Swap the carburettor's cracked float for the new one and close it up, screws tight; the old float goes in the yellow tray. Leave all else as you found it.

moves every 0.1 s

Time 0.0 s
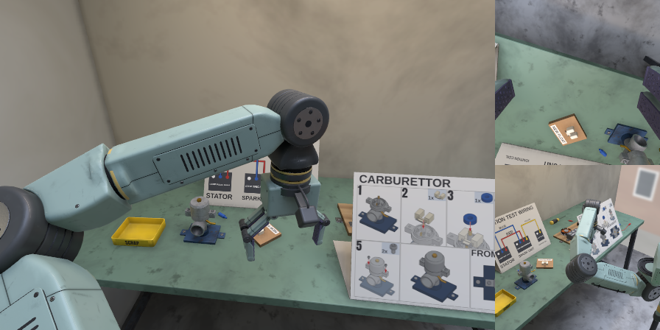C526 R516582331500600500402500481120e435546298

R500500500500500500460
R491504502500495500460
R478510505500487500460
R462518508500478500460
R448525511500470500460
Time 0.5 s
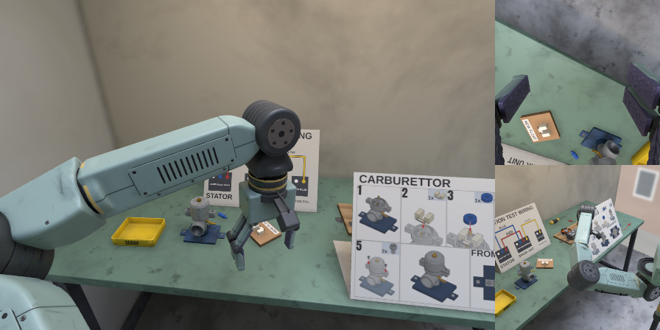C526 R504587333500600500409500458092e429548292

R442527513500466500464
R441527513500465500500
R450523511500470500500
R463517508500478500500e488504477
R478510505500487501500
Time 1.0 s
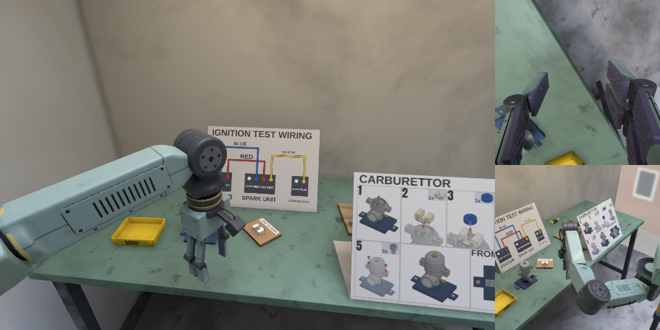C526 R478599338501600500442500418060e417554275

R491503502
hold
hold
hold
R500497500
R500491500e500491500
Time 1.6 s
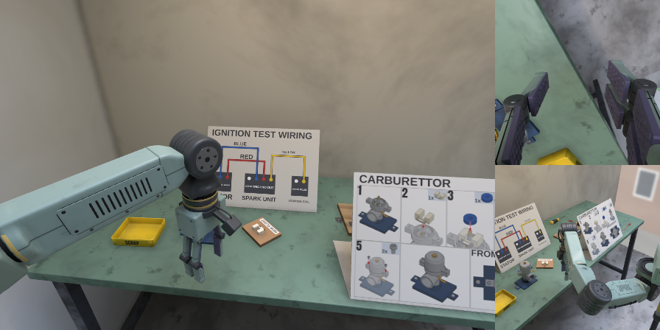C526 R477599339500600500444500417060e416554274

R500485500e500483500
R501483500e500481500
R500488500e500487500
R500495500
hold
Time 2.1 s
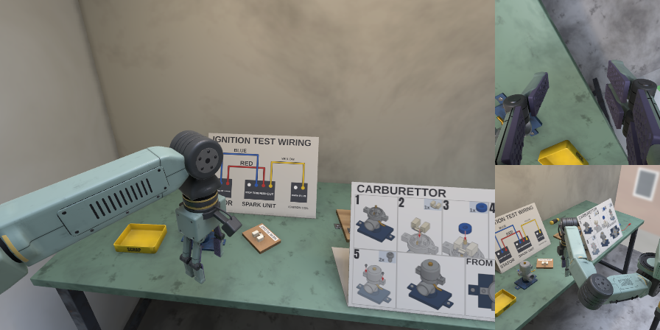C526 R477600339500600500444500417060e416554274

hold
hold
hold
B504499497
B514498492
B526495485
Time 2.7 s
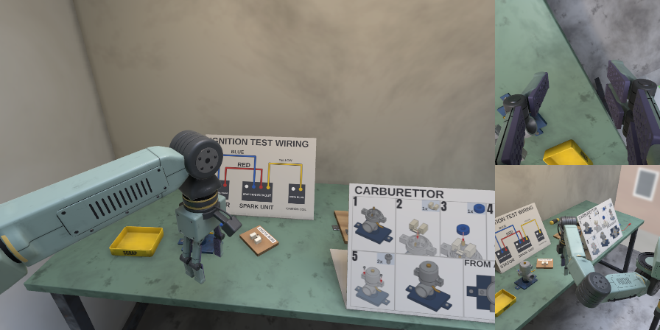C526 R477599339500600500444500417060e416554272

B538493479
B547491473
B555489468
B560488465
B563487463
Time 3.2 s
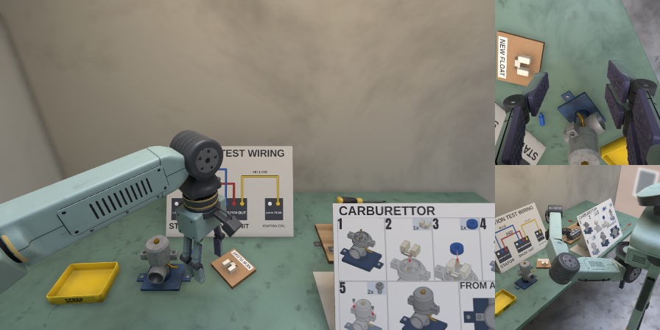C526 R477600339500600500444500417060e415554269

B564486462
B565486462
B560488465
B555489468
B547491472
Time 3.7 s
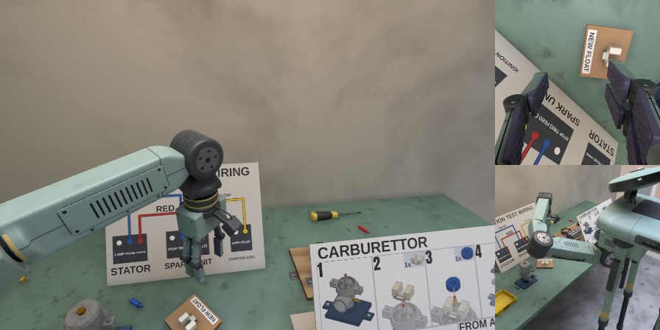C526 R477600339500600499444500417060e417554274

B540492477
B529494483
B517497490
hold
hold
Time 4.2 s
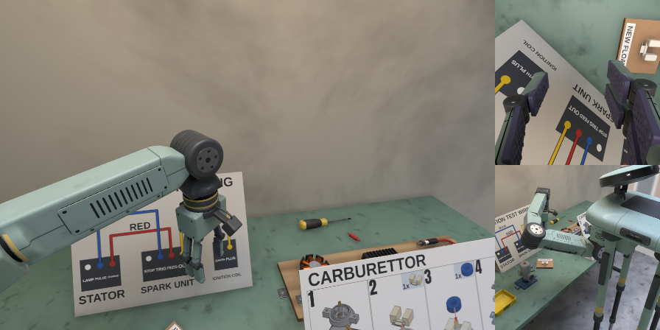C526 R477599339500600500444500417060e417554274

hold
hold
hold
hold
R512501506500503499500
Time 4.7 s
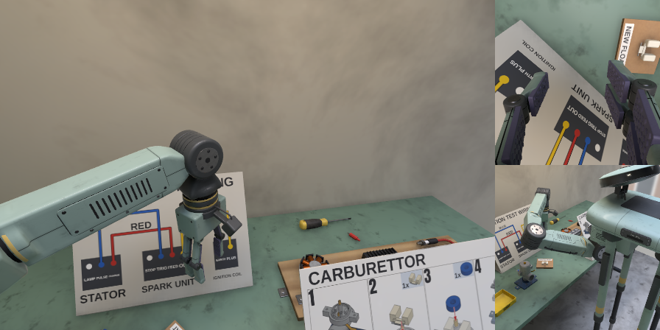C526 R477599339500600500444500417060e416554274

R525502513499506499500
R537503520499507499500
R543504525499506498500
R546505529498502498500
R546507532498497498500
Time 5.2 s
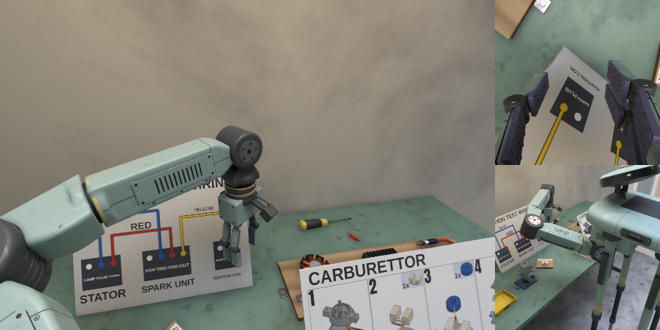C526 R498602352503600496437499422060e427553293

R544508534499490497500
R541508535500485497500
R539509536500480498500
R539510538500477497500
R538510539500474497500
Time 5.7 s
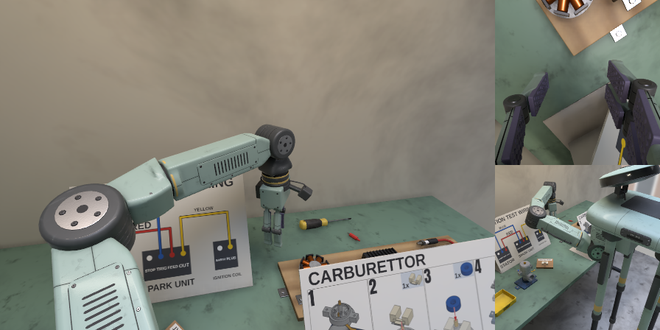C526 R520607371509600496465499406060e446554312

R538511540500471497500
R537512542501471497500
R535512542501472497500
R535512542501475497500
R535513543501478497500
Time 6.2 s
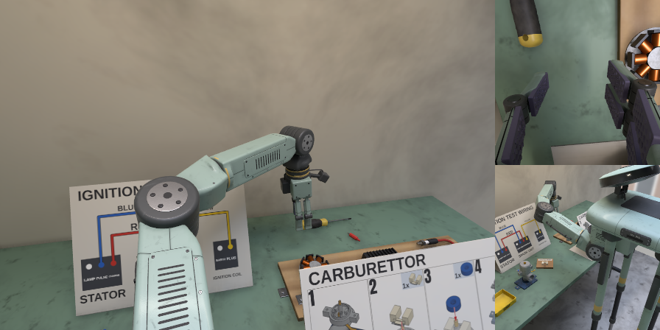C526 R539613392514599500513499401060e467558325

R533512542502485498500
R531512540502491498500
R526509533502496498500
R517507523
R508503512
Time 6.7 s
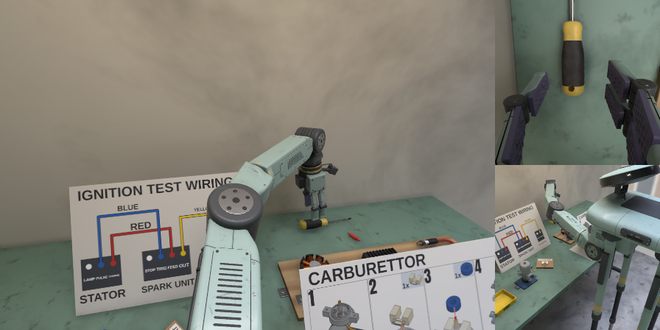C526 R553618409516599503524499403060e492566331

hold
hold
hold
R503516503500499499490
R506532504
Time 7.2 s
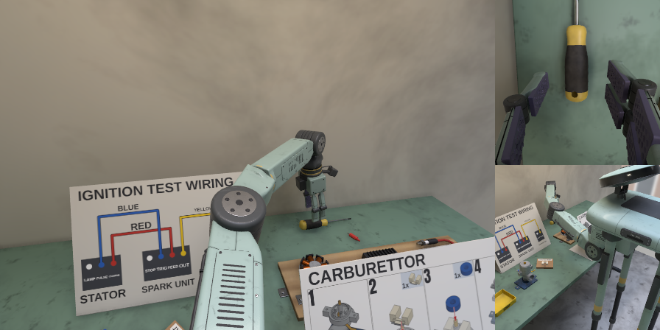C526 R554622410517598504525500403059e494567332

R505535503500499500500
R502525501
R500517500
R499515500
R500509500
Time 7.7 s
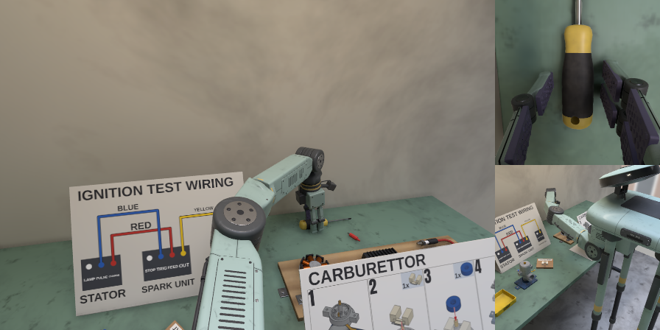C526 R554634410517598504526500403050e494574332

R500503500
hold
R500500500500500500478
R500500500
hold
hold
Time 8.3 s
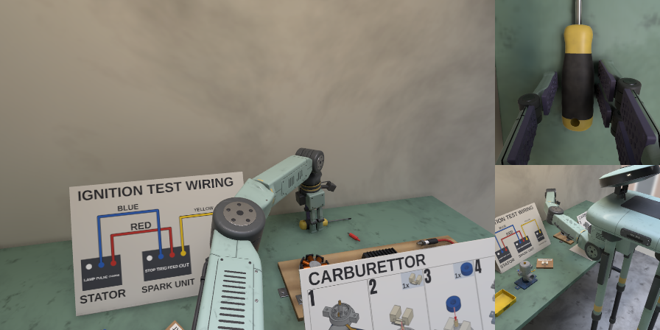C526 R554634410517598504526500403038e494574333

hold
hold
hold
R500500500500500500494
hold
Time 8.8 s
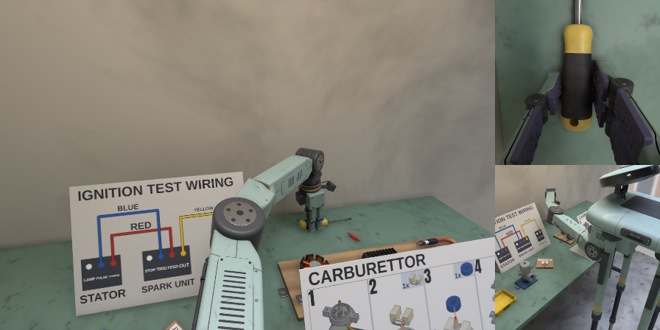C526 R554634410517598504526500403032e494574333

hold
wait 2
R498487497500498500500
R495474491500496500500
R487465478500490500500
R479466464500486499500
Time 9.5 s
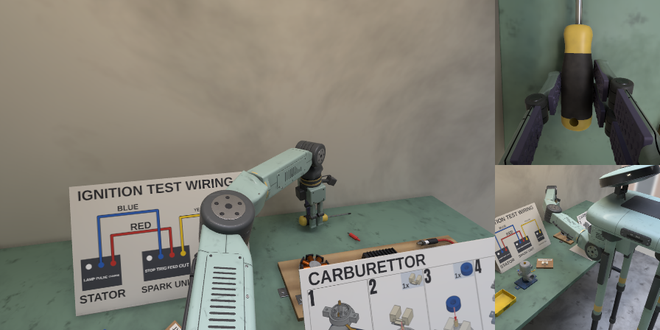C526 R552625406516598506533500406032e486568331

R473469457500488499500
R471472456499494500500e450470478
R470474455498500500500
R469477455498506500500
R466479456499511500500e454499477
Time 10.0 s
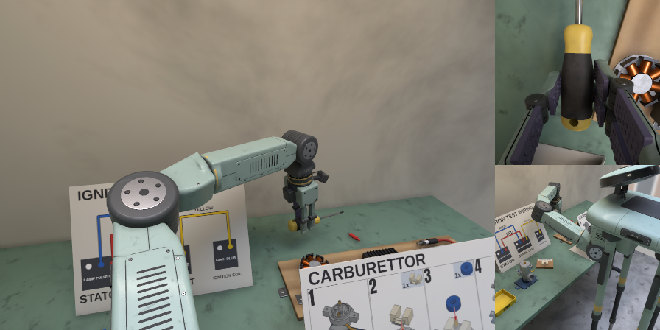C526 R537611383516598508540501408032e458553319

R464481457499514500500e454506476
R462483459499517500500
R460484458499520500500
R458486460499523500500
R455489462499525500500
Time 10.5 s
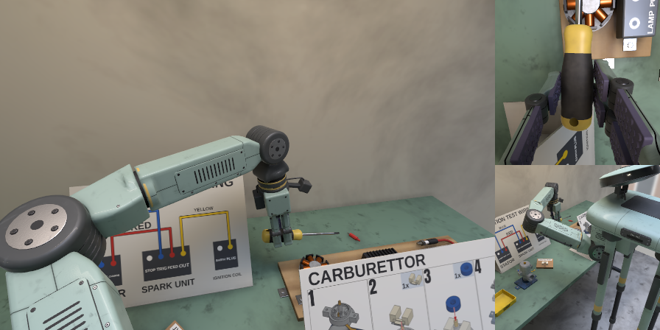C526 R519603362518598504513501401032e435555303

R453491466499528500500
R450493470499530501500e471508467
R448495474499533501500e475510469
R449497479499534500500e479514474
R458499485499530500500e485507478
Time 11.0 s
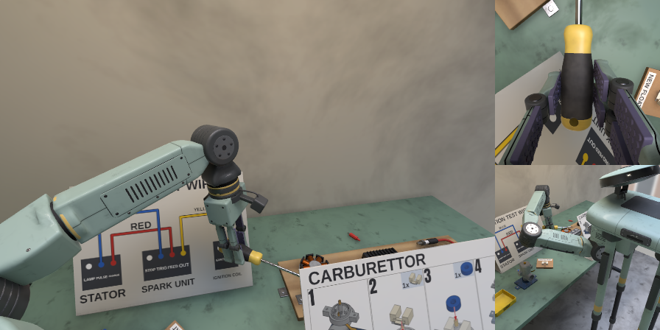C526 R491599345516598493455501411032e420561287

R468499490499523500500e491495481
R482499495499512500500
R493499498500504500500
hold
hold
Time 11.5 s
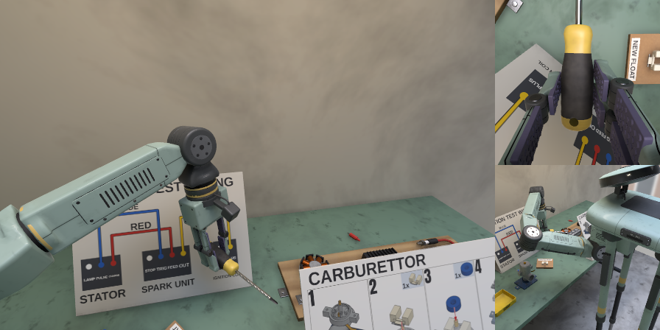C526 R482599342514598490437501422032e417560281

B499500501
B494499507
B485497520
B475494535
B466492548
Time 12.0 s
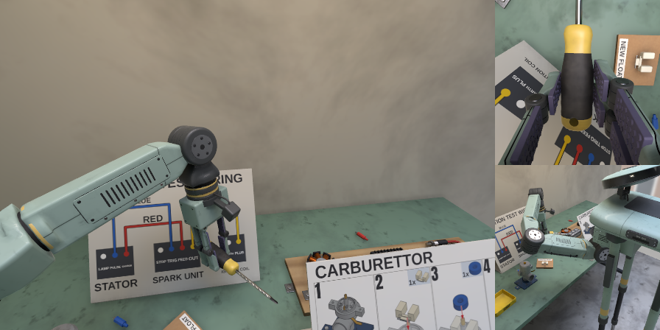C526 R482599342514598489437500422032e417560281

B459490558
B453488565
B450487570
B448486573
B450486572
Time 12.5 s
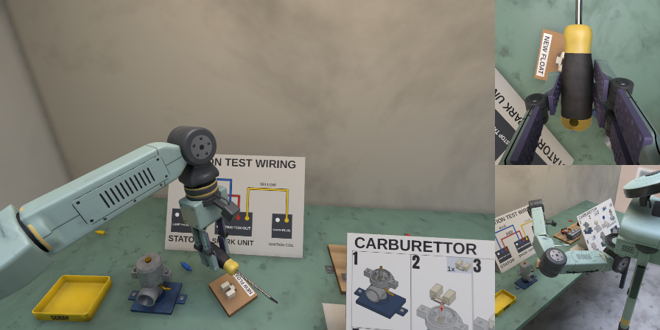C526 R482599342514598490437501422032e417560281

R501500500 B454488565
B459489559
B467492547
B475494536
B485497522
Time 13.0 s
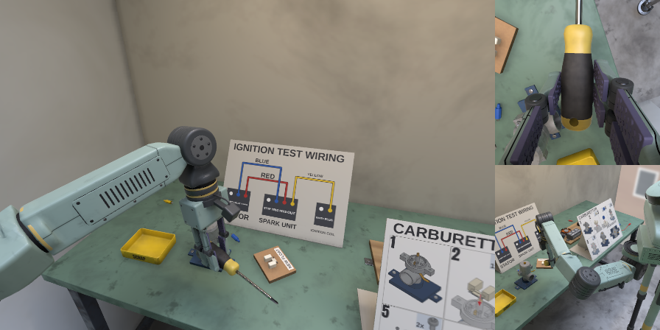C526 R482599342514598490437501422032e417560281

hold
hold
hold
hold
hold
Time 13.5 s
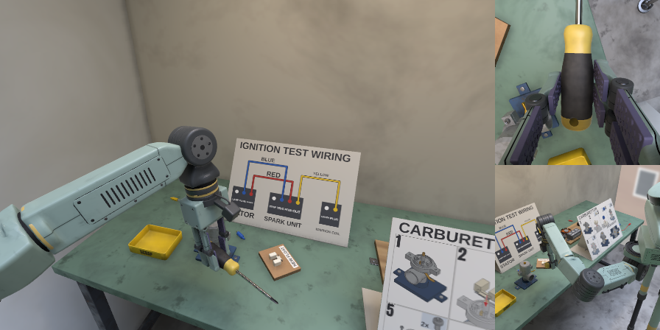C526 R482599342514598489437501422032e417560281

hold
R502513499504500506500
R504523500509501512500
R509513513514503516500
R513494529516505518500
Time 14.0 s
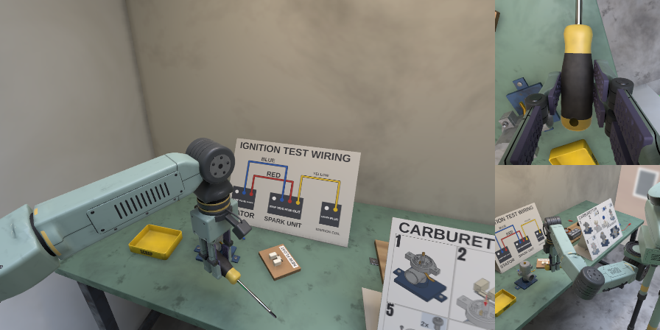C526 R484605344499600501436500423032e419557283

R517477541516507518500
R520468547516508517500
R523466551518510517500e536483535
R525470552520511518500e535489532
R528472553523512518500e535496532
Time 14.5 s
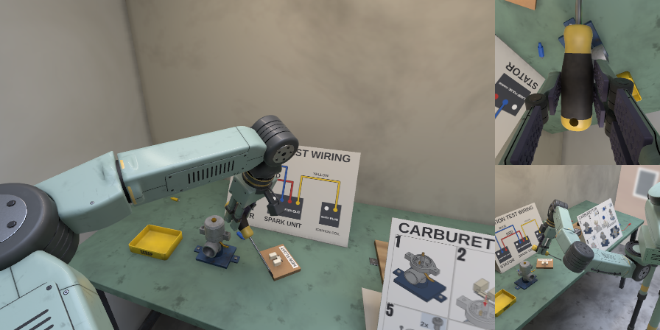C526 R495590369470589533424499434032e437544299

R530473552526512519500e533498528
R530477548527512518500e528506526
R530482546528513517500e525502519
R528494541529513516500e522496512
R525507533529512515500
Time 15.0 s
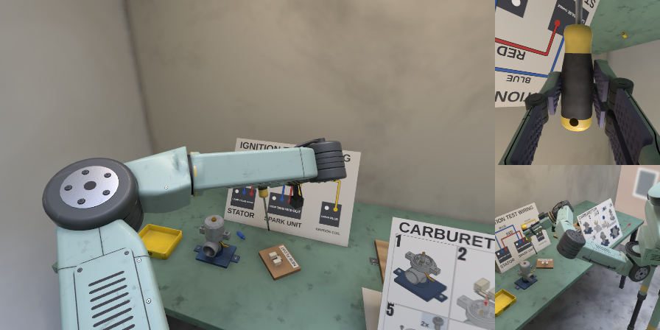C526 R510580394458550576412500452032e453543311

R520527513525508512500
R515543495520505509500
R510542486515502507500
R506533486510501505500
R503522492505500502500
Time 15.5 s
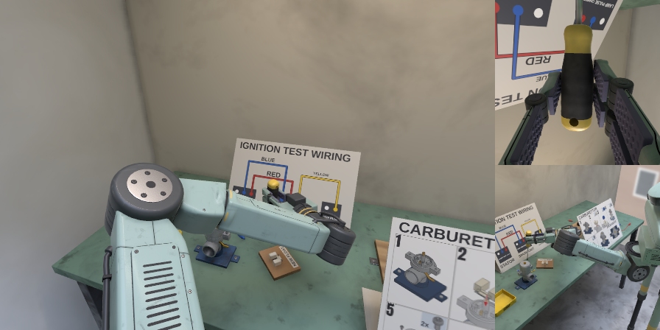C526 R518597393460514591408500460032e462550319

R501516497501500500500
R500508498495499498500e496506501
R501504496489500496500
R502504495486500494500
R502504495486500493500
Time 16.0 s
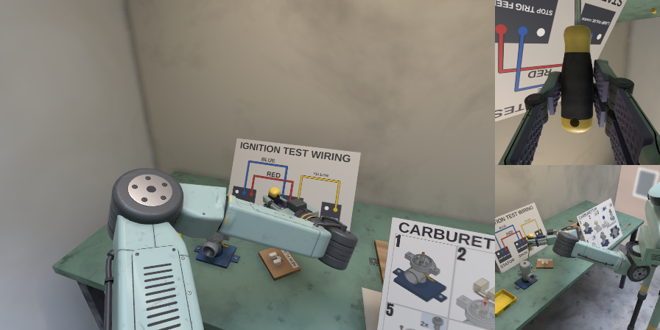C526 R518600392460521589409500460033e460552320

R502504497484500493500
R500503500483500492500
R500503501482501491500
R500503501482501491500
R500503501482501491500
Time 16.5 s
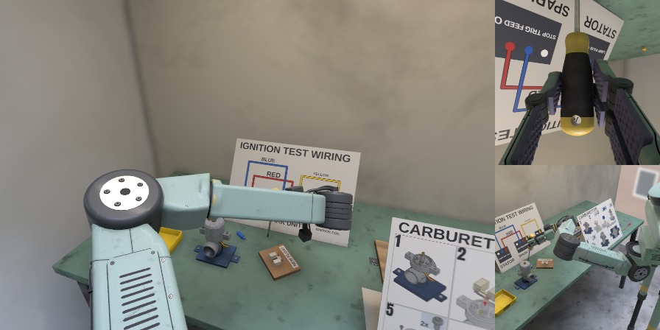C526 R519600391465553577409499459032e455551317

R500503501483501491500
R501503501483500491500e493509500
R501503501482500491500
R501503501482501491500
R500503501482501491500
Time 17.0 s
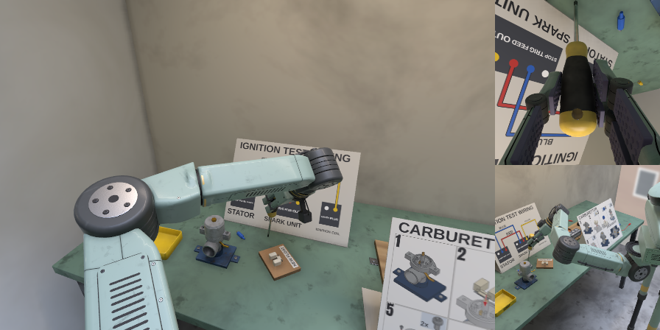C526 R518600391473577557409499459031e453554317

R500503502482501491500
R501503501482501491500
R501503501482501491500
R501504501482501491500
R500504502482500491500
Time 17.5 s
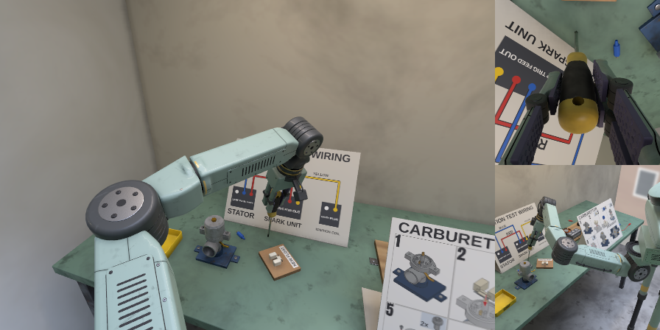C526 R518599391485594531409499460031e456557319

R500504501483500491490
R501505501489501494500
R501505501
hold
hold
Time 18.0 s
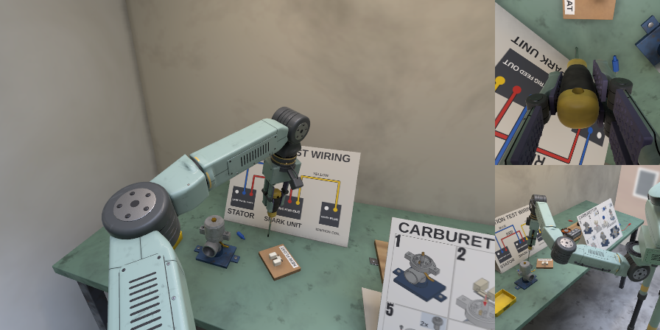C526 R518599392492598517408499460031e459559322

hold
R500498501499500499500
R497491501
R480480500498504498500
R461471498496509498500
R449468498495511498500
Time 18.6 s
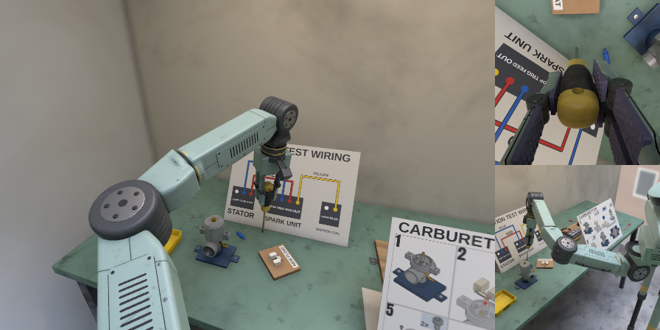C526 R510592391495599514406500466031e455557319

R447469499495512499500
R446468499495512500500
R447468498495512500500
R445468498495512500500
R448471496496512500500
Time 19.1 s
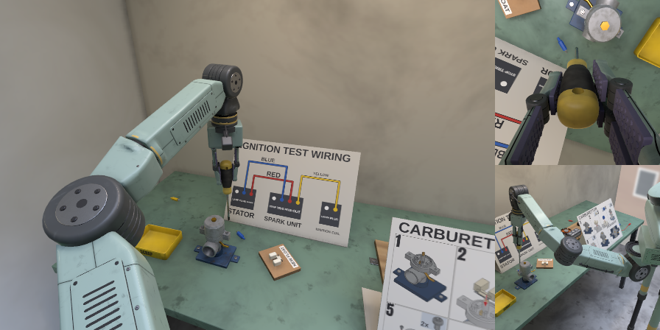C526 R484576391499600506401500485031e448550312

R457482490498510500500
R466493483499509501500
R479504480499507501500
R491509482500506500500
R498507489500504500500
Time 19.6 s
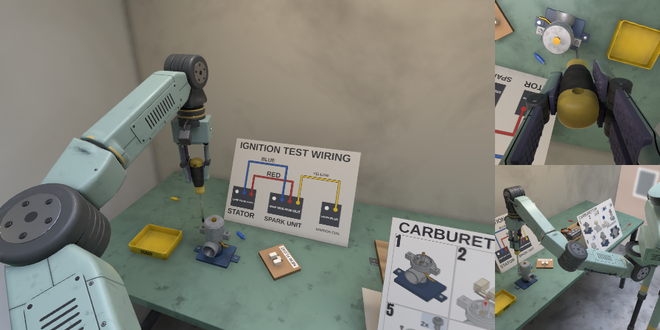C526 R466572382499600503400499502031e439550304

R500503495
hold
hold
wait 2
R501500501
hold
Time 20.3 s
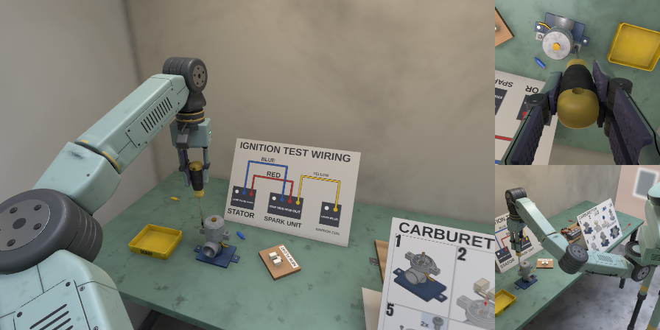C526 R466573381499600503400499504031e437551303

R500500501
hold
hold
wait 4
R500503500
R500506500
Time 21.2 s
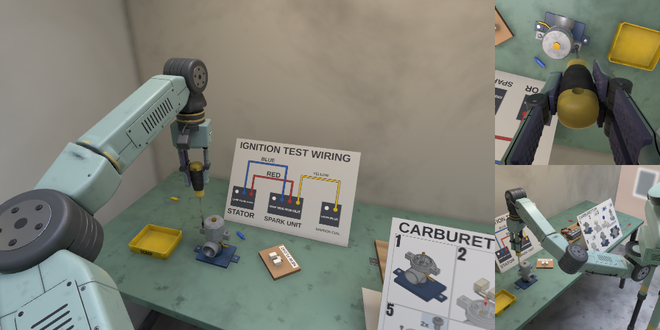C526 R466573382499600503400499504031e437551304

R499505500
hold
R500502500
hold
R500502500499496500500
R501502500499477499500
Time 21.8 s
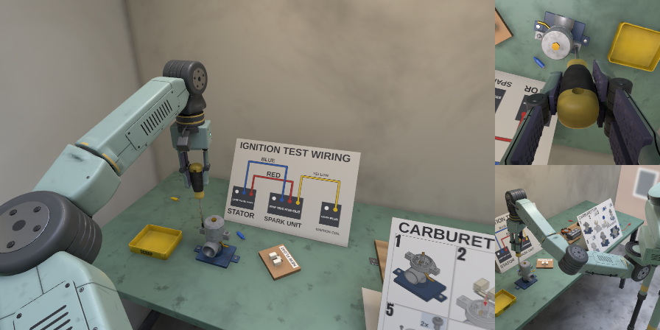C526 R466574382499600503400499503031e437551303

R501502500499456500500
R502502500500444500500
R501502501500441500500
R501502502499441500500
R501502502499442500500
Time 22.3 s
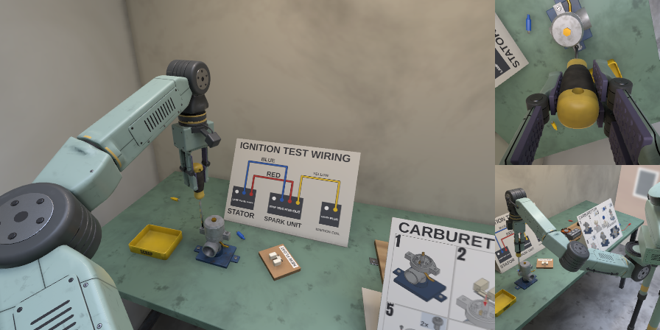C526 R466574382498600501439500420031e439548303

R500502501500442500500
R500502501500441500500e504490497
R499501502500442500500
R500501502500442501500
R499501501500442501500
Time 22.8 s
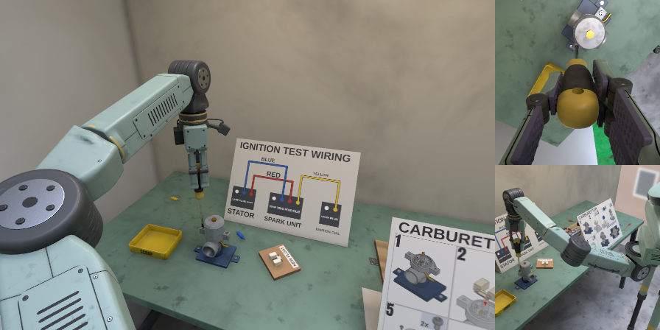C526 R466574383498600499530499405031e441543303

R499501501500443501500
R498501501500443500500
R498501501499442501500
R498501500499443501500
R498501500499442501500
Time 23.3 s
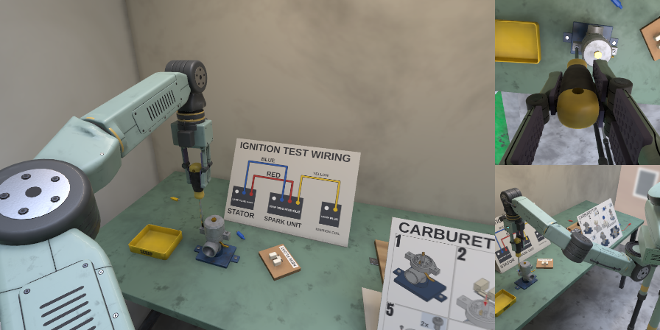C526 R466574383501600497600499490031e443540301

R498501499499443501500e499498498
R499501499499442501500
R499501499499443501500e497502499
R499501498499443501500
R499501498499443501500e496502497
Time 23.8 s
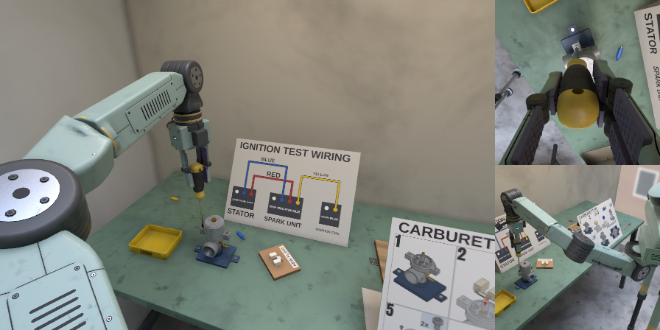C526 R465574383503600500557499582031e441539299

R499501498499443500500e496503499
R499501499498442500500e497504499
R500501499498443500500e498502500
R501501498498442500500
R501500498499446500500
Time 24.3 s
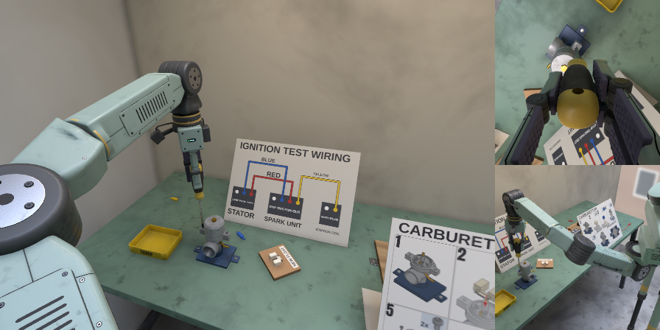C526 R465574382503600502457499590031e439539297

R501497499499467500500
R500493500499491500500
R500494500499522500500
R500497501500546500500
R500500502500557500500
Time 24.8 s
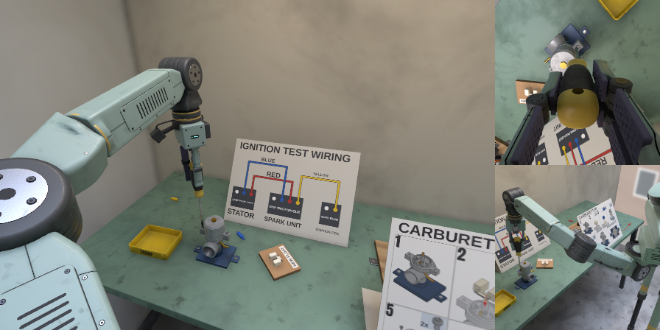C526 R465572382503600501460500592031e440538298

R500500502500559500500
R500500501500559500500
R500500501500560500500
R501500501501560500500
R501500501501559500500
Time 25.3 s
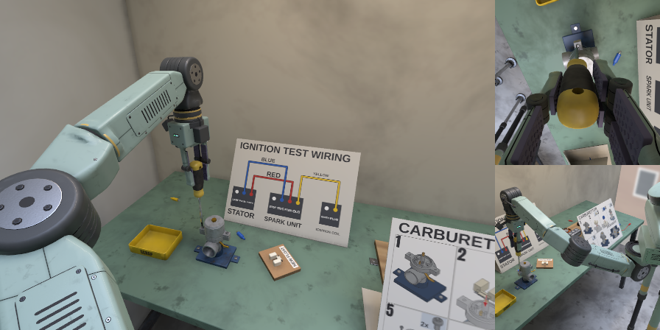C526 R465573383503600498562500578031e441544302

R501499501500559500500
R501500501500559500500
R502500501500559500500
R502500500500559500500
R501500499500559500500
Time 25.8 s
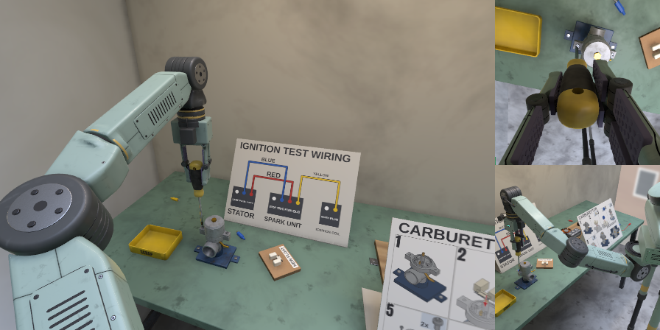C526 R466573383500600497598499482031e442547305

R501500499500559500500
R501500499500560500500
R501500499500559500500
R501500499500559500500e498500497
R500499499500558499500e498495495
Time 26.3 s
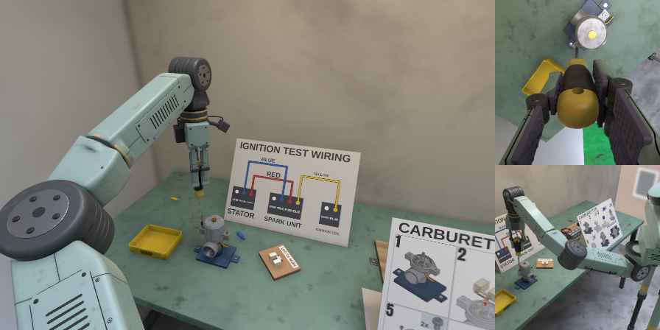C526 R467573382497600499531500405031e441548305

R500499499500560499500
R500500498500560500500
R500501498500559500500
R499500499500556500500e496502498
R499503500500534500500e497497496
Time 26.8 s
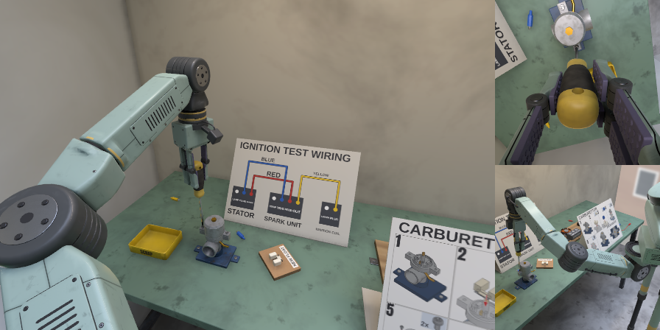C526 R466573382498600501431500428031e439549304

R500506500500513500500
Re499497497
R500502500
hold
hold
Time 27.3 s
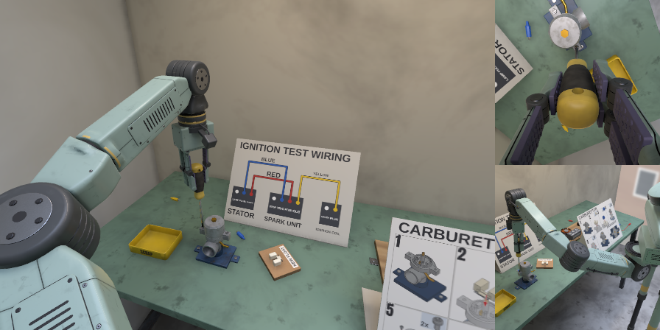C526 R466574382498600502423500436031e438548303

R501501500500476500500
R501501501500452500500
R501501501500442500500
R500501502499440500500
R500501502500441500500
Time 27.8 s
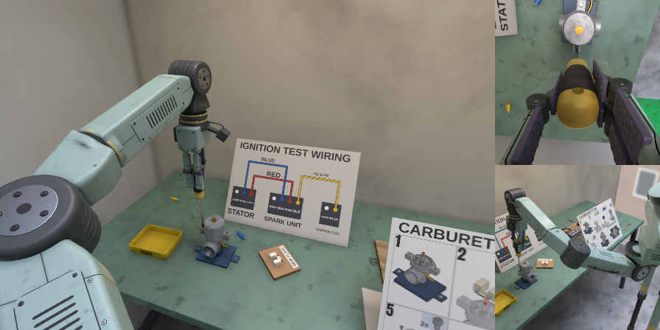C526 R467574382498600500489500401031e440545303

R499501502500441500500
R499501501500440500500
R499501501500440501500
R499501501500441501500
R498501501499440500500
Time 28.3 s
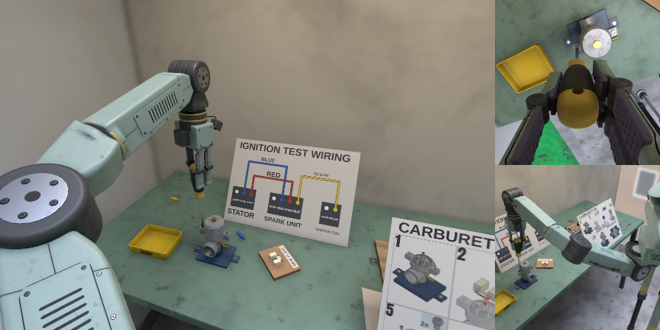C526 R466574383499600498576499435031e442541302

R498501500499441500500
R498501500499442501500
R498501499499441501500e500497497
R498501499499441501500
R499501499499442501500e498500498
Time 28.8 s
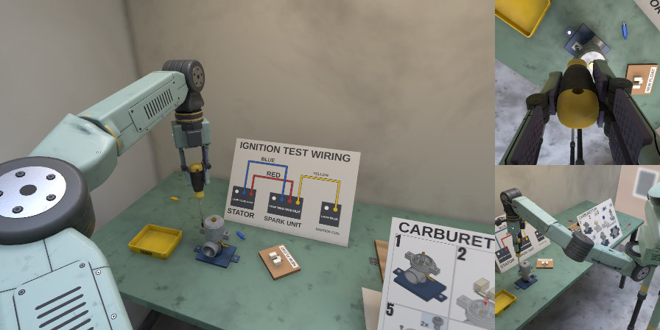C526 R465574383502600498588499547031e443538300

R499501498499440501500e496503499
R499501498499440500500e495503499
R499501498499441500500e496502498
R500501498499440500500e496502499
R500501498499442500500e497502499
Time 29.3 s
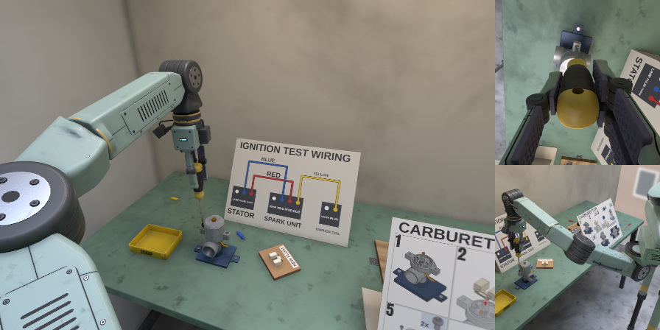C526 R465574382503600501499499600031e440539298

R500501498498442500500
R501500499499445500500
R501497499499465500500
R500493500499491500500
R500493500499522500500
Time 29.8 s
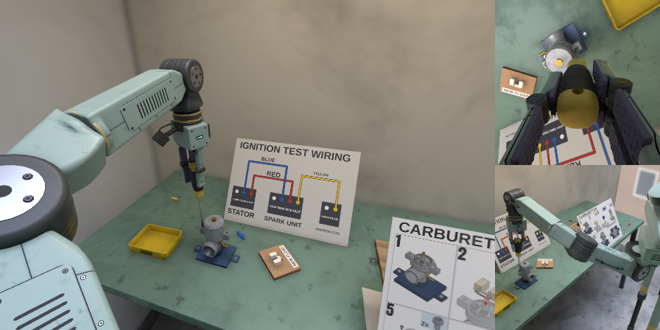C526 R465573382502600502434500575031e441536296

R500497501500546500500
R499500501500557500500
R500500502500559500500
R500500502500559500500
R500500501500560500500
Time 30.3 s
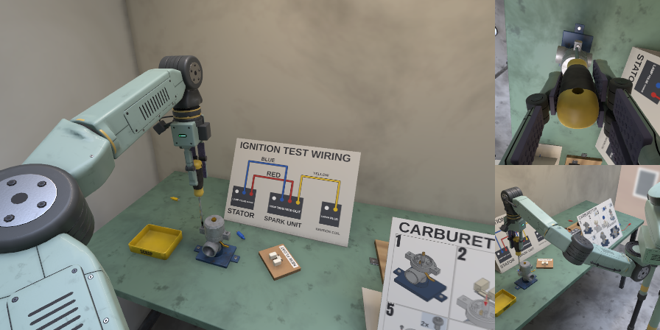C526 R465572382503600499524500597031e441541301

R501500501500558500500
R501500501500558500500
R501500501500559500500
R501500501500560500500
R502500500500560500500
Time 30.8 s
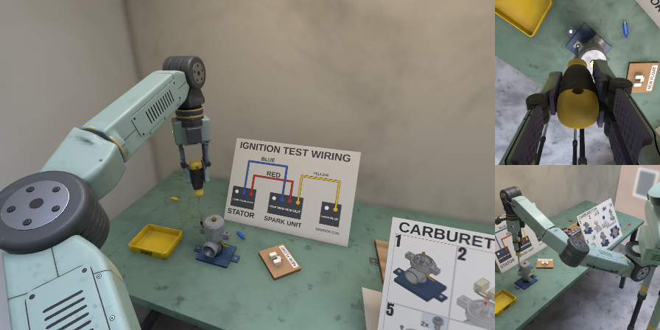C526 R465572383501600497593500536031e442545304

R502500500500560500500
R501500500500558500500
R501500499500559499500
R501500499500559499500
R501499499500560500500
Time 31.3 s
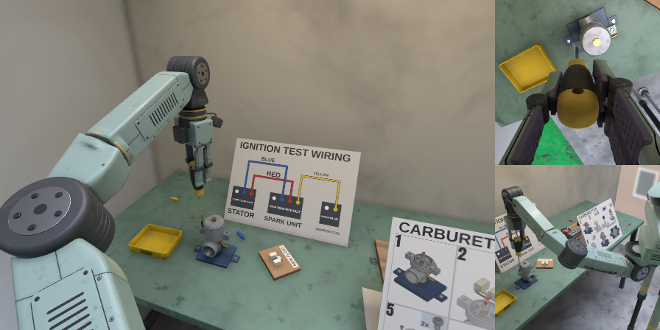C526 R466572383499600498567499425031e441548306

R501499499500558500500e498499498
R501500499500560500500e497495495
R500500498500560500500
R500500498500559500500
R500500499500559500500
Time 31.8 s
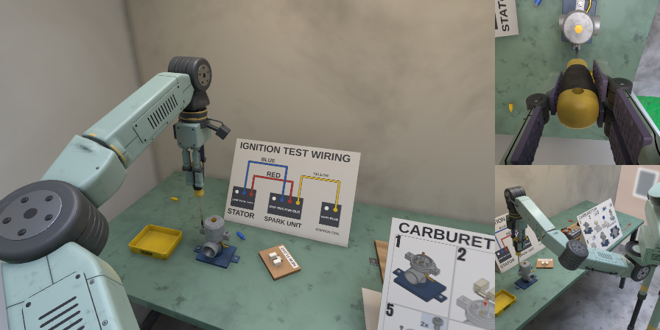C526 R467572382497600501466500406031e440549304

R499500499500555500500e496502498
R499503499500535500500e497497495
R500506499500514500500
R500505500
Re500498499
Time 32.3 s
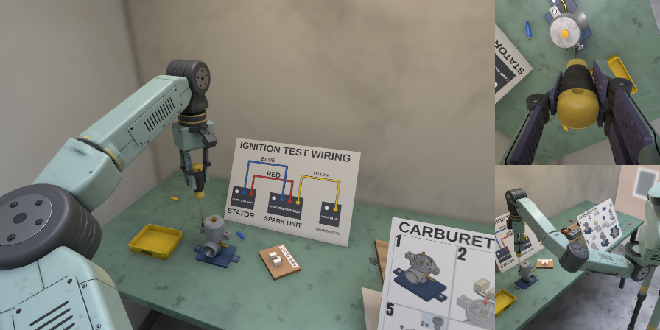C526 R466574382498600502423500436031e438549303

hold
hold
R500501501500476500500
R501501501500452500500
R501501501500441500500
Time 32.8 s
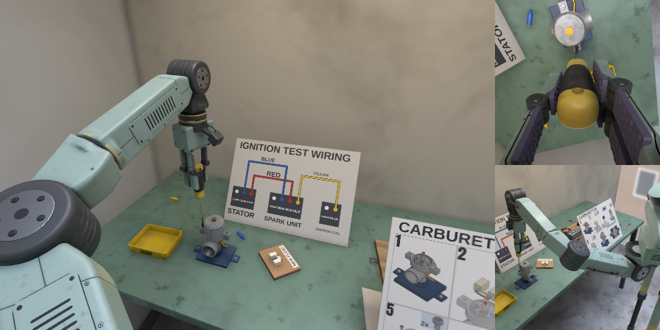C526 R466574382498600501449500414031e439547303

R500501502500441500500
R499501502500441500500
R500501502500441500500
R499501501500440500500
R499501501500441501500
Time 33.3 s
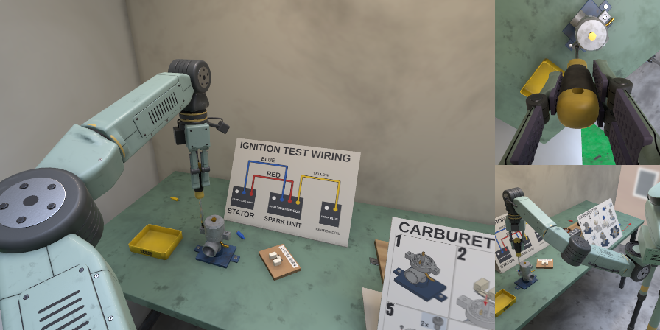C526 R467574383498600499542499409031e442543303

R499501501500440501500
R498501501499440501500
R498501500499441500500
R498501499499442501500
R498501499499440501500e500495497
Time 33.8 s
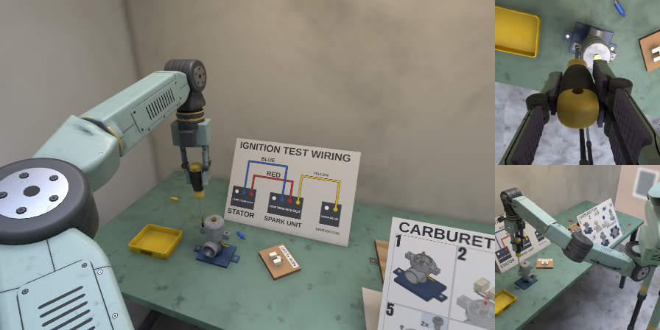C526 R466574383501600498600499494031e443539301

R498501499499441501500
R498501499499441500500e498499499
R499501499499441501500e497504499
R500501498499440501500e496504499
R500501498499442500500e496502498
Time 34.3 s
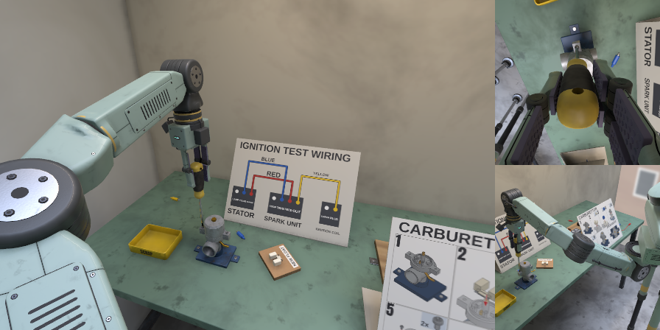C526 R465574383503600500542499591031e441539299

R499501498499440500500e496502498
R500501498498441500500e497502499
R501501498498440500500
R501500499499446500500
R501497499499466500500
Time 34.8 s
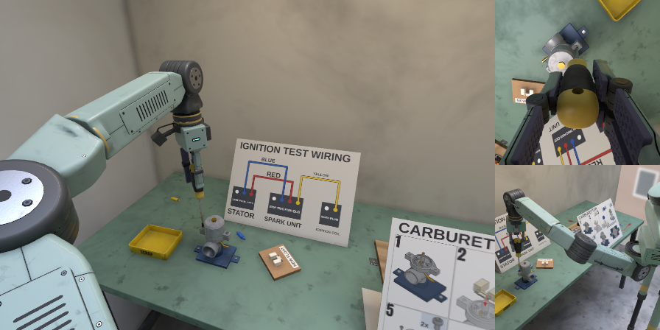C526 R465574382502600503440499580031e440537297

R500493500499491500500
R500493500499522500500
R500497501500546500500
R499500501500558500500
R500500501500559500500
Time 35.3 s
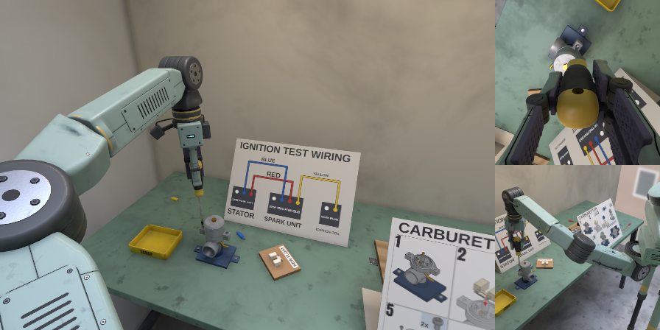C526 R465572382503600501481500598031e441539299

R500500502500558500500
R500500502500559500500
R501500501500559500500
R501500501500558500500
R501500501500559500500
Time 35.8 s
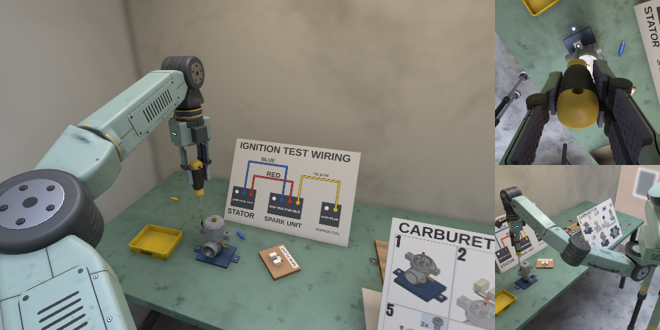C526 R465572382502600498571500571031e441544303

R501500501500558500500
R502500500500558500500
R502500500500559500500
R501500499500559500500
R501500499500559499500
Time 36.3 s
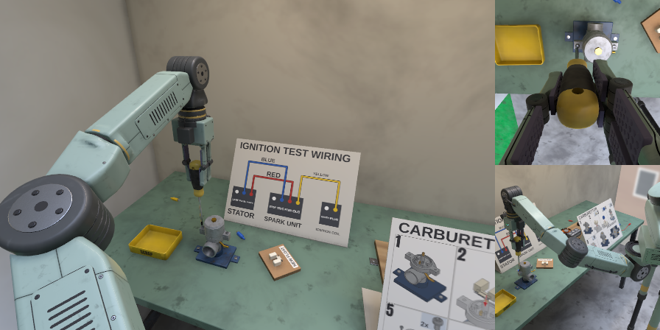C526 R466572383499600497592500461031e442547305

R501500499500559499500
R501499499500560500500
R501500499500559500500e498500498
R501500499500559500500e498495495
R500500499500558500500
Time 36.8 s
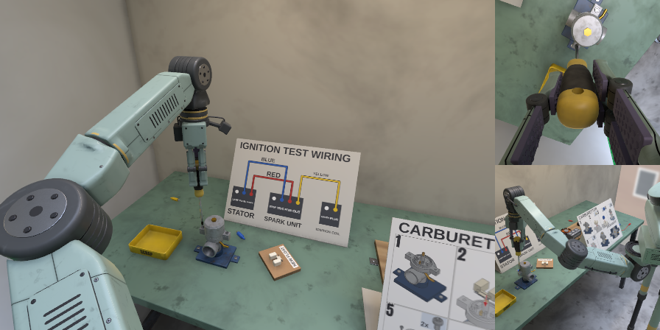C526 R467572382497600499508500400031e441548305

R499499499500558500500
R499500499500558500500
R500501498500555500500e496498495
R500504499500536500500
R500505499
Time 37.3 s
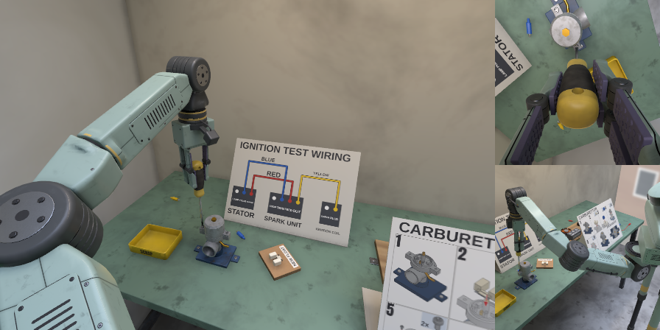C526 R466573382498600502424500435031e439548303

R500505500
hold
hold
R500501501499476500500
R500501501499452499500
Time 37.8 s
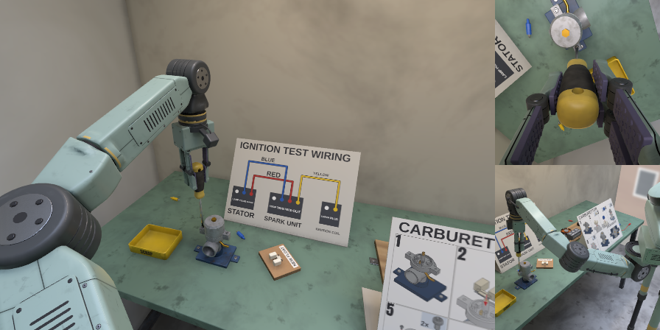C526 R466574382498600502433500426031e439548303

R501501501500443500500e504489497
R501501501500441500500
R500501502500441500500
R499501502499442500500
R499501501500440500500
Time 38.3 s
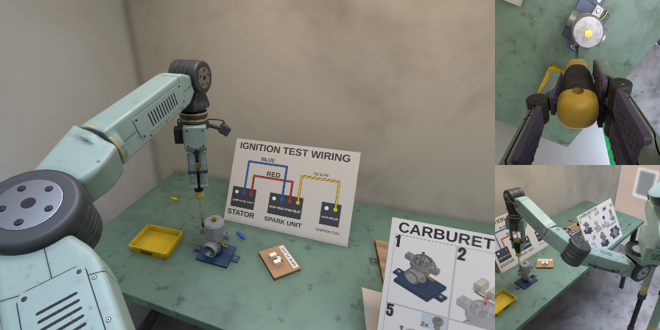C526 R467574382498600499521500402031e441543303

R499501501500441501500
R499501501499441500500
R498501501499441500500
R499501500499442501500
R499501499499441501500
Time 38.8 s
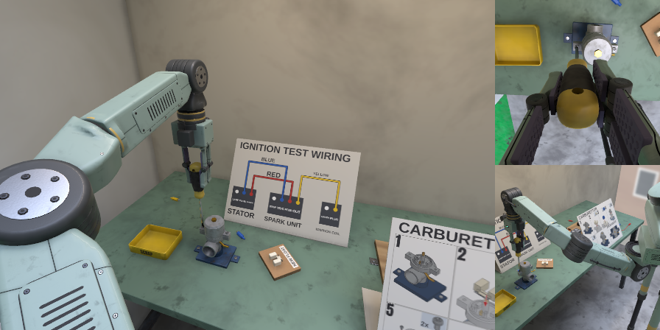C526 R466574383500600498599499484031e443540301

R498501499499441501500e500497497
R498501499499441500500
R498501499499441500500e497502499
R499501498499441501500e496504499
R500501498499440501500
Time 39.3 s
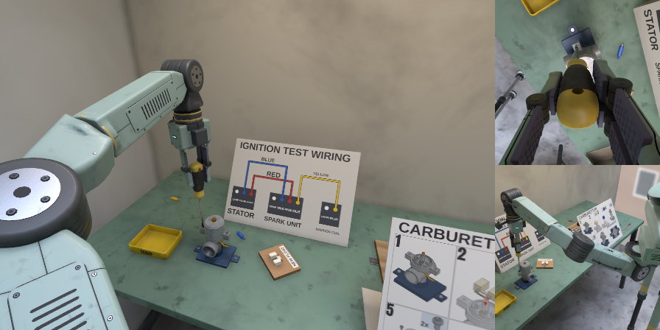C526 R465574383503600499561499579031e441539299

R499501498499440500500e497500499
R499501498498440500500e497502499
R500501499498441500500e497504500
R501501498498441500500
R501500498499444500500
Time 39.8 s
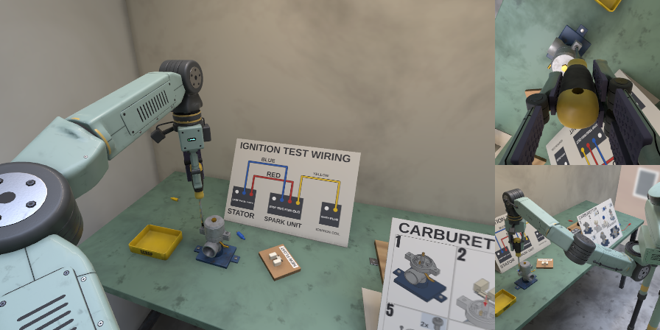C526 R465574382502600502459499591031e440539298

R501497499499464500500
R500493500499491500500
R500493500499522500500
R500497501500546500500
R500500502500558500500
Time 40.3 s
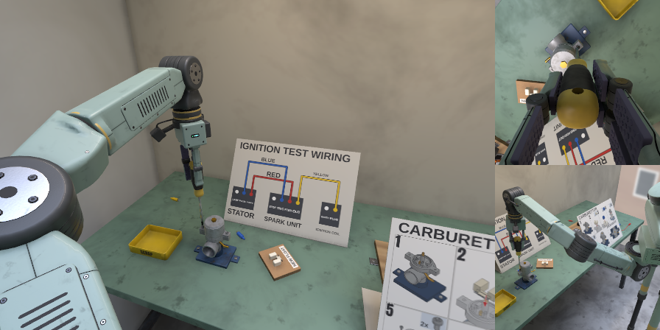C526 R465572382502600501460500592031e441538298

R500500502500559500500
R500500501500560500500
R500500501500558500500
R501500501500559500500
R501500501500559500500
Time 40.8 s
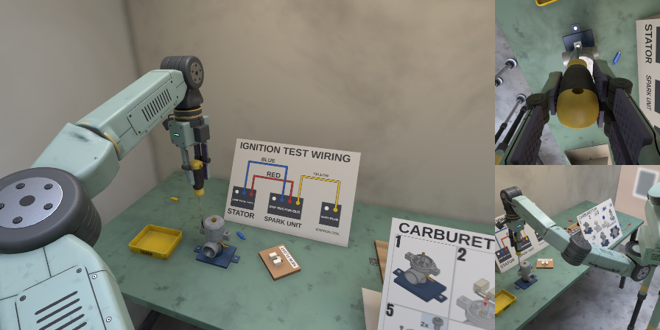C526 R465572383502600498563500578031e441543302

R501500501500558500500
R501500501500559500500
R501500500500559500500
R501500500500560500500
R501500499500560500500
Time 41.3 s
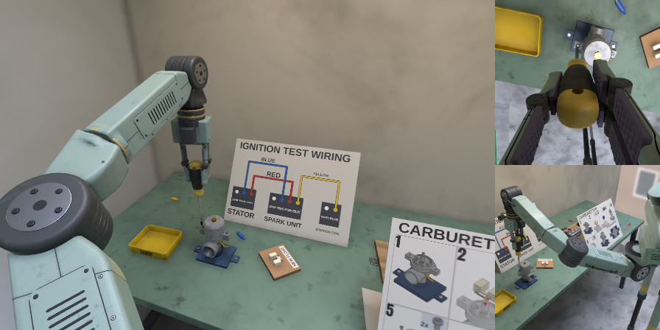C526 R466572383499600497598500481031e442546305

R502500499500558499500
R501500499500559499500
R501499499500560500500
R501500499500559500500e498500498
R501500499500560500500e498496495
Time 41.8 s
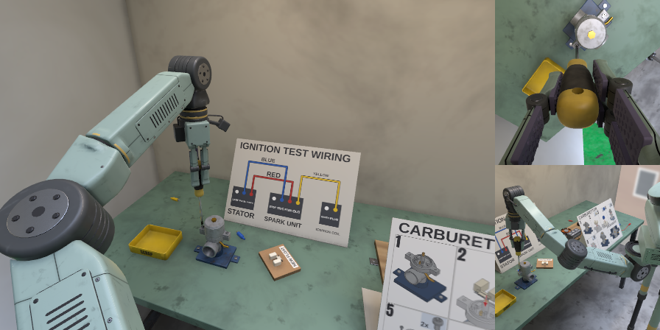C526 R467572382498600499541500409031e441548305

R499500499500560500500
R499499499500558500500
R500500499500559500500
R500501499500554500500e496498495
R500503499500536500500
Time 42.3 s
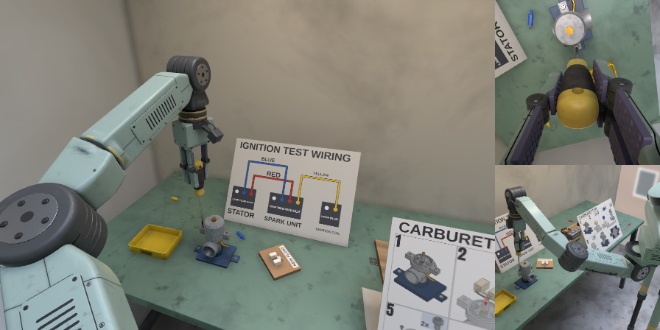C526 R466572382498600502438500421031e439548304

R500505499
R500505500
hold
R500501500500500500500
hold
R500501500500496500500
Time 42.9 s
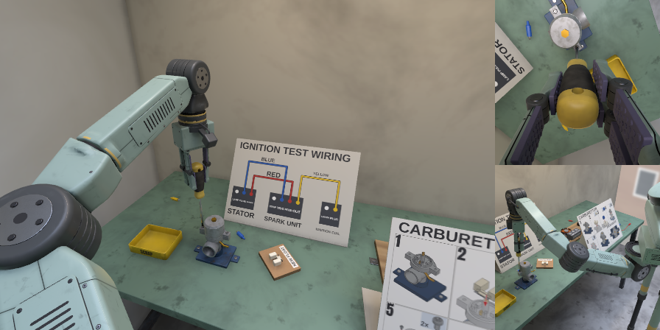C526 R466574382498600502423500436031e438549303

R500501501499476500500e503494499
R500501501499455500500
R501501501500444500500
R500501501500442500500
R500501502500440500500
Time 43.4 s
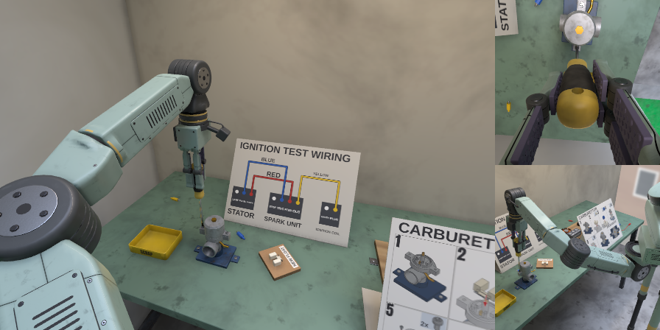C526 R467574382498600500490500401031e440545303

R500501502500441500500
R499501501500442500500
R499501501500441500500
R499501501500440500500
R499501501499441501500
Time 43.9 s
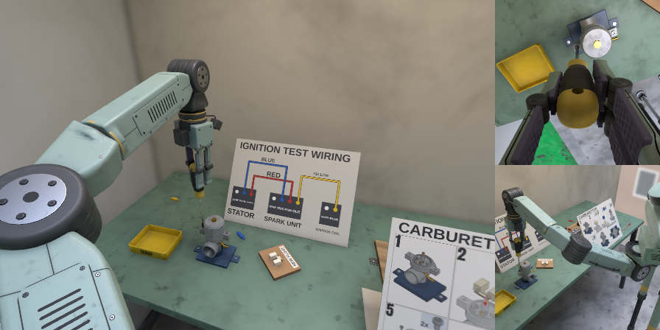C526 R466574383499600498583500445031e442541302

R498501500499442501500
R498501500499440500500
R498501499499441500500e500497497
R499501499499442501500
R499501499499441501500e498500498
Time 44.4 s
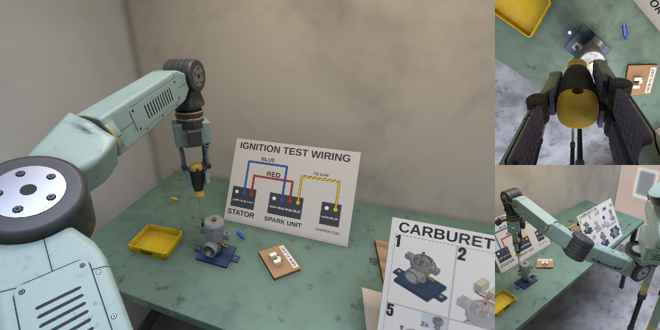C526 R466574383502600498588499547031e443538300

R499501498499441500500e496504500
R499501498499441500500
R499501498499440500500e497501500
R500501498498440500500
R500501498498441500500e496505499
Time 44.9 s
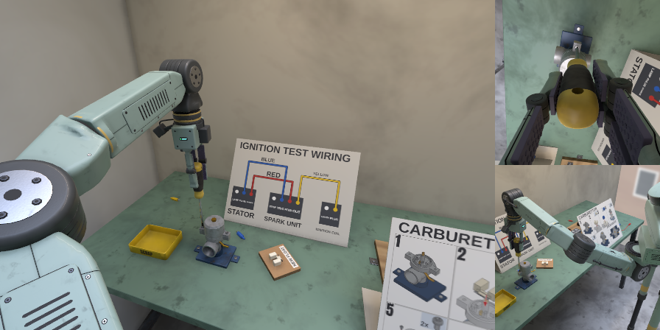C526 R465574382503600501500499600031e441538298

R501501498499441500500
R501500499499445500500
R501497499498465500500
R500493500499491500500
R500493500499522500500
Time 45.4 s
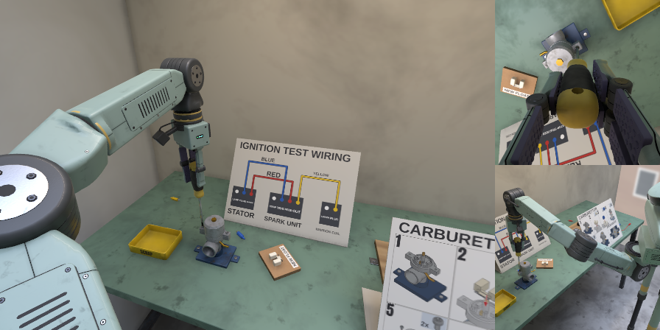C526 R465573382502600502433500575031e441536297

R500496501500546500500
R500500501500557500500
R499501501500558500500
R500500501500559500500
R500500502500560500500
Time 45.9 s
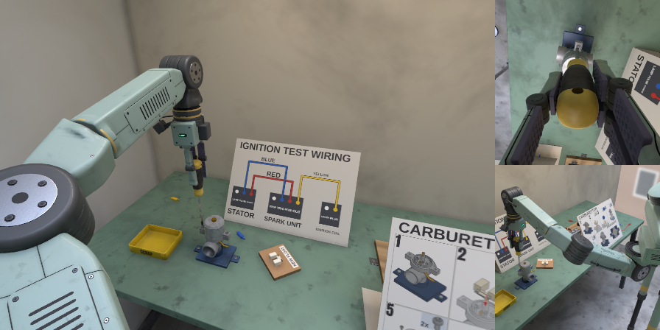C526 R465572382502600499524500597031e441541301

R501500502500558500500
R501500501500558500500
R501499500500559500500
R501500500500559500500
R501500500500560500500
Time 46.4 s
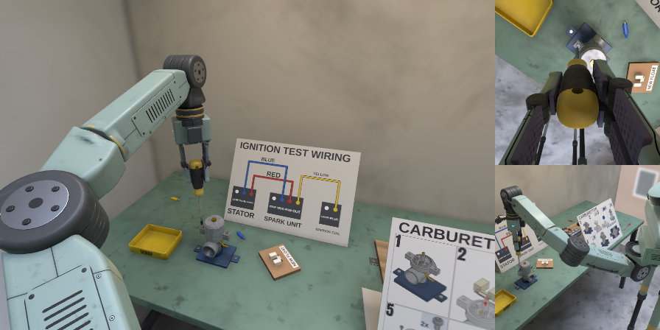C526 R466572383501600497593500536031e442545304

R502500500500560499500
R502500500500560499500
R501500500500559500500
R501500500500559500500
R501500499500559500500
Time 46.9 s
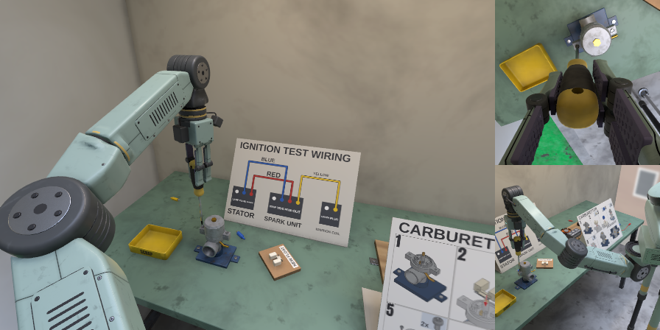C526 R466572383498600498568500426031e442548306

R501500498500560500500e497500497
R500500498500559500500e497495494
R500499499500558500500
R500499499500558500500
R500500499500559500500
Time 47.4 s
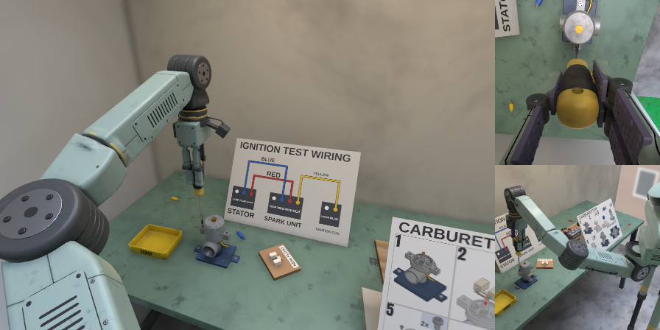C526 R467572382497600501467500406031e440548304

R499501499500556500500e496498496
R499504499500535500500
R500506499
R500505500
R500502500499500500500
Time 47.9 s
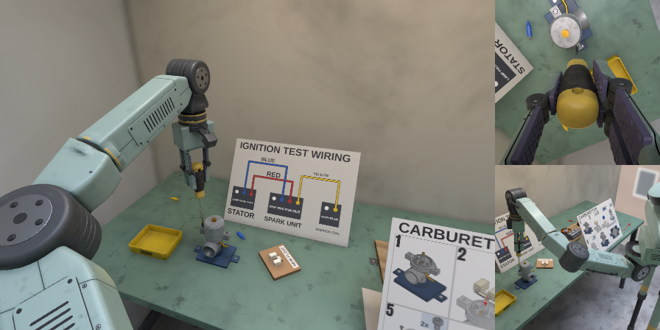C526 R466574382498600502423500436031e438549303

R500501500
hold
R500501500500496500500
R500501500500476500500
R500501501500454500500
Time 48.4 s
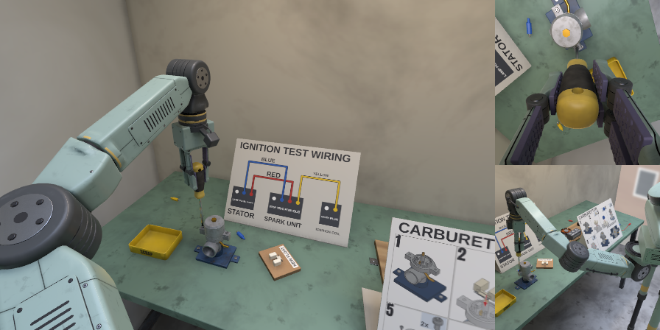C526 R466574382498600502433500426031e438548303

R500501501500443500500e504491498
R500501501500441500500
R500501501500441500500
R500501502499442500500
R499501502499442500500
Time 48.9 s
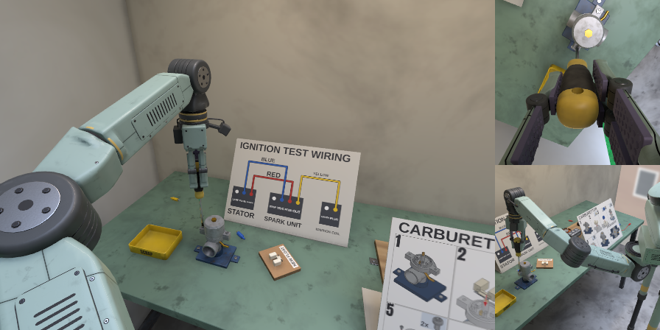C526 R467574382498600499531500405031e441544303

R499501501499440501500
R499501500500440501500
R499501500500441501500
R498501500499440500500
R498501500499440500500
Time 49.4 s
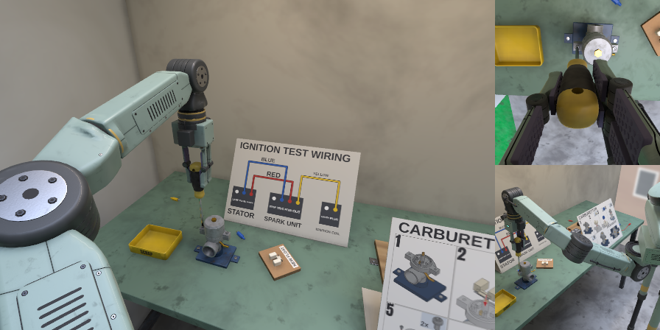C526 R466574383500600498596500473031e442540301

R498501499499440501500
R499501499499441501500e500497498
R499501499499441500500e498502500
R499501499499440500500e497504500
R499501498499441500500
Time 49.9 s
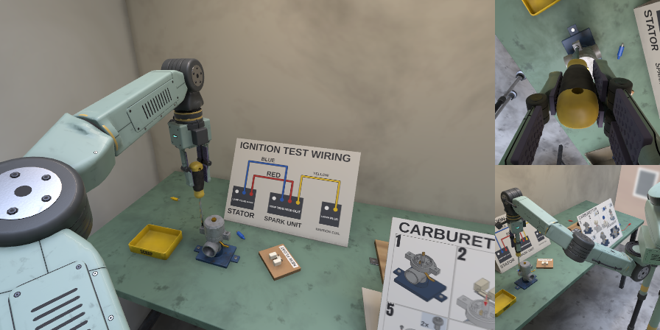C526 R465573383502600499561499579031e442539300

R500501498498440500500e497502499
R500501498498441500500
R500501498498441500500e497504500
R501501498499441500500
R501500499498445500500
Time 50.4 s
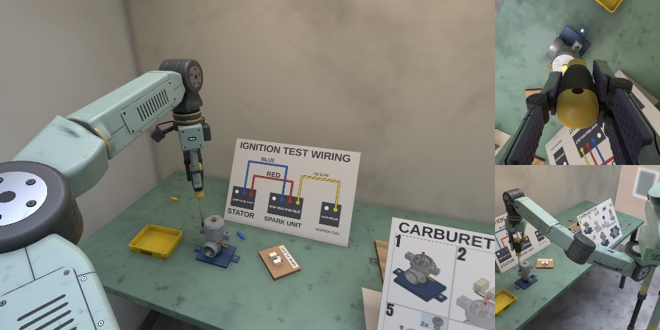C526 R465573382502600502458499591031e440538297

R501497499498465500500
R501493499499490500500
R500493499499522500500
R500497501500546500500
R500500502500557500500
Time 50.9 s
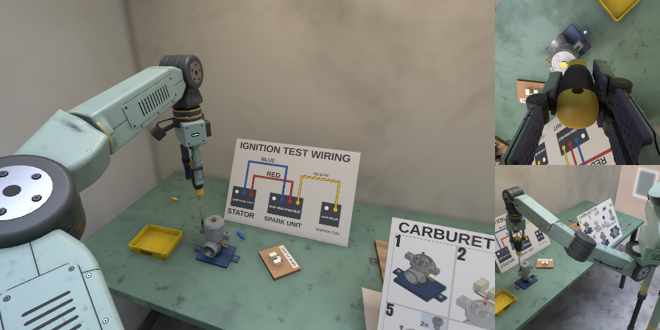C526 R465571382502600501450501587031e441538298

R499500502500560500500
R499500501500558500500
R501500501500558500500
R501500501500559500500
R501500501500559500500
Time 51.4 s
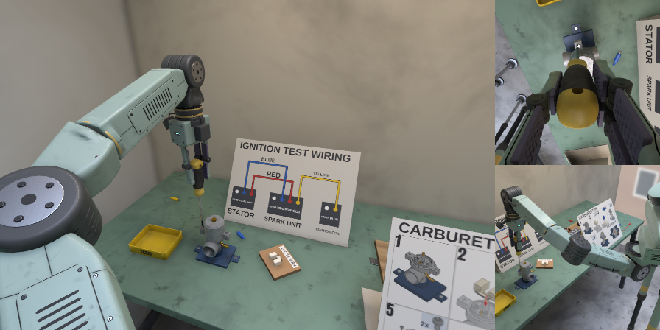C526 R466572382502600498554501584031e442543302

R501500501500559499500
R501500501500560500500
R501500500500559500500
R502500500500558500500
R501499500500559500500
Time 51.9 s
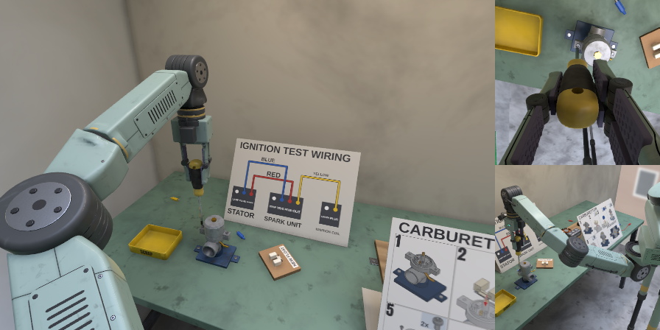C526 R466572383499600497598500482031e442546305

R501500499500559500500
R501500499500560499500
R501500499500559499500
R500500499500559500500e497500498
R500500499500558500500e497496494
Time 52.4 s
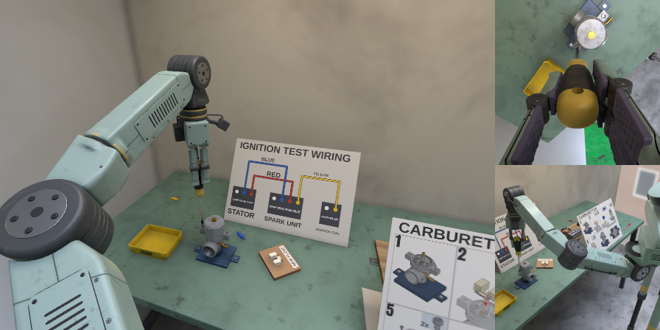C526 R467572382498600499529500404031e441548305

R500499499500558500500
R500499499500560500500
R500500499500560500500
R500501499500554500500e497498496
R500504499500534500500
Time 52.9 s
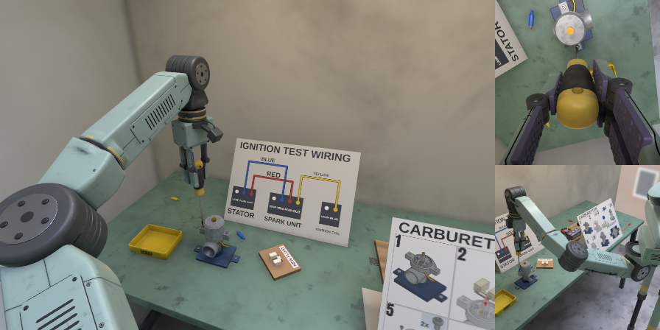C526 R466572382498600502432500427031e439549304

R500506499500514500500
hold
hold
R500501500
hold
R500501500500496500500
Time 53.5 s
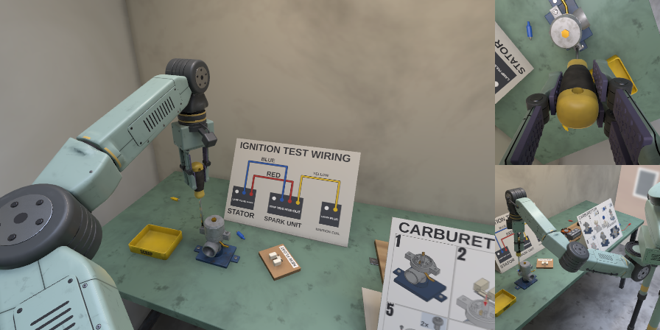C526 R466573382499600502423500436031e438549303

R500501501499476500500
R500501501499454499500e504491498
R500501501500443500500
R500501501500440500500
R500501501499441500500
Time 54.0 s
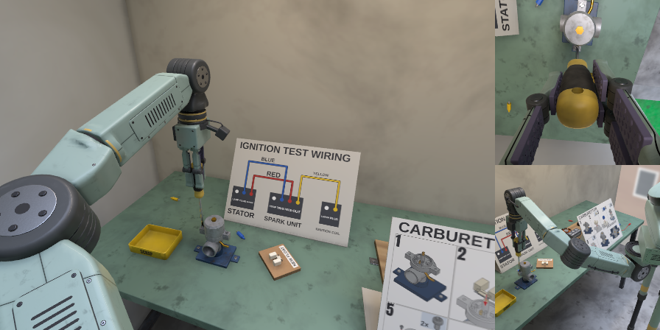C526 R466573382498600501490500400031e440545302

R500501501499442500500
R500501501500441501500
R499501501499440501500
R499501501499441500500
R498501500499441500500
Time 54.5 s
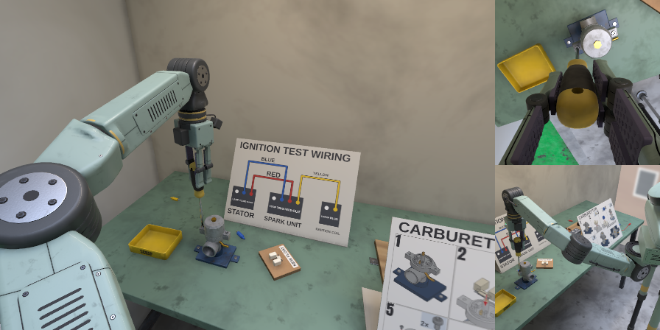C526 R466573383499600498583500444031e442541302

R498501499499441501500
R499501499499441501500
R499501499499441501500e500497498
R498501499499441500500
R498501499499441500500e498501499
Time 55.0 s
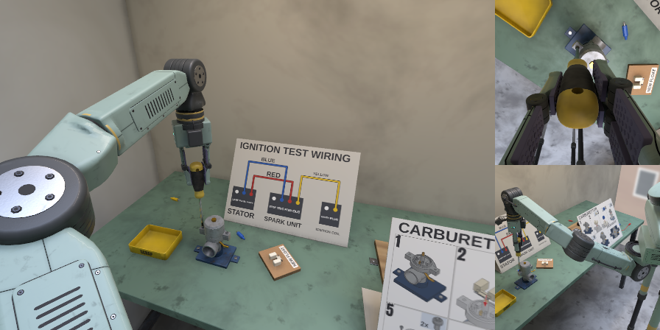C526 R466573383501600499593500537031e443538300

R499501499499441500500e497504500
R500501499498441501500
R500501498499441500500e497502500
R500501498499440500500
R500501498499441500500e497504500
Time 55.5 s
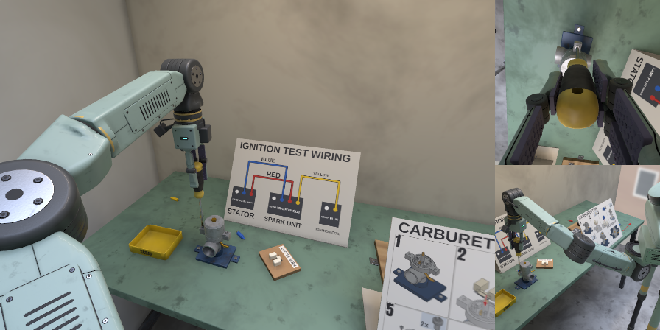C526 R465573382502600501501499600031e441538299

R500501499499440500500
R501501499499444500500
R500501499499465500500
R500501499499486500500
R500501500
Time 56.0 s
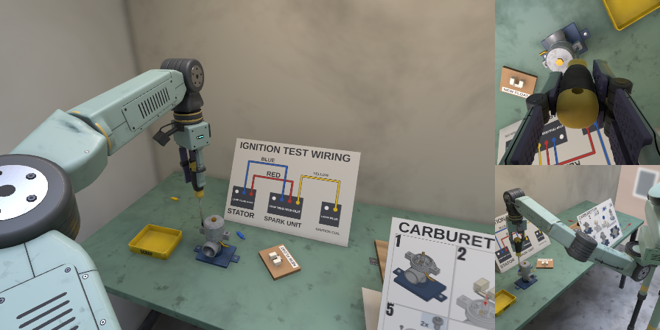C526 R465573382502600502432500573031e441536297

hold
R500500500
R500496500
R500492500499504500500
R501492503500518500500
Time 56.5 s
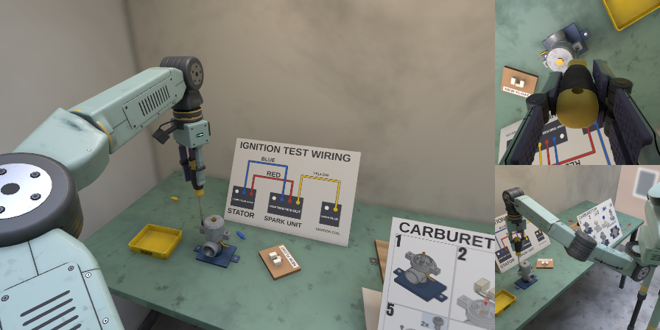C526 R465572382502600501432500573031e442536297

R501495508500534500500
R501497512500548500500
R502498513500555500500
R504498512501558500500
R507499510501559500500
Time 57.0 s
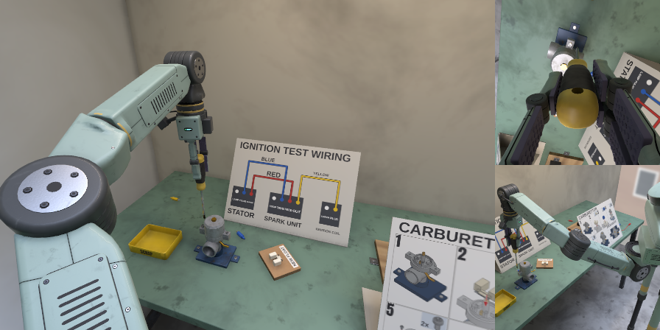C526 R466570387502600499512501599031e447541305

R510500508500558500500
R513500507500560500500
R515500507501559500500
R514500506501558500500
R514499503500559500500
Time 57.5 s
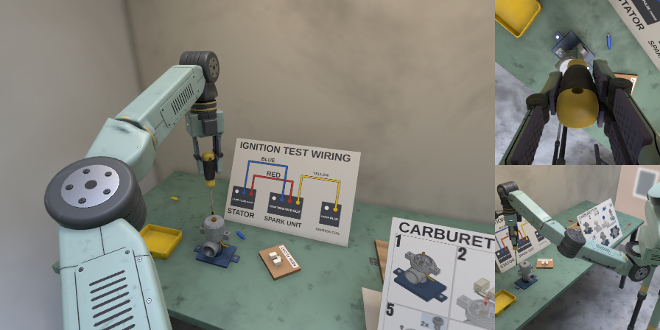C526 R472570391501600498588500547031e453544311

R515499499500560500500
R516500496500560500500
R515500495500558500500
R514500495500558499500
R514500494500558499500
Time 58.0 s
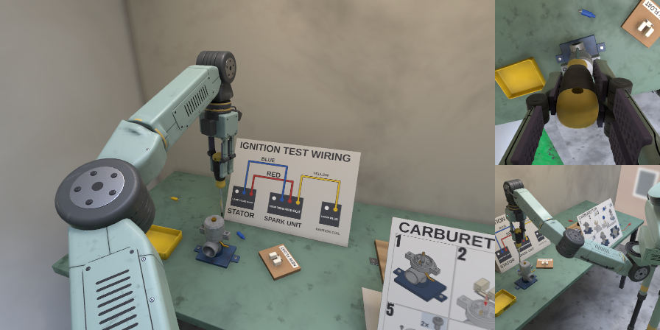C526 R481570390498600499576500435031e454545313

R511500491500559500500
R509499488500559500500
R507499486499558500500
R507500486499558499500
R506500486500560499500
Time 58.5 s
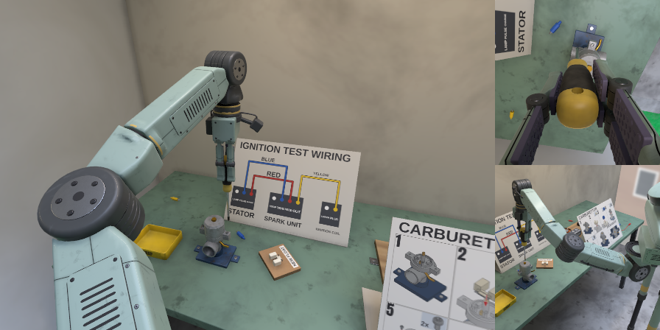C526 R486570383498600501479500402031e449548311

R502500486500559500500e488498491
R497500486500559500500e487497489
R494500487500558500500e487495488
R493503490499556500500e488499490
R495505493499552500500
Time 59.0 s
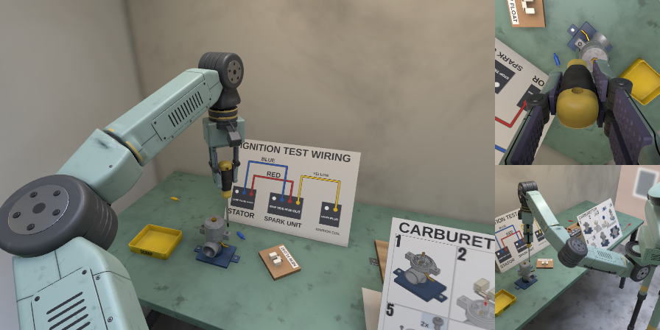C526 R485570377499600502408500462031e442547305

R498506497500541500500
R499505499500528500500
R500503500500515500500
R500501500
hold
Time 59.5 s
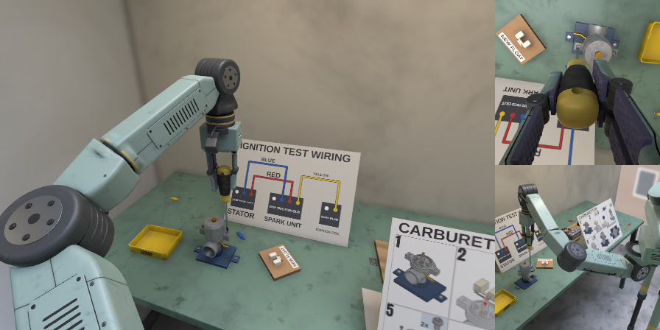C526 R484573376501600502401501516031e440551306

R500499500500500500500
hold
R500500500
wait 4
R499501500
R499504499
R500506499
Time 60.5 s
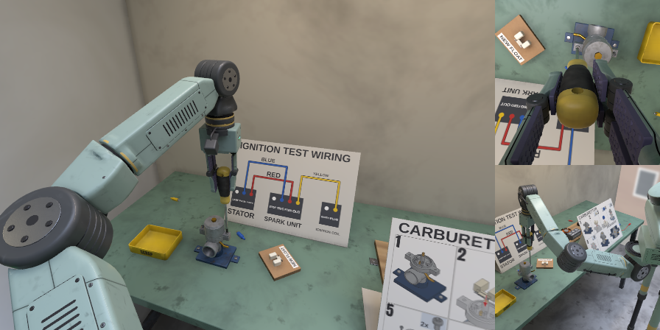C526 R484574376501600502401500516031e439551306

R500504500
hold
hold
R501502501499477500500
R501502501499454500500
R501502501500444500500
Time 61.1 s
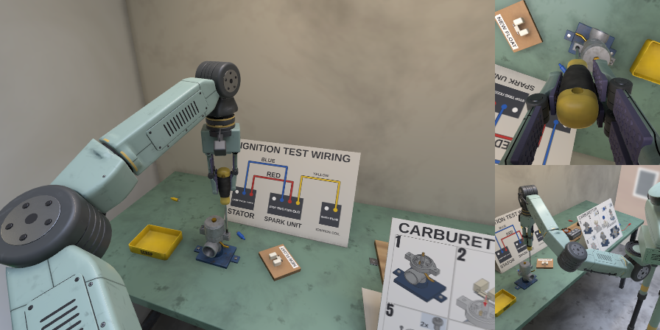C526 R484574376500600502401500484031e440550305

R501502501500443500500
R501502501500443501500
R501502501500444501500
R500502501500443500500
R500502502500441500500
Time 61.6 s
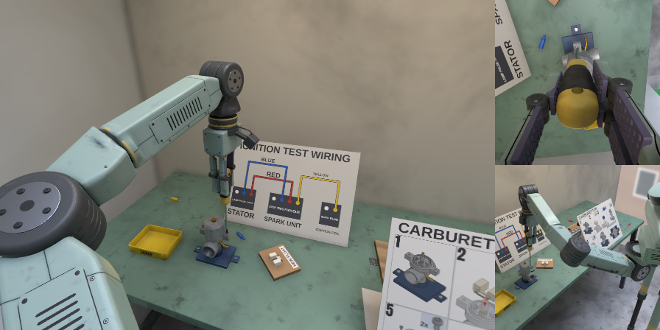C526 R484574376499600501464501407031e441544303

R500502502499443500500
R500502502499442501500
R499501501500442501500
R499501500500444501500e502496498
R499501501500443501500
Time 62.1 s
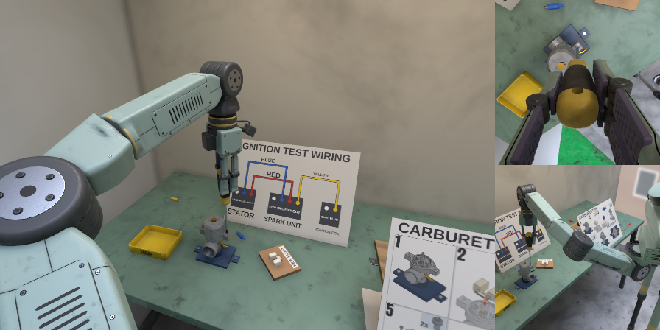C526 R484574377499600499562500422031e443539301

R499501501499443501500e501502502
R499501500500444501500
R498501500500443501500e499502500
R498501500500442500500e499503501
R499501500499444501500e500501500
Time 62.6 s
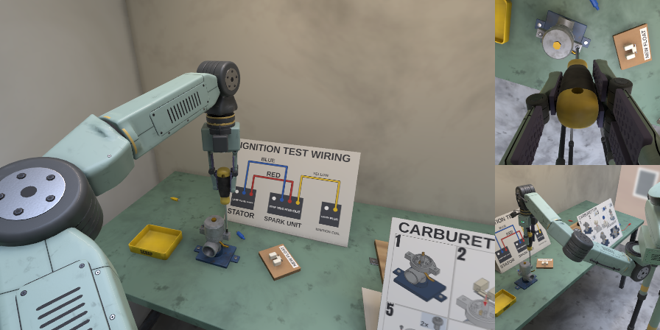C526 R484574377501600498599499514031e443539301

R499501500499443501500e499501500
R499501499499443501500
R499501499500443500500e497501498
R499501498500443500500e497501498
R499501499499443500500e497504500
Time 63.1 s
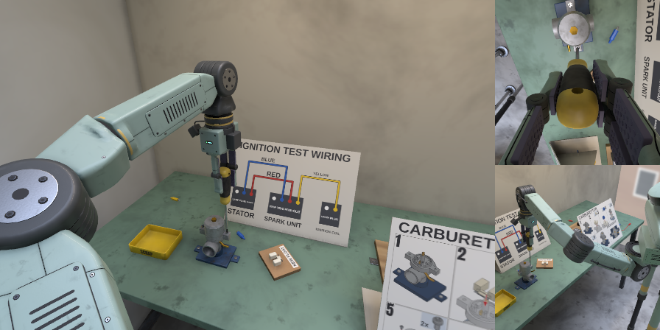C526 R483574377502600500537499593031e442539300

R500501499499444500500e498500499
R500501499499443501500
R501501499499447501500e500498498
R500498499499466500500
R500494500499490500500
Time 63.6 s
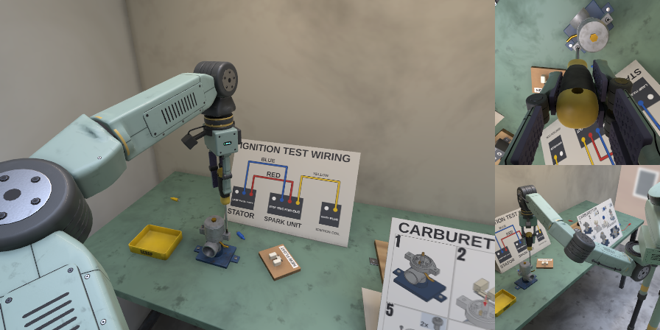C526 R483574376502600501450500587031e441538299

R500494500500522500500
R501496501500546500500e500513509
R500500501500557500500
R500501502500560500500
R500500501500560500500e502506506
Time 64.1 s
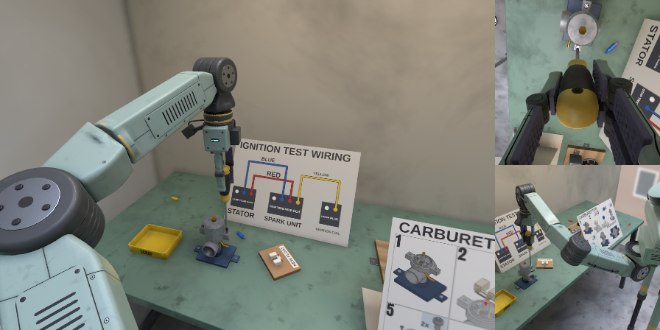C526 R483573376502600499512500599031e442544303

R501499501500559500500
R501499501501559500500
R501500501501559500500
R500500500500559500500
R501500500500560500500e502504504
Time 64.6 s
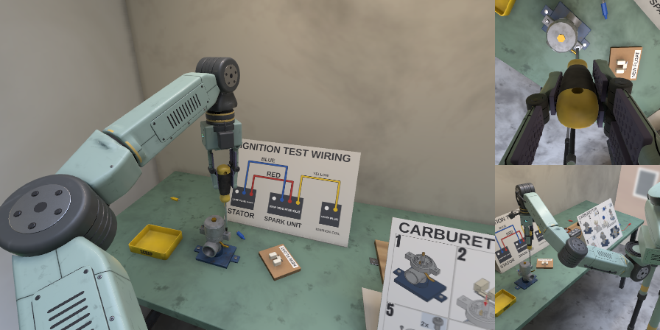C526 R484572377500600498597500526031e442547306

R501500500500559500500e502499501
R501500499500558500500
R501500499500560500500e500501501
R501500500500560500500e500497498
R501499499500560500500
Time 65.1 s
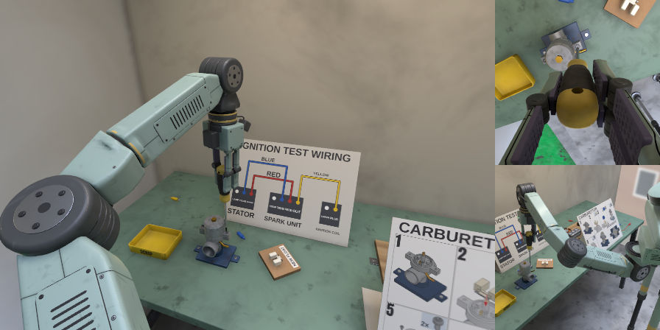C526 R484573377498600499568500427031e443547306

R501499499500559500500e498502500
R500500499500558500500e498498497
R500500499500560500500
R500500499500558500500e497504500
R500500499500559500500e497498497
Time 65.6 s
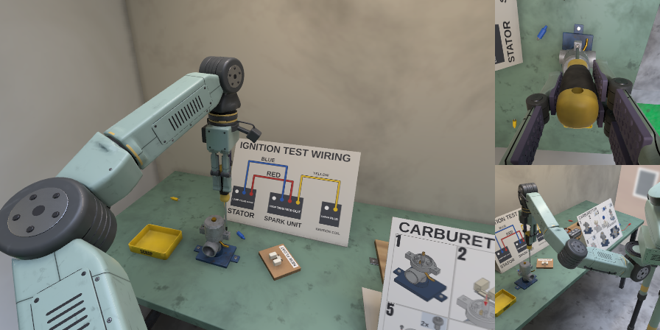C526 R484572376498600501467500406031e442548306

R499500499499559500500
R499500499499556500500
R500504500500536500500e497504499
R500507500e496498495
R500504499500502500500
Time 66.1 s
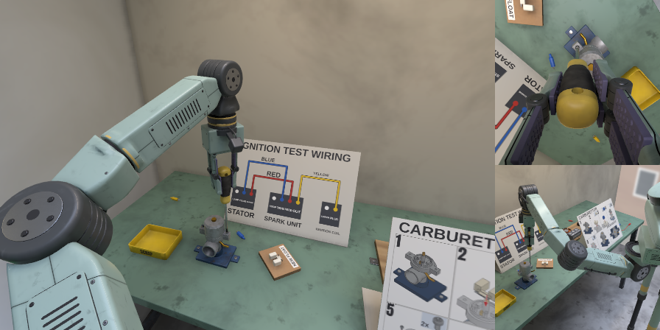C526 R484574376499600502412500453031e440549305

hold
hold
R500501501500476500500
R501501501500452500500
R501501501500441501500
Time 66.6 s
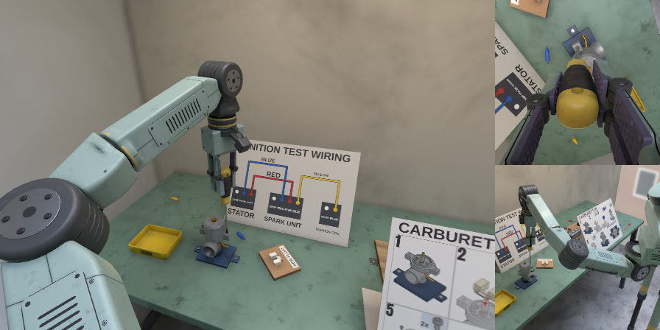C526 R484574376499600501432500427031e440547304

R501501501500440501500
R500501501500440500500
R499501502500441500500
R499501502500442500500
R499501501500441501500
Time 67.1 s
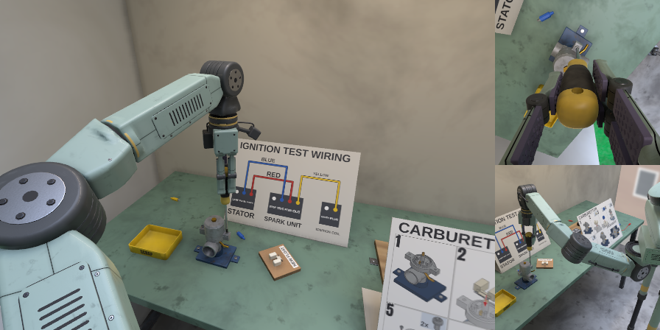C526 R484574377499600499533500406031e443541302

R499501501500441501500e503496499
R499501501500440501500
R499501501500442501500e501498500
R498501500500442501500e499501500
R498501500500441500500
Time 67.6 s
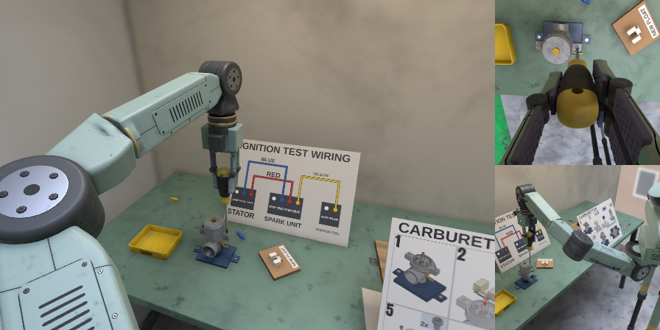C526 R484574377500600498599500484031e444539302

R498501500500440500500e498501499
R499501499499440501500e498501499
R499501499499442501500e497503500
R499501499499441500500e497501498
R499501499499441500500e497503499
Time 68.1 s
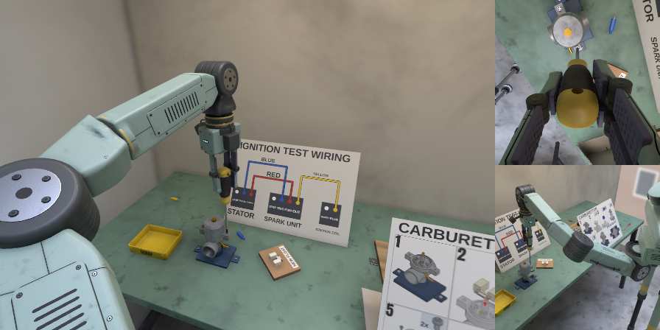C526 R483574377502600499560500580031e442539301

R499501499499441500500e497501497
R500501498500441501500e497502498
R500501498500440501500
R500500499499444500500
R500497500499465500500
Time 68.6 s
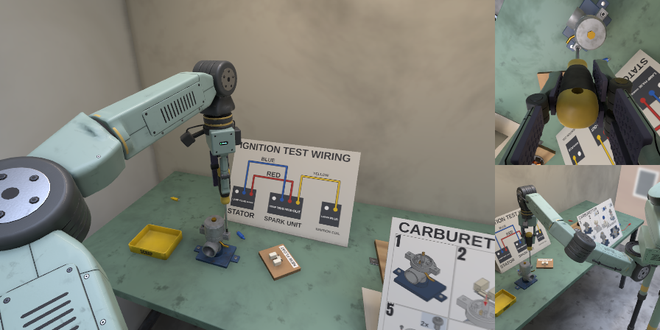C526 R483574376502600501459500591031e442537298

R500494500500490501500
R500494500500522501500
R500496501500546500500
R500500501499557500500
R500501501500558500500e498517511
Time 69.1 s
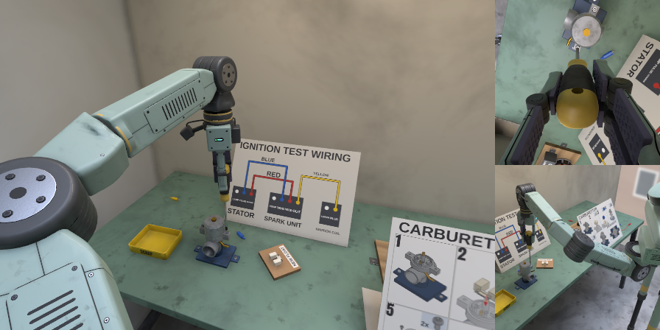C526 R483572376502600500501500600031e442539300

R501500501500559500500
R500499501500559500500e501508507
R501500501500559500500
R501500501500558500500
R501500501500559500500
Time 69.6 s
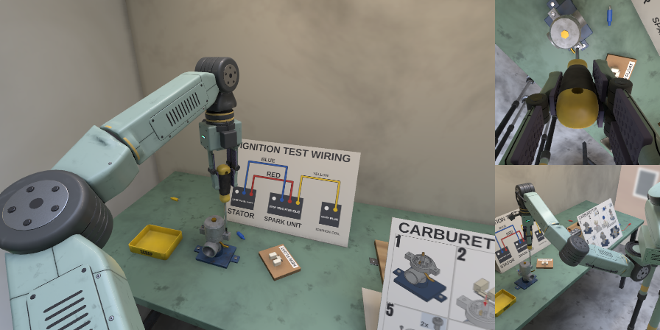C526 R484572377501600498589500546031e442545305

R501500500500560500500
R502500500500559500500
R502500500500559500500e502498500
R501500500500558500500
R500499499500559500500
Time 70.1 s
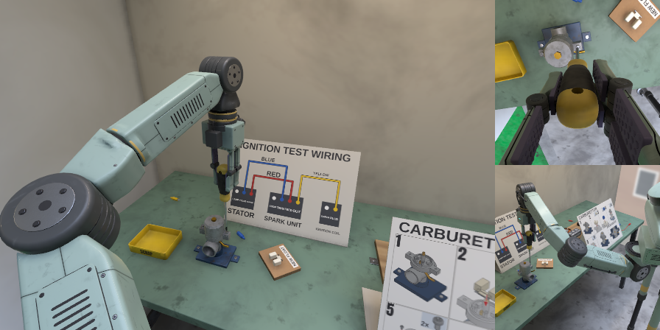C526 R484572377499600499582500443031e443547306

R501500499499559500500e499498498
R501500499499559500500
R500499498500559500500
R500500499500558499500e497499496
R500501499500559500500
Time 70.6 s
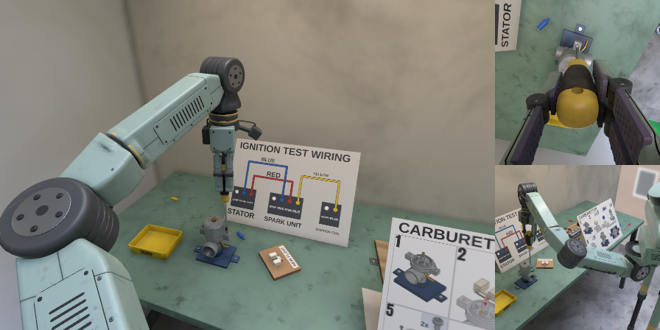C526 R484572376498600500488500401031e442548306

R500499498500559500500
R500499499500560500500e497499497
R499501499499555500500e497496495
R499503499500535500500
R499507500
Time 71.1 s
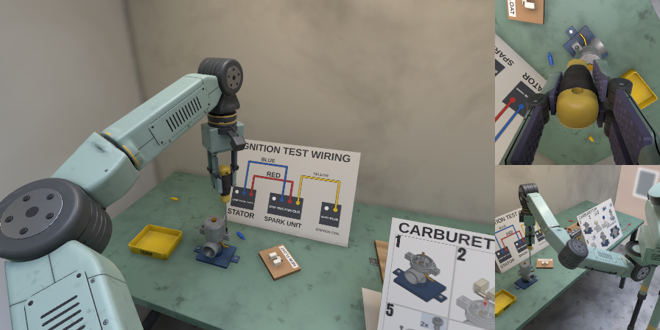C526 R484573376499600502413500451031e440548305

R500506501500502500500
R500502500
hold
hold
R500501500500476500500
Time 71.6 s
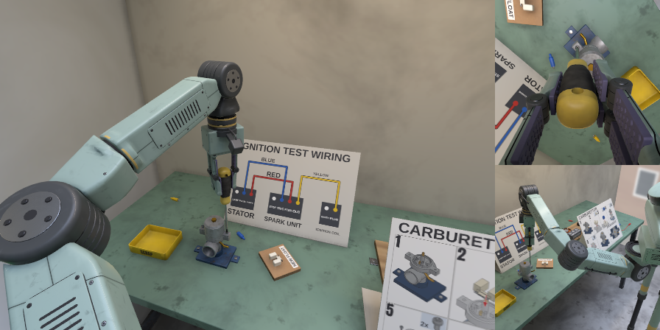C526 R484574376499600502412500453031e440549305

R501501501500452500500
R501501501500441501500
R501501502499440501500
R500501502500441500500
R499501501500440500500
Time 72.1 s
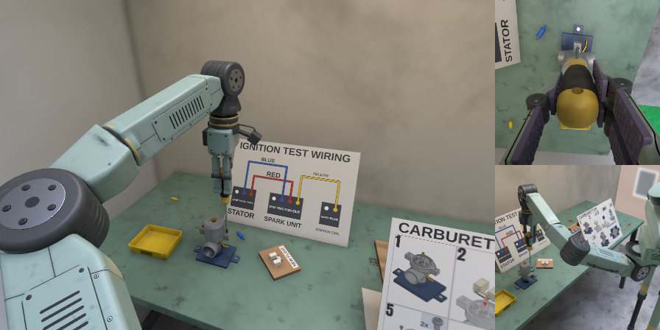C526 R485574376498600500490500401031e442543303

R499501501500441500500
R499501501500441501500
R499501501499441501500e504494499
R499501501499441501500
R499501500500442501500e501499500
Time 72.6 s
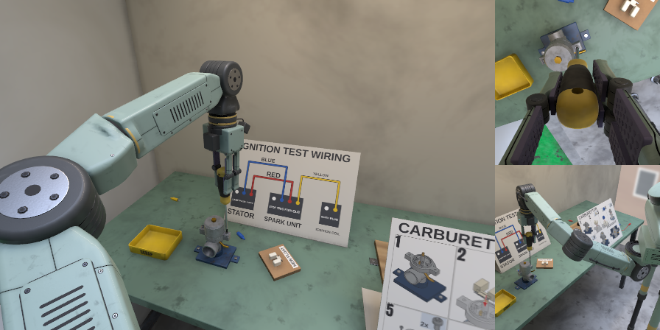C526 R484574377499600498583500444031e444539302

R498501500500441501500e499503500
R498501500499441500500
R498501500499440500500e498502500
R499501499500441501500
R499501499499440501500e497504500
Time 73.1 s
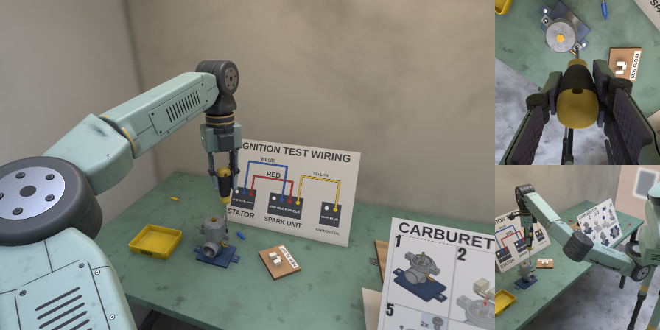C526 R484574377501600498588500548031e443538301

R499501499499441500500e497503499
R499501499499441500500e496504499
R499501498500442500500e496500497
R500501498500441501500e496503499
R500501499499440500500
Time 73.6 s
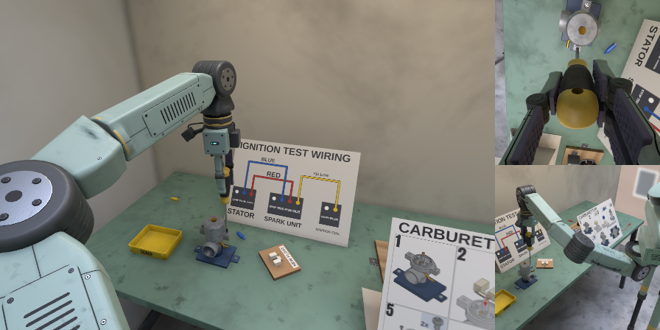C526 R483574376502600501500499600031e441540300

R500500499499444500500
R500497499499465500500
R500494500500490501500
R500494501499522500500
R500497501500546500500
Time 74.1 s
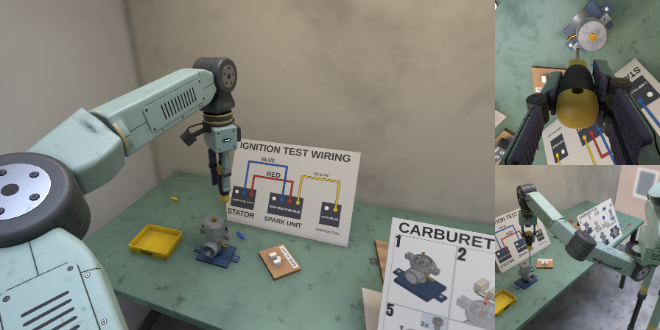C526 R483572376502600501461500592031e442537299

R500500501500557500500
R500500501500559500500
R501500501500558500500
R501500501500558500500
R501500501500559500500
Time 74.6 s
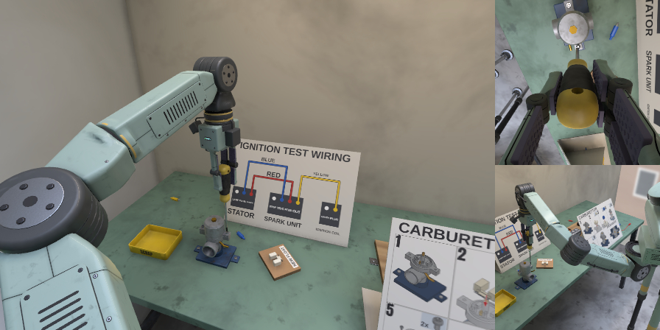C526 R483572377502600498561500579031e442544304

R501500501500559500500
R501500501500558500500
R501500500500560500500
R501500500500559500500e501502502
R501499500500559499500e501496499
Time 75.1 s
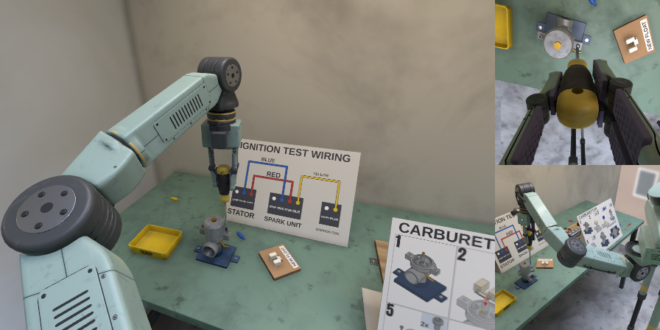C526 R484573377499600497599500483031e443548307

R501499500500560499500
R501500499500560500500e500502500
R501501499500559500500e499498497
R501499499500559500500
R500499498500559500500
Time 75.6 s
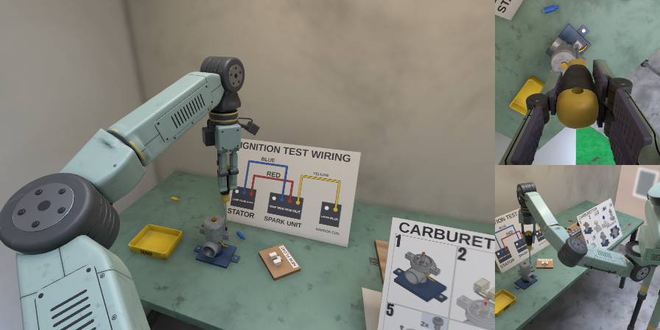C526 R484572377498600499530500405031e443547306

R500500499500558500500e497499497
R500500499500559500500
R500499498500560500500
R500500499500560500500e497500497
R499501500499556500500e498496495
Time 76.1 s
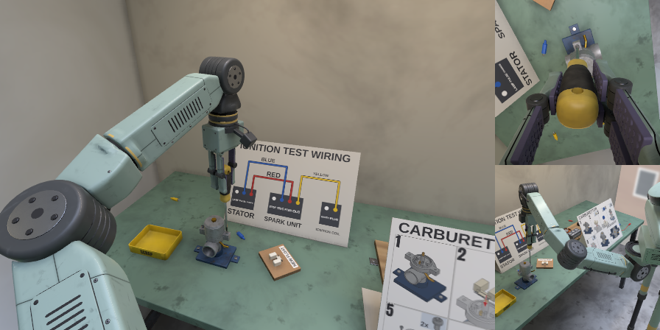C526 R484572376498600502430500428031e441548305

R499503499500535500500
R499506499500513500500
R500505500
hold
R500501500
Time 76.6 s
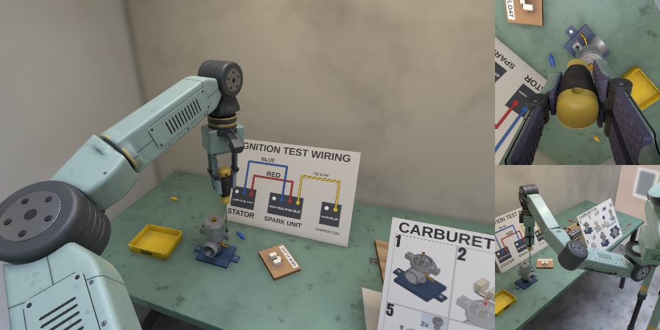C526 R484574376499600502412500453031e440549305

hold
R499501500500496500500
R500501500500476500500
R501501501499455500500
R501501501499443501500
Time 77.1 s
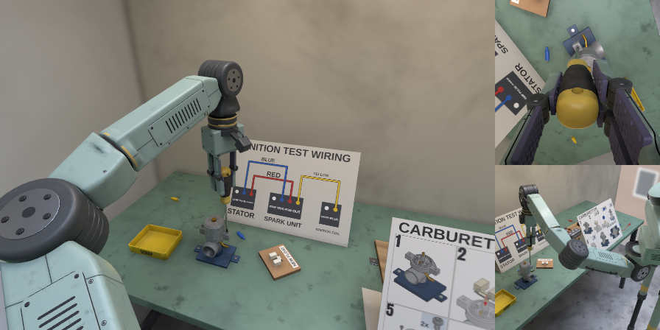C526 R484574376499600502432500427031e441547304

R501501501499441501500
R500501501500441500500
R499501501500440500500
R499501502499441500500
R500501502499441501500
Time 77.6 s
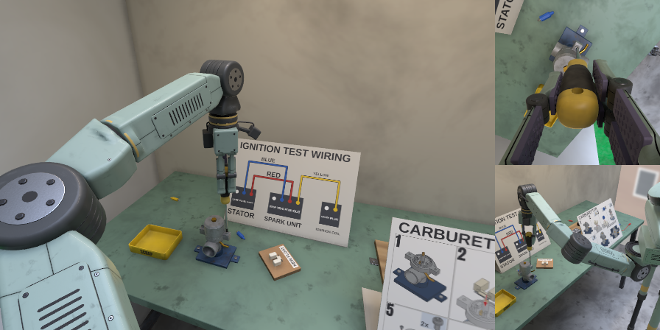C526 R484574377499600499534500406031e443541302

R500501501499442501500e504494499
R499501500500440501500e501497499
R498501500500440500500
R498501500500442500500e499501500
R499501500499440500500
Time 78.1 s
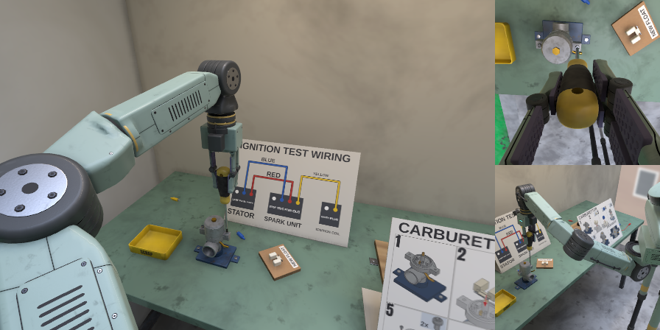C526 R484574377500600498599499485031e444539301

R499501500499441500500e499502501
R499501499499440500500
R499501499499441500500e496504500
R499501499499442500500
R499501499499442500500e496504500
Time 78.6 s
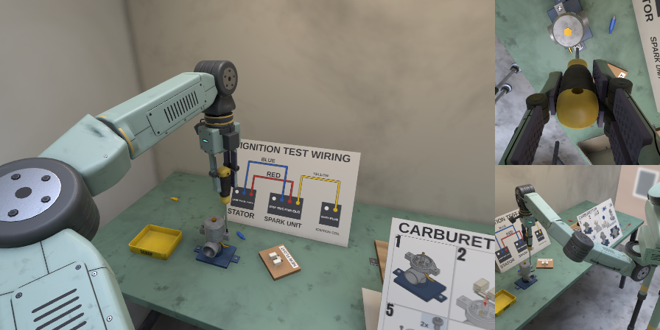C526 R483574377502600499560500580031e443539300

R500501498499440500500e496504499
R500501499499441501500e497505500
R500501499499441500500
R500500499499445500500
R500497499500464500500
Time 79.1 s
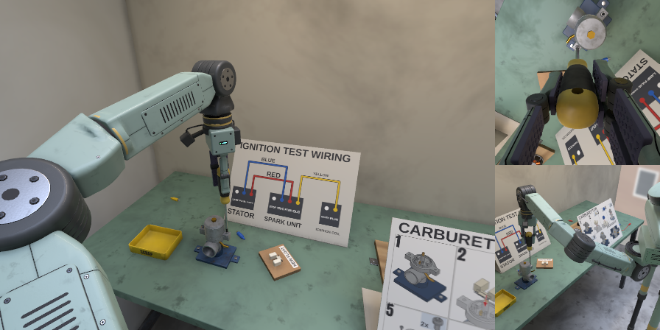C526 R483574376503600501459500591031e442538298

R501494499500491501500
R500494500499522501500e501507506
R500497501500546500500
R499500502500557500500
R500500502500560500500
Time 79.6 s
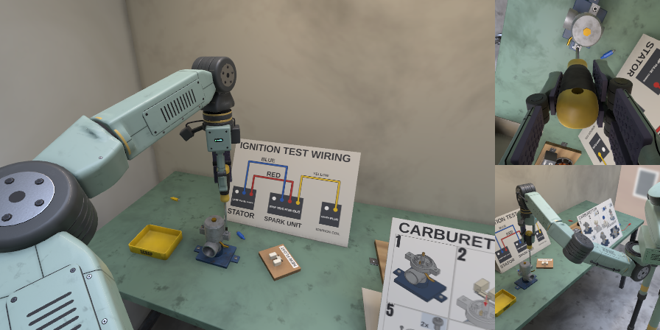C526 R483572376502600500501500600031e442541301

R501499501500559500500
R501500501500559500500e502507507
R501500501500560500500
R501500501500560500500
R501500501500559500500
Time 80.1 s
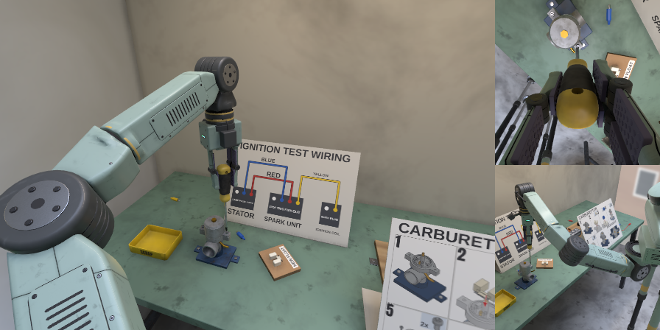C526 R484572377501600498584500554031e443546305

R501500500500558500500
R502500500500559500500e502504503
R501500500500560500500e502498500
R501500499500560500500
R501499499500558500500e499502501
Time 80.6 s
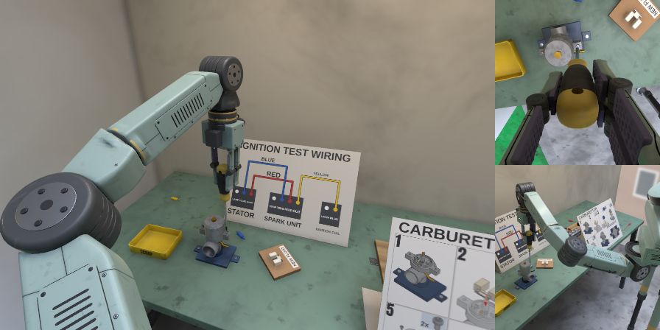C526 R484572377498600498582500443031e443547307

R501500499500560500500e499498498
R501500499500560499500
R500500499500558500500e498503500
R500500499500559500500e498497497
R500500498499560500500
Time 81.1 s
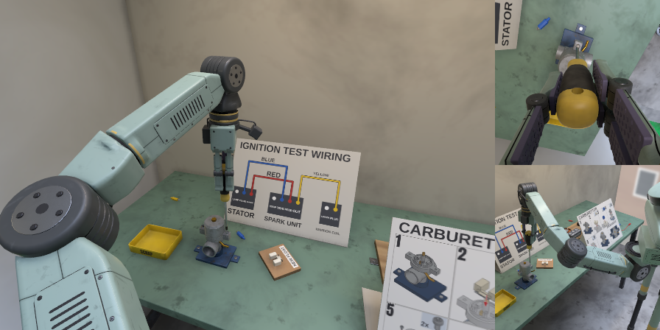C526 R485572376498600500489500401031e442547306

R500499498500560500500
R499500499500560500500e497499497
R499501499500555500500
R500503499500535500500
R500506500500514500500
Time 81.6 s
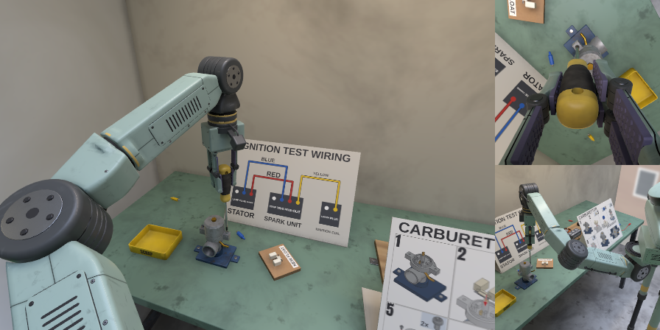C526 R484573376499600502413500451031e441549305

R500505501
hold
R500501500
hold
R500501500500496500500
R500501500500476500500
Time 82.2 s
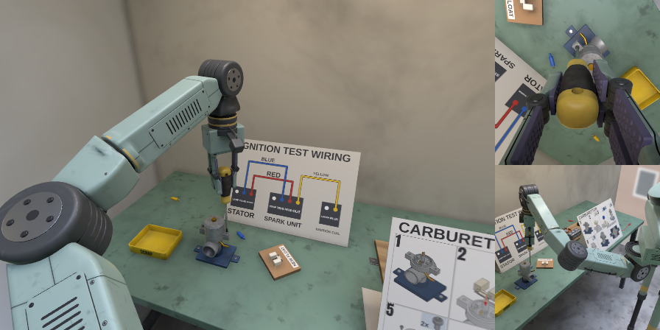C526 R484574376499600502412500453031e440549305

R500501501500454500500e503488496
R500501501499443500500
R500501501499442500500
R500501501500442501500
R500501501500440501500
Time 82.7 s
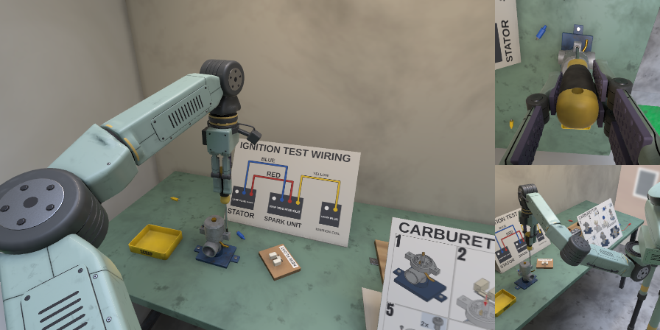C526 R484574376498600500479500402031e442543303

R500501501499440501500
R499501501499442500500
R499501501500441500500
R499501501500441501500e501499500
R499501501499441501500
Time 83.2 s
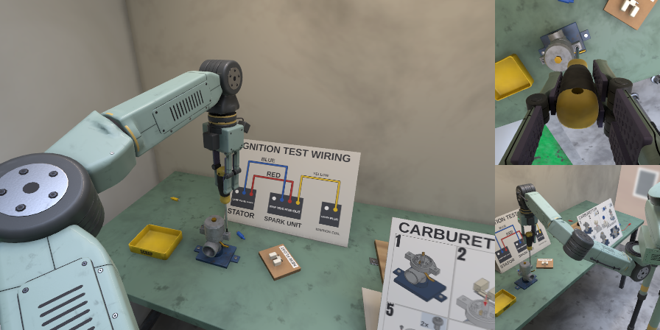C526 R484574377499600498583500444031e444539302

R499501501499440500500e499503501
R498501499500440500500
R499501499500442501500e497503499
R499501499499441501500
R499501500499440500500e497504500
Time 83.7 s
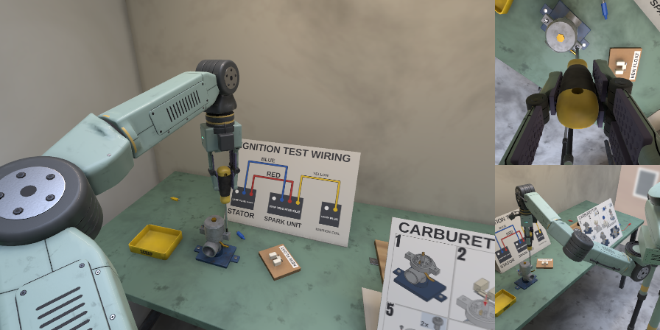C526 R484574377501600498588500548031e444538301

R499501499499441500500
R499501499499440500500e496504499
R499501498500441500500e496501498
R499501498499442500500e496504499
R500501499499440500500e498499498
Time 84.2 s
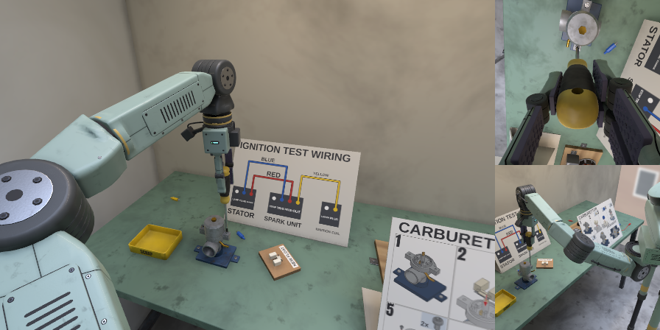C526 R483573376503600501499499600031e441539300

R501500499499445501500
R501497499499465501500
R500494499500490500500
R499494500499522500500
R499497501500546500500
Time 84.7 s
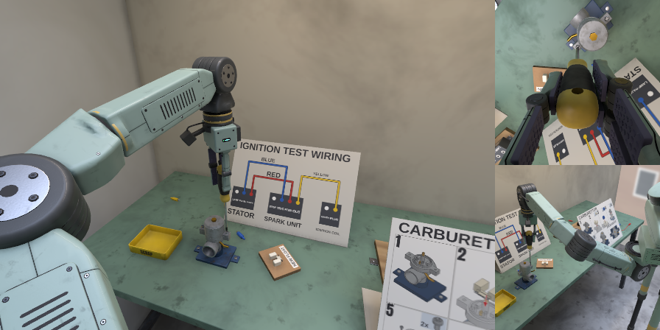C526 R483572376502600501462500592031e442537299

R500500502500556500500
R501500502500558500500
R501499501500558500500
R500500501500560500500
R501500501500559500500
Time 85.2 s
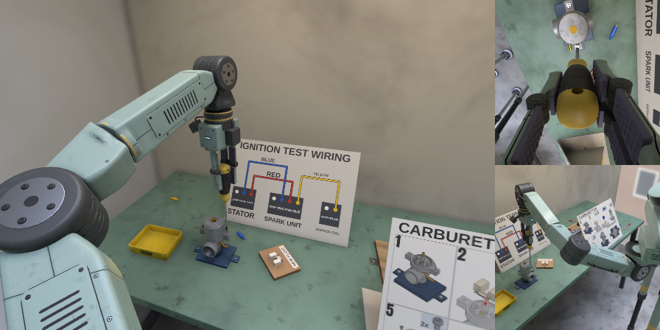C526 R483572377502600498561500579031e442544304

R501500501500560500500
R501500501500560500500
R502500500500559499500
R501500500500559500500e501502501
R501500500500559500500e501496498
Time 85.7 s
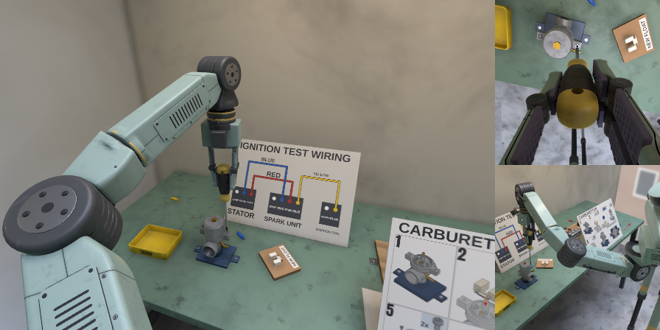C526 R484572377500600497598500482031e443548307

R501499499500558500500
R501499499500559499500e499502500
R501500499500559499500e499498498
R501500499500559500500
R501500499500559500500
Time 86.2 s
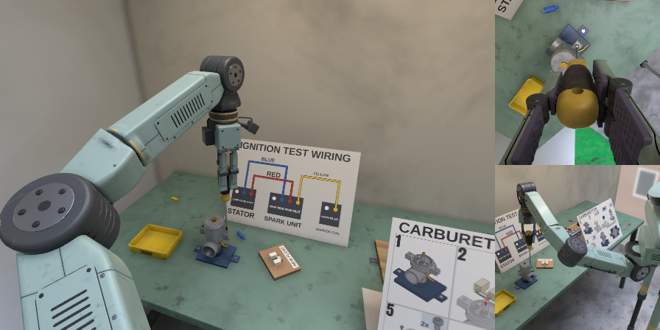C526 R484572377498600499541500409031e443547306

R500500499500560500500e497498496
R499500499500559500500
R499499498500559500500
R500500499500560500500e497499497
R499501499500555500500
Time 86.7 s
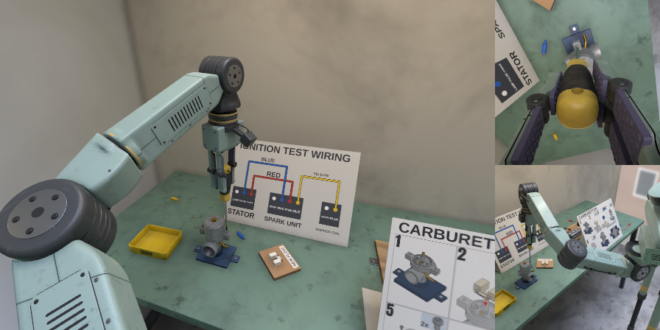C526 R484572376498600502430500428031e441548305

R500503499500535500500
R500507500500514500500
hold
hold
R500501500500476500500
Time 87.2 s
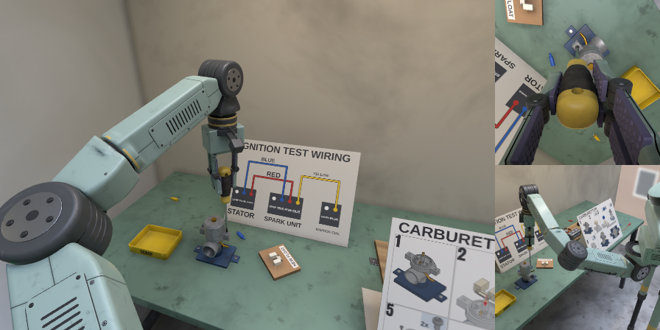C526 R484574376499600502412500453031e440549305

R500501501500452500500
R500501501499442500500
R500501501499440500500e505485495
R501501501500441501500
R500501501500441501500
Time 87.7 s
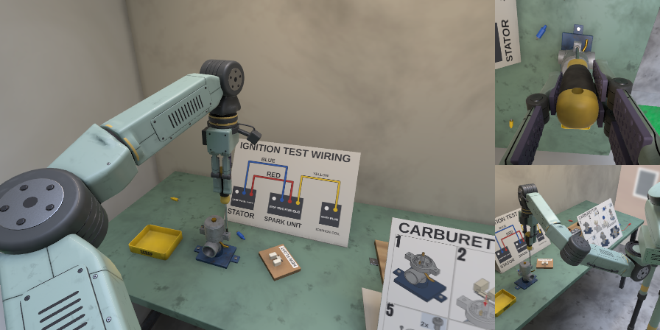C526 R485574376498600500490500401031e442543303

R500501502499440500500
R499501502499441500500
R499501501500441501500e504493498
R499501500500441501500e501499500
R498501500500440501500
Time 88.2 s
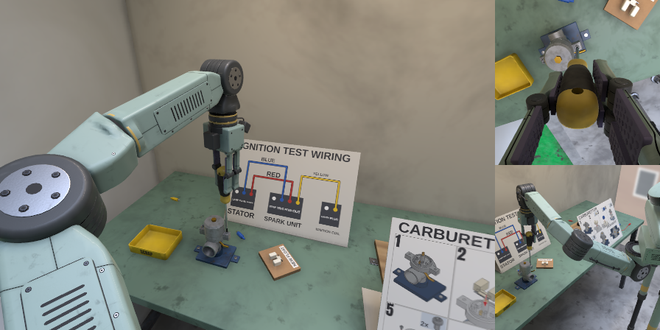C526 R484574377499600498583500445031e444539302

R498501500500441500500e499501500
R498501500500441500500
R499501500499440501500e498504501
R499501500499441501500
R499501499499441501500e497502499
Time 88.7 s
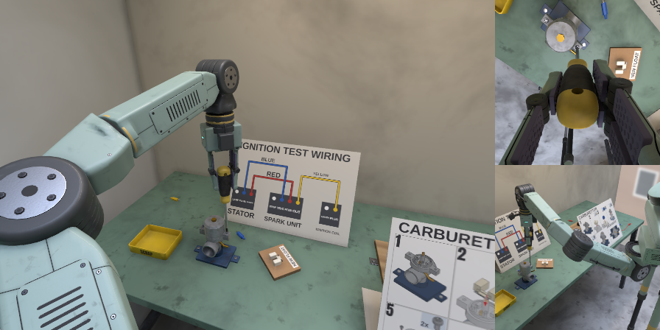C526 R484574377501600498588500547031e444539301

R499501499500440500500e496502497
R499501499499440500500e495505499
R499501499499442500500e497501498
R500501498499441501500e496503498
R500501498500442501500
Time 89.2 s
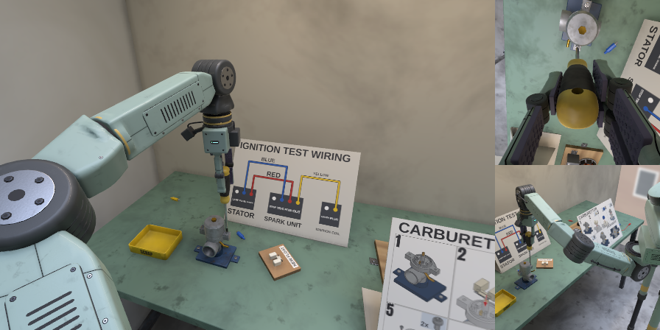C526 R483573376503600500500500600031e441540300

R500500499499444500500e501493495
R500497500499465500500
R500494500499490501500
R500494500500522501500
R500497501500545500500
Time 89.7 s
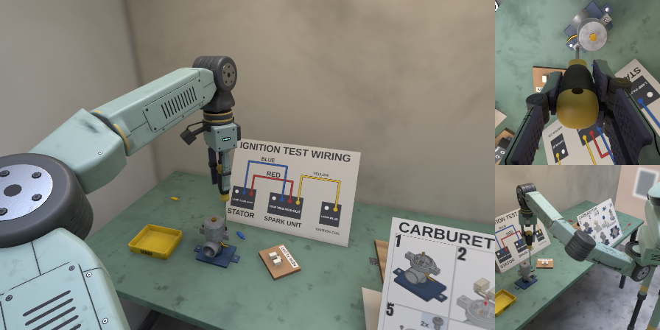C526 R483572376502600501461500592031e442538299

R500500501500557499500
R501500501500558499500
R500500501500559500500
R500500501500559500500
R501500501500559500500
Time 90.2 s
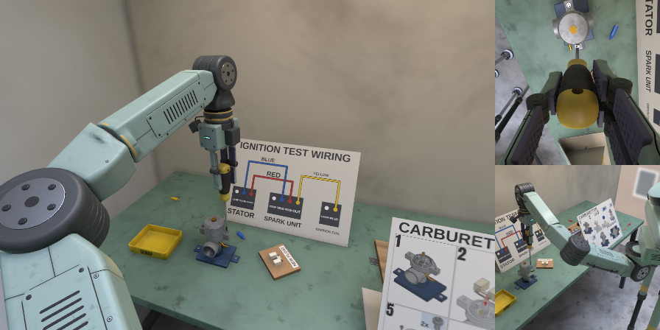C526 R483572377502600498561500579031e442544304

R501500501501560500500
R501500501501558500500
R502500501500558500500
R502500500500559500500e503498502
R501500500500559500500e501495498
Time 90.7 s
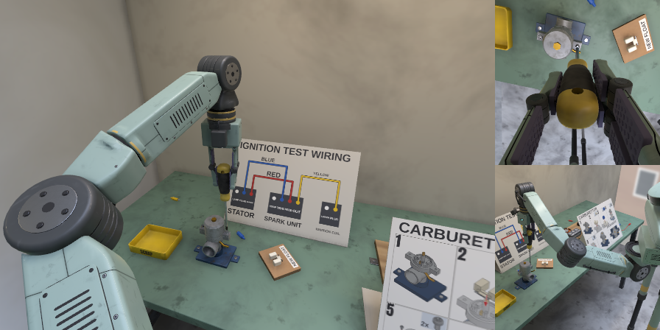C526 R484572377500600497598500482031e443547307

R500499499500558500500
R501499499500559500500e500500500
R501500499500560500500e499497498
R501500499500558500500
R500500499500558500500
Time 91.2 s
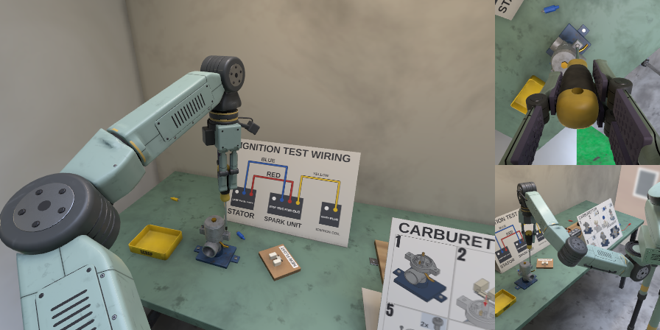C526 R484572377497600499530500405031e443547306

R500500499500558500500e498499497
R500500498500560500500
R500499498500559500500
R500500499499560500500e497498497
R499501500499556500500
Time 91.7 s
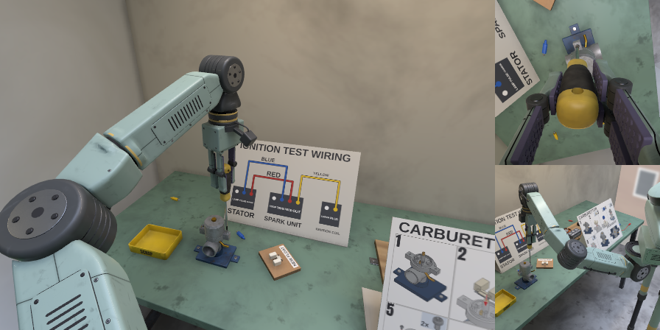C526 R484572376498600502430500429031e441548305

R499503499500534500500
R500507499500513500500
R500505500
hold
hold
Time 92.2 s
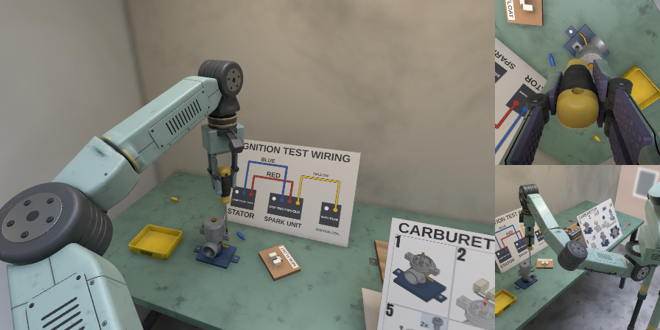C526 R484574376499600502411500454031e440549305

R500501501500476500500
R500501501500451500500
R500501501500440500500
R500501501500441500500e505486495
R500501501499441501500
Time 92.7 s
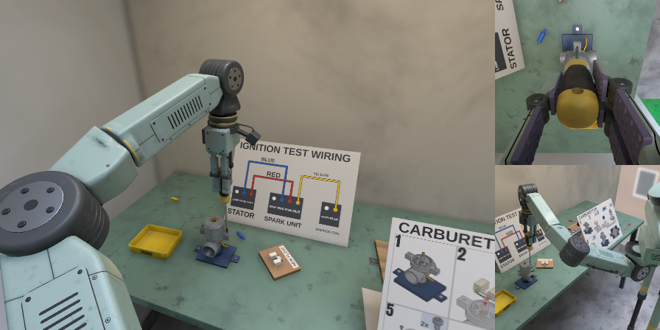C526 R484573376498600500480500402031e442545304

R500501501499440501500
R500501501499442501500
R499501501500441501500
R499501501500441501500
R498501501499440500500e501497499
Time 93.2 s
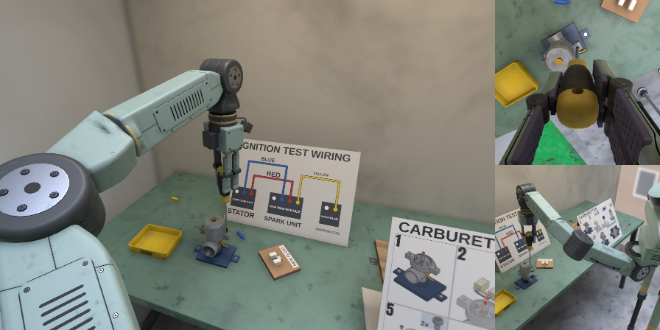C526 R484573377499600498577500436031e444538302

R499501500499441501500
R499501500499441501500e499502500
R499501499500441501500e498502500
R498501500499441500500e497505501
R499501500499441500500e498501499
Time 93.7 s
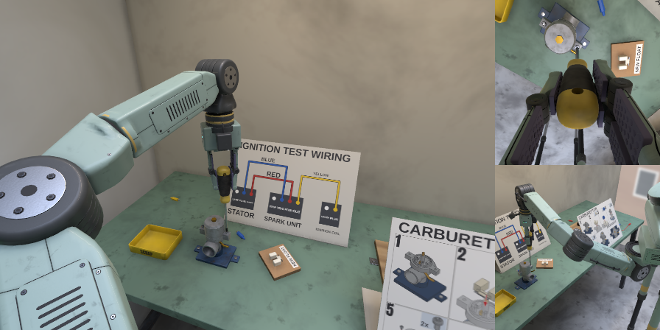C526 R483573377502600498593499538031e444539301

R499501499499441501500e497501498
R500501499500440501500e497500497
R499501499500442500500e496504499
R499501499499442500500e497501498
R500501499499441500500e497503499
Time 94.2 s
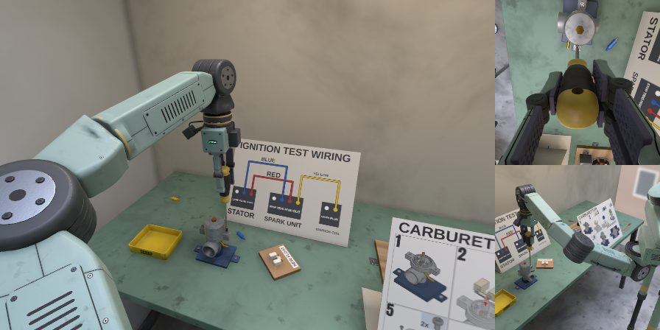C526 R483574376503600500510500600031e442539300

R501501498499440501500e499499498
R501501499499445501500
R500501499500464500500
R500501500500486500500
hold
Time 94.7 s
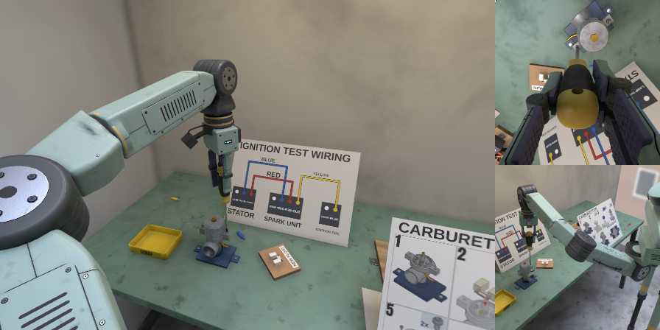C526 R483573376502600502448500586031e442537298

R500501500
R500500500
R500496500
R501491499499503500500
R510491495500515500500
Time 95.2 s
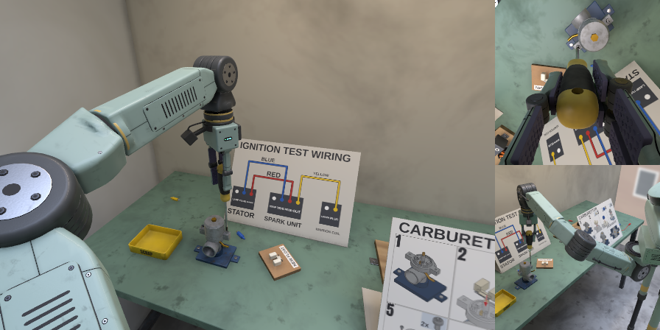C526 R484572376502600501450500586031e442537298

R521495490500530500500
R529500485500544501500
R533504482500553502500
R533509480500557503500
R530513480501557504500e500516512
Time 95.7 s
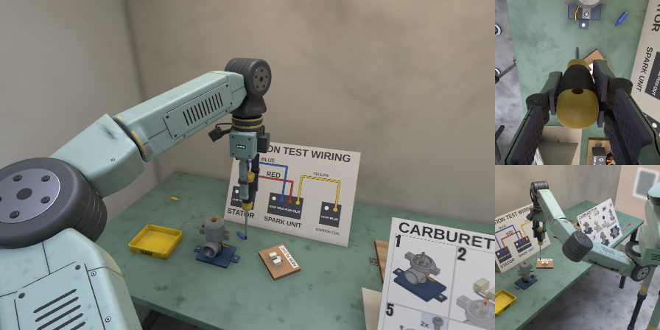C526 R500573367498600501538500593031e443539302

R530516480502558504500
R530516480503558504500
R530516480504557503500
R530516480505557502500
R530516481505557500500
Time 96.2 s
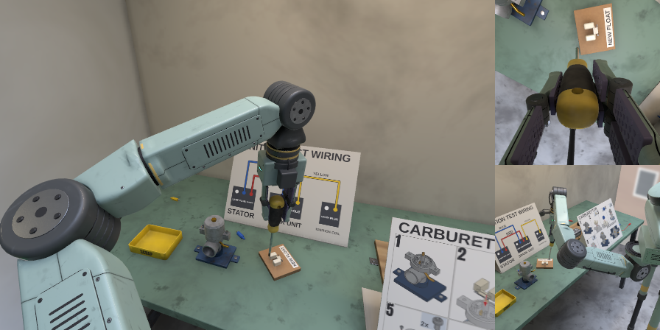C526 R516582356498599512599500512031e442549307

R531515480505558499500
R531516479505559498500e495520505
R531516480504557497500e497520506
R530515480504556496500e501529511
R529515480503555496500
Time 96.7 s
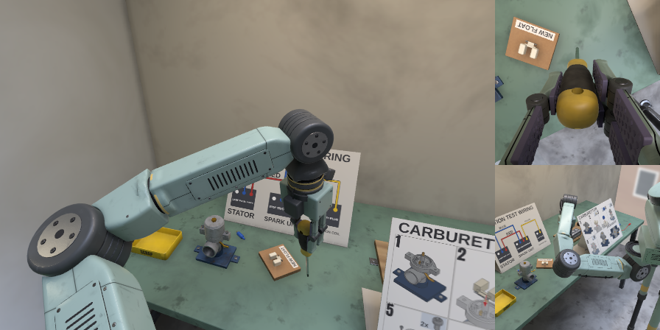C526 R532591346518598513559500420031e441562311

R525513483502546496500
R519510487501535497500
R510512493500520498500
R503515497500507499500
R500515500
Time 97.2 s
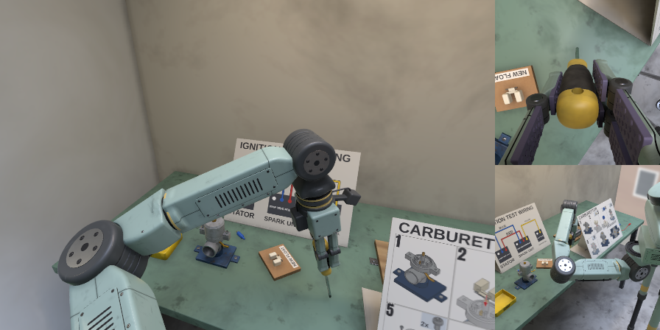C526 R539598341525597505520500402031e443573316

R500512500500500500507
R500507500
R497503500
R487507498500500502500
R475513495499499504500
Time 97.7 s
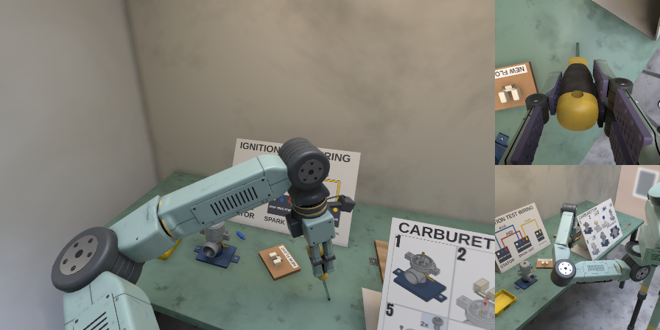C526 R535601340524597505520500402031e441575314

R466521493499499505500
R464525493499500505500
R465530493499500505500
R469532494499500505500e481519482
R474535495498500506500
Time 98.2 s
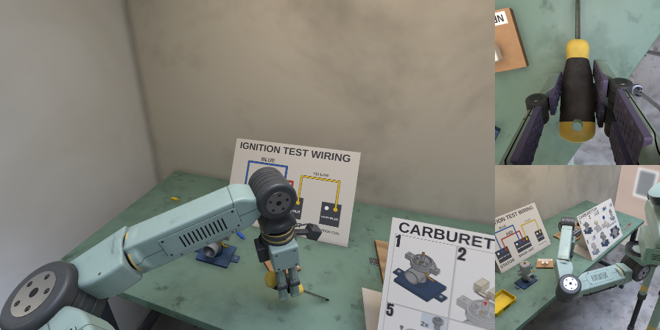C526 R518616337516599504520500402031e429583304

R480534496498500505500
R486530497499500504500
R490526498500500504500
R493524499
R496521499499500503500
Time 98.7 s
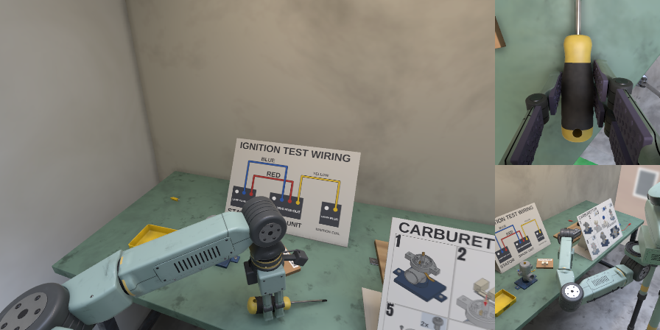C526 R512631336510599502520500402031e425590299

R498512499
R499504500500500501521
hold
R500500500
hold
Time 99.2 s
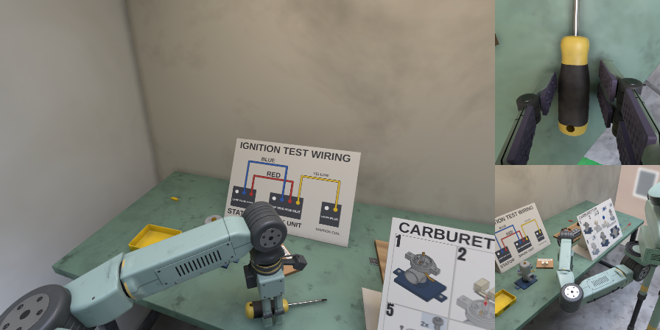C526 R511634335509600502520500402044e425591299

hold
hold
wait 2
R500485500
R498471502500501500522e499479501
R488465514500505501500
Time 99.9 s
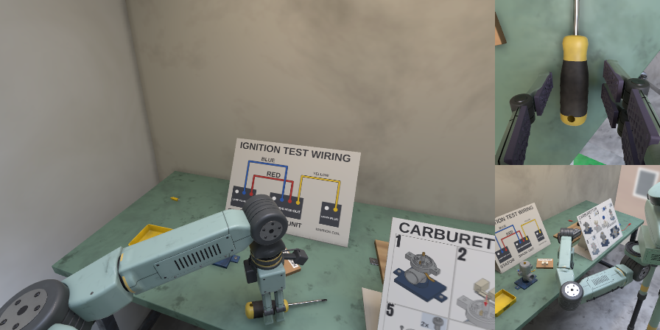C526 R511628336509600502520500402053e425587299

R477469528500509502500e497463495
R469471538499513502500e497460493
R465471543500515502500e500462494
R463471545500515502500e504468498
R463473545501515503500e508469501
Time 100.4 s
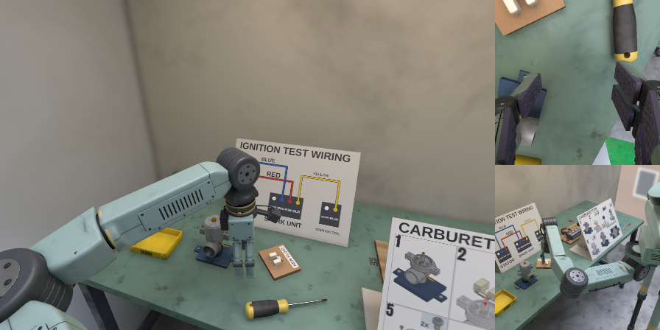C526 R495612355505600499497499400074e425569297

R462472546501516503500e511475505
R463474545501516503500
R465483543501515503500
R471498535502512503500
R482512521502507502500
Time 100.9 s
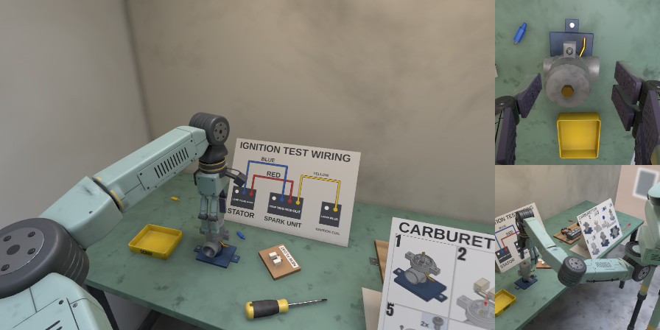C526 R478601376501600499472499404074e431561302

R494521508
R500524501
R500521500
R500512500
hold
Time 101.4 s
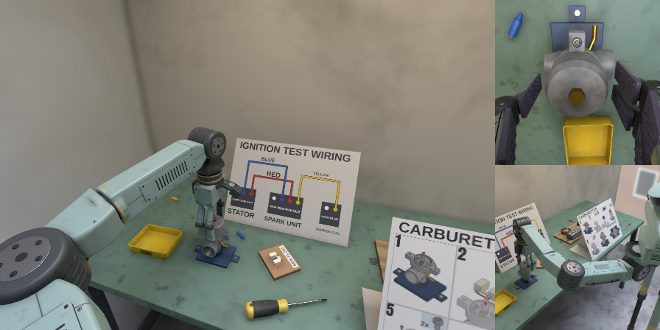C526 R475611379500600500468500405074e430566302

hold
hold
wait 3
R500500500500500500478
hold
hold
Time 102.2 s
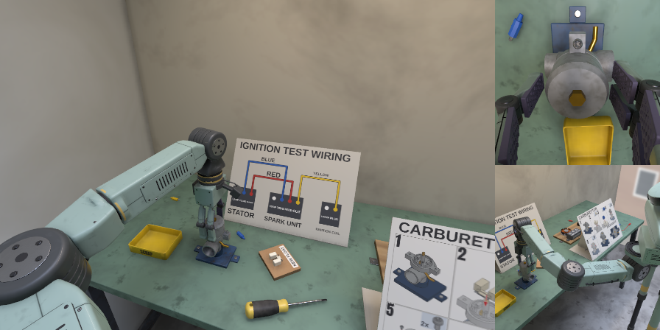C526 R475611379500600500468500405066e430566302

hold
hold
hold
R500497500
R500491500500500500495
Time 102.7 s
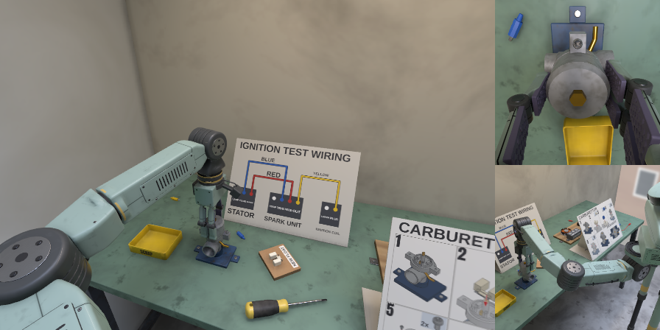C526 R475610379500600500468500405056e430566302

R500486500
R500485499
R500489499
hold
hold
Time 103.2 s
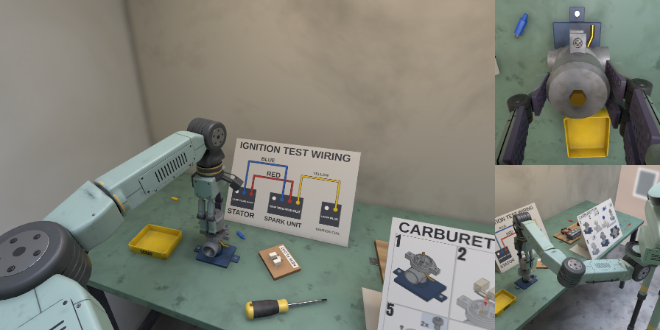C526 R475605379500600500468500405055e431563302

hold
hold
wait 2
R500490500
R501480498
R504477487e500477491
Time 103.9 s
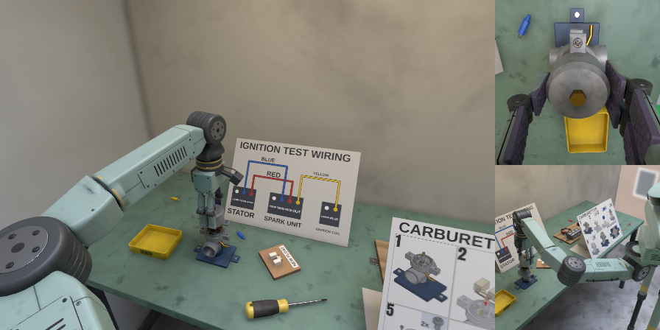C526 R475600378500600500468500405055e432561302

R508484473e493476482
R512502462e485489477
R514521457e481504478
R512538461e481515482
R510545469
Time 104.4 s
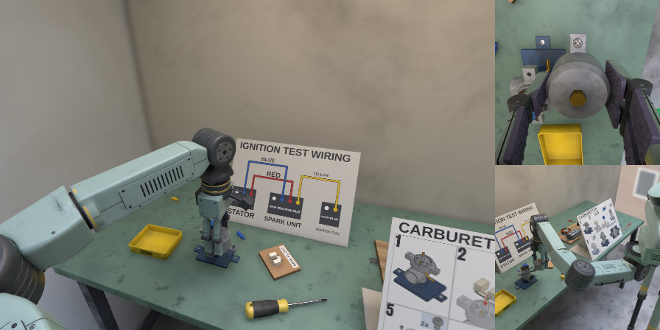C526 R481605361499600501468501405055e424558292

R508551476
R506550481
R505542486
R504532489
R502523494
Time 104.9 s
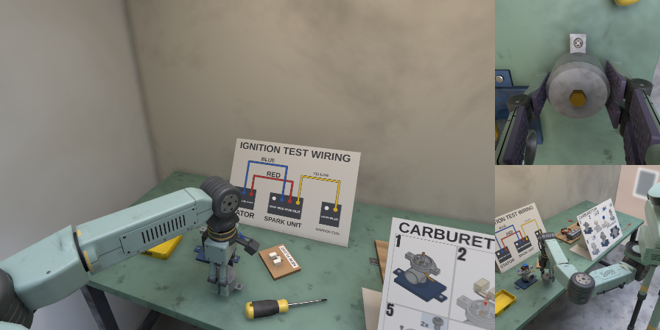C526 R484629352500600500468500405055e419568288

R500516498500500500518
R500508500
hold
R500500500
hold
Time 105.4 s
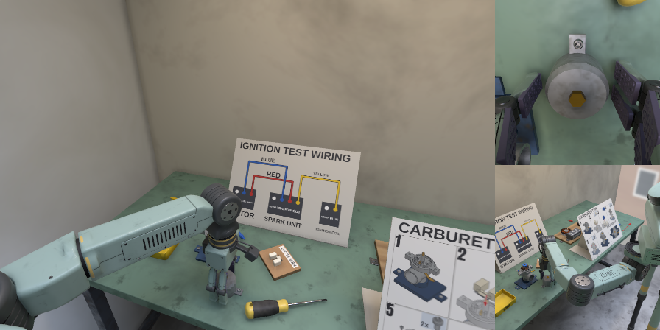C526 R484633351500600500468500405074e419570288

R500500500
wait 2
R500492500
R500485500
R500479500
R499476502500498500468
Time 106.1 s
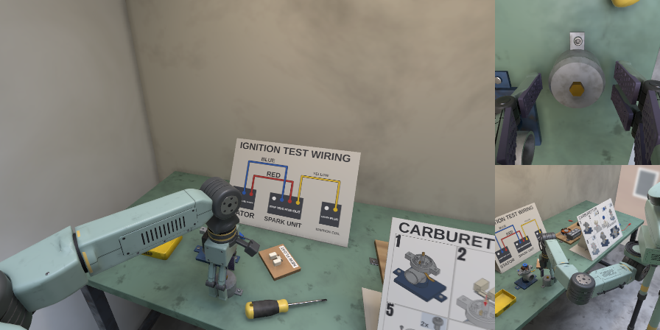C526 R484629351500600500468500405074e419568288

R497466509500486500500
R495457517499473500500
R492451524499462500500
R491452528500457500500
R490464530500453500500
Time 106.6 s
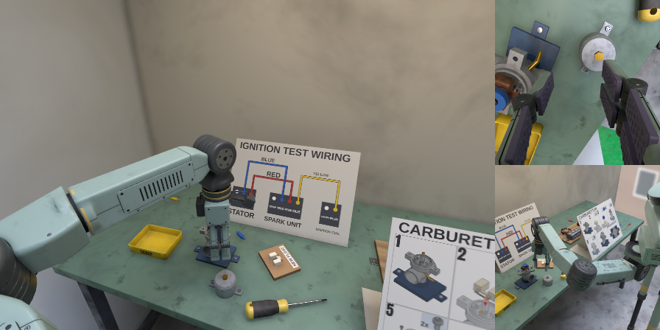C526 R481606360500600500519499402045e425555290

R490475532500450501500
R490485531500449501500
R490488530501451500500e514495514
R490496526501458500500e509507515
R493506521500467501500e507508513
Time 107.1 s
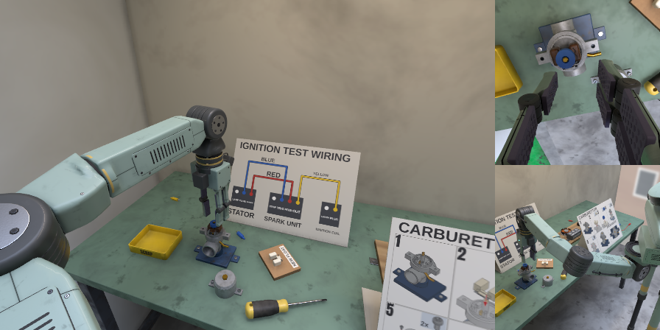C526 R476597376501600499588499452042e433549298

R496510512500480501500
R499509504
R500506500
R500502500
hold
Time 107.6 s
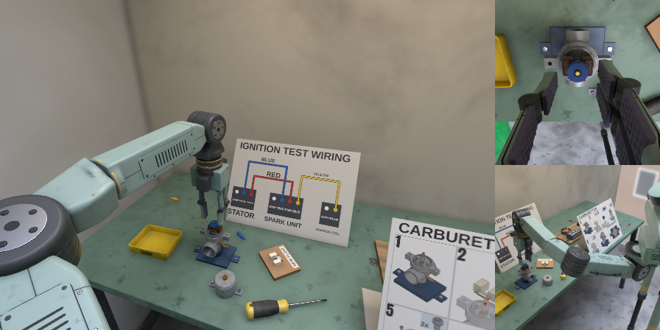C526 R475601379500600499595500468042e434551300

hold
R501510501
R501520501500500500480
R501517501
hold
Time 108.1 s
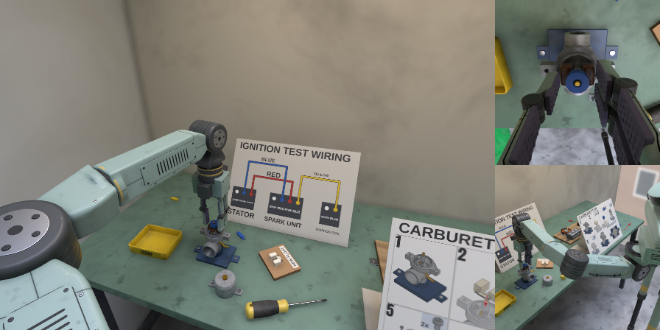C526 R475606380500600499595500468034e433553300

hold
hold
hold
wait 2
R500490500
R499481503
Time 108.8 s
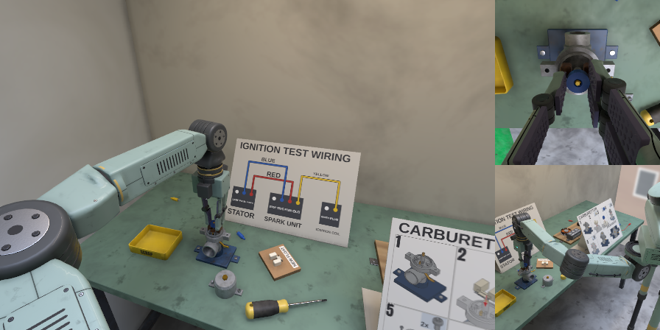C526 R475606380500600499595500468022e433553300

R494484518
R489498535
R486520544
R486537545
R488552535
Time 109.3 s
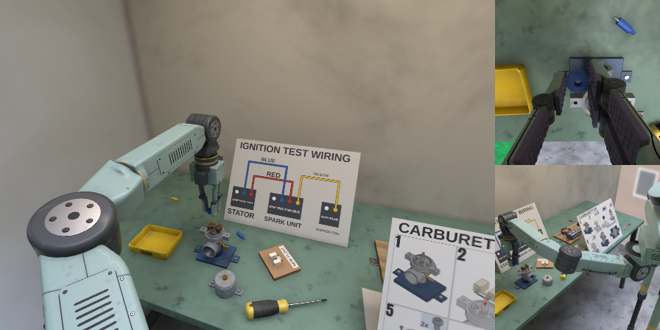C526 R470608396500600499595499468022e443558312

R492560525
R494554517
R496543512
R498529506
R500518502501500500519
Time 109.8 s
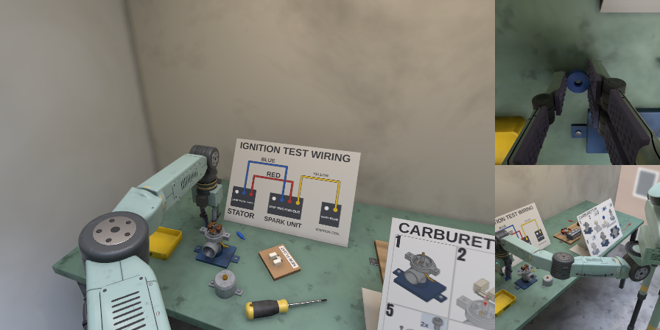C526 R467633405500600499595500468022e447571318

R500508500
hold
hold
R500500500
hold
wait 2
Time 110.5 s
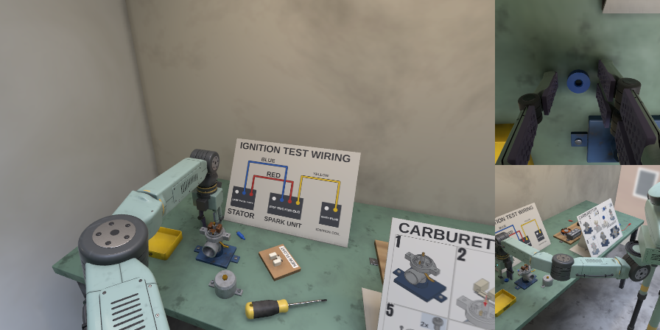C526 R467635405500600500595500468041e446572318

R500494500
R500486499500500500509
R502468495
R503453490
R504439487
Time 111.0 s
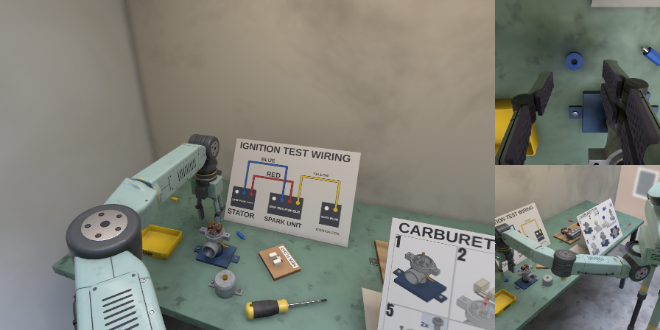C526 R468619403500600500595500468050e446566316

R505437483
R509450472
R513467459
R514490454
R513508458
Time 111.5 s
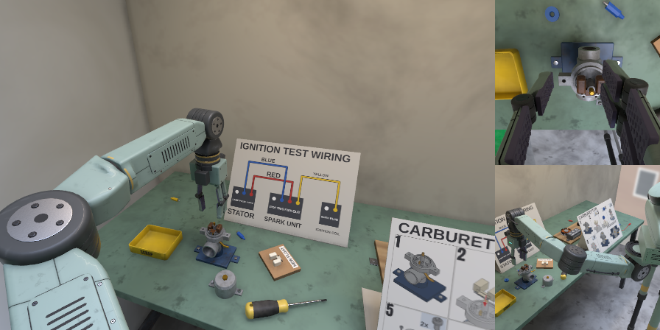C526 R474601385499600500595501468050e438552305

R509518473
R504519490
R501518499
R500516500500500499486
R500509500500500500500
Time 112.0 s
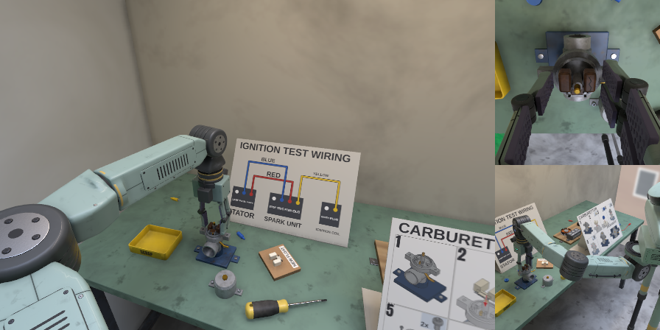C526 R475610380500600500595500468049e432555300

hold
hold
hold
R500500500500500500497
hold
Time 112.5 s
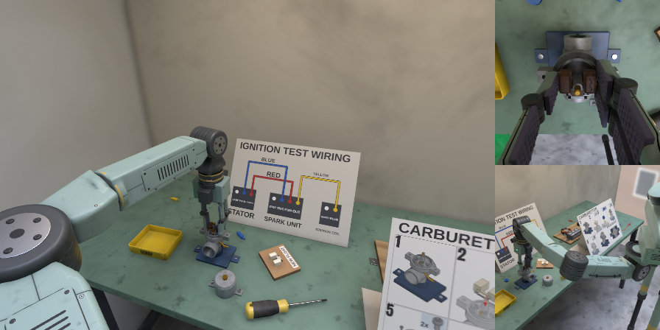C526 R475610380500600500595500468037e432555301

hold
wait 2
R500493500
R500484500
R500478500
R497477501
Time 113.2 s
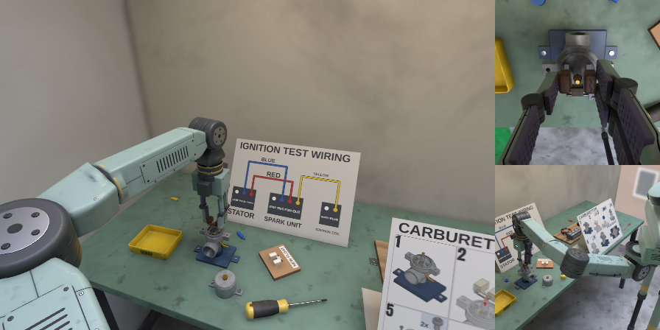C526 R475603380500600500595500468037e433553300

R481485504
R462498507
R449513509
R447524510
R447529510
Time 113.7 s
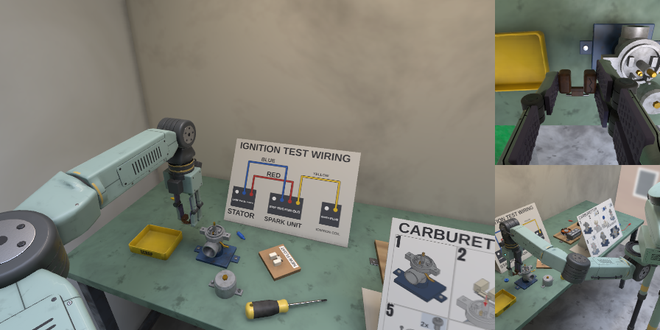C526 R453607384500600500595500468037e430555298

R445530510
R447529509
R452526509
R462520508
R474514505
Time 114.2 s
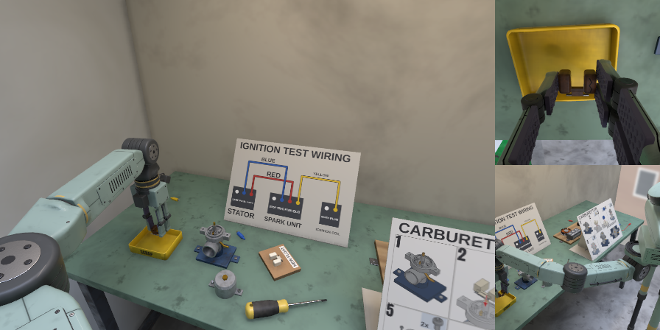C526 R430620388500600499595499469037e427565298

R487508503
hold
hold
R500499500
hold
hold
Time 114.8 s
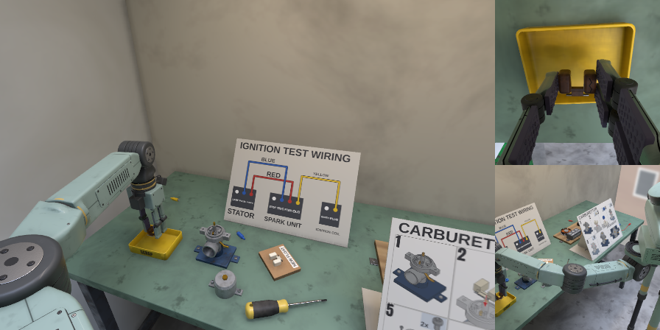C526 R427622389500600500595500468037e427566299

R500512501
R501524501
R501529501
R500525501500500500510
R500516501
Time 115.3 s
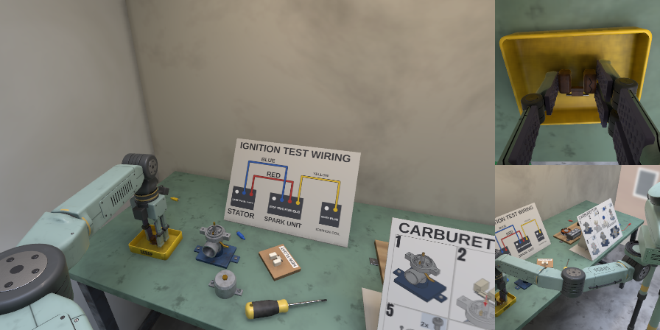C526 R427632389500600500595500469038e426571299

hold
hold
hold
hold
R500485500
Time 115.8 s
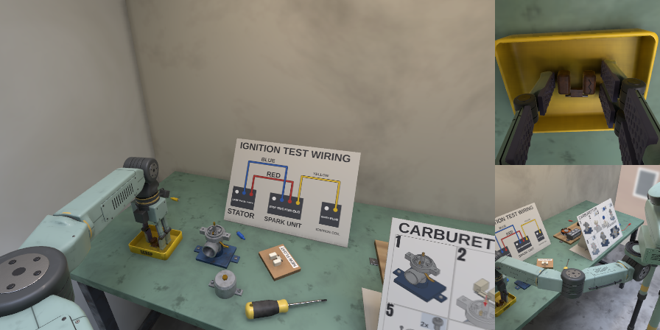C526 R427633389500600500595500468048e426572299

R502470499500500500503
R512458497500503500500
R522453495500506500500
R530449494500508500500
R535447493500510500500
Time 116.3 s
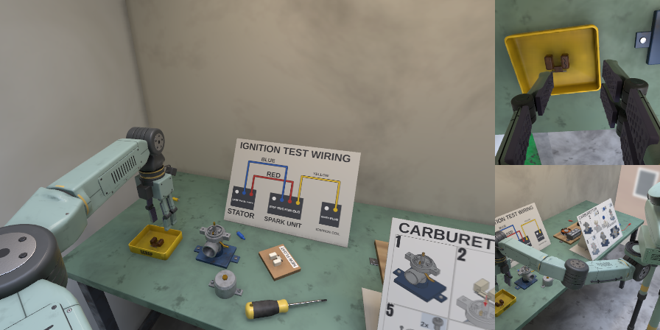C526 R437609387500600501592501460051e428561298

R546459490500513499500
R555477488499515499500
R561491487499516500500
R564498487499517500500
R566502486500518499500
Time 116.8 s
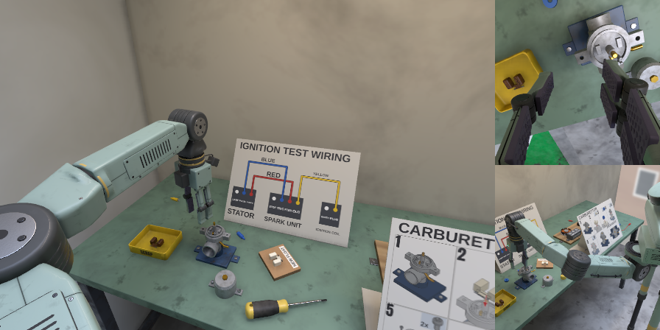C526 R464600382499600500578501438051e431553298

R567502486500518499500
R564502486499517499500
R567502486499518499500
R563508487500517500500
R559517487500516500500
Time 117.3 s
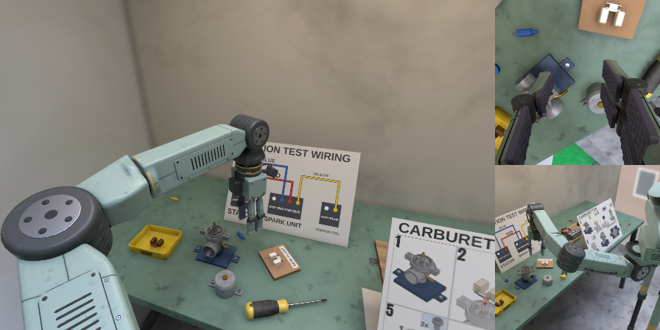C526 R502603374499600500552501414051e440552307

R548532489500513499500
R537544492500510499500
R524540495500507499500
R517529496500505499500
R508514498
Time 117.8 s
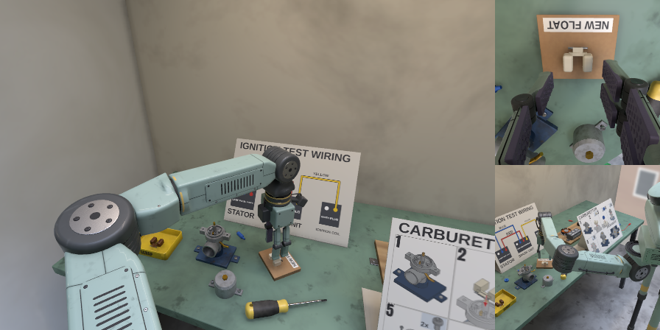C526 R517620370500600500539500408051e446560314

R503505499
hold
hold
R500511502
R501521502
R501526502
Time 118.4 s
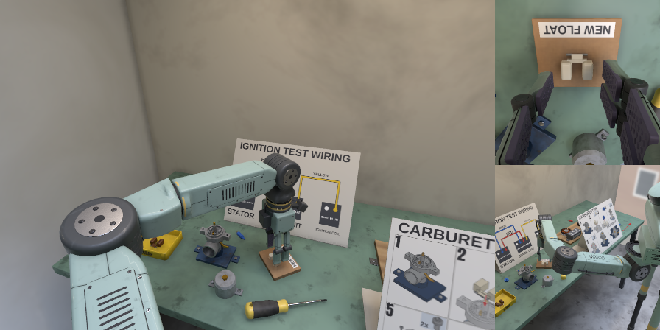C526 R518625371500600500538500408051e446563315

R500522500
R500514500500499500500
hold
hold
R500499500500500500486
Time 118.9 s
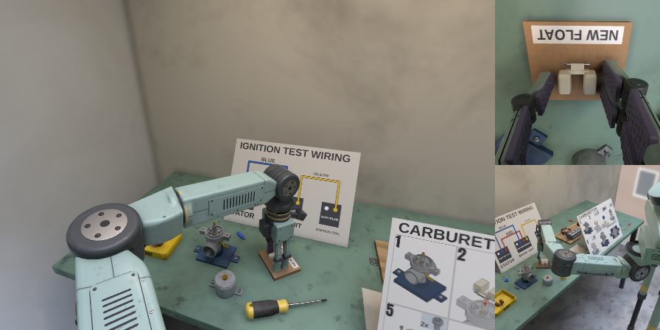C526 R518632371500600500539500408051e446566316

hold
hold
hold
hold
R499500500500500500497
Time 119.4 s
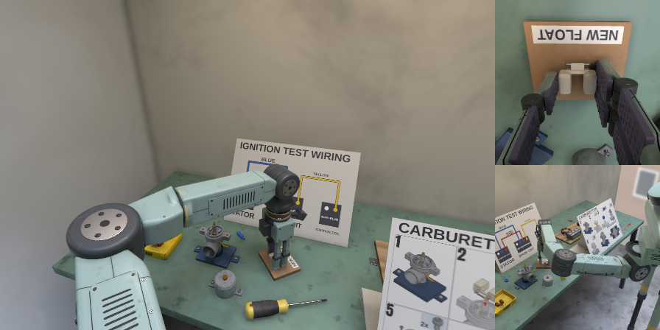C526 R518631371500600500539500408038e446566316

hold
R500500500
hold
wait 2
R500493500
R498485500500503500500
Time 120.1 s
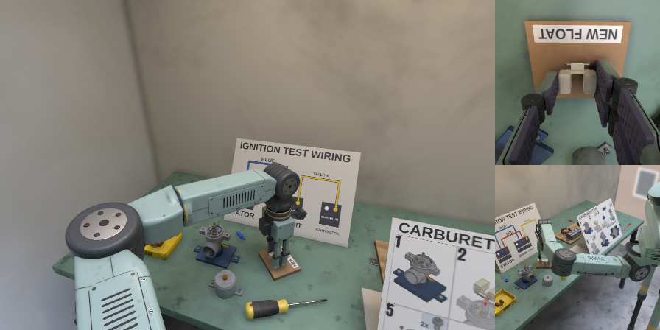C526 R518629371500600500539500408037e446565316

R491475502500514500500
R483468504500527500500
R475464506500538500500
R470464507500545500500
R468471507500549500500
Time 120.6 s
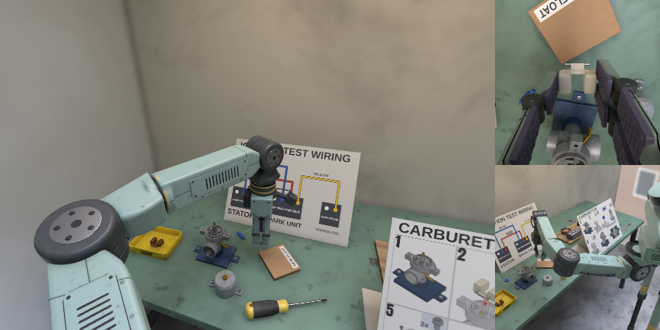C526 R506612373501600500479500402037e442561312

R468478507500550501500
R468482507500550501500
R468482507500550500500
R468482507500550500500
R467482508500550500500e494491491
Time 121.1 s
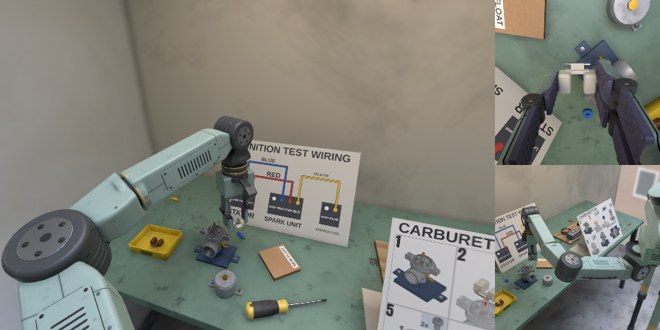C526 R489602377501600500410501457037e436562307

R468484507500550501500e495489491
R470487507500548501500e495496493
R474496506500543500500
R479505505500533500500
R488511503500519500500
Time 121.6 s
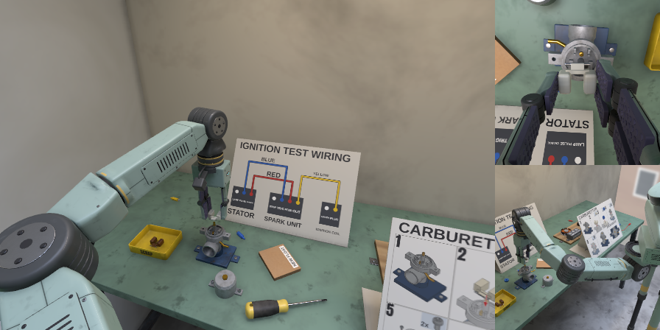C526 R475599380501600499404501529037e433561304

R496512501
R500508500
hold
hold
hold
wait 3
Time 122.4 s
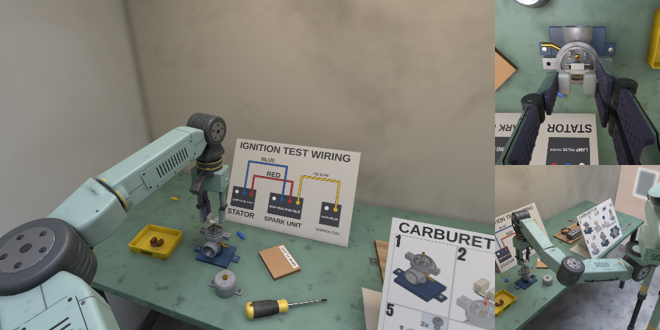C526 R475602380500600500405501531037e432563304

R500508499
R500515499501501500500
R500516499
R500511500
R500509500
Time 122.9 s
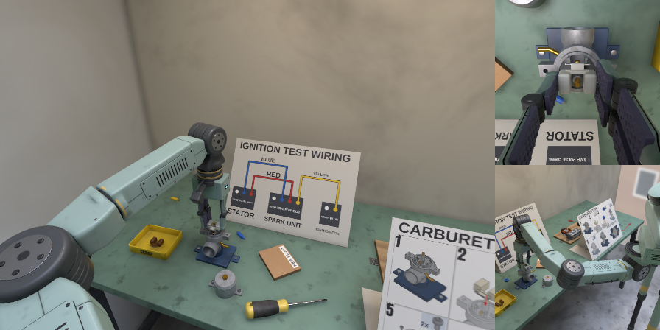C526 R475608380500600500405500532037e431566303

R500509500
R500506500
hold
hold
R500501500499500500510
hold
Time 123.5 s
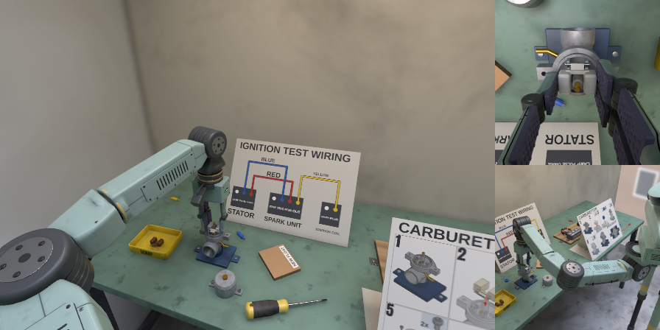C526 R475610380500600500405500532038e431567303

hold
hold
hold
hold
R500493500
R500482500
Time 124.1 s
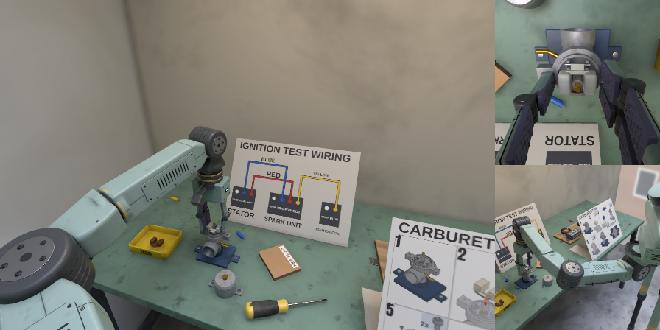C526 R475609380500600499405501532048e431566303

R499479503501491501494
R498486507500475501500
R497492511500460500500
R496495514500451500500
R495496515500448500500
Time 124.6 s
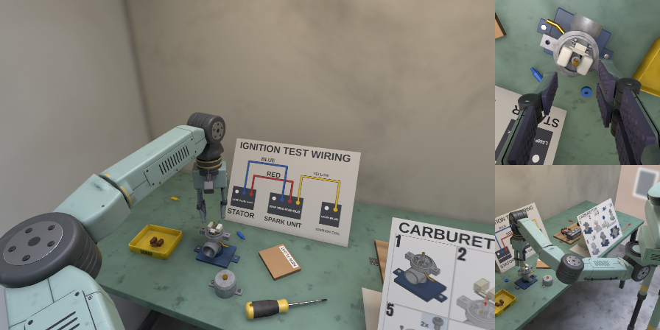C526 R474602384500600500402500481041e435561305

R495498515500448500500
R496500515501448500500
R496500515501447500500
R496500515500446500500
R495500515500446500500
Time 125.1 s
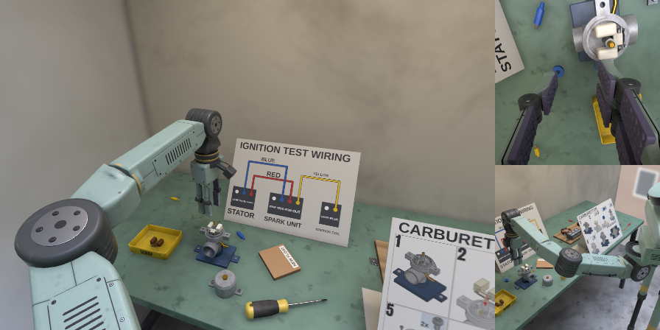C526 R471602392500600500461500408042e440558309

R496503515500447501500
R495506515500446501500
R496518515501448500500
R495534515501447500500
R495545514500449500500
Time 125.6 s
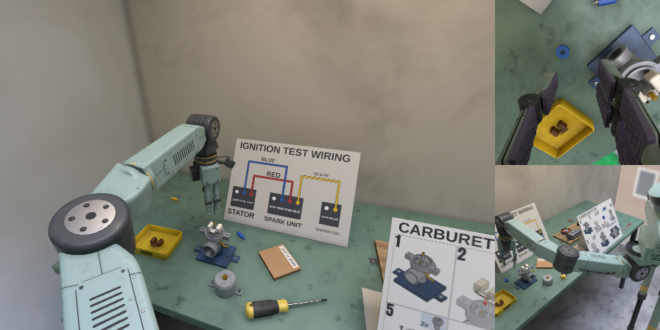C526 R469609400500600500553500415042e445560314

R496547514500450500500
R497540511501458501500
R497529508501469501500
R498517505500481500500
R499507503500491500500
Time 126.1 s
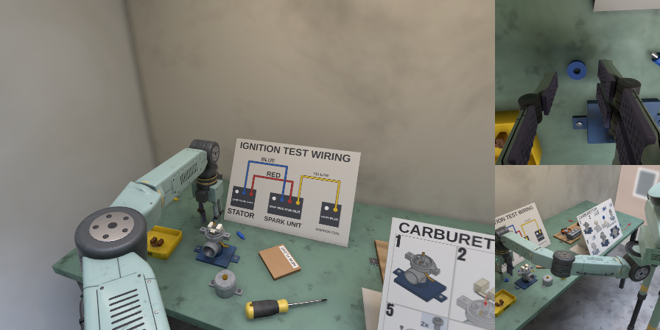C526 R467628405500600500594500467042e447568317

R501502500
hold
hold
R500506500
R500513500
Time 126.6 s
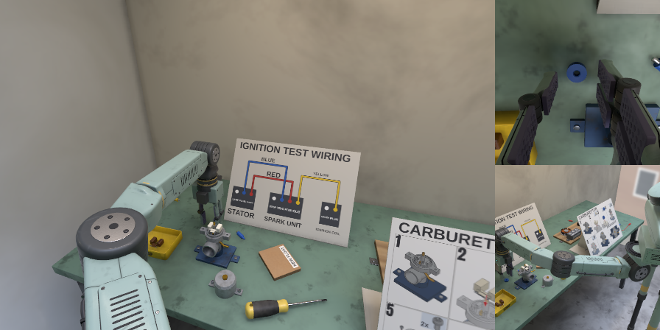C526 R467628405500600500595500469042e447569317

R500516500
R500514500
R500508500
hold
hold
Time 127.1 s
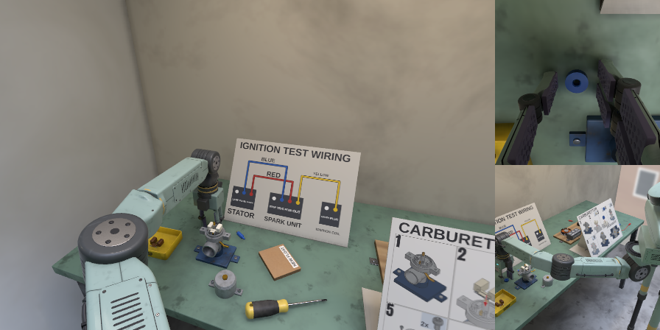C526 R467635405500600500595500469042e446572317

R500500500500500500480
hold
hold
hold
hold
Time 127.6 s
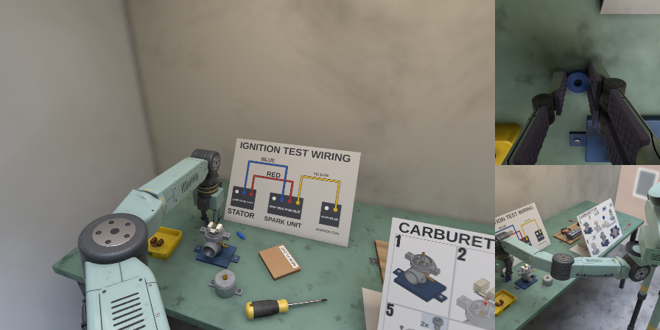C526 R467635405500600500595500469022e446572318

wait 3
R500495500
R501488499
R502473494
R503459488
R504446484
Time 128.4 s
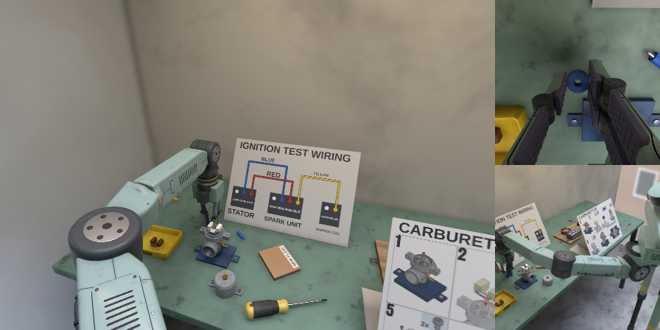C526 R468624403500600500595500469022e445566315

R505442480
R508446469
R511456459
R511475456
R511492460
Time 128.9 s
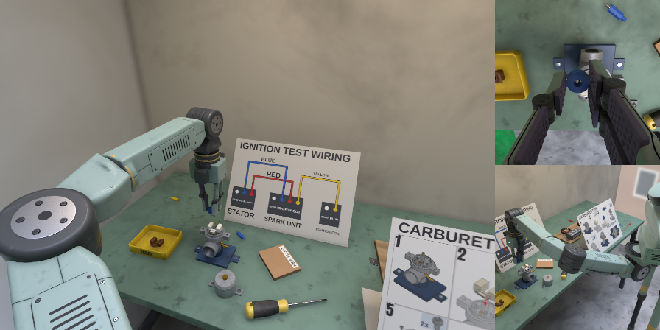C526 R473600386499600501595501468022e437551303

R507506475499500499500
R503511491
R500510500
hold
R500500500
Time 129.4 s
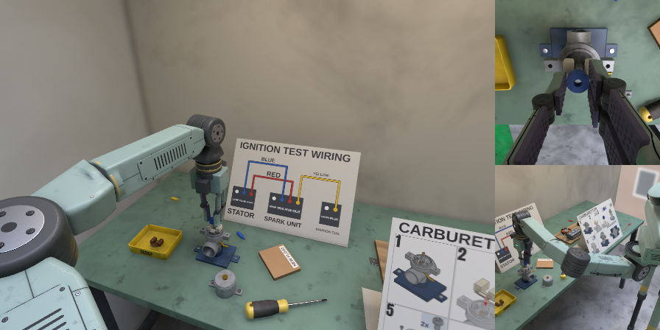C526 R474603379500600500595500468022e433551299

hold
hold
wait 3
R501501501
R501503502
R501508501
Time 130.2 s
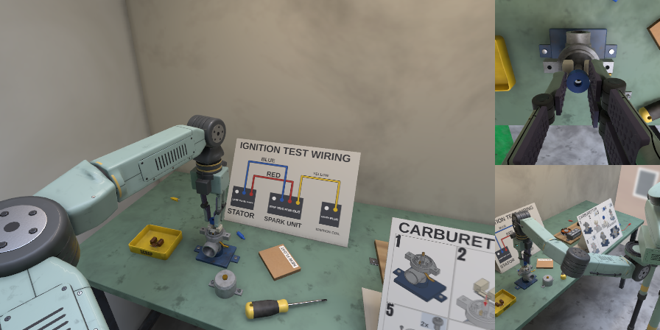C526 R475603380500600500595500469022e433551300

R501511500
R500508500
hold
hold
hold
R500501500500500500519
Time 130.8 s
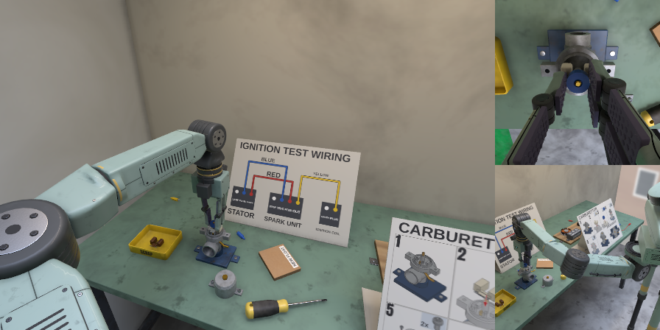C526 R475606380500600500595500468022e433553300

hold
hold
hold
hold
hold
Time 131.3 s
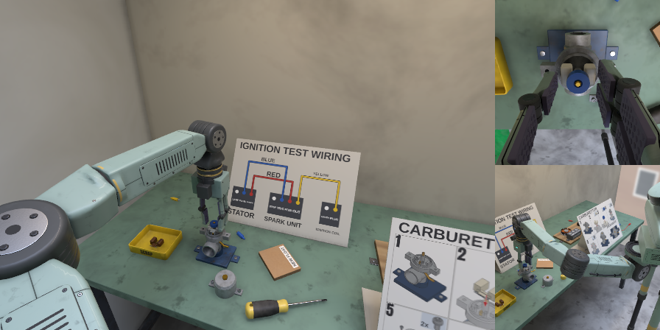C526 R475606380500600500595500468042e433553300

R500498500
R500492500
R500485499500503500532
R503485491500514500500
R506490483500527500500
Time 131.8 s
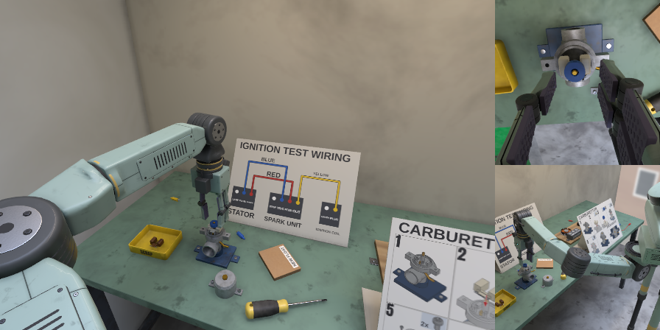C526 R476601377500600500590500456048e433551299

R507496476500537500500
R508501472500543500500
R509504471500546500500
R509508471500546500500
R509517471499545500500
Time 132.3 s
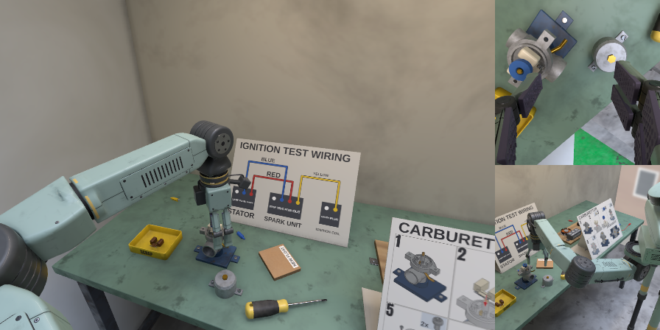C526 R480603363500600501531501405074e426555292

R508527473499542500500
R508537475499539500500
R507541480499532500500
R505535485499524500500
R503525489500517500500
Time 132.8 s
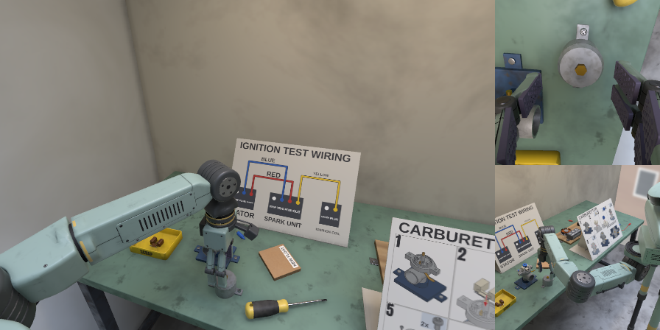C526 R484621352500600500472500404074e420567289

R502512494500509499500
hold
hold
hold
R500511500
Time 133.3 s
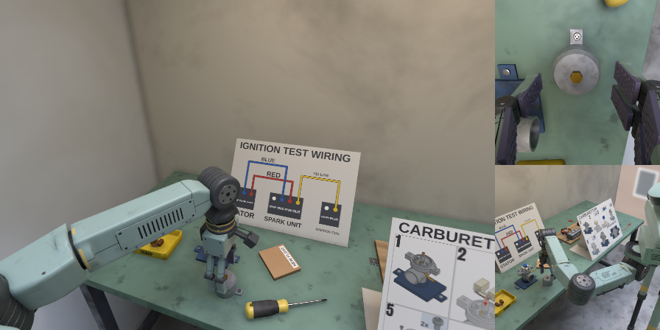C526 R484623351500600500468500405074e419569288

R500521500
R500526501
R500522501
R500513500
hold
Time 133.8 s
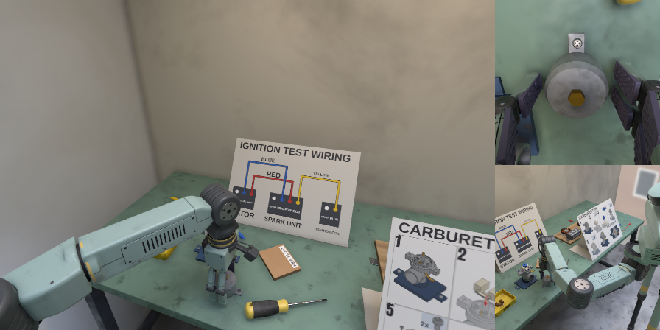C526 R484633351500600500468500405074e418574289

hold
R500500500500500500479
hold
hold
hold
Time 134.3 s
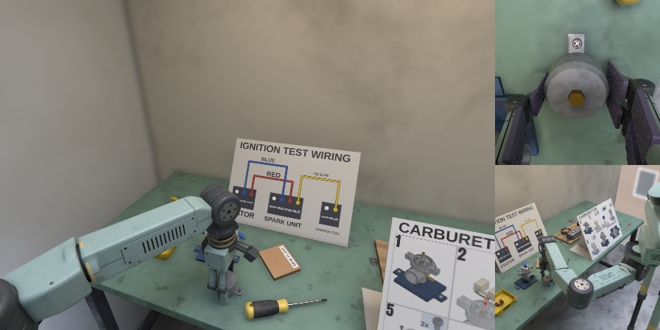C526 R484633351500600500468500405056e418574289

hold
R500500500500500500494
hold
hold
R500493500
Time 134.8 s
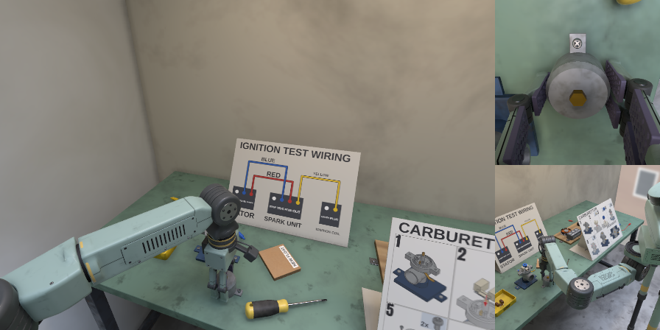C526 R484633351500600500468500405055e418574289

R500485501
R499474505
R497466510
R495457514
R494450517
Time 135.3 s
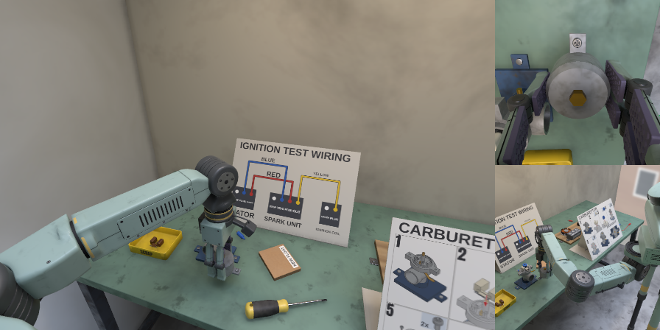C526 R483616355501600500468500405055e420567290

R493450522
R491454529
R489463537
R487474541501499501500
R488493539501499501500
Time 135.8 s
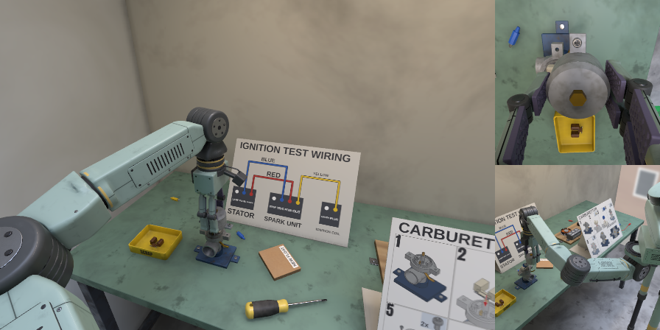C526 R477596373500600499469500405055e429557298

R490510532
R494522519
R498524506
R499516500
hold
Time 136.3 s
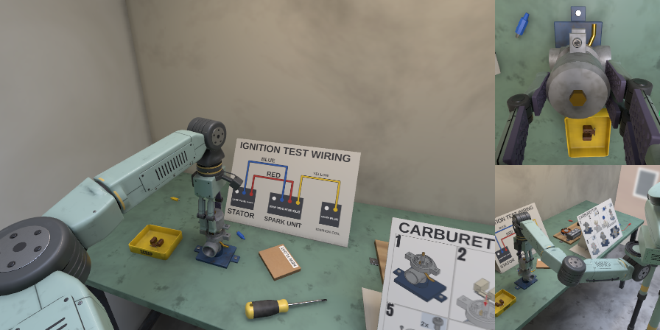C526 R475605380500600500469500405055e432561302

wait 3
R500500500
hold
hold
R500507500
R500513500500501500500
R500513500
R500509500
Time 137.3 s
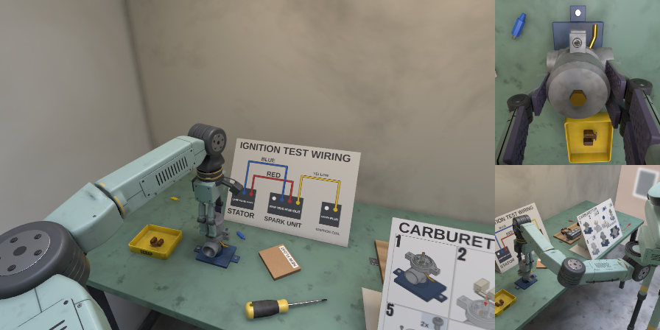C526 R475609380500600500468500405055e431563302

R500506499
R500505500
R500503500
hold
hold
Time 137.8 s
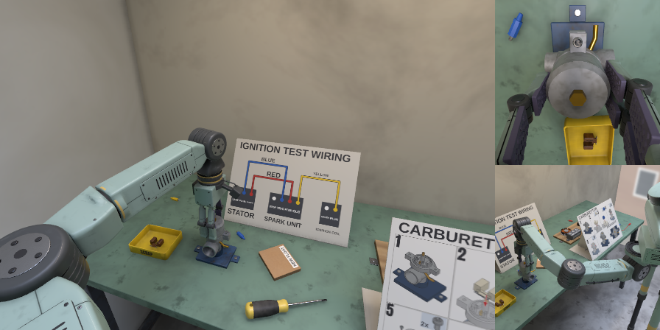C526 R475611380500600500468500405055e430564302

R501501500500500500518
hold
hold
hold
hold
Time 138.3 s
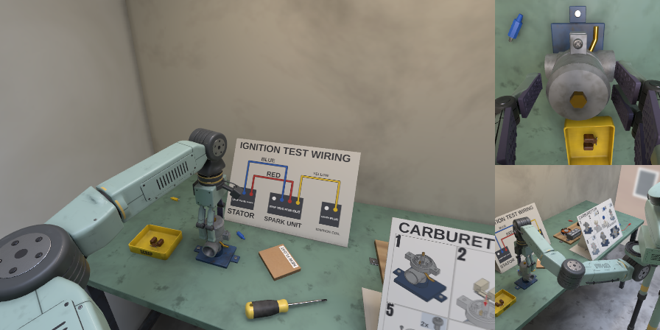C526 R475611380500600500468500405074e430564302

hold
R500495500
R500487500
R500480500
R500476500
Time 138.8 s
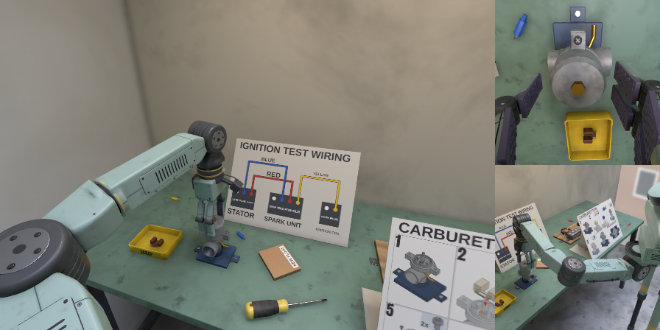C526 R475605380500600500468500405074e431562302

R506479493500497499486
R519487480499493498500
R529500468499489497500
R537510462499487496500
R537518461499486495500
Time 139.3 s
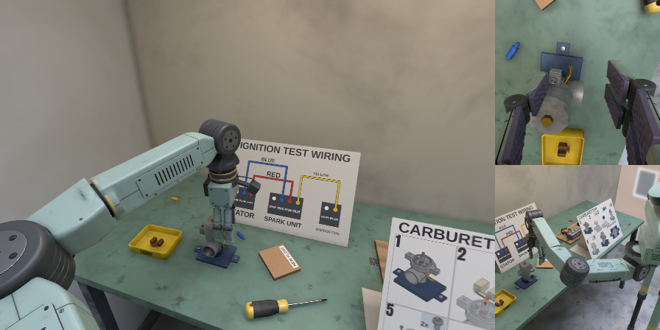C526 R486602368504600500481501402060e429559298

R538520460498486495500
R539520459499486494500
R539519460499486494500
R537519461499486495500
R536519463500487495500
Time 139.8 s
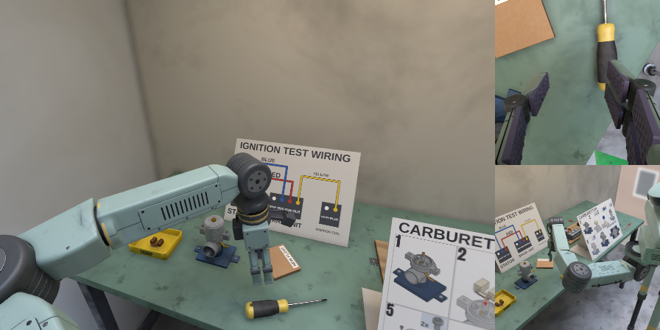C526 R508614345513599502510501400060e425562295

R530516469500489496500
R522511477500492497500
R514507486499495497500
hold
R501501499
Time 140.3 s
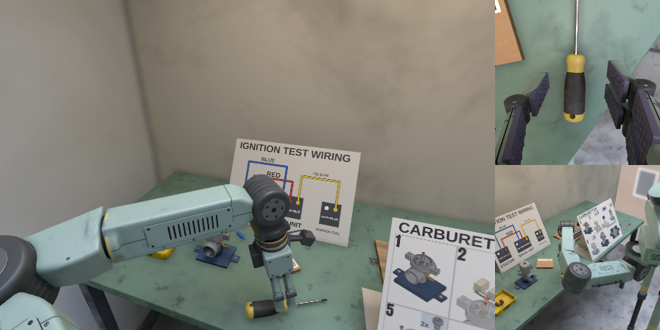C526 R517618336517598503520500402060e425562295

R500500500500500500500
hold
hold
R494507500500501500490
R487515499
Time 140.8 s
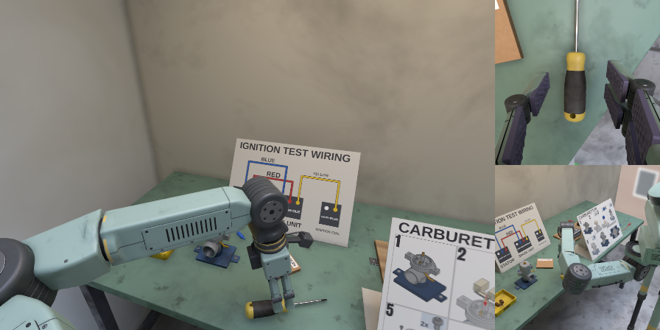C526 R516619336517599503520500402059e424563294

R482520498500501500500
R481522498500502500500
R488521499
R495520500
R499518500
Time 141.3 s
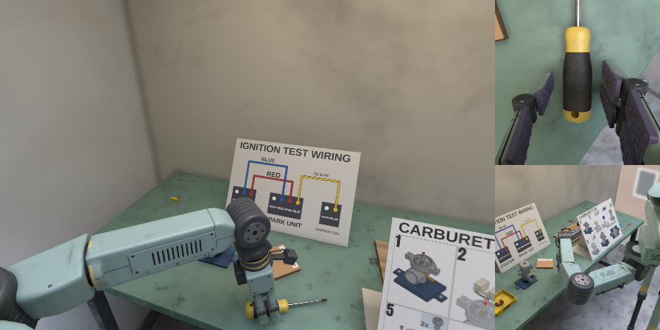C526 R509630336517598503518500402050e420570289

R500515500
R500508500
hold
hold
R500500500500500500479
hold
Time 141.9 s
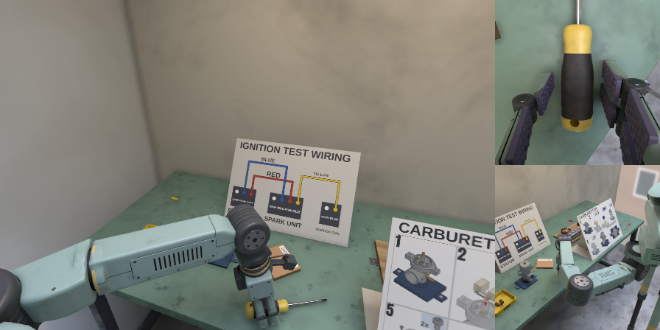C526 R509634336517599503518500402048e420571290

hold
hold
hold
hold
hold
R500500500501500500494
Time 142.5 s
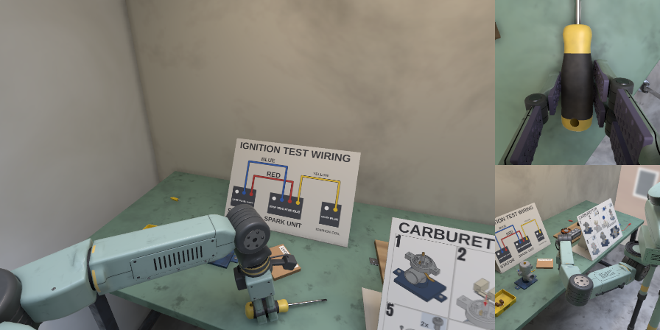C526 R509634336517599503518500402032e420571290

hold
hold
hold
hold
Re500513502
Re499526503
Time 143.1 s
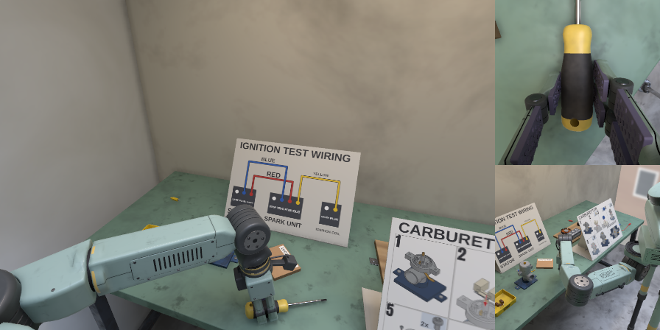C526 R509634336517599504518501402032e419573290

Re500535504
hold
hold
Re506548505
Re510564507
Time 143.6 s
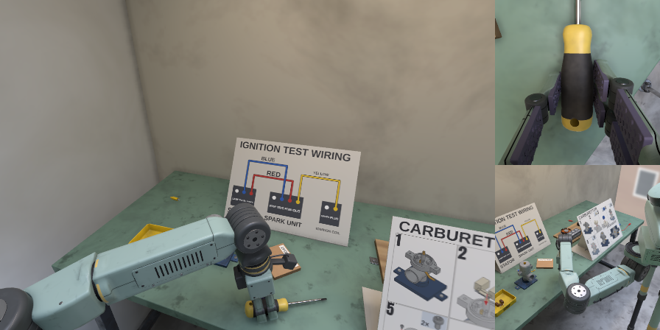C526 R509633336517599504517501402032e420588292

R500500498499498501500e511543507
R500490488498490506500e502488507
R500480476497480510500e501461510
R500470466494470514500
R503465461490462517500
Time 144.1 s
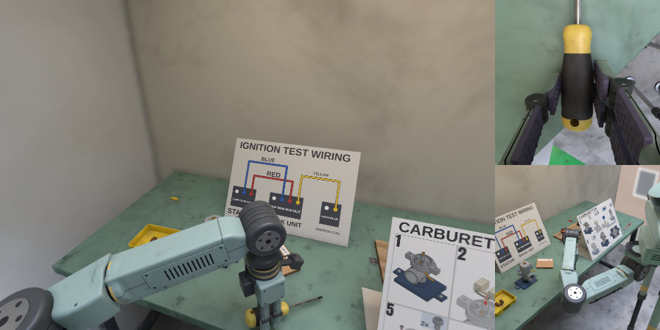C526 R509626327504600502543500410032e423585297

R508466464486458518500
R514470471484457516500e531444523
R518473483481457513500e528444513
R519474493480457510500e523458508
R518475504479457506500
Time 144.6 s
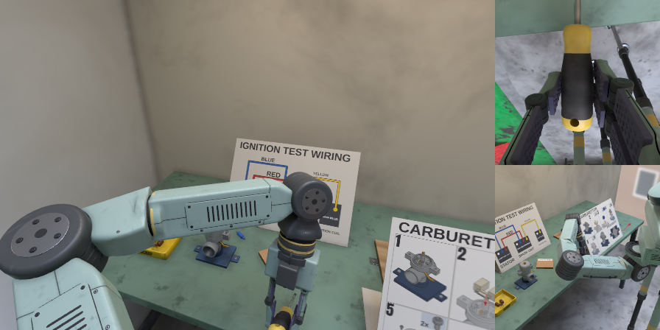C526 R516611314488593467594500466032e437558307

R514477513478457503500
R508480521478458499500
R501482527478458496500
R492483531479457493500
R484486534481457490500
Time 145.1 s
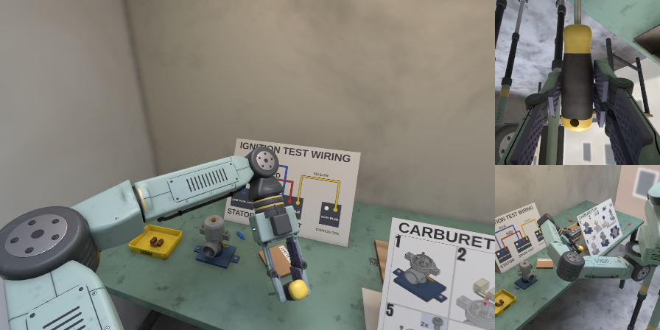C526 R518600326531571437590500543032e433560303

R474488534483458487500
R466490532485458484500e458534454
R458493527487458482500e456541441
R451496521490458480500e460539430
R448501513494459480500
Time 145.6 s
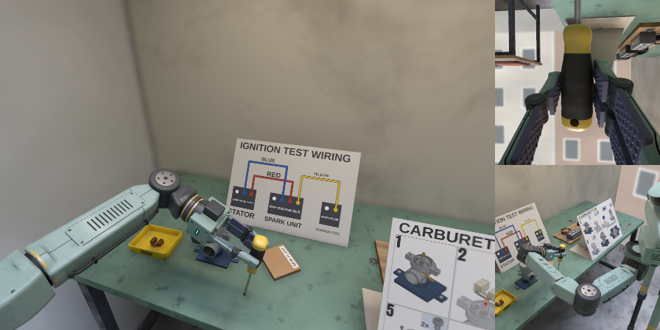C526 R502596340583542464540500592032e412577276

R447506507496460480500
R457507501499469483500
R467508500500477488500
R483510499501488494500
R495510499500497500500
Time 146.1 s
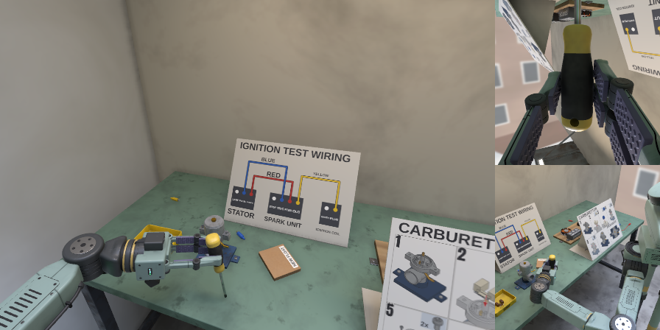C526 R479599343598512518482500598032e406594243

R498507500499500506500
R496504500498501512500
R494504499497501515500
R494504499497501516500
R497503499497500517500
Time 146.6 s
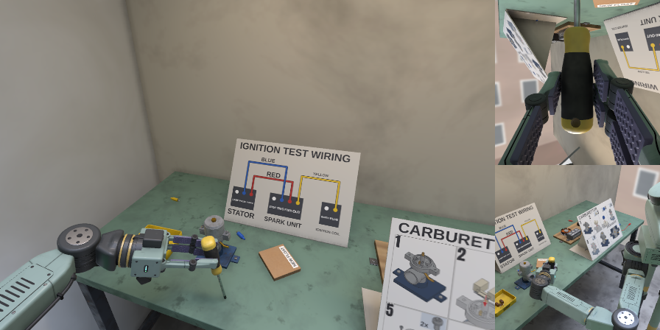C526 R477600343595526518482500598032e405583243

R500503499496500519500
R502502500496501520500
R501502500496501520500
R501502500496501520500
R501503499496500519500
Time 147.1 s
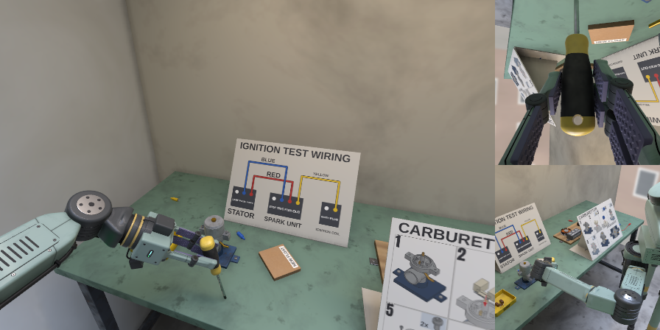C526 R477600343580558515482499598032e408561245

R502503500496500520500e511467510
R502503500496501520500e509477512
R502504500495501520500e510477514
R502504500495501519500e510479515
R502504499496501520500e510481516
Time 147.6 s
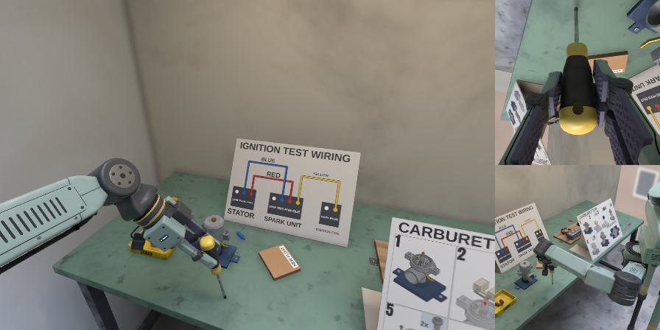C526 R477599343557582511482499598031e413547251

R502505499496501520500e511482518
R502505500495500520500e512482520
R502505500495500520500e512484522
R502506500495501519500e512486523
R502506500496501518490e512489522
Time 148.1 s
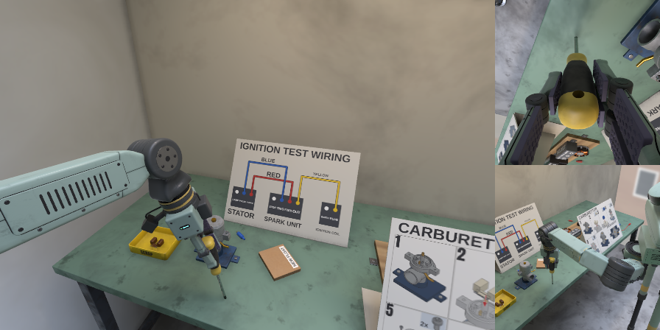C526 R478599343527596506482499598031e419539260

R501506499497501512500e508494515
hold
hold
hold
hold
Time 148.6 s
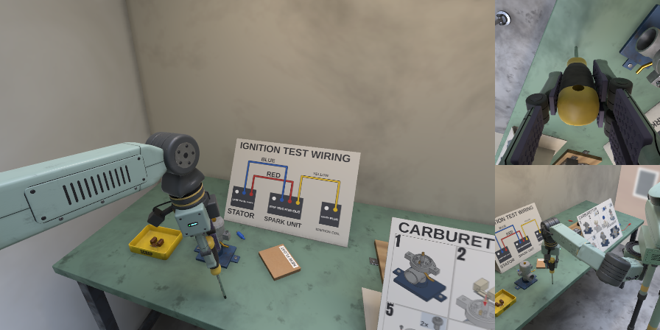C526 R478598343518598505482499598031e420538263

R501500500e498505505
R500492503498499502500e496511510
R493478517498492503500e498514521
R486466532499485505500e503513531
R482462540499481506500e510509538
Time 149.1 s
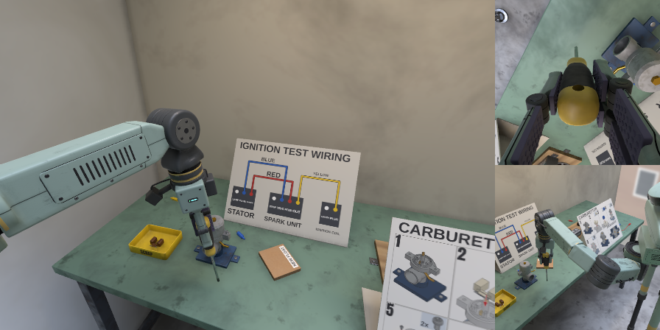C526 R474588351512599504468500595031e420543270

R481461544499479507500e520494537
R481460545498478507500
R482461544498479506500
R485471542499482505500
R488483538500485504500
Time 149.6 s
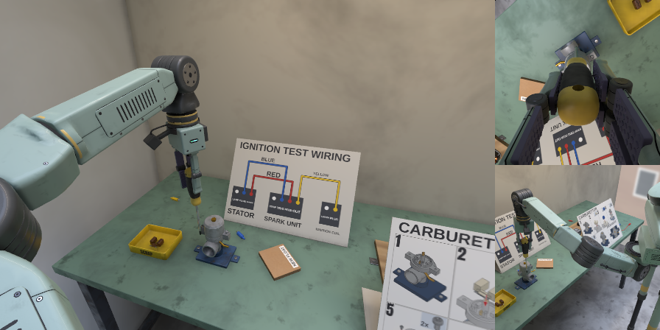C526 R465571374502600502437500578031e434536289

R497495531500487502500
R505503523501490501500
R506504513501494501500
hold
hold
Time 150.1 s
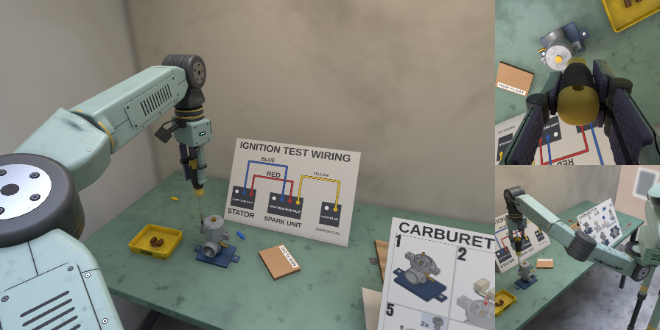C526 R466571382500600503428498569031e442537298

hold
hold
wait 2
R500504500
R501507500
R500506500
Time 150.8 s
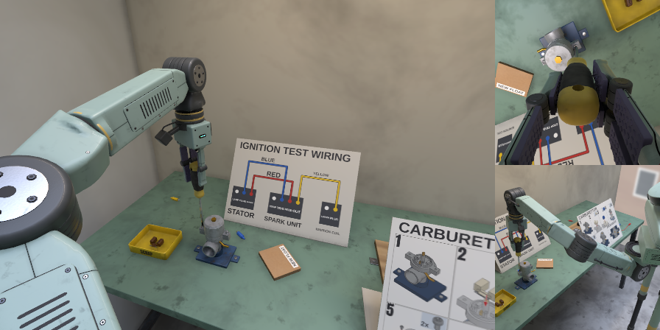C526 R466573382500600503428498569031e441537297

hold
hold
R500502500500523500500
R500502500500547500500
R499502501500557500500
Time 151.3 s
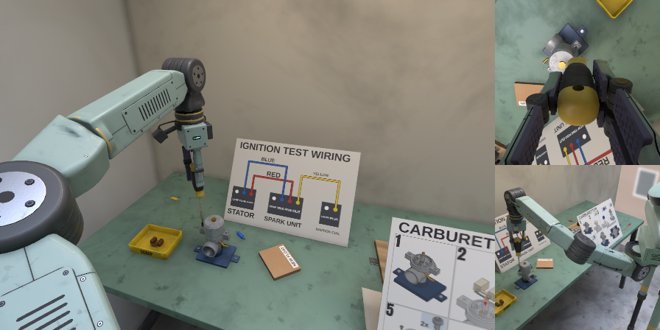C526 R466573382501600503453498588031e440539298

R499502501499559499500
R500502501500559500500
R500502500500558500500
R500502501500559500500
R499502501499559500500
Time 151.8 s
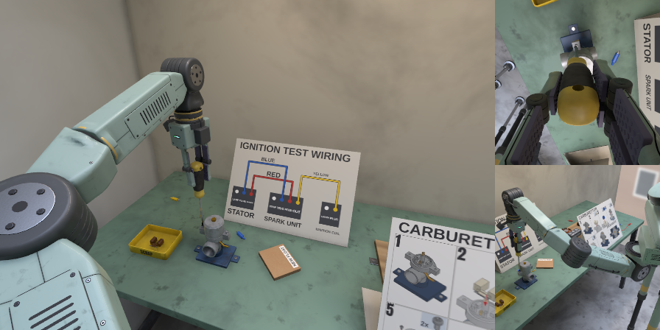C526 R466573382503600500563498578031e440544301

R500502501500558500500
R500502500500559500500
R500502500500559500500
R500502500500560500500
R500502501499558500500
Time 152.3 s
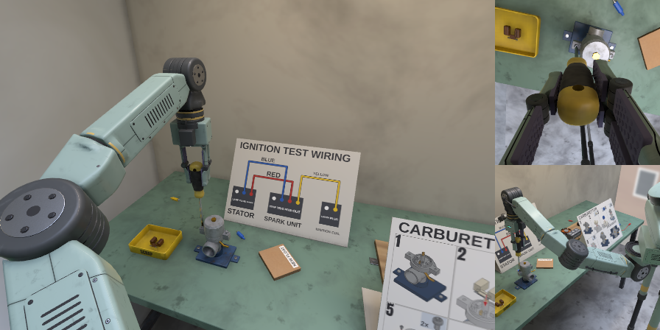C526 R466573383501600498599498483031e440548305

R500502501499558500500
R500502500500559500500e500500500
R500502500500559500500
R500502500500558500500
R500502500500559500500
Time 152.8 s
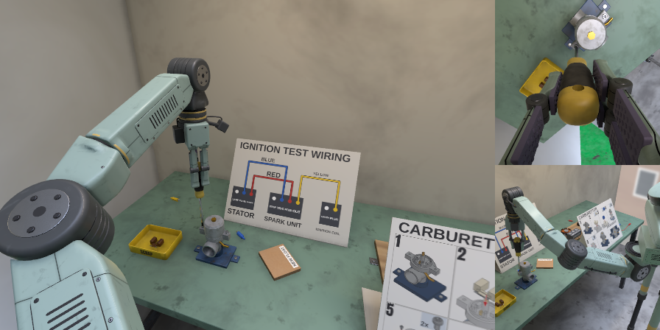C526 R466573382498600498533499405031e441549306

R500502500500558500500e498497497
R500502500500558500500
R500502500500558500500
R500502500500558500500
R500502500500559500500
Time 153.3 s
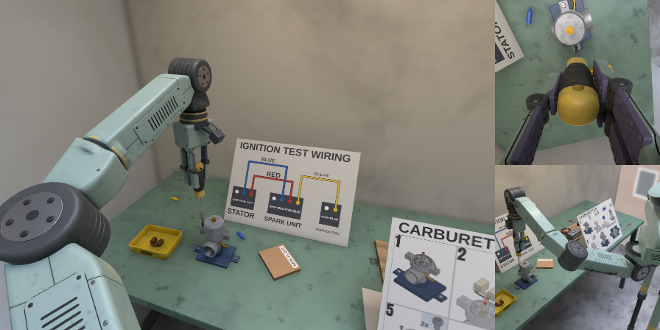C526 R466573382497600500442498419031e440549305

R499502500500559500500e496496494
R499502500500558500500
R500501500500555500500
R500497500500535500500
R500494500500509500500
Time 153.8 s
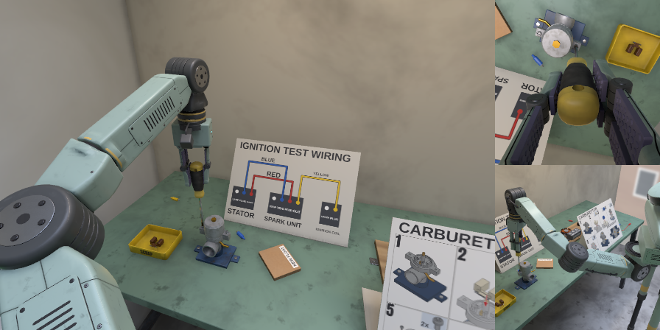C526 R466573382498600502400498499031e438549303

R500494500500478500500
R501497500500454500500
R500500501500443500500
R500500501500442500500
R500499501500441500500
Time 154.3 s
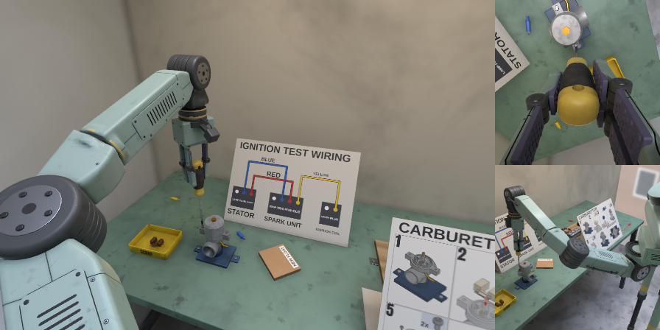C526 R466572382497600500436498423031e440546304

R501499500500441500500
R500500500500441500500
R500500500500442500500
R499500501500442500500
R500499501500440500500
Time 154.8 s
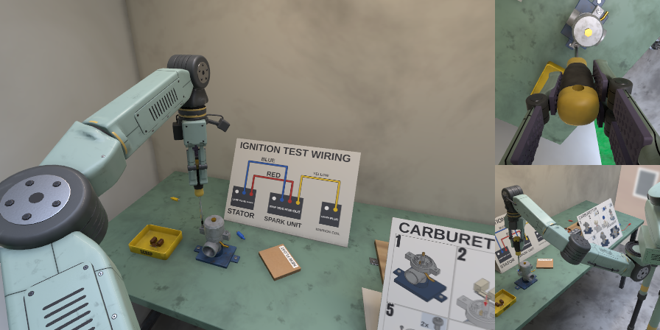C526 R466572382498600497527498404031e443543303

R500499500500441500500
R499500500500441500500
R499500500500441500500
R499500500500441500500
R500500500500440500500
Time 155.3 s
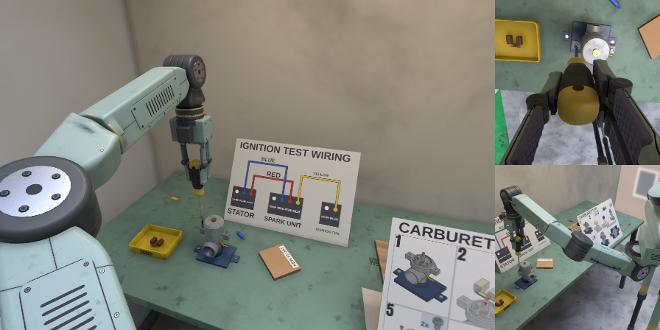C526 R466572383502600497599498490031e443539301

R500500499500441500500
R500499499500442500500e497500497
R499499499500440500500e495503498
R499500500500440500500e495504499
R500500500500440500500
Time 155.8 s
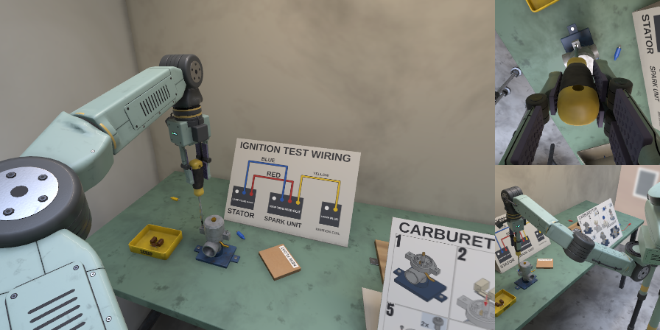C526 R466571382503600500555498583031e442538299

R501500499500441500500e497499497
R500500499499445500500e496505500
R499504500499464500500
R500507500500487500500
R500505500
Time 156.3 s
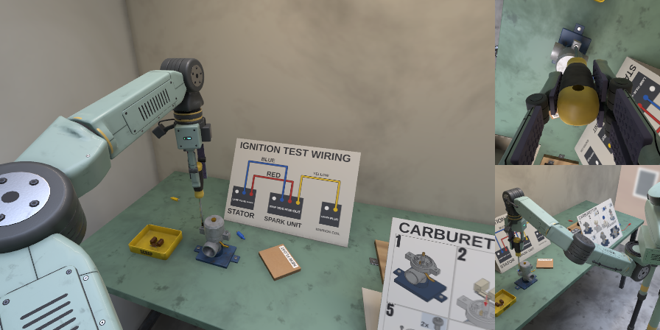C526 R466573382502600502495498600031e440539298

hold
hold
hold
R500501500500524500500
R500501501500548500500
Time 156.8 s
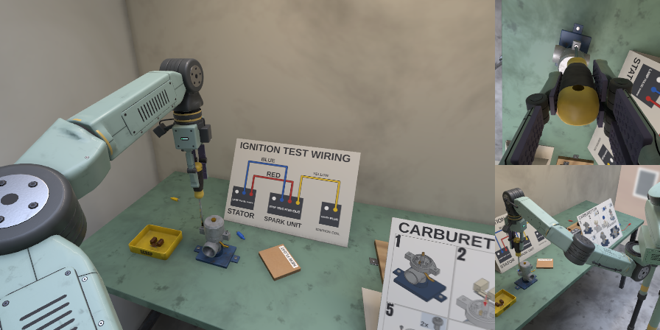C526 R466573382503600502517498598031e440540299

R500501501499559500500
R500501501500560500500
R500501500500560500500
R500501501500559500500
R500502501500558500500
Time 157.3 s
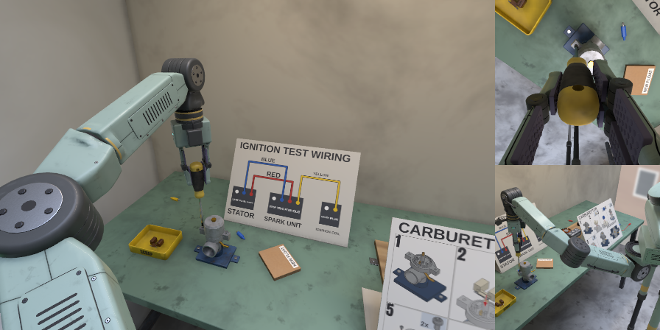C526 R466573383502600498595498530031e440545303

R500502500500558500500
R501502500500558500500
R501501500500559500500
R500502500500559500500
R500502500500560500500
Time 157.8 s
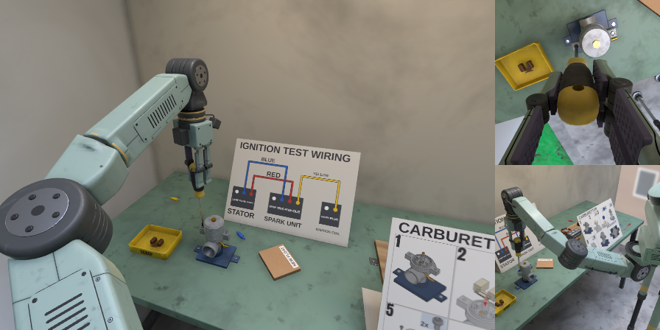C526 R466573383500600497579499438031e441548305

R500501500500559500500e500500500
R500501500500560500500
R500501500500560500500
R500502500500559500500
R500502500500558500500
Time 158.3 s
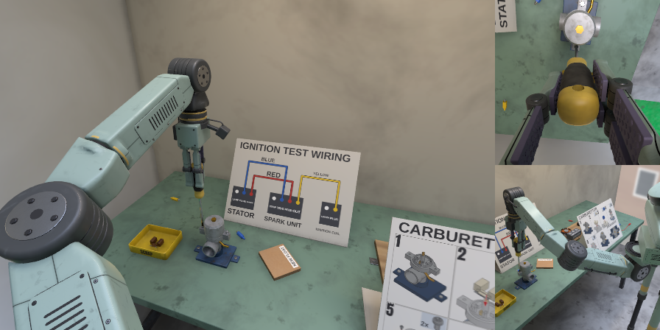C526 R466573382497600499472499404031e440549306

R500501500500559500500e497495494
R500502500500559500500
R500502500500558500500
R500502500500559500500
R500501500500555500500
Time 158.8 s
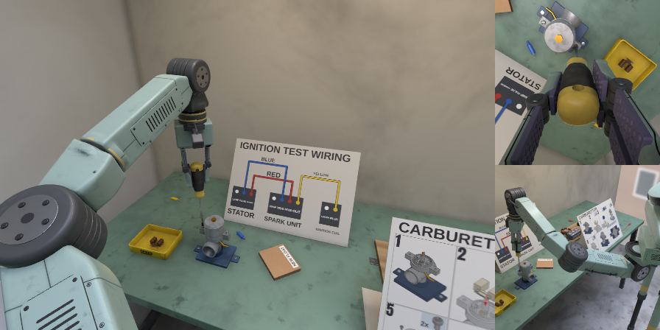C526 R466573382498600502402498480031e439550304

R500497500500535500500
R500494500500509500500
R500494500500478500500
R501497500500454500500
R501499501500444500500
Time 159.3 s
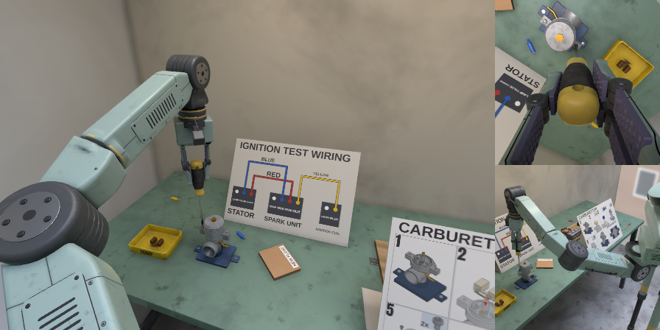C526 R466572382498600501410498457031e440549304

R500500501501442500500
R500500500501441500500
R500500500500441500500
R500499501500441500500
R500500501500441500500
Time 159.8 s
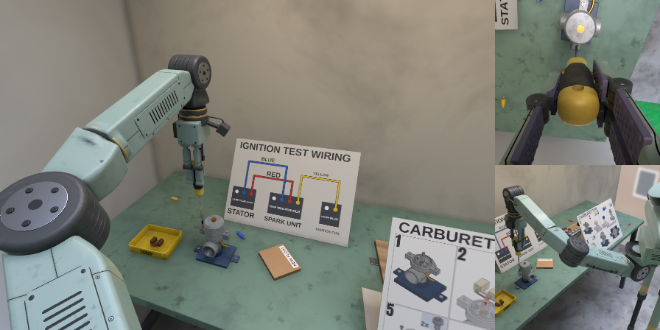C526 R466572383497600499485498401031e442545304

R499500500500442500500
R500500500500441500500
R499499500500440500500
R499499500500440500500
R499499500501441500500
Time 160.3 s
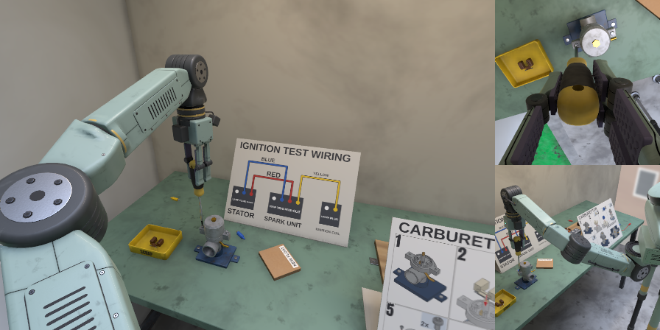C526 R466571383500600497586498449031e443542303

R500500500501441500500
R500500500500441500500
R500500500500442500500
R499500500500441500500
R499500499500440500500e497498496
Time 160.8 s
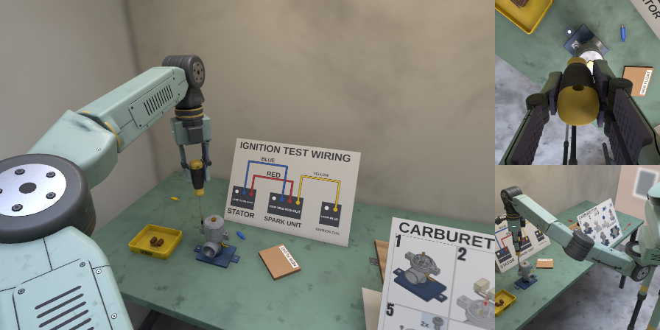C526 R466572383502600499585499552031e443538300

R499499499500441499500e496501497
R500500500500441499500e496501497
R501500499500441500500e496503499
R500500499500444500500e495503498
R499504500499465500500
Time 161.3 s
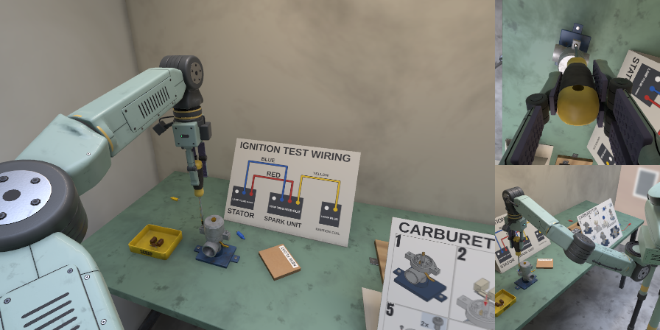C526 R466572382503600502500498600031e441539299

R500506500
R501505500500498500500
hold
hold
hold
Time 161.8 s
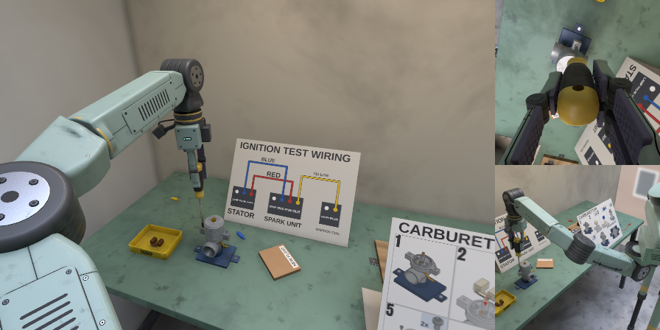C526 R466573382502600502495498600031e440539298

R500501501500524500500
R500501501500548500500
R500501501500558500500
R500501501500559500500
R500501500500559500500
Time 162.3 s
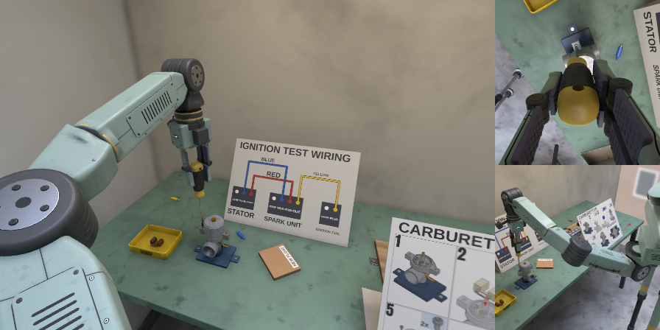C526 R466573383503600499574499568031e440543302

R500501500500559500500
R500502500500559500500
R500502501500558500500
R500501501500560500500
R500501501500559500500
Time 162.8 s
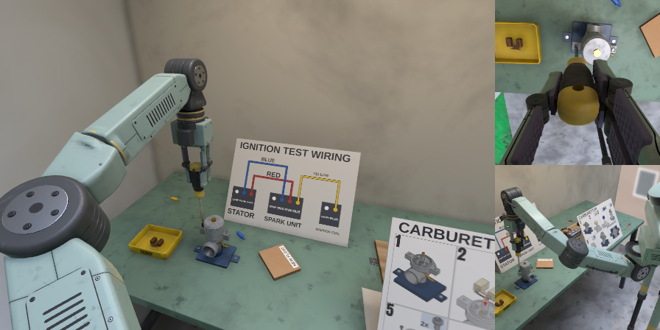C526 R466573383501600497594498466031e441547305

R500501500500558500500
R501501500500559500500
R500501500500559500500
R500501500500559500500e499498498
R500501500500558500500
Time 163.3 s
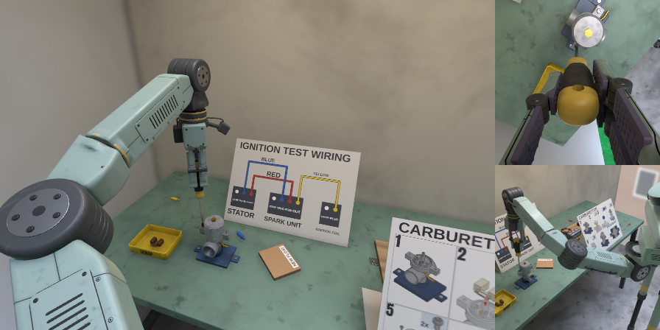C526 R466573383498600498515498401031e441548306

R500501500500559500500
R500502500500560500500
R500501500500559500500e496502497
R500501500501559500500e495496493
R500501500500558500500
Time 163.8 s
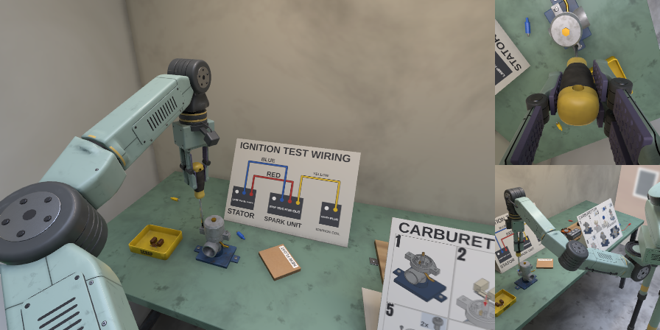C526 R466573382497600501420499441031e439549304

R500502500500560500500
R500501500500555500500
R499497500500535499500
R499494500500509499500
R501494500501478500500
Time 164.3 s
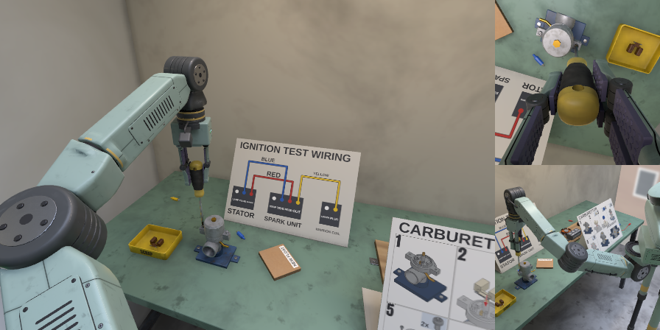C526 R466572382499600502400499495031e439550304

R501497500500454501500
R500499500500443500500
R500500500500440500500
R500500500500442500500
R501499501500442500500
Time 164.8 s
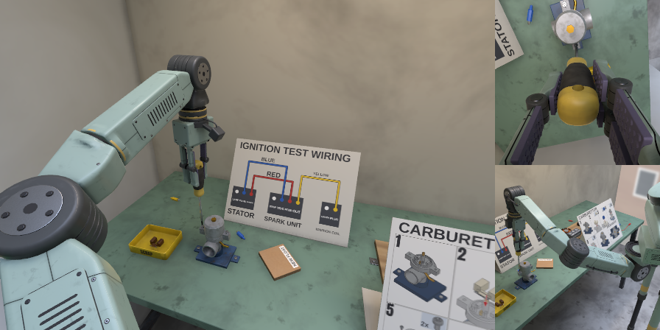C526 R466572382497600500454498411031e441546304

R501500501500440500500
R500500501500441500500
R499500500501441500500
R499500500500441500500
R499499500500441500500
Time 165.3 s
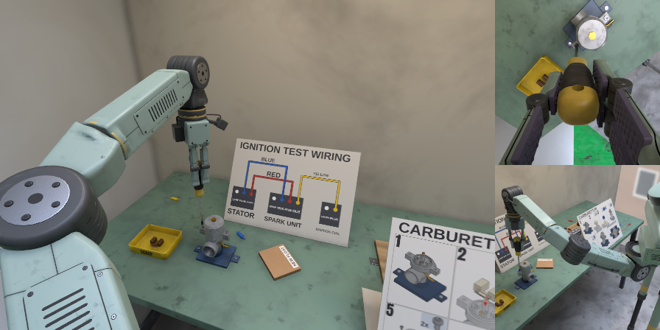C526 R466572383499600497557498418031e442543303

R500499501500442500500
R500500500500441500500
R499500500500441500500
R499500500500441500500
R500499500500441500500
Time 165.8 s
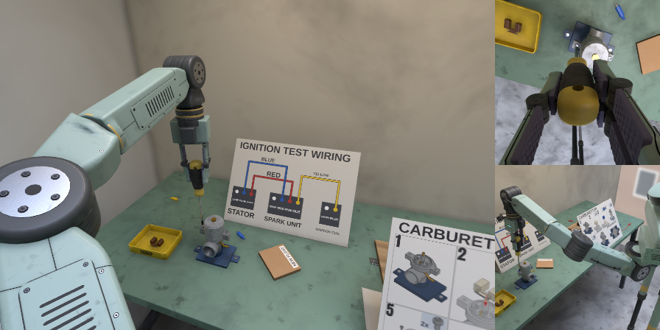C526 R466572383502600497600498502031e443539301

R500500499500442500500e498495495
R499500499500442500500e495502497
R499500499500440500500
R500500500500440500500e498499496
R501499499500440500500e496503499
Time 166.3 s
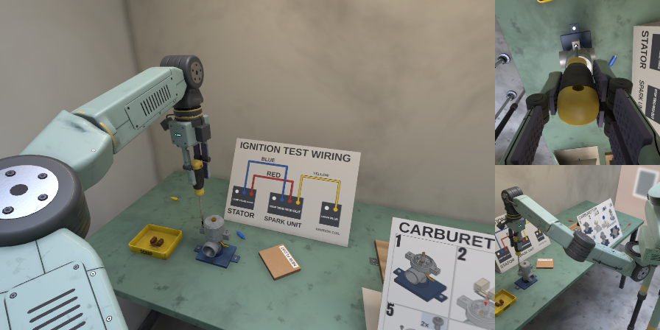C526 R466572383503600501536498593031e442537299

R500500499500445500500
R499504500500466500500
R500506500500486500500
R500505500
R500502500
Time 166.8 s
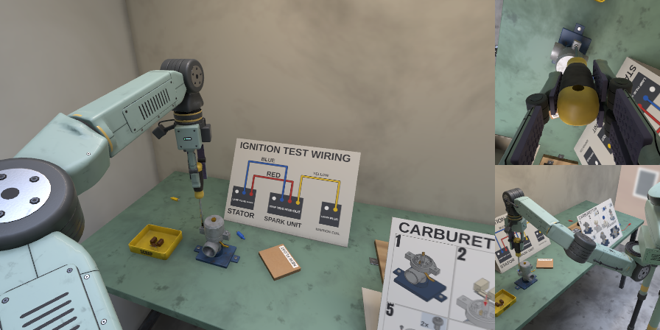C526 R466573382502600502495498600031e441538298

hold
hold
R500501501500525500500
R500501501500549500500
R500501501500559500500
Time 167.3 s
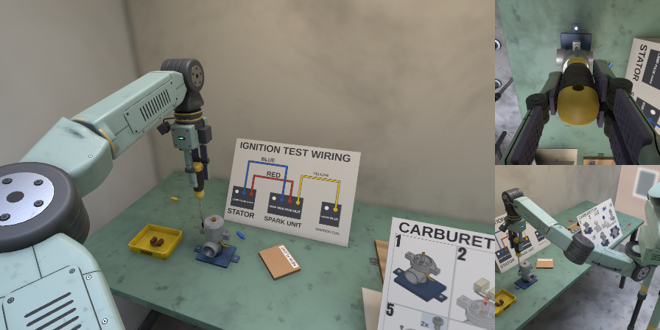C526 R466573382503600500539499592031e441540299

R500502501500559500500
R500502501500559500500
R500502501500559500500
R500502501500560500500
R500502500500560500500
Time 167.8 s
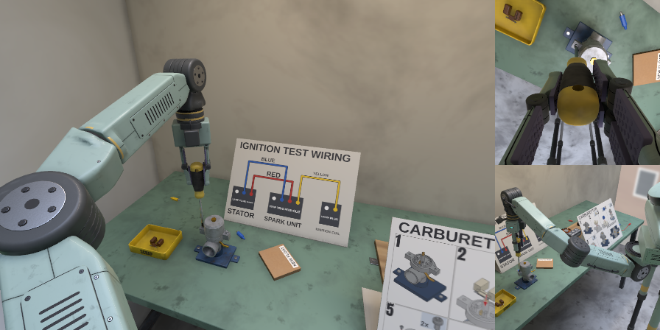C526 R466573383501600498599499510031e441545303

R500502500500559500500
R500502501500560500500
R500502501500560500500
R500501500500560500500
R500502500500561500500
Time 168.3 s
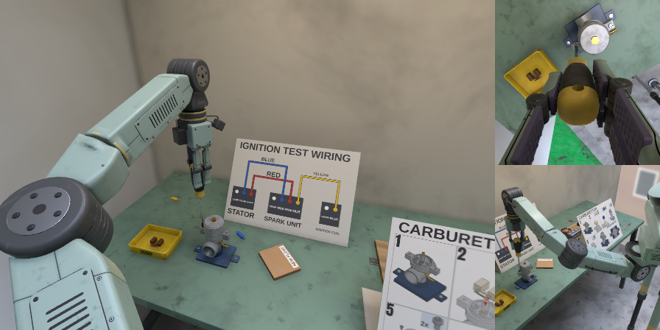C526 R466573383499600497565499424031e441548305

R500501500500561500500
R500502500500560500500e498497497
R500502500500559500500
R500502500500559500500
R500502500500559500500
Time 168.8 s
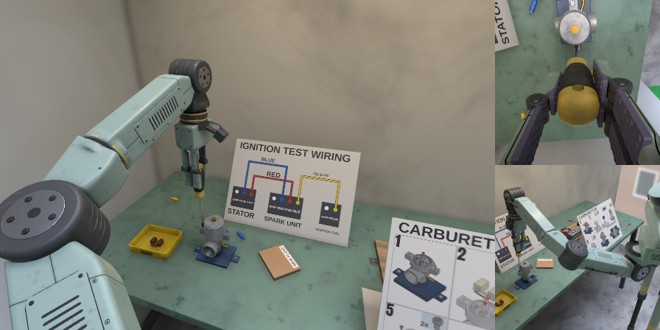C526 R466574382497600500452498412031e440549305

R500501500500559500500e495502495
R499502500500560500500e496498495
R499502500500559500500
R500501500500555500500
R500497500500536500500
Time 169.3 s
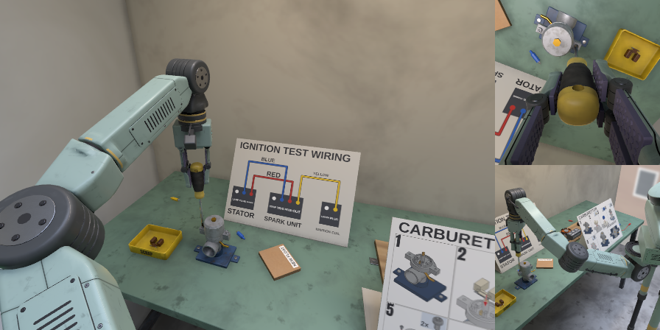C526 R466573382498600502400498496031e438549304

R500494500500509500500
R500494500500478500500
R500497500500454500500
R500500501500443500500
R500500501501441500500
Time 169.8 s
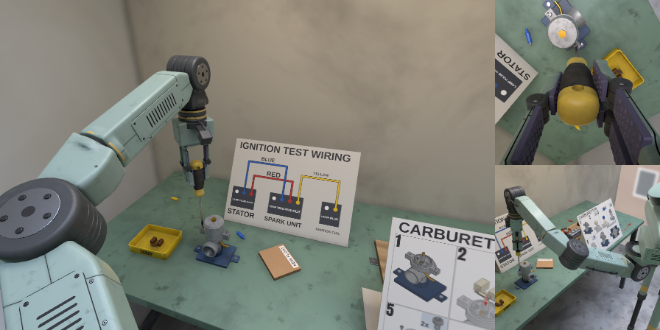C526 R466572382497600501421498439031e440547304

R501499501501441500500
R501499500500441500500
R500500500500442500500
R500500500500440500500
R499500500500441500500
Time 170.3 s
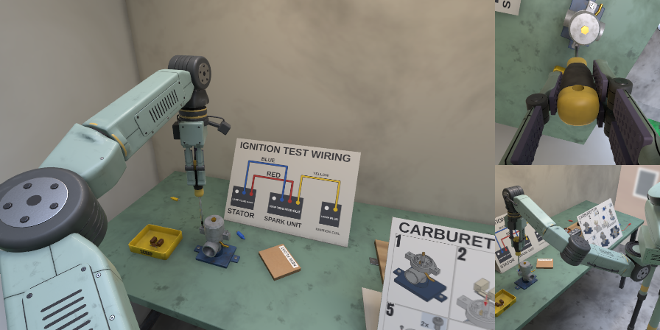C526 R466572383498600498517498401031e442543303

R500500501500440500500
R500500501500441500500e502497500
R500499500501441500500
R499500500501441500500
R499500500500440500500
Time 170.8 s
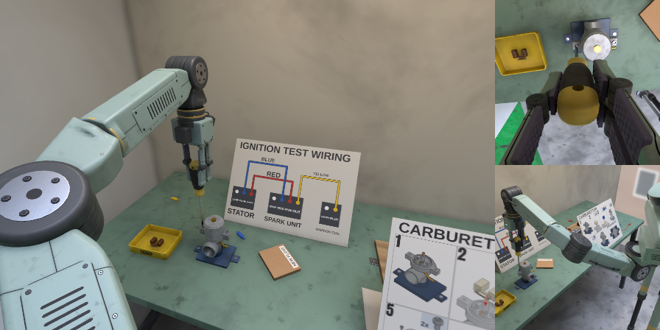C526 R466572383500600498595499469031e443541302

R499499500500441500500
R499499500500442500500
R500500499500442500500e499495495
R500500499500440500500e496500496
R499500499500440500500
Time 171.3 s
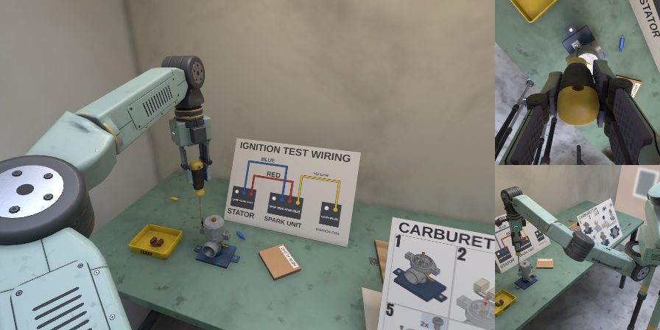C526 R466572383502600499579499561031e443538300

R499500500500441499500e495503498
R500499499500442500500e495505499
R500501499500445500500
R500503500500465500500
R500506500500486500500
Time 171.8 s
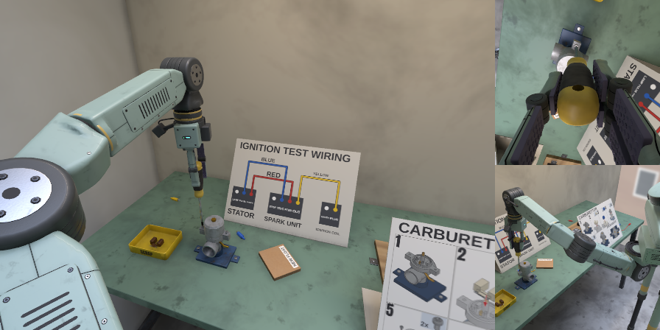C526 R466573382502600502496498600031e441538298

hold
R500502500
hold
hold
R500501501500524500500
R500501501500548500500
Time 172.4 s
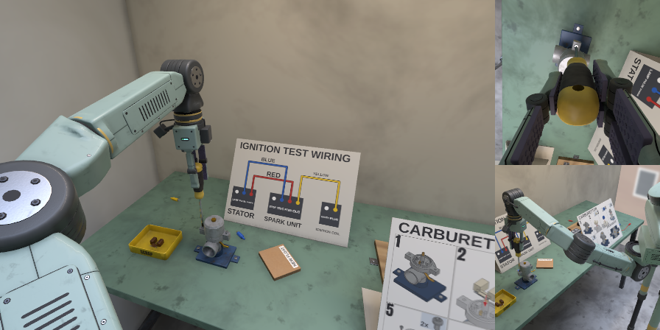C526 R466574382503600501517499599031e440539298

R500501501500558500500
R500501501500561500500
R500501500500560500500
R500501500500559500500
R500501500500560500500
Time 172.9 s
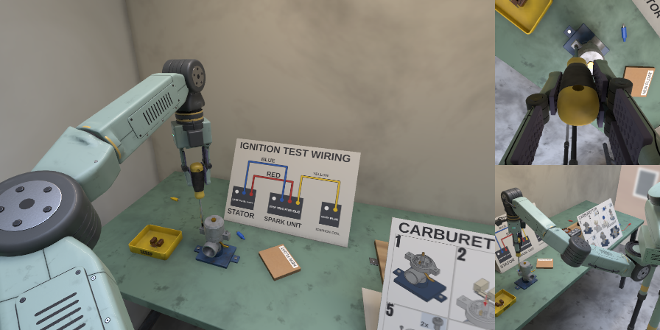C526 R466574383502600498595499531031e441544302

R500501501500561500500
R500501500500560500500
R500501500500559500500
R500502500500558500500
R500502500500560500500
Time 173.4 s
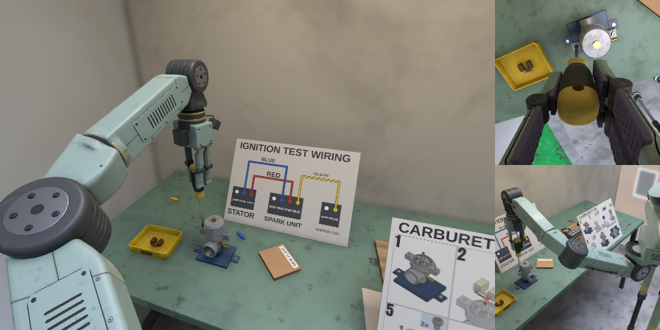C526 R466574383500600497571498430031e441548305

R500502500500560500500
R500501500500558500500
R500501500500560500500e499498498
R500502500500560500500
R500502500501560500500
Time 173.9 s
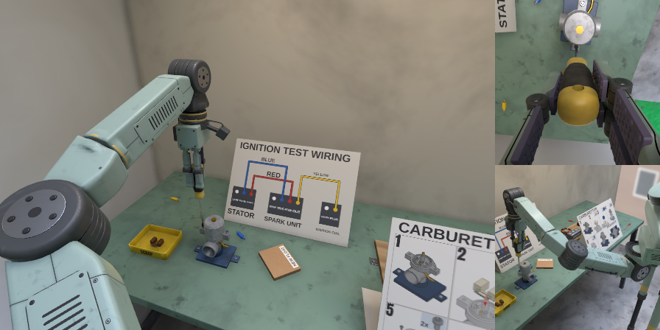C526 R466574382497600499471498404031e440548305

R500501500500559500500
R500501500500559500500
R500501500501559500500e496496494
R500502500501560500500
R500501500500554500500
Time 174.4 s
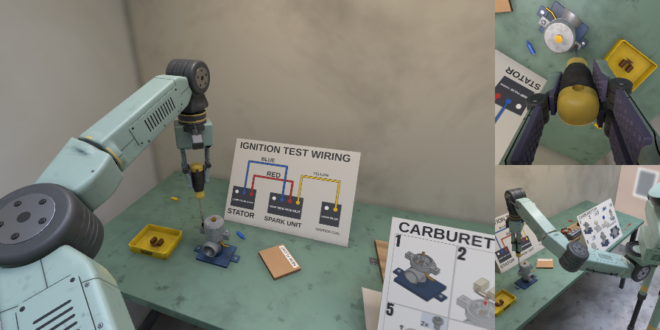C526 R466574382498600502402498480031e439549304

R500497501500536500500
R500494501500509500500
R500494500501478500500
R500497500500454500500
R500500500500443500500
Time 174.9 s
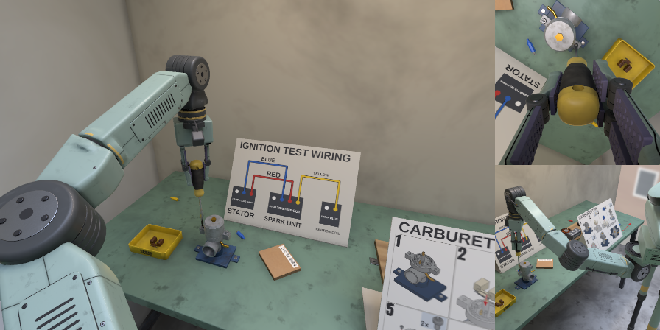C526 R466572382498600501410498457031e439548304

R501500501500441500500
R501499500500442500500
R500499500500442500500
R500500501500441500500
R500500501501441500500
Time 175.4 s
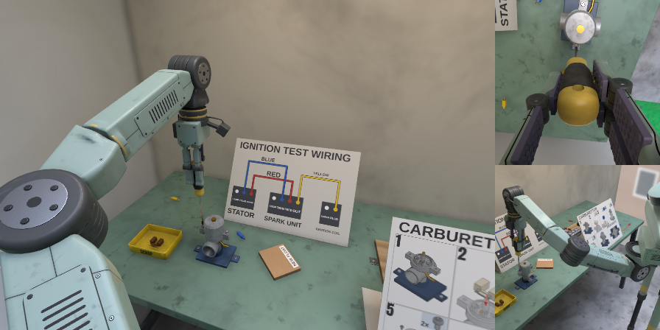C526 R466572383498600498496498400031e442544304

R500500500500440500500
R499499500500442500500
R499499501500441500500
R500500500500442500500
R500500500500440500500
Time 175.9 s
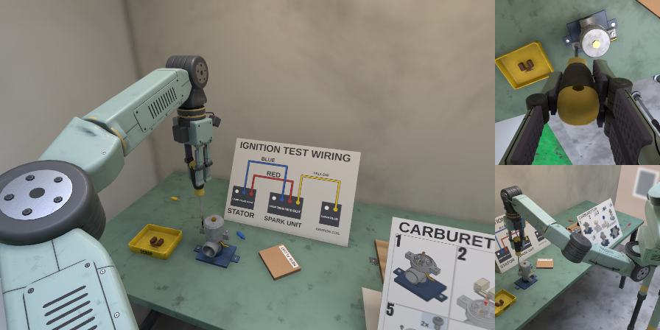C526 R466572383500600497586498449031e443541302

R499500500500440500500
R499500500500441500500
R499500499500441500500
R500499499500441500500e496499497
R500499499500441500500
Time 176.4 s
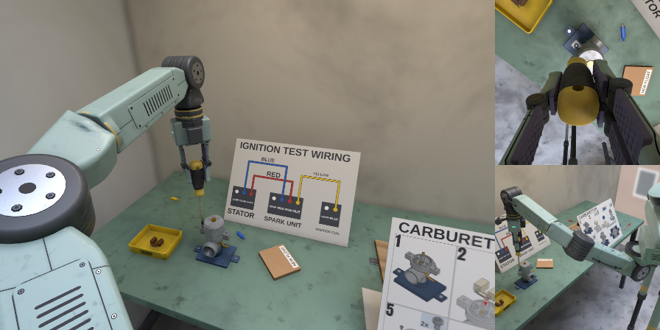C526 R466572383503600499585498552031e443538300

R499500500500440500500e496500497
R500500500500441500500e495505499
R500500499500442500500
R500501499500446500500e496504499
R500503499500464500500
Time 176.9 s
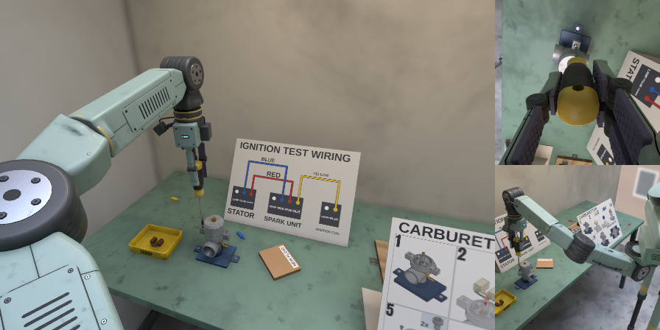C526 R466572382502600502500498600031e441539299

R500507500499487500500
hold
R500502500500500500500
hold
hold
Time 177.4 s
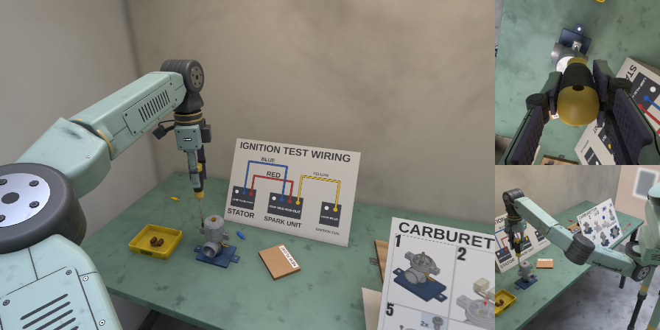C526 R466574382502600502495498600031e440540299

R500501501500524500500
R500501501500548500500
R500501501500559500500
R500501501500561500500
R500501501500561500500
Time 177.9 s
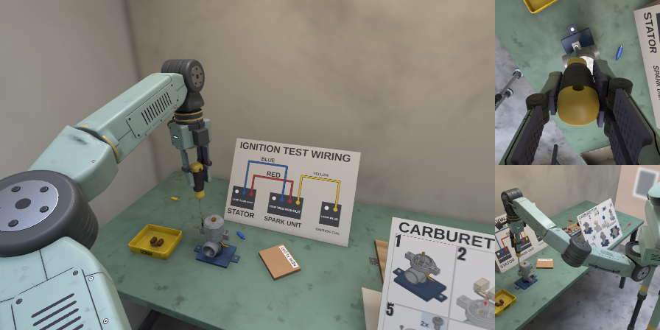C526 R466574383502600499573499568031e440543302

R500501500500559500500
R500501500500560500500
R500501500500559500500
R500501501500559500500
R500501500500559500500
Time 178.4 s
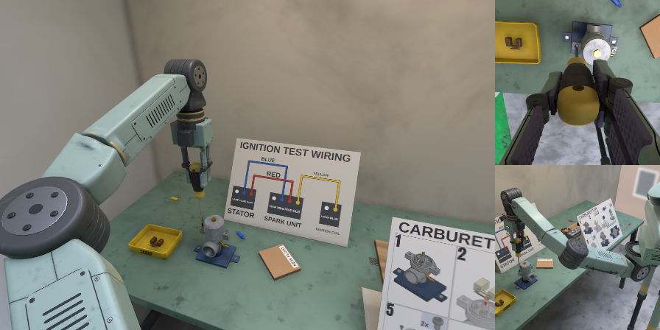C526 R466574383501600497594498467031e441547305

R501501500500559500500
R501501500500559500500
R500501500500559500500e499499498
R500501500500559500500
R500501500500559500500
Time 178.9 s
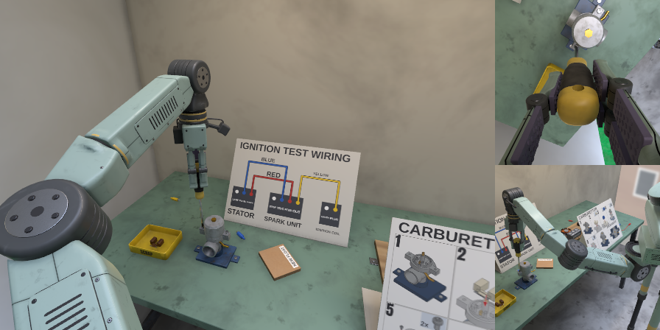C526 R466574383498600498514498401031e441548305

R500501500500559500500
R500501500500559500500e497500497
R500501500501560500500e496496494
R500501500500559500500
R500501500500559500500
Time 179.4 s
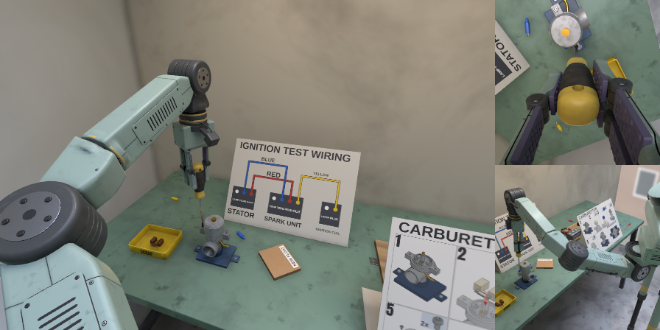C526 R466574382497600501420498440031e439549304

R500501500500560500500
R499501500501555499500
R499497500500535499500
R500494500500510500500
R501494500501478500500
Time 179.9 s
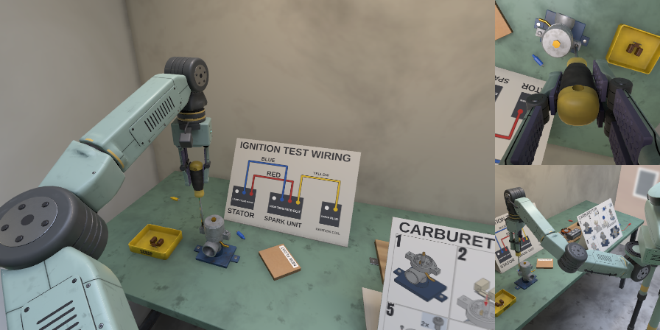C526 R466572382499600502400499494031e439550304

R501497500501454500500
R500500500500443500500
R500500501499441500500
R500499501500441500500
R501499500500442500500
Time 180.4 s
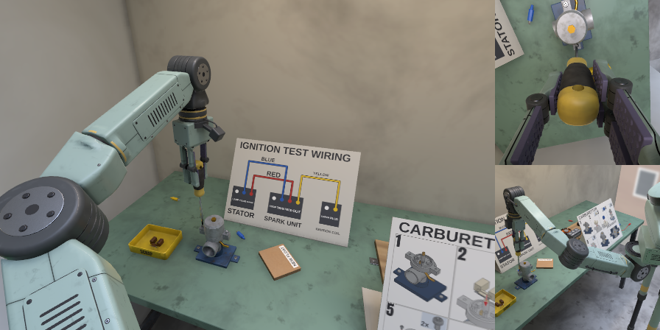C526 R466572382497600500454499411031e441547304

R500500500500442500500
R500500501500440500500
R500500501500441500500
R500499500500441500500
R499499500500441500500
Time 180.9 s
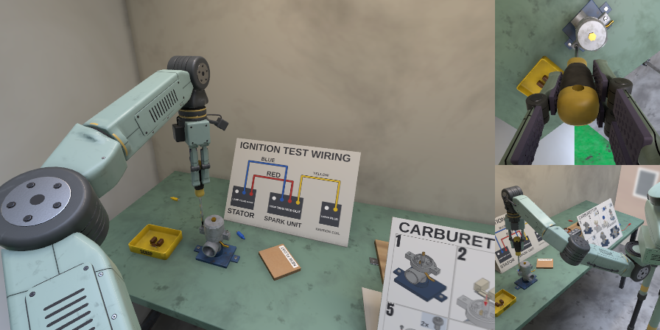C526 R466572383499600497557498418031e442544304

R499500500500441500500
R499500500500441500500e499497497
R499500500500441500500
R500500500500441500500
R500500500500441500500
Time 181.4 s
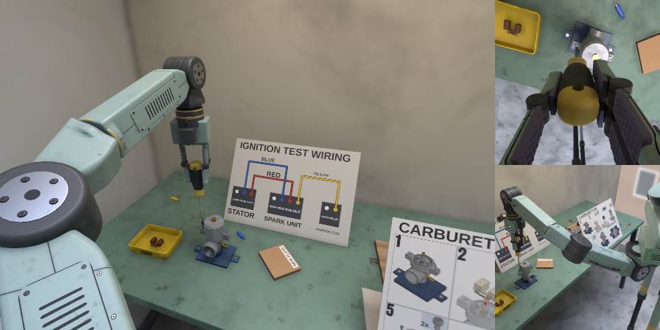C526 R466572383502600498600498500031e442541302

R500499499500441500500
R499499499500442500500
R499500499500441500500e497498496
R500500500500441500500e496502498
R500500500499441500500e497502497
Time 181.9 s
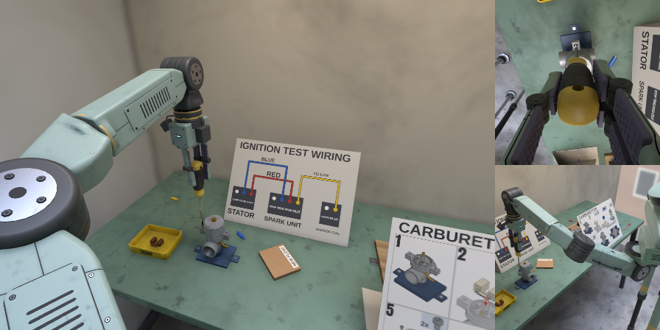C526 R466572383503600501537498593031e441539299

R500500499500446500500e496503499
R500503499500464500500
R500507500500486500500
hold
R500502500
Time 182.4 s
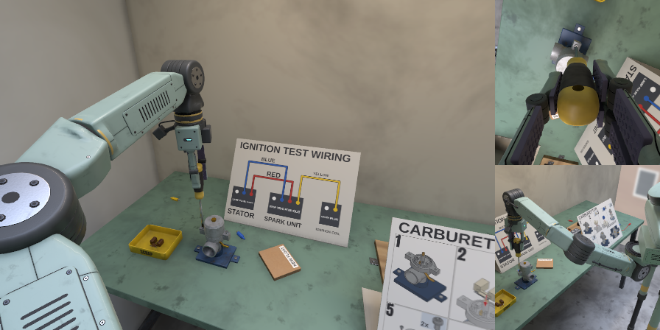C526 R466574382502600502495498600031e440540299

hold
hold
R500501501500523500500
R500502501500545500500
R500502501500555500500
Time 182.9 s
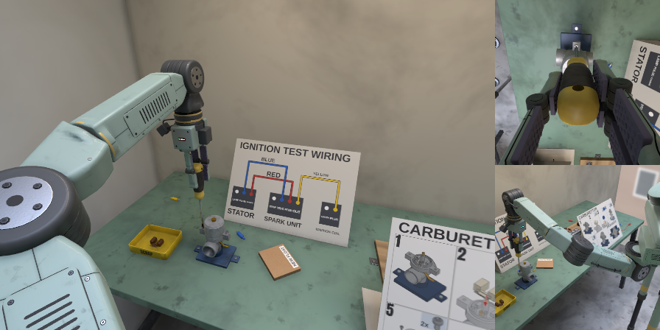C526 R466574382503600501535499594031e440541300

R500502501500555500500
R500502501500556500500
R500502501500556500500
R500502500500555500500
R500502500500556500500
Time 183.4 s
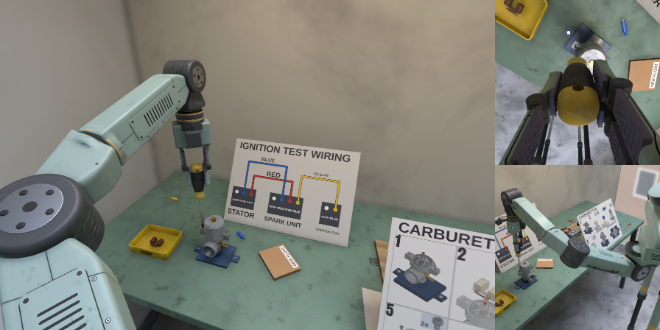C526 R466574383502600498598499520031e440546303

R500502500500556500500
R500502501500555500500
R500502501500555500500
R500502501500556500500
R500502500500556500500
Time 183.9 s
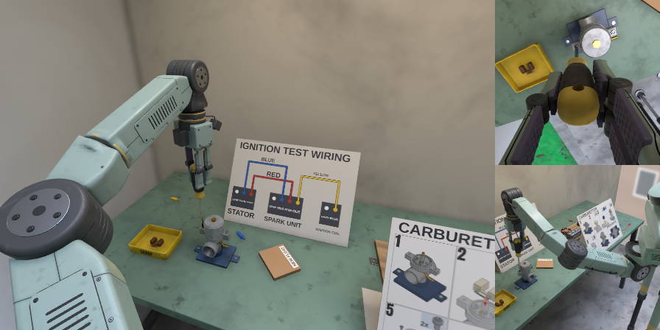C526 R466574383499600497570498429031e441548305

R500502500500556500500e498500498
R500502500500556500500
R500502500500553500500
R500502500500535500500
R499502501500514500500
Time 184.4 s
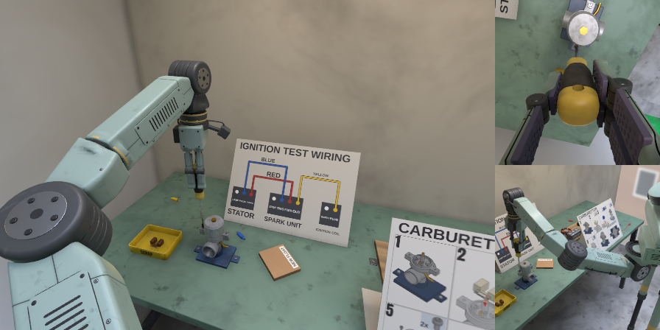C526 R466574383498600498499498400031e440549305

hold
hold
R500502500501523500500
R500502500501544500500
R500502500500554500500e498498497
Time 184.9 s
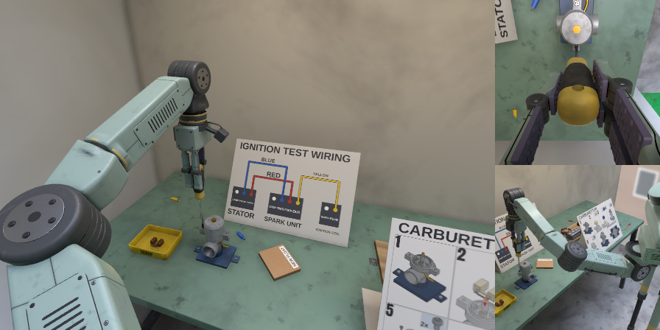C526 R466574382498600499461499408031e440550305

R500502501500551500500e499493495
R500502500500533500500
hold
hold
hold
R501501501500501500500
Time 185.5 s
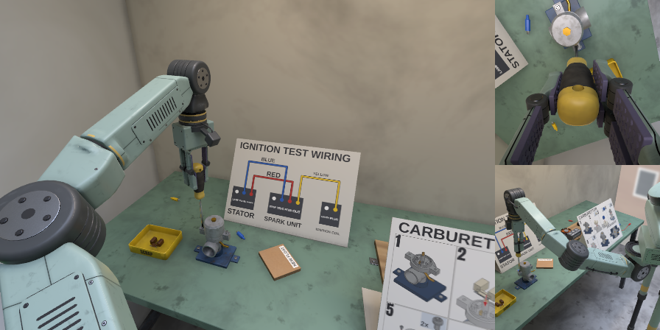C526 R466574382498600500431499428031e439548304

R501500501500499500500
R500495500
R500491499501497500500
R498491496501482500500
R495494493500465500500
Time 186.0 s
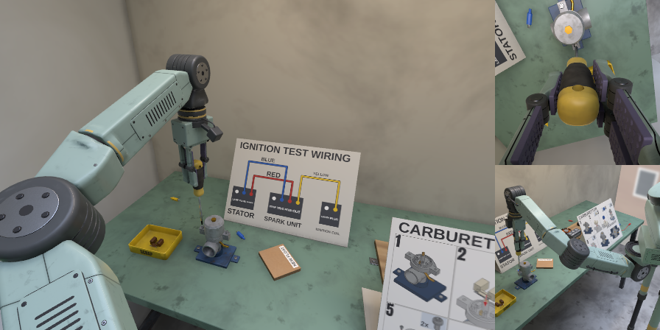C526 R466571381497600501445499416031e440546303

R493495490500451500500
R494495488500444500500
R499496486500440500500
R504498484499439500500
R507500484499440500500
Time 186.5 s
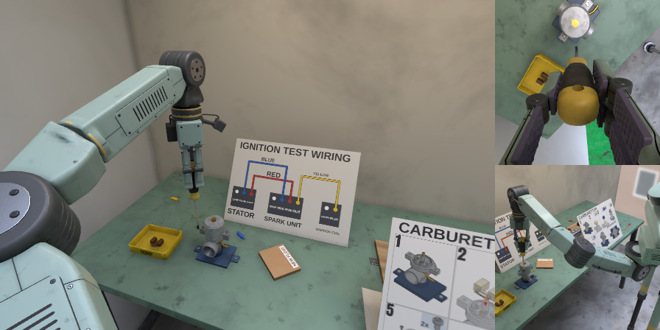C526 R465570374498600497545499411031e437541297

R509500484500440500500
R512499487500441500500
R514499490500441499500
R516500493500440499500
R517500494500439500500e504489493
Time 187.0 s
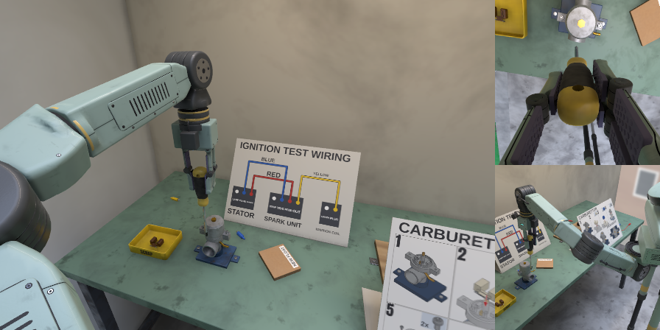C526 R471570369501600497599498487031e437534290

R518499497500439500500e503495499
R518500501500439500500e503499503
R517500505500440500500e505500506
R517500506500440500500e506503509
R514499509500440500500e502516517
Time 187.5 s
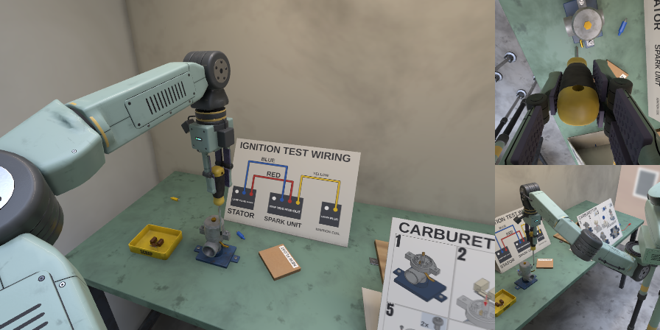C526 R481570370502600500547499588031e440533292

R510500512500441499500e501522521
R506501515500441499500e506510515
R504502514500445500500e510496507
R502502509500457500500e506495503
R500505504500470500500e499504503
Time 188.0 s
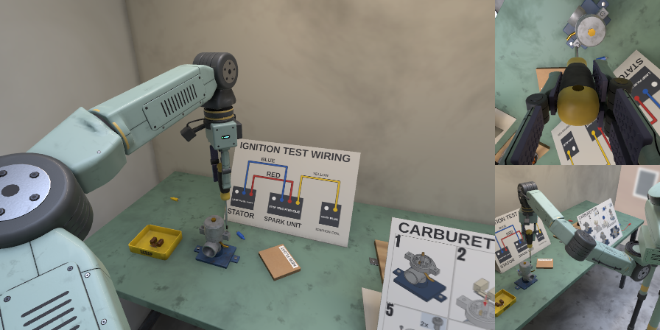C526 R484570376502600502463499593031e442537299

R499505501500484500500e497507503
Re499504502
hold
hold
hold
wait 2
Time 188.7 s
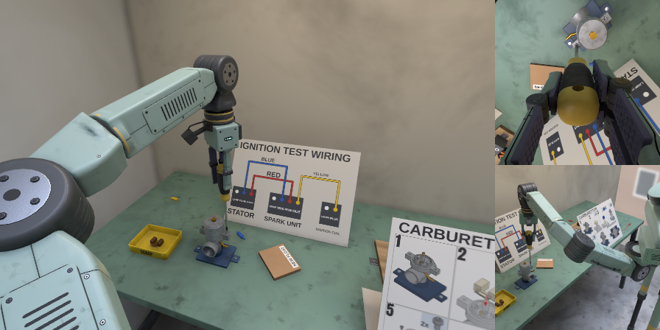C526 R484571376502600502451499587031e442539299

R500503500
R500507500
R500506500
hold
hold
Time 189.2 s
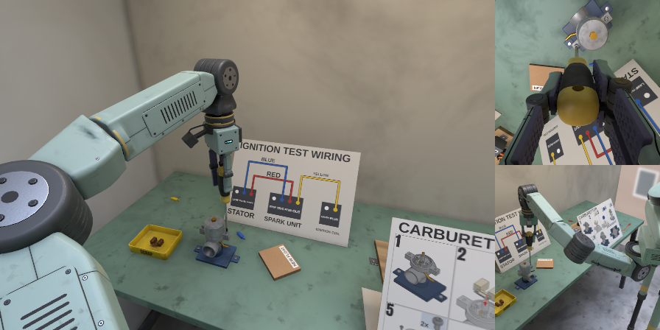C526 R484573376502600503451498587031e441539299

R500501500500523500500
R500501500500546500500
R500502501500556500500
R500502501500557500500
R500502501500558500500
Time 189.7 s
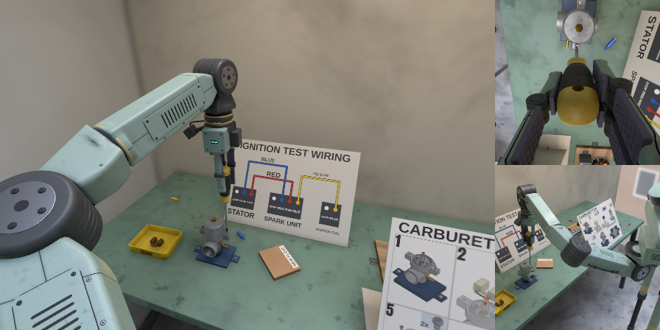C526 R484573376503600501532498595031e440544302

R499501501500558500500
R499502501500557500500
R500502500500558500500
R500502500500557500500e503502504
R500502501500557500500
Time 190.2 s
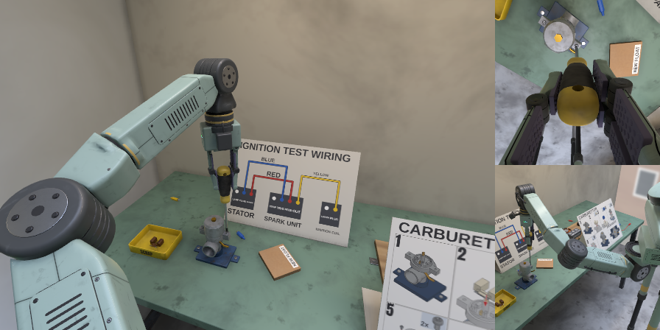C526 R484573377502600498598498520031e441548306

R500502501500558500500e503502504
R501502501500558500500e503497501
R501502500500557500500
R501502500500558500500e501501501
R500502500500557500500e500497499
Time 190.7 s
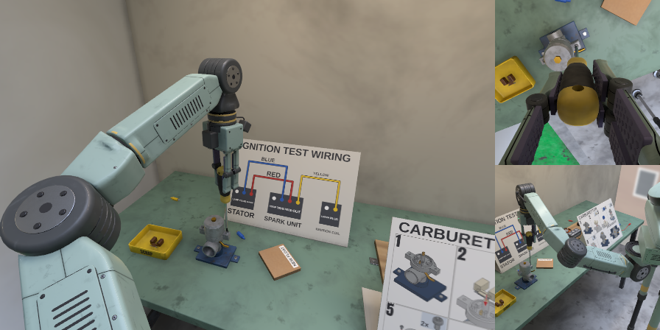C526 R484573377499600497573499432031e443548307

R500502500500557500500
R500502500500557500500
R500502500500557500500e499498498
R500502500500558500500
R500502499500558500500
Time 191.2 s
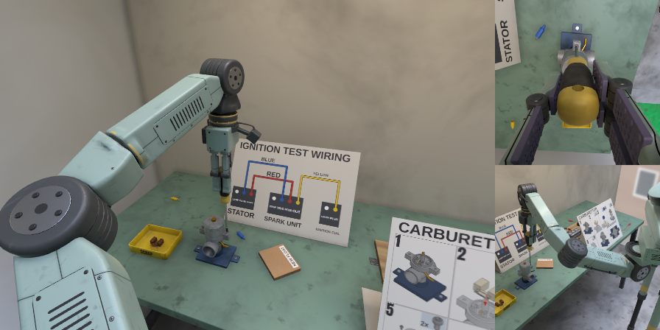C526 R484573376497600500467499406031e442548306

R500501500500557500500e498500499
R500502500500557500500e497496496
R500502500500557500500
R500502500500558500500e497505500
R500502500500558500500e497499497
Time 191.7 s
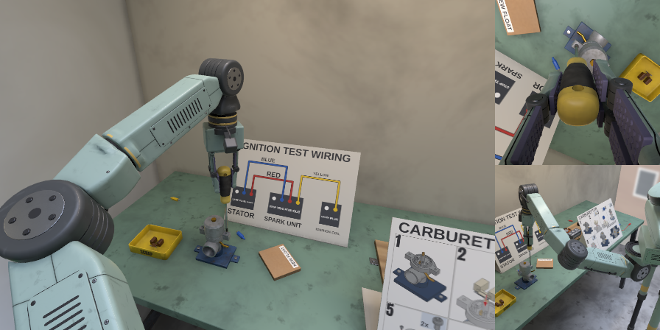C526 R484573376498600502402499481031e441549305

R500501500500554500500
R500497500500534500500
R500494500500509500500
R500494500500478500500
R500497500500454500500
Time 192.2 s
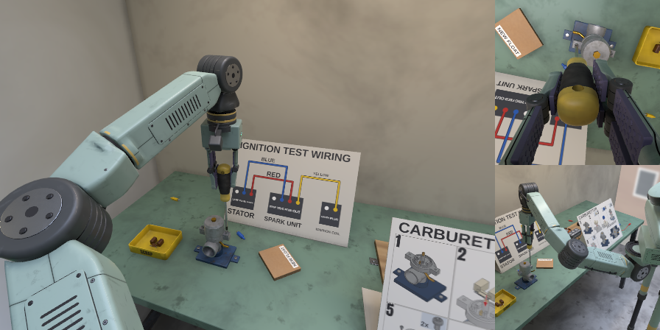C526 R484572376499600502400499499031e441548305

R500500500500443500500
R500500500500441500500
R501499500500441500500
R501499501500441500500
R500500501500440500500
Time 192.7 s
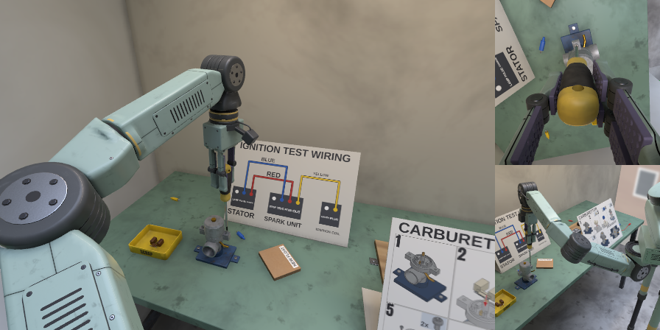C526 R484572376497600500454498411031e443542303

R499500500500442500500
R499499500501442500500
R500499500501442500500
R500500501500442500500e501501501
R499500501500441500500
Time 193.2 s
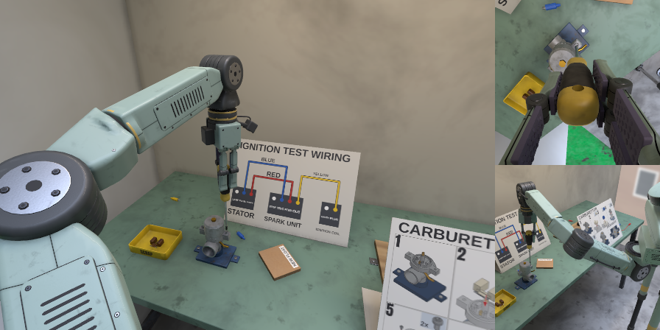C526 R484572377499600498557499418031e445537302

R500501500500441500500e499503502
R500499499500442500500
R500500500500442499500e498501499
R499500500500441500500e497503499
R499500500500441500500e496503499
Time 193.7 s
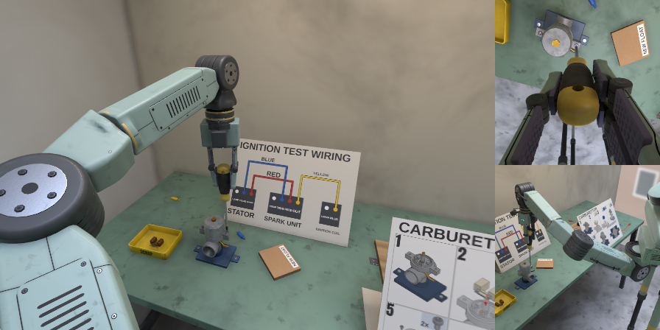C526 R484572377502600498599499512031e444538301

R499499500500442500500e497501498
R500499499500442500500e497501498
R500500499500441500500e496501498
R500500499500440500500e497499497
R500501500500444500500e498500498
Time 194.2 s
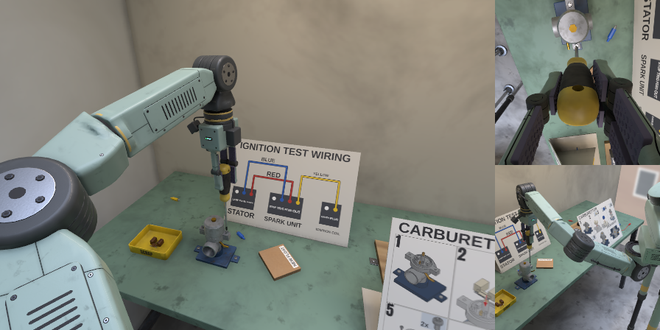C526 R484572376503600500546498589031e442538300

R500504500500465500500e496506501
R500506500e495510503
R500505500
R500502500500500500500
hold
hold
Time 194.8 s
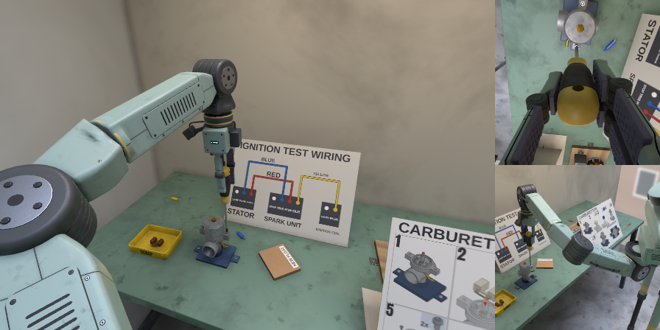C526 R484573376503600501517498599031e441541301

R500501501499524500500
R500501501499548500500
R500501501500559500500
R500501500500559500500
R500501500500559500500
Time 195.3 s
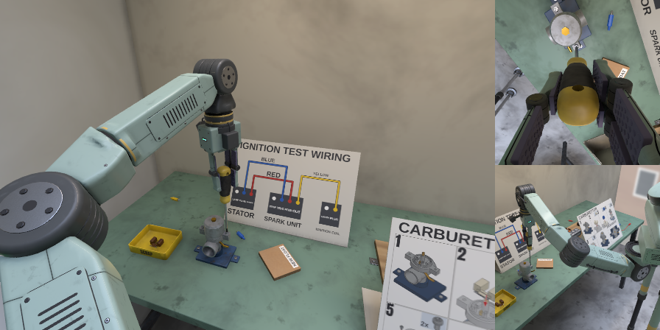C526 R484573377503600499573499568031e441546304

R500501500500560500500
R500501500500560500500
R500501500500559500500e502500502
R500501501500559500500
R500501500500558500500e502501503
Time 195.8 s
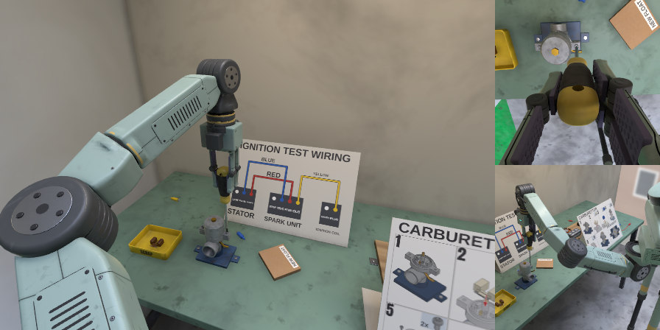C526 R484573377500600498590499456031e442548307

R501501500500558500500e501497499
R500501500500559500500
R500501500500559500500
R500501500500560500500e499498498
R500501500500559500500
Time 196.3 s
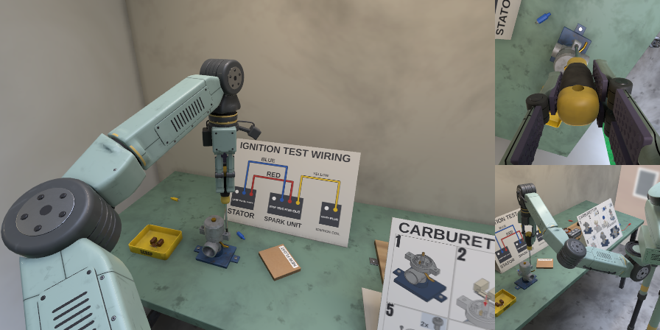C526 R484573376498600499504499400031e443548306

R500501499500559500500
R500501500500558500500e497498496
R500501500500560500500
R500501500500560500500
R500501500500559500500e497501498
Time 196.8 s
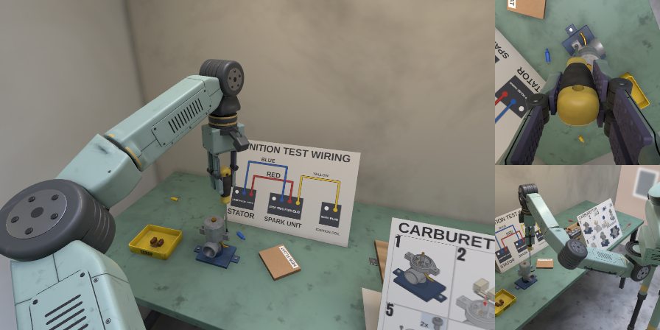C526 R484573376498600501420499440031e441549306

R500501500500560500500e497497495
R500501499500554500500
R500497500500536500500
R500494500500510500500
R500494500500478500500
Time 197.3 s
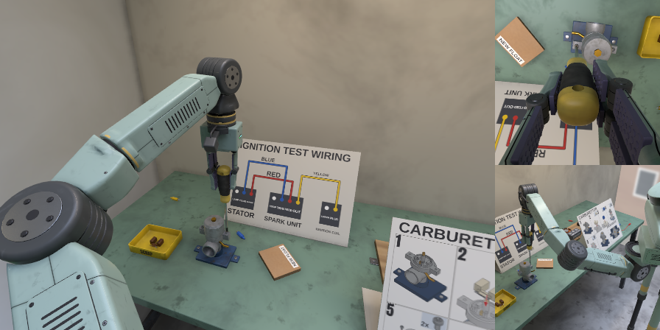C526 R484572376499600502402499520031e441549305

R500497500500454500500
R501499500500442500500
R500500500500441500500
R500499500500442500500
R500499501501441500500
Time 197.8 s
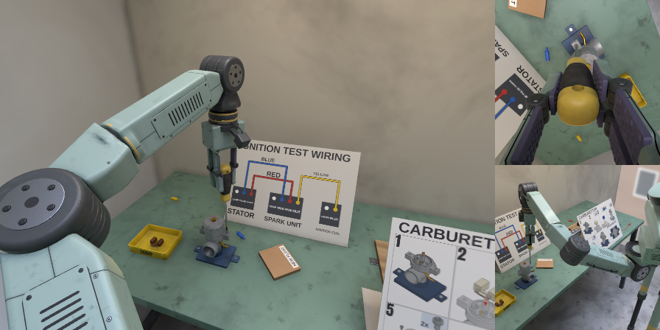C526 R484572376497600501428499431031e443543303

R500500501500442500500e504493498
R500500500500441500500
R500500500500441500500
R500499501500440500500
R499499501500441500500e502493497
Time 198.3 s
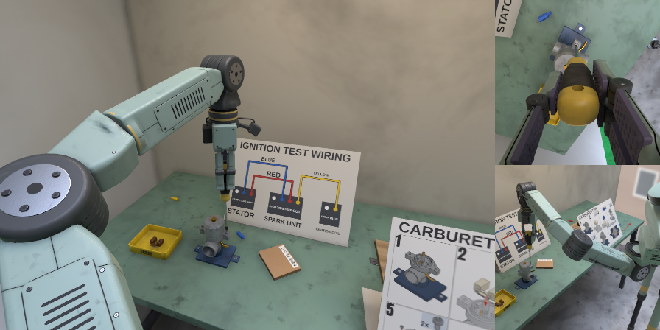C526 R484572377498600498528498404031e445538302

R500500500501442500500e499499499
R500500500500442500500
R499500500500440500500e499502500
R499499500500440500500
R499501500500441500500e496504500
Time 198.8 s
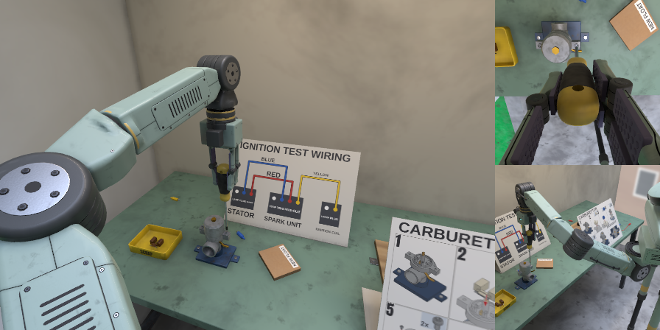C526 R484572377501600497598499479031e445537301

R500500500500441500500
R500500500500440500500e496503499
R500499499500441500500e497501498
R499500499500441500500e497500497
R499500499500441500500e496502499
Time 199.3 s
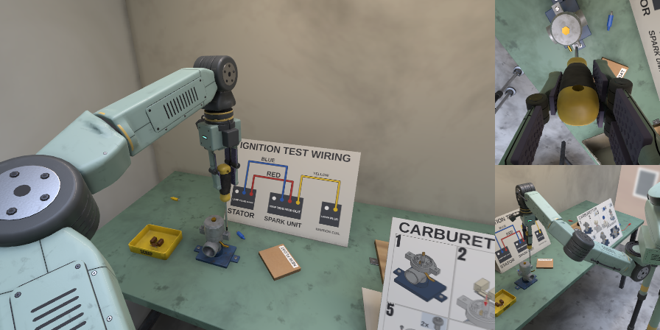C526 R484572376503600500565499576031e443538300

R500500500500445500500
R500504500500464500500
R500506499
R500505500
R500502500
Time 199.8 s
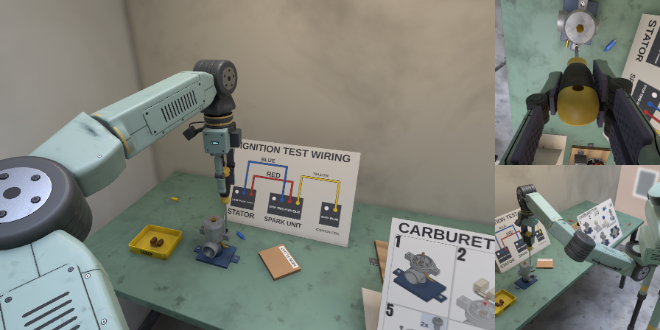C526 R484574376503600501517498598031e442538299

hold
R500501500500500500500
R500501500500504500500
R500501501500524500500
R500501501499546500500
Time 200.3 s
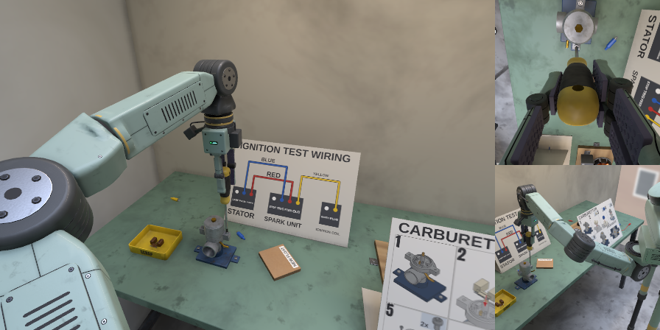C526 R484574376502600501530498595031e442539300

R500501501499557500500
R500501500500560500500e499517511
R500501500500560500500
R500501500500560500500
R500501501500560500500
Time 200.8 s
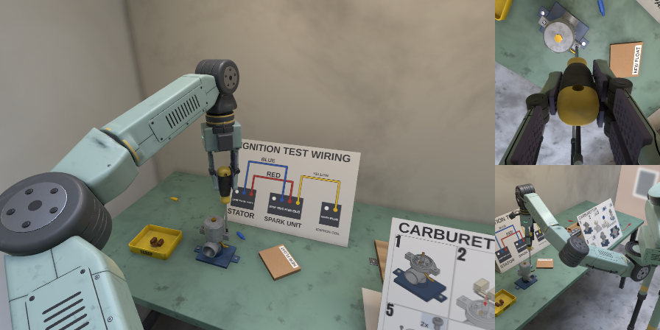C526 R484573377501600498598499520031e442546305

R500501501500559500500
R500501500500559500500e502502503
R500501500500559500500e501498500
R500501500500560500500
R500501500500560500500e500500500
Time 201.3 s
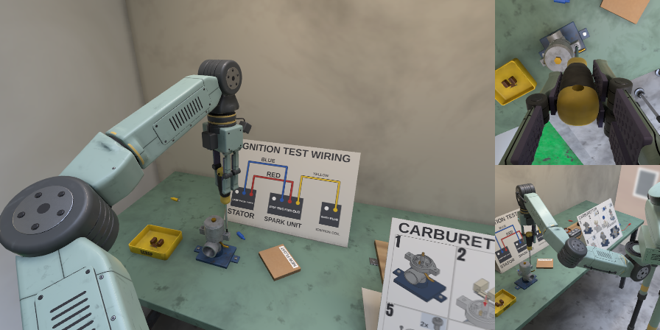C526 R484574377500600498571499430031e442548307

R500501500500558500500e500497498
R500501500500559500500
R500501500500560501500e498502499
R500501500500560501500e498498497
R500501500500560500500
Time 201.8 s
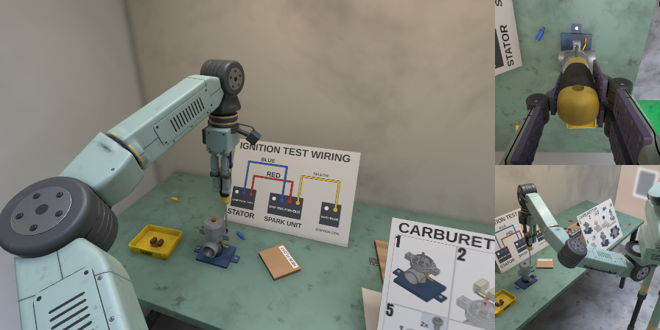C526 R484574376498600500462499408031e442548306

R500501500500560500500
R500501500500558500500e497499496
R500501500500560500500
R500501500501560500500
R500501500500554500500
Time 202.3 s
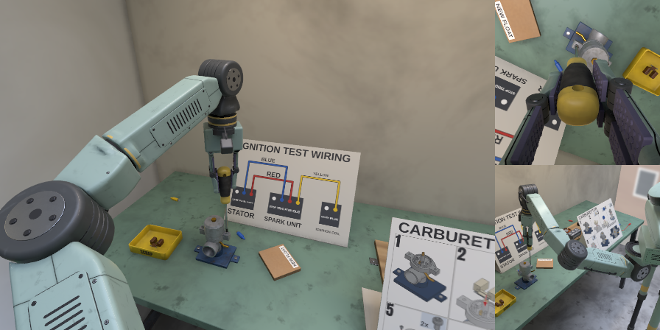C526 R484573376499600502400499491031e441550306

R500497500500535500500
R500494500500509500500
R500494500500478500500
R501497500500454500500
R501499500500444500500
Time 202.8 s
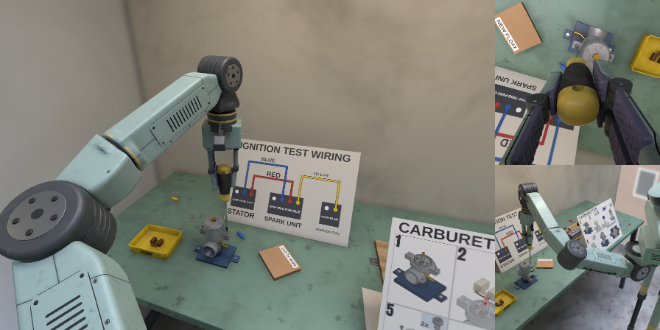C526 R484572376499600502401499488031e441549306

R500499500501441500500e503486495
R500500500501441500500
R500500500500441500500
R500500501500441499500
R500499501500441500500e504493499
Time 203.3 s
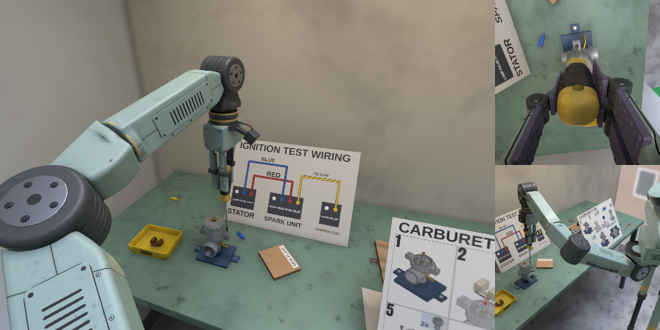C526 R484572376497600500454499411031e443542303

R499499500500442500500
R500500500500441500500
R499500501500441500500
R500499501500440500500
R500500500500441500500e500498498
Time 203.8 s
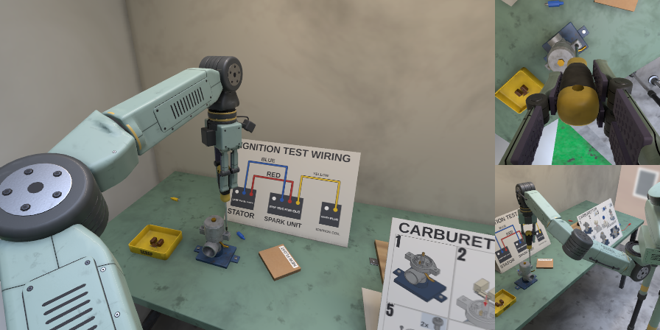C526 R484572377499600497565499424031e445538302

R499500500500442500500
R499500500500442500500e497503500
R499499499500441500500
R500500499500441500500e497502499
R500500500500440500500e498501498
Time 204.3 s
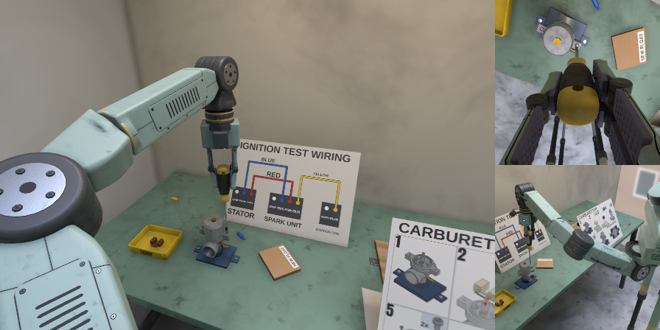C526 R484572377502600498598499521031e444538301

R500500500500440500500e498500498
R500499499500442500500e496503499
R500499499500441500500
R499501500500444500500e497503500
R500504500500464500500e496507502
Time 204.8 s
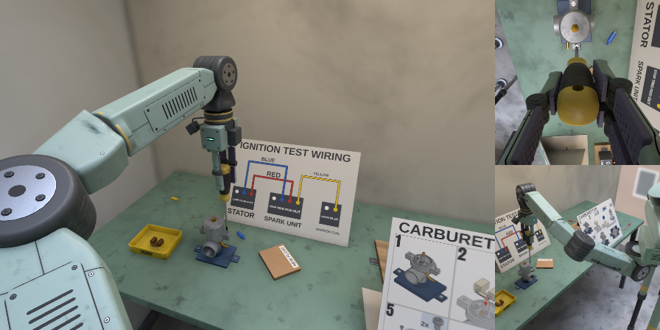C526 R484572377502600501529499596031e442538300

R500507500500486500500e496509503
R500505500e498504501
R500502500500500500500
hold
hold
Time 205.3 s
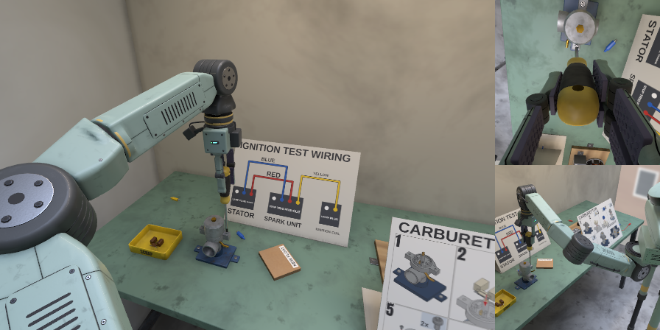C526 R484573376502600501517498599031e441541300

R500501501500524500500
R500501501500548500500
R500501501500559500500
R500501500500561500500
R500501500500560500500
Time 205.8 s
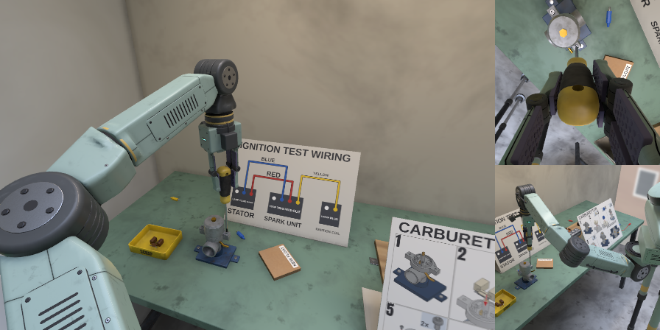C526 R484573377502600499587499550031e441545304

R500501500500560500500
R500501500500559500500
R500501500500558500500e502502503
R500501501500558500500
R500501500500559500500e501502502
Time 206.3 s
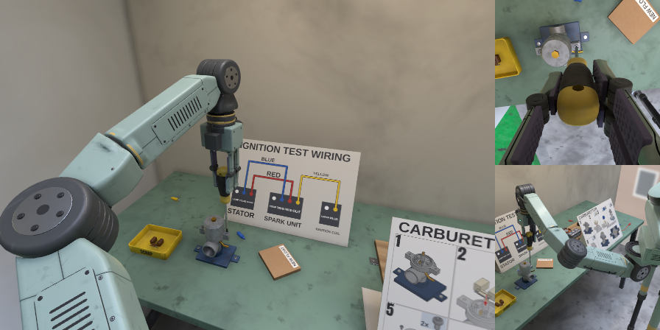C526 R484573377500600498585499447031e442548306

R501501500500559500500e501495499
R500501500500559500500
R500501500500558500500
R500501500500559500500e500498498
R500501500500559500500
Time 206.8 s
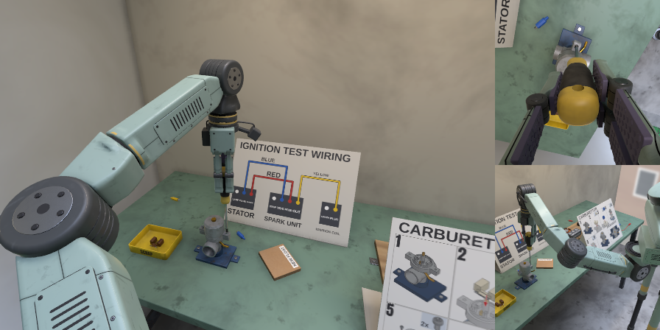C526 R484573377498600499493499400031e442548306

R500501500500560500500
R500501500500560500500e497502499
R500501500500560500500e497496495
R500501499501559500500
R500501500500560500500e497504499
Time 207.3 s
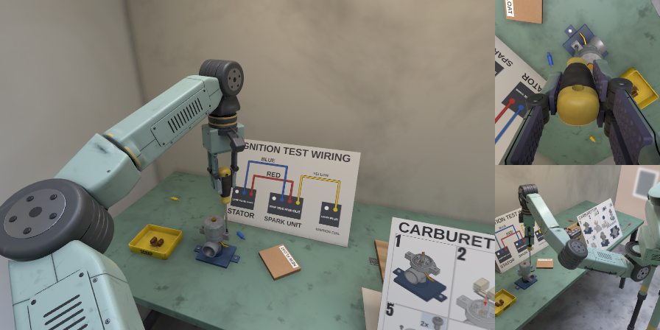C526 R484574376498600502408499460031e441548305

R500501500500559500500e497499497
R500501500500554500500
R500497500500536500500
R500494501500511500500
R500494500500479500500
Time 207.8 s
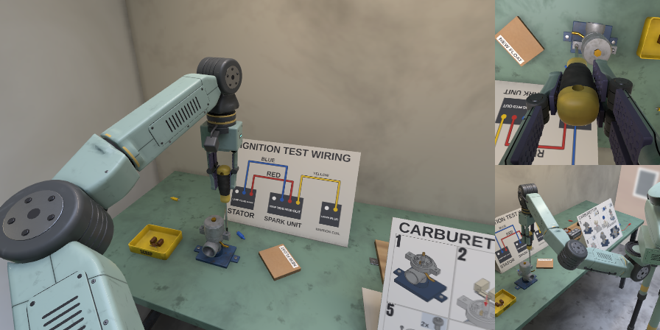C526 R484572376499600502401499517031e441549305

R501497499500454500500
R500499500500442500500
R500499501500441500500
R500500501500441500500
R500500500501441500500
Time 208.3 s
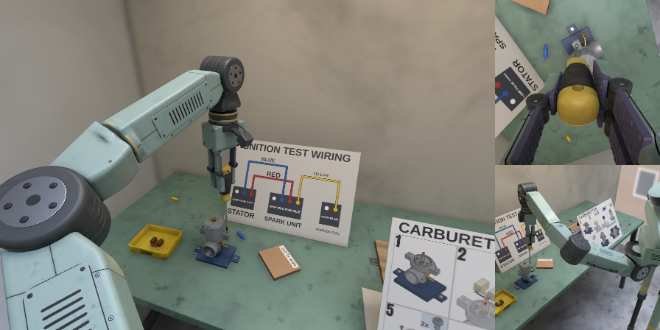C526 R484572377498600500436499423031e443543304

R500500500500442500500
R500499500500441500500
R500499501500440500500
R500499500500441500500
R500500500500442500500e500500500
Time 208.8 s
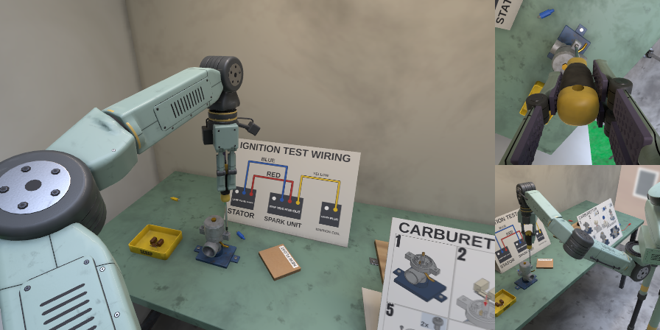C526 R484572377499600498538499408031e445537301

R499500500500442500500
R499501501500442500500e499503501
R499499500500440500500e499502500
R500500500500440500500e498502499
R500500500500441500500e498500498
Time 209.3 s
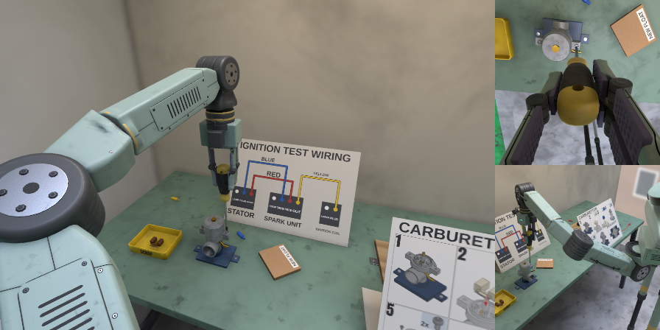C526 R484572377501600498599499489031e444538301

R500500499500441500500e497501499
R500500499500440500500e496501498
R500499500500441500500e497499497
R500499500500442500500e497502499
R500500500500440500500e497502499
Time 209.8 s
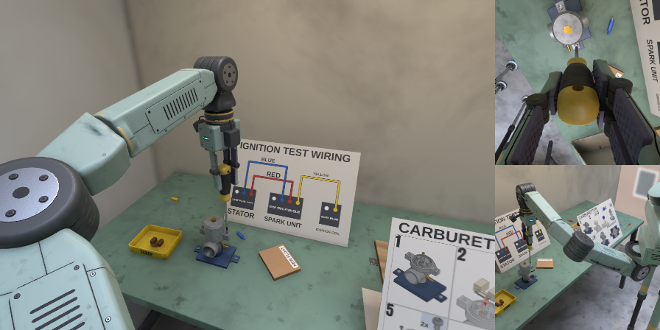C526 R484572377502600500556498583031e443539300

R499501499500445500500e497501498
R500504499499465500500e497505501
R500506500500486500500e496509503
R500505501
R500502500500500500500
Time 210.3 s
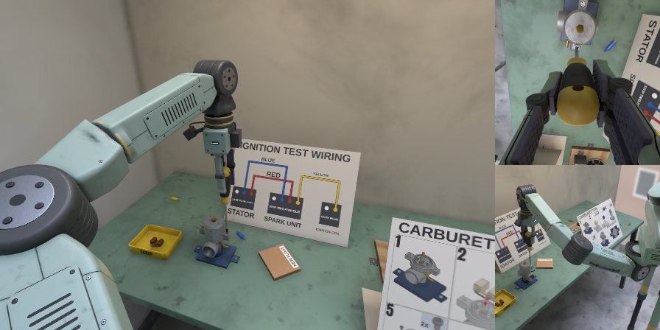C526 R484574376502600501517499599031e441541301

hold
hold
R500501501500524500500
R500501501500548500500
R500501501500559500500
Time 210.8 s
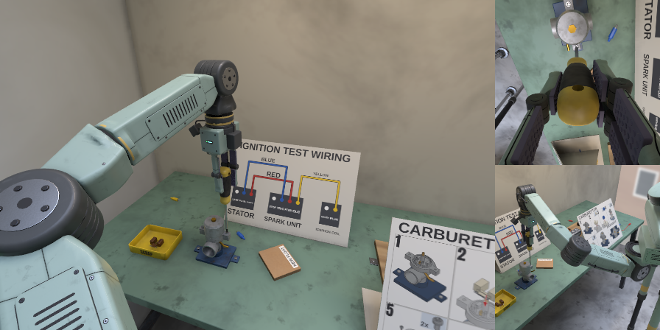C526 R484574377502600500557499582031e441543302

R500501500500559500500
R500501500500559500500
R500501500500561500500
R500501501500559500500
R500501501500560500500e502501502
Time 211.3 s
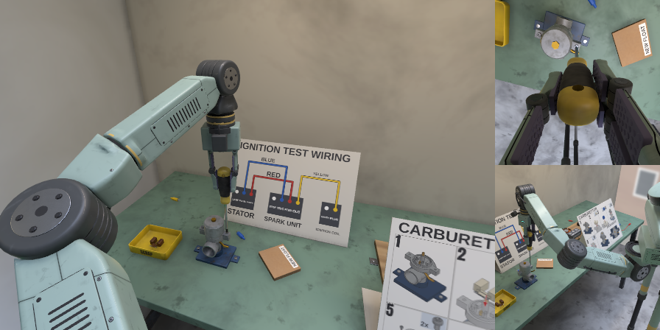C526 R484574377501600498599499487031e442549306

R500501500500560500500
R500501500500559500500e500498498
R500501500500559500500e501497499
R500501500500558500500
R500501500500560500500e500501500
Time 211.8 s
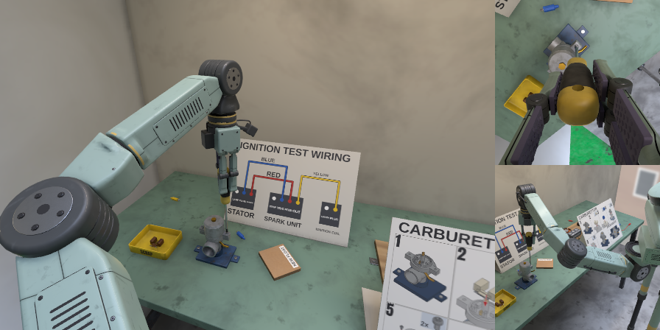C526 R484574377499600498535499406031e442548306

R500501500500558500500e499497498
R500501500500559500500
R500501500500558500500
R500501500500559500500e498499497
R500501500500559500500
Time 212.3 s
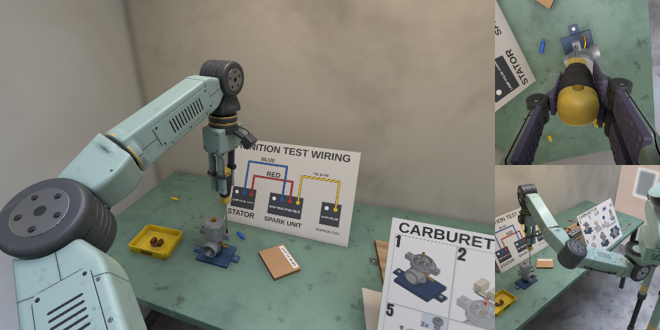C526 R484574376498600500434499425031e442548306

R500501500500559500500
R500501500500559500500e497499497
R500501500500559500500
R500501500501554500500e497503499
R500497500500536500500
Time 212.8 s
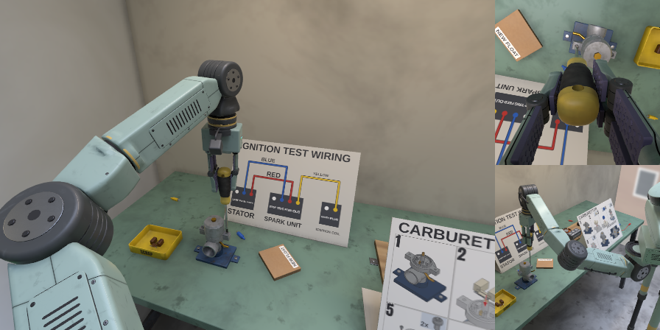C526 R484574376499600502401499517031e440549305

R500494500500510500500
R500494500500478500500
R500497500500454500500
R500499500500444500500
R500500500500441500500
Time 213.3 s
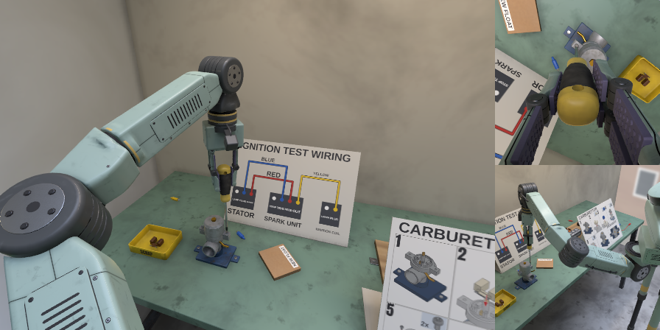C526 R484572376498600501409499458031e442546304

R501499500500440500500
R500499501501440500500
R500500501500440500500e503493498
R500500500500441500500
R500500500500442500500
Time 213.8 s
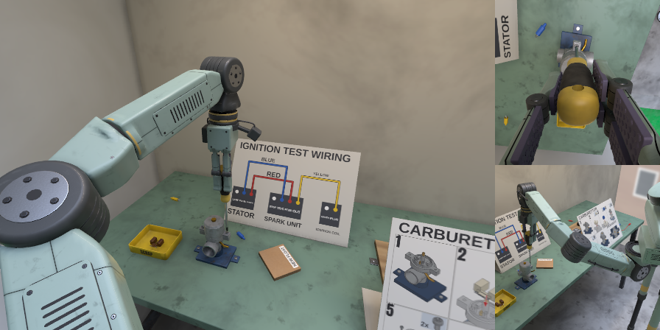C526 R484572377498600499495499400031e444541303

R499500500500441500500
R500499500500441500500e503493497
R500499501500441500500e501499499
R500500501500441500500
R499500500500442500500e498502500
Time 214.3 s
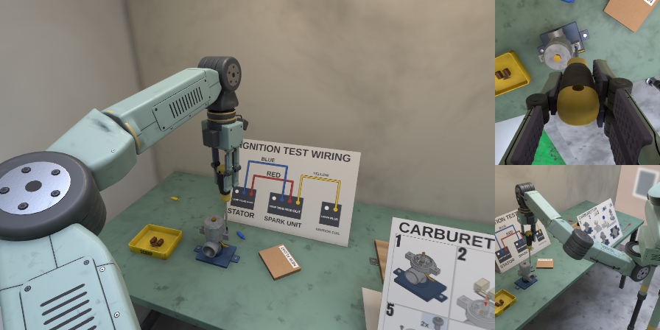C526 R484572377500600497585499448031e445538301

R499499499500440500500
R500500500500440500500e497503499
R500500500500441500500
R500501500500441500500e496503500
R499499499500442500500
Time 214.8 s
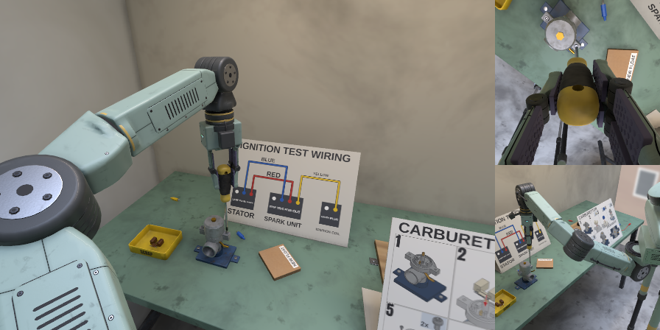C526 R484573377502600499586499551031e443538301

R499500499500441500500e498500498
R500499499500440500500e497505500
R500501500500444500500
R500504500499464500500
R500506499
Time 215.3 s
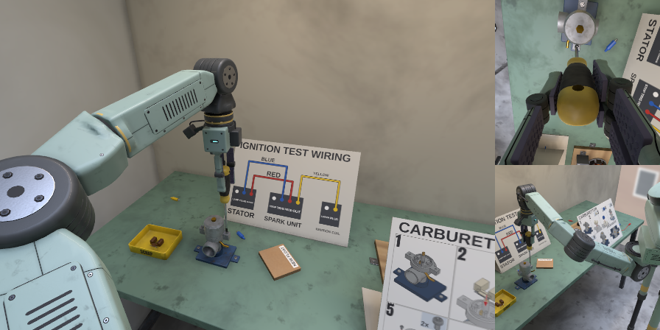C526 R484573376502600500517499598031e442538299

R501504500500498500500
R500502500
hold
hold
R500501500500524500500
R500501500500548500500
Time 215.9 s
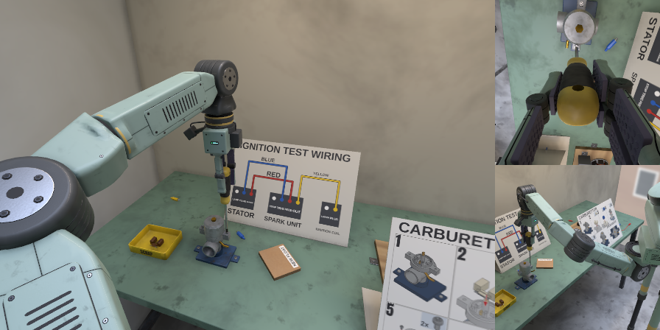C526 R484574376502600501520499598031e442539300

R500501501500558500500
R500501501500560500500
R500501501500561500500
R500501500500560500500e499516510
R500501500500560500500
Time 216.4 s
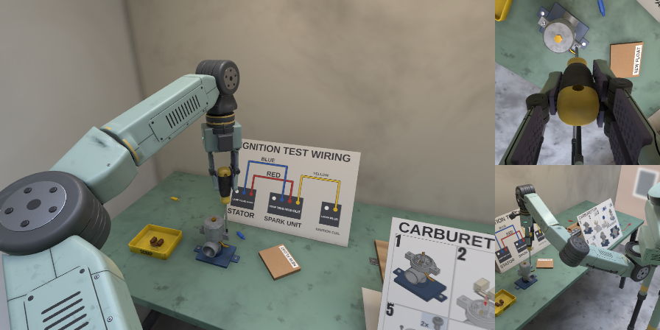C526 R484574377501600498598499519031e442546305

R500501500500558500500
R500501500500560500500e501502502
R500501500500559500500e502498500
R500501500500560500500
R500501500500559500500e500500500
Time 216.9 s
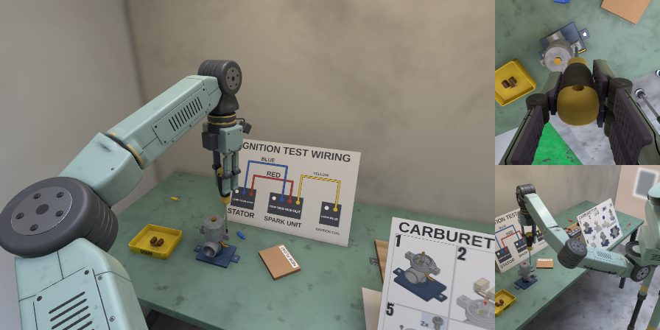C526 R484574377499600498563499422031e442548306

R500501500500558500500e500496499
R500501500500559500500
R500501500500559501500e499501500
R500501500500560500500e499497498
R500501500500558500500
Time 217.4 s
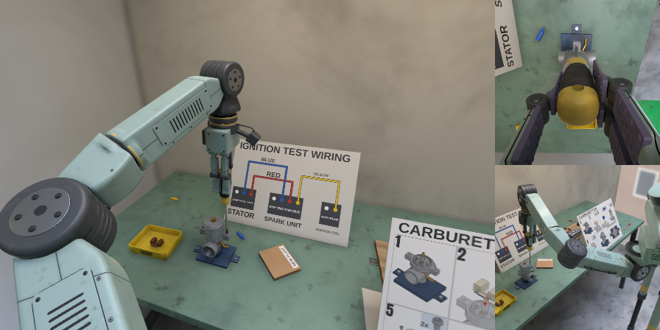C526 R484574376498600500461499408031e442548306

R500501500500559500500e498503500
R500501500500559500500e498499498
R500501500500560500500
R500501500500559500500
R500501500500555500500
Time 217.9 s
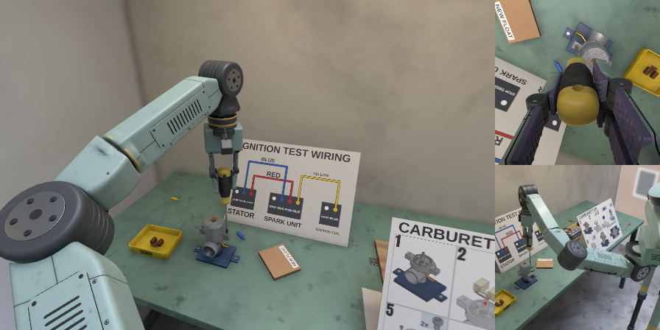C526 R484574376499600502400499492031e441550306

R500497500500534500500
R500494500500509500500
R500494500500478500500
R500497500500454500500
R500499500500443500500
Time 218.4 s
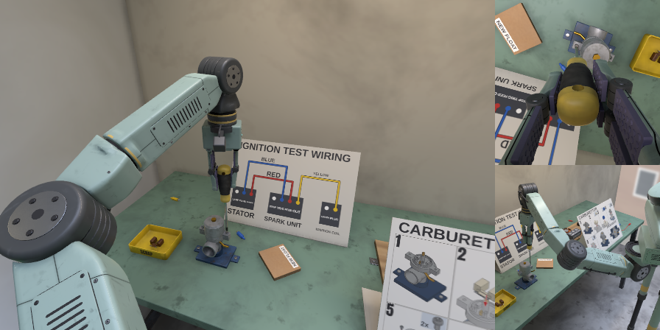C526 R484572376498600501401499489031e441549306

R500499500501441500500
R501500500501440500500
R500500501500440500500e504486495
R500500501500441499500
R500499500500441500500e503493498
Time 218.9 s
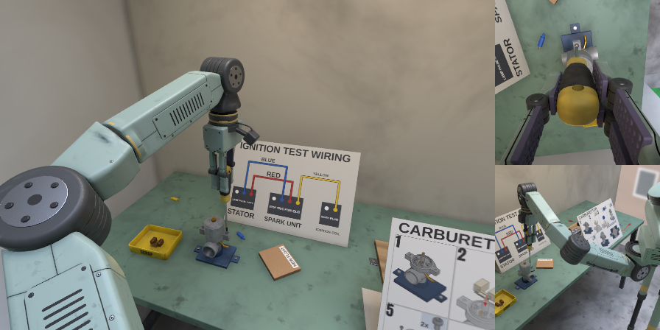C526 R484573377498600500464499407031e443543303

R499500500500442500500
R500500501500440500500
R500499501500440500500
R500499500500440500500
R499500500500441500500e500497497
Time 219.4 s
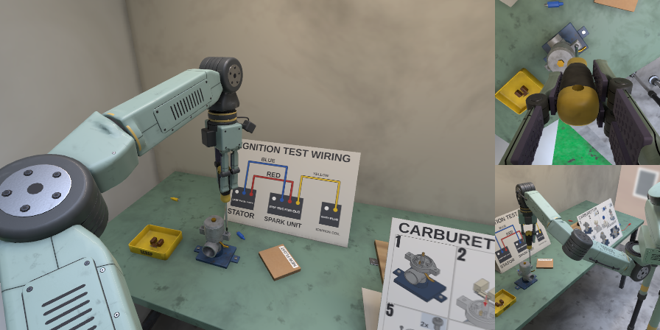C526 R484572377499600498556499417031e445538302

R499500500500441500500
R500500500500442500500e497504500
R500499499500441500500
R499500499500441500500e496503499
R499500500500441500500
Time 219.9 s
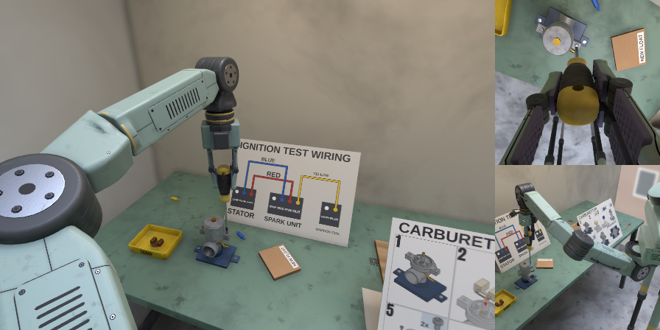C526 R484572377502600498597499523031e443538301

R500500500500442500500e498499497
R500499500500441500500e497504500
R500500499500440500500e497503499
R500501499500444500500e497503500
R500503499499465500500e496506501
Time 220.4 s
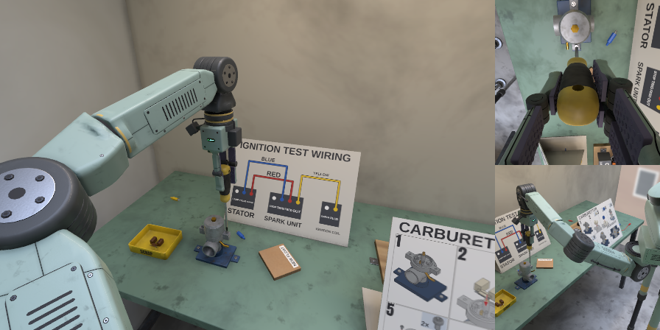C526 R484572376502600501528498596031e442539300

R500506500
R500506501500498500500
hold
hold
hold
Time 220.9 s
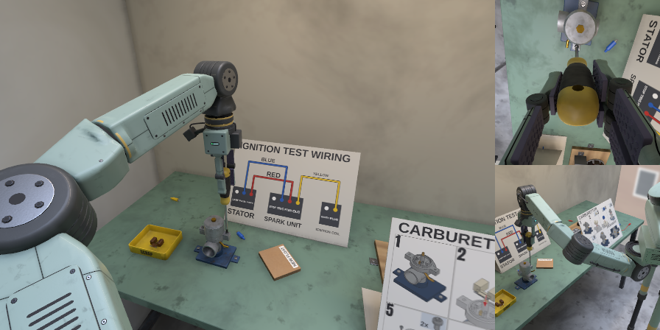C526 R484574376502600501517499599031e441541301

R500501500500523500500
R500501501500546500500
R500502501500555500500
R500502501500557500500
R500502500500557500500
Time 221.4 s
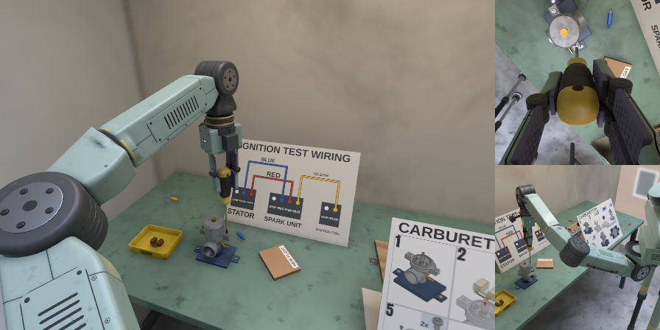C526 R484574377502600499584499554031e441545304

R500502500500558500500
R500502500500557500500
R500502501500557500500e501506504
R500502501500557500500e502501502
R500502500500556500500
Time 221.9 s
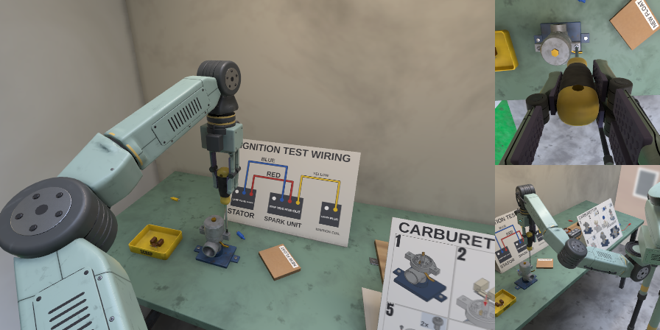C526 R484574377500600498590499456031e442548306

R500502500500556500500e500499500
R500502500500557500500e500497499
R500502500500558500500
R500502500500558500500e499504501
R500502501500557500500e500497499
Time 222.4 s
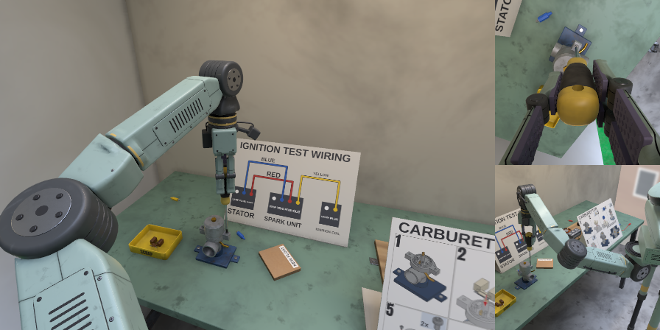C526 R484574376499600499509499400031e442549306

R500502500500553500500
R500502500500535501500
hold
R500502501500504500500
hold
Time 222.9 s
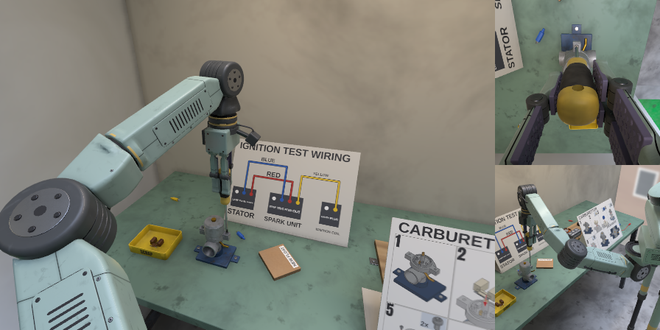C526 R484574377498600500469499405031e442548306

hold
R500502500500524500500
R500502500500547500500e498497497
R500502500500557500500
R500502500500560500500
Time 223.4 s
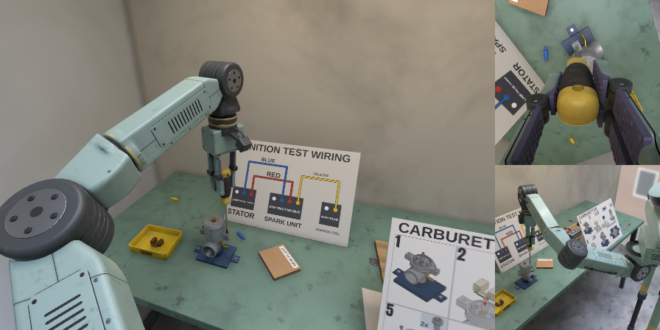C526 R484574376498600501420499440031e441548306

R500502500500559500500e497502498
R500502500500557500500e497496495
R500502500500536500500
R500502500500516500500
hold
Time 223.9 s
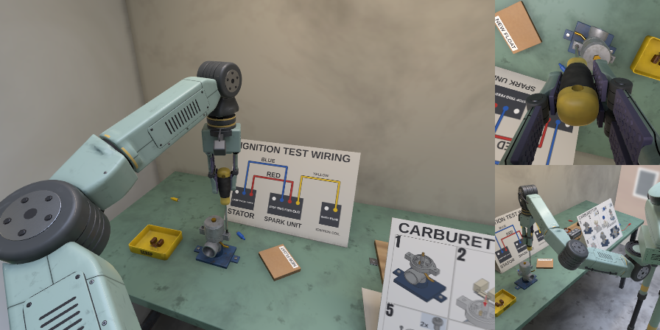C526 R484574376499600502400499497031e440548305

hold
R501501500500501501500
R501500500500499501500
R500495500500499500500
R501490498500498500500
R509489486500493500500
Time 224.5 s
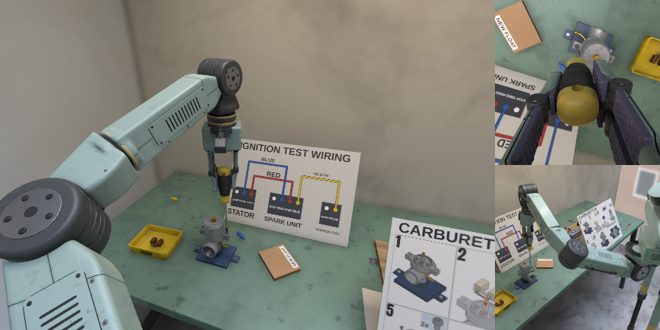C526 R484572376499600502400499496031e441547304

R518493473500487500500
R522503464497481499500
R522515460494478498500
R523525457491475496500
R524531454489472495500e484507487
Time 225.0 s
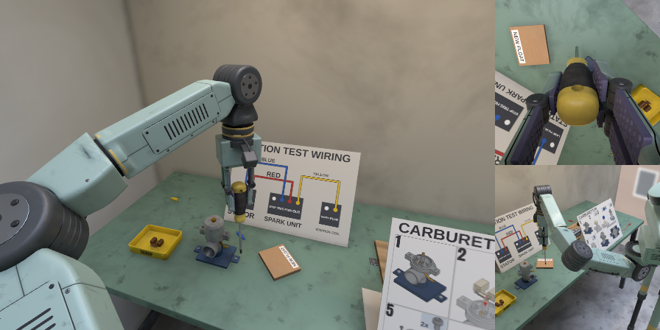C526 R495577358501600496407500463031e436546299

R525534452489471493500e482508484
R525533454490472492500e480509482
R523530458491474492500
R518525467493479494500
R510521480496488496500
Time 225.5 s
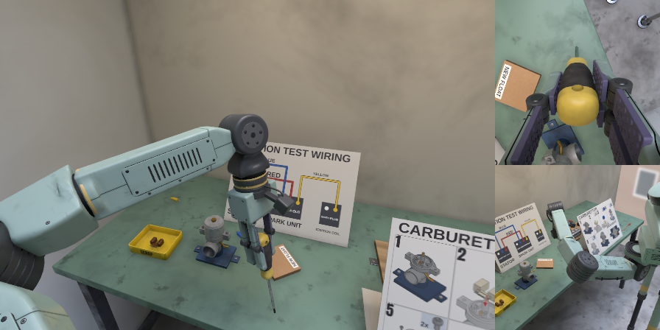C526 R507593336518597485434500425031e427550290

R503517493498496498500
R500515500
R501513500500500500507
R501507499500500500500
R498503501
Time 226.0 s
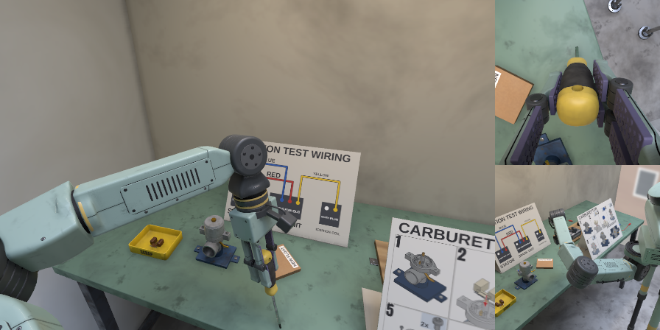C526 R508600334520597484437500422031e425554290

R489507509500500500500
R479513517501500501500
R473520522501500502500
R471525524502500503500
R472530523502500503500e495511498
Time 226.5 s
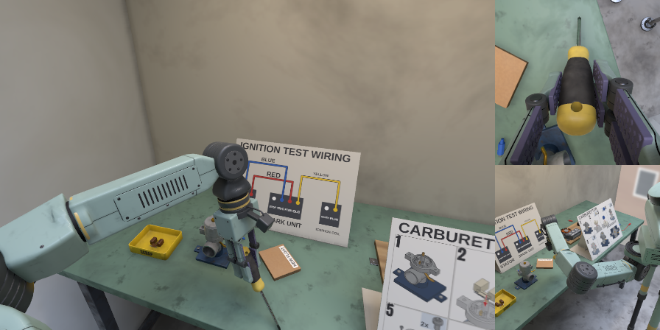C526 R499606341519597485437500422031e422559289

R475533520502500503500
R480534516502500502500
R484535513503500502500
R489531510
R492527507502500502500
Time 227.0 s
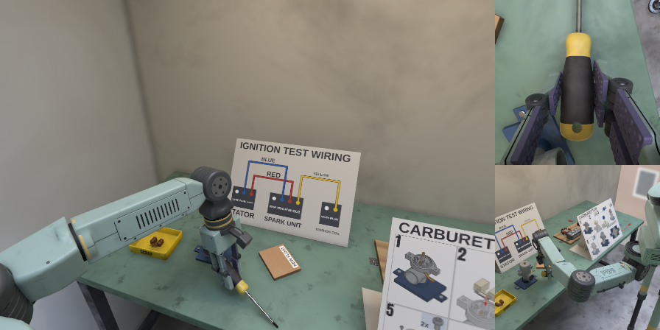C526 R488625350515598488437500422031e420567289

R495524504
R496521502501500502500
R498513501
hold
hold
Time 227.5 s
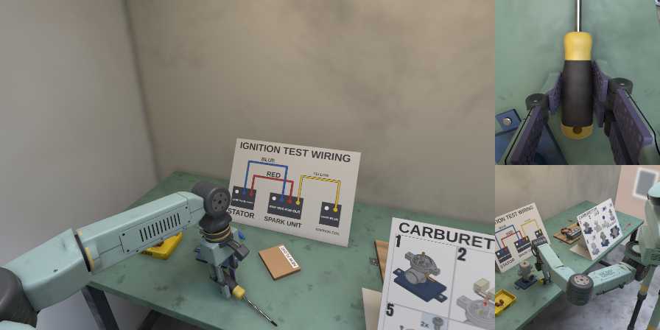C526 R486634351513598489437500422031e419570289

hold
hold
R500487501
R499474499
R496461492
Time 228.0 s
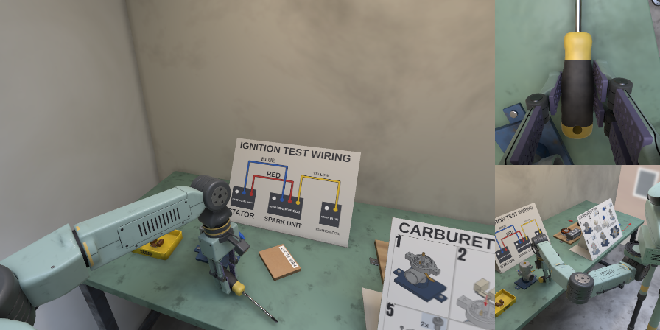C526 R486629351513599489437500422031e420568289

R492452486
R490445482
R490446481
R492455484
R494467489
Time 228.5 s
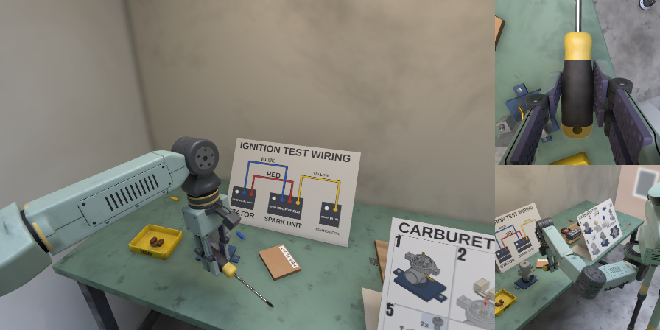C526 R482602343513599490437500422031e418556279

R497484495
hold
R500500500
hold
B501500499
B506501492
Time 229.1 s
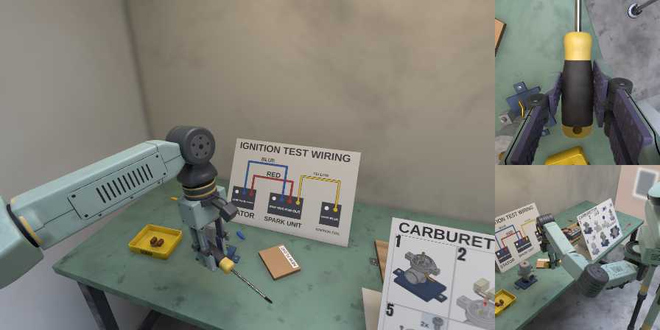C526 R481598342513599489437500422031e418554278

B515502480
B525504465
B535505453
B543505442
B548505435
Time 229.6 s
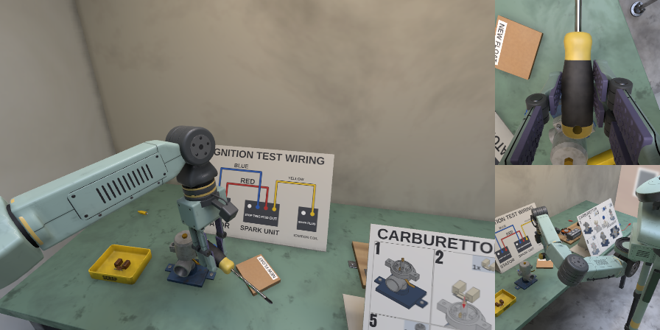C526 R481598342513599489437500422031e418554278

B553505428
B553505427
B551505430
B548505434
B542505442
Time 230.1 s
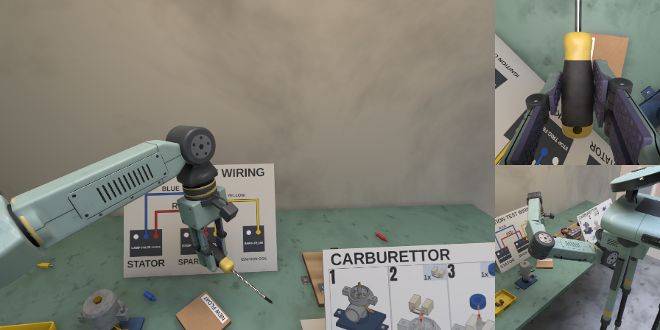C526 R481598342513599489437500422031e419554283

B534504453
B526503464
B515502479
hold
hold
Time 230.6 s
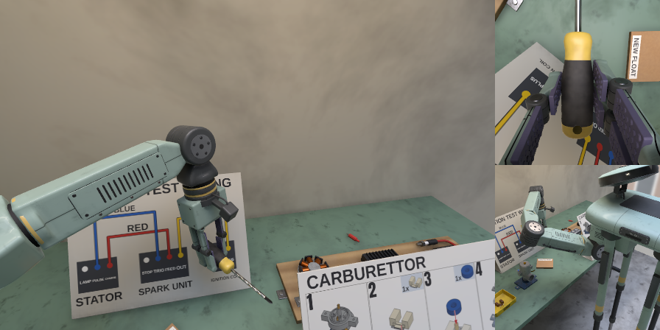C526 R481598341513599489437499422031e418554278

R513498502500491500500 B500500500
R528500508500481500500
R542501514500473500500e515491522
R548501517500469500500e517500530
R551502521500468499500e521508538
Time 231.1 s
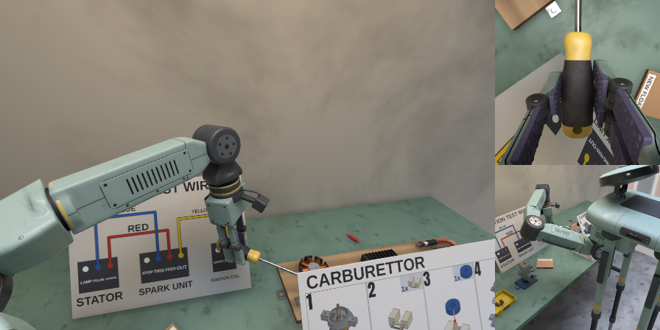C526 R496599347516599494468499405031e424552287

R550505526500471499500e525503537
R547507531501474499500e528504537
R544509534501475500500e531507538
R540513537501476500500e533507535
R538515539501477499500e535501530
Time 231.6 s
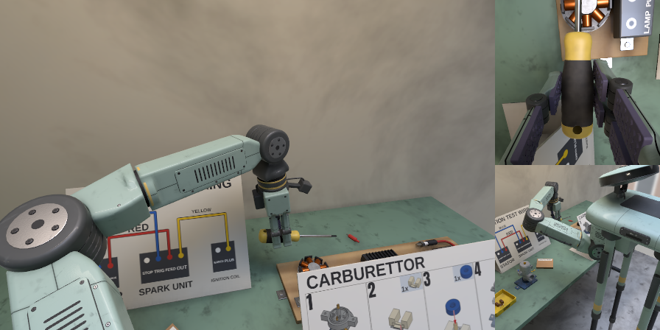C526 R520603363517599502516499401031e439554307

R536516541501478499500
R534518543501479500500
R532521544501482500500
R529523543502486500500
R527524542
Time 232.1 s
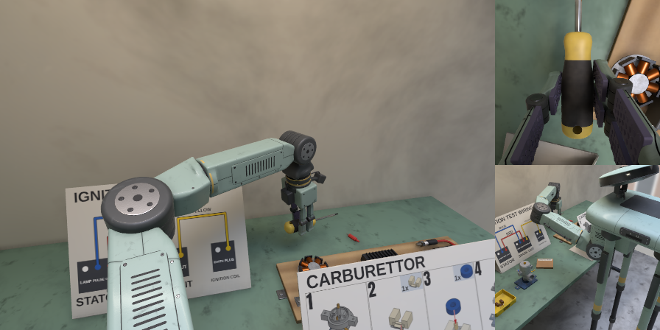C526 R538613385515599507549499413031e461557322

R526524542501501499500
R526526543501511499500
R522527540502518500500
R517525530502518500500
R510522520501513500500
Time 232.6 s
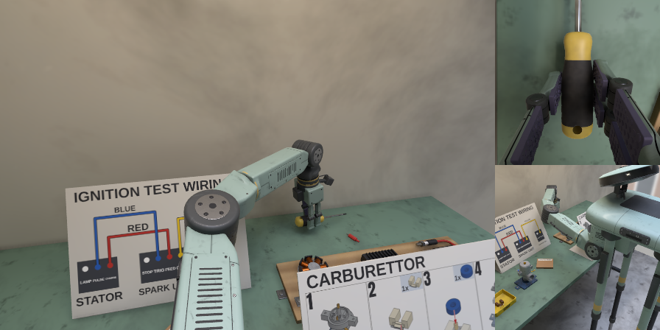C526 R551627405517598505532499405031e484570331

R504518510501508500500
R501516504
R500510501
R499504500500500500521
hold
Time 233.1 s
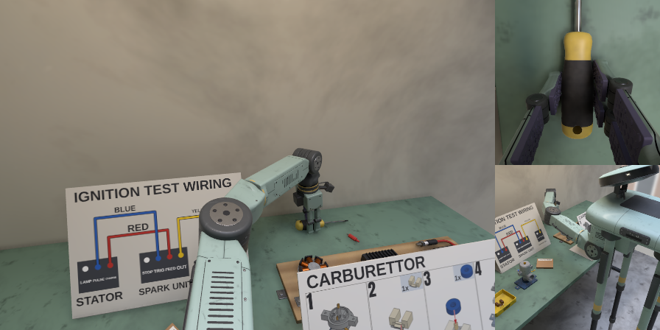C526 R552633408517598504526500403031e488574332

hold
hold
hold
hold
hold
hold
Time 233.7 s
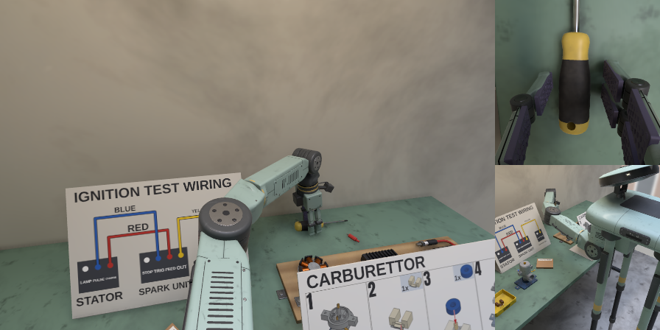C526 R552633408517598504526500403052e488574332

R500487500
R500474498500500500538
R496466489500500501500
R490467479
R483470468500500502500
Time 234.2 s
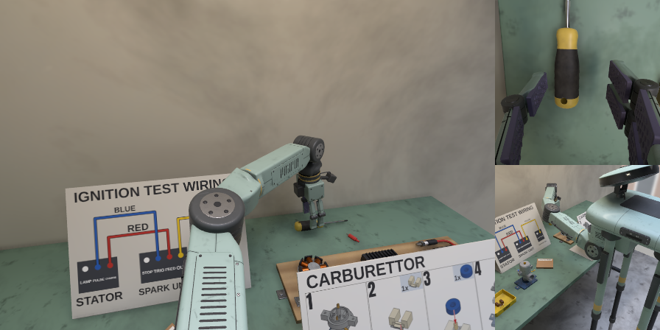C526 R550621403516599505526500403067e483567331

R478474460499500503500
R474474459498500503500
R471473460498500504500
R468473463498500505500
R467473464497500506500
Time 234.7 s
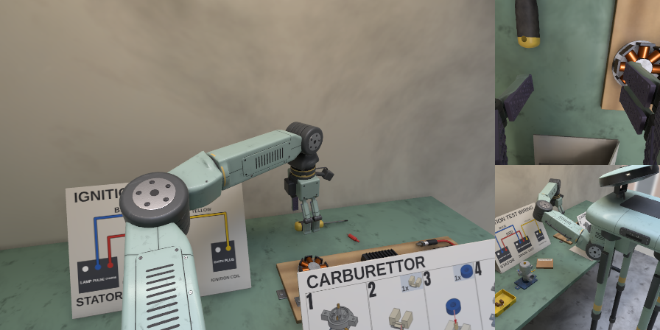C526 R536606383510599504526501403090e462554321

R467474465497500506500e473491484
R469474466497500506500e475493484
R474480473498500505500e481492486
R482485481498500504500
R491493490
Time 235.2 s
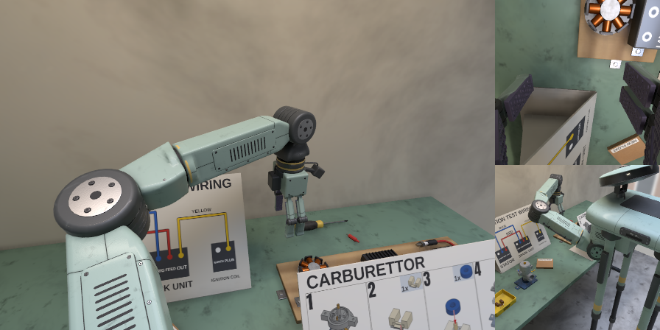C526 R522595368501600501526501403090e451549313

R497498497
hold
hold
hold
hold
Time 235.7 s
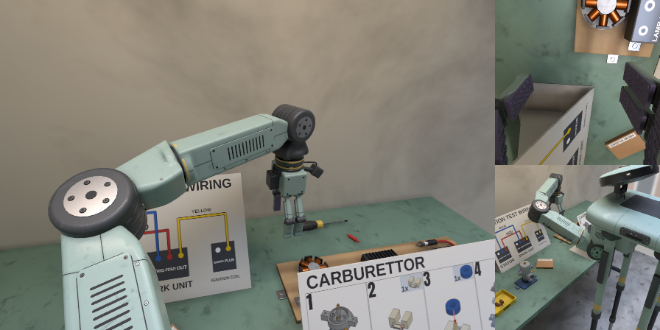C526 R521594367500600500526500403090e451548313

hold
hold
hold
hold
hold
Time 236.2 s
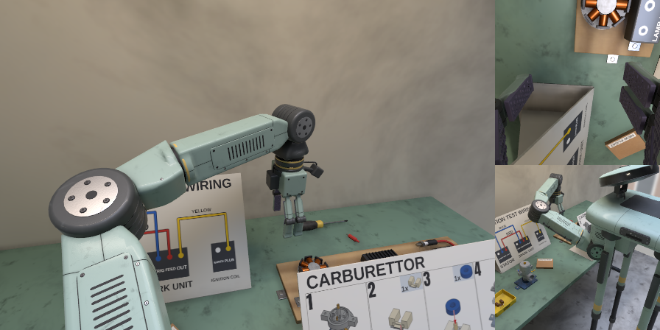C526 R521594367500600500526500403090e451548313

done
